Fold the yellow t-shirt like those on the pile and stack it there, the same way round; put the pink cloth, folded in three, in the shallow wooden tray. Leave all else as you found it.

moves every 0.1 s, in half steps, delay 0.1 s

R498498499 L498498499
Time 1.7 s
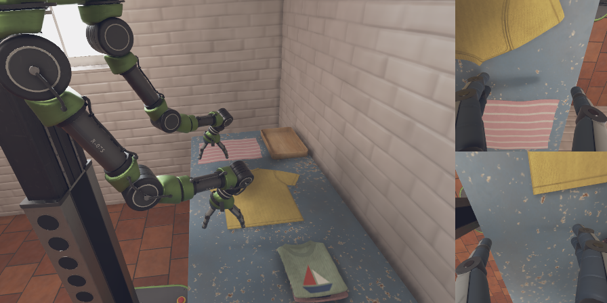C530 R488694446500600500600500504126t500425646i512574647m488574647e435615402 L472694578500600500400500496126t500575645i512426647m488426647e429613521

B501503500
B504510501
B508520503
R500500503 B512531504
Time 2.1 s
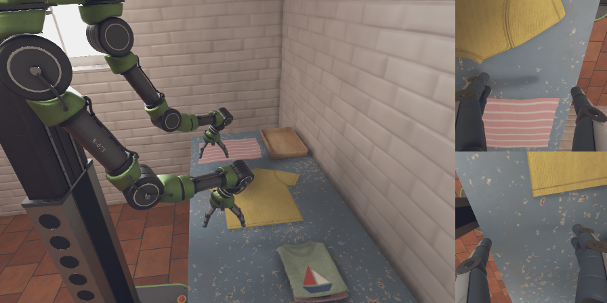C530 R489693450500600500600500505126t500425646i512574647m488574647e437615407 L472693581500600501400500495126t500575645i512426647m488426647e431613526

B515540505
B518547505
B520552506
B522556507
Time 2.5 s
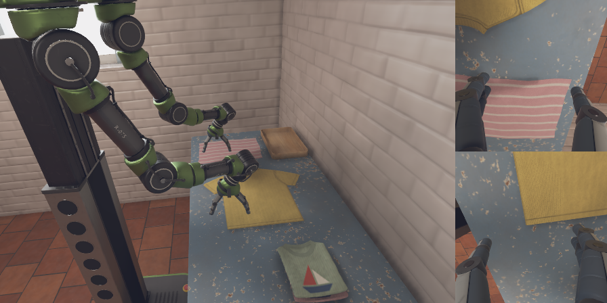C530 R496694472500600500600500506126t500425646i512574647m488574647e444614427 L477694604500600500400500494126t500575645i512426647m488426647e436613546

B522558507
B522557507
B521554507
B519550506
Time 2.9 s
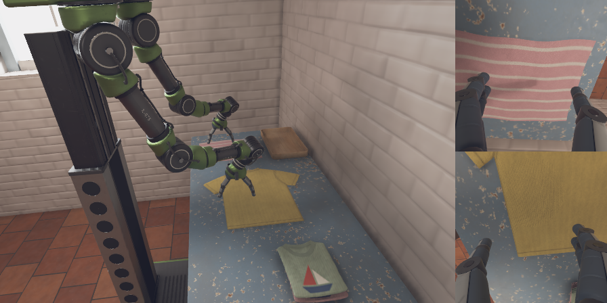C530 R503694500500600500600500508126t500425646i512574647m488574647e452615454 L482694631500600500400500491126t500575645i512426647m488426647e442613572

B517545505
B515538504
B511529504
B507519503
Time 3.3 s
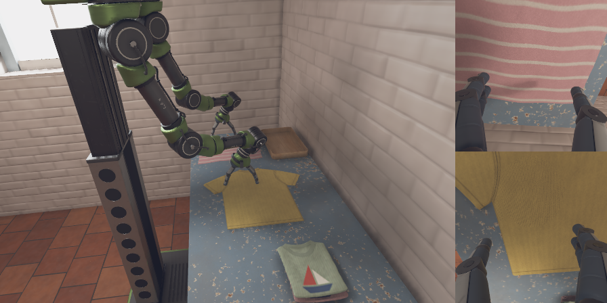C530 R508694517500600499600500510126t500425646i512574647m488574647e457615468 L484694648500600500400500490126t500575645i512426647m488426647e445613586

B503509501
hold
hold
L498496496
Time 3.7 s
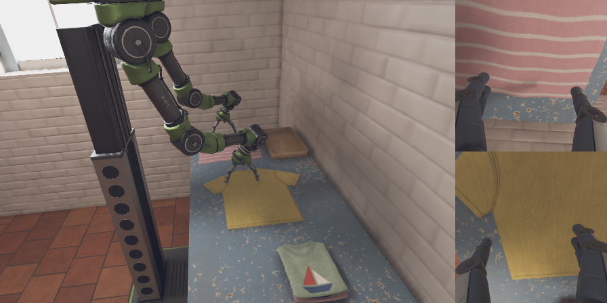C530 R508694520500600500600500510126t500425646i512574647m488574647e458615474 L485693651500600500401500490126t500575645i512426647m488426647e445613592

hold
hold
hold
hold
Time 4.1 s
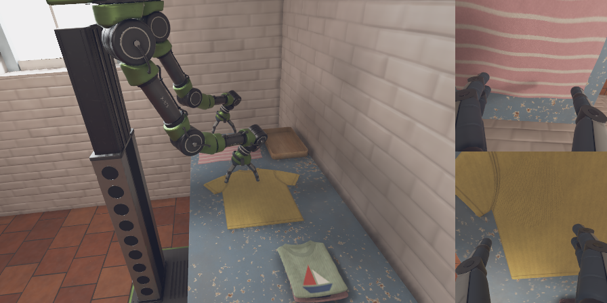C530 R509694521500600500600500510126t500425646i512574647m488574647e459615474 L485694651500600500401500490126t500575645i512426647m488426647e446613592

hold
hold
hold
hold
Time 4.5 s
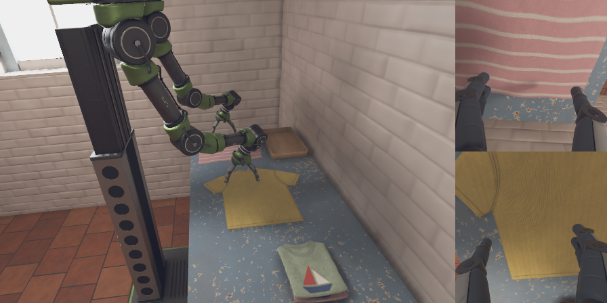C530 R508694521500600500600500510126t500425646i512574647m488574647e458615474 L485694651500600500401500490126t500575645i512426647m488426647e446613592

hold
R498500499501500498500 L500498497
R498500499504498498500t500501500i500499500m500499500 L502498491501502498500t500499500i500501500m500501500
R501500498505496497500 L507498485501506498500
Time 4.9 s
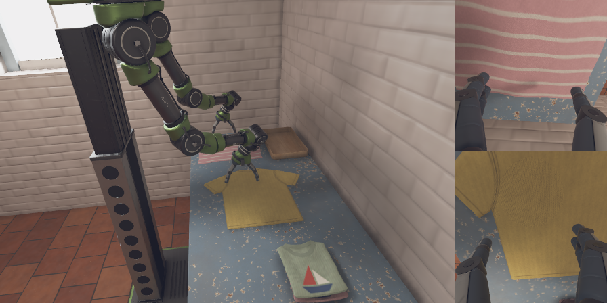C530 R509694521500600500599500510126t500425646i512573647m488573647e458615474 L485694651500600500400500490126t500575645i512426647m488426647e446613592

R503500500508492496500 L510498479500510497500
R504500501512490495500t500504501i500497501m500497501 L516498474500514497500t500496501i500503501m500503501
R506502502515486492500t500502500i500498500m500498500 L521500466500518497500t500498500i500501500m500501500
R507502504519484490500t500504501i500497501m500497501 L526500459500522497500t500496501i500503501m500503501
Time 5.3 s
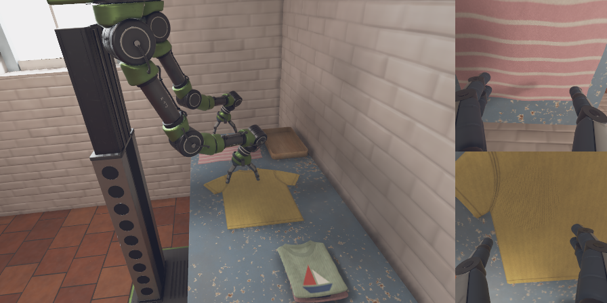C530 R510694522503600507599496516125t500429646i512571647m488571647e457615472 L488694647502600500400502498126t500572646i512428647m488428647e445614589

R507500504520480488500t500501499i500499499m500499499 L528500451500524497500t500498500i500502500m500502500
R507498504524476487500t500503501i500498501m500498501 L531500442498528496500t500497501i500503501m500503501
R507498504526474485500t500509503i500493502m500493502 L533498436498530496500t500490503i500507502m500507502
R506496505525472482500t500501500i500499500m500499500 L531498432498534496500t500499500i500499500m500499500
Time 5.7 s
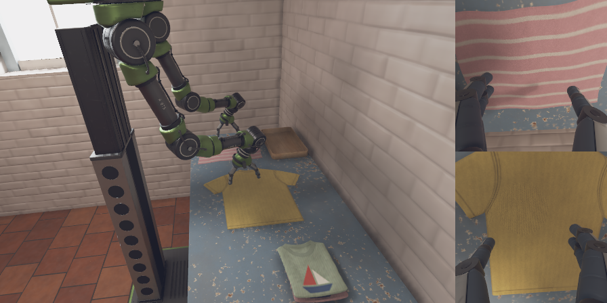C530 R511694523508597521595486527118t500433647i512568648m488568648e453617469 L493694638503600499401503513118t500567647i512432648m488432648e444616583

R506494505525470482500t500506501i500495501m500495501 L530498431498534496500t500494501i500504501m500504501
R505492504524468481500t500497497i500502498m500502498 L527498428498534496500t500504497i500499498m500499498
R504490501524468481500t500500498i500499498m500499498 L525498430498534496500t500501498i500501498m500501498
R503488500523466482500t500500498 L522498430498536496500t500500498i500501498m500501498
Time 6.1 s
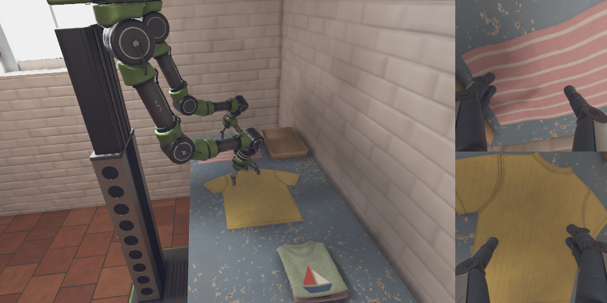C530 R513693524513593535588473539113t500435647i512565648m488565648e450618467 L498694628505600498405505531114t500565647i512434648m488434648e442617579

R501488498521466481500t500503499i500497499m500497499 L520496430498536496500t500497499i500503499m500503499
R500486497520466480500t500505501i500496501m500496501 L515496429500536497500t500497501i500502501m500502501
R497486497520466480500t500512502i500491502m500491502 L514494428500534497500t500490502i500508502m500508502
R494486495518466479500t500502500i500498500m500498500 L511494428500534497500t500497500i500504500m500504500
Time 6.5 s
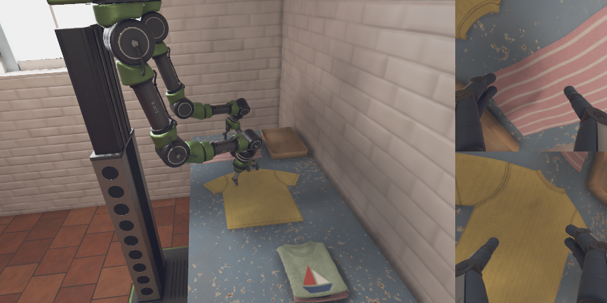C530 R513691525514585551573456553103t500441646i512560647m488560647e445620462 L502694614506600496415507553106t500561647i512438647m488438647e437619572

R492484494515464479500t500506500i500495500m500495500 L508494428497534497500t500497500i500503500m500503500
R491484492515464479500t500498499i500500499m500500499 L505494431497536497500t500488501i500509501m500509501
R489484491514464478500t500503500i500498500m500498500 L503494432497536497500t500498499i500503499m500503499
R489486488512464479500t500510500i500493500m500493500 L500494432500536497500
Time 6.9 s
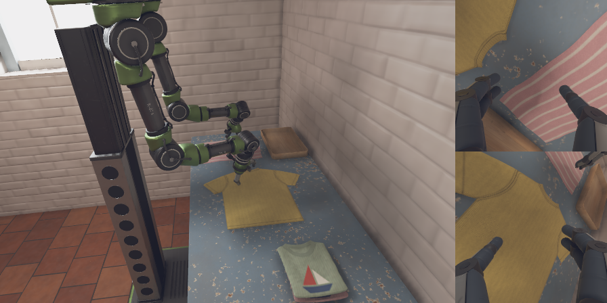C530 R512688524512578561554443562097t500444646i512557647m488557647e440620459 L504693602506600494428509569089t500552647i512446648m488446648e432620568

R488484487511464478500t500499500i500501500m500501500 L497494432500534497500t500499499i500501499m500501499
R484486484510462479500t500504500i500496500m500496500 L494492435500534497500t500500499i500501500m500501500
R484484484508462478500t500498499i500498499m500498499 L492492435498536499500t500495500i500504500m500504500
R481486482508462478500t500504500i500497500m500497500 L490492437498536499500t500500499i500502500m500502500
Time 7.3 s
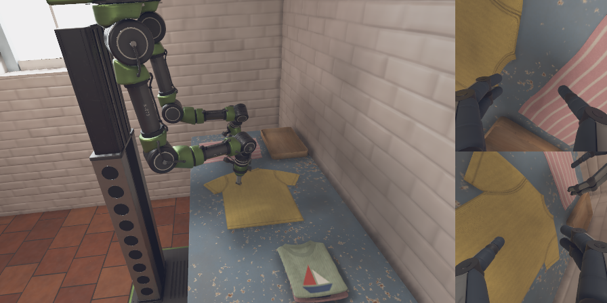C530 R510686522507573568531433568087t500448646i512553647m488553647e435621456 L503692591505600493444509582089t500553645i512447647m488447647e426621565

R481486482507462477500t500500499i500499500m500499500 L488492437498536499500t500496500i500503500m500503500
R481488479504462477500t500503500i500498500m500498500 L486492439498534499500t500499500
R481490479504462477500t500507500i500494500m500494500 L482492440500534500500t500495500i500503500m500503500
R479490475501462477500t500501500i500500499m500500499 L482490443500536500500t500499500i500503500m500503500
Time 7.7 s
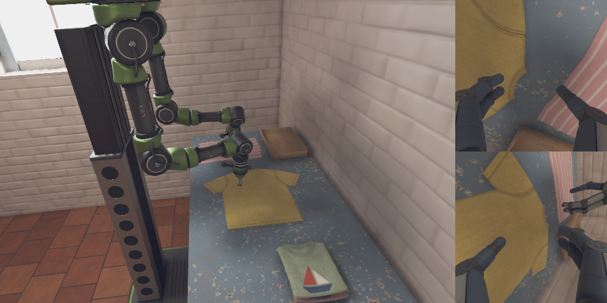C530 R507683519501570571506429570081t500452646i512550647m488550647e430621454 L501690580504600491463510592083t500550645i512449647m488449647e420621564

R481490473501460477500t500507500i500495500m500495500 L480490444500536500500t500495500i500503500m500503500
R479492472498460477500t500499500i500498500m500498500 L480490446500536497500t500499500i500503500m500503500
R480492470498460477500t500504499i500496500m500496500 L477490447500536497500t500495500i500503500m500503500
R479494469497462476500t500499500 L476490448500536497500t500489500i500508500m500508500
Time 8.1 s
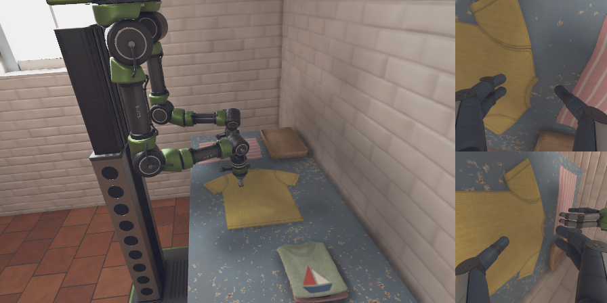C530 R504682515494570571483429569075t500455646i512547647m488547647e426621452 L498689572503600491481509598077t500547645i512452647m488452647e415621564

R479494466495462478500t500504500i500497500m500497500 L474488450500534500500t500499500i500501500m500501500
R480494465494462476500t500501500i500497500m500497500 L472488453500534500500t500495500i500505500m500505500
R481496463492460478500t500505500i500497500m500497500 L472488456500536500500t500501500i500503500m500503500
R483496462491460477500t500501500i500497500m500497500 L471488457501536498500t500497500
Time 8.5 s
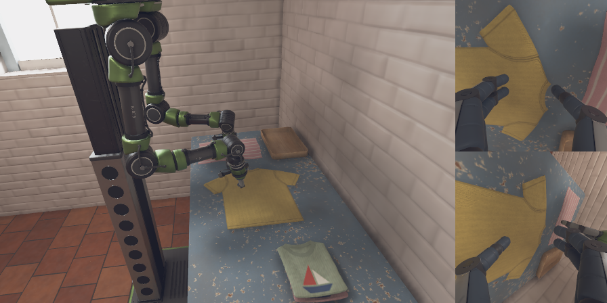C530 R500681509488574567458435564070t500457645i512544647m488544647e421620450 L494687563501600491502509600066t500541645i512457647m488457647e409620566

R481496460488462477500t500504500i500497500m500497500 L469488459501536498500t500499500i500503500m500503500
R482496459488462477500t500510499i500492500m500492500 L468488460501534498500t500496500
R484496457487462478500t500501500i500499500m500499500 L467486462501536498500t500498500i500503500m500503500
R486496457485462477500t500505500i500495500m500495500 L466486463503536500500t500497500
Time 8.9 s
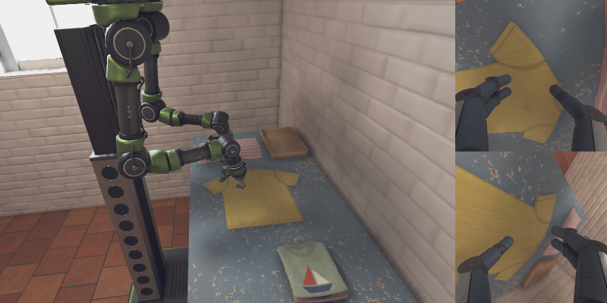C530 R497681501483580557434448554057t500464645i512538647m488538647e415619448 L488685555500600492525507596060t500538645i512461647m488461647e403619570

R486496454484462479500t500499500i500497500m500497500 L467486464503536500500t500493499i500506499m500506499
R489496454482462477500t500504500 L466486469503534500500t500498500i500501500m500501500
R490496453481462479500t500501500i500497500m500497500 L468484470501534498500t500494499i500505499m500505499
R492494451480464478500t500503500 L466484472501536498500t500501500i500502500m500502500
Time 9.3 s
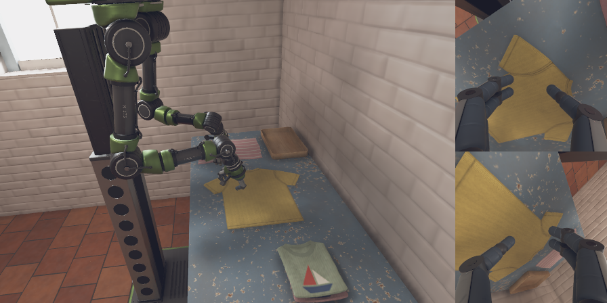C530 R496681494482587546419461543053t500466645i512536647m488536647e411618447 L484683550499600494543506590053t500534645i512464646m488464646e399618573

R493492450480464478500t500507499i500495499m500495499 L465484473501536498500t500496500i500503500m500503500
R494492448478464479500t500501500i500499500m500499500 L465484476503536500500t500500501i500502501m500502501
R497490448476464479500t500505499i500495499m500495499 L467484477503534500500t500496500i500503500m500503500
R500488448476466479500t500499500i500497500m500497500 L466482479503534500500t500499500i500503500m500503500
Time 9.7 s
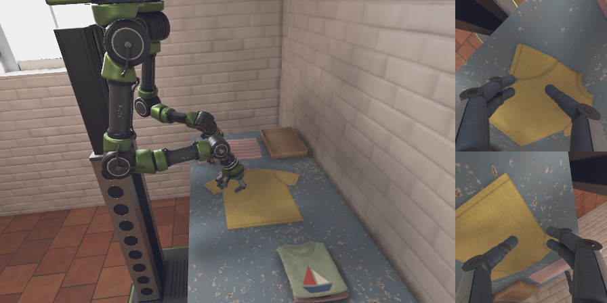C530 R495680484485594531407476528046t500469645i512533646m488533646e405617446 L478680546499600496561504579047t500532645i512467647m488467647e395616579

R501486449476466479500t500504500 L467482480503534497500t500496499i500503499m500503499
R500486450476468482500t500500501i500498501m500498501 L470482483503532497500t500491498i500507499m500507499
R502486454477472483500t500503500i500498500m500498500 L473484485503530497500t500499500i500501500m500501500
R502486460479476485500t500508498i500493499m500493499 L476486488503526500500t500496500i500504500m500504500
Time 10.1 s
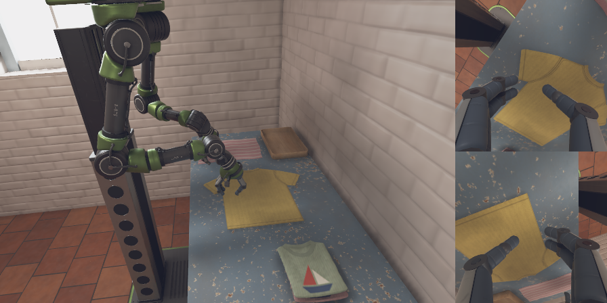C530 R495677474492599513401491509040t500472645i512529646m488529646e399615445 L472677542499600499577501564035t500525644i512472646m488472646e393614587

R503486466480480486500t500501500i500499500m500499500 L479488490501522498500t500503502i500501501m500501501
R502488473485484490500t500503500i500497500m500497500 L484490491501516498500t500499500i500501500m500501500
R501492477488488493500t500496502i500501501m500501501 L487492494501514498500t500503501
R502494486491492495500t500497501 L491494495500510500500t500502500
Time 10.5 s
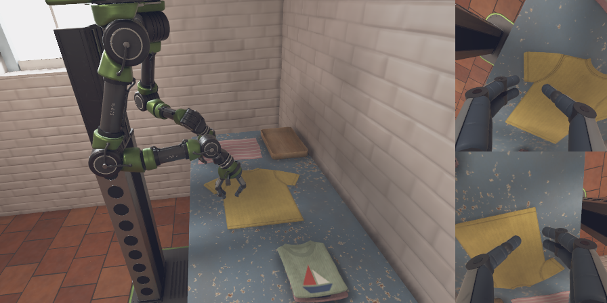C530 R496675469498600503400498499034t500475645i512526646m488526646e396614445 L469675541500600500584500555035t500526645i512473646m488473646e392613591

R501496490493494496500 L494496498
Li500500501m500500501
R500498497498498499500 L498498499500502500500
hold
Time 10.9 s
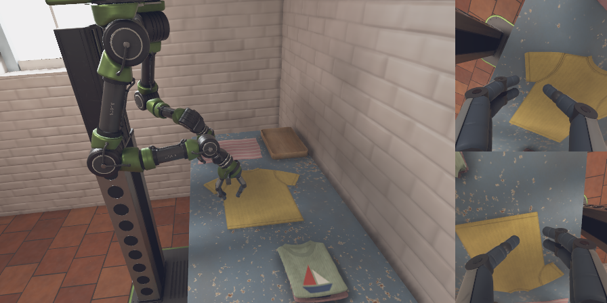C530 R496675468500600500400500496037t500472646i512527647m488527647e395613445 L468675540500600500585500552038t500528645i512473647m488473647e392612591

hold
hold
R498504499 L500504500
R498514499e500514500 L500514500e500514500
R498530499e500530500 L500530500e500530500
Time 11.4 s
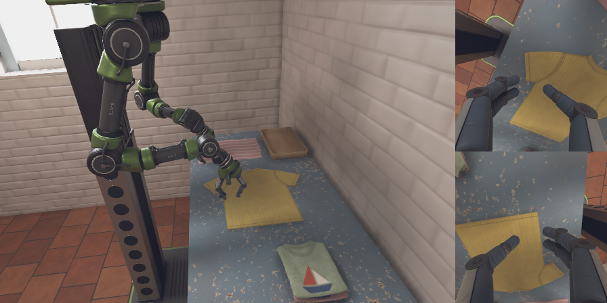C530 R496675467500600500400500496037t500472646i512527647m488527647e395614445 L468675540500600500586500552037t500528645i512473647m488473647e392613591

R500546500e500546500 L499546502e500546500
R500558500e500552500 L499560502e500552500
R500560500e502554501 L499562502e501554498
R500560500e500554500 L500560500e503554500
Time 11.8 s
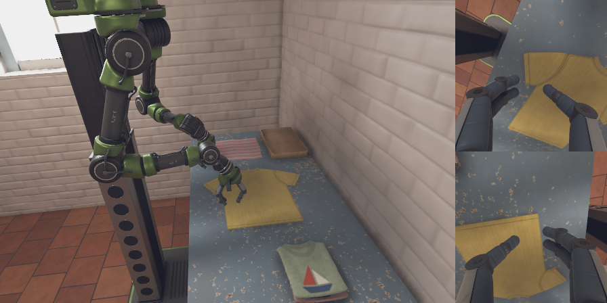C530 R496683467500600500400500496037t500472646i512527647m488527647e395620445 L468683541500600500585500552037t500528645i512473647m488473647e392619591

R500554500e500554500 L498554499e503554500
R500554500e500554500 L498554499e503554500
R500554500e500554500 L498552499e502554501
R500552500e500554500 L500552500e500554500
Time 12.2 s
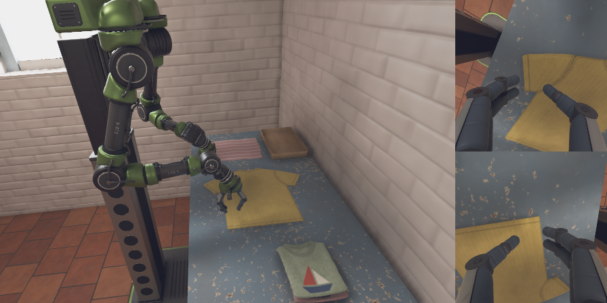C530 R496694467500600500400500496037t500472646i512527647m488527647e395631445 L468694540500600500585500552037t500528645i512473647m488473647e392630592

R500552500e500554500 L500552500e501554498
R498550499e500552500 L500550500e500554500
R498542499e498552499 L500542500e500552500
R497528500e498542499 L500528500e500542500
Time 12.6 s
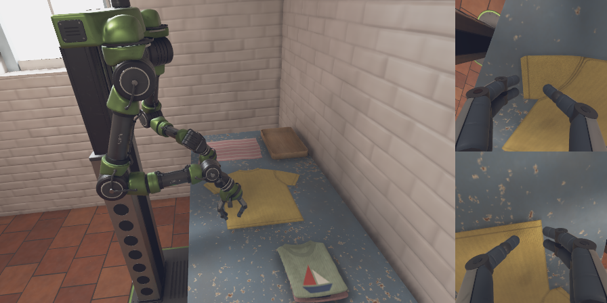C530 R496703467500600500400500496037t500472646i512527647m488527647e395640445 L468703540500600500585500552037t500528645i512473647m488473647e392639591

hold
hold
R500502500
hold
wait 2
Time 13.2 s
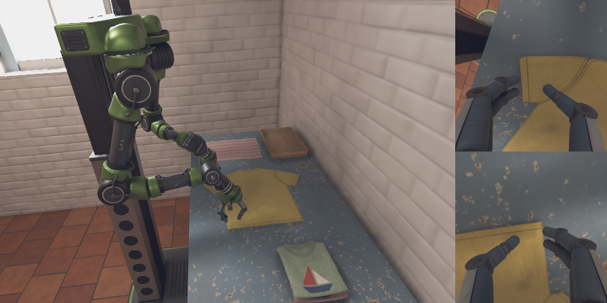C530 R496705468500600500400500496037t500472646i512527647m488527647e395643445 L468705541500600500585500552037t500528645i512473647m488473647e392642592

R500504500 L500506500
R502510501 L500510500
R503520503 L503520503
R505528504 L505528504
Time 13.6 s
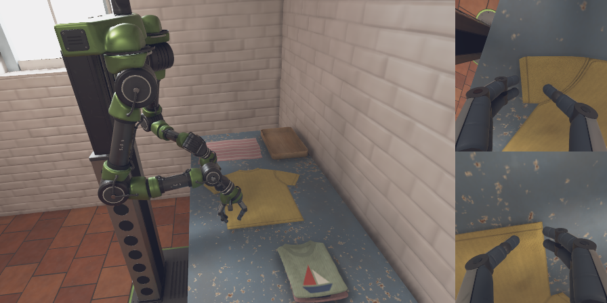C530 R496706468500600500400500496037t500472646i512527647m488527647e396644445 L469706541500600500585500552037t500528645i512473647m488473647e392643591

R506534505 L505534504
R506534505 L506534502
R505528504 L504528501
R505520504 L504520501
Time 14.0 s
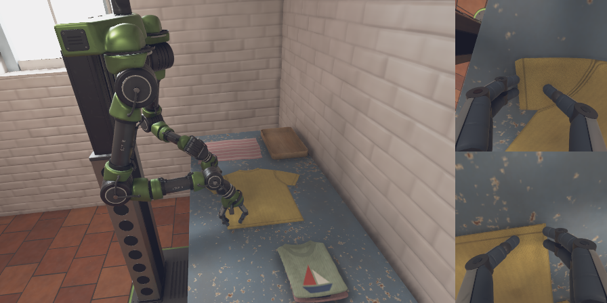C530 R497712469500600500400500496037t500472646i512527647m488527647e397644445 L470712541500600500586500552037t500528645i512473647m488473647e392643590

R502512501 L502510501
hold
hold
hold
L500502500
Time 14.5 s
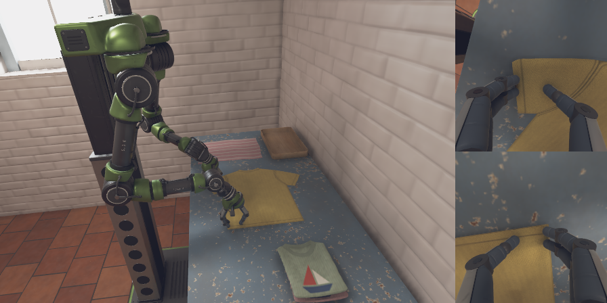C530 R498713469500600500400500496037t500472646i512527647m488527647e398645445 L470713541500600500585500552037t500528645i512473647m488473647e392643590

R500502500 L500504500
R500504500 L500506500
R500506500 L498506499
R498506499 L498506499
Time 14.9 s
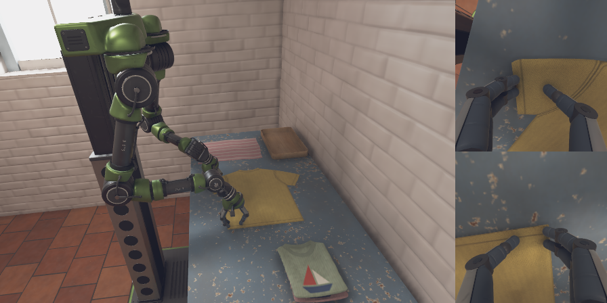C530 R498714469500600500400500496037t500472646i512527647m488527647e398645445 L470714541500600500585500552037t500528645i512473647m488473647e392643589

R498506499
R498506499
R500506500 L500504500
R500506500
hold
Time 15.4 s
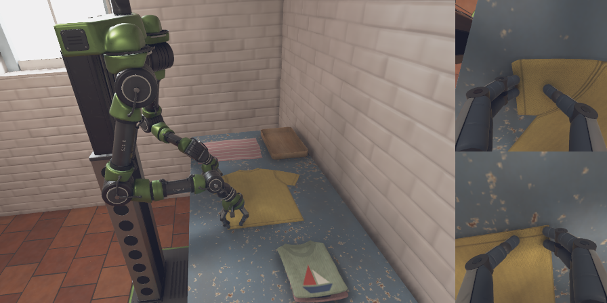C530 R498715469500600500400500496037t500472646i512527647m488527647e398645445 L470714541500600500586500552037t500528645i512474647m488474647e392643589

Rt500503499i500498499m500498499 Lt500498499i500502499m500502499
R503504500t500508498i500494499m500494499 L503504503t500492498i500506498m500506498
R504504501t500515495i500489497m500489497 L505504504t500485496i500512497m500512497
R506502500t500521492i500483495m500483495 L506502505t500478492i500518495m500518495
R506502500t500522490i500482494m500481494 L506502502t500478490i500519494m500519494
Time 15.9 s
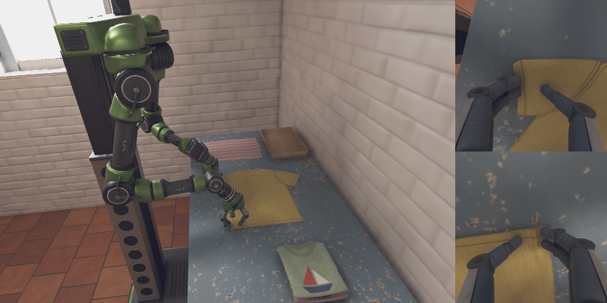C530 R498715469500600500400500496024t500480643i512521645m488521645e399645445 L470715542500600500586500552024t500521643i512479645m488479645e392643589

R507502501t500514494i500487496 L506502502t500486494i500513496m500513496
R507502501t500507499i500492499m500492499 L505502504t500494500i500507499m500507499
R507502501t500503501i500495500m500495500 L505504504t500498502i500504500m500503501
R506504500t500504500 L505506504i500505500m500504500
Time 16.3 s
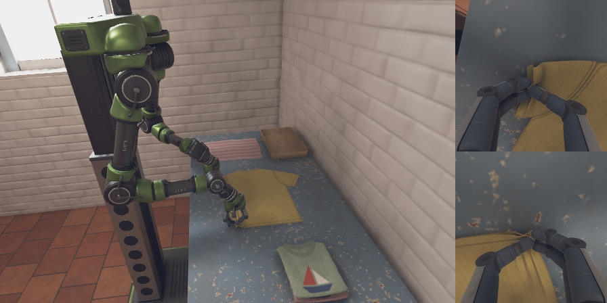C530 R499715469500600500400500496000t500495638i512509642m488509642e400645446 L471715542500600500586500552000t500505638i512492642m488493642e392643588

R506504500t500504500 L505506504t500499501m500504500
R506504500t500505499i500494498m500493498 L505506504t500497500i500506499m500505499
R508504499 L506506505t500497500
R508506499t500511494i500488495m500488495 L506506505t500492497i500510497m500509497
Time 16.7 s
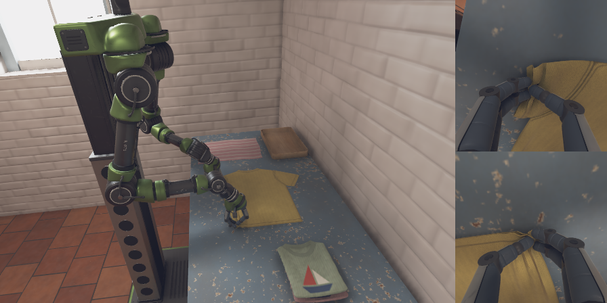C530 R500715469500600500400500496000t500495640i512509643m488509644e401646446 L472715543500600500585500552000t500505640i512492644m488493644e391644587

R508506499i500488496m500488495 L506506505
R506504500t500514493i500486495m500486494 L506506505t500486493i500515494m500513494
R504504501 L505504504t500485492i500516493m500514493
Rt500515492i500486494 Lm500514493
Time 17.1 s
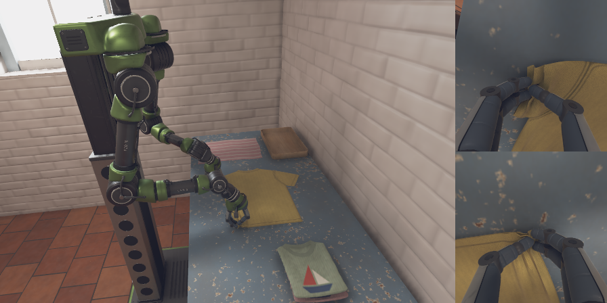C530 R501715469500600500400500496000t500496640i512508644m488508644e402646447 L473715543500600500585500552000t500505641i512493644m488494644e391644586

Rm500485493 Lt500485492
Ri500485494 Lm500514493
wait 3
R500500500 L502502501
R503498500 L502496501
R503496500 L504490501
R503494500 L506482502t500484491i500516492
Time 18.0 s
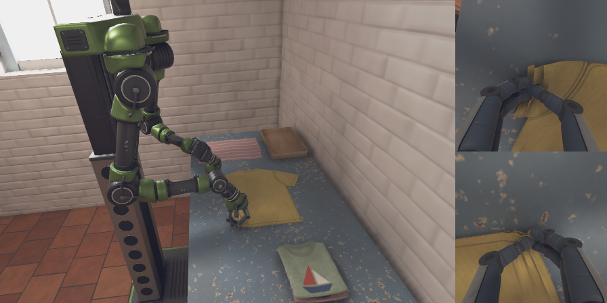C530 R502715469500600500400500496000t500496640i512507644m488507644e402646447 L473715543500600500585500552000t500505641i512493644m488495644e391644586

R503492500 L509474502m500515493
R503490500 L514466502
R504488501500500503500 L521458502500502503500
R507486501500500506500 L529454503500506506500
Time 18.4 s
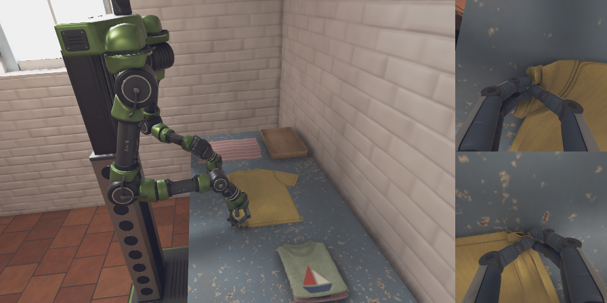C530 R502714469500600500400500496000t500496640i512507644m488507644e402646447 L475710544500600500586500552000t500505641i512493644m488495644e391644585

R512484502499502510500 L540450502498510509500
R514484502499502510500 L547450503498512509500i500517492
R517484501498502512500 L556452505497514510500
R517484501498500512500 L560456506497514510500
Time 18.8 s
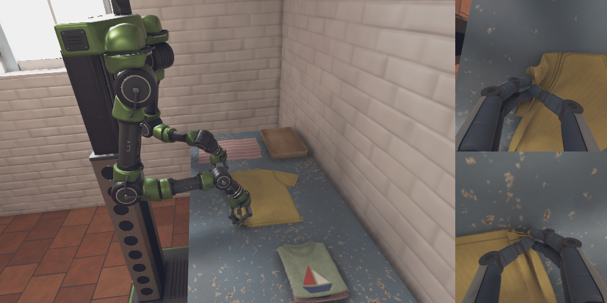C530 R504711469495600500400495497000t500496640i512507644m488507644e407648448 L482702544495600499588505547000t500505641i512493645m488495644e395647577

R517486501498500512500 L567460507497514510500
R520488501499500510500i500485493 L569466508497514510500
R521490502499502510500 L572474508497514510500
R521490502498502512500 L574480508497514510500
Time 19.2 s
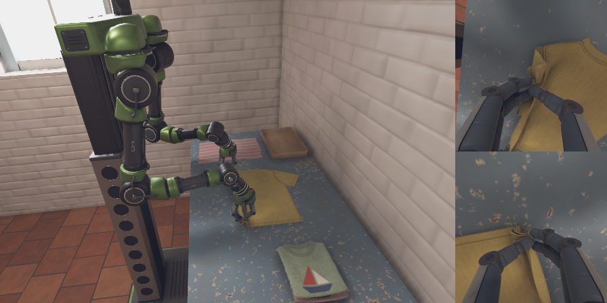C530 R507709469488599499401488497000t500496640i512507644m488507644e413649450 L493695546488599497591512539000t500505641i512493645m488495644e405650569

R521492502498502512500t500516492m500485493 L574488508498512509500
R521494502498502512500 L577494508498512509500
R520498501499502510500 L574504508498514509500
R520498501498500509500t500516491i500484492 L572510508497514510500
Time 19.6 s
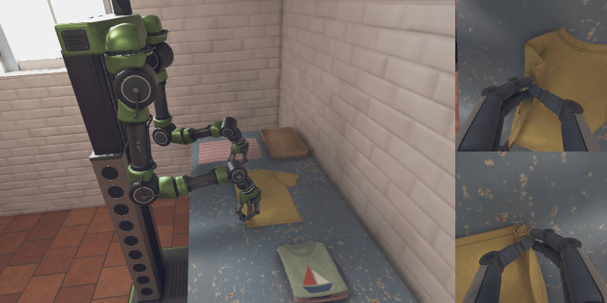C530 R511708470482598498402482498000t500496641i512507645m488507644e421650452 L507694547482598497593518532000t500505641i512493645m488495644e420651564

R517502501498500509500m500484492 L569518508497514510500
R519504503498500512500 L564524507495512509500
R516506503498502512500 L560532506495512509500
R516508503499502510500 L555536507496512507500
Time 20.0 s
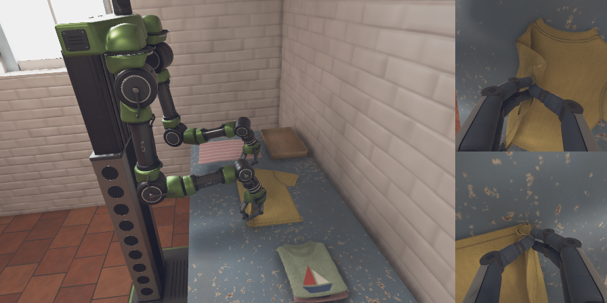C530 R514708470477597497403477499000t500496641i512507645m488507644e426651453 L517696548476597497594524525000t500505641i512493645m488495644e430650562

R512508502499502510500 L547540506498514509500
R510510501499502510500 L537542505498512509500
R507508501498500509500 L529540503496512507500
R504510501499500507500 L520536504498510506500
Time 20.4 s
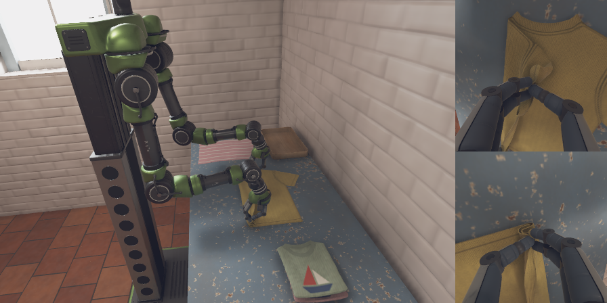C530 R517710471470595497405470500000t500496641i512507645m488507644e432651454 L526703549470595497594530517000t500505641i512493645m488495644e440649561

R503508500499500504500 L513530500497508503500
R500506500499500504500 L507524501497506503500
R500504500 L504516501
L502510501
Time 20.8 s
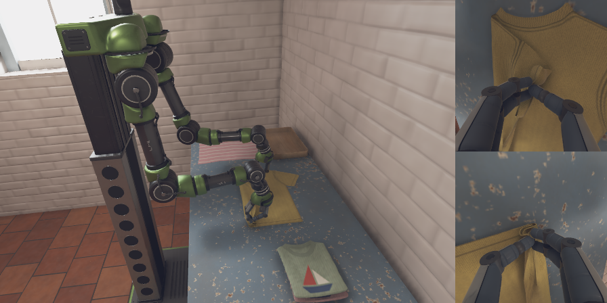C530 R518711471466594497406466500000t500496641i512507645m488507644e435651455 L529709549467594497594534511000t500505641i512493645m488495644e446647561

hold
L500502500
hold
hold
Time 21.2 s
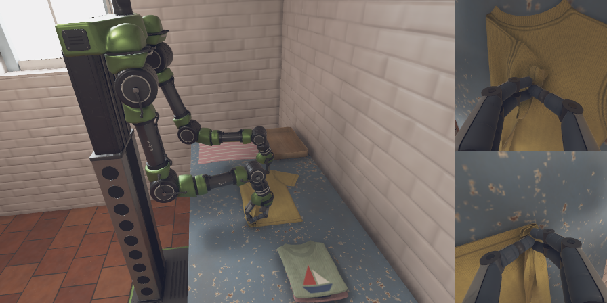C530 R518712471466594496406466500000t500496641i512507645m488507644e435651455 L530711550466594497594534511000t500505641i512493645m488495644e446647561

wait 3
L497498500
R497498500
hold
L497498500
hold
hold
R496498499 L494492500
R493494499500500497500 L488484498501500498500
R488490498501500493500 L480468496502496494500
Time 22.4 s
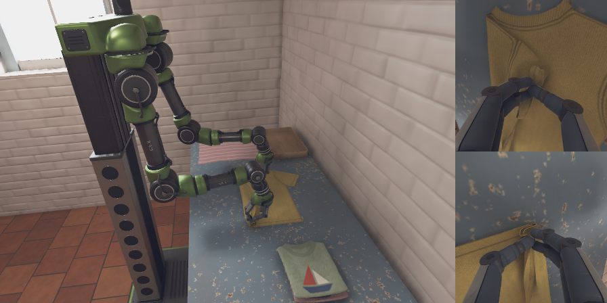C530 R518712471466594496406466500000t500496641i512507645m488507644e435651455 L529710550466594497594534511000t500505641i512493645m488495644e446647561

R486484498502500488500 L470454495503494490500
R481480497503500487500 L460442495503492487500
R477480496503500484500 L453434494504492485500
R474482497503498484500 L447434495504490485500
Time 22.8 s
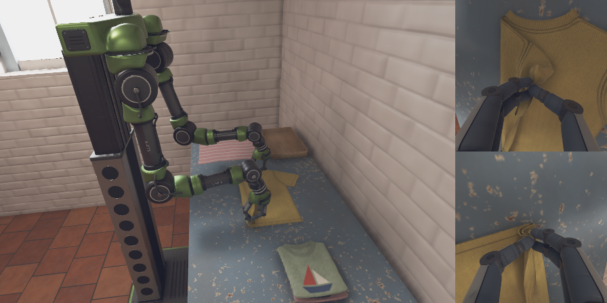C530 R515709470472596497404472500000t500496641i512507645m488507644e428651454 L524702549472596497595528514000t500505641i512493645m488495644e436650561

R471482497501498483500 L443436494504490485500
R470484498500500484500 L436444493504488485500
R467486499502500486500 L428450492504486485500
R466492497502500486500 L423460492504486485500
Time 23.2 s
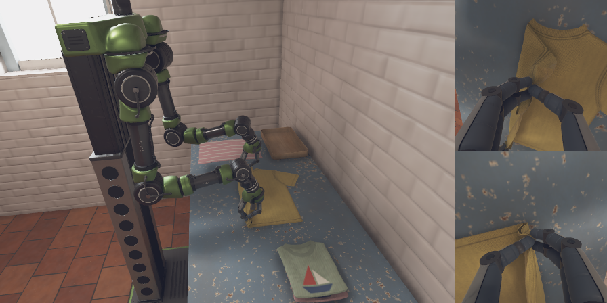C530 R512707470481598498402481499000t500496641i512507645m488507644e421650452 L516693548481598498596519520000t500505641i512493645m488495644e427651563

R463494497503500484500 L417470493504486485500
R461500496502500486500 L416484492503486487500
R461504496502498486500 L416496492502486488500
R461510496502498488500 L417508493502486488500
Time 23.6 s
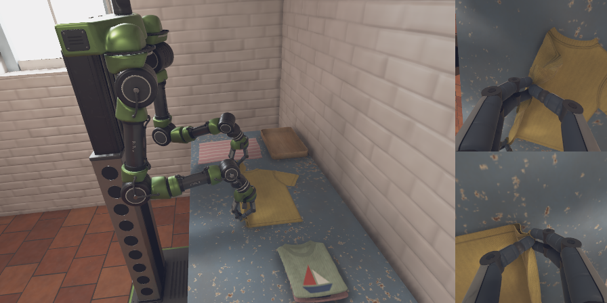C530 R506706469489599499401489499000t500496641i512507645m488507644e410649449 L503687546490599499595510529000t500505641i512493645m488495644e412651567

R461512496502498488500 L417518493501486490500
R464514496501498490500 L423524492502488491500
R469514497501498490500 L431526495501490493500
R477512496 L450522494501492493500
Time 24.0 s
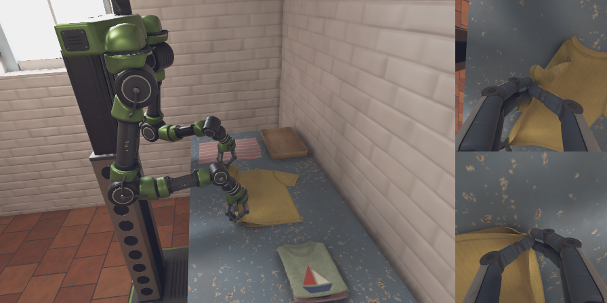C530 R500708469496600500400496498000t500496641i512507645m488507644e401646446 L489690545496600500593504537000t500505641i512493645m488496644e398648575

R484508497 L469516497
R494502500 L490506499500498500500
R504498501500500503500 L509498502500502506500
R514496502499502510500 L530490502498506512500
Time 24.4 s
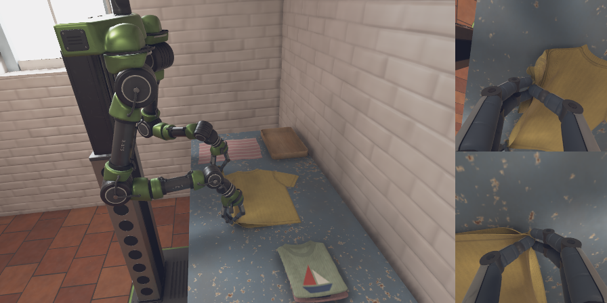C530 R497709469499600500400499497000t500496641i512507645m488507644e397644445 L483692545499600500592501540000t500505641i512493645m488496644e393646579

R523492501497502516500 L549484504497510516500
R527490502498502521500 L566480506496514520500
R531486503498502524500 L574478508496516523500
R533488504498502524500 L577482508496516523500
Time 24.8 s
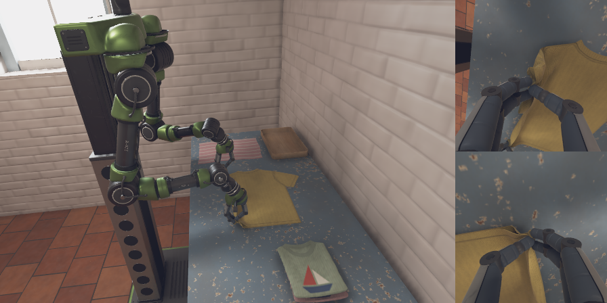C530 R500708469492600499400492498000t500496641i512507645m488507644e404647447 L489690545491600499593509535000t500505641i512493645m488496644e400648573

R533490504496502523500 L574488508496516523500
R530494502498502521500 L570496507496514520500
R527496502497502519500 L564504507495512519500
R524500502497502519500 L559514508494510516500
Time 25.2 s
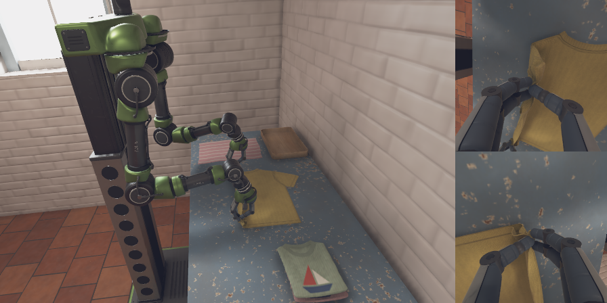C530 R506706469476597498403476500000t500496641i512507645m488507644e419650452 L503689546475597498594524525000t500505641i512493645m488496644e421651564

R523502504497502519500 L555522507494510516500
R521504502499502517500 L550530506496510515500
R521506502497500516500 L549534504496510515500
R520508501498500514500 L546540505496510515500
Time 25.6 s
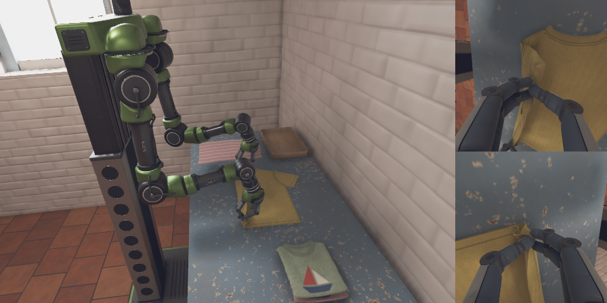C530 R510707470466594497406466501000t500496641i512507645m488507644e429651454 L513693547466594497592534519000t500505641i512493645m488496644e434650562

R519508503498500514500 L543544505494510513500
R517508501498500514500 L539544504494510513500
R514506502498500512500 L533540504494508510500
R510504501498500509500 L523532504496506507500
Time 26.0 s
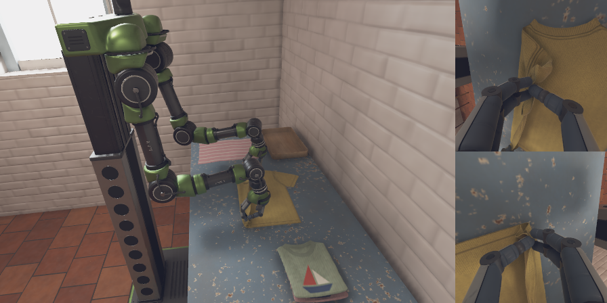C530 R513709470458590496409458501000t500496641i512507645m488507644e437651455 L520700548457590496589543512000t500505641i512493645m488496644e444648561

R507502501 L516522503497504503500
R502502501500500503500 L507510501499502502500
hold
hold
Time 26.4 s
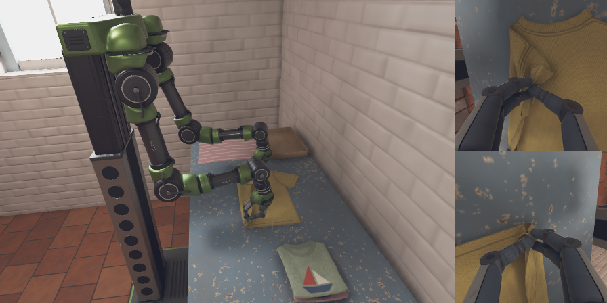C530 R514709470455589495411455501000t500496641i512507645m488507644e439651456 L523704549454589496588546509000t500505641i512493645m488496644e447647560

hold
hold
R500500500 L500502500
R503502500500500497500 L504506501500500497500
R506504500 L510510501
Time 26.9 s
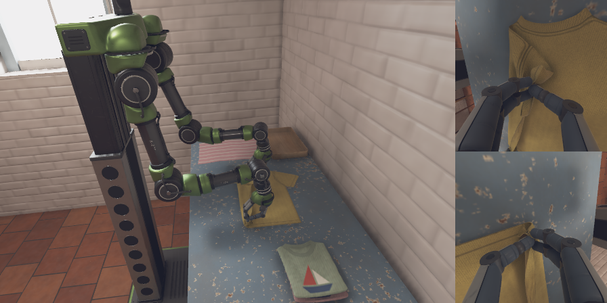C530 R515709470455589496411455501000t500496641i512507645m488507644e439651456 L524704549455589496589546509000t500505641i512493645m488496644e447647560

R507506501500500494500 L514516502500500494500
R509506502501500493500 L519518503501500493500
R509506502501500493500t500514492i500485493m500486493 L519520503502500491500t500485492i500515493m500513493
R507506501501500490500t500511495i500488495m500488495 L519518503502500488500t500489495i500512495m500510495
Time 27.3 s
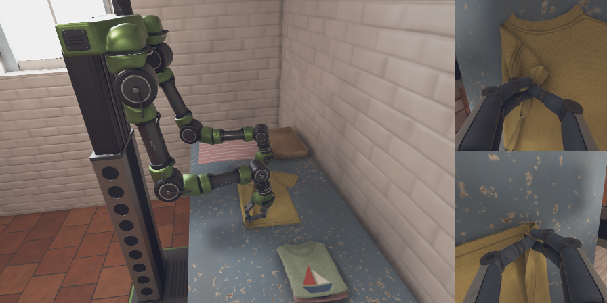C530 R516711470458591496409458501000t500496641i512507645m488507644e439651456 L527708549458591496590542509000t500505641i512493645m488496644e448646560

R507506501502498486500t500510495i500489495m500489495 L514518502500500487500t500490496i500511496m500508496
R506504500501498483500t500506498i500492497m500493497 L514514502500500484500t500494498i500507497m500505498
R506504500503500481500t500496502i500501500m500501500 L512512502501500483500t500503502i500499500m500497501
R507502501503500481500t500490504i500506502m500506502 L513508503501500480500t500509504i500494502m500492502
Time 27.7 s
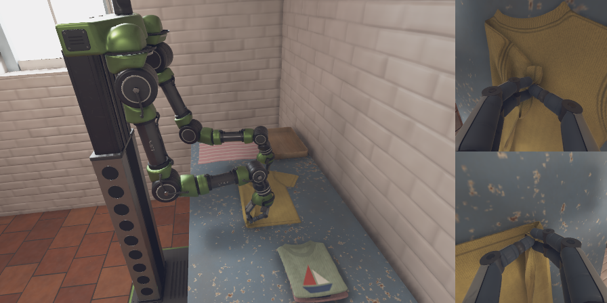C530 R518712471466594496406466500000t500496642i512508645m488508645e436651455 L530710549465594496593535509000t500505642i512493645m488494645e447647561

R512502502501500480500t500487504i500508501m500508502 L514508502502500479500t500511504i500492502m500490502
R516502503502500479500t500488503i500508501m500508501 L519506503502500479500t500511502i500492501m500491501
R521502502501500477500t500494501 L524504502504500477500t500505500i500496500m500495500
R526500503502500476500t500496500i500504500m500505500 L527504502502500476500t500504500i500495500m500495500
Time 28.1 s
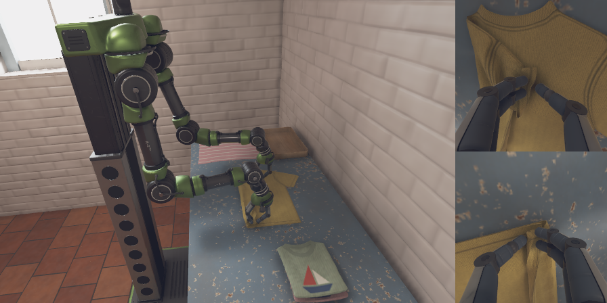C530 R520712471476597497403476500015t500483646i512515646m488515646e433651455 L533712550476597498596524510014t500517646i512485647m488485647e444648561

R529500503502500476500t500496500i500504500m500505500 L529504503502500476500t500503500i500496500m500496500
R529502503502500479500i500504500 L531504503502500479500t500504500i500495500m500496500
R529502503503500481500t500496500i500504500m500504500 L531504503503500481500t500504500i500496500m500497500
R530502505503500484500t500497500i500504500m500503500 L531502503501500483500t500504500i500496500m500496500
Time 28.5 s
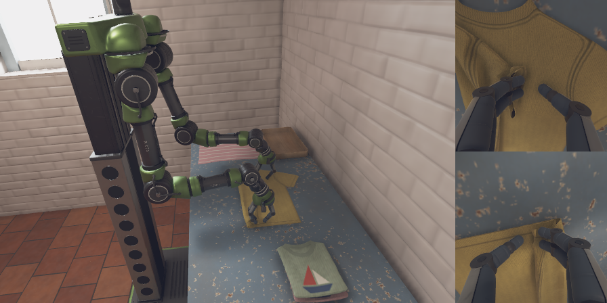C530 R527713471490600499400490500026t500478646i512521646m488521646e430651454 L539713550490599499599510510024t500521645i512480647m488480647e442648561

R531500503503500484500t500496500i500504500m500504500 L531498503500500484500t500504500i500496500m500496500
R534492503502500486500 L533492504502500486500t500503500m500496500
R534484503502500488500t500497500i500503500m500503500 L533484504502500488500t500503500i500497500m500497500
R536474504501500493500 L533474504
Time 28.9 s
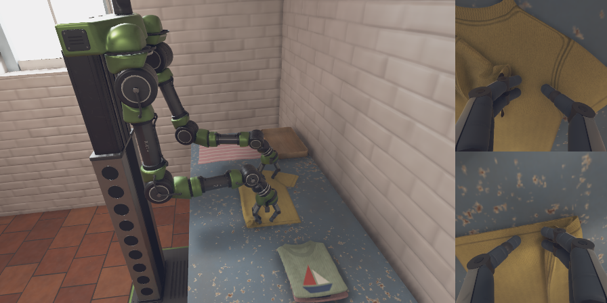C530 R533712472498600500400498500033t500474646i512525647m488524646e431651454 L545712551498600500599502510032t500526645i512476647m488476647e443648561

R537466505m500502500 L536464504t500502500i500498500m500498500
R540458505i500501500 L534458503
R537454505 L533456504
R529460503 L524464502
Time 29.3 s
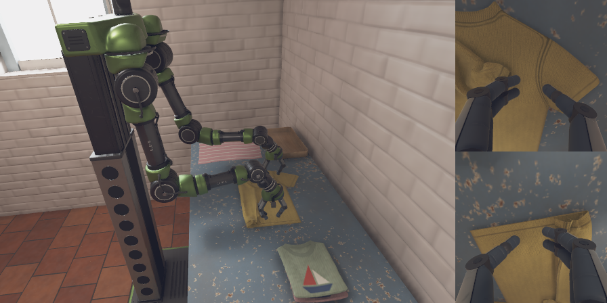C530 R540706473500600500400500500036t500473646i512526647m488526646e437651456 L552706551499600500599501510036t500527646i512474647m488474647e448647560

R519470503 L516472503
L507484501
R503492500
L500496500
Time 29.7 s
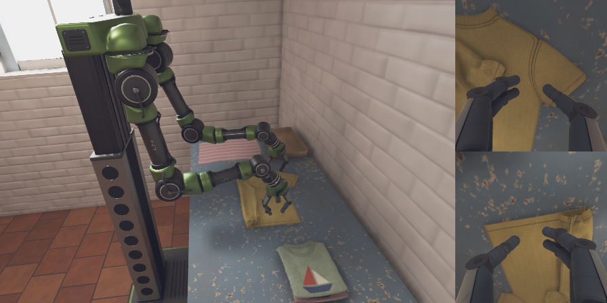C530 R542702473500600500400500500036t500473646i512526647m488526646e440651456 L554702552499600500599500510036t500527646i512474647m488474647e451646560

hold
hold
R504498501 L506498500
R512498502500502500500 L513498498498502499500
R524498502500504500500 L525498495498504499500
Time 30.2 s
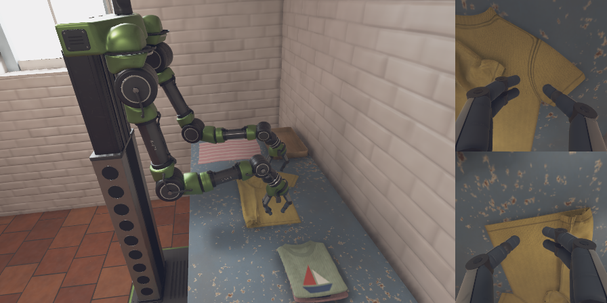C530 R543702473500600500400500500036t500473646i512526647m488526646e440651456 L555702552500600500599500510036t500527646i512474647m488474647e451646560

R537500503498508499500 L538498493500506500500
R547500503498508499500 L546500492500508500500
R550502503500510500500 L550500490501508498500
R548504502500508500500 L547504490500508497500
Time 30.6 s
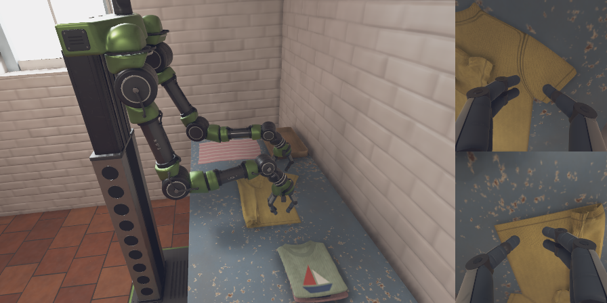C530 R549702474500600500400500504036t500473646i512526647m488526646e446650457 L561702550500600500600500506036t500527646i512474647m488474647e457643560

R544508503501510498500 L543508489500508497500
R539512504500508497500 L539512491498508499500
R533516501498508499500 L535516493498508499500
R527522502500506500500 L528522495500506500500
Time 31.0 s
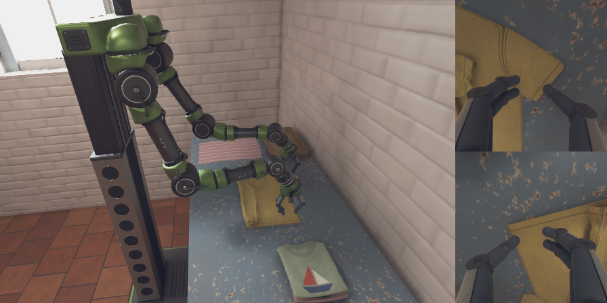C530 R557704474500600500400500509036t500473646i512526647m488526646e454648459 L569704549500600500600500502036t500527646i512474647m488474647e465640559

R521530502500504500500 L522530495
R516534500 L517532496
R510534501 L510534498
R506528500 L504528498
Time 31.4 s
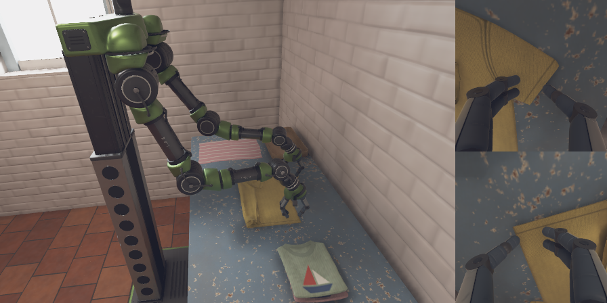C530 R562710474500600500401500512036t500473646i512526647m488526646e459647460 L574710548500600500600500500036t500527646i512474647m488474647e472635558

R502520501 L501520498
R500510500
hold
hold
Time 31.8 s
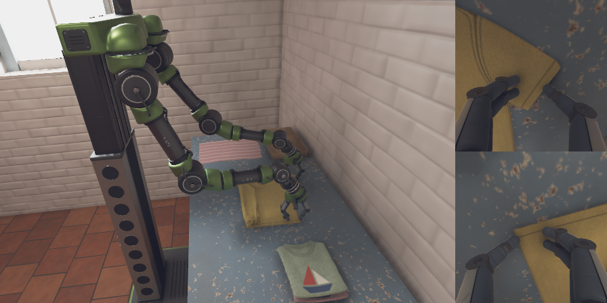C530 R562713474500600500401500511036t500473646i512526647m488526646e460646460 L574713548500600500600500500036t500527646i512474647m488474647e473634558

hold
R497500500 L496500502
R496502502 L494502500
L494506500
R497502500 L496506499
R497502500 L497506500
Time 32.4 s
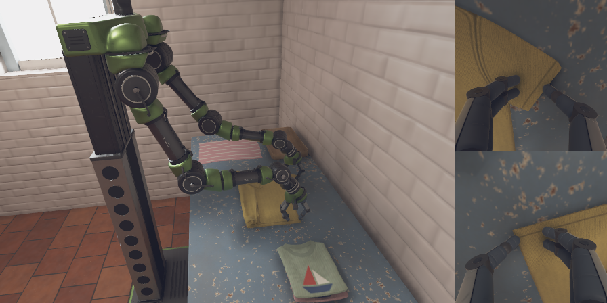C530 R562714474500600500401500512036t500473646i512526647m488526646e460646460 L574714548500600500600500500036t500527646i512474647m488474647e473634558

L497506500
R497502500 L497506500
L497506500
R497502500t500502500i500498500m500499500 L494506500t500498500i500502500m500502500
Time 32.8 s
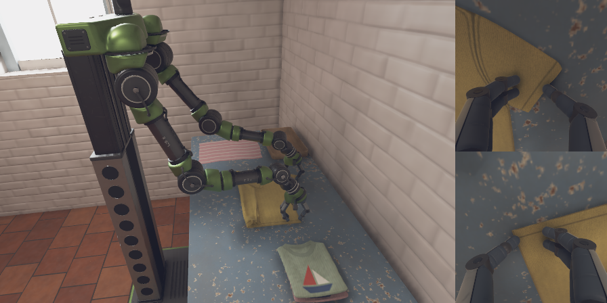C530 R562714474500600500401500512036t500473646i512526647m488526646e460646460 L574714548501600500600499500036t500527645i512474647m488474647e473634558

R497502500t500506498i500496499m500496499 Lt500493499i500506499m500506499
R494502500t500513496i500491498m500491498 L492506501t500486496i500511497m500511497
R494502500t500519493i500485496m500485496 L489504501t500479492i500517495m500517495
R492502501t500522491i500481494m500482494 L489502501t500479491i500518494m500518494
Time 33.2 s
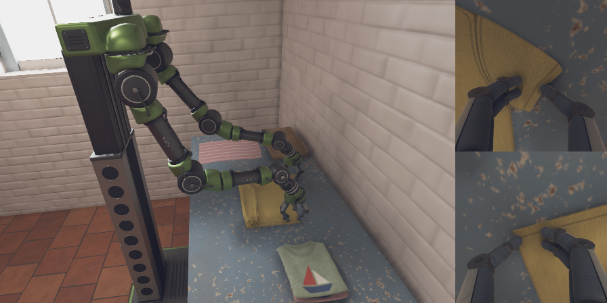C530 R561715474500600500401500512021t500482643i512520645m488521645e459646460 L573715548500600500600500500019t500517643i512481645m488481645e473635558

R492502501t500516494m500486496 L490502499t500487495i500513497m500512497
R492502501i500491498m500491498 L492500501t500494499m500507499
R492500501t500502501i500496500m500496500 L492502501t500499502i500503500m500502501
R492502501m500496500 L492502501i500504500
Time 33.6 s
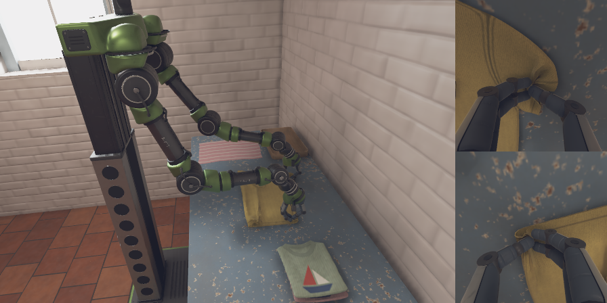C530 R560715474500600500401500511000t500496638i512509643m488508642e458647460 L572715548500600500600500500000t500504639i512492643m488493642e471636558

R492502501t500501501i500497500m500498500 L489504501t500500502i500503500m500501501
R492504501t500504499i500494498m500495499 L489504501t500497500i500505499m500503500
R492504501i500495499m500496499 L489506501t500497500
R490504502t500510496i500491497m500492497 L489506501t500492497i500508497m500507498
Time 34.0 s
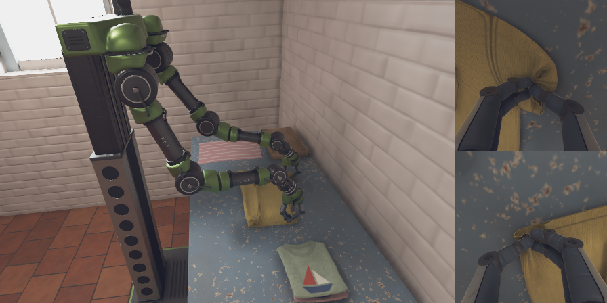C530 R559715475500600500401500511000t500495640i512507643m488507643e457647460 L571715548501600500600499500000t500505641i512493644m488494643e470636558

R489504501m500492497 L487508500
Rt500515493i500488495m500489496 L489506501t500486493i500514494m500511495
R492506501t500516492i500487494m500488495 Lt500485492i500515493m500512494
Rt500516491i500486494 L492506501t500485492i500515493m500512494
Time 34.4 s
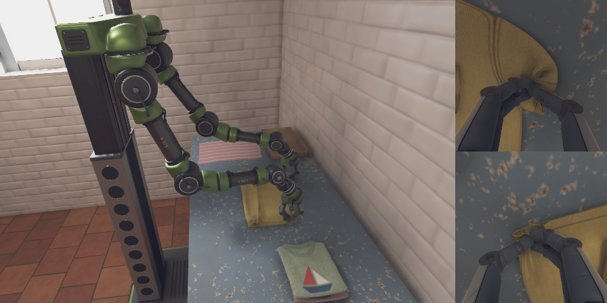C530 R558715475501600500401501511000t500496641i512507643m488505643e456647460 L570715548501600500600499500000t500504640i512493644m488496643e469637558

Rt500516491m500488494 Lt500485492i500515493m500512494
R496504499i500486494
Lm500512494
Rt500517491 Li500516493
hold
Lt500484491
Rt500517490i500485493 Lm500512494
hold
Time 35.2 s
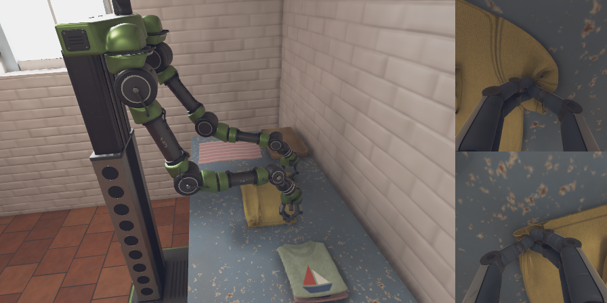C530 R558715475501600500401501511000t500496641i512506644m488505643e456647460 L570715548501600500600499499000t500503640i512494645m488497643e469637558

hold
L496504502
R497502500 L496500502500500500500
R497498500501500498500 L496492502498500499500
R497494500 L497482500500500497500i500516492
R497488500501500496500 L499470502500498497500m500513494
R498484499m500487494 L497458500501498496500
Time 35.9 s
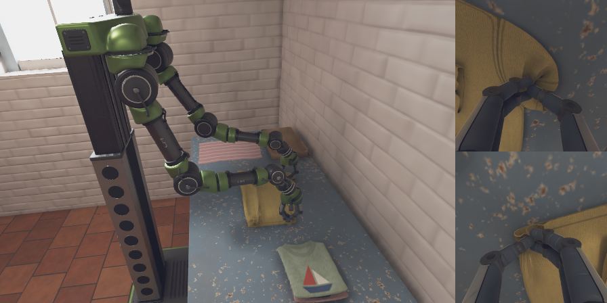C530 R558715475501600500401501511000t500496641i512506644m488505643e455648459 L570713548502600500600498500000t500502640i512494645m488497643e467638558

R500478500501498496500 L494450500500496494500
R500478500501498493500 L490448499500496494500
R497478500502496491500 L482446500501494493500
R493482499501496490500i500487494m500488494 L474446499501494490500
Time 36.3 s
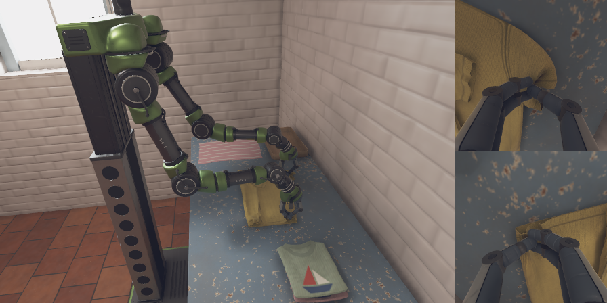C530 R558711475505600501401505510000t500500639i512503643m488503643e453648459 L569704548505600500600495502000t500502640i512494645m488497644e462641558

R490482499501496490500 L463448497501492490500
R488484498501496490500 L457450495499492489500
R487488500502496488500 L451456496499490489500
R486490498500496487500 L446462496499490489500
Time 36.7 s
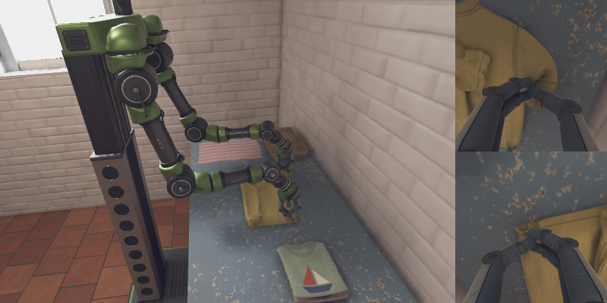C530 R557709475510599501401510508000t500500639i512503643m488503643e450649458 L563696547511599500599489506000t500502640i512494645m488497644e455644559

R483494499500496487500 L441468495500488487500
R483494499500496487500m500488494 L439474495500488487500
R480496499500496487500 L436480496500488487500
R480496499500496484500 L434486494498486487500
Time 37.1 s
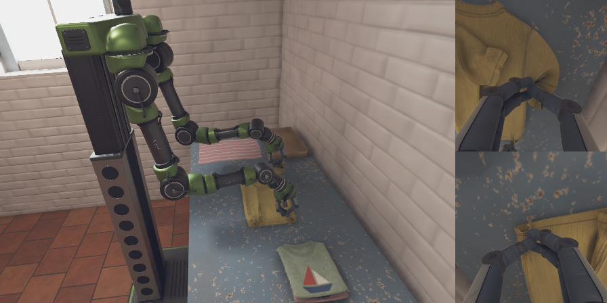C530 R555708474518598502402518505000t500500639i512503643m488503643e442650457 L552691546519598501597481514000t500502640i512494645m488497643e440649560

R477498499500496484500 L433492493498486487500
R479498498499494486500 L433498493499486486500
R479500498500494487500 L431506495499488486500
R479502498500496487500 L433512496499488486500
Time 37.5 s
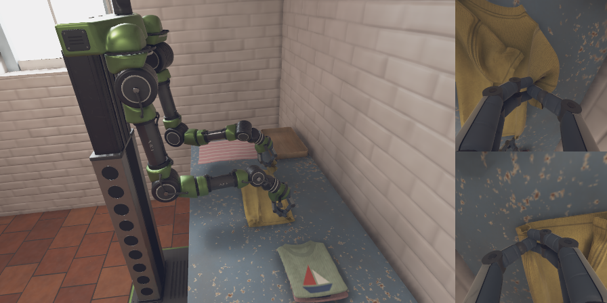C530 R551707474527596502404527502000t500500639i512503643m488503643e435651455 L541690545527596502594473522000t500502640i512494645m488498643e426651562

R480504499502496486500 L436520496496488486500t500485492
R480506499499496486500 L439526495496486486500
R480506499499496486500 L441532495496486486500
R480506499499496486500 L447536495496488486500t500485491i500517491m500513493
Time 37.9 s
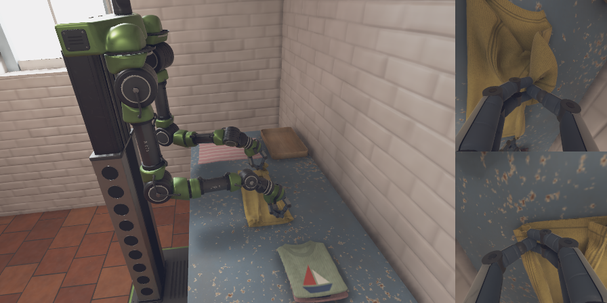C530 R548708474534594503406534500000t500500639i512503643m488503643e429651454 L531694545535594503589466530000t500501640i512494645m488497643e414651566

R482506500500496487500 L454538495498488487500
R484506500500496487500 L460538498496490489500
R487506500501496490500 L467532496498492490500
R488504498499498492500 L474526497498494493500
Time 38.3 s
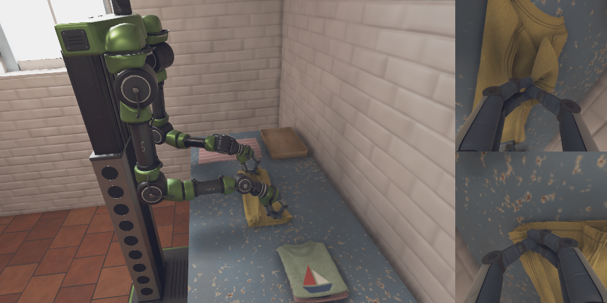C530 R546709474540591504409540498000t500500639i512502643m488503643e425651453 L524700544541591503585461536000t500501640i512494645m488497643e408650569

R493502499500498494500 L480518499500494494500
R493502499 L487512500
L493506499
hold
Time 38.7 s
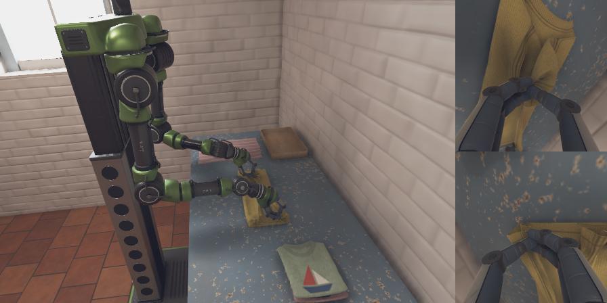C530 R545710474543590504410543497000t500500639i512502643m488503643e422651452 L522703544543590504583459538000t500501640i512494645m488497643e405650571

L497500500
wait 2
L497498500498500499500
L497500500
R497500500 L494502500499500502500
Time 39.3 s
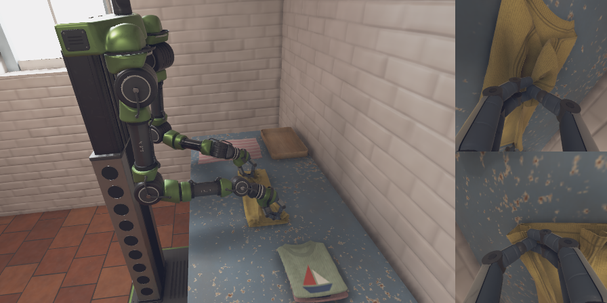C530 R545710474543590504410543497000t500500639i512502643m488503643e422651452 L521703543544590503582458539000t500501640i512494645m488497643e405650571

R494500500500502503500 L493506499500500503500
R490504499499502507500 L488508498500500506500
R488504498499502510500 L486512498499500507500
R488506498500502513500 L484514497498500509500
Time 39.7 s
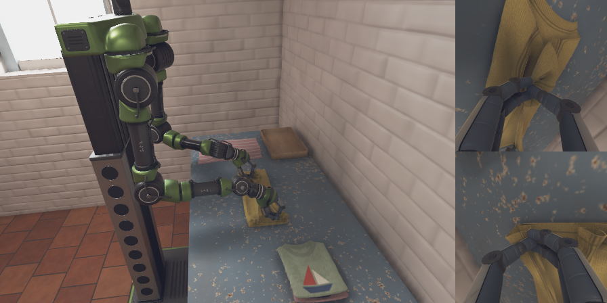C530 R544711474541591504409541498000t500500639i512502643m488503643e422651452 L520705543542591504583460539000t500501640i512494645m488497643e405650571

R488504498500502516500t500509496i500491496m500492496 L484516497499500510500t500487493i500516492m500511494
R490504499499502517500t500504499i500495498m500495498 L486516498498500514500t500495498i500508496m500504498
R490504499499502520500t500503500i500496499m500496499 L486514498499500517500t500507503i500498500m500495502
R490502499498502521500t500498501i500501500m500501500 L487512500498500521500t500510505i500495502m500492503
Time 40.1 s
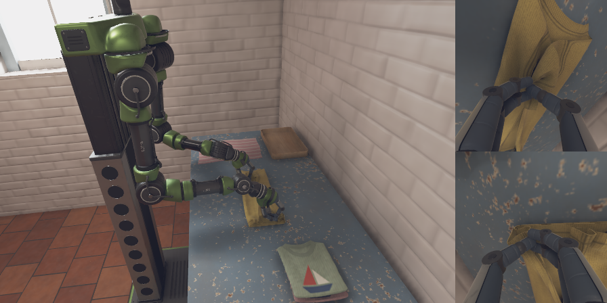C530 R542712473531595503405531499000t500498641i512503644m488504644e425651453 L518708543534594503586468539000t500503641i512495645m488496644e406650571

R490500499499502523500t500490504i500507502m500507502 L487510497498500521500t500513505i500491502m500491503
R490500499498502524500t500488504i500509502m500509502 L486508498498500524500t500508502i500494501
R487500500499502526500t500488503i500509502m500509502 L481506497498500524500t500505500i500495500m500495500
R484498500498504527500 L479504498498500527500t500502500m500497500
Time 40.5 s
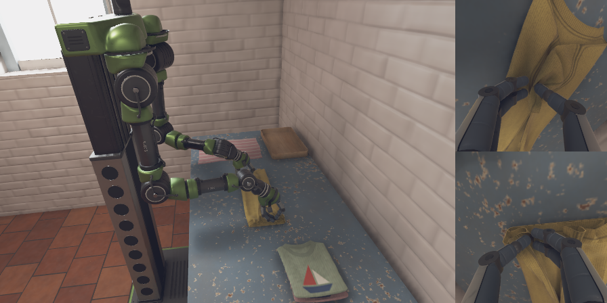C530 R540712473517598502402517500007t500487645i512511646m488512646e429651454 L515710543521598501590480539010t500515645i512487646m488487647e409650569

R483500499498504527500t500495501i500505501m500504501 L476502498498500527500t500503500i500497500m500497500
R483498499498504527500i500503500 L473502498497500529500
R480500499498504527500t500497500i500503500m500503500 L471502497497500526500t500503500i500497500m500497500
R479500498498504524500 L470504495496500523500
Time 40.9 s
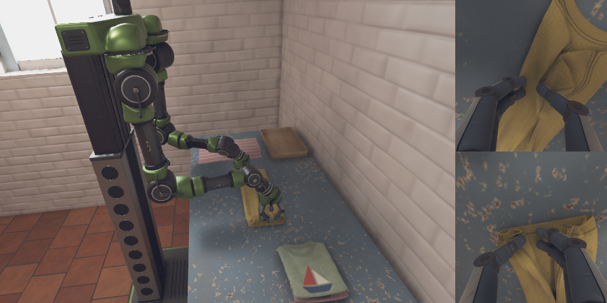C530 R537713473501600500400501502016t500482646i512516647m488516647e434651455 L510711542505600500592496540016t500518645i512484646m488484647e411651567

R477500496497504519500t500498500i500503500m500503500 L470502495499500520500t500502500i500497500m500497500
R477496496497504516500t500498500 L468500494499500517500t500502500
R479488498498504512500t500497500i500503500m500503500 L471492497500500513500t500503500i500497500m500497500
R479478500499504510500 L473484501499498510500
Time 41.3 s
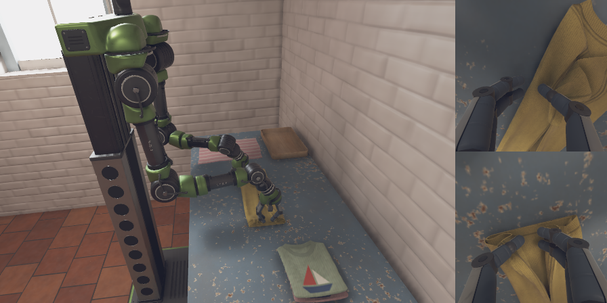C530 R533712472491600499401491505022t500480645i512519647m488519647e436651455 L505711541494600499592506540022t500520645i512481646m488481647e412651567

R477464502500504503500t500496500i500505500m500505500 L475470508499496504500t500504500i500496500m500495500
R476448506501506493500i500504500 L477456512500494497500m500496500
R475436508500508487500t500495500i500505500m500505500 L480442517501492490500t500505500i500495500m500495500
R477430509500508484500 L483434520502492488500
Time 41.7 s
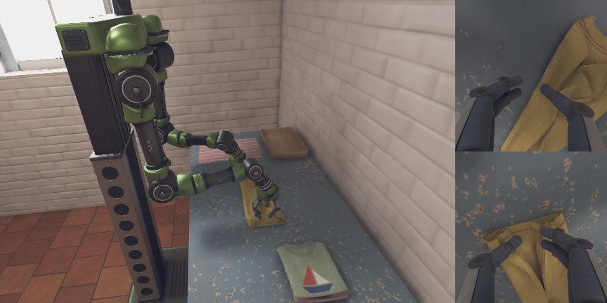C530 R529705473493600500401493508031t500475646i512524647m488523647e432651454 L502704543494600498590506542031t500525645i512477647m488477647e408650569

R481434507502508486500t500497500i500503500m500503500 L488438521502492488500t500503500i500497500m500497500
R486450507502506488500 L491452516502494491500
R490468505 L495470512i500499500
R496484502500502497500
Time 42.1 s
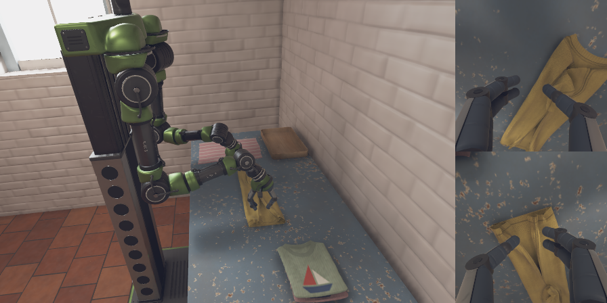C530 R527695474500600500401500512037t500473646i512526647m488526647e427651453 L500695546500600499589500546036t500527646i512474647m488474647e405650570

hold
L497498500
hold
hold
R496500507t500499500i500501500m500501500 L504500501500502500500
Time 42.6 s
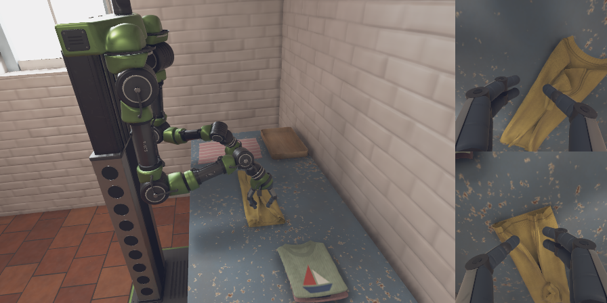C530 R527695474500600500401500512037t500473646i512526647m488526647e427651453 L500695546500600499589500546036t500528646i512474647m488474647e405650570

R499500517500498500500t500497500i500503500m500503500 L514500502500504500500t500499500i500501500m500501500
R501502533500496500500 L531502503500508500500
R503502547500496500500t500497500i500503500m500503500 L547502503500514500500
R501504561500494500500t500496500i500504500m500504500 L560504506500518500500t500496499i500503499m500504499
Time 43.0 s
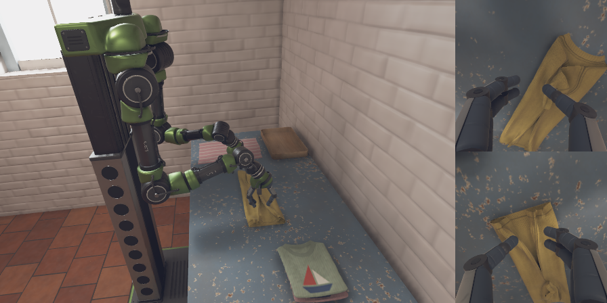C530 R527695478500600500401500511042t500470646i512529647m488529647e428651453 L503695547500600499590500543035t500527645i512474647m488474647e406650569

R502506569500494500500 L569506508501520498500t500499500i500501500m500501500
R501508574500492500500t500495500i500505500m500505500 L572508508501522498500t500496499i500503499m500503499
R500510571 L570510507501522498500t500499500i500501500m500501500
R500514565500492500500t500494500i500506500m500506500 L564512507500522500500t500497500i500502500m500502500
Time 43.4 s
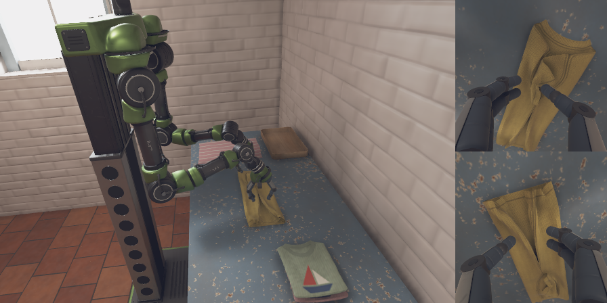C530 R528696490500600500400500507051t500465646i512533647m488533647e432651455 L515696548500600500595500532030t500524645i512477646m488477646e415651566

R501514561t500497500i500504500m500504500 L560514506500522500500t500500501i500501501
R502520554500492500500t500494500i500507500m500507500 L553518505498522499500t500498500i500502500m500502500
R500524547500492500500t500496500i500504500m500504500 L546520505500522497500t500501500i500501500m500500501
R499528538t500496500i500504500m500504500 L536526504501516498500
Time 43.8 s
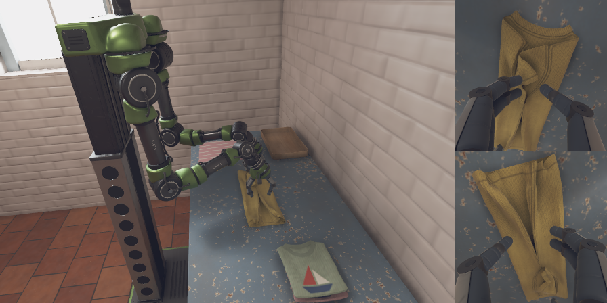C530 R528700501500600499400500502064t500459646i512540647m488540647e437651458 L527700549500600500598500518027t500522645i512478646m488478646e425651563

R498534530 L529528503501512498500t500501500
R498538521 L520534501
R497542516t500499500 L514536502m500500499
R497542510 L508536499
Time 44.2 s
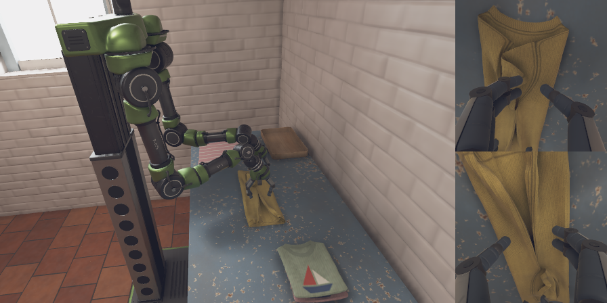C530 R528705505500600499400500501067t500457646i512542647m488542647e438651459 L531705550500600500599500512028t500523645i512478646m488478647e428651563

R498538506 L506532500
R499530502 L500526500
R499520502 L500516500
R497510500 L498508499
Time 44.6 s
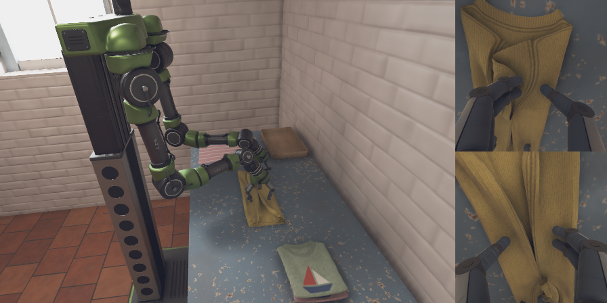C530 R528712506500600499400500501068t500457646i512542647m488542647e438651459 L532710550500600500599500512028t500523645i512478646m488478646e429651562

hold
hold
L497500500
hold
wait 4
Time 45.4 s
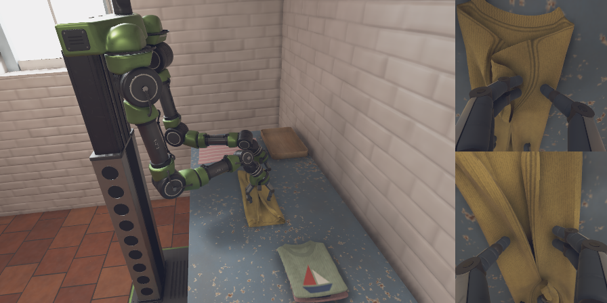C530 R528713506500600499400500501068t500457646i512542647m488542647e438651459 L532711550500600500599500512028t500523645i512478646m488478646e429651562

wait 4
R498500499 L498500499
L498502499
hold
hold
Rt500499500i500502500m500502500 L497500500t500502500i500497500m500498500
L496502499
R500500500t500498500i500502500m500503500 L494500500t500505500i500495500m500495500
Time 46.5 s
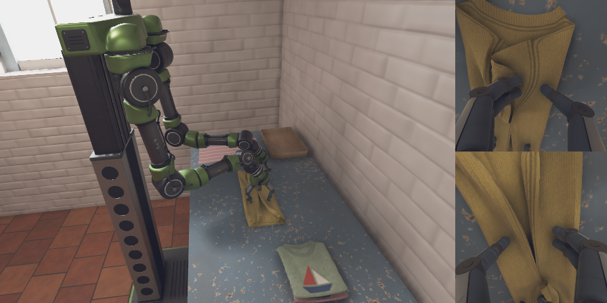C530 R528713506500600499400500501068t500457646i512542647m488542647e438651459 L532712550500600500599500512029t500524645i512478646m488478646e429651562

Rt500498500m500502500 L493500499
Rt500497500i500503500m500502500 L493500499t500506500i500494500m500494500
R497500500i500502500 L493500499
Rt500497500i500503500m500503500 L493500499t500505500i500494500m500494500
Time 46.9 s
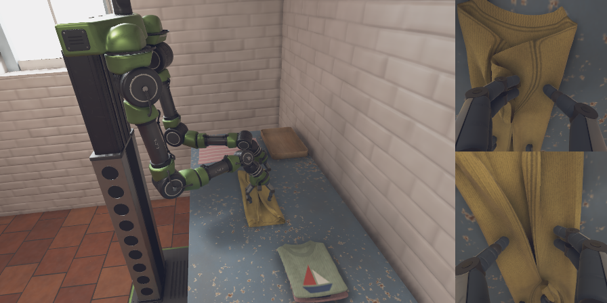C530 R528713506500600499400500501074t500454646i512545647m488545647e439651459 L531712550500600500599500512041t500530645i512472646m488472646e428651563

L493500499t500504500
Rt500498500i500503500m500503500 L493502499t500507500i500495500m500494500
Rt500498500 L493500499t500506500
R498500499t500498500i500503500m500502500 L493500499t500508500i500494500m500494500
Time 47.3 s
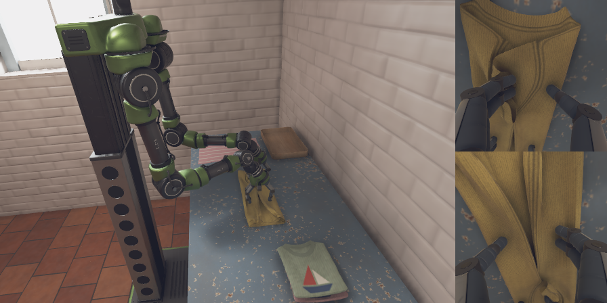C530 R528713506500600499400500501079t500452646i512547647m488547647e438651459 L530712550500600500599500512052t500536645i512467646m488466646e428651563

Rt500498500m500502500 L491500498t500507500
Rt500497500i500503500m500503500 Lt500508500i500494500m500492500
Rt500498500 L491500498t500502500
Rt500497500i500502500m500503500 L493500499t500503500i500493500m500491500
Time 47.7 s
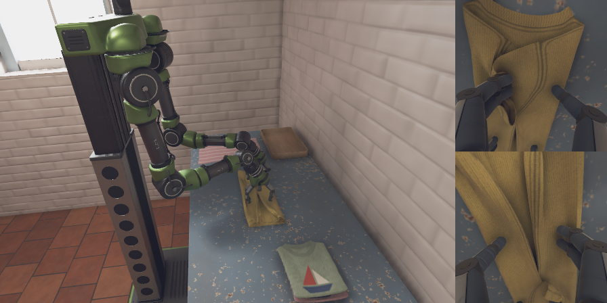C530 R528713506500600499400500501083t500450646i512549647m488549647e438651459 L529712549500600500599500512064t500543645i512462646m488462646e427651563

R500500500t500498500 L493500499t500501500i500493500m500492500
Rt500498500i500503500m500502500 L493500499t500504500i500491500m500491500
Rm500502500 L493500499t500504500i500492500m500492500
R497500500t500498500i500503500m500503500 L491502498t500506500i500491500m500491500
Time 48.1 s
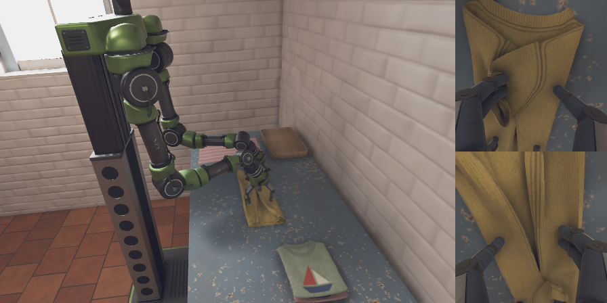C530 R528713506500600499400500501087t500447646i512551647m488552647e439651459 L528712549500600500599500512074t500545645i512455646m488453646e426651563

Rt500498500 L491502498
Rt500497500i500503500m500503500 L491500498t500506500i500492500m500493500
L493500499t500505500
R498500499t500497500i500503500m500502500 L493500499t500508500i500493500m500493500
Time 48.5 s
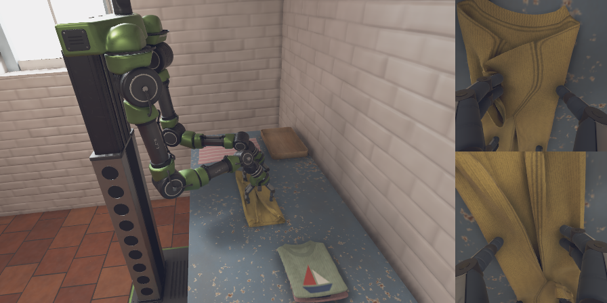C530 R528714506500600499400500501092t500445646i512554647m488554647e439651459 L527713549500600500599500512087t500550645i512447646m488446646e425651563

L493500499t500504500i500495500
R498502499t500497500i500503500m500502500 L493500499t500504500i500494499m500493499
Ri500502499 L492500501
Rt500497500i500504499m500503500 L492500501t500505500i500495499m500493499
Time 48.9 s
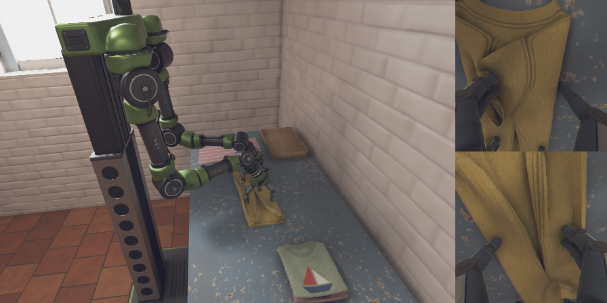C530 R528714506500600499400500501098t500442646i512557647m488557647e439651459 L526713549500600500599500512101t500558645i512439646m488439646e424651563

Rm500503499 L491500498i500496500
Rt500496499i500505499m500504499 L491500498t500505500i500495500m500494500
Rm500504499
Rt500495499i500505500m500504500 L493500499t500505500i500496500m500494500
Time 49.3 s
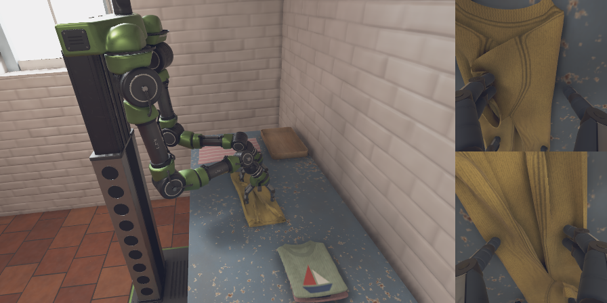C530 R528714506500600499400500501104t500439646i512560646m488560646e439651459 L525713549500600500599500513112t500563645i512433646m488433646e423651563

Ri500502500m500504500 L493500499
Ri500500501 L493500499i500499501
Ri500498500m500499500 Lm500499500
L496500499i500502501m500501500
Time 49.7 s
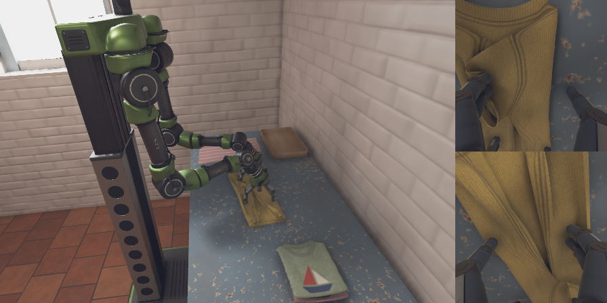C530 R528714506500600499400500501111t500436645i512563646m488564646e439651459 L524713549500600500599500513120t500567645i512430646m488430646e422651564

Rt500500501m500498500 Li500503501
Rt500501500 Lm500502500
Rt500501500 Li500503500
Rt500501500m500499500 Li500503500m500502499
Lm500502500
Li500501500
Rt500501500m500499501
hold
Lm500502500
hold
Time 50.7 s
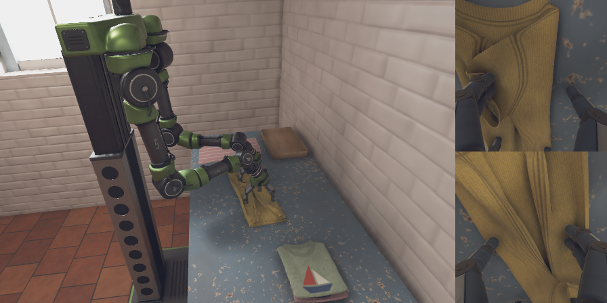C530 R528714506500600499400500501107t500438645i512562646m488562647e439651459 L524713549500600500599500512116t500567645i512434647m488434646e422651564

Lm500502501
hold
hold
hold
hold
hold
Rm500499500
hold
hold
hold
hold
hold
Rm500499499
hold
hold
hold
hold
Rm500501501
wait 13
Rm500499499
hold
hold
hold
hold
Rm500501501
hold
hold
hold
Rm500499500 Lm500502500
hold
hold
hold
Lm500499500
Li500499500
hold
hold
Lm500499500
Li500501500
L497498500
R499496502 L496496499
R499494502 L493492499
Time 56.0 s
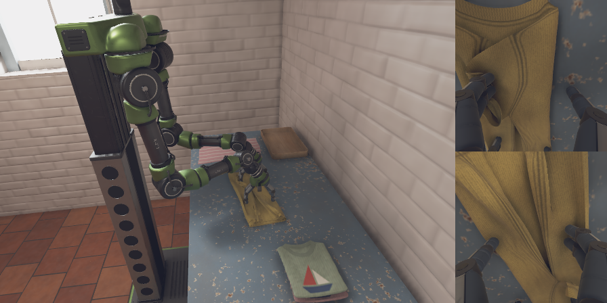C530 R528714506500600499400500501107t500438645i512562646m488561647e439651459 L524713549500600500599500512116t500567645i512434647m488434647e422651564

R499490502 L490490499m500499500
R498488499 L486490501
R498484499 L483492499
R498478496 L479494498
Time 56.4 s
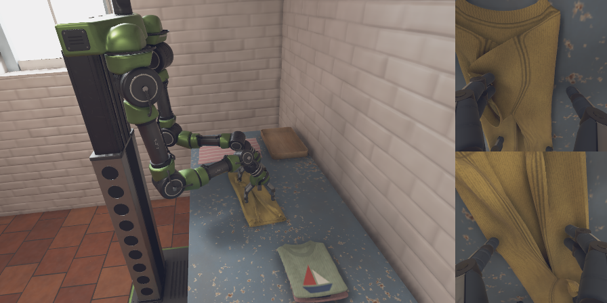C530 R528712506500600499400500501106t500438645i512561646m488561647e439651459 L523712549500600500599500512116t500567645i512434647m488434647e421651564

R500474494t500501500i500499500m500499500 L474494497
R501468490 L471494497
R500466484t500502500i500498500 L469492497t500498500i500501500m500501500
R501464474t500506501i500494501m500496501 L470484501500498500500t500494501i500504501m500504501
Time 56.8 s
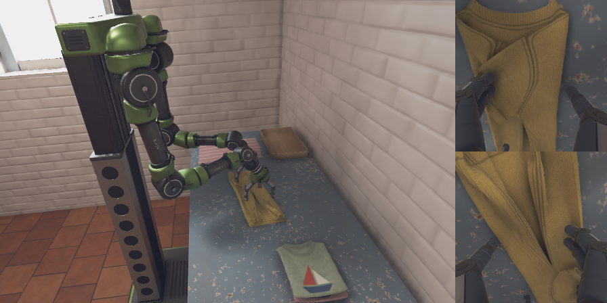C530 R528708505500600499400500501105t500439645i512561646m488561647e438651459 L518711548500600500599500512116t500567645i512434647m488434647e417651565

R504464464501498498500t500505500m500495500 L472474505500494500500t500495500i500505500m500505500
R508462450503496500500t500504501m500497501 L474462512500490500500
R510466438t500511501i500491501m500492501 L479452516500488500500t500496500i500504500m500503500
R510468432500496500500t500503500i500497500m500496500 L480446520500488500500t500496500i500504500m500504500
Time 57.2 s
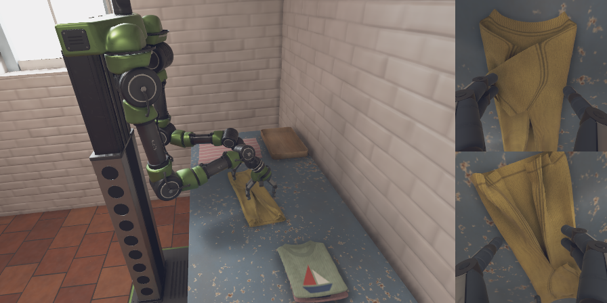C530 R529702499500600500400500500095t500444646i512555647m488557647e436651457 L514706549500600500599500516105t500562646i512439647m488439647e412651566

R509474437500496500500t500501499i500498499m500498499 L485448521500488500500t500496500i500504500m500504500
R507478451i500501499m500502499 L489458517i500503500m500504500
R503486469t500505500i500497500m500498500 L494472510500494500500t500497500i500502500m500502500
Rt500500499i500499500m500498500 L496486505t500492501i500506501m500505501
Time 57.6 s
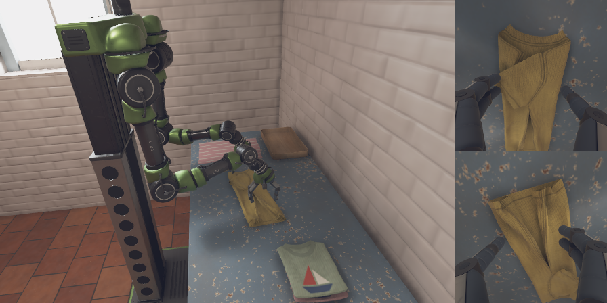C530 R531698489500600501400500498088t500448646i512552647m488553647e434651456 L512698553501600500598499522097t500557646i512443647m488443647e410650566

R500496494t500499500i500501500 Lt500499500i500501500m500501500
Ri500501500 Lt500502500
hold
hold
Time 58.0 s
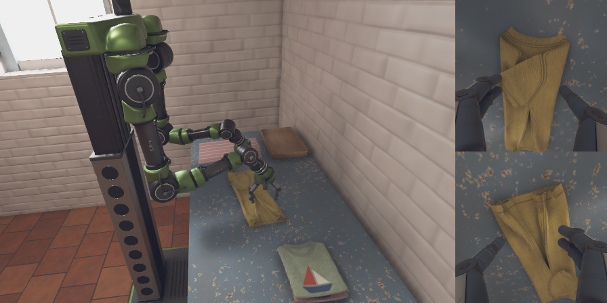C530 R531697487500600501400500498087t500447646i512551647m488551647e434651455 L511697553500600500597500523094t500556646i512445647m488444647e410650566

L496504505t500500499m500501500
L495510512t500497500i500502500m500502500
L493520520499498502500t500498500
L492526528t500495500i500504500m500504500
L493532530t500498500i500502500m500502500
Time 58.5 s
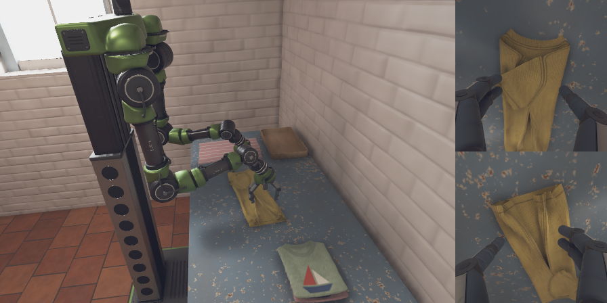C530 R531697487500600501400500498087t500447646i512551647m488551647e434651455 L511699555500600500597500523091t500555646i512446647m488446647e409650566

L494534529502500501500t500496500i500503500m500503500
L495536525502498501500t500491500i500507500m500507500
L496536520t500498500i500501500m500501500
R498500499 L497538513t500503500
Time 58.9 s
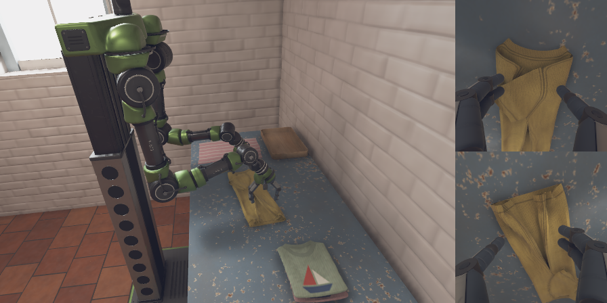C530 R531697488500600501400500498087t500447646i512551647m488551647e434651455 L510704560499600500597501524082t500549646i512450647m488450647e408650565

L496538507
L497532503
L499524502
L499512502
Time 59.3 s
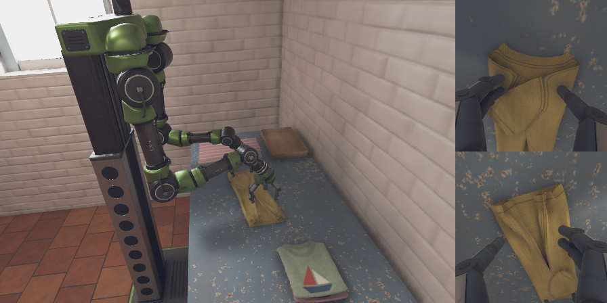C530 R531697487500600501400500498087t500447646i512551647m488551647e434651455 L510712562499600500597501525085t500552646i512450647m488449647e408650565

hold
hold
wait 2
L498500499
L498502499
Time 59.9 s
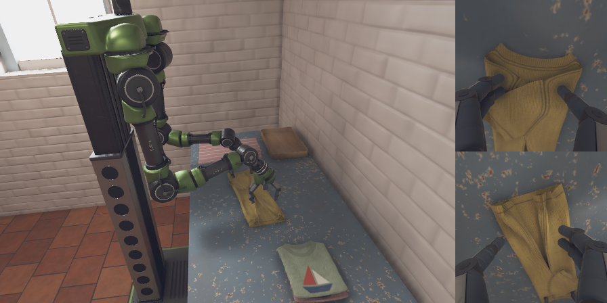C530 R531697487500600501400500498087t500447646i512551647m488551647e434651455 L510713562499600500597501525085t500552646i512450647m488449647e408650565

L498504499
hold
L497504500
hold
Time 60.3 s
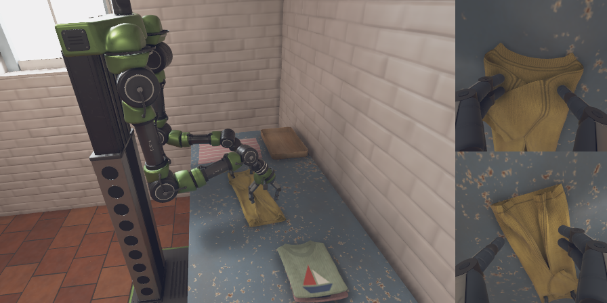C530 R531697487500600501400500498087t500447646i512551647m488551647e434651455 L510713562499600500597501525085t500552646i512450647m488449647e408650565

L497504500
Lt500503500i500497500m500498500
Lm500497500
Lt500506500i500494500m500494500
L498502499t500506499m500494499
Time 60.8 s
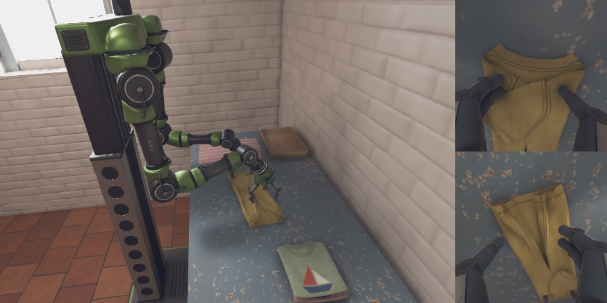C530 R531697487500600501400500498087t500447646i512551647m488551647e434651455 L510714562499600500597501525089t500554646i512448647m488448647e408650565

Li500495499m500495499
Lt500504499
Lt500505500i500494499m500495500
hold
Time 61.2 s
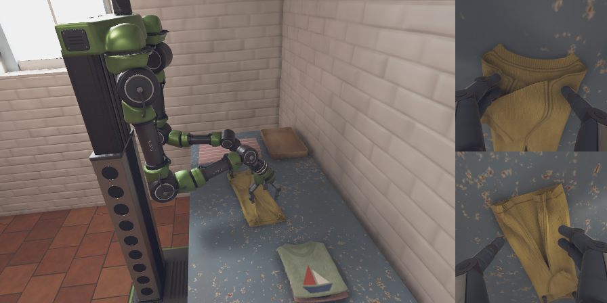C530 R531697487500600501400500498087t500447646i512551647m488551647e434651455 L510714562499600500597501525099t500559645i512443646m488443646e408650565

Lm500496500
L499502502
Lt500504500i500496500m500497500
hold
Lt500506500i500494500m500495500
hold
Lt500506499i500494500m500494499
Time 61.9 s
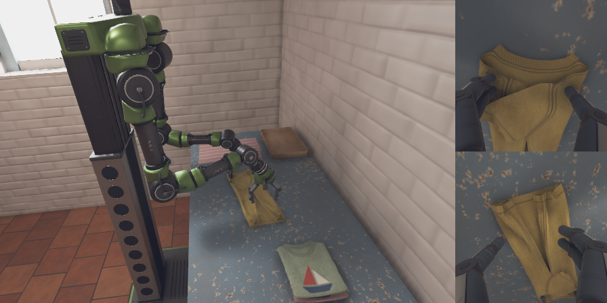C530 R531697487500600501400500498087t500447646i512551647m488551647e434651455 L510714562499600500597501525115t500566646i512434646m488434647e408650565

L498500499
Lt500507499i500495500m500494499
hold
L500502500t500506500i500496500m500494500
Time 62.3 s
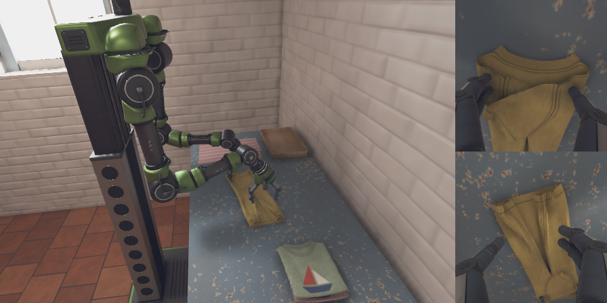C530 R531697487500600501400500498087t500447646i512551647m488551647e434651455 L510714562499600500597501525126t500573645i512428646m488428646e408650565

Lt500504500m500498501
Lt500505500i500496500
hold
Lt500501500
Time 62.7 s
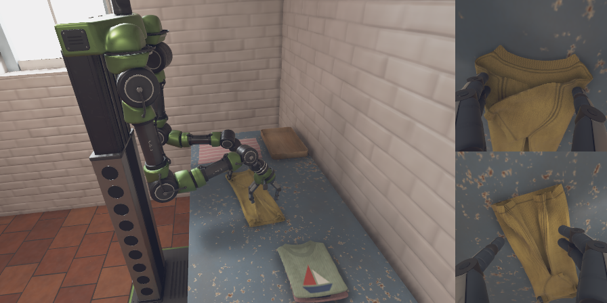C530 R531697487500600501400500498087t500447646i512551647m488551647e434651455 L510714562499600500597501525126t500578645i512424646m488426646e408650565

Lt500495501i500503501m500503501
Lt500490503i500507502m500506502
Lt500490503i500508502m500507502
Lt500492503
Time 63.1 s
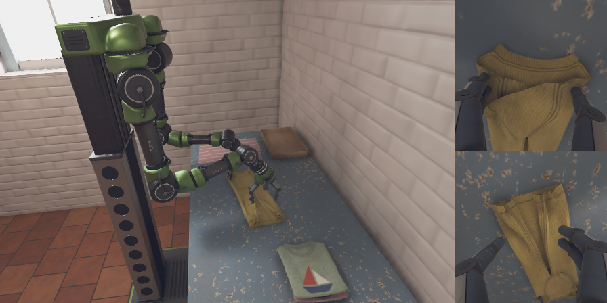C530 R531697487500600501400500498087t500447646i512551647m488551647e434651455 L510714562499600500597501525126t500574646i512427647m488429647e408650565

hold
Lt500496501m500502501
Lt500498500i500501500m500501500
Lt500499500i500499500m500499500
hold
L497500500t500500499i500499500
R494500500504504501500 L497496500
R492502501507510504500t500502500i500498500m500499500 L499488502t500501500m500499500
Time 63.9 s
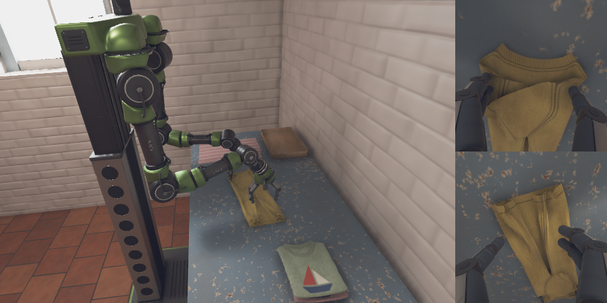C530 R531697487500600501400500498087t500447646i512551647m488551647e434651455 L510714562499600500597501525125t500572646i512429648m488430648e408650565

R489504501513518506500t500506500i500496500m500496500 L500478503501498498500i500500499m500499499
R486504501519526508500t500501500i500499500m500499500 L502464504
R482504500528534510500 L503452503501496498500
R477504502532542511500t500499500i500499500m500499500 L504448501500494497500t500501499i500498499m500498499
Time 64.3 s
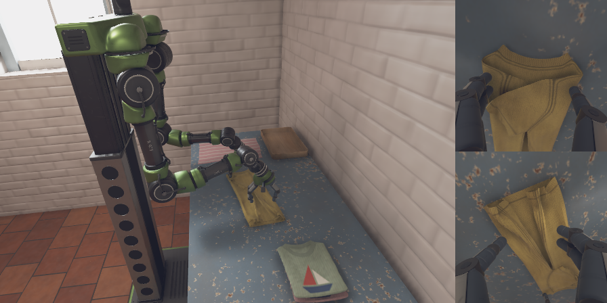C530 R529698488496599512401495512083t500450646i512549647m488550647e433651455 L511709562500600501597500526126t500573646i512429647m488430647e408650565

R479502503535546514500i500499500m500499500 L501450498498492499500i500498500
R485500503525536511500 L498466499m500498500
L498480499500498500500
hold
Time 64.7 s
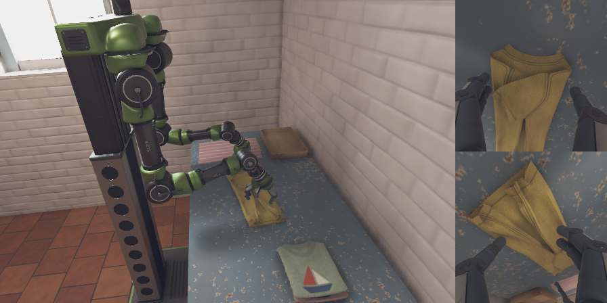C530 R526698489495596529406485531082t500450646i512549647m488549647e430651454 L511702562500600500596500529126t500573645i512427647m488427647e408650565

hold
hold
R497498500503502500500i500501500m500501500 L500498497498498499500t500499500i500501500m500501500
R497498500504506501500m500500499 L502498491496494499500i500501500
R494498500509510502500m500500499 L506496484488488498500t500495502i500503501m500503501
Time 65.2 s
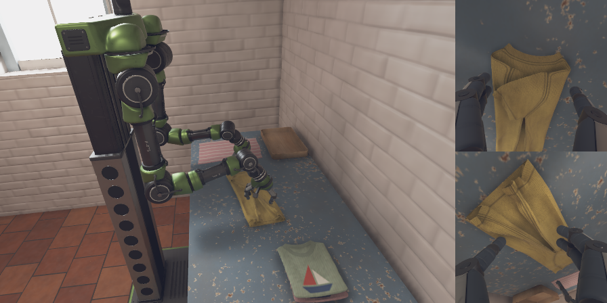C530 R526698489495595529407485532082t500450646i512549647m488549647e430651454 L511702562501600500596499530126t500573645i512428647m488428647e408650565

R493498502512516505500i500499500m500499500 L509494476481482497500t500498500i500502500m500502500
R490498502518524507500t500501500 L514492468474476497500t500496501i500502501m500502501
R490496505521530510500t500500499i500500499 L519488459469470497500t500499499i500501499m500502499
R490494505527538512500t500504500i500498500m500496500 L527484447461462496500t500497501i500502501m500502501
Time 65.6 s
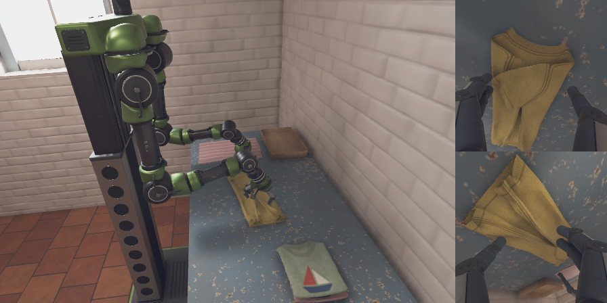C530 R525698490496592539412478542081t500450645i512549647m488548647e429651454 L514701556503599486591503542121t500569646i512431647m488431647e410650565

R490492505529544512500t500502500i500498500m500498500 L533480439456454497500t500490503i500507502m500507502
R492490504532550514500t500504500i500496500m500497500 L541474435451448496500t500499500i500499500m500500499
R493488502534552516500t500501500i500499500m500499500 L544470435449446496500t500494501i500504501m500505501
R497484500536554517500i500499500 L548468436447446497500t500503498i500498498m500498498
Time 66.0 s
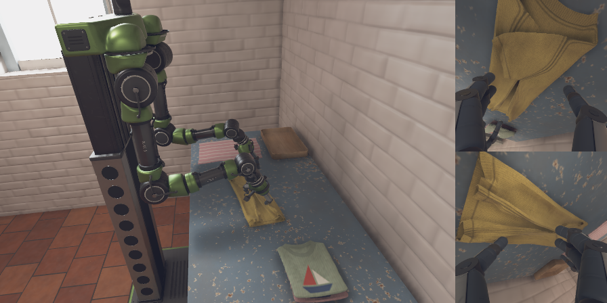C530 R524696491502583556429462559075t500453645i512546646m488546646e426651453 L521697545513592462575516564113t500564647i512433648m488434648e415651565

R500484500536554517500t500501500i500499500 L552466439448446500500t500500498i500501498m500502499
R501484498534554516500m500499500 L553464443448444503500t500500498
R503484497533554517500 L555462447448444503500t500497499i500503499m500503499
R505484494531554516500t500504500i500497500m500496500 L556464453449444504500i500505500m500504500
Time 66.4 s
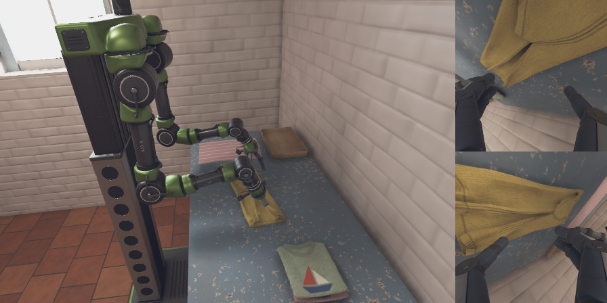C530 R525694491513572568451445568074t500454645i512545646m488545646e424651453 L529692536526579444555535576110t500563646i512435647m488436647e419651564

R506484492533554517500t500502500m500497500 L556462458451446503500t500497500i500505500m500505500
R509484489531552516500t500505500i500496500m500497500 L557464464452446504500i500502500m500502500
R510484488530552517500t500501500i500498500 L557464467452446507500t500491501i500506501m500506501
R510486488530552517500t500504500i500497500m500497500 L559466471454446508500t500497500i500504500m500503500
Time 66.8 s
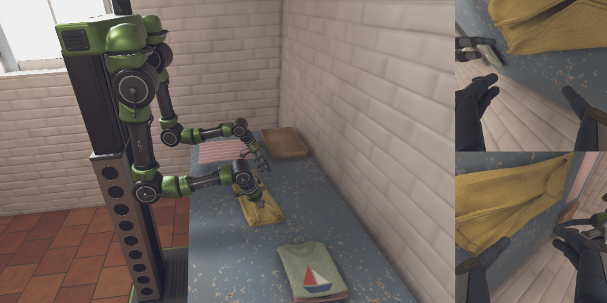C530 R527690490531560574483427566067t500458645i512542646m488542646e421650453 L541684528547559435525562574100t500558646i512440647m488441647e425651563

R510488485530552517500t500501500i500499500m500499500 L557466475453446510500t500496500i500504500m500504500
R510490485529550519500i500499500m500499500 L556468480454446511500t500488500i500510500m500510500
R510490482527550518500t500501500 L555470484454446511500t500498500i500504500m500504500
R510490482527550518500t500501500i500498500m500498500 L553474487457446511500t500495500i500505500m500504500
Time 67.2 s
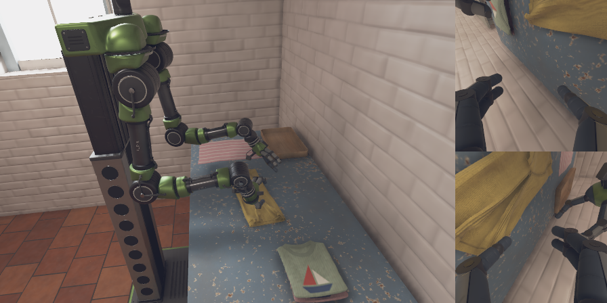C530 R530688487548551571511416553064t500459645i512541646m488541646e419650454 L552679524564545438499581558083t500549646i512449647m488449647e431650562

R510492482527548518500i500499500m500499500 L553474490457446511500t500502500i500499500m500499500
R510492482526548519500t500504500i500497500m500497500 L549478492457446514500i500501500m500501500
R508496481526546519500t500501500 L549480494457448514500t500500499i500503500m500502500
R507496482526546519500t500504500i500497500m500497500 L545484496457448516500t500496500
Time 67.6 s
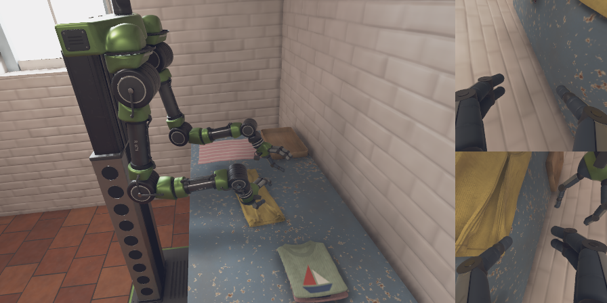C530 R532687484561547564531412536060t500462645i512539646m488539647e417650454 L560675522578537449480591536084t500550646i512449647m488450647e435650561

R506500484526544519500t500501500 L544486498457448516500t500498500m500502500
R504500483526544519500t500499500 L539490497459448518500t500496500i500503500m500503500
R504502483524544521500t500501500 L535494496460448519500t500492500i500507500m500507500
R503504481524544521500t500499500i500499500 L531502495462450520500t500499500i500501500m500501500
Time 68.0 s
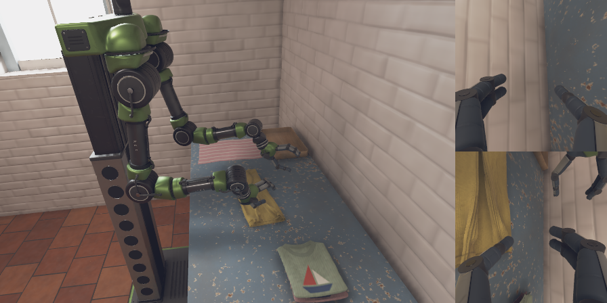C530 R533687481571546553547413512058t500462645i512537646m488537647e416650454 L568673522588535466464593503076t500546646i512453647m488453647e441648559

R500506482523544522500t500501500 L526506493461450522500t500494500i500505500m500505500
R497508482523542522500i500499500m500499500 L522514490462450523500t500502500i500501500m500501500
R494508482523542522500 L516516487462450526500t500500499i500502500m500503500
R493510484522542524500t500504500i500497500m500497500 L511522483464452527500t500501500
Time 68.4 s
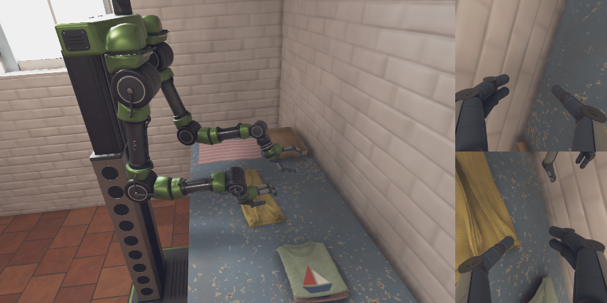C530 R534689477578550539559421483056t500463645i512536647m488537647e414650455 L573675521590542487456583467069t500543646i512457647m488457647e448646556

R490512484522542524500t500501500i500498500m500498500 L505524481466452528500t500499500i500502500m500503500
R487514484522540524500t500503500i500497500m500497500 L499530476467452530500t500496500i500503500
R486514486523540525500t500501500i500499500m500499500 L496532473466452531500t500497500i500503500m500503500
R483514486522538526500t500499500 L490534468467452533500t500496500i500503500
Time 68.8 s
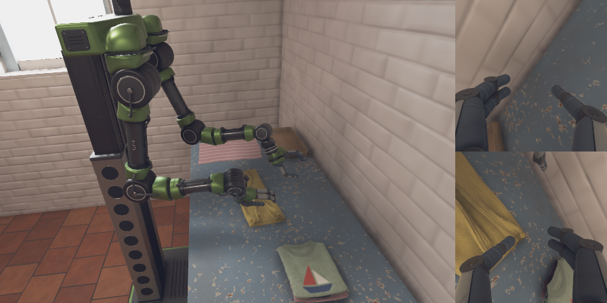C530 R532691474578556528562432461052t500466645i512534647m488534647e414649455 L574680518584554500456568442065t500541645i512459647m488459647e452645554

R482516487521538528500t500499500i500499500m500499500 L486536464469452534500t500492499i500506499m500507499
R481516489521538528500 L478536461470454535500t500498500i500501500m500501500
R479516490521538528500t500501500 L474538457472454536500t500495500i500505500m500505500
R477516493521538528500m500499500 L469536453473454538500t500502500i500501500m500501500
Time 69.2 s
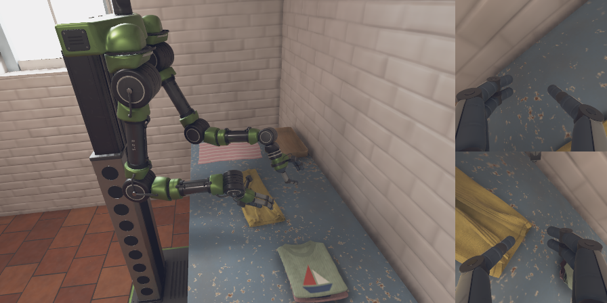C530 R529695471573567517560451436051t500465645i512533647m488533647e413649455 L571688511567573511466544417056t500536645i512463647m488463647e458642550

R474518494519536527500 L464538449475454539500t500500501i500502500m500502500
R473518498520536530500t500504499i500497499m500497499 L458534444475454539500t500501500
R472516500520536530500t500501500i500499500m500499500 L454534440476454540500
R470516501520536530500t500503500i500497500m500497500 L449530436476454540500t500496500i500503500m500503500
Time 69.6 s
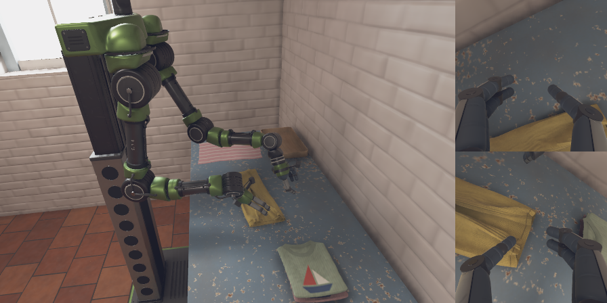C530 R525698470563577511551470419047t500468645i512532646m488532646e412649455 L564694501544588515483525405054t500536645i512465647m488465647e463638545

R469516503520534530500t500500501i500500501m500500501 L448528435478454542500t500497500
R469514505517532530500i500499500 L445524432481456541500t500495499i500504499m500504499
R469512505517530530500m500499500 L446520434482458540500t500499500i500503500m500502500
R472510508515526526500m500499500 L448516438486464535500t500497500m500502500
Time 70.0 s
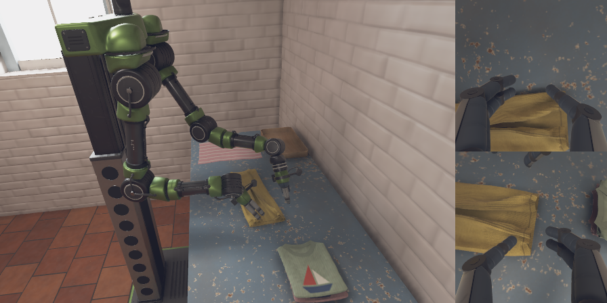C530 R520701470552585508539485409047t500468646i512531647m488532647e412649455 L556699491521597513502513401047t500532645i512468646m488468646e466635541

R475508508515522523500 L453510447487468531500t500500501
R479508506511518517500 L459506455489474525500
R482506506508514515500 L468502463492478519500t500501500
R488504505505510510500 L477502475496486515500
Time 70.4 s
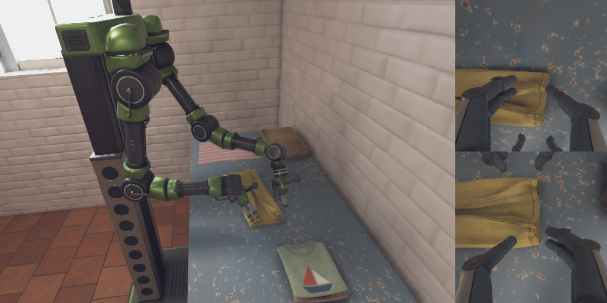C530 R516703471541591509527498404046t500468646i512531646m488531647e411649456 L547701481500600507520507402045t500532646i512469647m488469646e469632536

R492500504504506508500 L484502484497490510500
R495500503502504504500 L491500492
hold
hold
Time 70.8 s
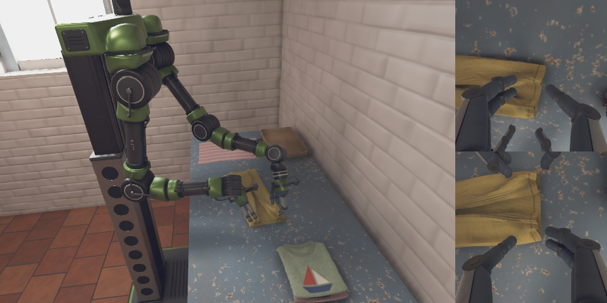C530 R515703472538592509524500403046t500468646i512531646m488531647e412649456 L545702479495600506524507403045t500532645i512469647m488469646e470631535

hold
hold
hold
R499498502
L497498503
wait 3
R499502502 L499502502
R500506503 L499506502
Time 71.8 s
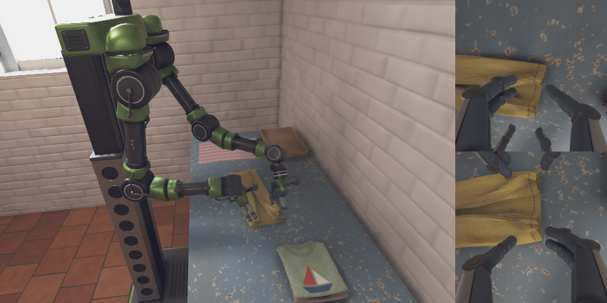C530 R515703472538592509524500403046t500468646i512531646m488531647e411649456 L545702479495600506524507403045t500532645i512469647m488469646e470631535

R502514504 L499516502
R503520505 L497524503
R505526507 L497530503
R505528507 L497532503
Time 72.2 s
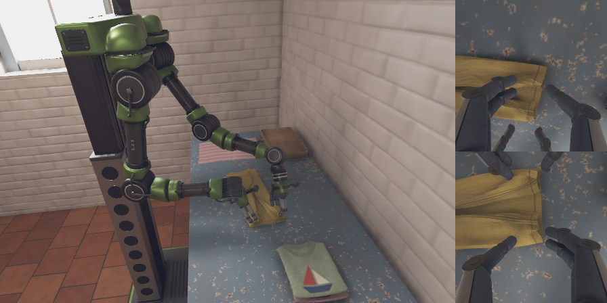C530 R515707473538592509524500403046t500468646i512531646m488531647e412649455 L545706479495600506524507403045t500532645i512469647m488469646e470631535

R505528507 L497532503
R503526505 L497530503
R503520505 L497524503
R502514504 L499516502
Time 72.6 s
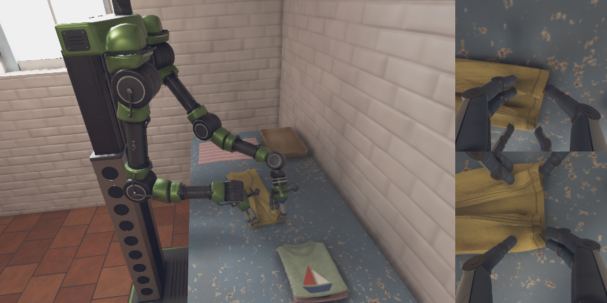C530 R517711473538592509524500403046t500468646i512531646m488531647e414649455 L545711479495600506524507403045t500532645i512469647m488469646e472630534

R500508503 L499508502
hold
hold
hold
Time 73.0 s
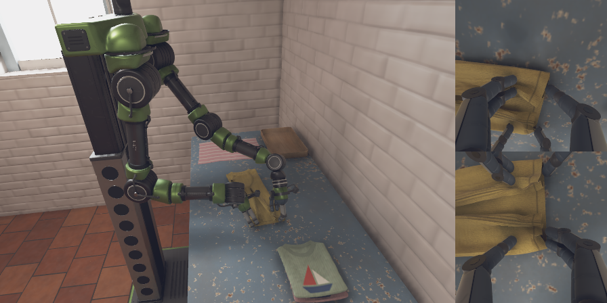C530 R517712474538592509524500403046t500468646i512531646m488531647e414650455 L545712479495600506524507403045t500532645i512469647m488469646e472629534

hold
R499500502 L497502500
L497504500
R500502503 L497506500
R500502503 L497506503
R500504503 L497506503
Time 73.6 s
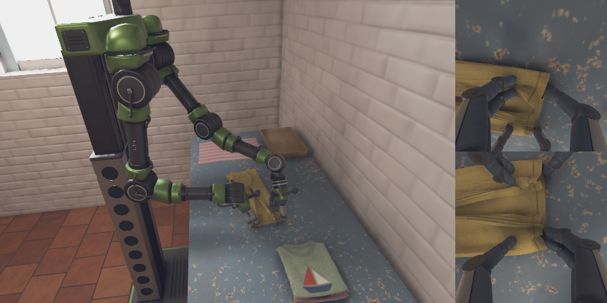C530 R517713474538592509524500403046t500468646i512531646m488531647e414650455 L545713479495600506524507403045t500532645i512469647m488469646e473629534

L497506503
R499504502 L497506503
R500504503t500503499i500497500m500497499 L497506503t500497500i500503500m500503500
R500504503t500507498i500496499m500495499 L496506505t500494499i500505499m500505499
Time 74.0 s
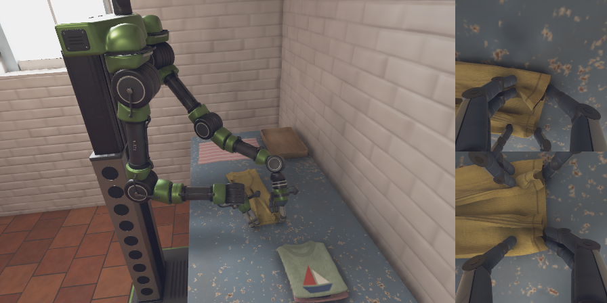C530 R517714474538592509524500403045t500468646i512530646m488530647e415650455 L545714479495600506524507403045t500532645i512470647m488470646e473628534

R500504506t500513496i500491498m500490498 L496504507t500486497i500510498m500510498
R499502507t500520493i500485496m500484496 L495504509t500477493i500517496m500517496
R497502510t500523491i500481495m500480494 L495502509t500476490i500520494m500520494
R497502510t500517494i500485496m500483496 L495502509t500484494i500516496m500516496
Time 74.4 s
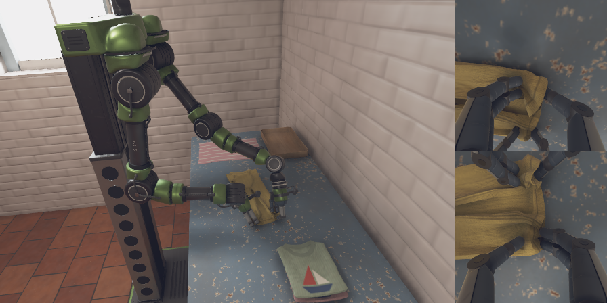C530 R517714475538592509524500403010t500489639i512516643m488515643e415650455 L545715480495600506524507403008t500510639i512485643m488485643e472629534

R498500509t500506500i500493499m500492499 L495500509t500494499i500509499m500509499
R496500507t500498504i500500502m500498502 L495500509t500499503i500503501m500503501
R496500507t500493505i500504503m500503502 L495502509t500500502
R498502509m500502502 L497504510i500502500m500502500
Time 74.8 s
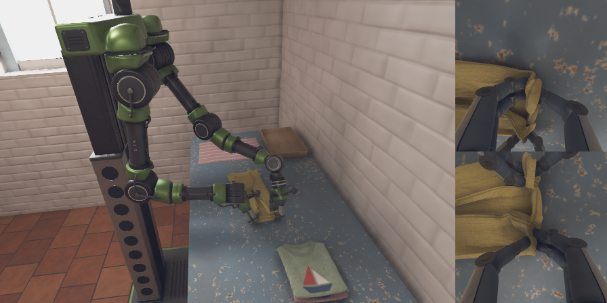C530 R517714476538592509524500403003t500491641i512511643m488512644e415650454 L545715481495600506524507403004t500509641i512488644m488488644e472630535

R498504509t500498502i500501501m500500501 L497504510t500498500m500503500
R497504510t500502500i500498500m500498501 L497504510t500497500i500503500
R497504510t500506498i500495499m500495499 L495504512t500494498i500505499m500505499
R497504510t500512495i500490497m500489497 L495504512t500487495i500510497m500510497
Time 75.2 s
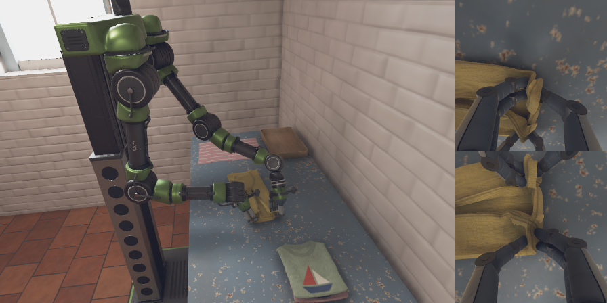C530 R517714477538592509524500403006t500489643i512512645m488512644e415650454 L544715482495600506524507403003t500510642i512490644m488490644e471631536

R497504510t500516492i500487495m500485495 L495504512t500484492i500512495m500513495
Rt500517491i500486494m500484494 L495504512t500482491i500514494m500515494
Rt500517491i500487494 Li500515494
R496504505i500487494m500484494 Lt500482491
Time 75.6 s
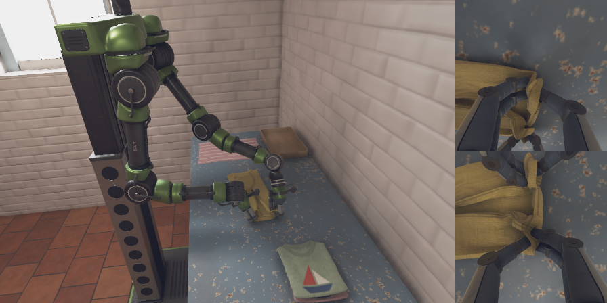C530 R517714478538592509524500403000t500493641i512508644m488509644e415650454 L544715483495600506524507403001t500509642i512490644m488491644e470631536

Lm500515493
hold
Ri500486494 Lt500481490
hold
Rt500517491
L496502505
hold
R497506503
Rm500484493 L497504503
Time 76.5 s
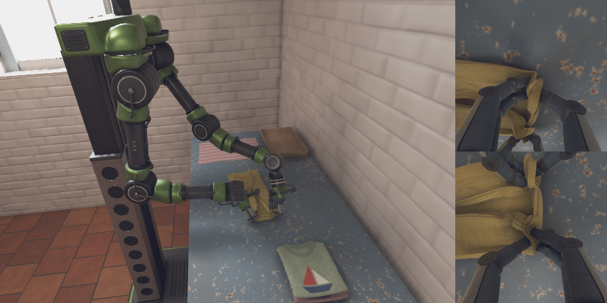C530 R517714478538592509524500403000t500494641i512508644m488509644e415650454 L544715483495600506524507403001t500509642i512491644m488491644e470632537

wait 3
R497502503 L497500503
R497500503 L496498505
R497494503 L498492506i500515493
R496488505 L498486506
R496478505501500498500t500515492i500488495m500486494 L498476506497500500500
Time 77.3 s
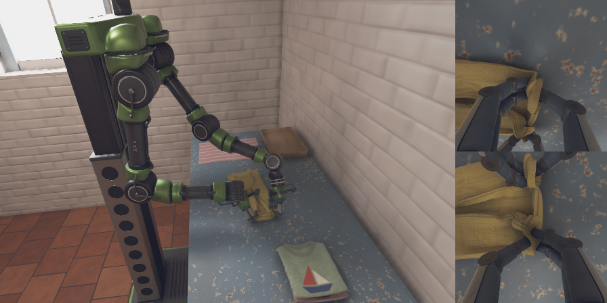C530 R517714478538592509524500403000t500494642i512508644m488509644e415650454 L544714484495600506524507403001t500509642i512491644m488491644e470632537

R495470506t500510496i500492497m500490497 L496468507
R496462507503500500500t500504499i500497499m500495499 L497462510496500499500
R494458510 L497456513
R494452513t500506498i500496499m500494498 L496450515496500499500
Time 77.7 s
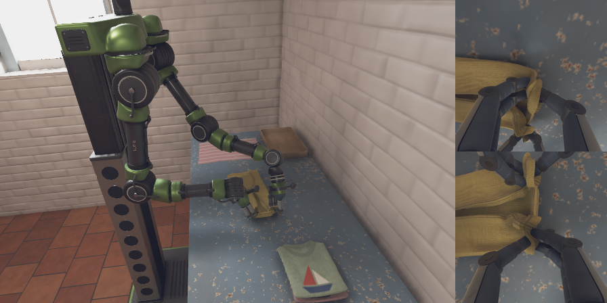C530 R516709479538592510524501403000t500493642i512508645m488509645e413649454 L544709485495600504524505403001t500508642i512491644m488491644e467635540

R494448516503500500500m500493498 L496446517494500498500
R493444520i500495498 L495442522491500498500
R492444525504500501500t500507497 L492444528491500498500
R491444529i500494498 L491442532490500499500
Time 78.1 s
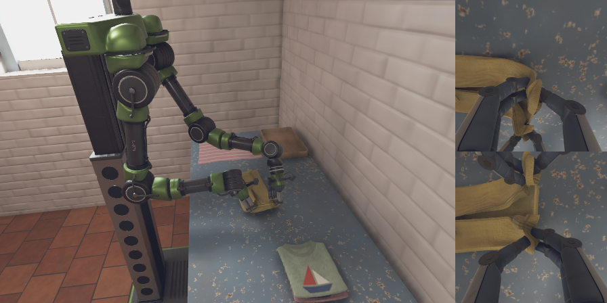C530 R516701482538592511524502403000t500493643i512508645m488509645e412649453 L543701487496600501524502403001t500508642i512491644m488491644e464637542

R490444533 L489446535488500498500
R489446538503500500500 L489446538488500498500
R488448542m500492497 L486450541490500497500
R487452544503498500500 L487452547490500497500
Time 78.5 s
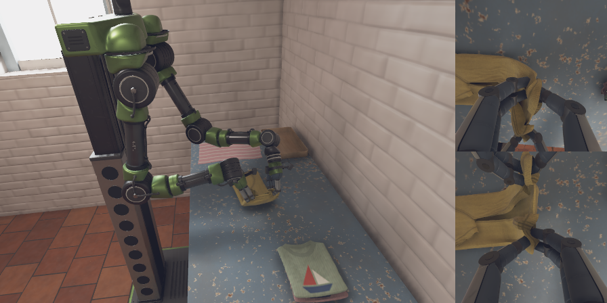C530 R514692487537592513524504403000t500493643i512508645m488509646e412649452 L542692493498600495524495403001t500508642i512491644m488491644e460640547

R487454547 L487454549490500497500
R486456551502500501500 L486456554488500498500
R485458555 L485460555488500498500
R484464560502500501500 L484464560487500497500
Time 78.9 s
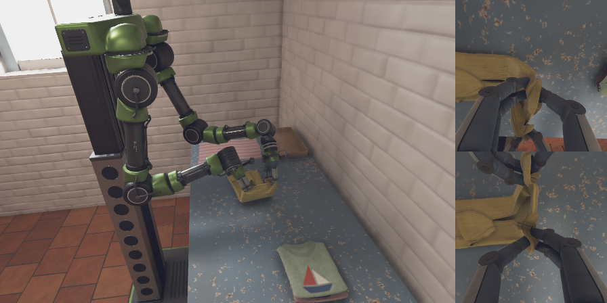C530 R512683496537592514524505403000t500493643i512508645m488509646e414649449 L540683502500599487524488404000t500508642i512491644m488491644e454644553

R483468561 L484468562487500497500
R481472563 L481472565487500497500
R481476565 L481476565487500497500
R482480568 L482482568487500497500
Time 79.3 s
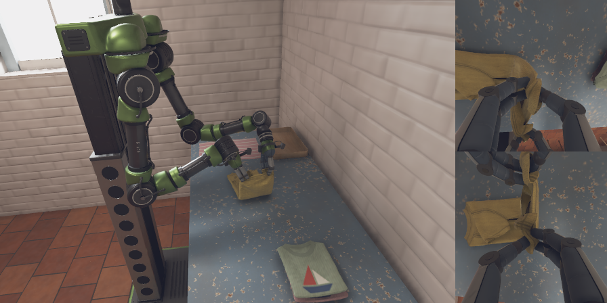C530 R510678506537592514524505403000t500493643i512508645m488509646e417650448 L537677512502598480524480405000t500508642i512491644m488491644e449646558

R480486570 L480488570487500497500
R480492570498500499500 L481494573488500498500
R480498570494500498500 L481498573490500499500
R479504571493500496500 L482504571491500498500
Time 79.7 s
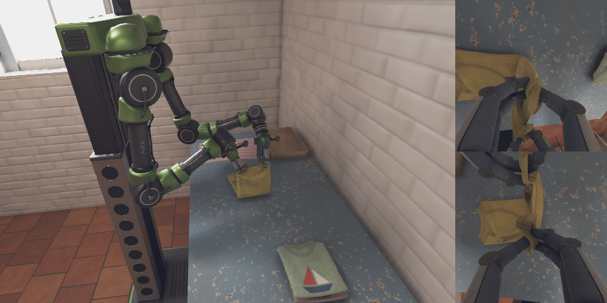C530 R507676518537592513524504403000t500493643i512508645m488509646e422650448 L534675524503596472523472407000t500508642i512491644m488491644e444648563

R479510571490500497500 L480510570491500498500
R480518570490500497500 L480518570493500499500
R480524570490500497500 L482524568493500499500
R481530565490500497500 L481532565493500499500
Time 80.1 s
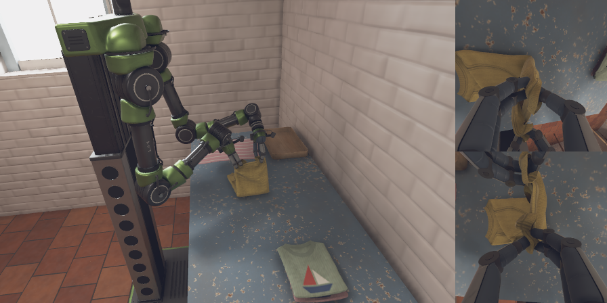C530 R504678530539592507524498403000t500493643i512508645m488509646e428651451 L531677537504594467523467408000t500508642i512491644m488491644e440649566

R481536563488500498500 L483538561494502498500
R484544557488500498500 L484544557494502498500
R483548554488498498500 L485550552494500498500
R486550548488498498500 L487550547
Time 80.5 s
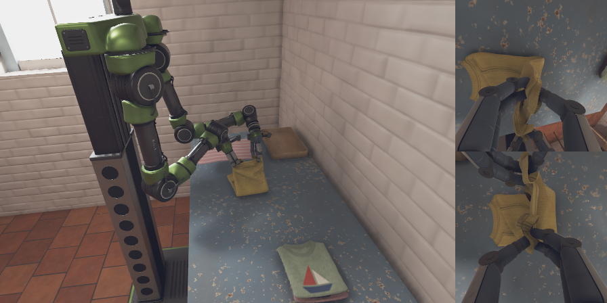C530 R501685541540592500524490403000t500493643i512508645m488509646e433651457 L529684547505593463522463410000t500508642i512491644m488491644e437649568

R488548542490498497500 L486548541496500499500
R489544535490500497500 L490544533
R490540528491500498500 L490540528
R492532522494500498500 L492532522498500499500
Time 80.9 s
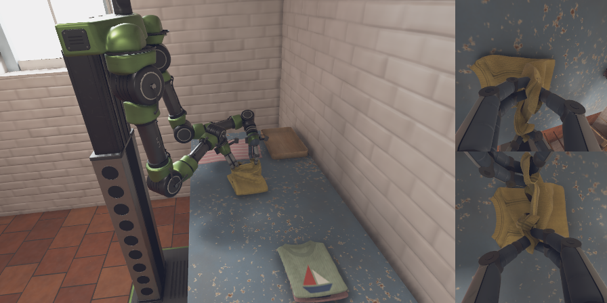C530 R499693548542591494524483404000t500493643i512508645m488509646e436651462 L527693554506592461522461411000t500508642i512491644m488491644e436649569

R494526516496500499500 L494526516
R495518512 L495518512
R496510507498500499500 L498510506500500500500
L497504503
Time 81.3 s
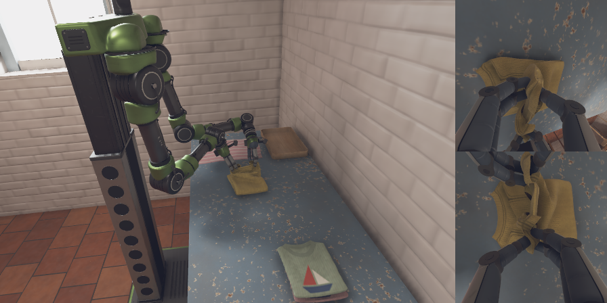C530 R499697551542590492524480405000t500493643i512508645m488509646e437650464 L526697557506591460522460411000t500508642i512491644m488491644e436649569

R497502500
hold
hold
hold
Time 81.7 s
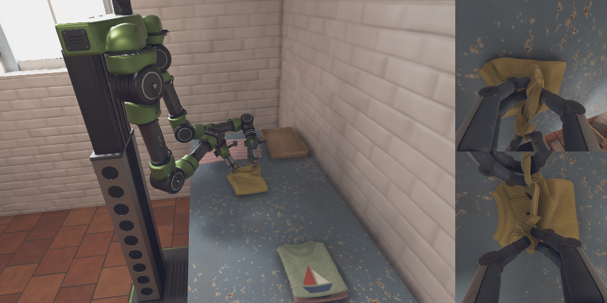C530 R498698552543590492524480405000t500493643i512508645m488509646e437650464 L526698558506591460522460411000t500508642i512491644m488491644e437649569

hold
hold
R498498496 L498498496
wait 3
R497500500498500499500 L498502499
R499504502 L499504502498500499500
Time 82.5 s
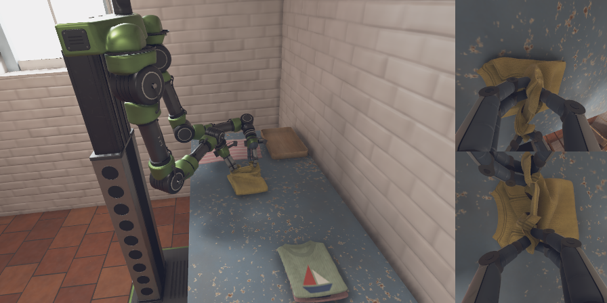C530 R498698551543590491524480405000t500493643i512508645m488509646e436650464 L526698557506591460522460411000t500508642i512491644m488491644e436649569

R496508505497500500500 L499510504
R496512507497500500500 L498514509
R497516510496500499500 L497520513498500499500
R495520512496500499500 L496524515497500500500
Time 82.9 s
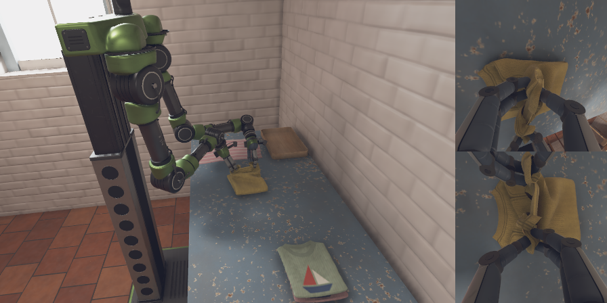C530 R498700552543590490524478405000t500493643i512508645m488509646e437650465 L526700558506591459522459411000t500508642i512491644m488491644e437649570

R497522513496500499500 L496524515
R496520515 L497524513498500499500
R495520512 L497522513
R494518510t500506498i500495498m500494498 L495520512t500483491
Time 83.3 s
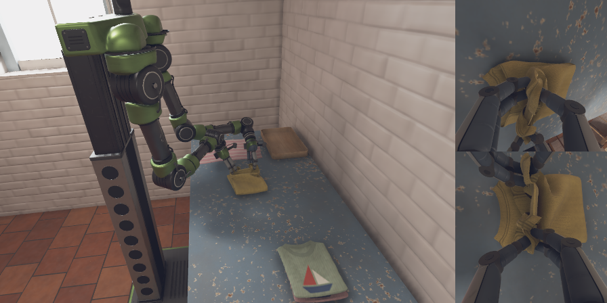C530 R498704555543589488523476406000t500493643i512508645m488509646e438650469 L526705561507591458522458412000t500508642i512491644m488491644e438649571

R494516510t500504499i500497499m500495498 L494516510503500500500i500514494m500514494
R495514512500500500500t500503499i500498499m500496498 L494514510t500485493i500512495m500513495
R497512510502500501500t500501500i500499500m500498499 L497510510506500502500t500488495i500510496m500511496
R497510510504500501500t500495501i500503500m500502500 L497510510509500502500t500489495i500509496m500510496
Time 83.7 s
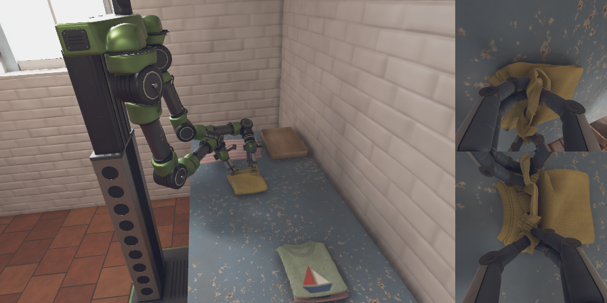C530 R497707557543589488523476406000t500492644i512509646m488509646e439649470 L525707564507591459522459411000t500508642i512491644m488491645e438649571

R495508509509500502500t500492502i500506501m500505501 L496506507513500503500t500493497i500506498m500506498
R495506509512500502500t500492502i500506501m500505501 L496504507516500503500t500503501i500498501m500498500
R495504509513500503500t500493501i500507501m500506501 L495502509517500504500t500509503i500493502m500493502
R497502510513500503500m500505500 L495502512517500504500t500511503i500492502m500492502
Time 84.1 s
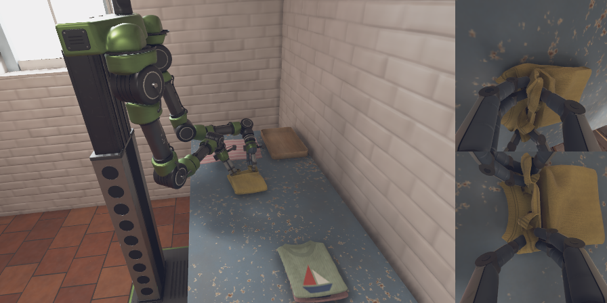C530 R497708559542591493524481405014t500483646i512515647m488515647e439649470 L525709566505594467522467408006t500512644i512488646m488488646e438649571

R495500512513500503500t500496500i500504500m500505500 L494502513519500505500t500511502i500491501m500492501
R494500516513500503500t500497500i500503500 L494500513520500504500t500506501i500495500
R493500518514500502500t500497500i500504500m500504500 L494500516522500505500t500504500i500496500m500496500
R493500520513500503500t500497500i500504500m500503500 L493500518522500505500t500503500i500496500m500496500
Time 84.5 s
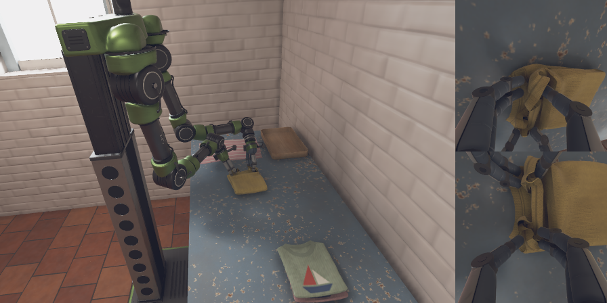C530 R496708562540592500524489403023t500479646i512519647m488520647e438650469 L524709569502598478523478405024t500522646i512480646m488480647e437649570

R492502522513500503500t500497500i500504500m500503500 L493500520522500505500
R492502525513500503500t500497500i500503500m500503500 L493500523520500504500t500503500i500496500m500496500
R494502526512500502500t500497500i500503500m500503500 L492500525517500504500
R494500526512500502500t500497500i500503500m500503500 L492500525515500504500t500503500i500497500m500497500
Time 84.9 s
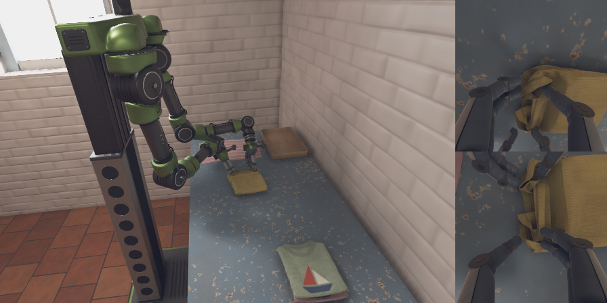C530 R495709567539592506524497403031t500476646i512524647m488523647e439649469 L523710573499599490524490403032t500525646i512476647m488476647e437649569

R495496525509500502500t500497500m500503500 L492496525513500503500
R492490522509500502500t500497500i500503500m500503500 L492490522513500503500t500503500i500497500m500497500
R487480518509500502500t500497500m500503500 L492478519
R484468513t500497500i500503500m500503500 L493466515507500501500t500503500i500496500m500496500
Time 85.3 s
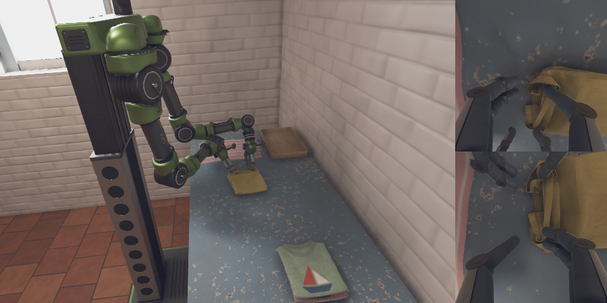C530 R494708571538592510524501403037t500472646i512526647m488526647e439649471 L522709577497600496524497403037t500528646i512474647m488474647e437649570

R481452507506500502500t500497500i500503500m500503500 L495452512t500503500
R479442503504500501500t500497500i500503500m500503500 L495444509t500503500i500496500m500496500
R477440499504500501500i500503500 L498440506
R479444498t500498500m500502500 L497444503t500502500
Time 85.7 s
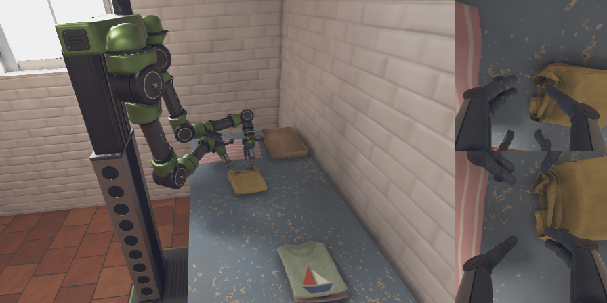C530 R491699572537592514524505403045t500469646i512530647m488530647e438650469 L521700579497600499524499403045t500531646i512469647m488469647e437649570

R483456499503500500500 L499456502
R488472498 L498470499
R494486498 L498484499
R497494497
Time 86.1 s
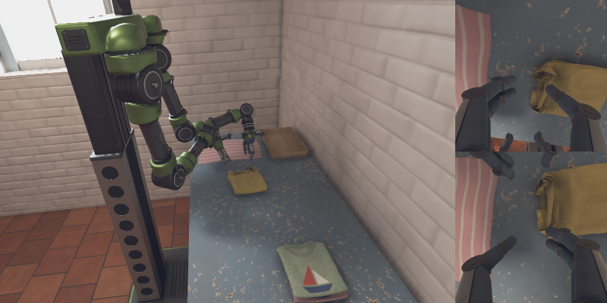C530 R489693572537592515524506403047t500467646i512531647m488531647e437650468 L521694580497600499524499403047t500533646i512469647m488469647e437649570

hold
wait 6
L498494499
R498500499e500490500 L498488499e502488501
Re500480500 L498478499e502478501
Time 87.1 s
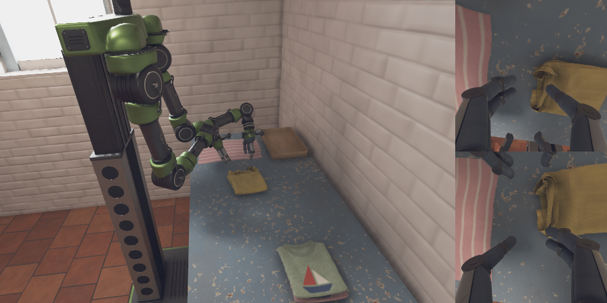C530 R489693572537592515524506403047t500467646i512531647m488531647e437649468 L521694580497600499524499403047t500533646i512469647m488469647e437649570

Re498470499 L498470499e502468501
R497502497e498464499 L497464497e502462501
Re498458499 L497458497e502458501
Re500452500 L497452497e502452501
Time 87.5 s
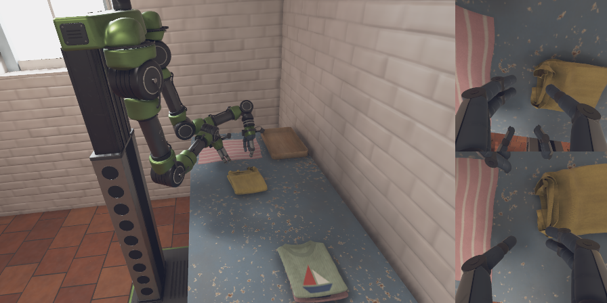C530 R489693573537592515524506403047t500467646i512531647m488531647e437644468 L521688580497600499524499403047t500533646i512469647m488469647e437643570

Re502450501 L500450497e503450500
Re502448501 L500448497e503448500
Re502450504 L498450499e503450500
R497498497e502452504 L498452499e502452501
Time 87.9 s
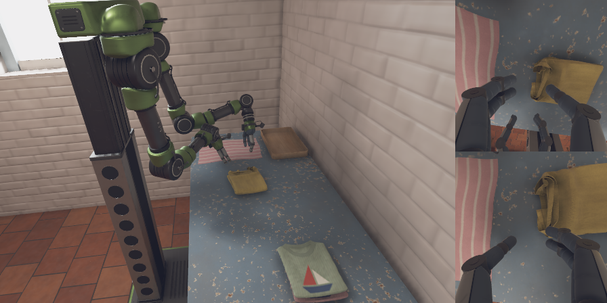C530 R489693573537592515524506403047t500467646i512531647m488531647e437637468 L521681580497600499524499403047t500533646i512469647m488469647e437637570

Re502458504 L497458497e502458501
R498496499e502464504 L497464497e502464501
Re502472504 L497472497e502472501
L498478499e503480500
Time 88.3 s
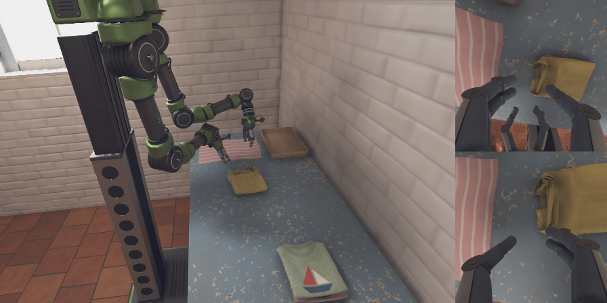C530 R488693572537592515524506403047t500467646i512531647m488531647e438628469 L521673580497600499524499403047t500533646i512469647m488469647e437628570

hold
hold
hold
hold
R502498494500500503500t500499500i500501500m500501500
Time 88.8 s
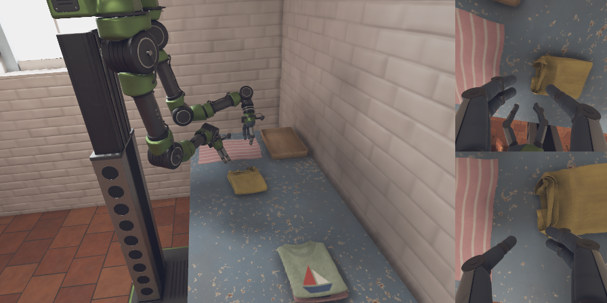C530 R489693573537592515524506403047t500467646i512531647m488531647e438627470 L521671580497600499524499403047t500533646i512469647m488469647e437627570

R507498488t500497500i500504500m500504500
R519496477498500506500t500496500
R530496468497500510500
R539496457494500513500t500495500i500505500m500505500
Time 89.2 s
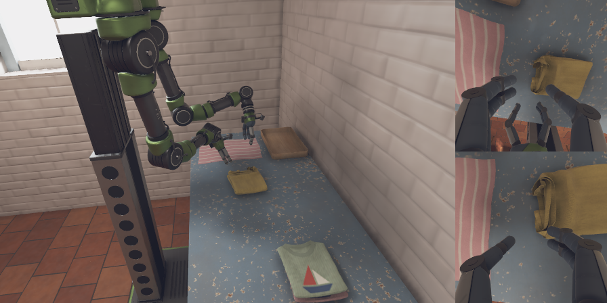C530 R491693570534593514524506403053t500464646i512534647m488535647e438627469 L521671580497600499524499403047t500533646i512469647m488469647e437627570

R548498449494500516500t500497500i500504500m500504500
R551498446493498518500t500493500i500507500m500507500
R551500446493498518500t500497500i500504500m500504500
R548504449493498518500t500492500i500508500m500508500
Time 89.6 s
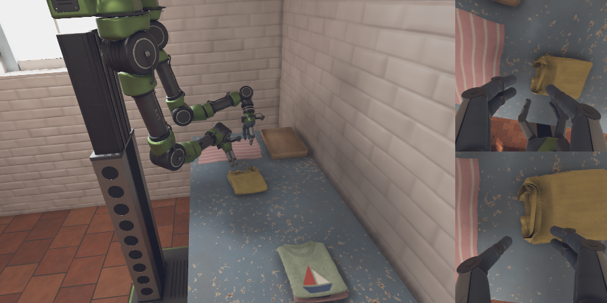C530 R500693561524597511524505403065t500458646i512540647m488541647e441627468 L521671580497600499524499403047t500533646i512469647m488469647e437627570

R546506452493500518500t500496500i500504500m500504500
R543510455493500518500t500492500i500508500m500508500
R540514458493500518500t500496500i500504500m500504500
R537520463493500518500t500492500i500508500m500508500
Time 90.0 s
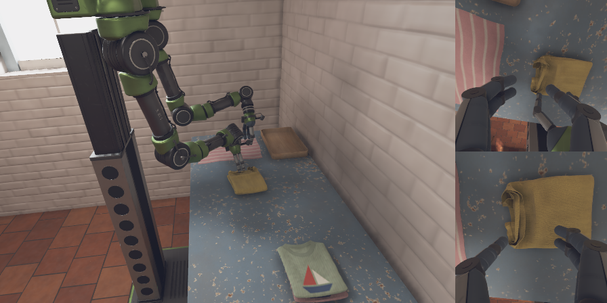C530 R506695554515599507524504403078t500452646i512547647m488547647e444626469 L521671580497600499524499403047t500533646i512469647m488469647e437627570

R532526465493500518500t500495500i500505500m500505500
R527530471496500515500t500494499i500506499m500506499
R522536474495500512500t500495499i500505499m500505499
R517540480t500496500
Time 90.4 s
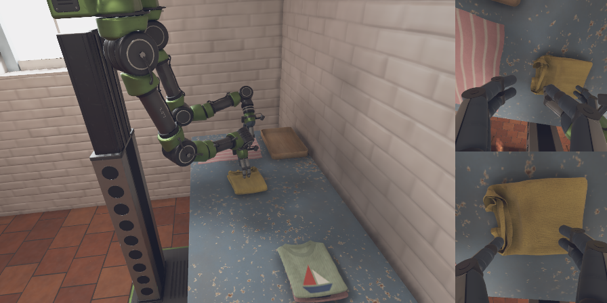C530 R512700548504600504524503403093t500444645i512554647m488554647e452624473 L521671580497600499524499403047t500533646i512469647m488469647e437627570

R511544483498500506500t500497500i500504500m500504500
R507542488499500504500
R506538490499500504500t500499500
R505528494t500499500
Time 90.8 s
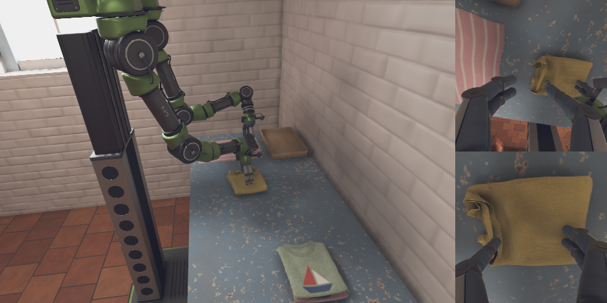C530 R514708546500600502523502403099t500442645i512558647m488558647e456623475 L521671580497600499524499403047t500533646i512469647m488469647e437627570

R501518496
R500508497
R500502497500500500500
hold
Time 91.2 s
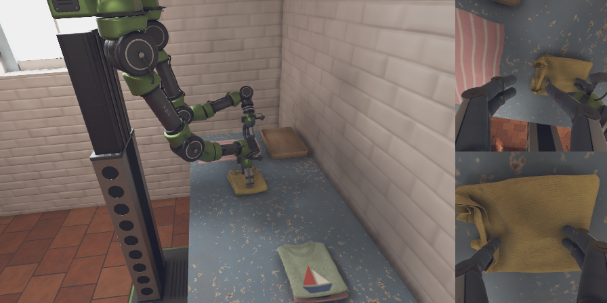C530 R515710545500600502523502403100t500441645i512558647m488558647e457622476 L521671580497600499524499403047t500533646i512469647m488469647e437627570

hold
hold
hold
R498500499
hold
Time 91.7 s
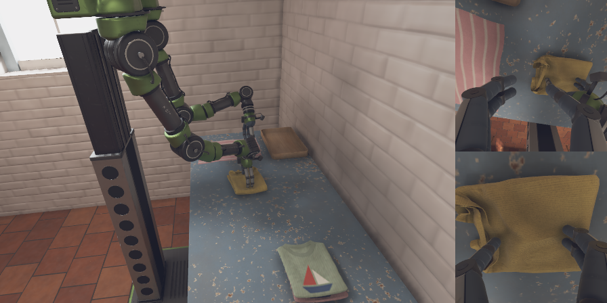C530 R515710545500600502523502403100t500441645i512558647m488558647e457622476 L521671580497600499524499403047t500533646i512469647m488469647e437627570

R498502499
hold
hold
hold
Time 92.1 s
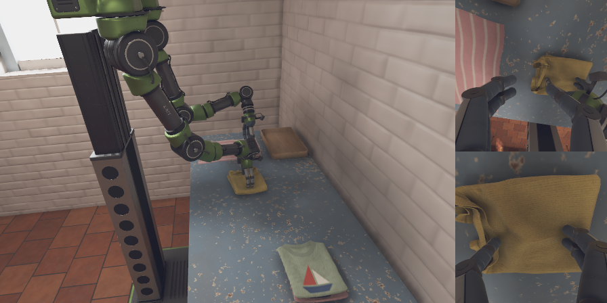C530 R515711545500600502523502403100t500441645i512558647m488558647e458622476 L521671580497600499524499403047t500533646i512469647m488469647e437627570

R497500497
R497502497500498500500
R498502496500496500500
R500500494500492500500
R499500489502488501500
R500500484502484501500
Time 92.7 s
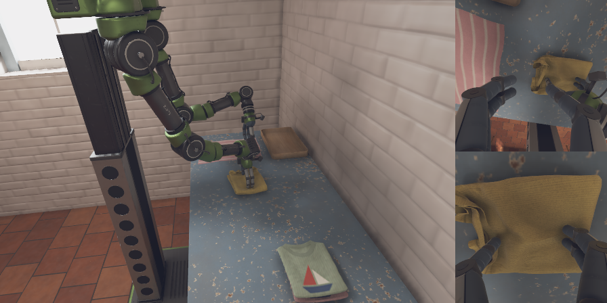C530 R515711545499600502525502403100t500441645i512558647m488558647e458622476 L521671580497600499524499403047t500533646i512469647m488469647e437627570

R500502479500478500500
R501502474500472500500
R500502472500466500500
R501500467500460500500
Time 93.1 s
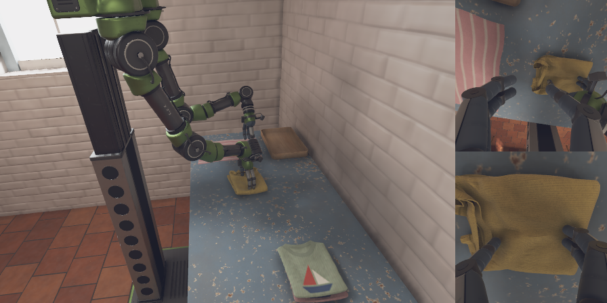C530 R515712542499600502539502408100t500441645i512558647m488558647e460621476 L521671580497600499524499403047t500533646i512469647m488469647e437627570

R503500463500458500500
R503500463500456500500
R503502463500454500500
R503502463500454500500
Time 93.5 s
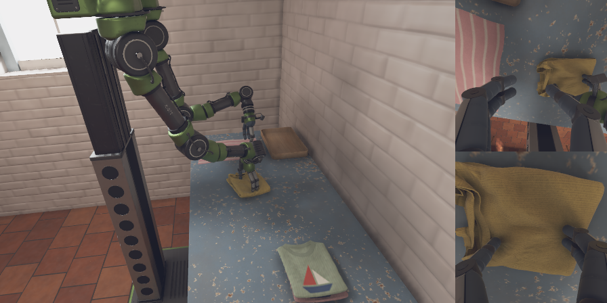C530 R516712536499600502561502421100t500441645i512558647m488558647e463620476 L521671580497600499524499403047t500533646i512469647m488469647e437627570

R501502462500454500500
R503500463500456500500
R502502460500456500500
R502502460500454500500
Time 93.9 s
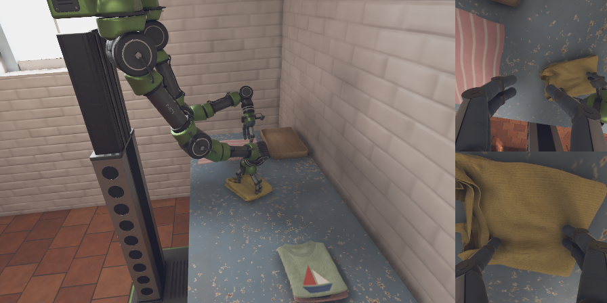C530 R516712530499600502580502440100t500441645i512558647m488558647e466619476 L521671580497600499524499403047t500533646i512469647m488469647e437627570

R501502462500454500500i500501500
R501500462499454502500
R501500462499456502500
R501502462499454502500
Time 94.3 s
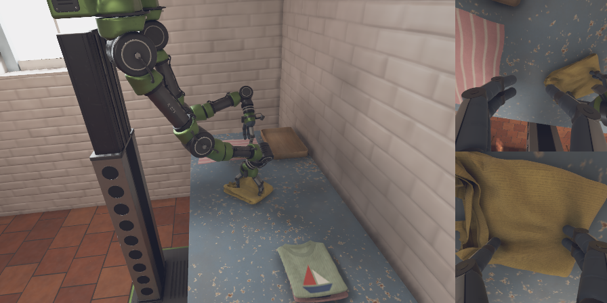C530 R517712523498600501593502464100t500441645i512558647m488558647e468618477 L521671580497600499524499403047t500533646i512469647m488469647e437627570

R501502462500454500500
R503500463500454500500m500501500
R501500462500456500500
R502502460499456502500
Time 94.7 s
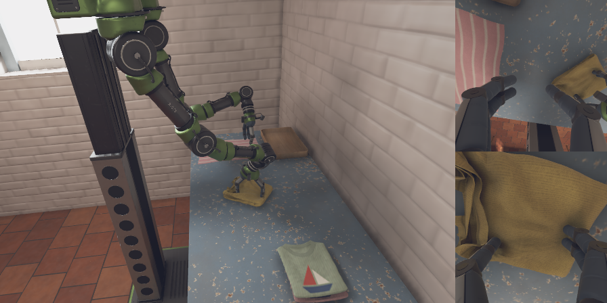C530 R517713517498600501600502491100t500441645i512559646m488558647e469617476 L521671580497600499524499403047t500533646i512469647m488469647e437627570

R502502460499454502500
R504502461500454500500i500499500
R501500462500454500500
R501502462500456500500
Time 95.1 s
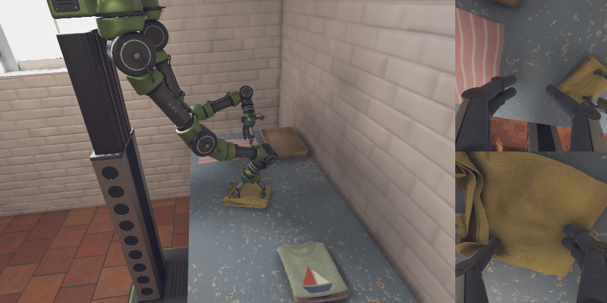C530 R518713511498600501598502518101t500441645i512559646m488558647e470617476 L521671580497600499524499403047t500533646i512469647m488469647e437627570

R501502462497456500500i500498501
R501502462497454500500
R501502462498454499500t500499501
R501502462500454500500i500497501
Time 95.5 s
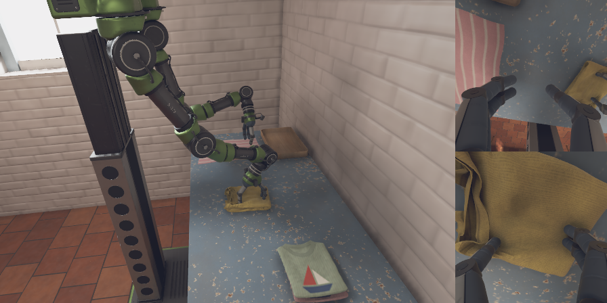C530 R519713505498600500592502540101t500441645i512560647m488559647e469618475 L521671580497600499524499403047t500533646i512469647m488469647e437627570

R502502460500454500500i500496500
R501502459499454502500t500503500i500497500m500498500
R499502460497454500500t500507500i500495501m500494501
R501502462498454499500t500511500i500493501m500491501
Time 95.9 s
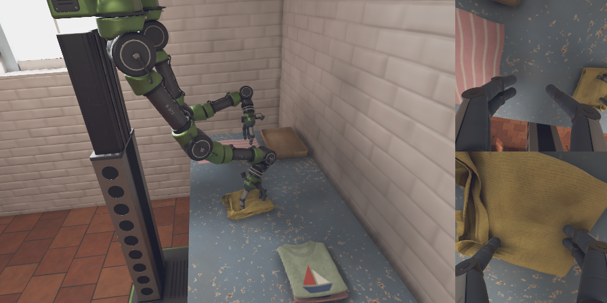C530 R519713498498600500575502566100t500442646i512559646m488559646e465620473 L521671580497600499524499403047t500533646i512469647m488469647e437627570

R501502462498454499500
R501502462498454499500t500505500
R501502462498454499500i500495500m500495500
R502504460500454500500
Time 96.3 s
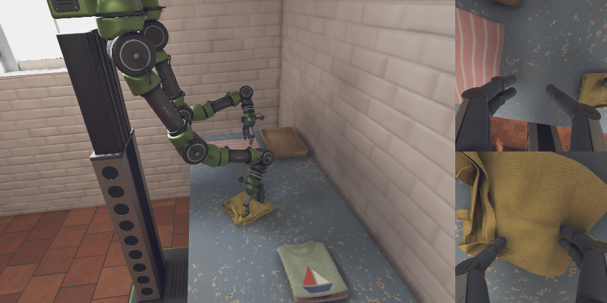C530 R520713493498600499557502582086t500451646i512555647m488553647e461622470 L521671580497600499524499403047t500533646i512469647m488469647e437627570

R502502460500454500500
R502502460498454499500i500497500
R501502462498454499500t500499500
R503502463498456499500
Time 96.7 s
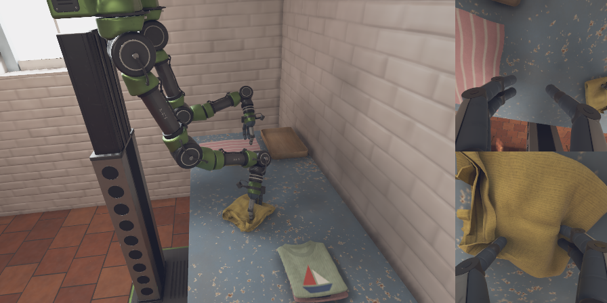C530 R521713486498600499533502594083t500451646i512553647m488551647e456624467 L521671580497600499524499403047t500533646i512469647m488469647e437627570

R501502464498456499500
R501502467498460499500
R500502469501464498500i500499500m500499500
R501502474501470498500
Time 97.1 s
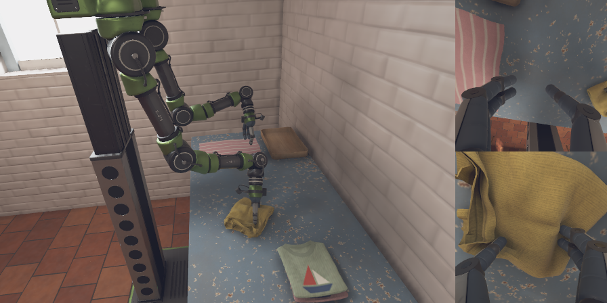C530 R521713480499600498506502600084t500451646i512552647m488551647e449626463 L521671580497600499524499403047t500533646i512469647m488469647e437627570

R500502479500476497500t500499499
R500502484498482499500
R501502490498486499500
R500502494i500498500m500498500
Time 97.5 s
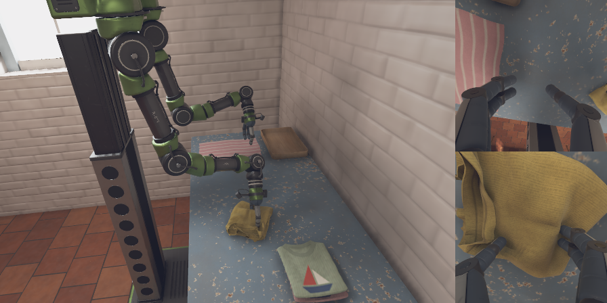C530 R521713476499600498492502600085t500450645i512552646m488551647e446627461 L521671580497600499524499403047t500533646i512469647m488469647e437627570

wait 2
Rm500498500
Rt500501500
Ri500498500
hold
Rm500498500
hold
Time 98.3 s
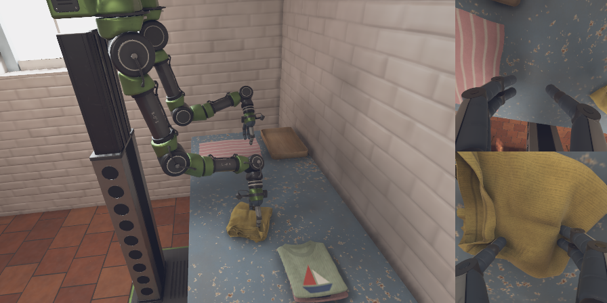C530 R521713476499600498489502599083t500450645i512551646m488550646e446627461 L521671580497600499524499403047t500533646i512469647m488469647e437627570

hold
R500502500501500498500
Rt500499500i500499500m500500501
R498502499504500498500t500496500i500502500m500503500
Rt500495500m500503500
Rt500493501i500504501m500505500
Rt500494500i500504500m500506500
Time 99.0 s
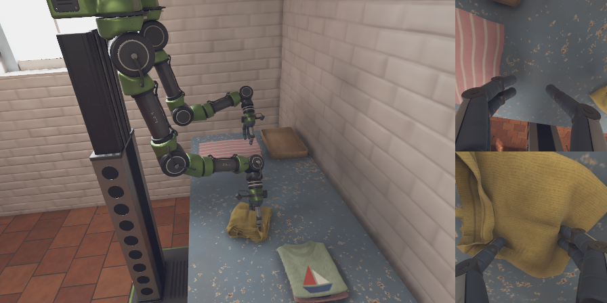C530 R521713476499600499489500599088t500447645i512553646m488552647e445627461 L521671580497600499524499403047t500533646i512469647m488469647e437627570

R499504502501500498500t500495500i500504500
Ri500503500m500504500
R499502502t500495500i500505500m500505500
Rt500495500i500505500m500505500
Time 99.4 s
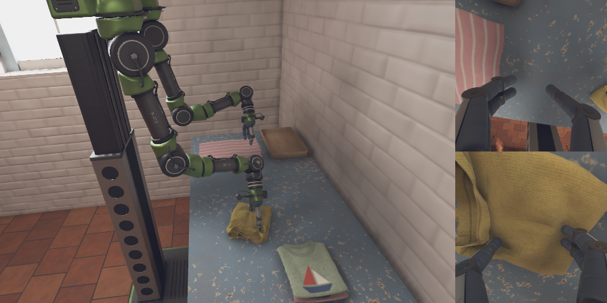C530 R521713476500600500489500599098t500442646i512556647m488557647e445627461 L521671580497600499524499403047t500533646i512469647m488469647e437627570

R500502500501500498500t500493500i500507500m500506500
hold
Rm500504499
R500502503501498498500t500503500i500498500m500499500
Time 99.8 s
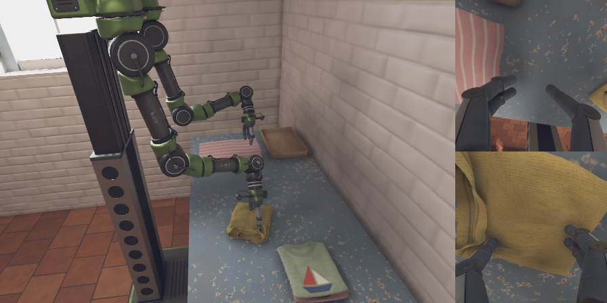C530 R521713475500600500489500599109t500436646i512562647m488562647e445627460 L521671580497600499524499403047t500533646i512469647m488469647e437627570

R502502504501494498500t500511501i500491501m500492501
R505502504501488498500t500519502i500485502m500486502
R507502504501484498500t500519501i500485501m500485501
R510504503501480498500t500511500i500490500m500490500
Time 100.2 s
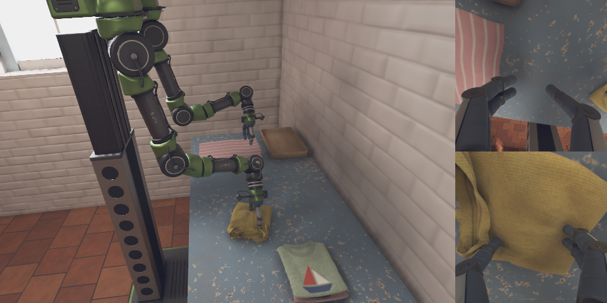C530 R522713476500600500485500599090t500448647i512554648m488555648e445627460 L521671580497600499524499403047t500533646i512469647m488469647e437627570

R513504503501476498500i500494499
R515502504498472499500t500502499i500494499m500495499
R515502504498470499500
R516502506501470498500t500501499
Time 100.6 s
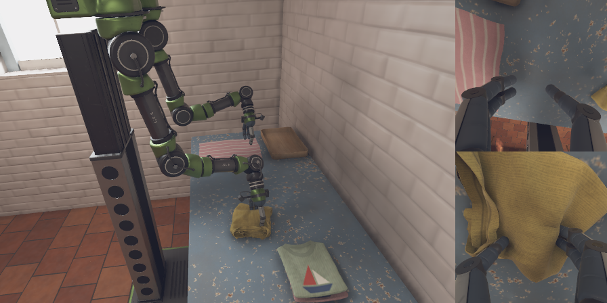C530 R524713476500600500473500596076t500455646i512548647m488547647e445627460 L521671580497600499524499403047t500533646i512469647m488469647e437627570

R517502504501470498500i500496500m500497500
R516502503501470498500t500501500i500496500
R515502504501470498500
R515502504501470498500
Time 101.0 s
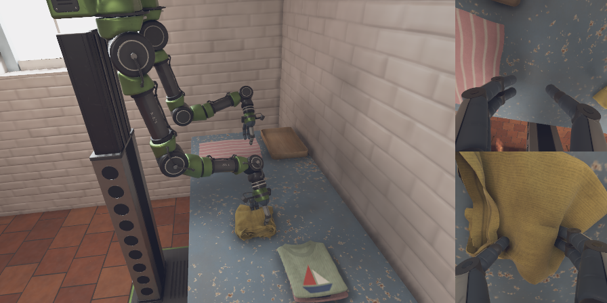C530 R527713477499600500454500589072t500456645i512545646m488544647e445627460 L521671580497600499524499403047t500533646i512469647m488469647e437627570

R516502506501470498500
R516502506500470497500
R516502506501470498500
R515502504501472498500
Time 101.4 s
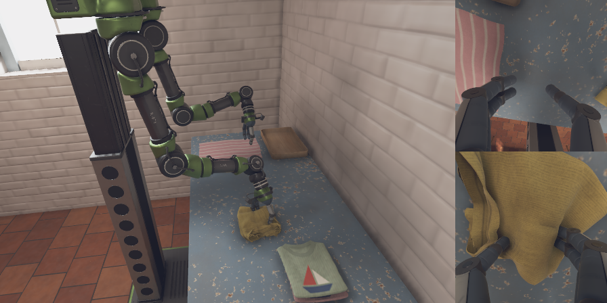C530 R529713477499600500441500581071t500456646i512545646m488544647e444627460 L521671580497600499524499403047t500533646i512469647m488469647e437627570

R515502504501474498500
R512502505501478498500
R509502502501482498500
R506502502501488498500
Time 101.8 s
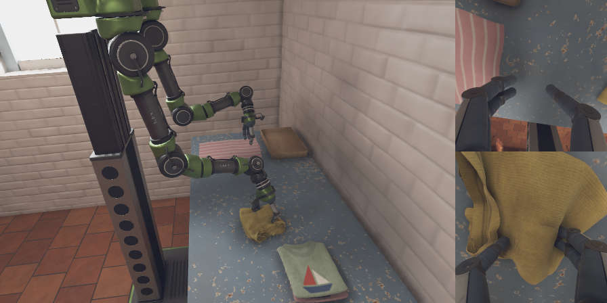C530 R532713478499600500428500570071t500456646i512545646m488544647e444627460 L521671580497600499524499403047t500533646i512469647m488469647e437627570

hold
hold
R502502501503498497500
hold
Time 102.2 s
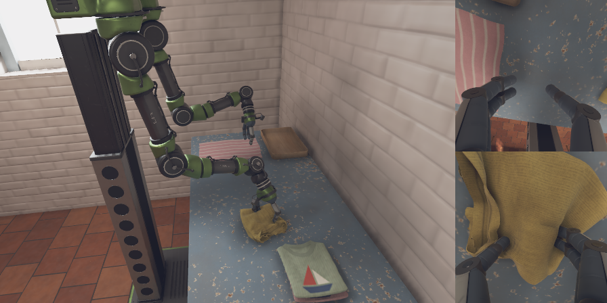C530 R532713478499600500426500567071t500456646i512545646m488544647e444627460 L521671580497600499524499403047t500533646i512469647m488469647e437627570

hold
hold
R499498502
R499496502t500499500i500499500m500501500
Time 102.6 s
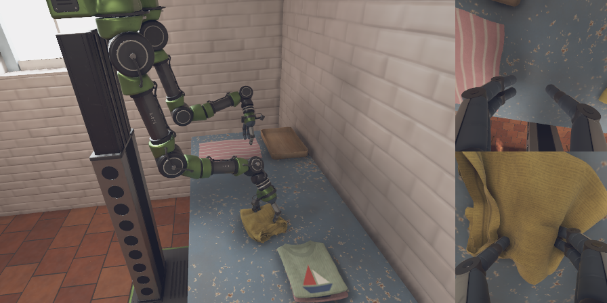C530 R533713478500600500425500566071t500456646i512545646m488544647e444627459 L521671580497600499524499403047t500533646i512469647m488469647e437627570

Rt500494500i500503500m500505500
R500496503t500492500i500506500m500507500
Rt500493500i500506500m500507500
Rt500495500i500505500m500505500
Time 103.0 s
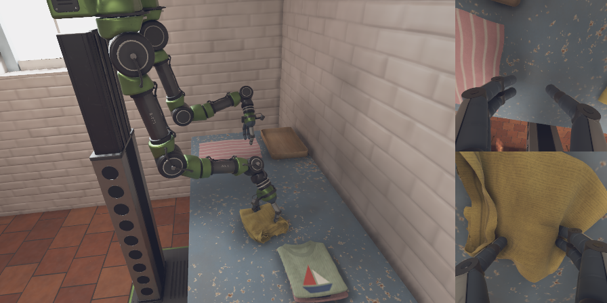C530 R533712478500600500425500566083t500449646i512549647m488549647e444627459 L521671580497600499524499403047t500533646i512469647m488469647e437627570

Rt500496500i500504500m500504500
Rt500494500i500506500m500505500
R498498499t500494499i500506500m500503500
Rt500493499i500508500m500504500
R498496499t500494499i500507500m500503500
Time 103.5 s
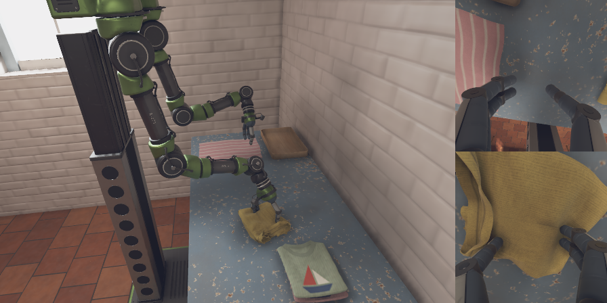C530 R533712478501600501425500566095t500443645i512556647m488554647e443627459 L521671580497600499524499403047t500533646i512469647m488469647e437627570

Rt500495500i500507499m500505500
R498496499i500507499m500505500
R498494499t500499501i500502500
Ri500498501
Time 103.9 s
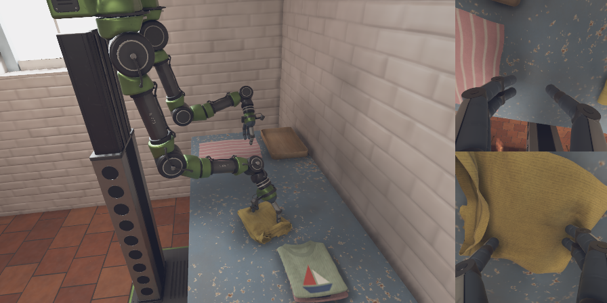C530 R533712478501600501425500566108t500437645i512564646m488560647e443628459 L521671580497600499524499403047t500533646i512469647m488469647e437627570

R497494500i500498500
R497494500m500501500
R497490500t500498500i500501500m500502500
R498488499i500501500
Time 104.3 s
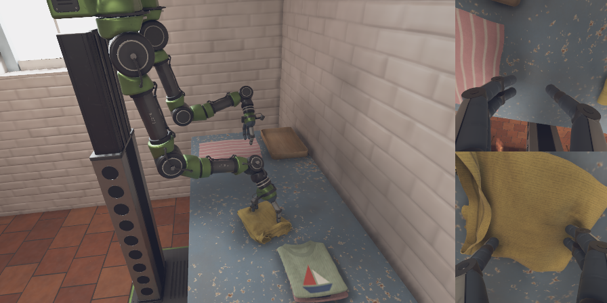C530 R533711478501600501425500566107t500437646i512562646m488561647e443628459 L521671580497600499524499403047t500533646i512469647m488469647e437627570

R498484499t500498500i500502500m500503500
R498482499
R498480499t500499500
R498478499500502500500i500501500
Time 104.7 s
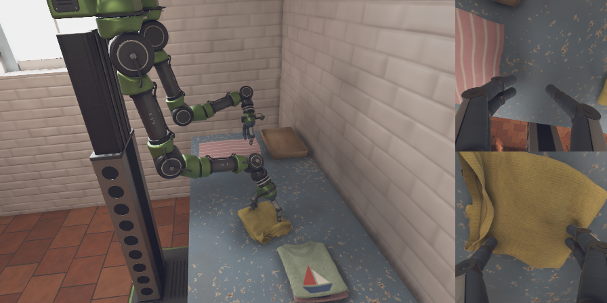C530 R533708478501600501425500566112t500435646i512564646m488564647e442628459 L521671580497600499524499403047t500533646i512469647m488469647e437627570

R497478500500504500500
R497474500500506500500
R496472502500508500500
R492470504500508500500
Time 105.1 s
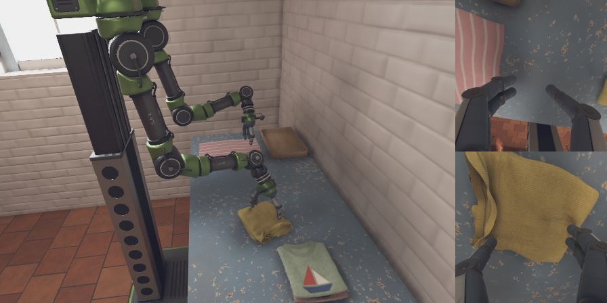C530 R533705478501600501426500568113t500434646i512565646m488564647e441628458 L521671580497600499524499403047t500533646i512469647m488469647e437627570

R486470507500510500500i500499500
R478468510500512497500t500504501i500496501m500497501
R470468514502518494500t500503500i500496500m500498500
R459468521507524488500t500505501i500496501m500497501
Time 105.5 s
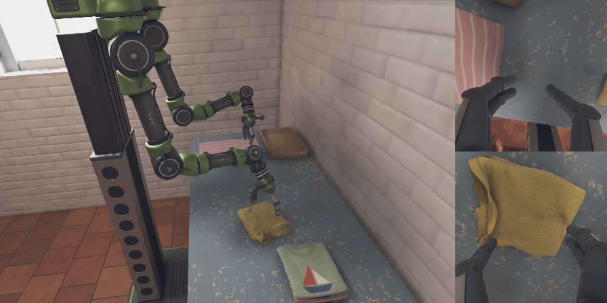C530 R530699480502600501431501573110t500436646i512563647m488563647e439628458 L521671580497600499524499403047t500533646i512469647m488469647e437627570

R451468527510530482500t500513501i500490501m500490501
R442468532512532479500t500503499i500496500m500497499
R439470532511532478500t500501499i500497499m500499499
R442472532511528481500t500499499i500499499m500499499
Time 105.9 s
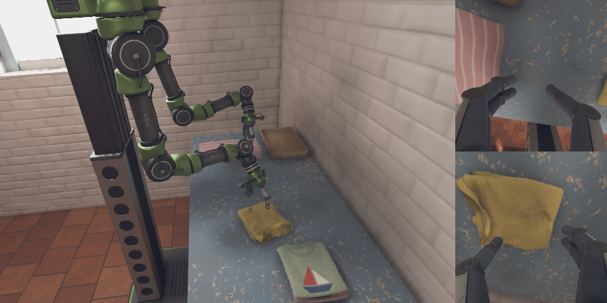C530 R523694484511599504443503582094t500445647i512556647m488556648e432628455 L521671580497600499524499403047t500533646i512469647m488469647e437627570

R450478528509524484500t500505500i500497500m500497500
R462484520506518490500t500513501i500492501m500491501
R473490514505512494500t500501500i500498500m500499500
R486494507503506497500t500496499i500502499m500500499
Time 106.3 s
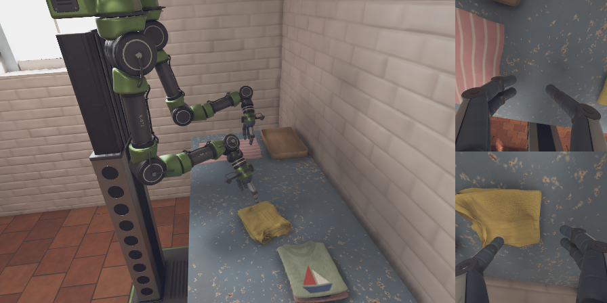C530 R514690489523597507457503590084t500451646i512551647m488552647e425628450 L521671580497600499524499403047t500533646i512469647m488469647e437627570

R493496502t500494499i500504499m500502499
hold
Ri500501500
hold
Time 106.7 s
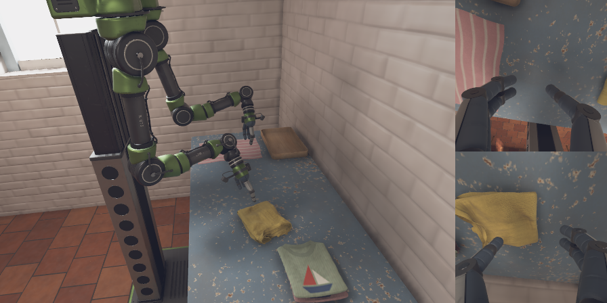C530 R513690490524597507459503591092t500445645i512554646m488554647e425628449 L521671580497600499524499403047t500533646i512469647m488469647e437627570

hold
R497500500i500499500 L499502492
R496502499t500501500m500499500 L503504484
R493504499t500504500i500496500m500496500 L505508470498498499500
R490504497500502497500t500503500 L509512455498496499500
R488506495t500505500i500495500m500496500 L514520436497496497500
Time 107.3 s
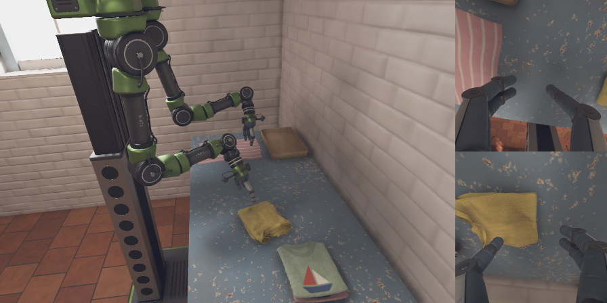C530 R513690490524597507459503591088t500447645i512552646m488552646e424628449 L522672577497600498525499403047t500533646i512468647m488469647e437627569

R485508493500502497500t500512500i500490500m500491500 L519524422498496496500t500499500i500501500m500501500
R484510494500502497500t500502500i500498500m500498500 L522528409497494495500
R484512494t500509500i500492500m500492500 L522530403495494493500
R484512494501500496500t500501500i500498500m500497500 L523532402494494495500
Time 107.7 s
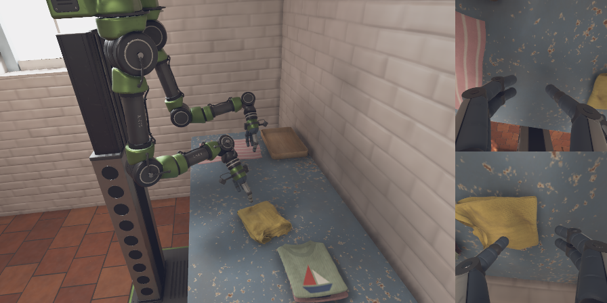C530 R511692489525596507460504592075t500454646i512546646m488546647e422628447 L525677563499600497527497404046t500532646i512469647m488469647e436627567

R484512494500500497500t500506499i500495500m500496500 L523532402494494495500
R484512494498502496500t500501500m500497500 L522532403494494495500
R485512496498502496500t500506500i500495500m500495500 L519532403494492495500
R487512497t500503500i500497500m500497500 L518532408495492493500
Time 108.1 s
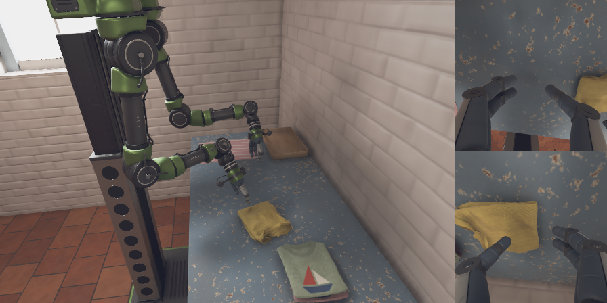C530 R508694488527596506461505592065t500459645i512541646m488541647e421628446 L530683546502600494531494405045t500532646i512469647m488469647e437627564

R488512495501500496500t500505500i500496500m500496500 L516530409495494493500
R490512497501502496500t500513498i500489499m500489499 L514530412495494493500
R491514495t500504500i500495500m500495500 L513530414494494495500t500499500i500501500m500501500
R494514498500502497500t500501500i500499500m500499500 L508532416495494496500
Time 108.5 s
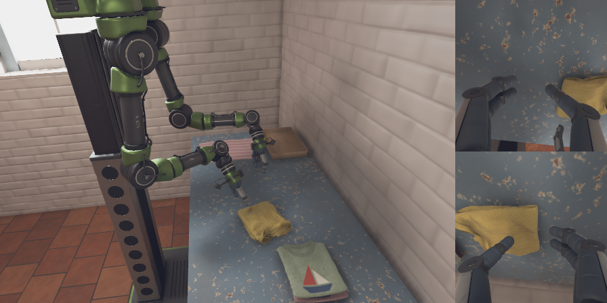C530 R507696487529595506462506592053t500466645i512535646m488536646e420627444 L533687532505600492534491406045t500532646i512469647m488469647e438627562

R496514499t500498501i500499501m500499501 L507532420495494496500
R497512500500500497500m500498500 L505532423495494496500
R500512500 L504532427
R503514500t500504500i500498500m500498500 L500532429497498497500
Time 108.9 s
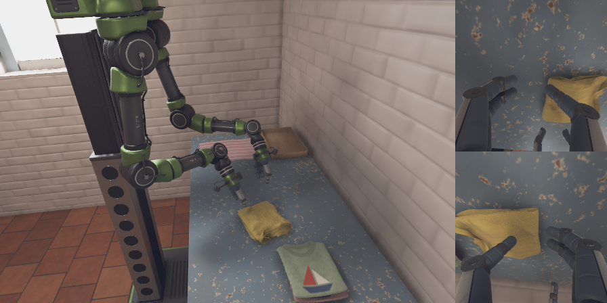C530 R506699487531595506462507592048t500467645i512532647m488532647e420627444 L535694517507599489537488408044t500531646i512470647m488470647e442626558

R503514500t500501500i500499500m500499500 L499530433
R504514501t500504499i500496499m500497499 L496528436
R504512501t500499500i500499500m500499500 L495528444
R504510501t500499500 L496524452
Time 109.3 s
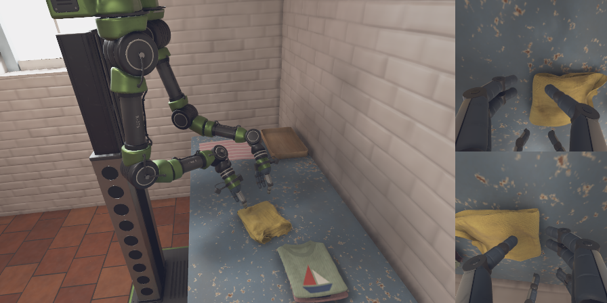C530 R507701487531595506462507592042t500470645i512529646m488530646e421627445 L535699505508599489538487408044t500531646i512470647m488470647e445625555

R504508501 L495518462
L495512472
R502504501 L497508482
hold
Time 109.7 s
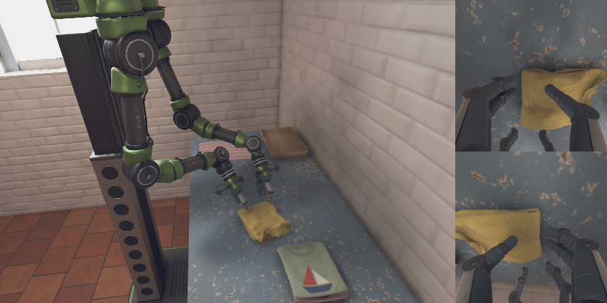C530 R508703487531595506462507592044t500469645i512530647m488530646e421628446 L534703499508599489538487408044t500531646i512470647m488470647e447624553

hold
hold
L497498500
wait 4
R499498502 L497500503
hold
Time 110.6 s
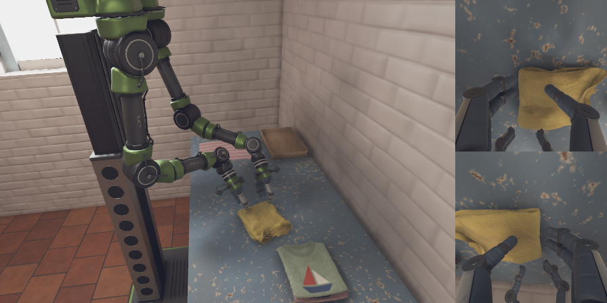C530 R508703487531595506462507592044t500469645i512530647m488530646e421628446 L534703498508599488538486408044t500531646i512470647m488470647e447624552

hold
hold
R497502500 L499500502
R497506500 L497506500
R497514500 L497512500
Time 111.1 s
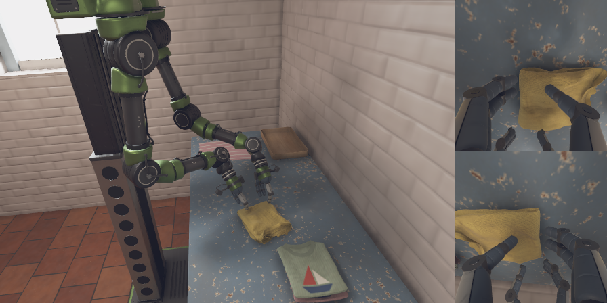C530 R508703487531595506462507592044t500469645i512530647m488530646e422628446 L534704498508599488538486408044t500531646i512470647m488470647e447624553

R497520500 L496518499501500498500
R496524499 L494524500
R496526499 L494526500
R497526497 L496526502
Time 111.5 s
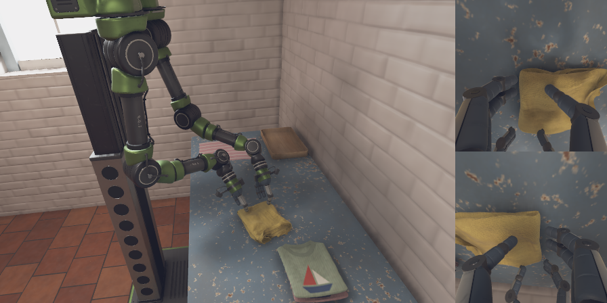C530 R508707487531595506462507592044t500469645i512530647m488530646e422628447 L534707498508599489538487408044t500531646i512470647m488470647e448623552

R497526497 L496524502
R497520497 L497518500
R497514500 L497512500
L497506500
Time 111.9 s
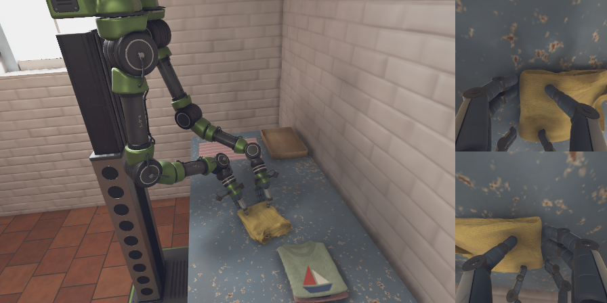C530 R508711487531595506462507592044t500469645i512530647m488530646e423628447 L533711498508599489538487408044t500531646i512470647m488470647e449623551

hold
L497500500
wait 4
R498500499 L497502500
R500502500 L498504499
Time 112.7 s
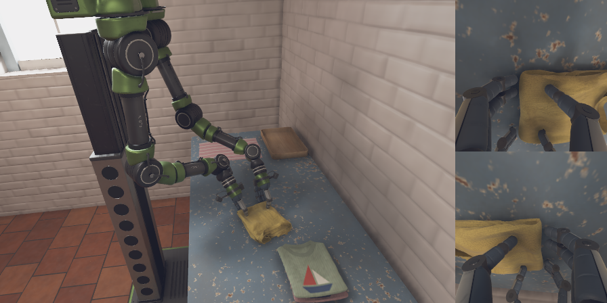C530 R508712487531595506462507592044t500469645i512530647m488530646e423628447 L533712498509599489538487408044t500531646i512470647m488470647e449623551

R500504500 L500504500
R499504502 L500504500
R499504502 L499506502
R500506500 L497506500
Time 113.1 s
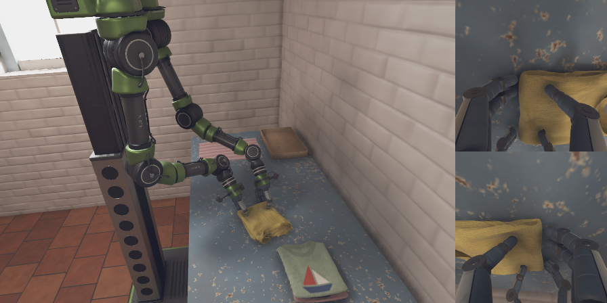C530 R508712487531595506462507592044t500469645i512530647m488530646e423628448 L533713498508599489538487408044t500531646i512470647m488470647e450622551

L498506499
R500504500t500503500i500497500m500497500 L498506499m500501500
R501502498t500504499i500496499 L500504497t500496499i500503499m500504499
R503502497t500503500i500497500m500497500 L500502497t500491498i500507499m500508499
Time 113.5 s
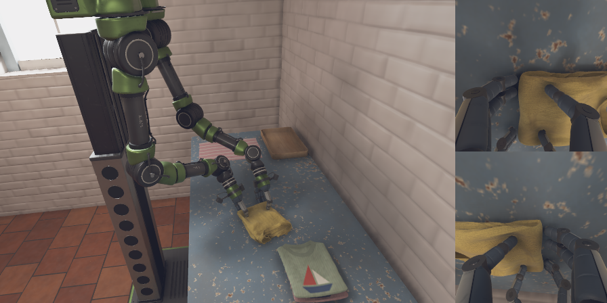C530 R508713487531595506462507592042t500470645i512529647m488529646e424628448 L533714498509599489537487408043t500531646i512470647m488470647e451622551

R502502494t500504499i500497499m500497499 L502502494t500483495i500513497m500513497
R502500494t500512497i500490498m500491498 L502500494t500475491i500519495m500519495
R501500493t500522493i500482495m500483495 L501500493t500477491i500518494m500518494
R501500496t500525490i500480493m500480494 L500500494t500486495i500514496m500513496
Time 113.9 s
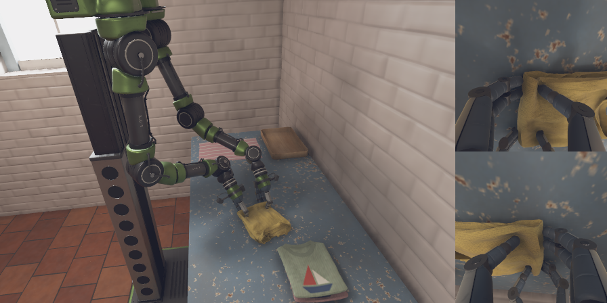C530 R509713486531595506462507592026t500479643i512522645m488522645e424628448 L534714497508599489538487408008t500510639i512485643m488486643e452622550

R501502496t500519492i500483494m500483495 L501500493t500494500i500507499m500507499
R501502496t500511496i500489497m500489497 L501500493t500497501i500505500m500505500
R502500494t500508498i500490498m500491498 L501502493
R501500493t500510497i500489497m500490497 L501502493t500495499i500507499m500507499
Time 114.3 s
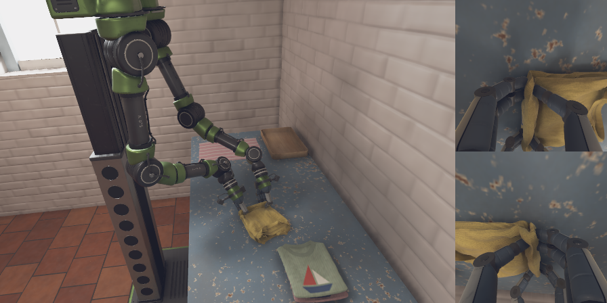C530 R509714485531595506462507592004t500491639i512512643m488512643e424628448 L534714496509599489538487408004t500509641i512487644m488488644e453621549

R501502493t500511496i500488496m500489496 L501502493t500494498i500507498
R502502494t500513494i500486495m500487495 L502502494t500491497i500510497m500509497
R502502494t500515493i500485494m500486494 L501502496t500487494i500513495m500513495
Rm500485494 L500502497
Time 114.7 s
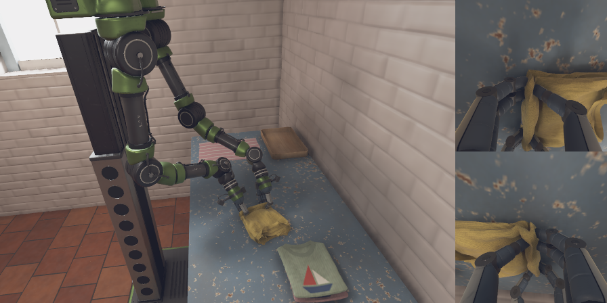C530 R510714484531595506462507592003t500491640i512511644m488512644e423628448 L535714495509599489538487408004t500509641i512488645m488488644e454621548

Ri500485494 Lm500512496
R500502500 Lt500488495i500512496
R500504500t500514493m500486494 L498504499t500489495i500511496m500511496
Rt500514494i500486494m500487495
Rt500513494 Lt500489496m500510496
Rt500513495i500487495m500488495 L497502500t500490496i500510496
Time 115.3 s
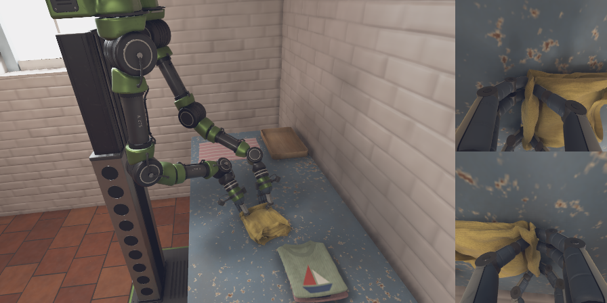C530 R510714484531595506462507592003t500491641i512512645m488512645e423628448 L535714494509599489538486408003t500509642i512488645m488489645e454620548

Rt500512495
Rt500514493i500485494m500486494 L497504500t500488494i500512495m500512495
Rt500516492i500483493m500484493 Lt500483491i500516493m500516493
Rt500517492 Lt500482491i500517493
hold
Rt500517491
R500504500i500482492m500483493 Lm500517493
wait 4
R498502499
R498498499 L498500499
R498492499 L498494499
R500486497502498501500 L500486497
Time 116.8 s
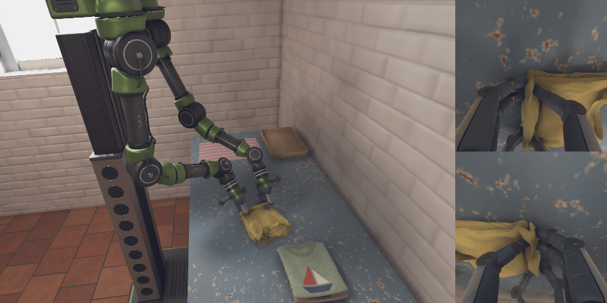C530 R510714484531595506462507592003t500492641i512511645m488511645e423628448 L535714494509599489538487408003t500509642i512489645m488489645e454621548

R500476497 L501478496
R500468494503498500500 L501468496t500481490i500517492
R501460493503500500500 L501460493500498500500
R501456490503500500500 L501454493
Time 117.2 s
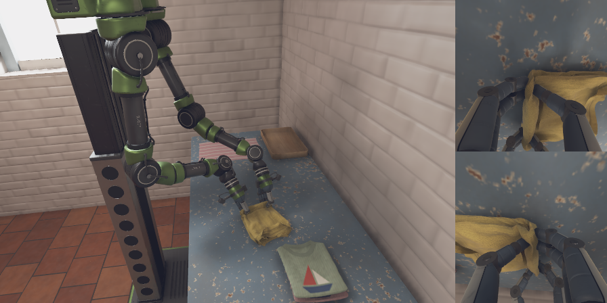C530 R510709483531595507462505592003t500492641i512511645m488511645e421628447 L536709493509599489538487408003t500509642i512489645m488489645e452622549

R501452490506500500500 L503452490
R502450488506498500500 L505450488502500501500
R503450487507498501500 L507448485
R506448484507500501500 L506446484
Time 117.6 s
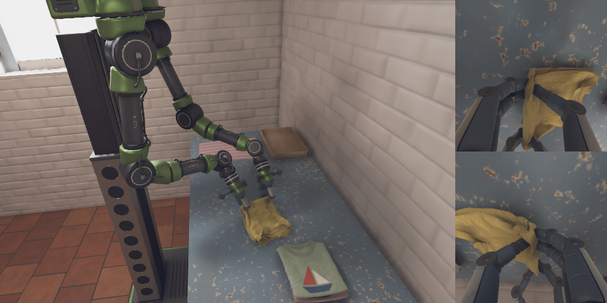C530 R511701481530595511461502592003t500492641i512511645m488511645e417627445 L536701491508599490538487409003t500509642i512489645m488489645e451622549

R505446481507502501500 L505446481502502501500
R505446478507502501500 L507446480
R508446478510502501500 L508444475502502501500
R511446475510502501500 L509444474503502503500
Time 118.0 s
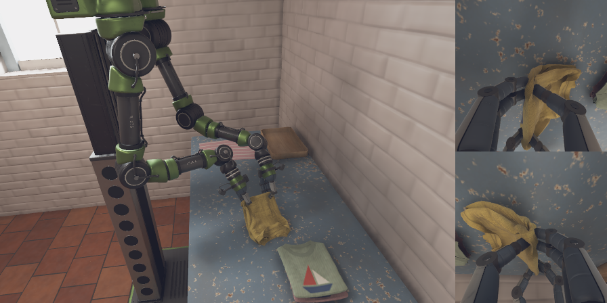C530 R512693478530594515462498592003t500492641i512511645m488511645e414627445 L538693488507599490538488408003t500509642i512489645m488489645e451622548

R510446472510502501500 L510446472
R510446469507502501500 L513446469
R511446468507502501500 L513446466502502501500
R511444468510502501500 L511444465
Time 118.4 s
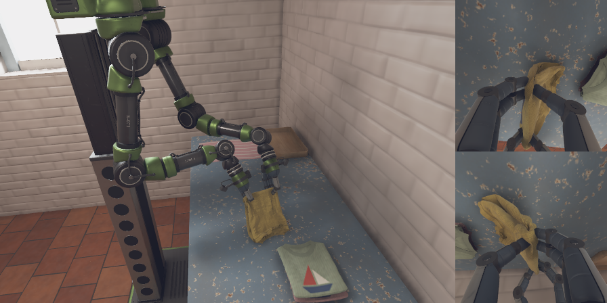C530 R515682472529593520463492593003t500492641i512511645m488511645e411626447 L540683482506599492537490408003t500509642i512489645m488489645e455620545

R513444466510502501500 L512444463502502501500
R514446465510502501500 L512446463503502503500
R514446462508504499500 L515446460503504503500
R515446460508504499500 L516446459
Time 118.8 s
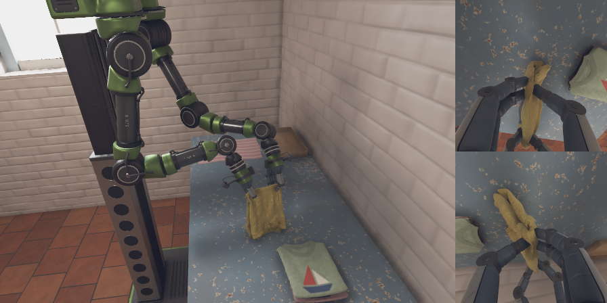C530 R517674467529592525464486592002t500492641i512511645m488511645e410626449 L542675477505600493536492407003t500509642i512489645m488489645e458617542

R516446459510504501500 L518446457502504501500
R516448459510504501500 L516446456
R515448458510504501500 L516446456502504501500
R516448456508504499500m500483492 L517446455
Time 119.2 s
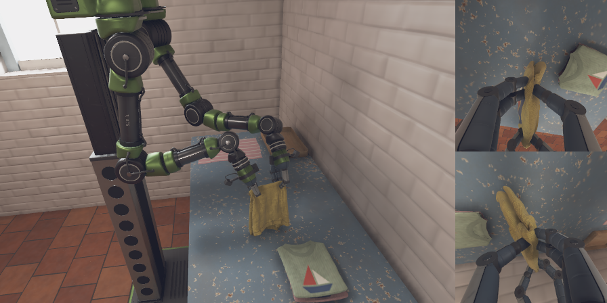C530 R520664459529591530467480592002t500492641i512511645m488511645e413627453 L546665468503600494534493406003t500509642i512489645m488489645e465612535

R516448456508504499500 L517446455502504501500
R516450459508504499500 L517450455
R514454462508504499500t500517491 L515454458503502500500
R513460466508504499500 L514458465503502500500
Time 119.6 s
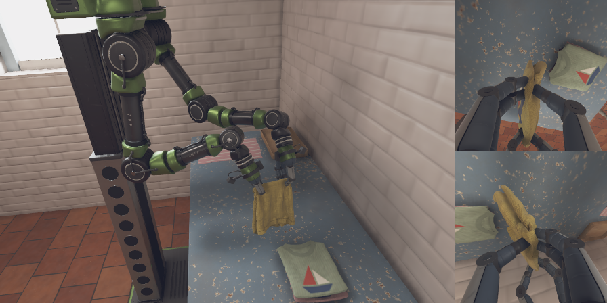C530 R523657452530589534468476592002t500492641i512511645m488511645e417627455 L549657461503600495532495406003t500509642i512489645m488489645e469607530

R510466472507502501500 L509466471
R508472478504502501500 L507472477
R504480485 L503480484500502500500
R502486491503502500500 L502486491
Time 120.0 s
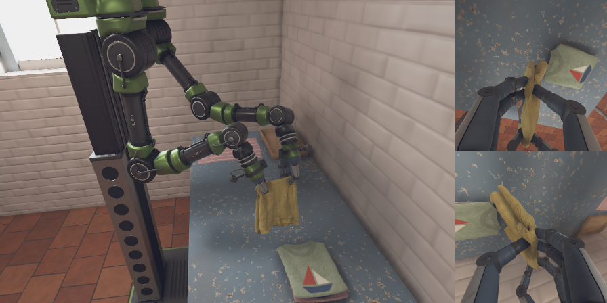C530 R525651447531588537470472591002t500492641i512511645m488511645e422628456 L551652456503600497532496405003t500509642i512489645m488489645e473602525

hold
L500494500500500500500
hold
hold
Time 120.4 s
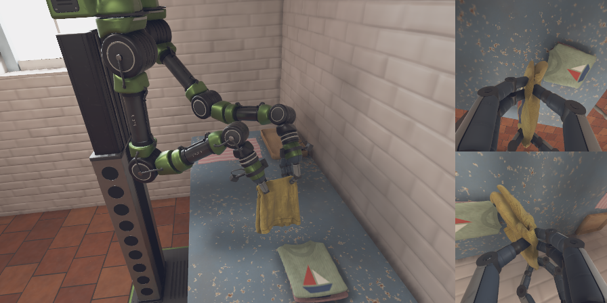C530 R526650446531587538470471591002t500492641i512511645m488511645e424628455 L551650455502600497531496405003t500509642i512489645m488489645e474600524

hold
hold
hold
hold
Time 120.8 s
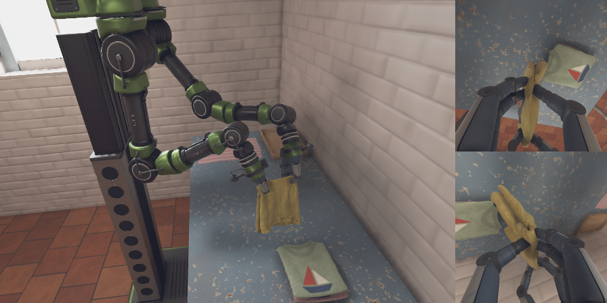C530 R526650446531587538470471591002t500492641i512511645m488511645e424628455 L552650455502600497531496405003t500509642i512489645m488489645e475600524

L496498505
hold
hold
hold
hold
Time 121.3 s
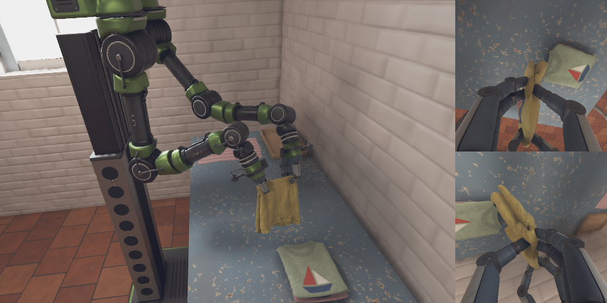C530 R526650446531587538470471591002t500492641i512511645m488511645e424628455 L551650455502600497531496405003t500509642i512489645m488489645e474600524

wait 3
R497498503
R496498505 L497498503
R496498507 L496498507 B501499499
R495498509500498500500 L497498510 B501498498
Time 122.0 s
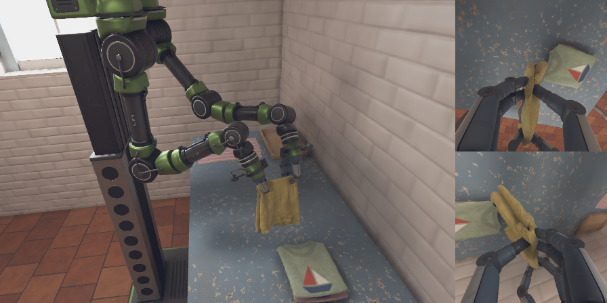C530 R526650447531587538470471591002t500492641i512511645m488511645e424628455 L551650455502600497531496405003t500509642i512489645m488489645e474600524

R495498512 L495498512500498500500 B501497498
R496498515 L496498515 B502497497
R494498516500498500500 L493498518 B502496496
R496498520 L494498523500498500500 B503495496
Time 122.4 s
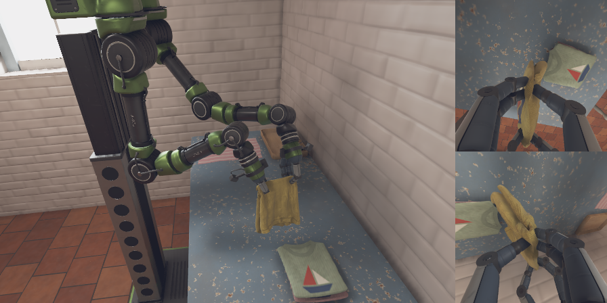C530 R526650446531587538470471591002t500492641i512511645m488511645e424628454 L551650455502600497531496405003t500509642i512489645m488489645e474601524

R494498523500498500500 L494498526 B503495496
R494498526500498500500 L493498528500498500500 B503494495
R492500529500496500500 L493498531500498500500 B503493494
R490498531 L491496534500496500500 B504493493
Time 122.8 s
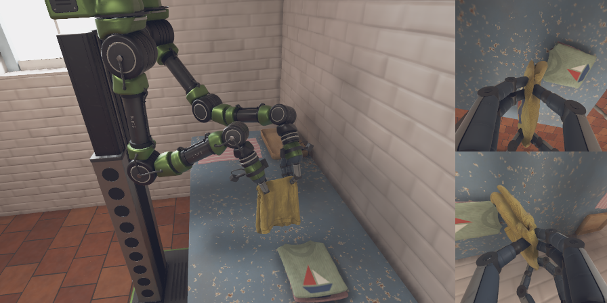C530 R526650446531587538470471591002t500492641i512511645m488511645e423628451 L551650454502600497531496405003t500509642i512489645m488489645e475605523

R492498532500496500500 L491498537 B505493493
R494498536500496500500 L491498541500496500500 B505492493
R494498541500496500500 L491500544500496500500 B505491492
R491498541501496498500 L490500545500496500500 B505490491
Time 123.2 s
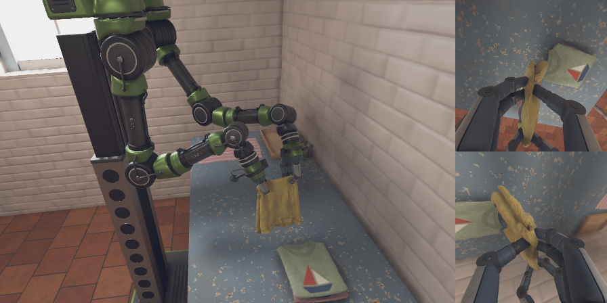C530 R526650446531587538470471591002t500492641i512511645m488511645e423628447 L552650454502600497531496405003t500509642i512489645m488489645e475608522

R490498543501496498500 L489498547500496500500 B505490491
R489498544500494500500 L487498550500496500500 B506489491
R490498547500494500500 L486498552500494500500 B506489490
R489498552500494500500 L489498556500494500500 B507488489
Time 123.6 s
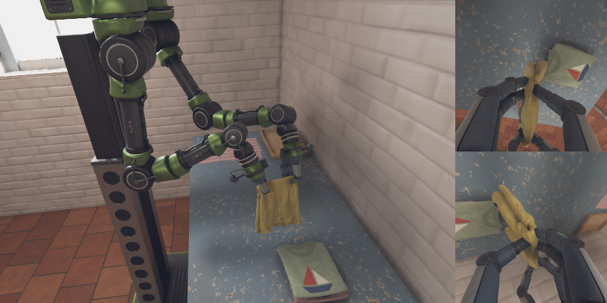C530 R526650446531587538470471591002t500492641i512511645m488511645e423628442 L551650454502600496531496405003t500509642i512489645m488489645e475611521

R490500552500494500500 L488500558502494501500 B507488489
R489500554500494500500 L488498558500494500500 B507487489
R488498555500494500500 L488498560500494500500 B507487488
R488498557500494500500 L486498563500494500500 B507487488
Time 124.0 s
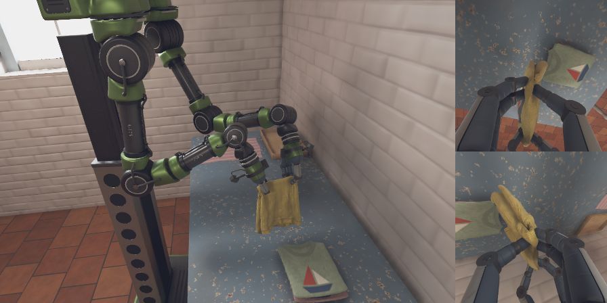C530 R526650445531587538470471591002t500492641i512511645m488511645e423628436 L552650454502600497531496405003t500509642i512489645m488489645e475615520

R487498559500494500500 L484498564500494500500 B507487488
R487498561503494499500 L485500567502494501500 B507486488
R487498561503494499500 L486500567500494500500 B508485487
R488498561500494500500 L486498567500494500500 B508485487
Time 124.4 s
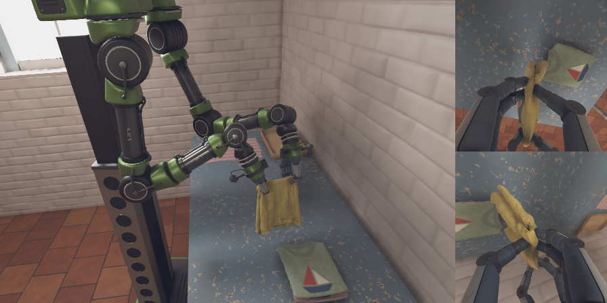C530 R526650445531587538470471591002t500492641i512511645m488511645e424628426 L551650454502600497531496405003t500509642i512489645m488489645e475620517

R488498561500492500500 L485498566500494500500 B508485487
R488498563500492500500 L486498569502494501500 B508485486
R487498565500492500500 L483498571502494501500 B509485486
R487500566500494500500 L484498572500492500500 B509485486
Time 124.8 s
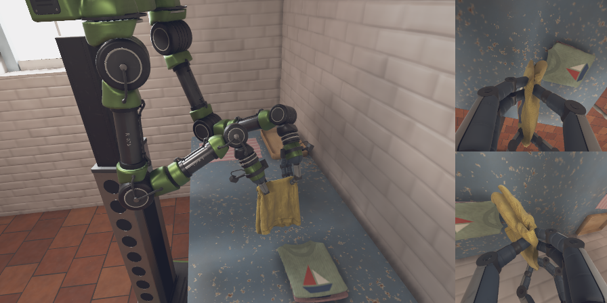C530 R526650445531587538470471591002t500492641i512511645m488511645e426628417 L552650453502600497531496405003t500509642i512489645m488489645e475623514

R488500567500494500500 L484500574500492500500 B508485486
R487500566502492501500 L486500572 B508485486
R486498565502492501500 L484498573501494498500 B508485486
R485498564502492501500 L483498572500494500500 B509484486
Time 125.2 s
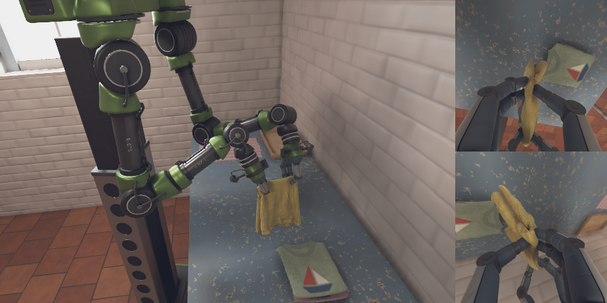C530 R526650445531587538470471591002t500492641i512511645m488511645e429628409 L552650454502600496530496405003t500509642i512489645m488489645e474625511

R487498565500492500500 L483500572502492501500 B509484486
R486498564501492498500 L485500571502492501500 B509484487
R487500565 L486500571502492501500 B508485487
R485498564500494500500 L485498570500494500500 B508485486
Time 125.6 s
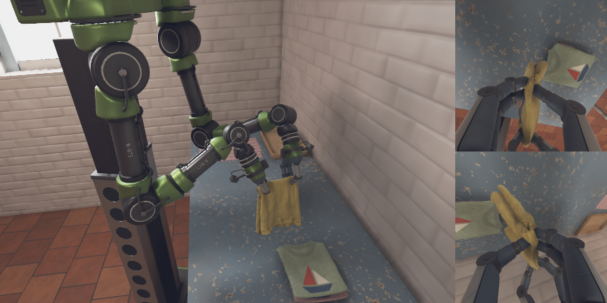C530 R526650445531587538470471591002t500492641i512511645m488511645e432628404 L552650454502600497531496405003t500509642i512489645m488489645e473627508

R486498564500494500500 L484498569500494500500 B508485486
R487498564502492501500 L484498570500494500500 B508485487
R486500562502492501500 L486498568500494500500 B508486487
R488498560502492501500 L485500565500494500500 B508486487
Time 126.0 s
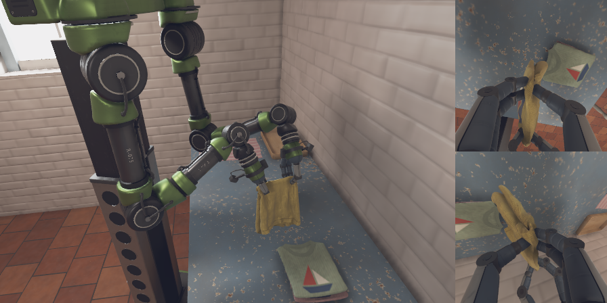C530 R526650445531587538470471591002t500492641i512511645m488511645e436628397 L551650454502600496531496405003t500509642i512489645m488489645e471628502

R488498560500494500500 L486500566500494500500 B508486487
R488500558500494500500 L485500565503494499500 B507486488
R488498558500494500500 L484498563503494499500 B507486488
R488498555500494500500 L486498561500494500500 B507487488
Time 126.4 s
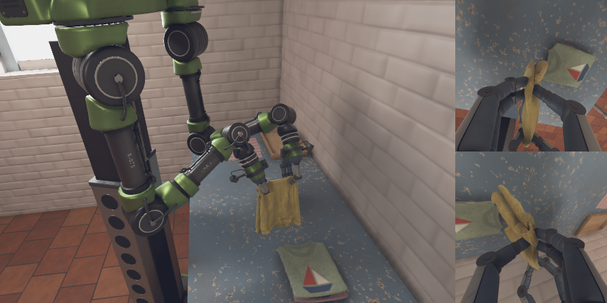C530 R526650445531587538470471591002t500492641i512511645m488511645e438628393 L551650454502600497531496405003t500509642i512489645m488489645e469628499

R487498553500494500500 L485498558500494500500 B507487488
R488498551500494500500 L488498557500494500500 B507488489
R489500551500494500500 L487500555502494501500 B507488490
R490500547502494501500 L489498551500494500500 B506489490
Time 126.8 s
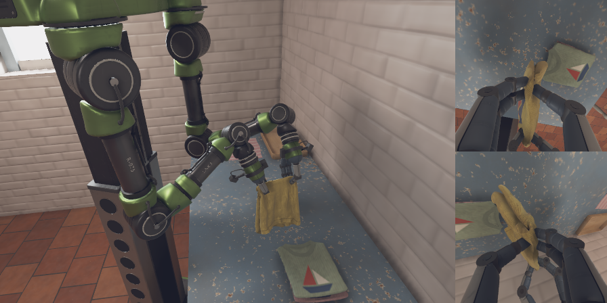C530 R526650445531587538470471591002t500492641i512511645m488511645e442628389 L551650454502600497531496405003t500509642i512489645m488489645e467628492

R491498547502494501500 L488500549 B506489490
R488498543 L487498548500496500500 B506490490
R489498541500496500500 L488498546502496501500 B505490491
R490498539500496500500 L491498543502494501500 B505491492
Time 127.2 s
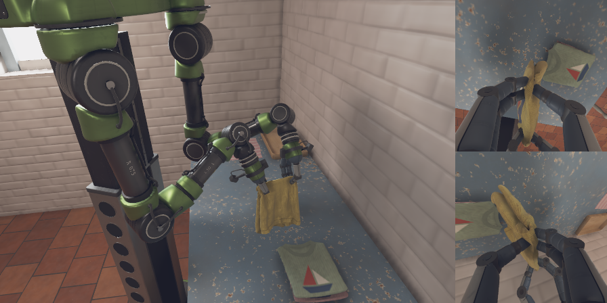C530 R526650445531587538470471591002t500492641i512511645m488511645e444628386 L551650454502600496531496405003t500509642i512489645m488489645e466628486

R491500537500496500500 L490498541 B505491493
R492498535500496500500 L491498537501496498500 B505492493
R493498531501496498500 L492500535 B504492493
R492498529 L491500531500496500500 B504493493
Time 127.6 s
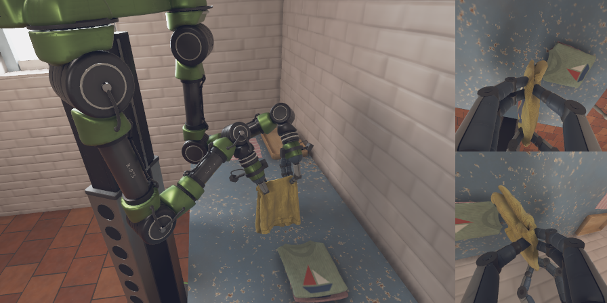C530 R526650446531587538470471591002t500492641i512511645m488511645e445628385 L551650454502600497531496405003t500509642i512489645m488489645e465628481

R493500527500496500500 L490500528 B503494494
R494498523 L491498525 B503495495
R494498521 L494498523500498500500 B502495496
R495498519500498500500 L494498521 B502496497
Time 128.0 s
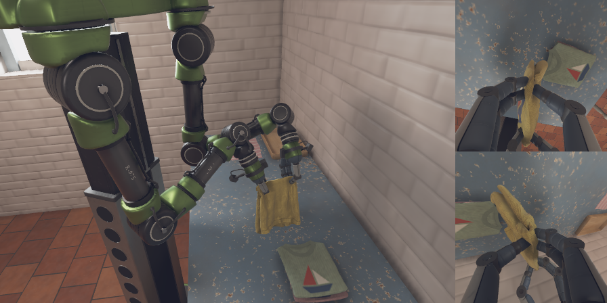C530 R525650446531587538470471591002t500492641i512511645m488511645e446627384 L551650454502600497531496405003t500509642i512489645m488489645e465628478

R495500513 L494498515 B502497497
R495498511 L495498513 B502497497
R496498509 L498498510
L497498505 B501499499
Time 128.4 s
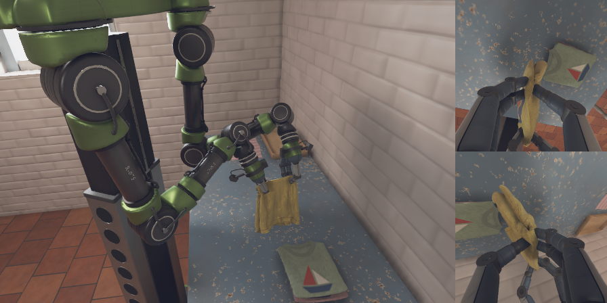C530 R526650446531587538470471591002t500492641i512511645m488511645e447627384 L551650455502600497531496405003t500509642i512489645m488489645e465628476

L495498503500498498500
hold
R498500501
L498498500500500500500
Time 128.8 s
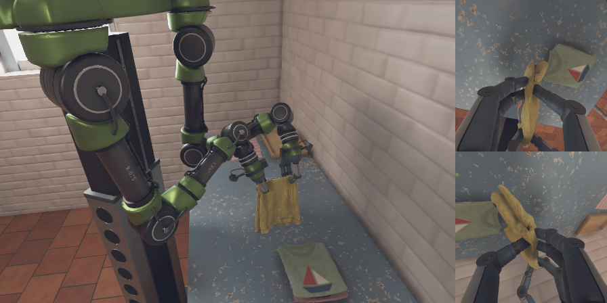C530 R525650446531587538470471591002t500492641i512511645m488511645e447627384 L551650455503600497532496405003t500509642i512489645m488489645e464628476

hold
hold
hold
hold
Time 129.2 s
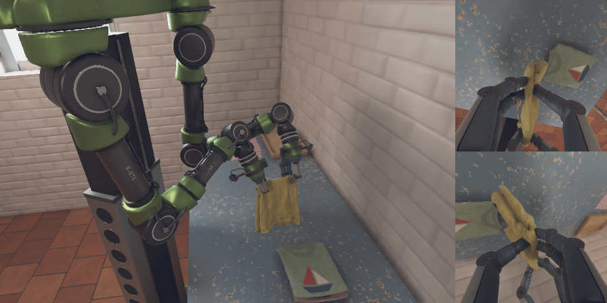C530 R526650447531587538470471591002t500492641i512511645m488511645e447627384 L551650455502600497532496405003t500509642i512489645m488489645e464628476

hold
hold
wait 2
R498498500 L499498498
R500498500 L502498499
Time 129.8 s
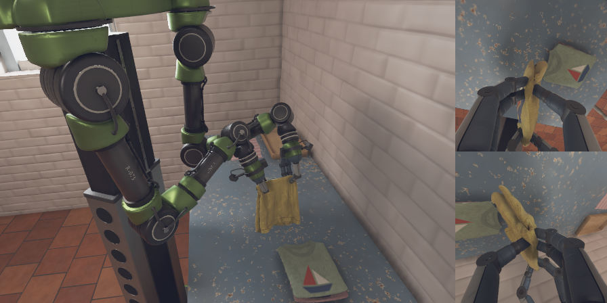C530 R525650447531587538470471591002t500492641i512511645m488511645e447627384 L551650455502600497532496405003t500509642i512489645m488489645e464628476

R506498499500502500500 L507498498500502500500
R510500500500504500500 L511498497499504498500
R516500500502506500500 L517498496499506498500
R522500501502506500500 L524498496499506498500
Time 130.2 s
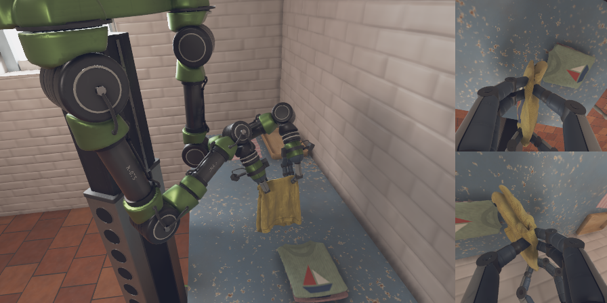C530 R527650447531587537471471591002t500492641i512511645m488511645e448627384 L553650455503600496530496405003t500509642i512489645m488489645e466628476

R527498500502506500500 L528500495499506498500
R531500501502508500500 L532500494499508498500
R531500501502508500500 L535502492499508498500
R531502501502508499500 L535502492499508498500
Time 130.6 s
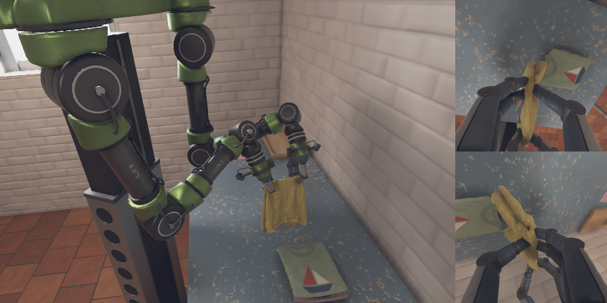C530 R533651447532587537476470592002t500492641i512511645m488511645e452626387 L559651454504600495526494403003t500509642i512489645m488489645e473628475

R531504499502508499500 L533504492499508498500
R530506497502510499500 L531504491497510495500
R528508497502510500500 L530508489497510495500
R524510496502510500500 L528510488499510496500
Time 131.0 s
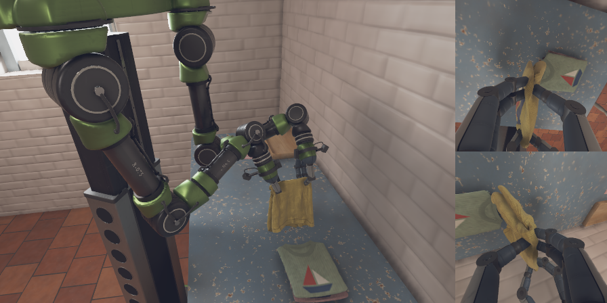C530 R539652447534587536481469593002t500492641i512511645m488511645e455625389 L565652452505600494520493402003t500509642i512489645m488489645e478628475

R522514495502508500500 L524514487499510498500
R518518492502508500500 L519516488499508498500
R515522491502508500500 L517520488499508498500m500517492
R511524490 L514524487
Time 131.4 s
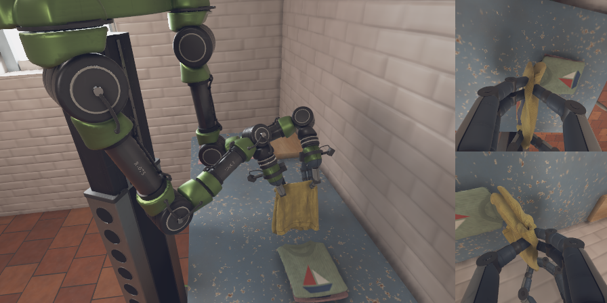C530 R542654446536586536485468593002t500492641i512511645m488511645e456625389 L569654451506600493516492402003t500509642i512489645m488489645e481628475

R507526487500504500500 L510528484502504499500
R506528485500504500500 L506528483
R502530482 L503530480504502499500
R501532480 L501530480
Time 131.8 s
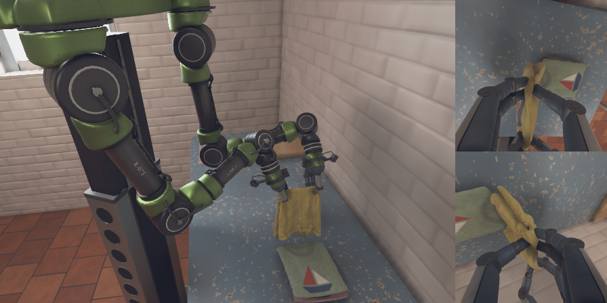C530 R544660444536587535488468594002t500492641i512511645m488511645e456625388 L572660448506600494513493401003t500509642i512489645m488489645e482628475

R501528478500502498500 L500528475504502501500
R500526475 L500524473504502501500
R500522473 L501520471504502499500
R499518469500500502500 L501518469504500499500
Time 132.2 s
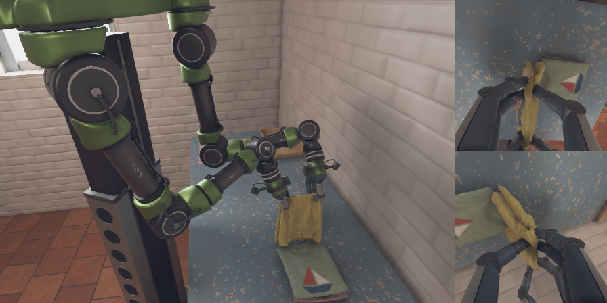C530 R545664441537586535488467594002t500492641i512511645m488511645e455625387 L572664444506600496512495401002t500509642i512489645m488489645e483628474

R502514467 L500514467504500499500
R502512466 L500512465506500501500
R503512464 L503510464506500499500
R501510461 L503510462506500501500
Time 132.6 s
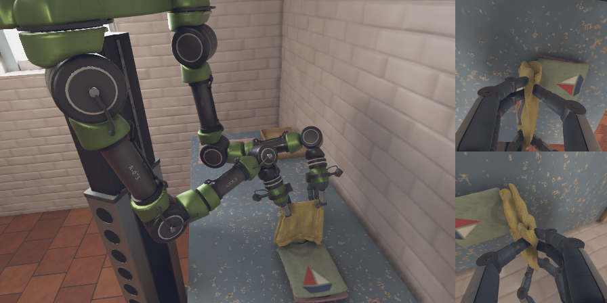C530 R546667435536587534488468594002t500492641i512511645m488511645e453626384 L573667438505600500512499401002t500509642i512489645m488489645e484628473

R501510461500500502500 L501512461506500499500
R501512461 L502512459506502499500
R501514461 L501514461506500499500
R501516461 L501514461506500499500
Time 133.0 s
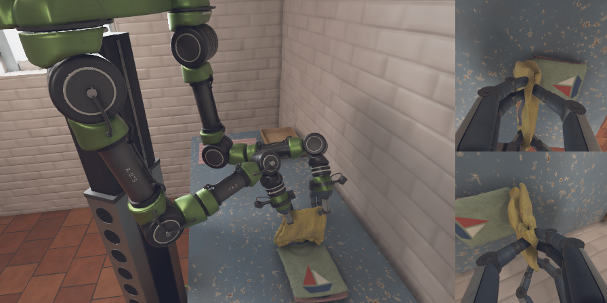C530 R546670428535587534489468594002t500492641i512511645m488511645e451627381 L574670431505600504512503401002t500509642i512489645m488489645e487628472

R501518461 L501518461506500499500
R503520462500500500500 L501518461506500499500
R503520462 L503520462507500498500
R503522462500500502500 L501522461506500499500
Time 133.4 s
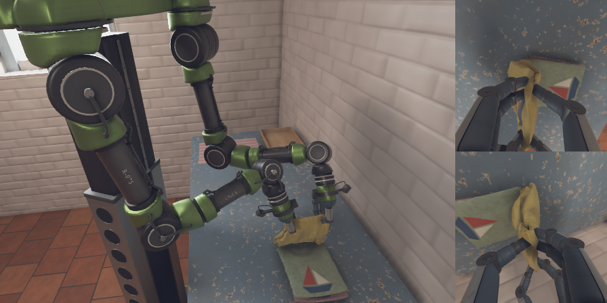C530 R547673422535587534489467594002t500492641i512511645m488511645e449627379 L574673425505600508512507401002t500508642i512489645m488489645e489627470

R501524463 L501524461506500499500
R501526463 L501524461506500499500
R501526463 L503524462506500499500
R503526464 L503526462506502499500
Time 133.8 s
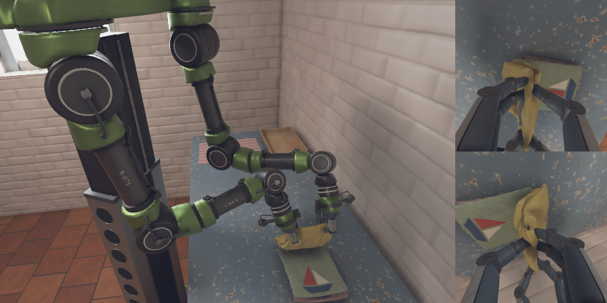C530 R548678415534588534489467594002t500492641i512511645m488511645e448628377 L575678419505599512512511401002t500508642i512488645m488489645e492626467

R503526464500500500500 L503526462506502499500
R501526463 L503526464508500500500
R501526463 L501526463508500500500
R501526463 L501526463508500500500
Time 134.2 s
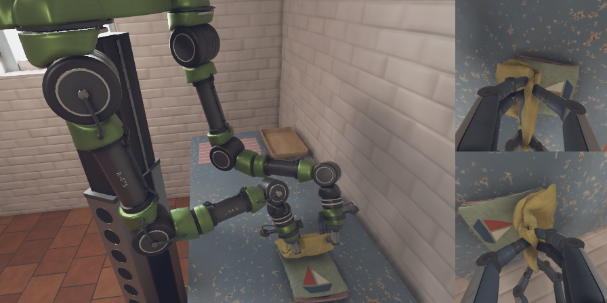C530 R549682409534588535489467594002t500492641i512511645m488511645e447628376 L576682412505598517512516402002t500508642i512488645m488489645e496625463

R502526466 L500526465506500499500i500518492
R502526466 L502526466506500499500
R502526467 L502526467506500499500
R502524467 L502524467508500500500
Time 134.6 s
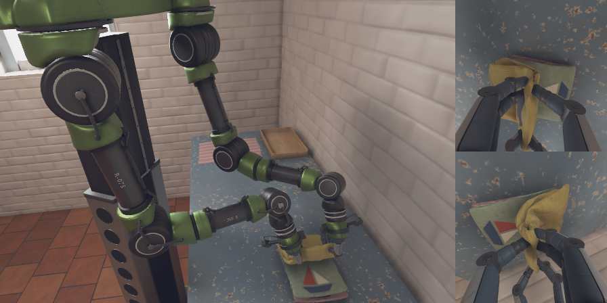C530 R549687404534588535489467594002t500492641i512511645m488511645e446628375 L576687407505598520512520403002t500508642i512488645m488489645e498624460

R501524469 L502524467506500499500
R503522470500500500500 L501524469506500499500
R501524471500500502500 L501522469506500499500
R500522473 L500520473506500499500
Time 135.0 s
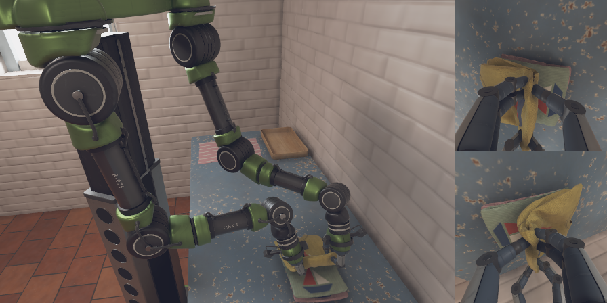C530 R550692398533588535489467594002t500492641i512511645m488511645e446628374 L577692401505597525512524404002t500508642i512488646m488489645e503622454

R502518476 L502518476506502499500
R501516480 L501516480506502499500
R500512482 L500512482
R499510485 L499510485502500499500
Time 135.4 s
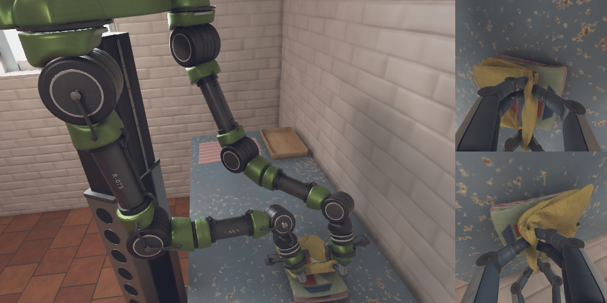C530 R550695394533588535489467594002t500492641i512511645m488511645e446628374 L578695397505596529511528405002t500508642i512488646m488489645e506619450

R499508489500498502500 L499506489502500499500
L499504496
L499502498
hold
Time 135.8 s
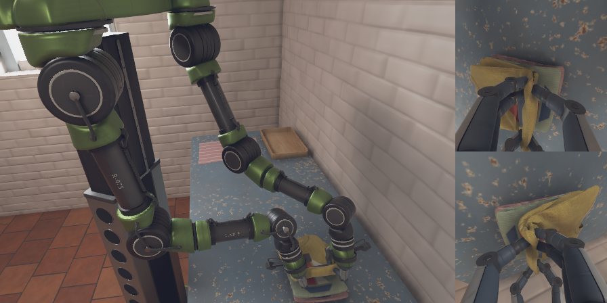C530 R550696392532588535488467594002t500492641i512511645m488511645e447628374 L578696396506595530511529405002t500508642i512488646m488489645e507619449

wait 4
R499500498 L498498500
hold
hold
L498498500
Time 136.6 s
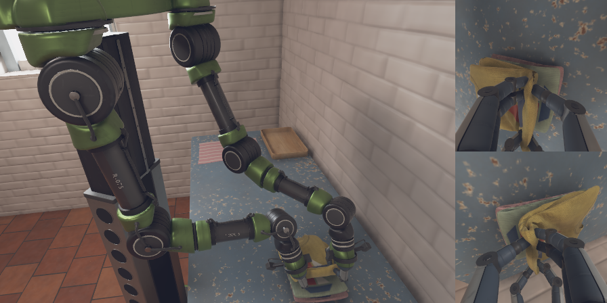C530 R550696392532588535488467594002t500492641i512511645m488511645e447628374 L578696395506595530512529405002t500508642i512488646m488489645e507619449

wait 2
L498500500
R499500498 L499502498502500500500
R499502496502500499500 L499504494504500501500
R500506492 L500506492504500501500
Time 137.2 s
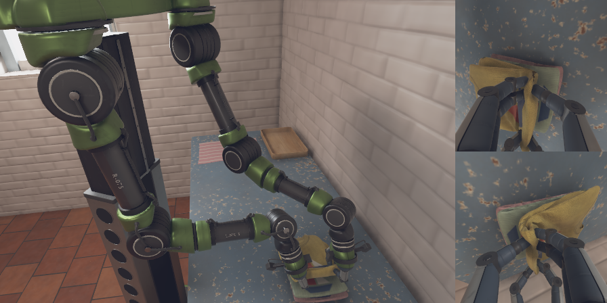C530 R551696392532588535488467594002t500492641i512511645m488511645e447628374 L578696395505595531511530405002t500508642i512488646m488489645e508618448

R501510488504502499500 L499508487506500501500
R501510486504502499500 L499510487506500501500m500518492
R499510485506500499500 L500510484508500502500
R500512484506500501500 L500512484508500502500
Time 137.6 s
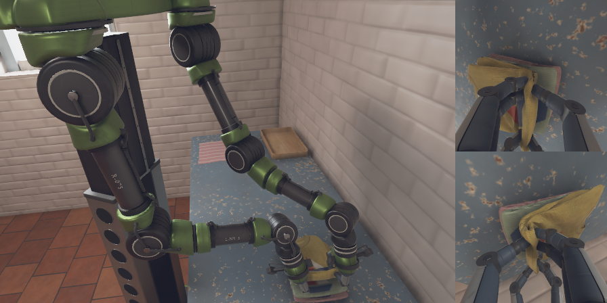C530 R551698390532587537489465593002t500492641i512511645m488511645e447628374 L578698393505594534511533406002t500508642i512488646m488489645e510616445

R499512485 L500510484
R501510486 L499510485t500483491i500518492m500517492
R501508488502500500500i500483492 L499508487502500499500t500484492i500517492
R499506487t500515492i500484493m500485493 L499506489t500486493i500515493m500515493
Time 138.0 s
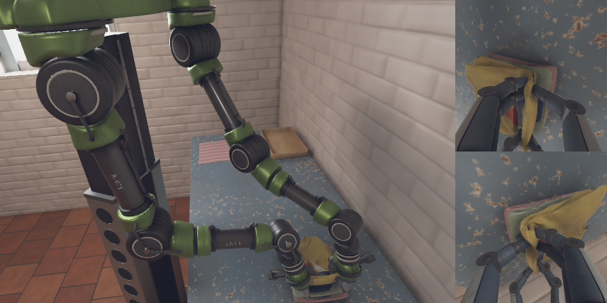C530 R551700387531586539489462592002t500492641i512511645m488511645e447628373 L578700390504593537511536407002t500508642i512488646m488489646e514612440

R499504489502500499500t500514494i500485494m500486494 L500504490502500500500t500488494i500514494m500513494
R499504489t500513494i500486494m500487494 L500502490t500489495i500513495m500512495
R500504492t500508497i500490496m500491496 L500502492t500493498i500509497m500509497
R499502494496500499500t500498501i500499499m500500499 L499500494496500499500t500503501i500501499m500500499
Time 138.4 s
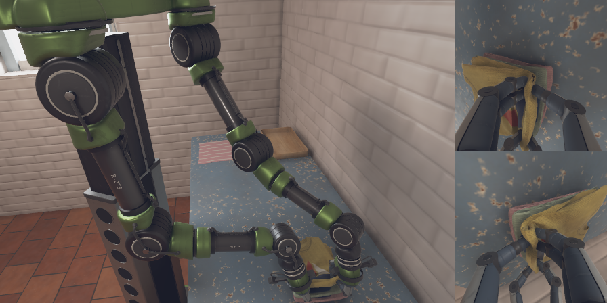C530 R551701385532586540489461592003t500491642i512512646m488511645e447628373 L579701388504592538511537408003t500509642i512488646m488489646e516610437

R499500494492500500500t500491503i500505501m500505501 L499500496494500499500t500509503i500496500m500495500
R499498496492500500500t500489503i500507501m500508501 L499500498492500498500t500510503i500494501m500493501
R499496496492500498500t500488503i500508501m500509502 L499496496490500498500t500511503i500491501m500491501
R499496496492500498500i500507500m500506501 L499494496490500498500t500507501i500494501m500494501
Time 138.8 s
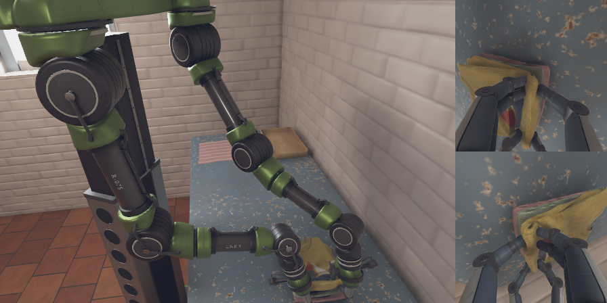C530 R552701384532587537489465593018t500482645i512517647m488517646e447628373 L579701387504594535511534407016t500517645i512484646m488484646e515611438

R500494492488500497500t500496500i500505500m500504500 L500492492488500499500i500495500m500496500
R500492490486500499500t500498500i500504500m500504500 L498492491488500499500t500503500i500496500m500497500
R501490488484500498500i500502500 L501492488486500499500m500497500
R499490485484500498500t500497500i500503500m500504500 L499492485484500498500t500503500i500497500m500496500
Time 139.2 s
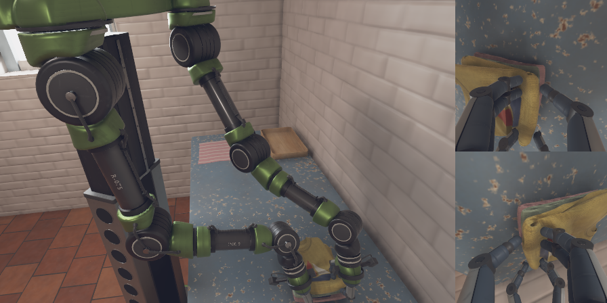C530 R552700382533589530488472595031t500476646i512524647m488523647e447628373 L579700385505596527512527404029t500524646i512477647m488478647e513613441

R500492482484500498500 L500492482484500498500t500503500i500497500
R499496477484500498500t500497500i500503500m500503500 L499494479484500498500t500503500i500497500m500497500
R502498476486500499500 L502496476484500496500
R502500474488500499500t500497500i500502500m500502500 L502500474486500497500t500503500i500497500m500497500
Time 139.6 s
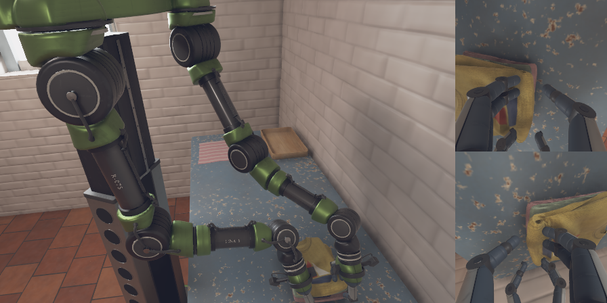C530 R552699379534591523488480597036t500473646i512526647m488526647e447628373 L579699382506598519512519402035t500527646i512474647m488474647e512614442

R503498472488500499500m500502500 L503498472486500497500i500498500
R501496471488500499500t500498500i500502500m500502500 L501496471486500497500t500502500i500498500m500497500
R500488475488500497500m500502500 L500488475484500496500
R501480480488500497500t500499500 L499480479486500497500t500501500i500499500
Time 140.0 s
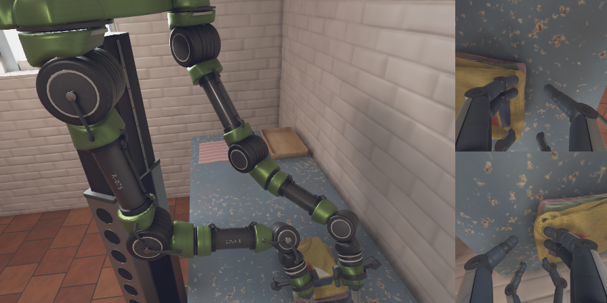C530 R553699373534593516488488599041t500470646i512529647m488528647e447628373 L580699376508599510512509401041t500530646i512471647m488471647e512614442

R500468484 L499466485487500495500i500499500
R499456487t500499500i500501500m500501500 L499454489487500495500t500501500i500499500m500499500
R500444492499502498500 L499444494489500495500
R499436496t500499500m500501500 L499436496489500495500t500501500i500499500
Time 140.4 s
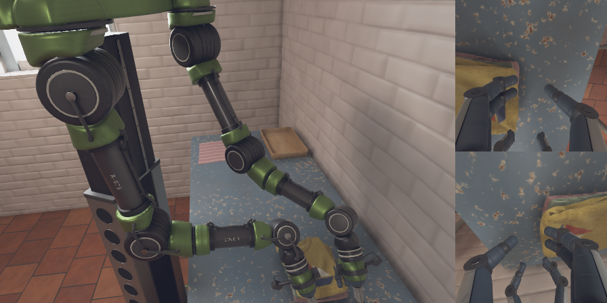C530 R553692370535593512488491599043t500469646i512530647m488530647e446628373 L580692374511599503512501401043t500530646i512471647m488470647e509617445

R498438500 L498438500491500496500
R498444500500500498500 L498444501491500496500
R498458501 L499458504
R498470501 L500472502497500497500
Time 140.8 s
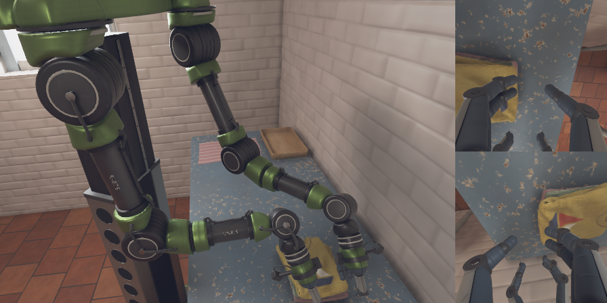C530 R553683370537592512488491599044t500469646i512530647m488530647e444628373 L580683373514599497512496401044t500531646i512470647m488470647e505619449

L498484501
hold
hold
hold
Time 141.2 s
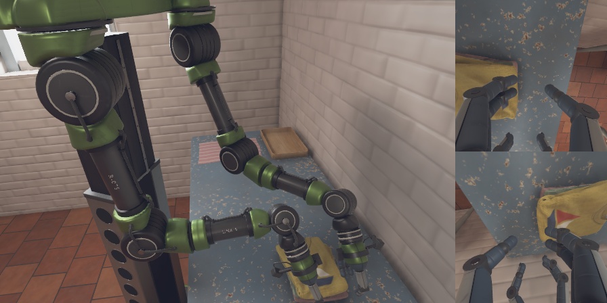C530 R553681370537592512488491599044t500469646i512530647m488530647e444628373 L580681373514599497512495401044t500531646i512470647m488470647e505619449

L499498504
R498496501500498500500 L499496506500498500500
R495494503498496501500 L497494512498496501500
R493492504498494501500 L496492517498494501500
R492490506498492501500 L494490525498490501500
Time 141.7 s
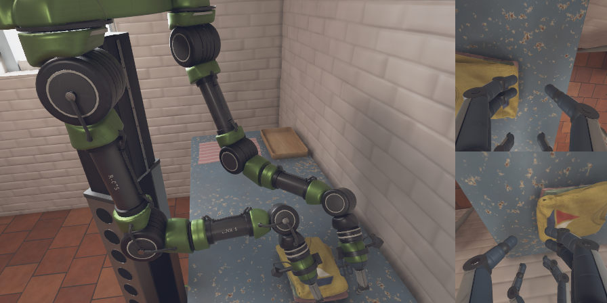C530 R553680370536593512486492599044t500469646i512530647m488530647e444628373 L580680375514599496514494401044t500531646i512470647m488470647e504620450

R490490508498490501500 L490486531498488501500
R487488509497488503500 L489484536498486501500
R485486509495486503500 L489482543498484501500
R485482511495484505500 L488482549498482501500
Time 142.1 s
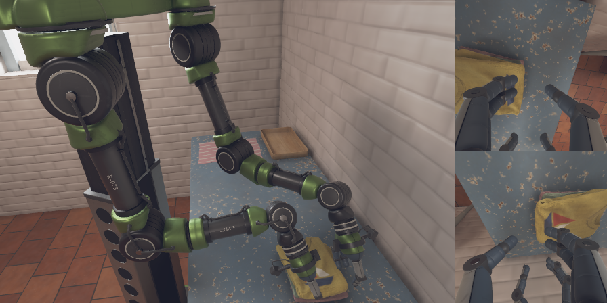C530 R551678372534593513480493598044t500469646i512530647m488530647e443628373 L579678381513599496522493403044t500531646i512470647m488470647e500622454

R485482513495482505500 L487480552498480501500
R485482513495482505500 L487480554497480503500
R482484514495482505500 L484480556497480503500
R482484514495482505500 L486480556495480503500
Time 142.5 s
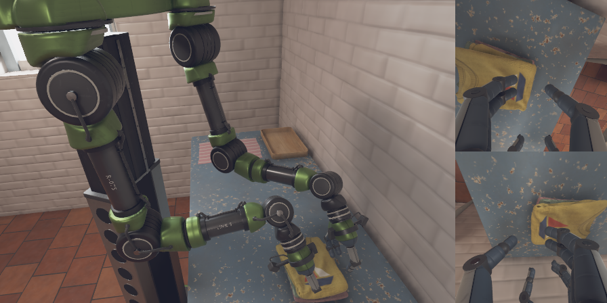C530 R549676373530594513471496596044t500469646i512530647m488530647e441628373 L577675388512599496532492406044t500531646i512470647m488470647e496624459

R484484515495482505500t500501500i500499500m500499500 L486482558496478501500t500499500i500501500m500501500
R484484515495482505500 L483484560498478501500
R484486517495482505500 L483486562498480501500
R483488518495480505500 L483488562497480503500
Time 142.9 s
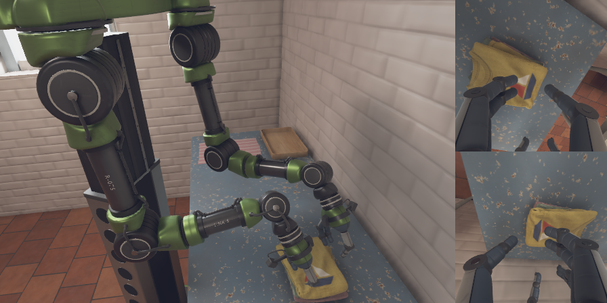C530 R546673376525596513460498592043t500470646i512529647m488529647e440628373 L574672400512599495545490411042t500530646i512471647m488471647e488627466

R483488520495480505500 L480490563497480503500
R485488521493480504500 L480492565499480504500
R485490521493478504500 L479492567501480504500
R484492523492478506500 L479494567501480504500
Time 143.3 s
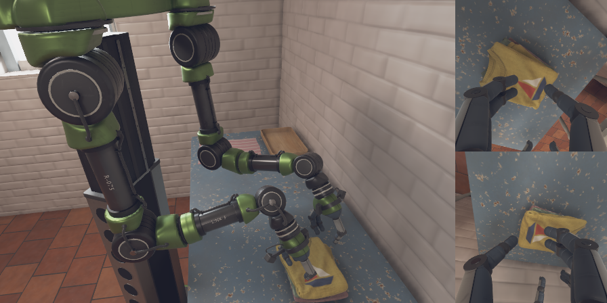C530 R543671380521597512449500586043t500470646i512529647m488529647e438628372 L571671411510599494555490417042t500530646i512471647m488471647e482628471

R484492523494478507500t500501500i500499500m500499500 L477496568501480504500t500499500i500501500m500501500
R484492525494478507500 L476500570501480504500
R484492525492478506500 L475500574503478505500
R483494527492476506500 L475502574503478505500
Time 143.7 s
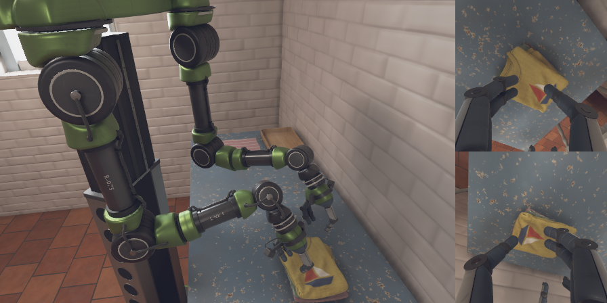C530 R540670384515598511438501578041t500470646i512528647m488529647e438628372 L568670423508600496565492425041t500529646i512472647m488471647e475628475

R485496527492476506500t500501500i500499500m500499500 L473502576503480505500i500501500m500501500
R485496529494478507500 L473504576501480504500
R485496529494478507500 L473504578501480504500
R484496531494478507500 L473506578501480504500
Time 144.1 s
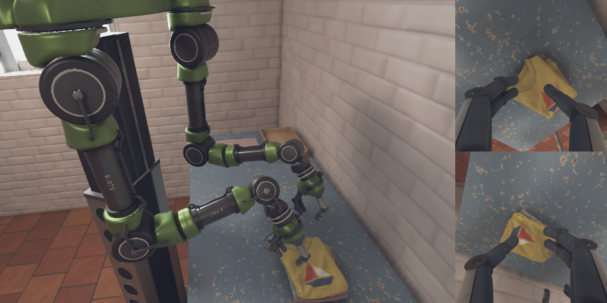C530 R538670388510599508428502569040t500471646i512528647m488528647e438628373 L563671436505600497574494433040t500529646i512472647m488472647e467628478

R484498531492476506500m500499500 L472506580503480505500t500499500m500501500
R484498531492476506500 L472508580503480505500
R485498529492478506500 L472508580503480505500
R485498529495478505500 L473508578501480502500
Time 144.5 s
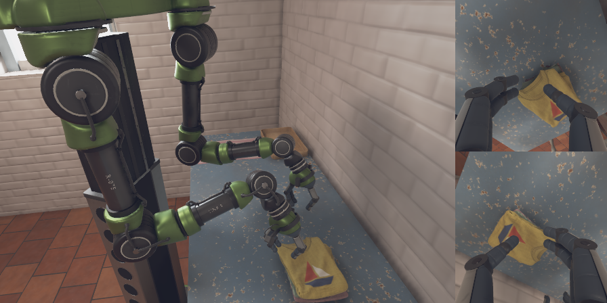C530 R535670394505600504419502558039t500471646i512528647m488527647e438628373 L559673450503600499582497443039t500529646i512472647m488473647e459627479

R487498528495480505500t500501500i500499500 L474508572501482502500t500499500i500501500
R487500526495482505500 L476508564501484502500
R488500522495484505500 L480506557501486502500
R489500518497488503500 L482506547501488502500
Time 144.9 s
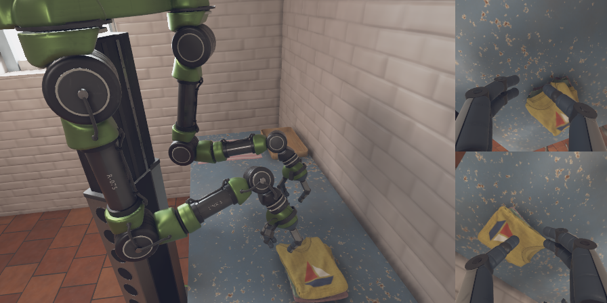C530 R534670398502600501413501549038t500472646i512527647m488527647e439628373 L555674462501600499587498451038t500528646i512473647m488473647e453626477

R492498515497490503500 L485504537501490502500
R493498511 L487502526
R494498507500494502500 L492500517501496502500
L496500509
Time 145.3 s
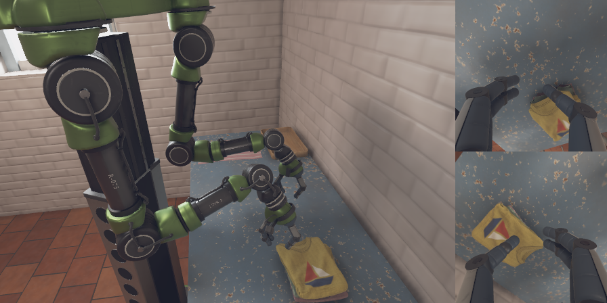C530 R533670400500600500411500545038t500472646i512527647m488527647e439628373 L553675467500600499589500455037t500528646i512473647m488473647e451626475

R498500501500498500500
hold
hold
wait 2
B499503501
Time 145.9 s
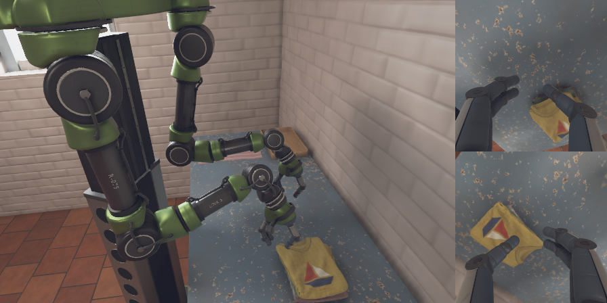C530 R533670400500600500410500544038t500472646i512527647m488527647e439628373 L553675467499600500590501456037t500528646i512473647m488473647e451626475

B496509504
B493515507
B490521509
B487528512
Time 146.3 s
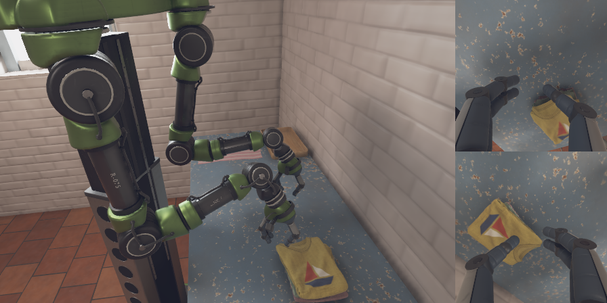C530 R533670404500600500410500543038t500472646i512527647m488527647e439628377 L552675471499600500590501457037t500528646i512473647m488473647e451626479

B484534515
B482538517
B479543519
B477548521
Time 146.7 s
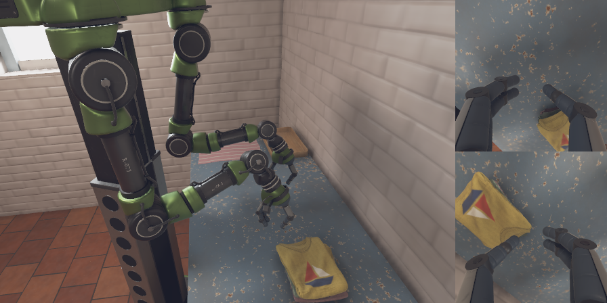C530 R532670424500600500408500539038t500472646i512527647m488527647e440628392 L549675492499600500592501461037t500528646i512473647m488473647e447626495

B475552523
R497498503 B473555524
B472558526
B470561527
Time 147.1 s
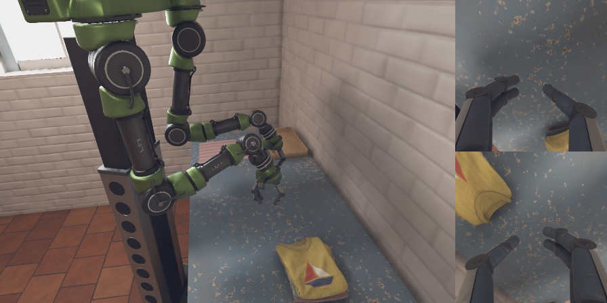C530 R529670459500600500405500532038t500472646i512527647m488527647e440628424 L541675528499600500595501468037t500528646i512473647m488473647e438626527

B469563528
B468565529
B468565529
B468566529
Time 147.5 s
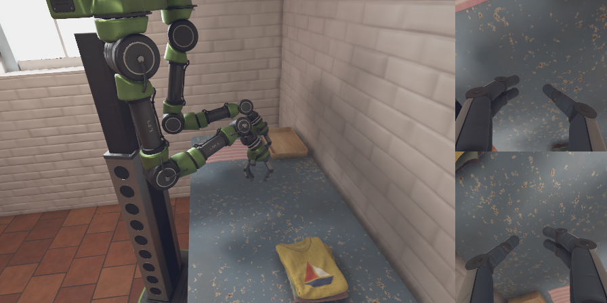C530 R523670498500600500403500524038t500472646i512527647m488527647e437628455 L529675568499600500597501476037t500528646i512473647m488473647e426626557

B468565529
B469565529
B469563528
B470561527
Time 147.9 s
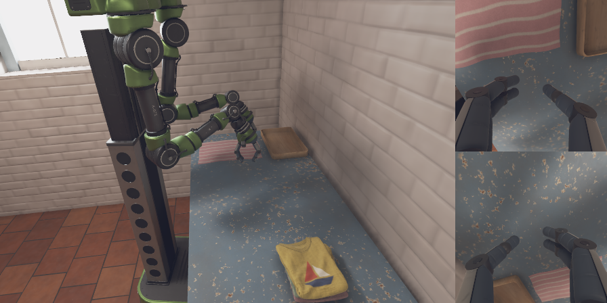C530 R513670536500600500401500515038t500472646i512527647m488527647e431628486 L513675606499600499599500485037t500528646i512473647m488473647e412626587

B471558526
B474555525
B476551523
B477547521
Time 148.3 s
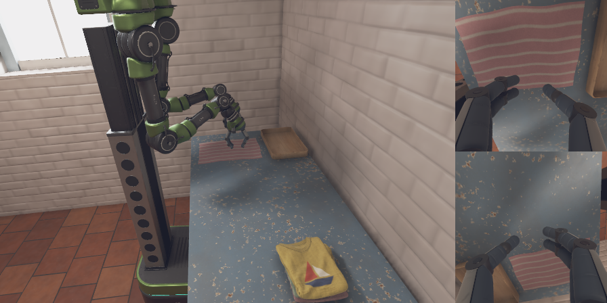C530 R502670569500600500400500507038t500472646i512527647m488527647e424628512 L496675639500600499600500492037t500528646i512473647m488473647e397626611

B479543519
B482538517
B485532514
B488526511
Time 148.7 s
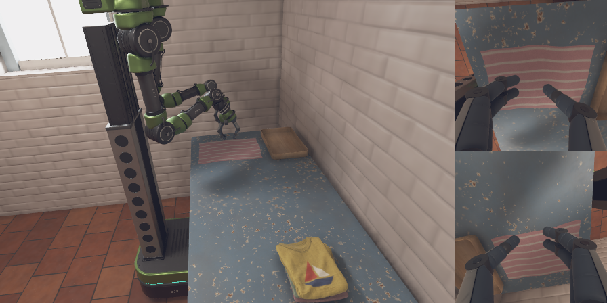C530 R492670593500600500400500502038t500472646i512527647m488527647e418628530 L483675662500600499600500498037t500528646i512473647m488473647e386626627

B490521509
B493515507
B496508504
hold
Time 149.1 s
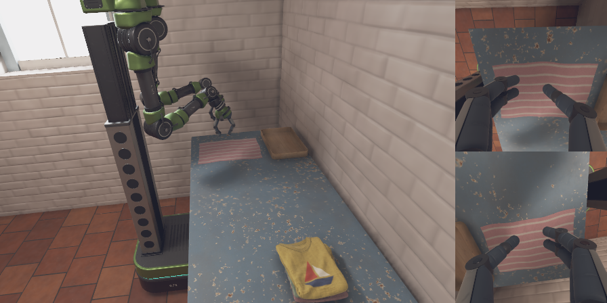C530 R488670602500600500400500500038t500472646i512527647m488527647e416628536 L476675671500600499600500500037t500528646i512473647m488473647e382626633

hold
hold
R498506499e502508501 L498506499e500508500
R496520502e502522501 L497522500e500522500
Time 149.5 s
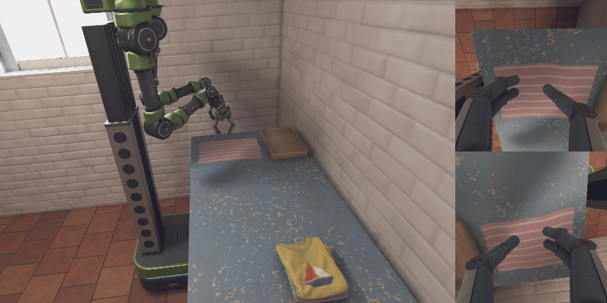C530 R488670602500600500400500499038t500472646i512527647m488527647e416629537 L476675671499600500600501500037t500528646i512473647m488473647e382626634

R496540502e500538500 L496540502e500538500
R497556500e498548499 L497556500e500548500
R498562499e498552499 L498562499e500552500
R500558497e500552500 L500556497e500552500
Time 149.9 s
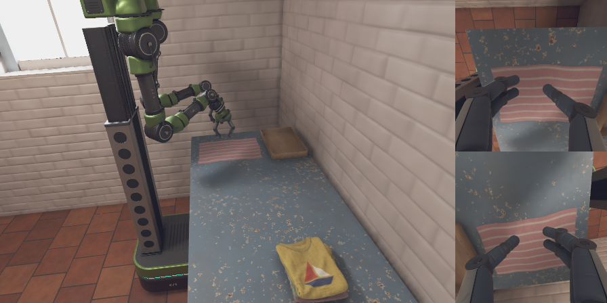C530 R487675603500600500400500499038t500472646i512527647m488527647e416634537 L476681672499600499600501500037t500528646i512473647m488473647e381631634

R500554497e500552500 L498552499e500552500
R498544499e500552500 L498544499e500552500
R497530500e502546501 L497530500e500546500
hold
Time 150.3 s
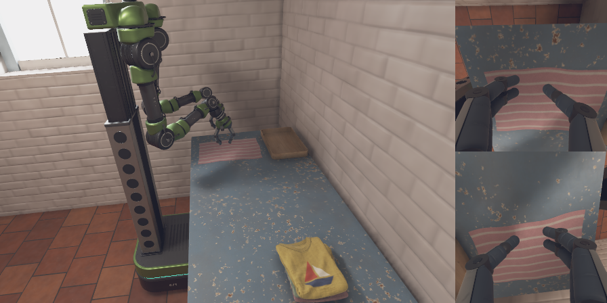C530 R488685603500600500400500499038t500472646i512527647m488527647e416642537 L476691672499600500600501500037t500528646i512473647m488473647e381640634

hold
hold
hold
R506502500 L507502498
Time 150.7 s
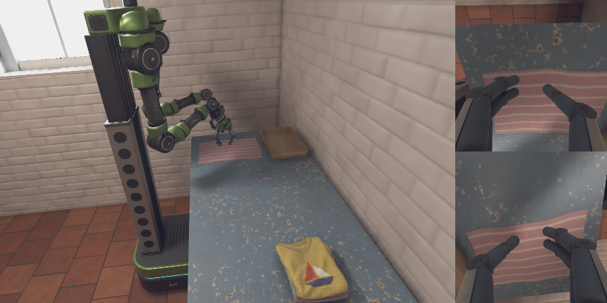C530 R487687603500600500400500499038t500472646i512527647m488527647e416646537 L476692672500600500600500500037t500528646i512473647m488473647e382643634

R516506503 L518504497
R535512508 L541508498
R554518514 L561512499
R573524520 L582514499500502500500
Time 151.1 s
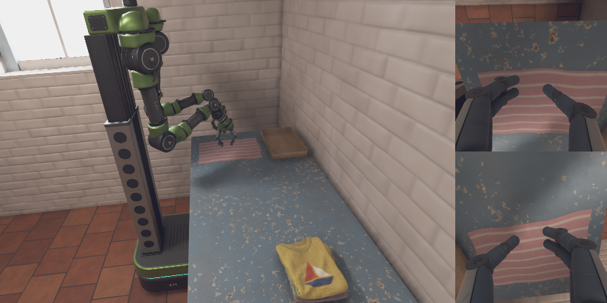C530 R492689604500600500400500499038t500472646i512527647m488527647e419646540 L482694672499600499600501500037t500528646i512473647m488473647e386644637

R586530523 L596518498
R590534524 L605520497
R590534524500498500500 L605522497501502498500
R586534523 L600522496
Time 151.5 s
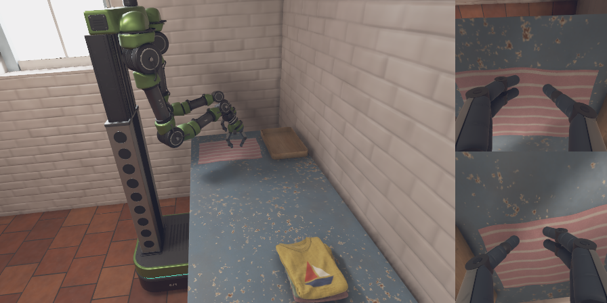C530 R508695608499600500400499499038t500472646i512527647m488527647e428644548 L499697672499600500600501499037t500528646i512473647m488473647e401646643

R581532522 L593522495500502497500
R574532521 L586522497
R568532518 L579522496500502497500
R561532515 L571524497501502498500
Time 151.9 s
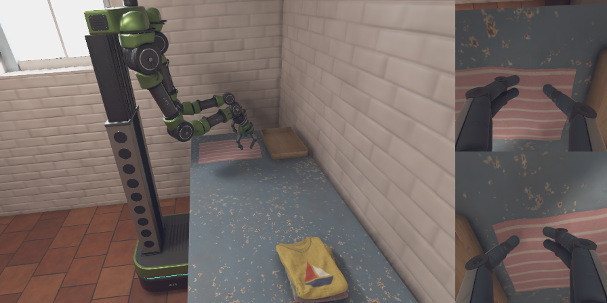C530 R520700612499600499400499499038t500472646i512527647m488527647e436641554 L513701671499600499600501498037t500528646i512473647m488473647e411646647

R555532512501498498500 L564526496501502498500
R546532510 L554528498
R536532510 L544528498
R530530507 L534528497
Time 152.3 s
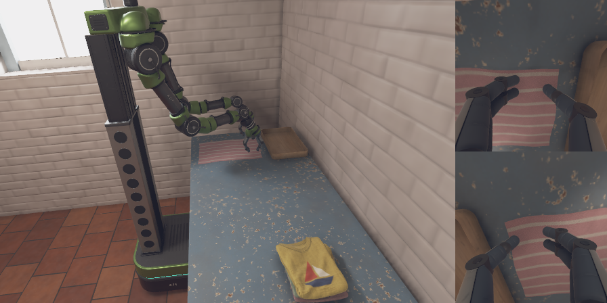C530 R530707615499600500400499498038t500472646i512527647m488527647e446636561 L525707671500600500600500497037t500528646i512473647m488473647e424643650

R523530507 L527528496
R516526503 L520526498
R512522502 L514524499
R507516501 L508516499
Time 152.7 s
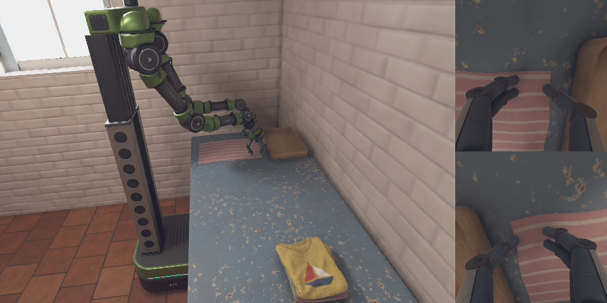C530 R534711616499600500400499498038t500472646i512527647m488527647e450634563 L529711671500600500600500497037t500528646i512473647m488473647e428642650

R506510500 L504512498
hold
hold
hold
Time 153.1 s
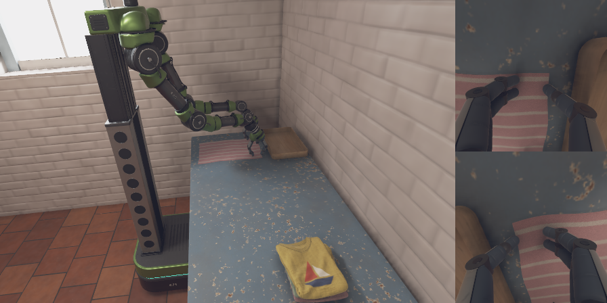C530 R535713616500600500400500498038t500472646i512527647m488527647e452632564 L530713671500600500600500497037t500528646i512473647m488473647e430642651

hold
R496500499 L497500497
R494502498 L497502497
R494502498 L497506497
R496502499 L498506499
R496502499 L498506499
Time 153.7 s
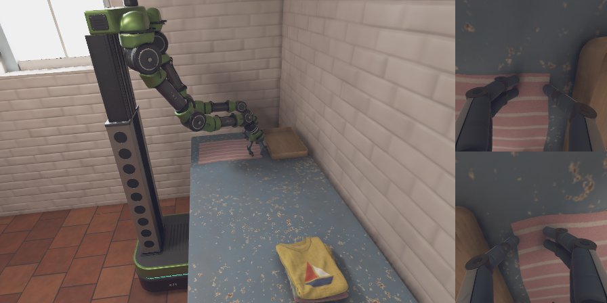C530 R534714616500600500400500498038t500472646i512527647m488527647e451633564 L530714671500600500600500497037t500528646i512473647m488473647e430642651

R498502499 L498506499
R498502499 L496508499
R498502499 L496506499
R498504499t500503499i500498499m500498499 Lt500497499i500502499m500502499
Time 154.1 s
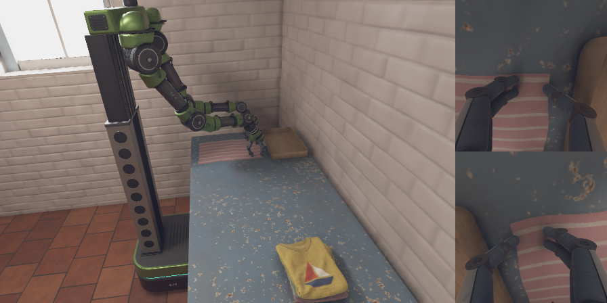C530 R534714616500600500400500498038t500472646i512527647m488527647e452632564 L530714671500600500600500497037t500527646i512473647m488473647e430642651

R496504499t500507498i500495499m500495499 L493504499t500492498i500506499m500505499
R494502498t500502500i500499500m500499500 Lt500485495i500511497m500511497
R491500498t500509498i500493499m500493499 L490504499t500479492i500517495m500517495
R491502498t500518493i500486496m500486496 L490504499t500478490i500519494m500519494
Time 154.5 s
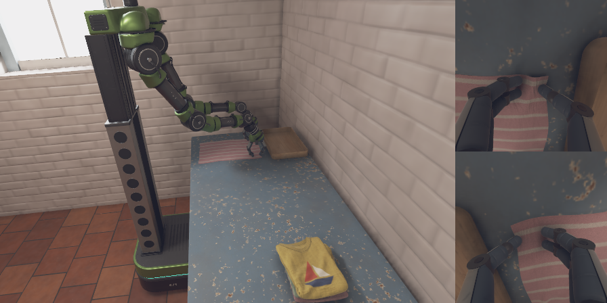C530 R534715616500600500400500498029t500477645i512523646m488524646e451633564 L530715671500600500600500497012t500513641i512483644m488483644e429642651

R491502498t500526488i500479493m500479493 Lt500485494i500514496
R491502498t500521491i500482494m500482494 L491500498t500493499i500508499m500508499
R491500498t500511497i500489497m500489497 L491502498t500498501i500504500m500504500
R491500498i500490497 L490504499t500497501i500505500m500505500
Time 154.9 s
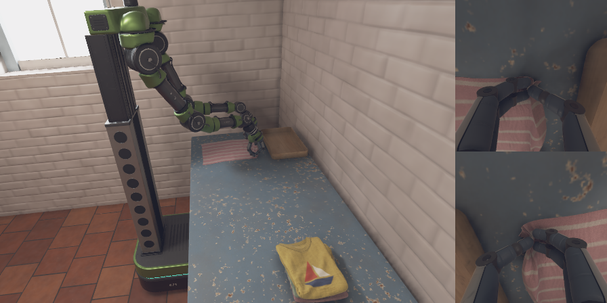C530 R532715616500600500400500498000t500495638i512510643m488509642e450633564 L529716671500600500600500497000t500504638i512492642m488491643e429642651

R491502498t500507498i500490497m500492498 L490506499t500498501i500504500m500504500
R491506498t500509496i500489496m500490497 L488508498t500495499i500505499m500506499
R491506498t500509497i500489496m500491497 L488508498i500505499
R491506498t500513494i500486494m500488495 L488506498t500491497i500508497m500508497
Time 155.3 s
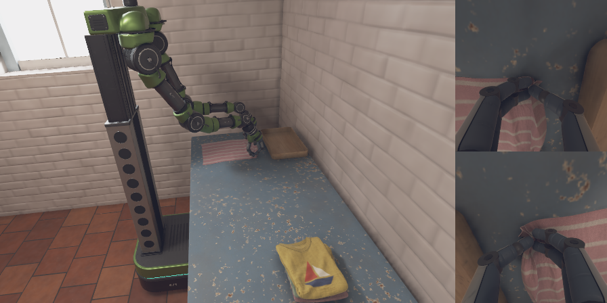C530 R531715616500600500400500498000t500495640i512510644m488508643e450634563 L528715671501600500600499497000t500505640i512493643m488493644e428642651

R490506497t500514493i500485494m500487495 L487506500
R490506497t500514492m500486494 L488506498t500486493i500512495m500512495
Rt500515492 Lt500485492i500514494m500514494
Ri500486493 Lt500484492
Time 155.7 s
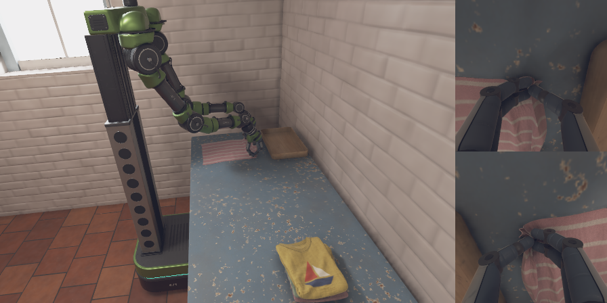C530 R530715616500600500400500498000t500496640i512508644m488508644e449634563 L527715671501600500600499497000t500504641i512493644m488493644e426643650

R495504496 Lt500484491
Lm500514493
L493506499i500514493
hold
hold
L496504499
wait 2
R497502497498500499500 L496502499
R497498497500500497500 L496498499501500498500
R497490497501500496500 L496490499501500496500
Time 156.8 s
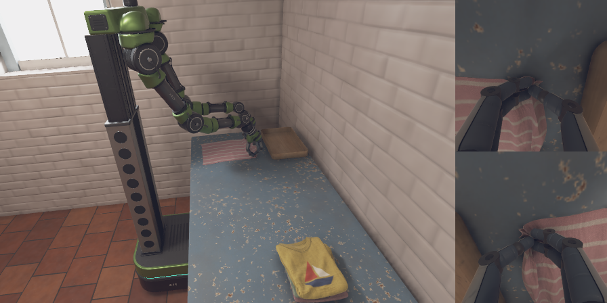C530 R530715616500600500400500498000t500496640i512508644m488508644e448635563 L526715671500600500600500497000t500504641i512494644m488493644e426643650

R495480496500500494500m500486494 L496480499500500494500
R495472496499500492500 L496472499501500493500t500484491
R494468498501500490500i500486493 L494466498501500493500
R491466498501502490500 L491466498502500491500
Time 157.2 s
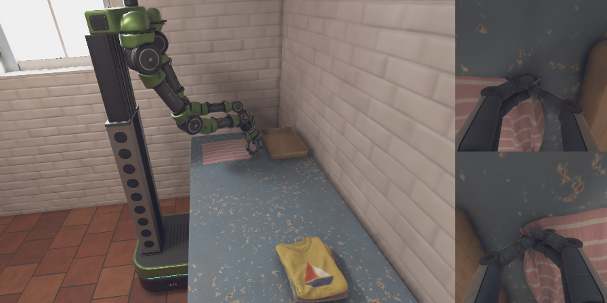C530 R530713616503600500400503498000t500496640i512508644m488508644e446636562 L526713671503600500600497497000t500504641i512494644m488493644e424643650

R491464498501502490500 L490464497501500490500
R487464497501500490500i500485493 L486464498500500487500
R483464496500500487500 L481464497500502487500
R477464496502500486500 L477464496502502486500
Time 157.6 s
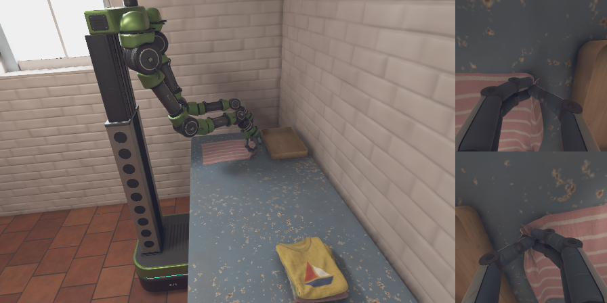C530 R529707616509600500400509498000t500496640i512508644m488508644e442638559 L525707671509600501600491497000t500504641i512494644m488493644e419644648

R474462496501500483500t500515492 L475462495500500484500
R471464497501500483500m500486493 L474462496501500483500
R474466496502500486500 L474466496502500486500
R479472498502500488500m500485493 L479472498502500488500
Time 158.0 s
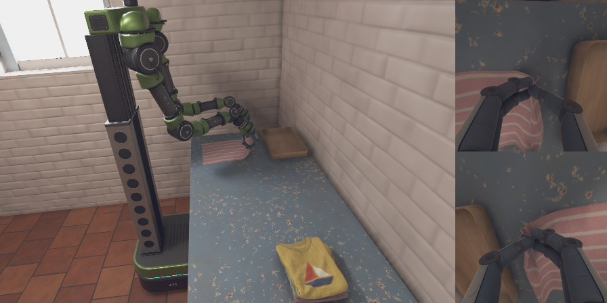C530 R525700615520598501402520498000t500496640i512508644m488508644e434642554 L521700671519598501598481496000t500504641i512493644m488493644e408646646

R486480498501500493500 L484480497501500493500
R491490498
L496496499
hold
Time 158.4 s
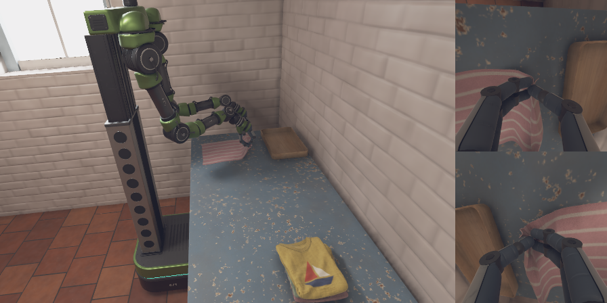C530 R523697615524597502403524498000t500496640i512508644m488508644e431642552 L518697670523597502597477496000t500503641i512493644m488493644e405646645

hold
hold
hold
B495501500
B483501500
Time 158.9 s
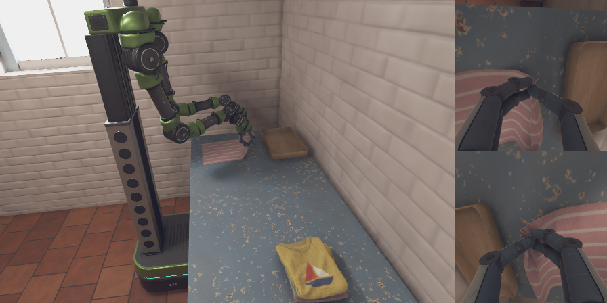C530 R523697615524597501403524498000t500496640i512508644m488508644e431642553 L518697671523597502597477496000t500503641i512493644m488493644e405646645

B467501500
R488494498500500497500 L488492498500500497500 B455501500
B451501500
R491494498 L491494498 B456501500
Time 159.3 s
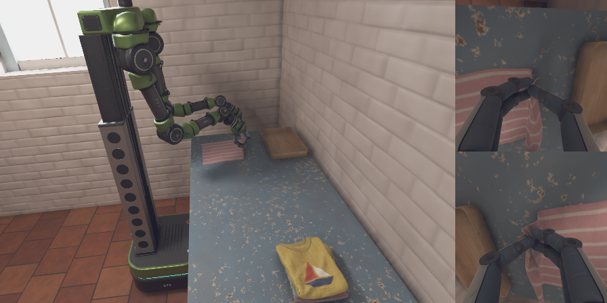C530 R508697614524597501403524498000t500496640i512508644m488508644e413643551 L504697670523597502597477496000t500503641i512493644m488493644e387646643

B469501500
hold
hold
hold
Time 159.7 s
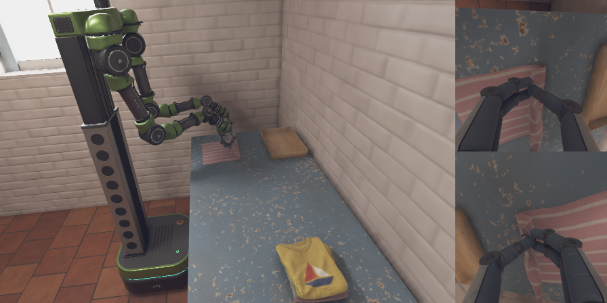C530 R494696613525597501403525498000t500496640i512508644m488508644e405642551 L490696669525597502597475496000t500503641i512493644m488493644e379646643

hold
hold
hold
hold
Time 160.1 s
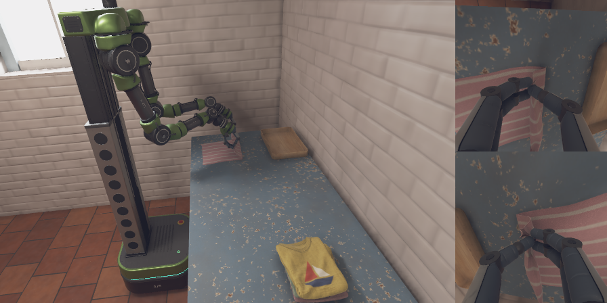C530 R498697613524597501403524498000t500496640i512508644m488508644e406643551 L494697669524597501597476496000t500503641i512493644m488493644e380646643

hold
hold
hold
hold
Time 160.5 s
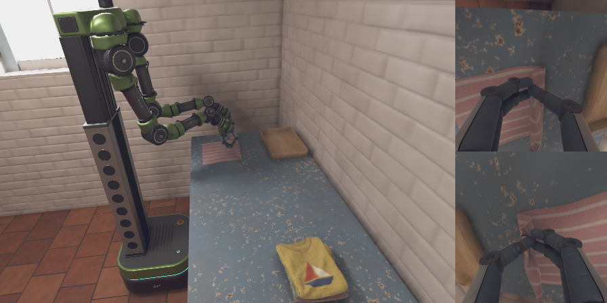C530 R497697613524597501403524498000t500496640i512508644m488508644e406642551 L493697669524597501597476496000t500503641i512493644m488493644e380646643

hold
hold
hold
hold
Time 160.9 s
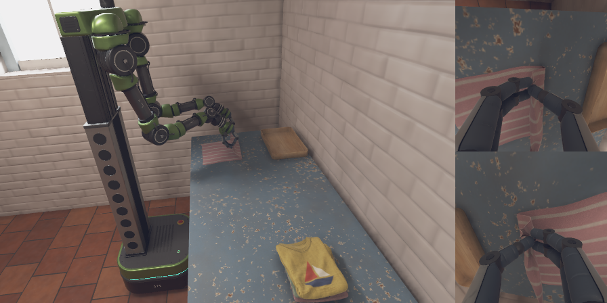C530 R497697613524597501403524498000t500496640i512508644m488508644e406643551 L493697669524597501597476496000t500503641i512493644m488493644e380646643

R497504497500500497500 L497504497500500497500
R490508497501500496500 L491508495501500496500
R480514493502500491500 L480514493501500490500
R471520491503500487500 L471518491502500486500
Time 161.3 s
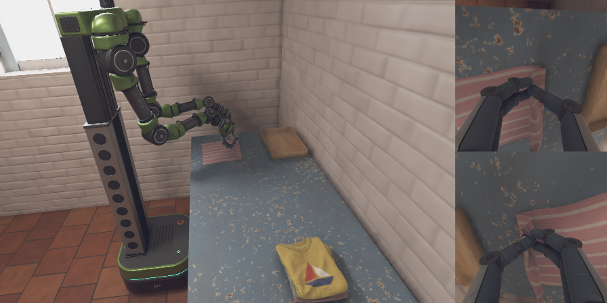C530 R497698613526597501403526498000t500496640i512508644m488508644e405643550 L493698669525597502597475496000t500503641i512493644m488493644e378646642

R467524490501500483500 L467524490501498483500
R468526491501500483500t500515492 L468526488503498481500
R471528491502498486500i500485493 L472528490503500484500
R474528491502498488500 L474528491503500487500
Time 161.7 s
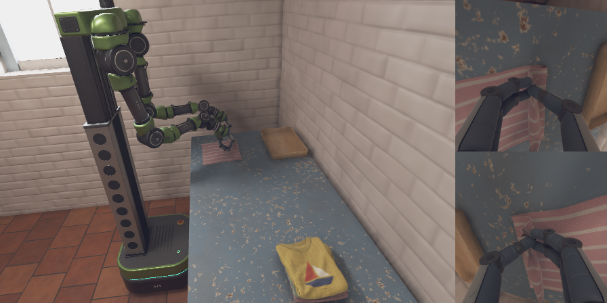C530 R492702612535594502406535499000t500497640i512508644m488508644e399645545 L488702667535594503594465497000t500503641i512493644m488493644e369646640

R477528491502500488500 L477526491501500490500
R479524490501500490500t500516491 L478524492501500490500
R482520493501500493500i500484492 L482520493
R488514495501500496500 L485514496500500494500
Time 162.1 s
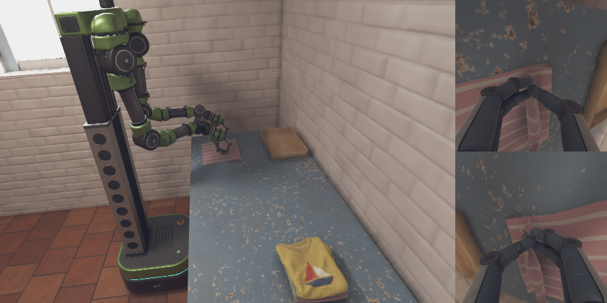C530 R488707611540591503409541498000t500497641i512508644m488508644e396645542 L484707666540591503591460496000t500503641i512493644m488493644e364645638

L491508498
R497504497500500497500
hold
hold
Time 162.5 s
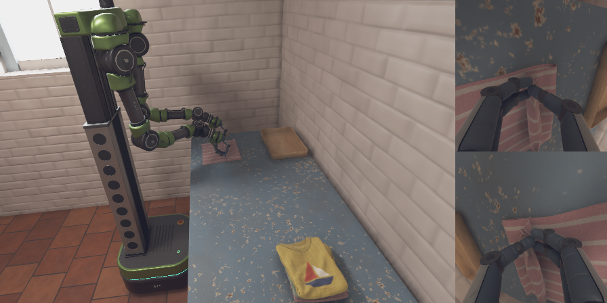C530 R487708610542591503409542499000t500497641i512508644m488508644e396645542 L483708665542591503591458496000t500503641i512493644m488493644e364645638

hold
hold
R506494500500500503500 L504494498502500501500
R516488500 L513488500500500503500
R533478502499500507500 L528478500500500506500
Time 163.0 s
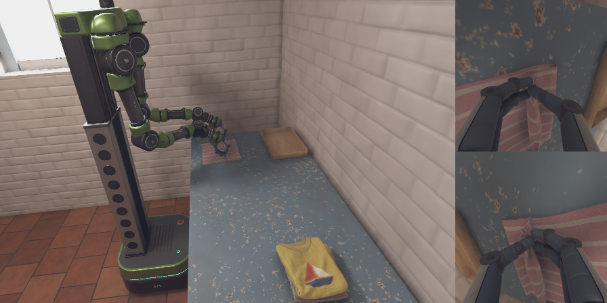C530 R488708610542591503409542498000t500497641i512508644m488508644e396645543 L483708665542591503591458496000t500503641i512493644m488493644e364645638

R547470503499500510500 L541470504499500510500
R557464507500500513500 L551462504500500513500
R563462506498502514500 L553460506498500514500
R563460506498502514500 L553460506498500514500
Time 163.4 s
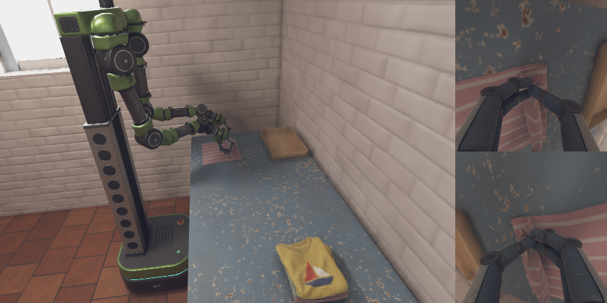C530 R494704611537593503407537498000t500497641i512508644m488508644e400644546 L489704666537593503593463496000t500503641i512493644m488493644e370646640

R563462506498500514500 L554462507500500513500
R559464505500500513500 L554464504500500513500
R556468505500500513500 L554468504500500513500
R553470506500500513500 L551470504500500513500
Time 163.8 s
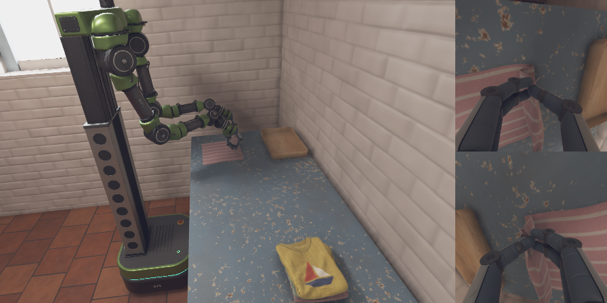C530 R507697612528596502404528498000t500497641i512508644m488508644e411641553 L500697667529596502596471497000t500503641i512493644m488493644e385646644

R551474504500500513500 L550472506500500513500
R549476504500500513500 L549476504500500513500
R544478503499500510500 L544478503500500513500
R533482502499500507500 L534482503
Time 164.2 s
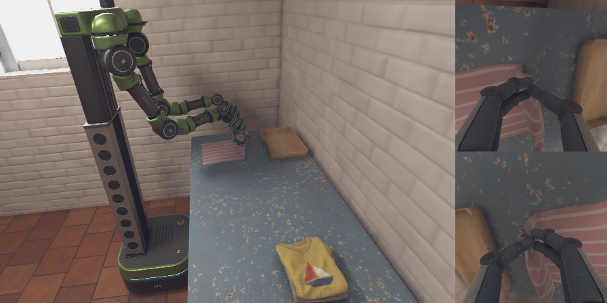C530 R515693614520598502402520498000t500497641i512508644m488508644e421636558 L509693668521598502598479497000t500503641i512493644m488493644e397644647

R521488500500500506500 L523488501500500506500
R508494499 L508494499
R496502499501500498500 L497502497500500497500
R484510497501500493500 L484510497501500493500
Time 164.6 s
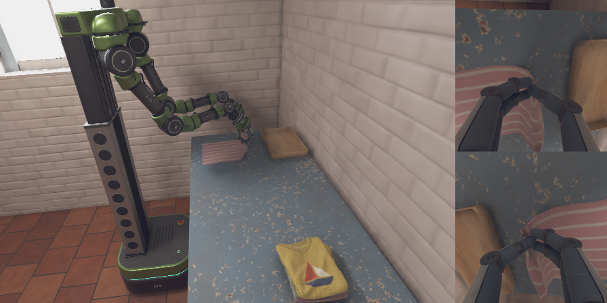C530 R519692614517598501402517498000t500497641i512508644m488508644e423635560 L513692669518598502598482497000t500503641i512493644m488493644e401643648

R477516496502500488500 L477516496501500490500
R471522494500500487500 L473520495500500487500
R468524494502500486500 L470524495502500486500
R468526494502500486500 L468526494502500486500
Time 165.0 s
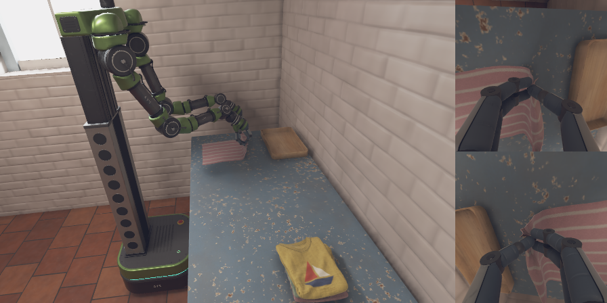C530 R516695614523597502403523498000t500497641i512508644m488508644e418638557 L509695668524597502597477497000t500503641i512493644m488493644e394644646

R467528496502500486500 L465528494502500486500
R467528496502500486500 L465528494502500486500
R465530494500500487500 L464530496502500486500
R464530496500500487500 L464530496502500486500
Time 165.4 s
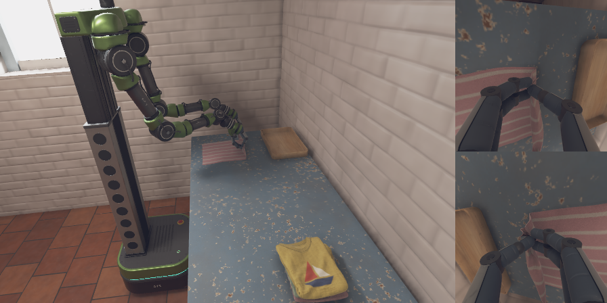C530 R511699613530595503405530499000t500497641i512508644m488508644e413640554 L505699668531595503595469496000t500503641i512493644m488493644e387645645

R463532495500500487500 L464532496500500487500
R465532494500500487500 L465532494500500487500
R465530494502500488500 L467530496502500488500
R473524495501500490500 L473524495501500490500
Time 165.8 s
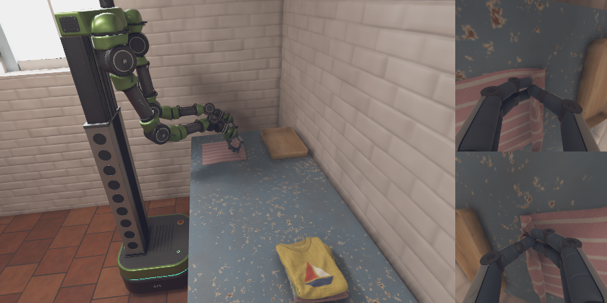C530 R506704612538593503407538499000t500497641i512508644m488508644e408642551 L499704667538592503592462496000t500503641i512493644m488493644e379646643

R480518496501500493500 L480518496
hold
hold
hold
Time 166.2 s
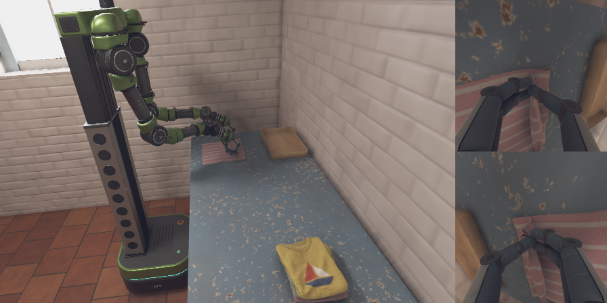C530 R502708612542591503409542499000t500497641i512508644m488508644e405643550 L496708667542591503591458496000t500503641i512493644m488493644e375646642

hold
hold
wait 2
L498498496
hold
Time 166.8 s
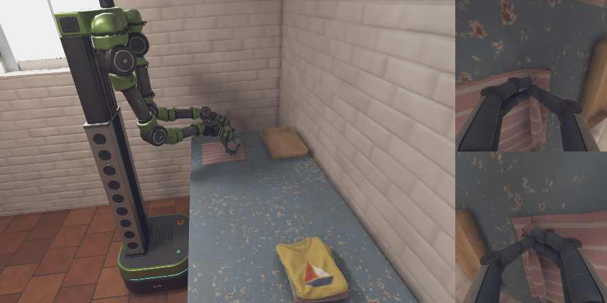C530 R502708612542591503409542499000t500497641i512508644m488508645e405643550 L496708667542591503591458496000t500503641i512493644m488493644e375646642

hold
L498498499
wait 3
R494502498 L494502500
R488508498t500513493i500486494m500486494 L490508502t500486493i500513494m500513494
R484512497502500501500t500508496i500490496m500491496 L484512500t500492497i500508497m500508497
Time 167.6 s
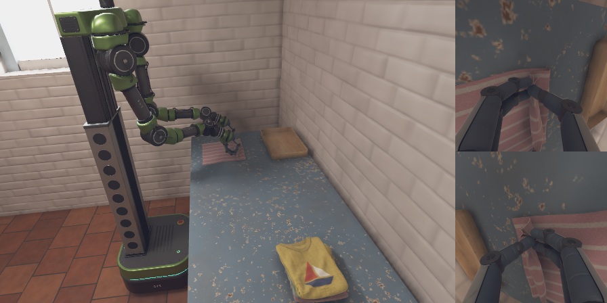C530 R502708612542591503409542499000t500497641i512508644m488508645e404643549 L495708667542591503591458496000t500503641i512493644m488493644e375646642

R483512499500500503500t500506498i500492497m500493497 L483512499500500503500t500494498i500506498m500506498
R483510499499498507500t500502500i500496498m500496498 L481510497499500507500t500498500i500503499m500504499
R483510499499498510500t500493502i500503500m500503500 L483510499499500510500t500507502i500497500m500497500
R484508497501500511500t500486504i500509502m500509502 L484508497499500510500t500514504i500491502m500491502
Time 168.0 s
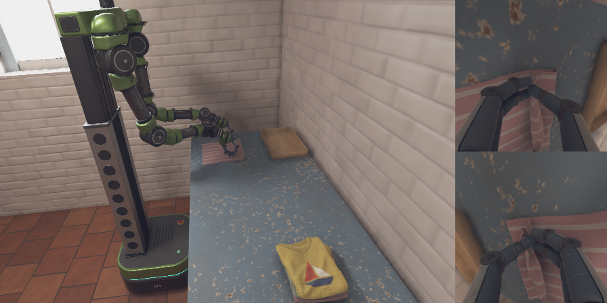C530 R499711612540592503408540498000t500496642i512508645m488508645e404643549 L492711667540592503592460496000t500504642i512492645m488492645e374646641

R485506496500500513500i500508502m500508502 L484506497500500513500t500512504i500493502m500493502
R485504496498500514500t500489502i500510501m500510501 L485504496500500513500t500512502i500490501m500490501
R483502496497500516500t500495501i500505500m500505500 L484502497500500516500t500505500i500495500m500495500
R480502496499500517500t500495500i500505500m500505500 L481502494497500519500t500505500i500495500m500494500
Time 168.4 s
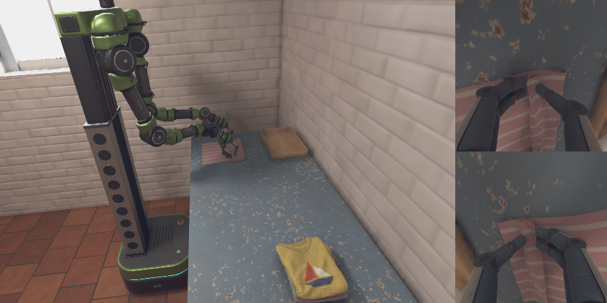C530 R497712611532595503405532498019t500481645i512518646m488517646e404643549 L490712666533594503594467496018t500518645i512483646m488483647e374646641

R477502496499500520500t500497500 L477502496498500521500t500503500i500497500
R473502495499500523500 L473502495499500523500
R470502495499500523500m500501500 L469502497499500523500
R465502494498500524500 L464500496499500523500
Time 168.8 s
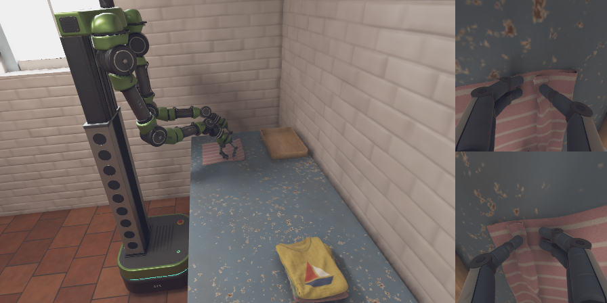C530 R493713611523597502403523498026t500478645i512521647m488520646e404643549 L487713666523597502597477497025t500522645i512480646m488479647e375646642

R463500495499500523500 L461500496498500524500
R460500495499500523500 L458500494499500523500
R458500494499500520500 L458500494499500520500
R457500492499500517500 L457500492500500516500
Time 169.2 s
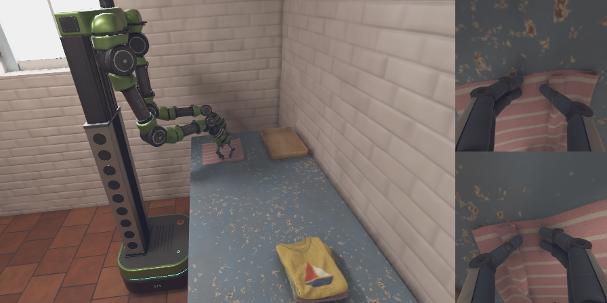C530 R486713610507600501400507498026t500478645i512521647m488521646e404643548 L479713665508600501600492497026t500522645i512479646m488479647e375646642

R455498494500500513500t500499500i500501500m500502500 L457500492500500513500t500502500i500498500m500499500
R455498494499500507500 L455496494
R455494494499500504500t500497500i500503500m500503500 L455494494499500504500t500503500i500497500m500497500
R457488492 L455488494
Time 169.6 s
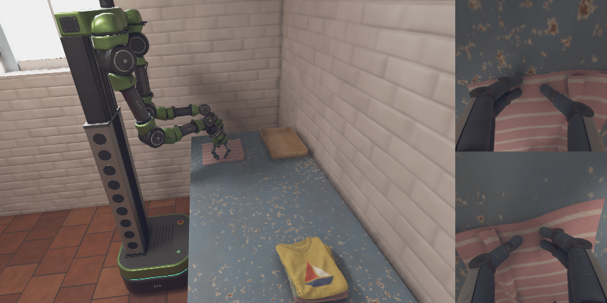C530 R478713609501600500400501498028t500477645i512522647m488522646e401644546 L472713664501600500600499497029t500524645i512478646m488478647e370646640

R458478494t500496500i500504500m500504500 L458480494t500503500i500496500m500496500
R461472493 L463472495
R467468496 L467468496t500502500
R473472495 L474470496
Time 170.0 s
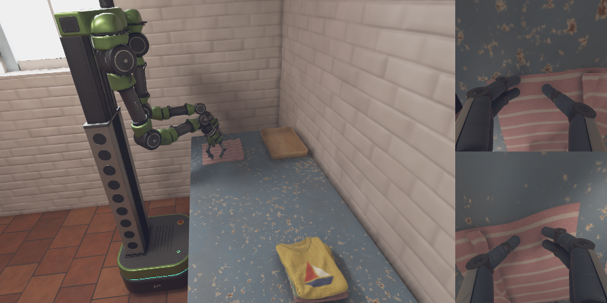C530 R472710608500600500400500498036t500473645i512526647m488526646e397645542 L465710663501600500600499497036t500527645i512474647m488474647e364645638

R480476496 L480474496
R487484497 L487484497
hold
hold
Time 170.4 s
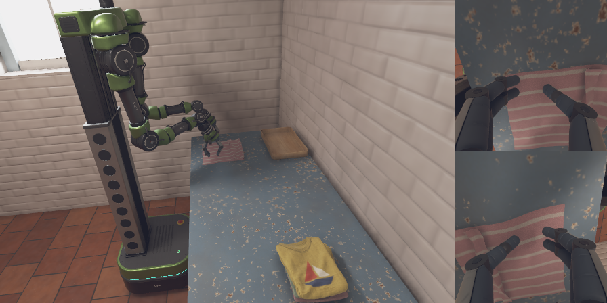C530 R468706608500600500400500498037t500472645i512526647m488527646e395645541 L462706663501600500600499497037t500528645i512473647m488474647e362645637

hold
R506498500 L504498498i500501500
R516498503i500499500 L515496497i500501500m500501500
R533496507500498500500t500504499i500497499m500498499 L534496494t500496499i500503499m500504499
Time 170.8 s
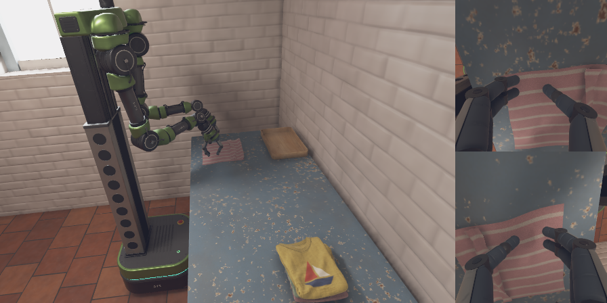C530 R469706608500600500400500498037t500472645i512526647m488527646e396645542 L463706663500600500600500497037t500528645i512474647m488474647e362645638

R548496512t500503500i500497500m500497500 L551494493500500503500t500497500i500503500m500503500
R564494515500496503500t500504499i500497499 L565494492t500495499i500504499m500504499
R574494518500496503500t500508498i500493499m500493499 L576492491500500503500t500498500i500502500m500503500
R577494518500496503500t500501500i500499500m500499500 L577494489500500503500t500497500i500502500
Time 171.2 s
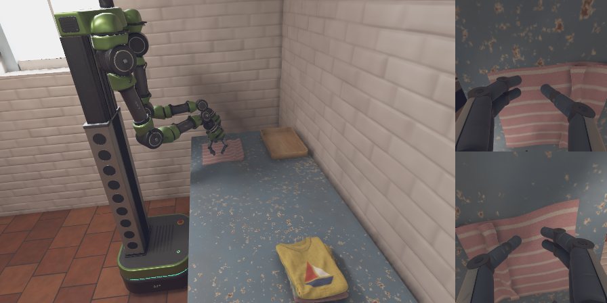C530 R479705610498600500400498496028t500478644i512522646m488523646e403644548 L473705662499600500600501497028t500523645i512477646m488478646e372646641

R574494518t500505499i500496499m500496499 L574496490t500492498i500506499m500506498
R570496517500496500500t500500502i500499501m500499501 L570498489500500503500t500500501i500500501m500501500
R565498516502496501500t500503500i500497500m500497500 L566498490t500495499i500504499m500505499
R559502514500494503500t500500501i500499501m500499501 L560502491500500503500t500500501i500501501m500501501
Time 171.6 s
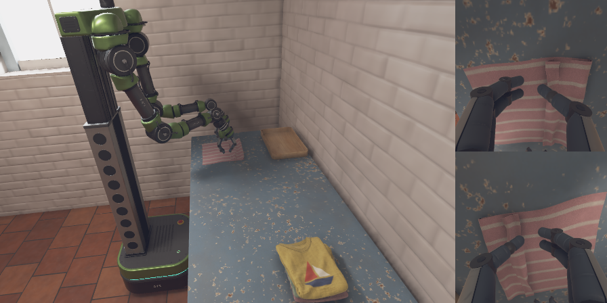C530 R492705614497600500400497494022t500480645i512519646m488520646e412640555 L486705660497600500600503497022t500520645i512480646m488481646e385646644

R553506511t500503499i500498499m500498499 L553506493t500497499i500502500m500501500
R545510509t500508497i500494498m500494498 L545510493t500492497i500506498m500505498
R538514508500498500500t500501500i500499500m500499500 L538512493499500502500t500499500i500501500m500501500
R529516506t500503499i500497499m500497499 L531516495t500497499i500503499m500503499
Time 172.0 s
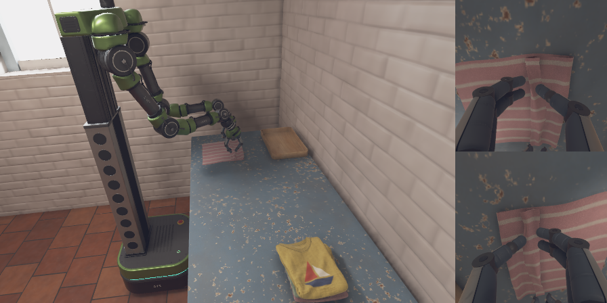C530 R500706616496600500400496492014t500485643i512516645m488516645e418637558 L494707659496600500600504497012t500514643i512484645m488485645e392645645

R522520505t500496502i500502501m500501501 L522518495t500503502i500498501m500498501
R516520503t500501500i500499500m500499500 L515520497t500498500i500502500m500502500
R512520502t500504499i500497500m500497500 L511518496t500502501i500499501m500498501
R507514501t500498501i500501501m500501501 L507514498t500503501m500498501
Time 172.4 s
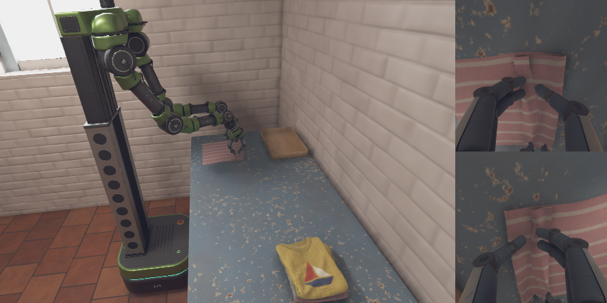C530 R504710617496600499400496491013t500485644i512515645m488516645e424634562 L498710659495600500600505497013t500514644i512484646m488485645e398644646

R503510500 L504510498m500498501
Ri500503501m500502501
hold
L498500499
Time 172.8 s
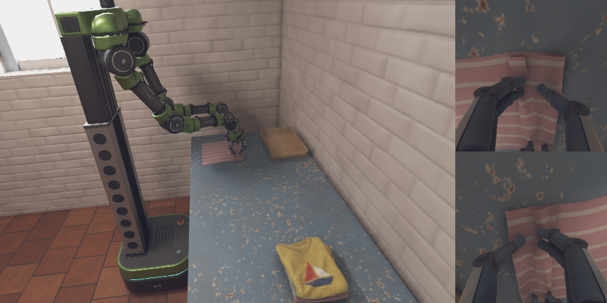C530 R505712617496600500400496491018t500482645i512517646m488517647e425633562 L499712659495600500600505497017t500518645i512483646m488483646e399643646

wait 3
R501502498 L501502498
R501508498 L504508498501498498500
R501508498 L504510498
L503510497
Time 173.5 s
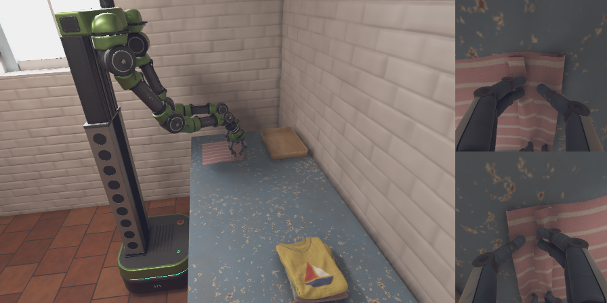C530 R505712617496600500400496491018t500482645i512517647m488517647e425633563 L499713659495600500600505497017t500518645i512483646m488483646e399643646

L501506498
R498500499 L498504499
R498502499 L498504499
R498502499502498501500
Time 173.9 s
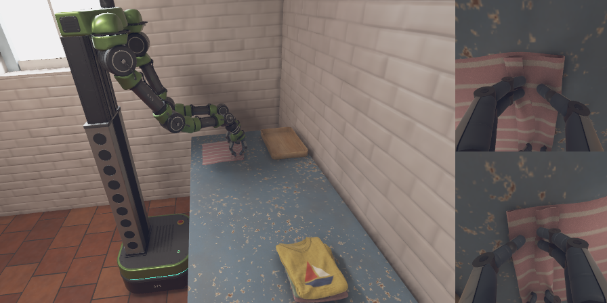C530 R505713617496600499400496491018t500482645i512517647m488517647e426633563 L500714659496600500600504498017t500518645i512483646m488483646e400643646

Rt500497500i500503500m500503500 L497504497t500504500i500496500m500497500
R496500499501500498500 L494502498t500505501m500496501
R493500496t500495500i500505500m500505500 L491502498500500497500t500508501i500492501m500493501
R490502497 L490502499t500509501m500493501
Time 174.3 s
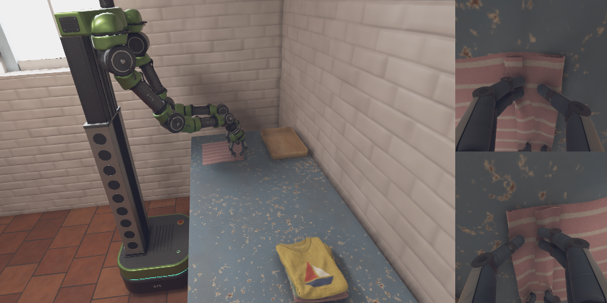C530 R505714617496600500401496491023t500480645i512519646m488519647e425633563 L500714659496600500600504498020t500519645i512481646m488481646e399643646

R490502497t500495500i500505500m500505500 L487502500t500511501i500491501m500490500
R490500499500500497500i500504500 L487504500t500510501i500492501m500491500
R490500499t500495500i500507500m500505500 L488504498t500511500i500490500m500489500
R490502499t500496500i500507500 L490504499501500498500t500510500i500490500
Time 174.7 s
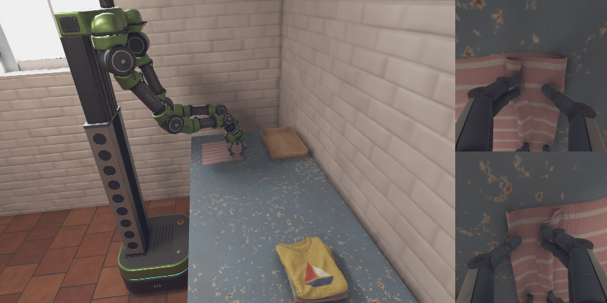C530 R504714617497600500400497491031t500475645i512523646m488524647e424634562 L498714659497600500600503498034t500526645i512476646m488474646e398644646

R491502498t500494500i500510500m500506500 L490502499t500512500i500486500m500491500
R491502498501500498500t500494500i500509500 L488502498500500497500t500510501i500487501m500499500
R490502497t500491500m500509500 L490502499t500511501i500487501m500500501
R490502497500500497500t500495500m500509500 L490502499t500505501i500495501m500501500
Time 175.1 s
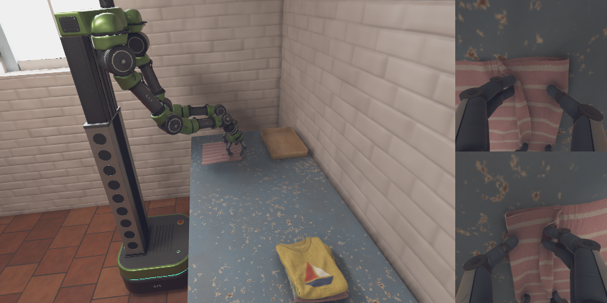C530 R502714617498600500400498491045t500469645i512532646m488528646e422635561 L497714659498600500600502498053t500536645i512465646m488466646e395644645

R490502497t500496500i500505500m500511500 L490504499t500504500i500495500m500499500
R491502498500500497500i500505501m500509501 L490502499501500498500t500501500i500500501
R491502498t500496501i500507501m500511501 L488502498t500501500i500499500m500496500
R490502497t500497500i500506501m500508500 L487502500500500497500
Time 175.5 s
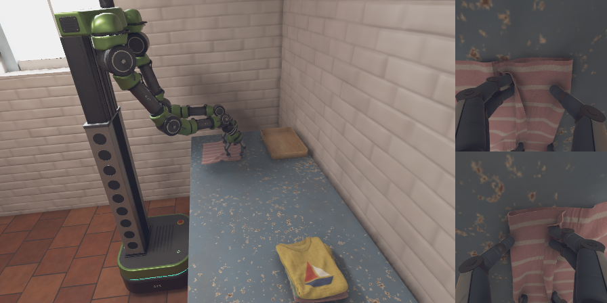C530 R501714617499600500400499491057t500464645i512537646m488538646e421636561 L496714659499600500600501497058t500539645i512463646m488465647e394644645

R488502495500500497500t500495500i500508500m500509500 L487504500t500504500i500495500m500494500
R488502495i500508500m500507500 L487504500i500494501m500496500
R490502497t500495500i500510500m500508500 L488504498t500507500i500490501m500493500
R488504498 L488502498i500489501m500494500
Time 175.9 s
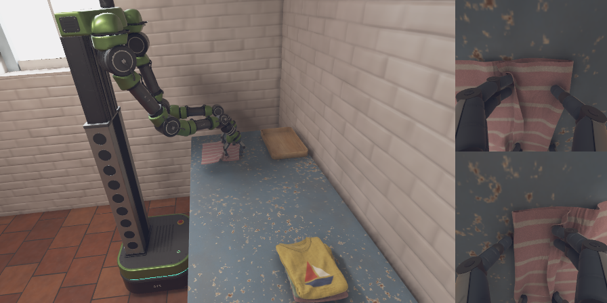C530 R500714616500600500400500491069t500459645i512543646m488546646e419637560 L494714659501600500600500497063t500542645i512463646m488460647e392645645

R488502498t500495500i500509500m500507500 L488504498t500507500i500486500m500493500
R488502498t500496500 L487504500t500507500i500486500m500496500
R490502497t500495500i500508500m500506500 L488502498t500505500i500488500m500495500
R490502497t500496500 L488502498t500503500m500495500
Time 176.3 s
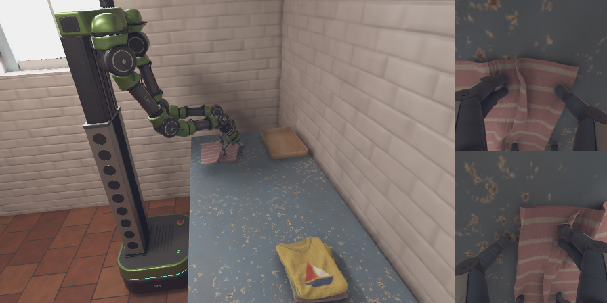C530 R499714616500600500400500491080t500454646i512550646m488551646e418637559 L493715659500600500600500497078t500548645i512452646m488455646e391645645

R490502497t500495500i500507499m500506499 L488502498t500505500i500491499m500492500
R488502498t500496500i500505499m500504499 L488504498t500506500m500493500
R488502498t500495500i500506499m500506499 L488502498t500508500i500492499m500491500
R490502497t500496500m500504500 L490502499t500507500i500498500m500492500
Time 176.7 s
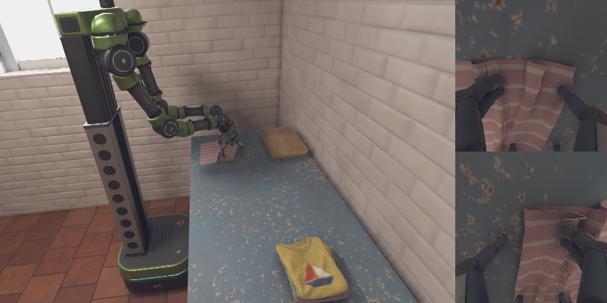C530 R497715616500600500400500491091t500448646i512557646m488556646e417638558 L492715659500600500600500497090t500553646i512442646m488449646e389645644

R491502498i500503500 L490504499t500506500i500504501m500492500
Ri500501501m500501501 Lt500502500i500503501m500498500
Ri500499501m500500501 Lt500494500i500505501m500505500
Ri500498501m500498501 Lt500487500i500508501m500510500
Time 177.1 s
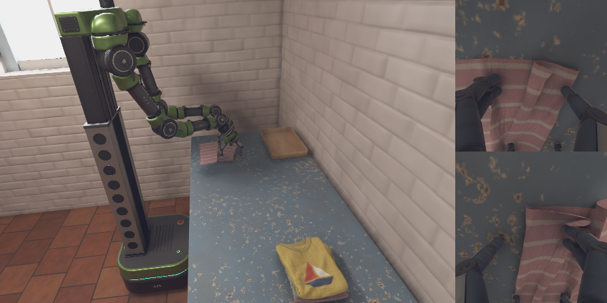C530 R496715616500600500400500491097t500445646i512560646m488559646e417638558 L491715659500600500600500498097t500558646i512443647m488445647e389645644

Ri500497501 L496502499t500481500i500513501m500515500
Ri500497501m500497500 Lt500486500
Ri500496500 Lt500491499i500510500m500509500
Ri500495500m500497500 Lt500495499i500509499m500507499
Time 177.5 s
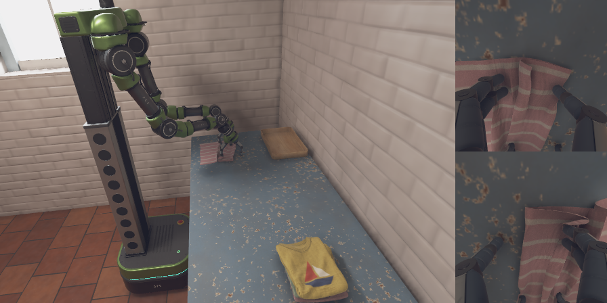C530 R496715616499600500400499491096t500445646i512558647m488557646e417638558 L490714659500600500600500498069t500541646i512451647m488458647e389645644

Rm500497500 Li500508500m500505500
Ri500495501m500496501 Lt500498500i500506500m500504500
Li500505500m500503500
Rm500496501
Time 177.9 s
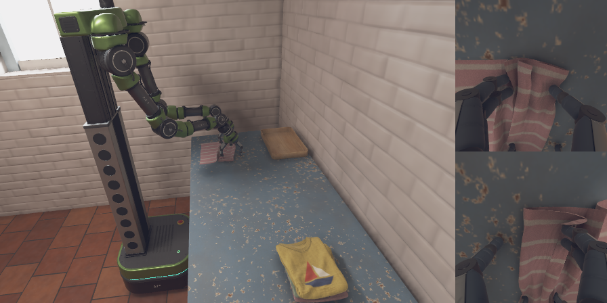C530 R496715616499600500400499491094t500445646i512555647m488556647e417638558 L490715659500600500600500498058t500537645i512459646m488464646e389645644

Ri500495501
hold
Rm500496500
R501500498m500496500 L498500499t500501500i500501500m500499500
R501498498i500498500m500498500 L500498497t500505501i500498501m500495501
R504492498i500497500 L501492498t500507501i500497501m500492501
R506486500i500499500m500498500 L504486498t500505500i500499500m500494500
R506476500t500501500i500499500m500499500 L504476498t500504500i500499500m500496500
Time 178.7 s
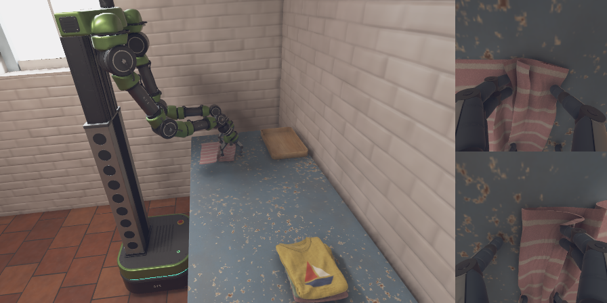C530 R496714616500600500400500491091t500445646i512553647m488553646e417638558 L491714659500600500600500498066t500542646i512458647m488459647e389645644

R504470501m500499500 L504470498t500501500m500499500
R500464497m500501500 L500464497
R495462496t500503500i500498500m500498500 L494464498t500497500i500502500m500503500
R485462493t500504500i500497500m500496500 L486462498t500495500i500504500m500504500
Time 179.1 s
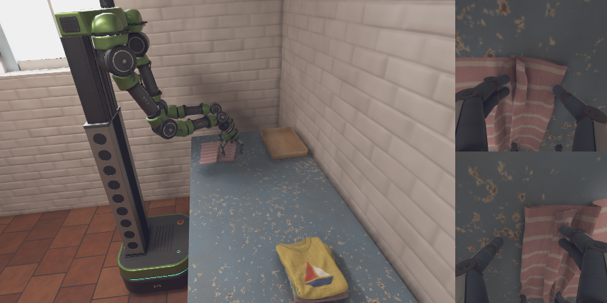C530 R497709616500600500400500491090t500446646i512553647m488553646e416638557 L492709659500600500600500498069t500544646i512458647m488457647e388645644

R474464491500502500500t500503500 L476464498t500497500i500503500m500503500
R461466488t500504500i500496500m500496500 L464466496t500496500i500504500m500504500
R449470483500504500500t500512500i500490500m500491500 L456470497t500488498i500509499m500510499
R443472481t500505500i500495500m500496500 L449472496t500498500i500501500m500501500
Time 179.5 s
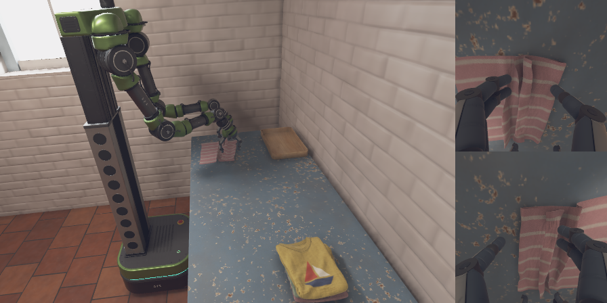C530 R493703615500600500400500492081t500451646i512549647m488548646e411641554 L487703659500600500600500498060t500539646i512462647m488462647e383646643

R439478480500504500500t500507500i500494500m500493500 L443476496t500491499i500507499m500507499
R437482478t500502500m500497500 L441480495500498500500t500499500i500503500m500502500
R438486477t500507499i500495500m500495500 L443486496t500495500i500504500m500504500
R440490478t500503500i500497500 L444490495t500500501
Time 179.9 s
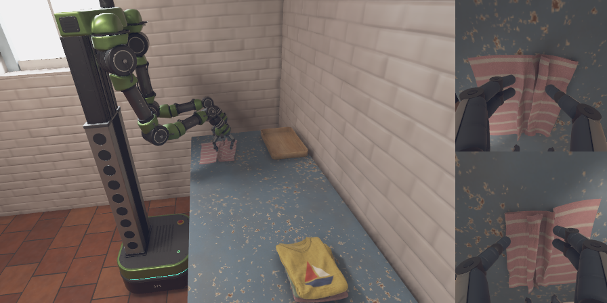C530 R484700612501600500400501494067t500458646i512542647m488542646e405643549 L479700658501600500600499498046t500531645i512468646m488468646e376646642

R442494479t500505500i500495500m500495500 L446494496t500496500i500503500m500503500
R446500480t500505500i500495500m500495500 L449498496t500499500
R447504482t500505500i500491500m500491500 L451502496t500496499i500503500m500503500
R452508483t500505500i500495500m500495500 L454508495t500489498i500508499m500508499
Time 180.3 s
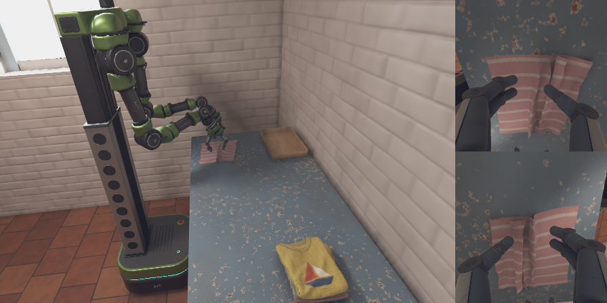C530 R473699608501600500400501494054t500465645i512536647m488536646e397645542 L469699658501600500600499498041t500529645i512471646m488471646e365645640

R453510484t500505500i500492500m500492500 L457512495t500497500i500505500m500504500
R456514484t500505500i500495500m500495500 L460514498t500498500i500503500m500503500
R459516484t500505500i500495500m500495500 L463516497t500494499i500506499m500506499
R462520486t500505500i500495500m500495500 L464518499t500500501i500501500m500501500
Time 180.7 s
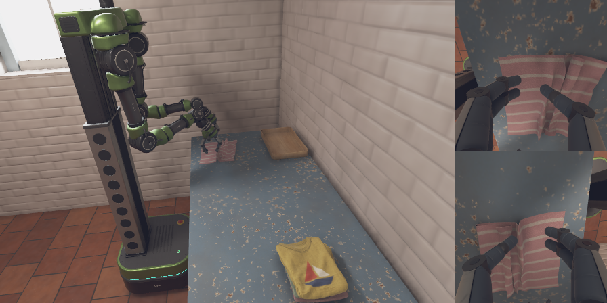C530 R466700606500600500400500494042t500470645i512529647m488529647e393646538 L463700657501600500600499498031t500523645i512476646m488475646e360644639

R463522487t500505500i500495500m500495500 L466520497t500496499i500504499m500504499
R468520488t500505500i500495500m500495500 L470520498t500501501i500499501m500499501
R471520488t500506499i500495499m500495499 L474520496t500496499i500503500m500503500
R475516492t500514496i500489497m500490497 L479518498t500501501i500499501m500499501
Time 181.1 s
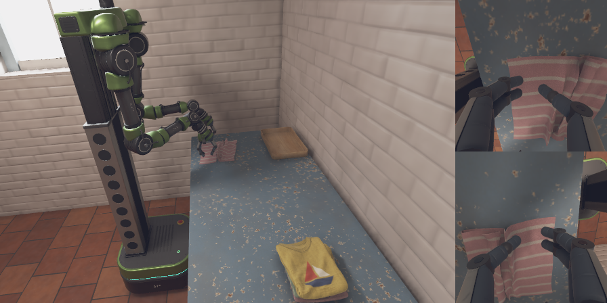C530 R460704604500600500400500494031t500476645i512524647m488523647e390646534 L457704657501600500600499498024t500520644i512479646m488479646e355643637

R481514494t500502500i500498500m500498500 L481514497t500496499i500504499m500503499
R485510496t500506498i500495499m500495499 L486510498t500502501i500500501m500501500
R490506497t500494502i500503501m500503501
Rm500503501 Lm500500501
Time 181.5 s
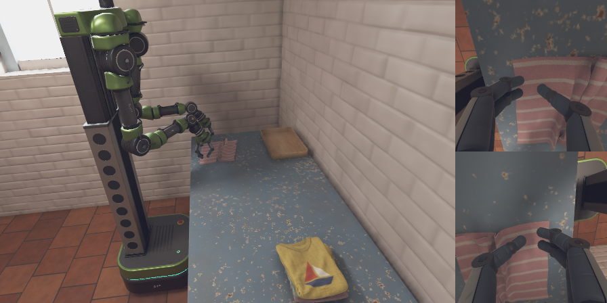C530 R457707603500600500400500494017t500483644i512517646m488517645e388646532 L454707657501600500600499498021t500518644i512481646m488480646e353643636

Rt500495502
hold
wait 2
R496504502 L495504503
R493510505500502500500 L492510506
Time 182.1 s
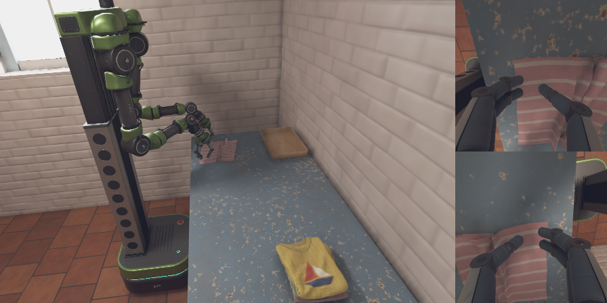C530 R456707602500600500400500494024t500479646i512520646m488520646e388646531 L454707657501600500600499498024t500521645i512479647m488480647e352643636

R491516508 L488516511500498503500
R489520509500504500500 L487518512
R491522508 L490520512
R493522505 L494522508500498500500
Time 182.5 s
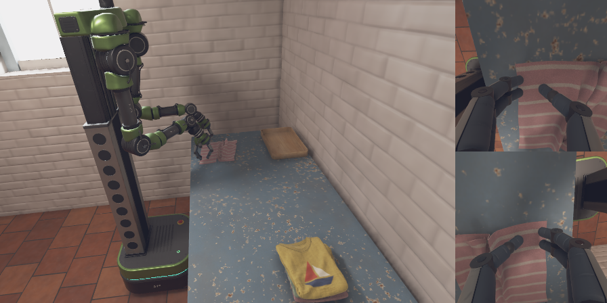C530 R455709604500600500400500495024t500479646i512520646m488520646e388646532 L452709658499600500600501499024t500521645i512479647m488480647e352642635

R495518503 L496520505
R497514500 L496516502
R497508500 L497508500
R498504499
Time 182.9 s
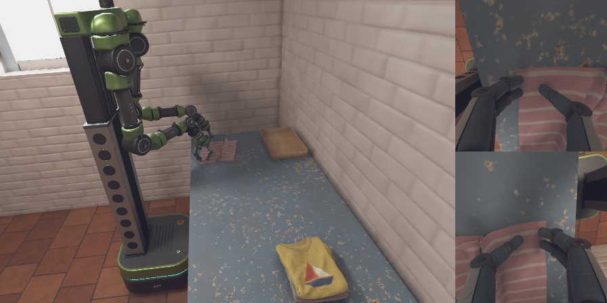C530 R454713605500600500400500496024t500479646i512520646m488520646e389646533 L451713659499600500600501500024t500521645i512479647m488480647e353643635

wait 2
R498500499
R498502499 L498502499
L498504499
R498502499 L498506499
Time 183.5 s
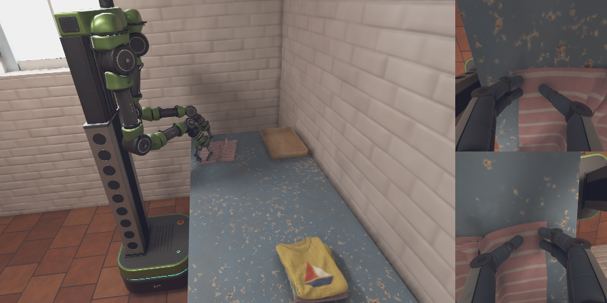C530 R454714604500600500400500496024t500479646i512520646m488520646e389646533 L451714660499600500600501500024t500521645i512479647m488480647e353643635

R498502499 L498506499
L498506499
R498502499 L498506499
hold
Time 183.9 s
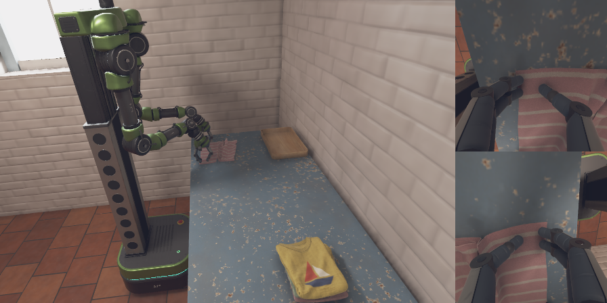C530 R454714604500600500400500496024t500479646i512520646m488520646e389646533 L451715659499600500600501500024t500521645i512480647m488480647e353643635

R500502500t500502500i500498501m500498501 Li500501500
R502504501t500504499i500498500m500498500 L500504500t500497499i500503499m500503499
R504504501t500503500m500497500 L503504500t500497500i500503500m500503500
R506502500t500504499i500497499m500497499 L506504500t500496499i500503499m500503499
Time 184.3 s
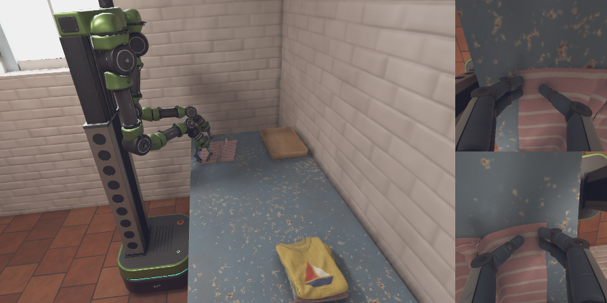C530 R454715605500600500400500496020t500481645i512518646m488519647e389646533 L451715659499600500600501500021t500519645i512481646m488481646e353643635

R506502500t500509497i500492498m500492498 Lt500490496i500508498m500508498
R504504498t500517492i500486495m500486495 L506504500t500482492i500515495m500514495
R506504500t500522489i500482493m500482493 L506502500t500478489i500518493m500518493
Rt500517491i500485494m500485494 L506502500t500483491i500515494m500515494
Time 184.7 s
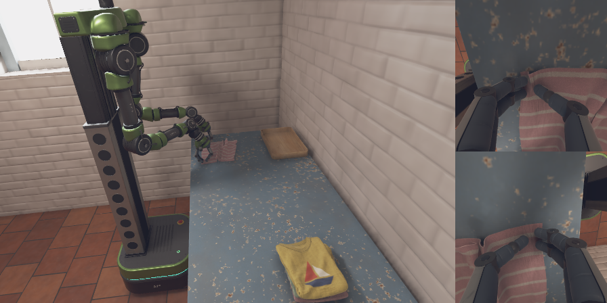C530 R455715604500600500400500496003t500491642i512511644m488511644e389646534 L452715659499600500600501500003t500509641i512489644m488489644e354643635

R504500501t500508497i500492497m500492497 L504500498t500488494i500512495m500511496
R503498500t500488507i500508504m500508504 L504502498t500489495
R506498500t500495504i500503502m500502502 L503504500i500513495
Rt500492506i500504504m500504504 Lt500489495m500510496
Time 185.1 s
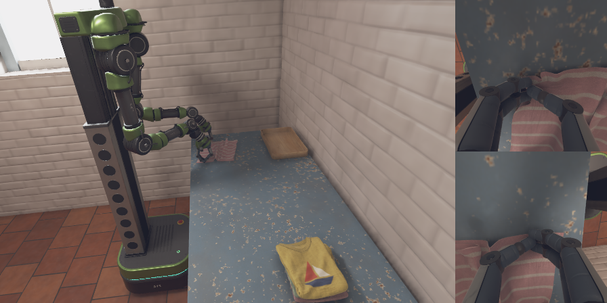C530 R456715605500600500400500496000t500497640i512505643m488505643e389646534 L453715659499600500600501500000t500502638i512493643m488496642e355643636

Rt500498503i500500502m500500502 L500504500
R498502499t500499503i500499502m500499502 Lt500488494i500514494
R498506499t500502502i500497501m500497501 Li500515494m500511495
Rt500503501i500496500m500497501
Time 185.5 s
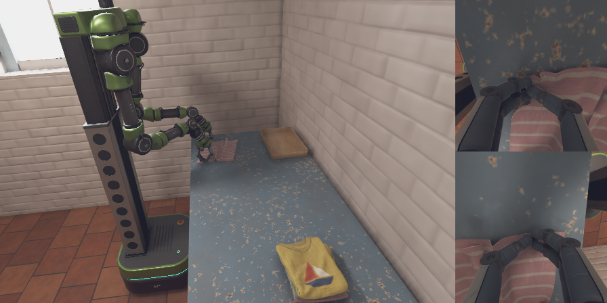C530 R457715605500600500400500496000t500493644i512508646m488507646e390646534 L454715659500600500600500500000t500502639i512493644m488496642e355643636

R498506499t500504500i500495500m500496500 Lt500488493
Rt500504500i500494500m500495500 Lt500487493m500511495
Rt500502499i500498499m500498499 Li500515493
R498506499t500513494i500490495m500490496
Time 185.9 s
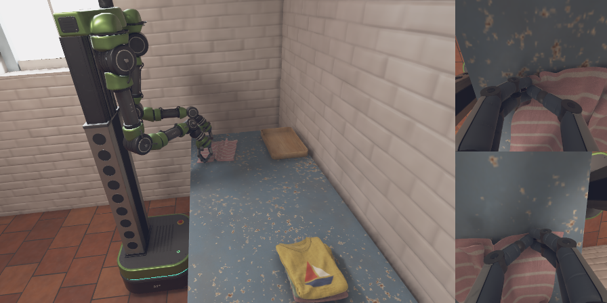C530 R457715605501600500400501496000t500495646i512504648m488504647e390646534 L454715659500600500600500500000t500502639i512493644m488497643e355643636

R498506499t500522487i500482490m500482491 L498504499i500516493m500512494
R498504499t500526483i500479488m500478488
Rt500524484
R498504499m500481489
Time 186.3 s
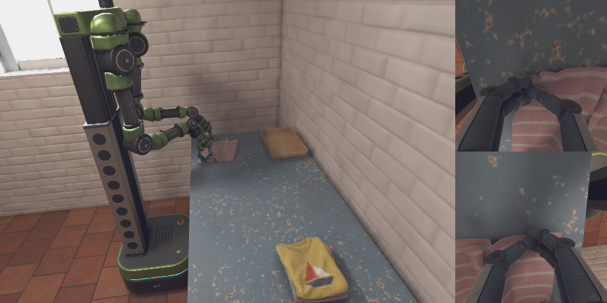C530 R457715605500600500400500496000t500501643i512501645m488500645e390646534 L454715659500600500600500500000t500502640i512493644m488497643e355643636

Rt500521486
R498504499
hold
hold
R498506499
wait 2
R500504500
R501500498t500520487i500482490
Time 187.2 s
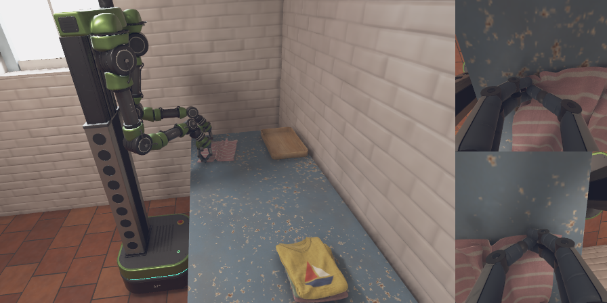C530 R456715605500600500400500496000t500501643i512501645m488500645e390646534 L454715659500600500600500500000t500502640i512493644m488497643e355643636

R500496500t500513492i500488494m500489494
R498490499t500501499i500498499m500499499
R499486502t500486502i500512501m500512501
R496484505500502500500t500492502i500506501m500506501
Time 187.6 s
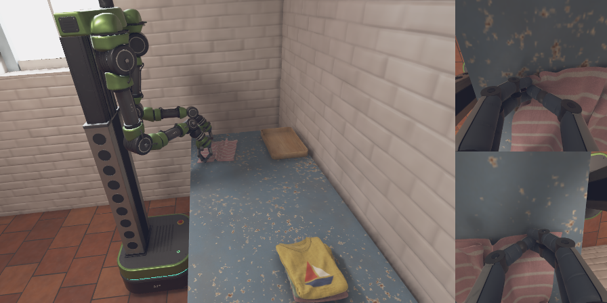C530 R457714605500600500400500496000t500498643i512503646m488502646e390646534 L454715659500600500600500500000t500502640i512493644m488497643e355643636

R494484508t500485502i500513501m500513501
R491486511500504500500t500494501i500505500m500506501
R491488514500504500500t500489500i500511500m500511500
R491492516500504500500t500496500i500504500m500504500
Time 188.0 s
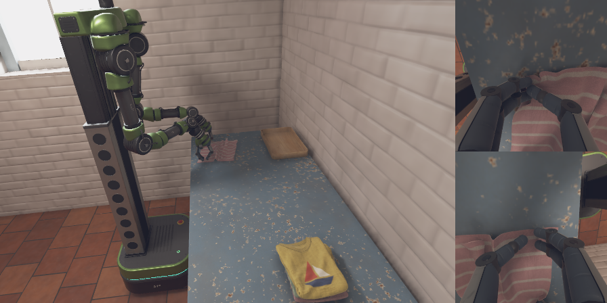C530 R456712606500600500400500498011t500485645i512513646m488513646e390646535 L454715659500600500600500500000t500502640i512493644m488497643e355643636

R490496515500504500500t500491500i500510500m500509500
R491502514500504500500t500496500i500504500m500505500
R491506511t500492500i500509500m500509500
R492510509t500494500i500506500
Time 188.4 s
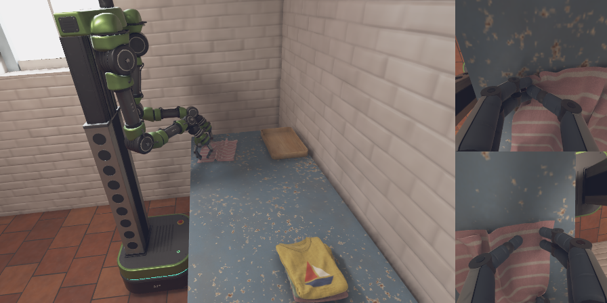C530 R454712609500600500400500500029t500476645i512522647m488522646e391646536 L454715659500600500600500500000t500502640i512493644m488497643e355643636

R494512508
R496512505
R497510503
R499508502
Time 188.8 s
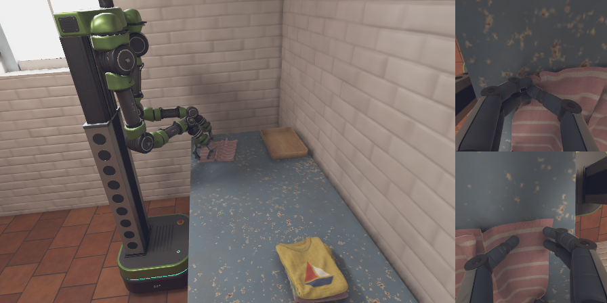C530 R453713610500600500400500500038t500472645i512527647m488527646e391646537 L454715659500600500600500500000t500502640i512493644m488497643e355643636

hold
hold
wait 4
R500504500
R500506500
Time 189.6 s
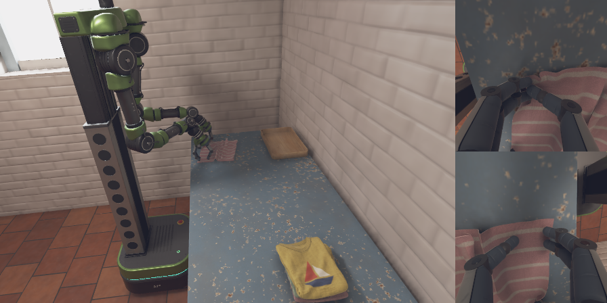C530 R453714610500600500400500500038t500472645i512527647m488527646e391646537 L454715659500600500600500500000t500502640i512493644m488497643e355643636

R500508500
R498508499
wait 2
R498506499
Rt500502500i500499500m500499500
Rt500509498i500494499m500494499
Rt500515496i500489498m500489498
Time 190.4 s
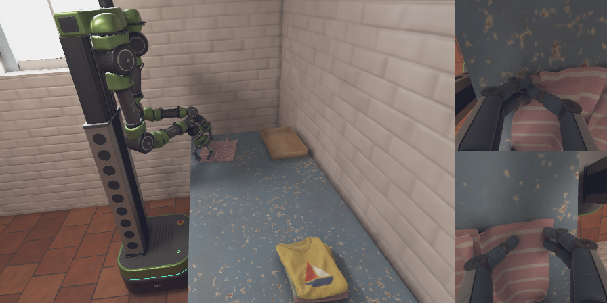C530 R453715610500600500400500500037t500473645i512527646m488526646e391646537 L454715659500600500600500500000t500502640i512493644m488497643e355643636

Rt500515495i500488497m500489497
Rt500512496i500489498m500489498
Rt500505499i500494499m500494499
R498502499t500499502i500499501m500499501
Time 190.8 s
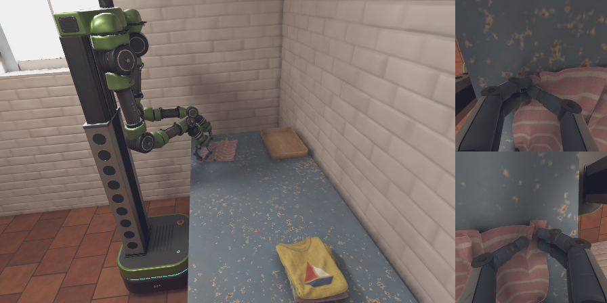C530 R453715610500600500400500500010t500488640i512515643m488515643e391646537 L454715659500600500600500500000t500502640i512493644m488497643e355643636

R498504499t500496503
Rt500496503i500502502m500502502
R498506499t500496502i500503502m500503502
Rt500496502m500503502
hold
R498506499t500496502i500504502m500504502
Rt500494502i500505502m500505502
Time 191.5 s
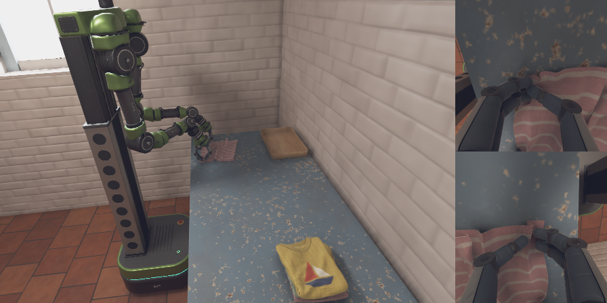C530 R453715610500600500400500500010t500487643i512513644m488513644e391646537 L454715659500600500600500500000t500502640i512493644m488497643e355643636

R500506497t500492502i500507502m500507502
R500506497t500492502i500507502m500507502
Rt500492502i500508502m500507502
Rt500493502i500507502m500507502
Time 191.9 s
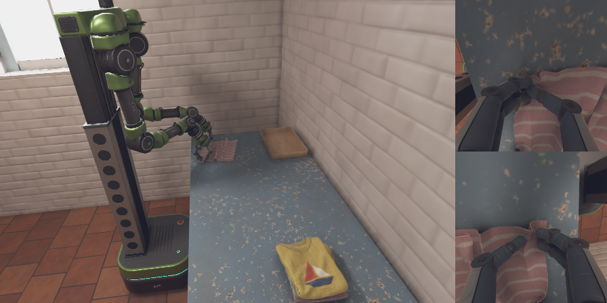C530 R453715610500600500400500500018t500482644i512516645m488517645e391646538 L454715659500600500600500500000t500502640i512493644m488497643e355643636

R497506497t500499501i500501501m500502501
Rt500504499i500497500m500497500
Rt500509498i500494499m500494499
Rt500511496i500493498m500493498
R500504497t500513495i500490497m500490497
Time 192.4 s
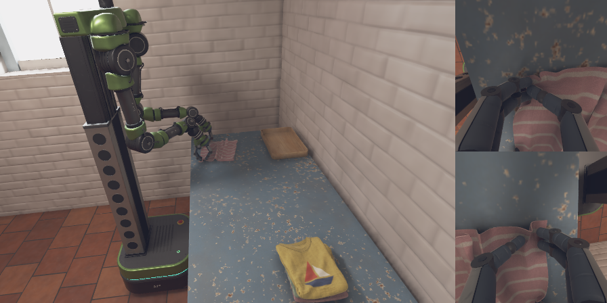C530 R453715610500600500400500500015t500484644i512516645m488516645e391646537 L454715659500600500600500500000t500502640i512493644m488497643e355643636

Rt500508497i500493498m500493498
R501504498t500507497i500493498m500493498
Rt500504499i500495499m500496499
R498504499t500502500i500496500m500498500
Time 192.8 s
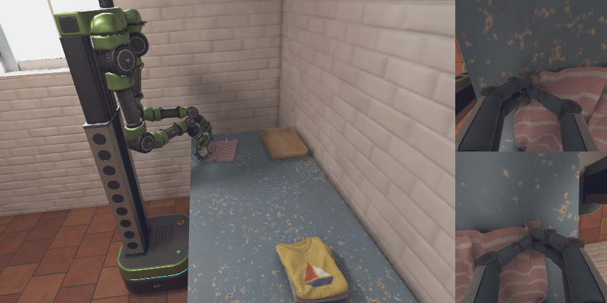C530 R453716610500600500400500500000t500494640i512509643m488507643e391646537 L454715659500600500600500500000t500502640i512493644m488497643e355643636

Rt500501501i500498500m500499501
R498506499t500500501i500499500m500500501
Rt500498502i500500501m500501501
Rt500501500i500498500m500499500
Rt500501500
R498506499t500506497i500494498m500495498
R498504499t500510496i500491497m500492497
Rt500516491i500486494m500487494
Rt500517491i500486494m500486494
R498506499i500486493
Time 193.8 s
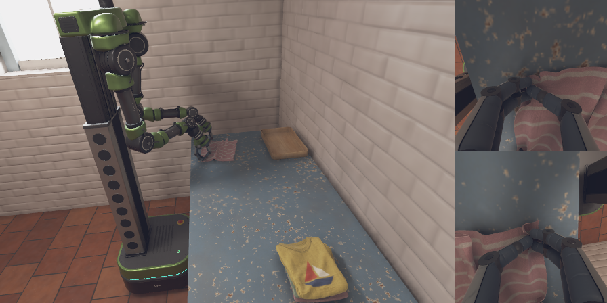C530 R453715610500600500400500500000t500495641i512506644m488505643e391646537 L454715659500600500600500500000t500502640i512493644m488497643e355643636

Rt500516491
Rm500487494
hold
R498506499499500502500
hold
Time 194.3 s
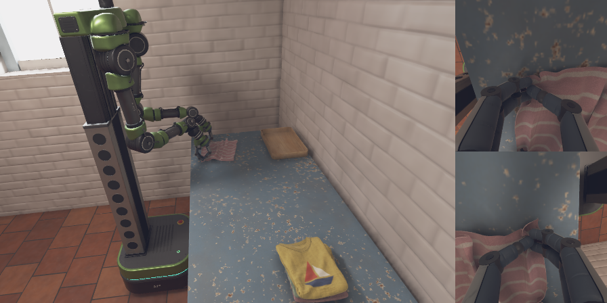C530 R453715610500600500400500500000t500495641i512505644m488504643e391646538 L454715659500600500600500500000t500502640i512493644m488497643e355643636

hold
hold
R500504497 L500502500
R500500497 L500500500
R503494497500498500500 L500494500t500486492
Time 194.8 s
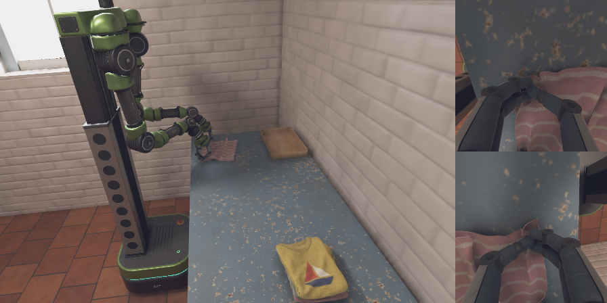C530 R453715610500600500400500500000t500496641i512505643m488504643e392646538 L454715660499600500600501500000t500502640i512493644m488497643e355643636

R503488497 L502488501
R507480498501496498500t500516491 L502478501500500497500
R508472499500494497500i500487494 L504470501
R511462499500494497500t500513493 L504462501501500496500i500516492
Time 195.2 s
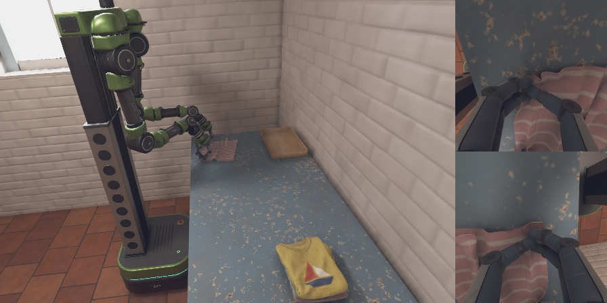C530 R454713610500600500400500499000t500499639i512503643m488503643e391646537 L454713660500600500600500500000t500502640i512493645m488498643e355643636

R513456500500492497500 L506456502
R517448501501492496500m500488494 L510450503501502496500
R523442501501490496500t500514492 L515444504
R527436502501492493500i500487494 L519436506501502493500
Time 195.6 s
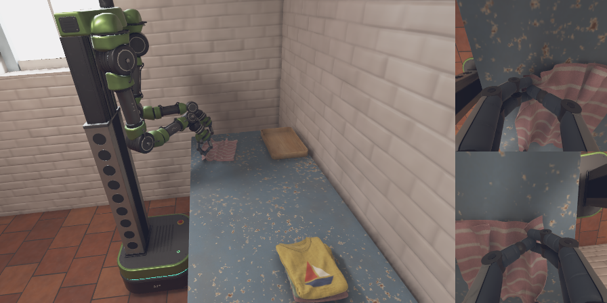C530 R457705610502600500400502494000t500499640i512503643m488503643e391646537 L456705660502600500600498499000t500502640i512493645m488498643e354643636

R531432503501496490500 L523430507501502490500
R536428504500498487500m500487494 L528426508500500487500
R537424505502500486500 L533422507502500486500
R542424506502500486500 L538420508502500486500
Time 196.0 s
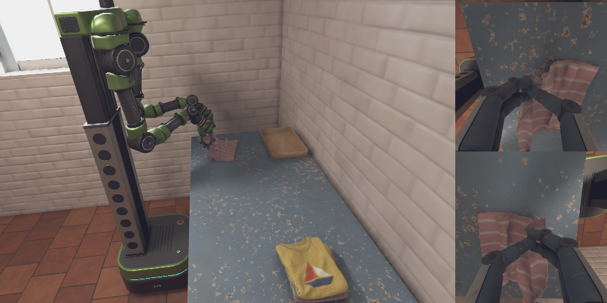C530 R464692611509600501401509491000t500499640i512502644m488503643e393646539 L461692662509600501600491499000t500502640i512493645m488498643e356644636

R546424508502500486500i500487493 L542418509502500486500
R549424507502500486500 L545418512502500486500
R550422509503500484500 L546418510503500484500
R550420509501500483500 L548416512503500484500
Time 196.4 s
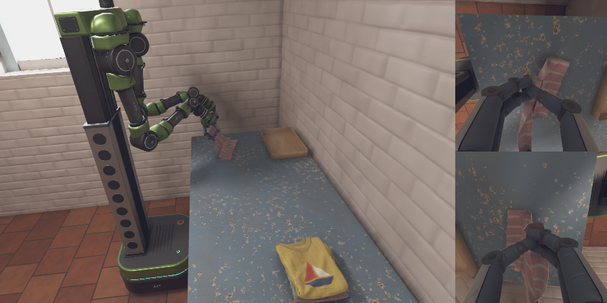C530 R473679613517598502402518491000t500499640i512502643m488502643e395645542 L469678664518598502598482499000t500502640i512493645m488498643e362645637

R552420510501500483500 L546416510501500483500
R550420509503500481500 L548416512501500483500
R552420510503500481500 L548416512501500480500
R550420509502500479500 L548416512502500479500
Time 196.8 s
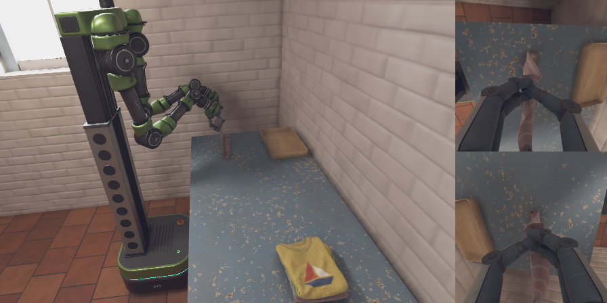C530 R481667615526596503404526491000t500499640i512502643m488502643e398645546 L477665666526596503596474498000t500501640i512493645m488498643e367645639

R552418507502500479500 L546414510502500479500
R552418507502500479500 L546414510502500479500
R552418507502500479500 L546414510502500479500
R550420509502500479500 L546416510502500479500
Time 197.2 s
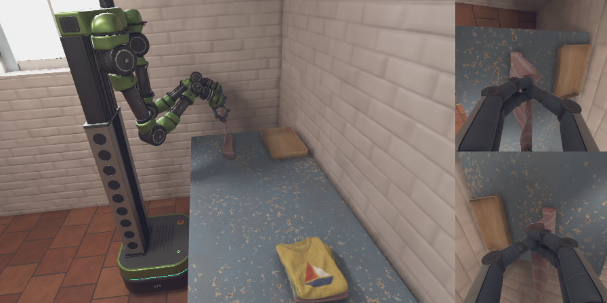C530 R490653616538592504408538492000t500499640i512502643m488502643e403643550 L486651668538592504592462498000t500501640i512493645m488498643e374646641

R550420509502500479500 L546416510502500479500
R549420507502500479500 L545418509502500479500
R549420507502500479500 L545418509502500479500
R549422507502500479500 L546418508504500480500
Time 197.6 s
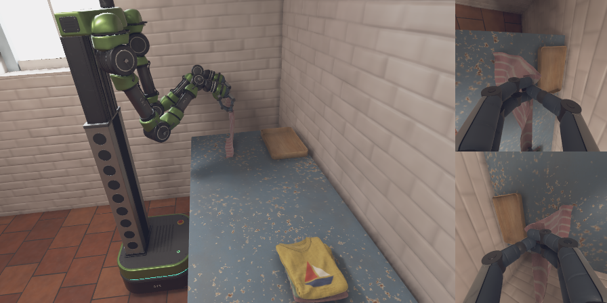C530 R500639618549587506413549492000t500499640i512502643m488502643e407641555 L494637670549587505587451497000t500501640i512493645m488498643e383646644

R549424507501500480500 L548420509503500481500
R549426507503500481500 L548422509503500481500
R549426507501500483500 L546424508501500483500
R546430505503500484500 L543428508503500484500
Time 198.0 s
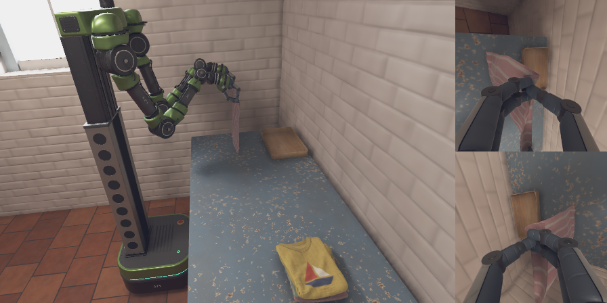C530 R510625620560580507420560493000t500499640i512502643m488502643e414638561 L504622672560580506580441497000t500501640i512493645m488498643e395644648

R541436504502500486500 L540432505503500484500
R537444503502500486500 L536440504502500486500
R533450504502500486500 L531446503502500488500
R526458504502500488500 L527454502501500490500
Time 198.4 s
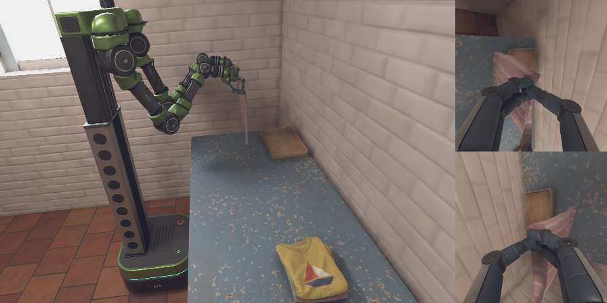C530 R517615621566575507425566493000t500499640i512502643m488502643e419635565 L511611673566575507575434496000t500501640i512493645m488498643e403642651

R523462504502500491500 L523462504502500491500
R518470500501500493500 L519468503502500491500
R516474500 L513474500
R510480498501500496500 L508480499501500496500
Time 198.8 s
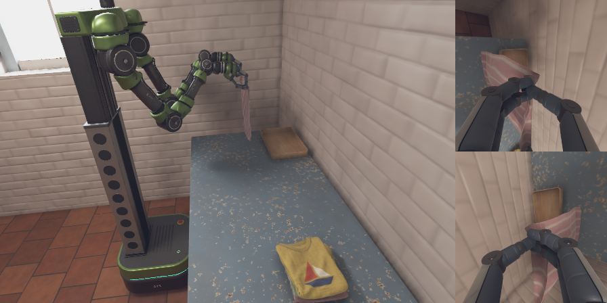C530 R521609622569572508428570494000t500499640i512502643m488502643e422633567 L515605674569572508572431495000t500501640i512493645m488498643e408640652

R504486498 L504486498
L501494498500500497500
L500496497
hold
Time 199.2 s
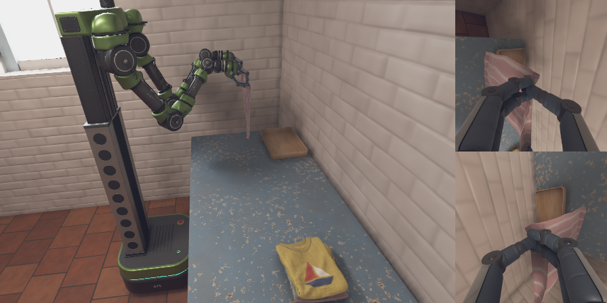C530 R522608622570571508429570494000t500499640i512502643m488502643e422632567 L516604674570571508571430495000t500501640i512493645m488498643e409640653

hold
hold
hold
R500498494
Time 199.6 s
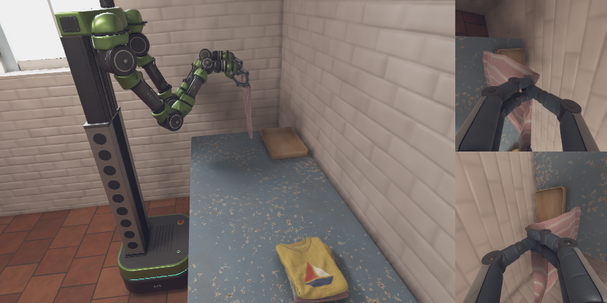C530 R522608623570571508429570494000t500499640i512502643m488502643e422632567 L516604674570571508571430495000t500501640i512493645m488498643e409640652

hold
hold
hold
hold
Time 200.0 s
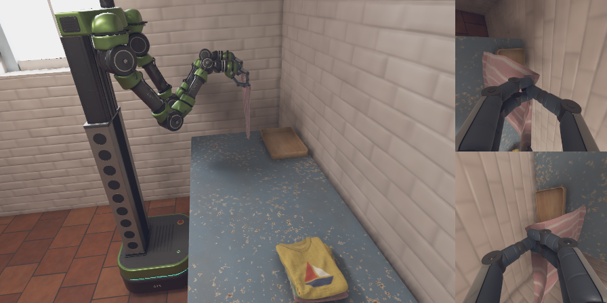C530 R522608622570571508429570494000t500499640i512502643m488502643e422632567 L516604674570571508571430495000t500501640i512493645m488498643e409640652

hold
hold
hold
hold
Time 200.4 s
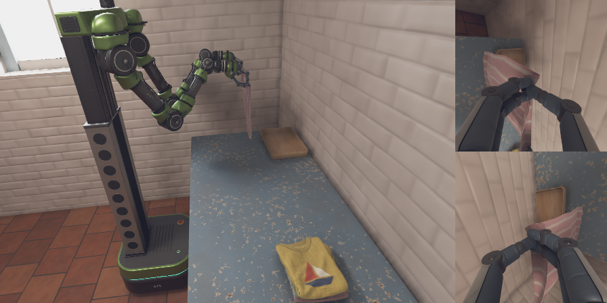C530 R522608622570571508429570494000t500499640i512502643m488502643e422632567 L516604674570571508571430495000t500501640i512493645m488498643e409640652

hold
hold
hold
hold
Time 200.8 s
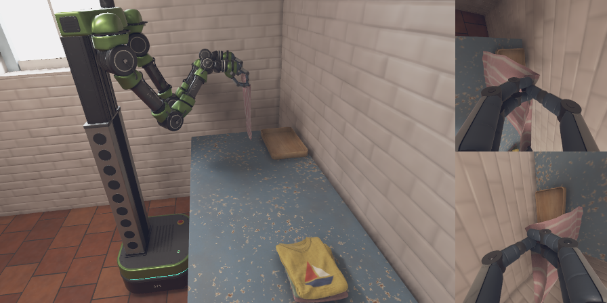C530 R522608622570571508429570494000t500499640i512502643m488502643e422632567 L516604674570571508571430495000t500501640i512493645m488498643e409640652

hold
hold
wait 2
B503500500
B510499500
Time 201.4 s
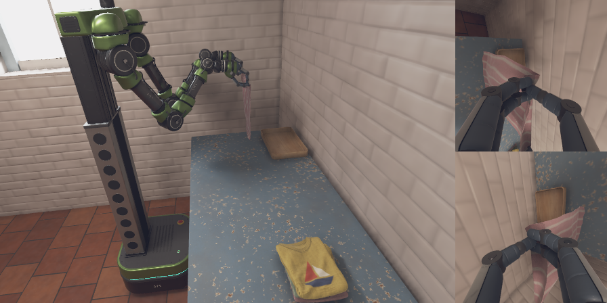C530 R522608622570571508429570494000t500499640i512502643m488502643e423632567 L516604674570571508571430495000t500501640i512493645m488498643e409640653

R498500496 B519498500
B529497500
R507504495500500500500 B537496500
B543495500
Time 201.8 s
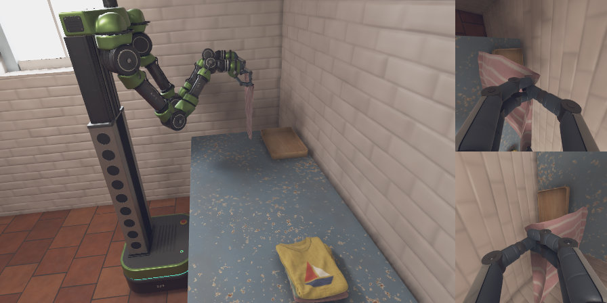C530 R531607622570571508429571494000t500499640i512502643m488502643e434632567 L525603674571570508571430495000t500501640i512493645m488498643e420640652

B548495500
B551495500
B553495500
B553494500
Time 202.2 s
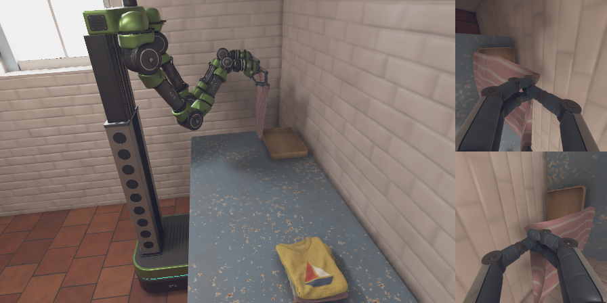C530 R553608622570571508429570494000t500499640i512502643m488502643e456633567 L547604674570571508571430495000t500501640i512493645m488498643e442640652

B552494499
B549495499
B545496500
B539496500
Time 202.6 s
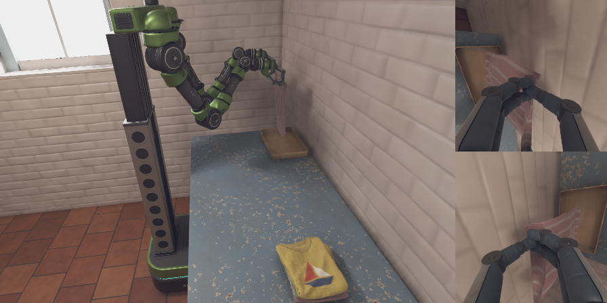C530 R573608622570571508429570494000t500499640i512502643m488502643e472633567 L567604674570571508571430495000t500501640i512493645m488498643e459640652

B531496500
B523497500
B514499500
hold
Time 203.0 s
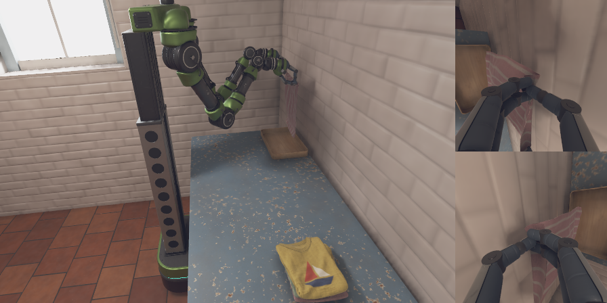C530 R588608622570571508429570494000t500499640i512502643m488502643e488633567 L582604674570571508571430495000t500501640i512493645m488498643e474640652

hold
B500500500
hold
hold
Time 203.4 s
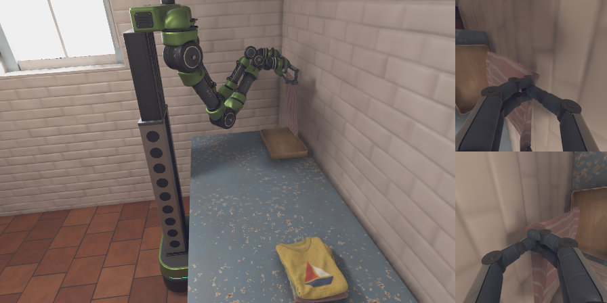C530 R587607622570571508430571494000t500499640i512502643m488502643e488633567 L581603674571570508571430495000t500501640i512493645m488498643e474640652

hold
hold
hold
hold
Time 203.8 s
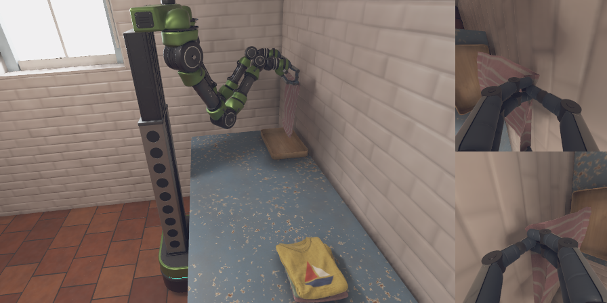C530 R589608622570571508429570494000t500499640i512502643m488502643e488633567 L583604674570571508571430495000t500501640i512493645m488498643e475640652

hold
hold
hold
hold
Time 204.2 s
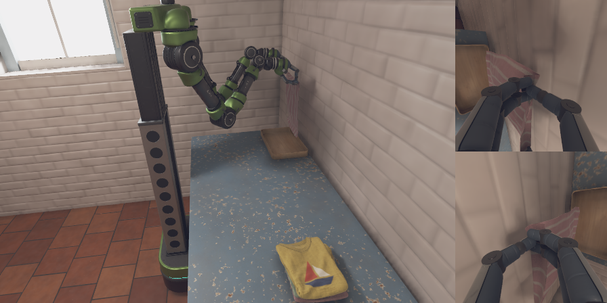C530 R588608622570571508429571494000t500499640i512502643m488502643e488633567 L582604674570571508571430495000t500501640i512493645m488498643e475640652

hold
hold
hold
hold
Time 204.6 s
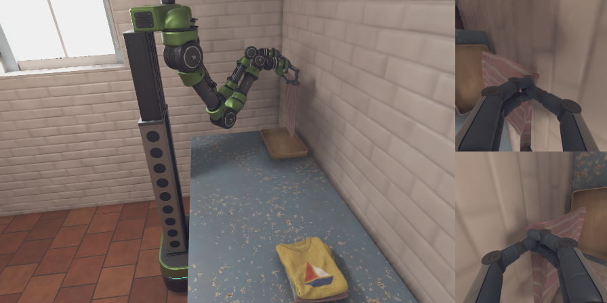C530 R588608622570571508429571494000t500499640i512502643m488502643e488633567 L582604674570571508571430495000t500501640i512493645m488498643e475640652

hold
hold
hold
hold
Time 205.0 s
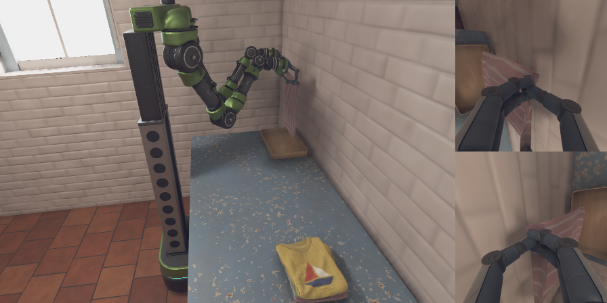C530 R588608622570571508429570494000t500499640i512502643m488502643e488633567 L582604674570571508571430495000t500501640i512493645m488498643e475640652

hold
hold
hold
hold
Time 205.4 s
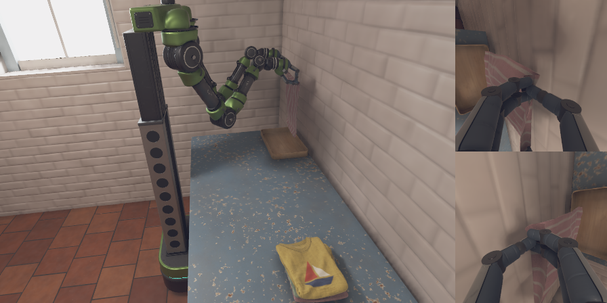C530 R588608622570571508429571494000t500499640i512502643m488502643e488633567 L582604674570571508571430495000t500501640i512493645m488498643e475640652

hold
hold
hold
hold
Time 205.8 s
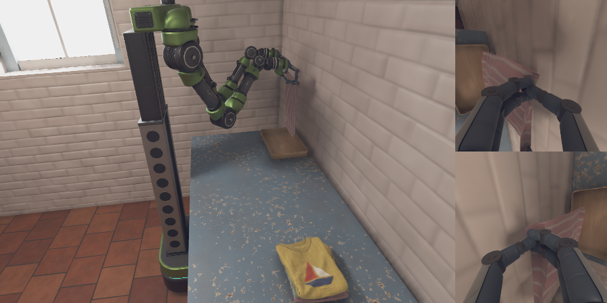C530 R588608622570571508429570494000t500499640i512502643m488502643e488633567 L582604674570571508571430495000t500501640i512493645m488498643e475640652

hold
hold
R498500496 L498500496
R501504496 L498504496
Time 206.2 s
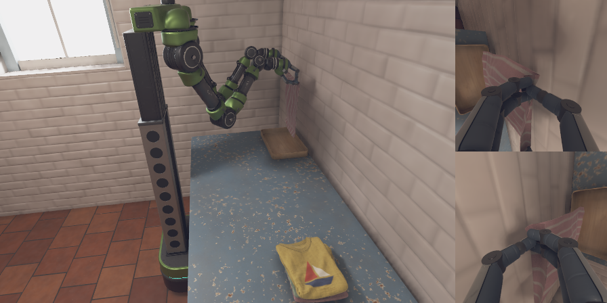C530 R588608622570571508429571494000t500499640i512502643m488502643e488633567 L582604674570571508571430495000t500501640i512493645m488498643e475640652

R504508495 L501506496
R505510494 L502510494
R505512494 L504512493
R508516494500500503500 L504516493500500503500
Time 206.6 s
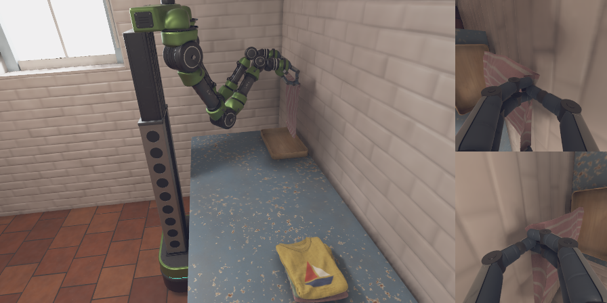C530 R589609621570571508429570494000t500499640i512502643m488502643e488633567 L583605674570571508571430495000t500501640i512493645m488498643e474640652

R511520493 L505518491
R512524492 L506522492
R513526490 L508526491
R516528490 L509530489500500503500
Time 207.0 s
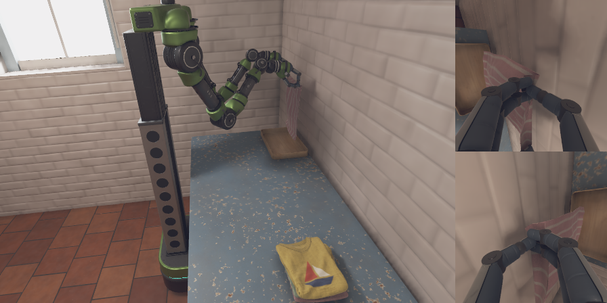C530 R591613621569572508428569494000t500499640i512502643m488502643e488633565 L584609673569572508572431495000t500501640i512493645m488498643e472641651

R518530491500500503500 L509532489
R518534491 L509534489
R518534491 L509534489
R516532490 L509530489500500503500
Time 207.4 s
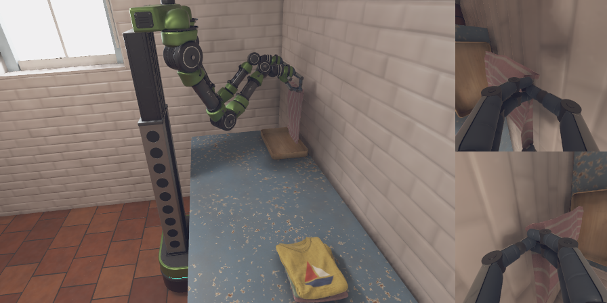C530 R595619620568573508427569494000t500499640i512502643m488502643e488634564 L586615671568573508573432495000t500501640i512493645m488498643e470642650

R516530490500500503500 L509528489
R513526490 L509526489
R512524492 L508524491
R509520492 L506520492
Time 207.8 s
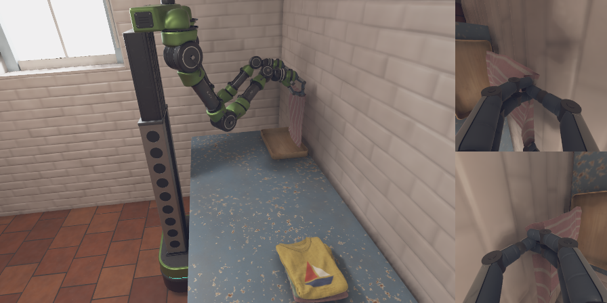C530 R597624619567574508427568494000t500499640i512502643m488502643e489634563 L588620670567573508574433495000t500501640i512493645m488498643e470642649

R508518494 L502516494
R507512495 L502512494502500501500
R505510494 L501510496
R504506495 L501506496
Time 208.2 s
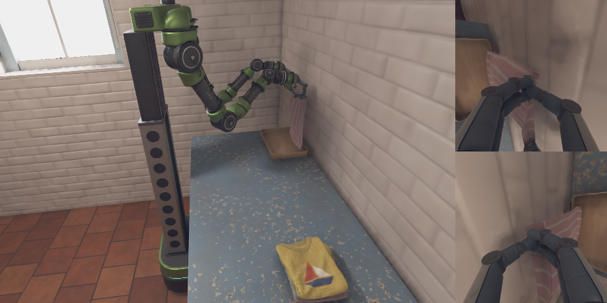C530 R599627618567574508426567494000t500499640i512502643m488502643e489634562 L589623669567574508574433495000t500501640i512493645m488498643e469642648

R501504496 L500504497
hold
hold
hold
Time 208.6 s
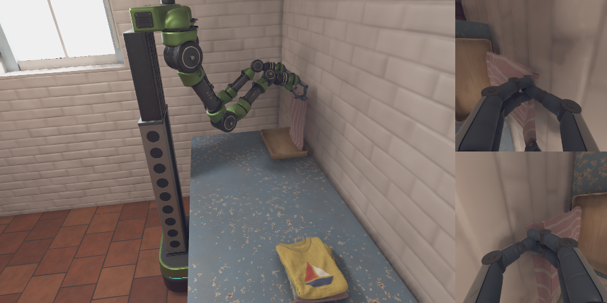C530 R600628618567574508426567494000t500499640i512502643m488502643e489634561 L590624669567574508574433495000t500501640i512493645m488498643e469642648

hold
hold
hold
hold
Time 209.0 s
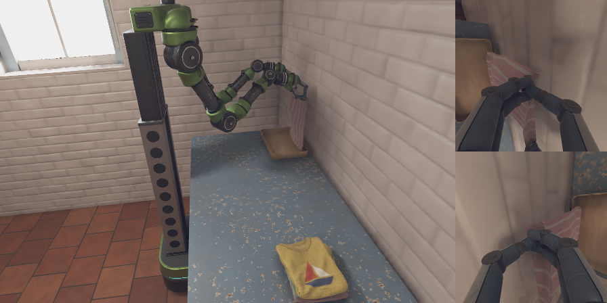C530 R600628618567574508426567494000t500499640i512502643m488502643e489634561 L590624669567574508574433495000t500501640i512493645m488498643e469642648

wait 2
R463514495499502504500 L465512494499500504500
R427530491498502509500 L432528490496500507500
R395548488498500512500 L404548490497500510500
R383558487499500510500 L394558489498500509500
R387572488499500510500 L397572489499500510500
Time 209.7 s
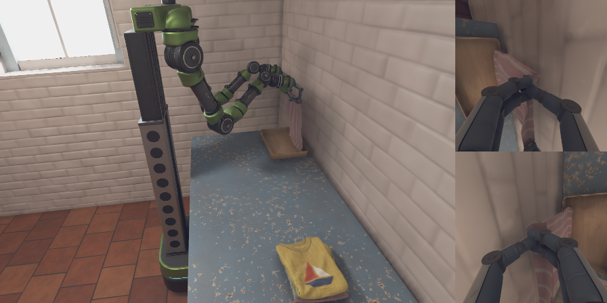C530 R591633617564576507424565494000t500499640i512502643m488502643e483638559 L581629668564576507577436496000t500501640i512493645m488498643e461644647

R396586490499500510500 L407586489499500510500
R410598492499500510500 L420598493499500510500
R421604491499500510500 L431604494499500510500
R436598493499500510500 L446598496499500510500
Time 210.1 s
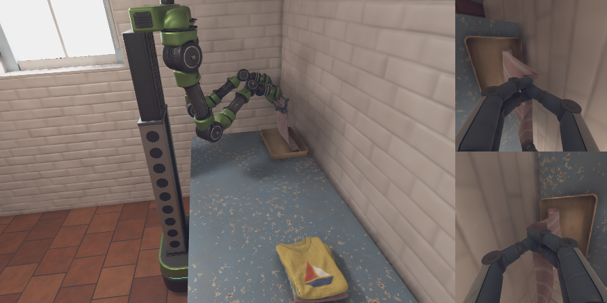C530 R570649615559580507420560494000t500499640i512502643m488502643e468644548 L563645666559580506580441496000t500501640i512493645m488498643e438646641

R449584496498500509500 L459584496499500510500
R469554497 L474554497
R486526498499500504500
hold
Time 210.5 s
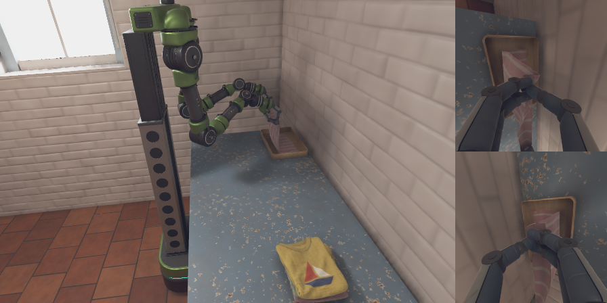C530 R562662615556583506418556493000t500499640i512502643m488502643e464645544 L556658666555583506583445496000t500501640i512493645m488498643e431645639

hold
hold
R497498497 L498498499
hold
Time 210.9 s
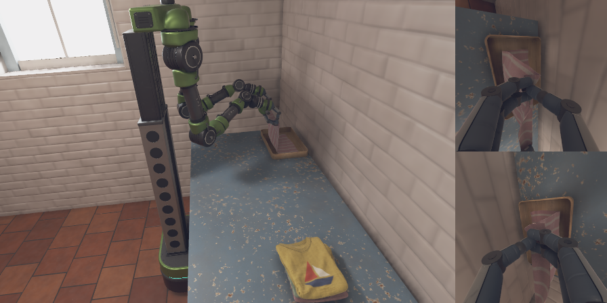C530 R563663615555583506417555493000t500499640i512502643m488502643e464645544 L556659666555583506583445496000t500501640i512493645m488498643e431645639

hold
hold
hold
hold
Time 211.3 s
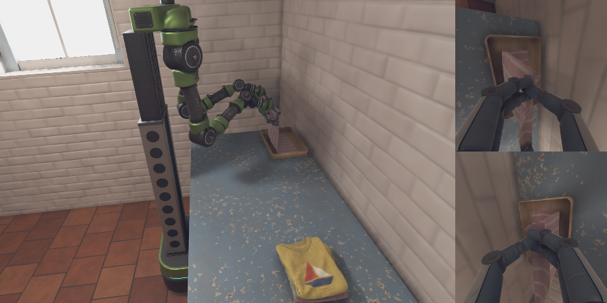C530 R562663615555583506417555493000t500499640i512502643m488502643e464645544 L556659666555583506583445496000t500501640i512493645m488498643e431645639

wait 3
R500500500 L500500500
R503504500 L503504500
R510512501 L509512502
R514518502500500503500 L514518502500500503500
R521526502 L521526502499500504500
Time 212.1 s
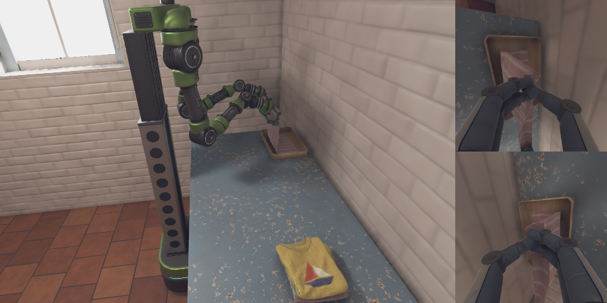C530 R563664615555583506417555493000t500499640i512502643m488502643e464645545 L557660666555583506583445496000t500501640i512493645m488498643e432645639

R527534505500500506500 L527534505499500504500
R535542506500500506500 L535542508500500506500
R539546507500500506500 L539546509500498506500
R542548509500500506500 L542548509499498507500
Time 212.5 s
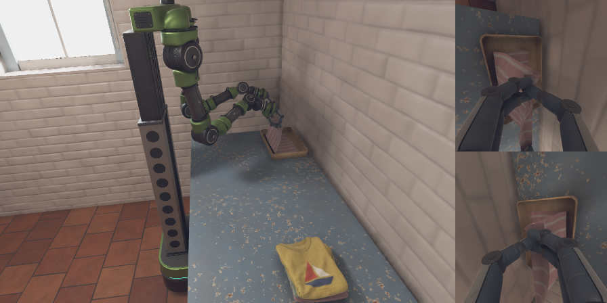C530 R568669616552585506415553493000t500499640i512502643m488502643e467644547 L562666667553585506585447497000t500501640i512493645m488498643e436646640

R545550509499500507500 L545550509499500507500
R546550507499500507500 L546548510499500507500
R546548507499500507500 L546548510499500507500
R549546507501500508500 L549546510501500508500
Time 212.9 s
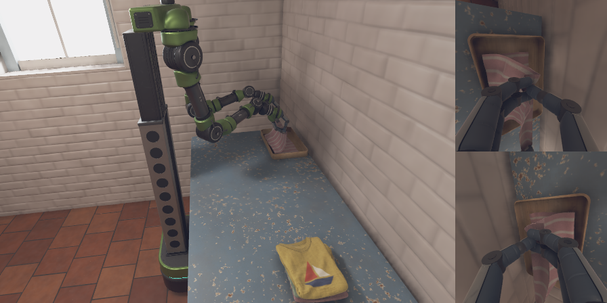C530 R577679618548587505413549493000t500499640i512502643m488502643e474642552 L571675669549587505587451497000t500501640i512493645m488498643e447646643

R550544509499500510500 L549544510499500510500
R550544509499500510500 L552542510499500510500
R550542509499500510500 L550540509499500510500
R546538507499500510500 L549538507499500510500
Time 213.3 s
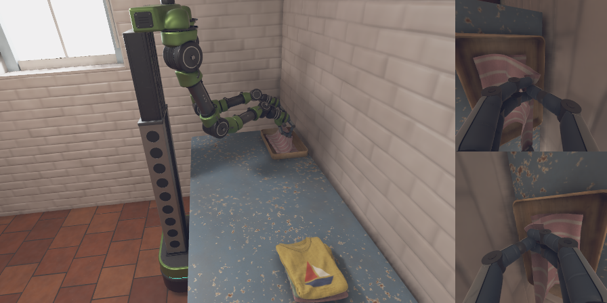C530 R585688619543590505410544493000t500499640i512502643m488502643e483638558 L580684671543590505590457498000t500501640i512493645m488498643e458645646

R543532505499500507500 L543532508499500507500
R536526504499500507500 L535526506499500507500
R529520503 L526520503
R520514501500500503500 L519514503500500503500
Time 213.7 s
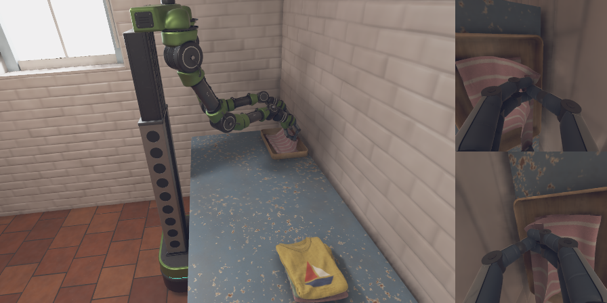C530 R592693621539592504408539492000t500499640i512502643m488502643e489634562 L587689673539592504592461498000t500501640i512493645m488498643e465643648

R512510502500500503500 L513508500
L506504500
L501500498
hold
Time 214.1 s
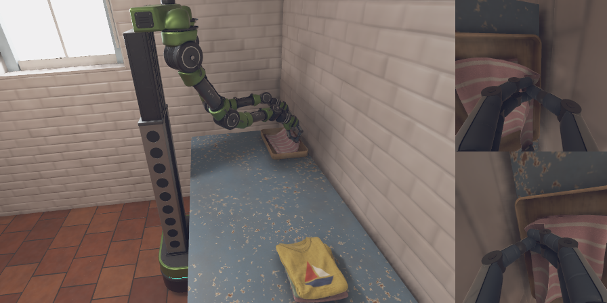C530 R595696621537593504408537493000t500499640i512502643m488502643e492632564 L589692673538592504593462498000t500501640i512493645m488498643e468642649

hold
hold
hold
R498496499
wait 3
R497500497 L496500499500500503500
R494504498500500503500 L491504498
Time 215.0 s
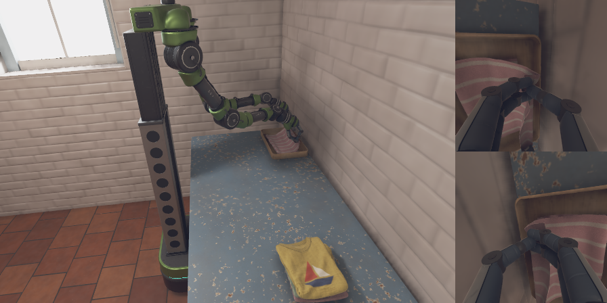C530 R595695622537593504408537493000t500499640i512502643m488502643e493632564 L589692673538593504593462498000t500501640i512493645m488498643e468642649

R488510498499500504500 L486512498499500507500
R483516499498500509500 L479520498499500510500
R477522499498500512500 L473526498500500513500
R473526498498498514500 L467532499498500514500
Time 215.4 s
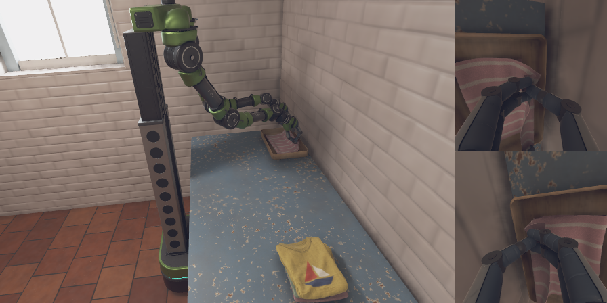C530 R593698622533594503406533492000t500499640i512502643m488502643e493632564 L586695673533594504594467498000t500501640i512493645m488498643e468643649

R470528498498498514500 L464536499497500516500
R470528498500500516500 L462536499499500517500
R470528498499500517500 L462534499499500517500
R470526498499500517500 L462532499499500517500
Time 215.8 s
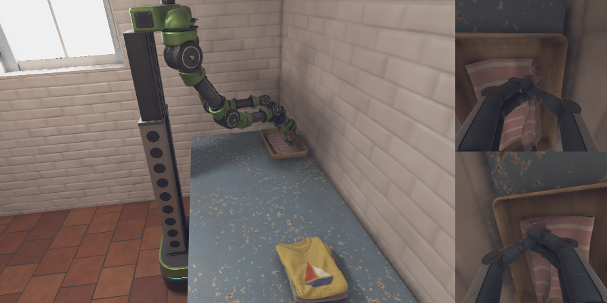C530 R588703622524597503403524492000t500499640i512502643m488502643e493631565 L580701673524597503597476498000t500501640i512493645m488498643e467643649

R470524498499500517500 L462532499499500517500
R472522500497500516500 L463530497499500517500
R476518498498500514500 L467524499498500514500
R479516498498500512500 L472520500500500513500
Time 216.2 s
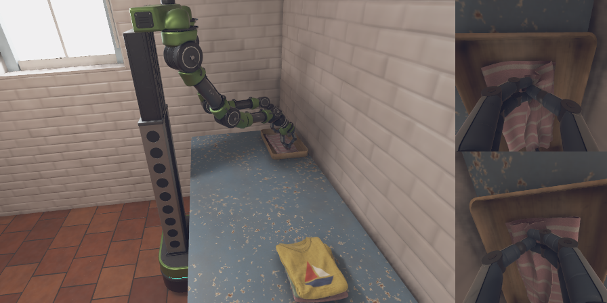C530 R583708622515599501402515491000t500499640i512502643m488502643e494631566 L574707673514599502599486498000t500501640i512493645m488498643e466643649

R484510497501500508500 L480514499
R488506498500500506500 L486508498500500506500
hold
hold
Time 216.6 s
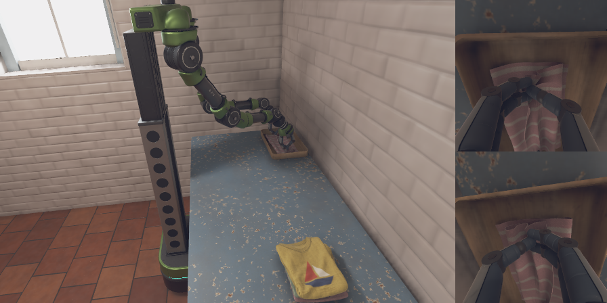C530 R581709622511599501401511491000t500499640i512502643m488502643e494630566 L571709673510599501599490498000t500501640i512493645m488498643e466643649

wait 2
R493498496499500502500 L493498499499500502500
R487496497499500504500 L488498498
R480498496498500509500m500487493 L483498499498500506500
R480498496499500510500 L480498496499500510500
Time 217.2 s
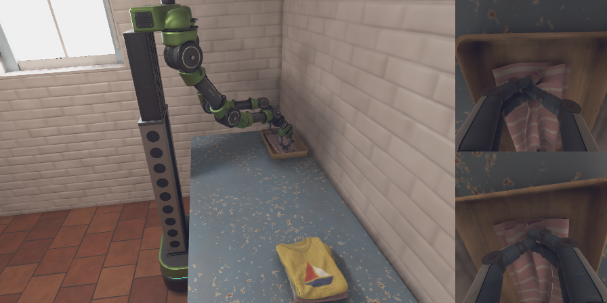C530 R579709622508600501401508491000t500499640i512502643m488502643e493631566 L570709673509600501600491498000t500501640i512493645m488498643e465643649

R480498496498500512500 L481500497498500512500
R483500496498500512500 L485500496499500510500
L490500497499500507500
hold
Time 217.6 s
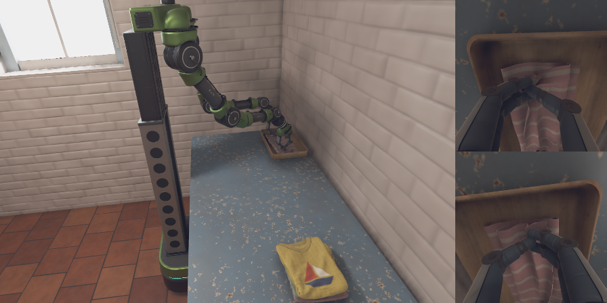C530 R576710621502600500400502491000t500499640i512502643m488502643e494630566 L567709673503600500600497499000t500501640i512493645m488498643e466643649

hold
hold
R497496497502500501500m500487494 L497498500502500501500t500487493m500511495
R495496496502500504500t500508496i500492496m500493496 L496498499502500504500t500493496i500511495m500506497
R495498496t500495502i500504501m500504501 Lt500505502i500500499m500496501
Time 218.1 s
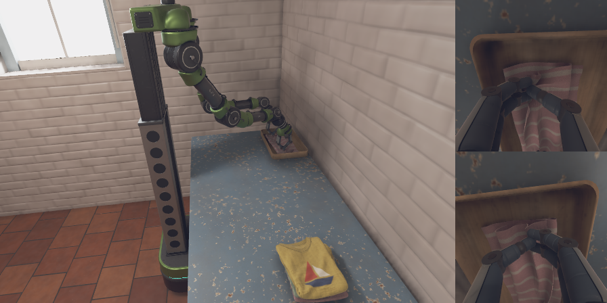C530 R576709621501600500400501491000t500499640i512502643m488502643e494630566 L567709673501600500600499499000t500501640i512493645m488498643e466643649

R494498498t500488505i500510503m500510503 Lt500514505i500493501m500488503
R493498499t500483505i500514503m500514503 L494498498t500518506i500488502m500486503
R491498498t500490503i500509502m500509502 Lt500513504i500491502m500490502
R491498498t500489501i500511501m500510501 L494498498t500510501i500491501m500491501
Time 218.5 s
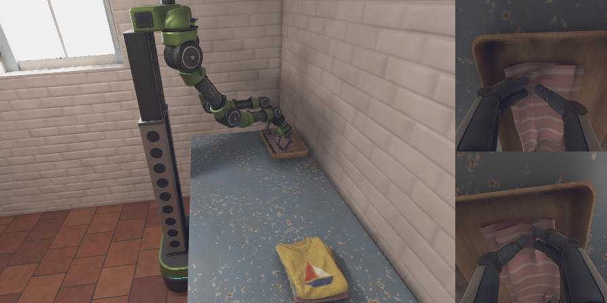C530 R575709621500600500400500491013t500484645i512514647m488514646e494631566 L566709673500600500600500498016t500518645i512484646m488485646e466643649

R493496496t500496500i500504500m500504500 L494496498t500504500i500495500
R493492496t500492500i500508500m500508500 L495492496t500505500i500493500m500493500
R493488496t500497500i500504500m500504500 L497488497
R493482496t500493500i500507500m500507500 L497480497t500505500i500494500m500494500
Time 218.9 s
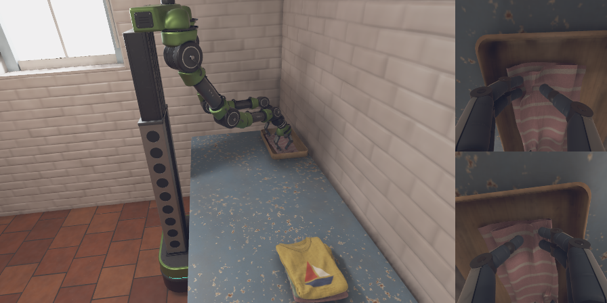C530 R574709621500600500400500491028t500477645i512522647m488522647e492632565 L566709673500600500600500499029t500524646i512477646m488477646e465643649

R491476498t500496500i500504500m500504500 L496474499t500504500
R491466498500500497500t500494500i500506500m500506500 L494466498501500498500t500505500i500495500m500495500
R488458498501500496500i500504500m500504500 L491458498501500496500t500504500m500496500
R485450496501500493500t500495500i500506500m500506500 L490450497501502493500t500505500i500495500m500495500
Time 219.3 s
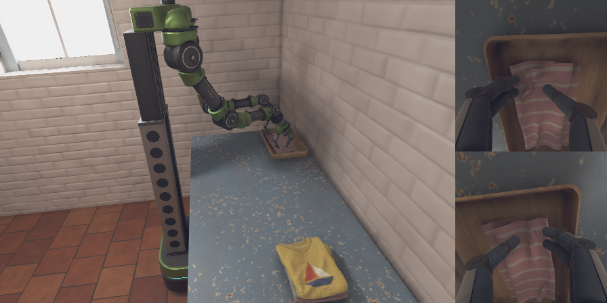C530 R573704621501600500400501491040t500471645i512528647m488528647e490633563 L565704673501600501600499499040t500529646i512472646m488472646e464644648

R481444495501500490500i500504500m500504500 L487444497501502490500t500504500
R478442495502500486500t500495500i500505500m500505500 L484442497502500488500t500505500i500495500m500495500
R477444496503500484500 L483442496502500486500
R475448495503502484500t500494500i500505500m500505500 L480448496501500483500t500505500i500495500m500495500
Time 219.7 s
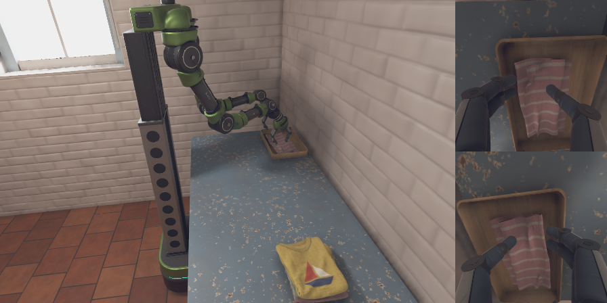C530 R570694621508600501401508491050t500466645i512533647m488533647e484637560 L563694673508600501600492498050t500534646i512467646m488467646e458645647

R477454496503502484500t500496500 L480454496501500483500
R480464496500500487500t500496500i500504500m500505500 L483464496502500486500t500504500i500496500m500496500
R484476497501500490500m500503500 L487474497502500491500
R490486497
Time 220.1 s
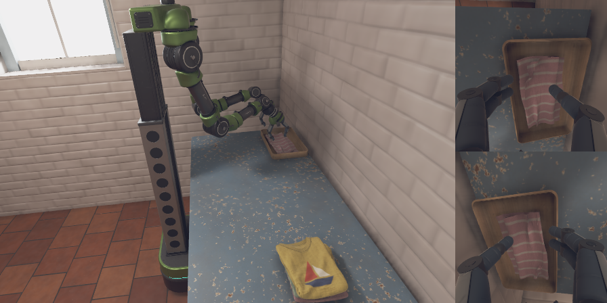C530 R567688620516599502402516492059t500461645i512537647m488537647e479639557 L560687672516599502599484498059t500539646i512463646m488463646e452646645

L497494497
Ri500501500 L497498497
hold
hold
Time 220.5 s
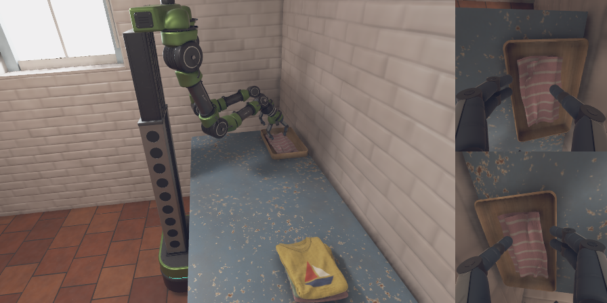C530 R566687620517598502402517492060t500461645i512538647m488538647e478640556 L560687672517599502599483498060t500539646i512462646m488462646e451646645

R497496497t500497500i500503500m500503500 L496496499t500503500i500497500m500497500
R494494495t500496500i500504500m500504500 L496494499t500504500i500496500m500496500
R491492489t500495500i500505500m500506500 L493492499t500505500i500494500m500494500
R486490486m500504500 L490490499i500496500m500496500
R481486479500502500500t500495500i500505500m500505500 L486484498t500505500i500494500m500494500
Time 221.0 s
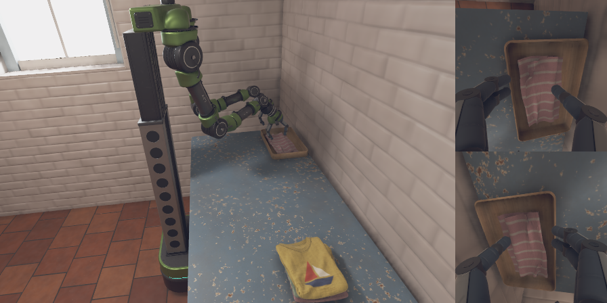C530 R566686619517598503402517492069t500457645i512542647m488542647e477640555 L560686672517599502599483498068t500543646i512458646m488458646e451646645

R478482473 L482480500500502497500i500496500m500496500
R472476468t500494500i500506500m500506500 L477476499t500506500i500494500m500494500
R468472463501502498500t500496500i500504500m500504500 L473474501t500504500i500496500m500496500
R462470458501504498500t500494500i500506500m500506500 L470470501501502498500t500506500i500494500m500494500
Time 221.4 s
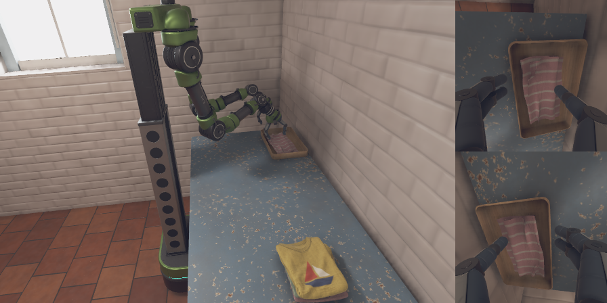C530 R562683615517598502402517493079t500451645i512547647m488548647e473642551 L557683672518598502598482497080t500549646i512452647m488452646e448646644

R459468455t500496500 L467466501t500504500i500496500m500496500
R456464453498504499500t500494500i500506500m500506500 L466464500501504498500t500506500i500495500m500495500
R455464451498504499500t500496500 L465464502t500504500i500496500m500496500
R456464450501504498500t500495500i500506500m500506500 L465464502t500505500i500494500m500494500
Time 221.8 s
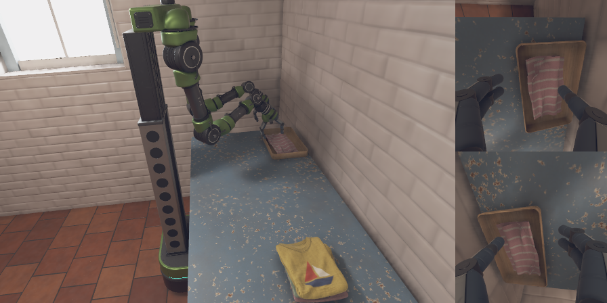C530 R556678609518598503402518495089t500446646i512553647m488553647e468644546 L552678673519598503598482496089t500554646i512447647m488447646e445646643

R454464449501504498500t500496500 L465464502500502500500
R454462449501504498500t500495500i500506500m500505500 L465464502501502498500t500505500i500495500m500495500
R454462448500504500500t500495500m500504500 L465462502t500504500i500496500m500496500
R455464451500504500500t500494500i500505500m500505500 L465464502501504498500t500506500i500495500m500495500
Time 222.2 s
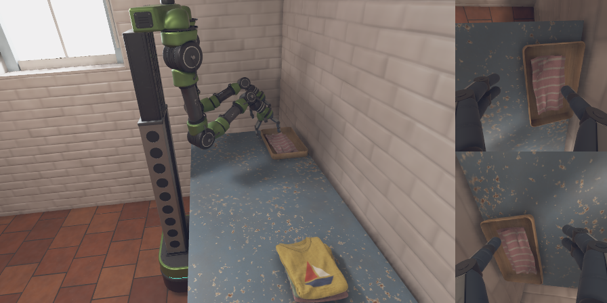C530 R548671599520598503402520497103t500440646i512560647m488559647e460646538 L546672674520598503598481494102t500560646i512441647m488441647e441646641

R456466453500504500500i500504500m500505500 L465464502i500496500m500496500
R459468455498504499500t500495500i500505500m500505500 L466466503t500505500i500494500m500495500
R464470459t500496500i500505500m500505500 L469470503498502499500t500504500m500495500
R467474464500502500500t500495500i500505500m500505500 L473474501t500505500i500495500m500494500
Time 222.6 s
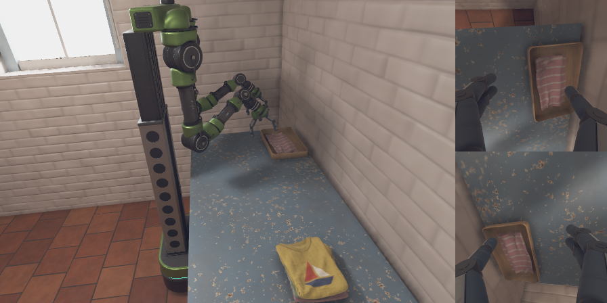C530 R540666591520598502402520500116t500433646i512566647m488566647e454646532 L540666674520598503598480493115t500566646i512434647m488435647e438646640

R472478468500502500500t500496500i500504500m500504500 L477478502500502500500t500504500i500496500
R477480475t500496500i500504500m500504500 L482480500t500505500i500495500m500496500
R481484479500502500500t500496500i500504500m500504500 L486484501t500504500i500496500m500496500
R486488486t500497500 L490488499t500503500i500497500
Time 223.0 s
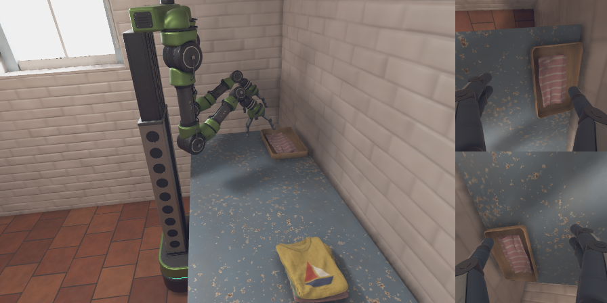C530 R536662586520598502402520501126t500427646i512572647m488572647e451646529 L536662674520598502598480492126t500573646i512428647m488429647e437646639

R491494489500502500500 L493492499
Lt500501500
hold
hold
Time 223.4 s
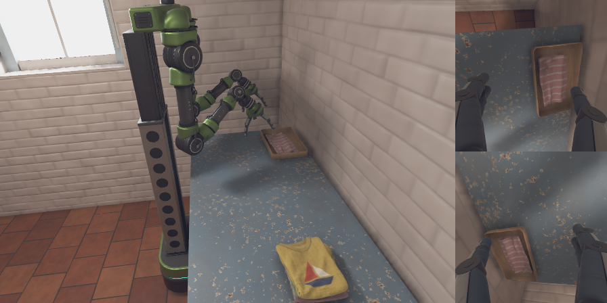C530 R535661584520598502402520502126t500425645i512574647m488574647e450646529 L535661674520598502598480492126t500575646i512426647m488426646e437646639

L497498500
hold
hold
R497500500
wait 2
E491499
E468496
E435491
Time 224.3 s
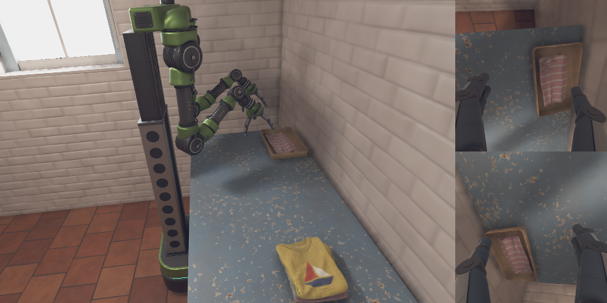C530 R535661585520598502402520502126t500425645i512574647m488574647e450646529 L535661675520598502598480492126t500575646i512426647m488426646e437646639

E406488
L498498499501500498500 E392486
E399487
E425490
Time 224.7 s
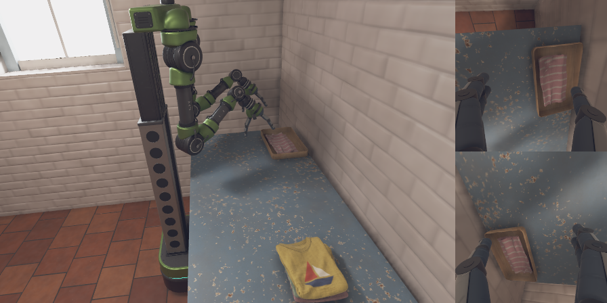C530 R535661585520598502402520502126t500425645i512574647m488574647e450646529 L535661675521598502598480492126t500575646i512426647m488426647e437646639

hold
hold
hold
hold
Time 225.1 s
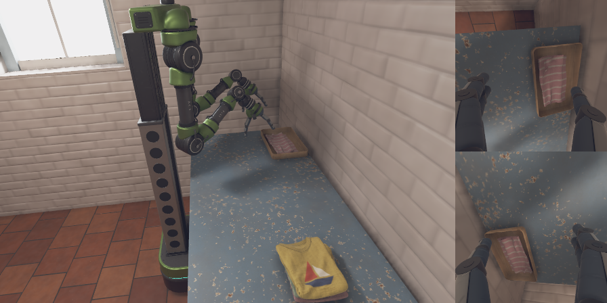C530 R535661585520598502402520502126t500425645i512574647m488574647e450646529 L535661675521598503597479491126t500575646i512426647m488426647e436646639

hold
hold
hold
hold
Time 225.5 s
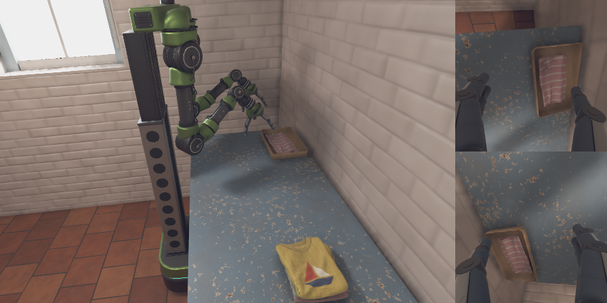C530 R535661585520598502402520502126t500425645i512574647m488574647e450646529 L535661675521598503597479491126t500575646i512426647m488426646e436646639

hold
hold
hold
hold
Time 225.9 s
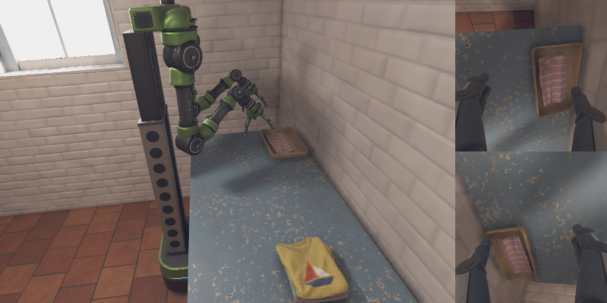C530 R535661585520598502402520502126t500425645i512574647m488574647e450646529 L535661675521598503597479491126t500575646i512426647m488426647e436646639

done
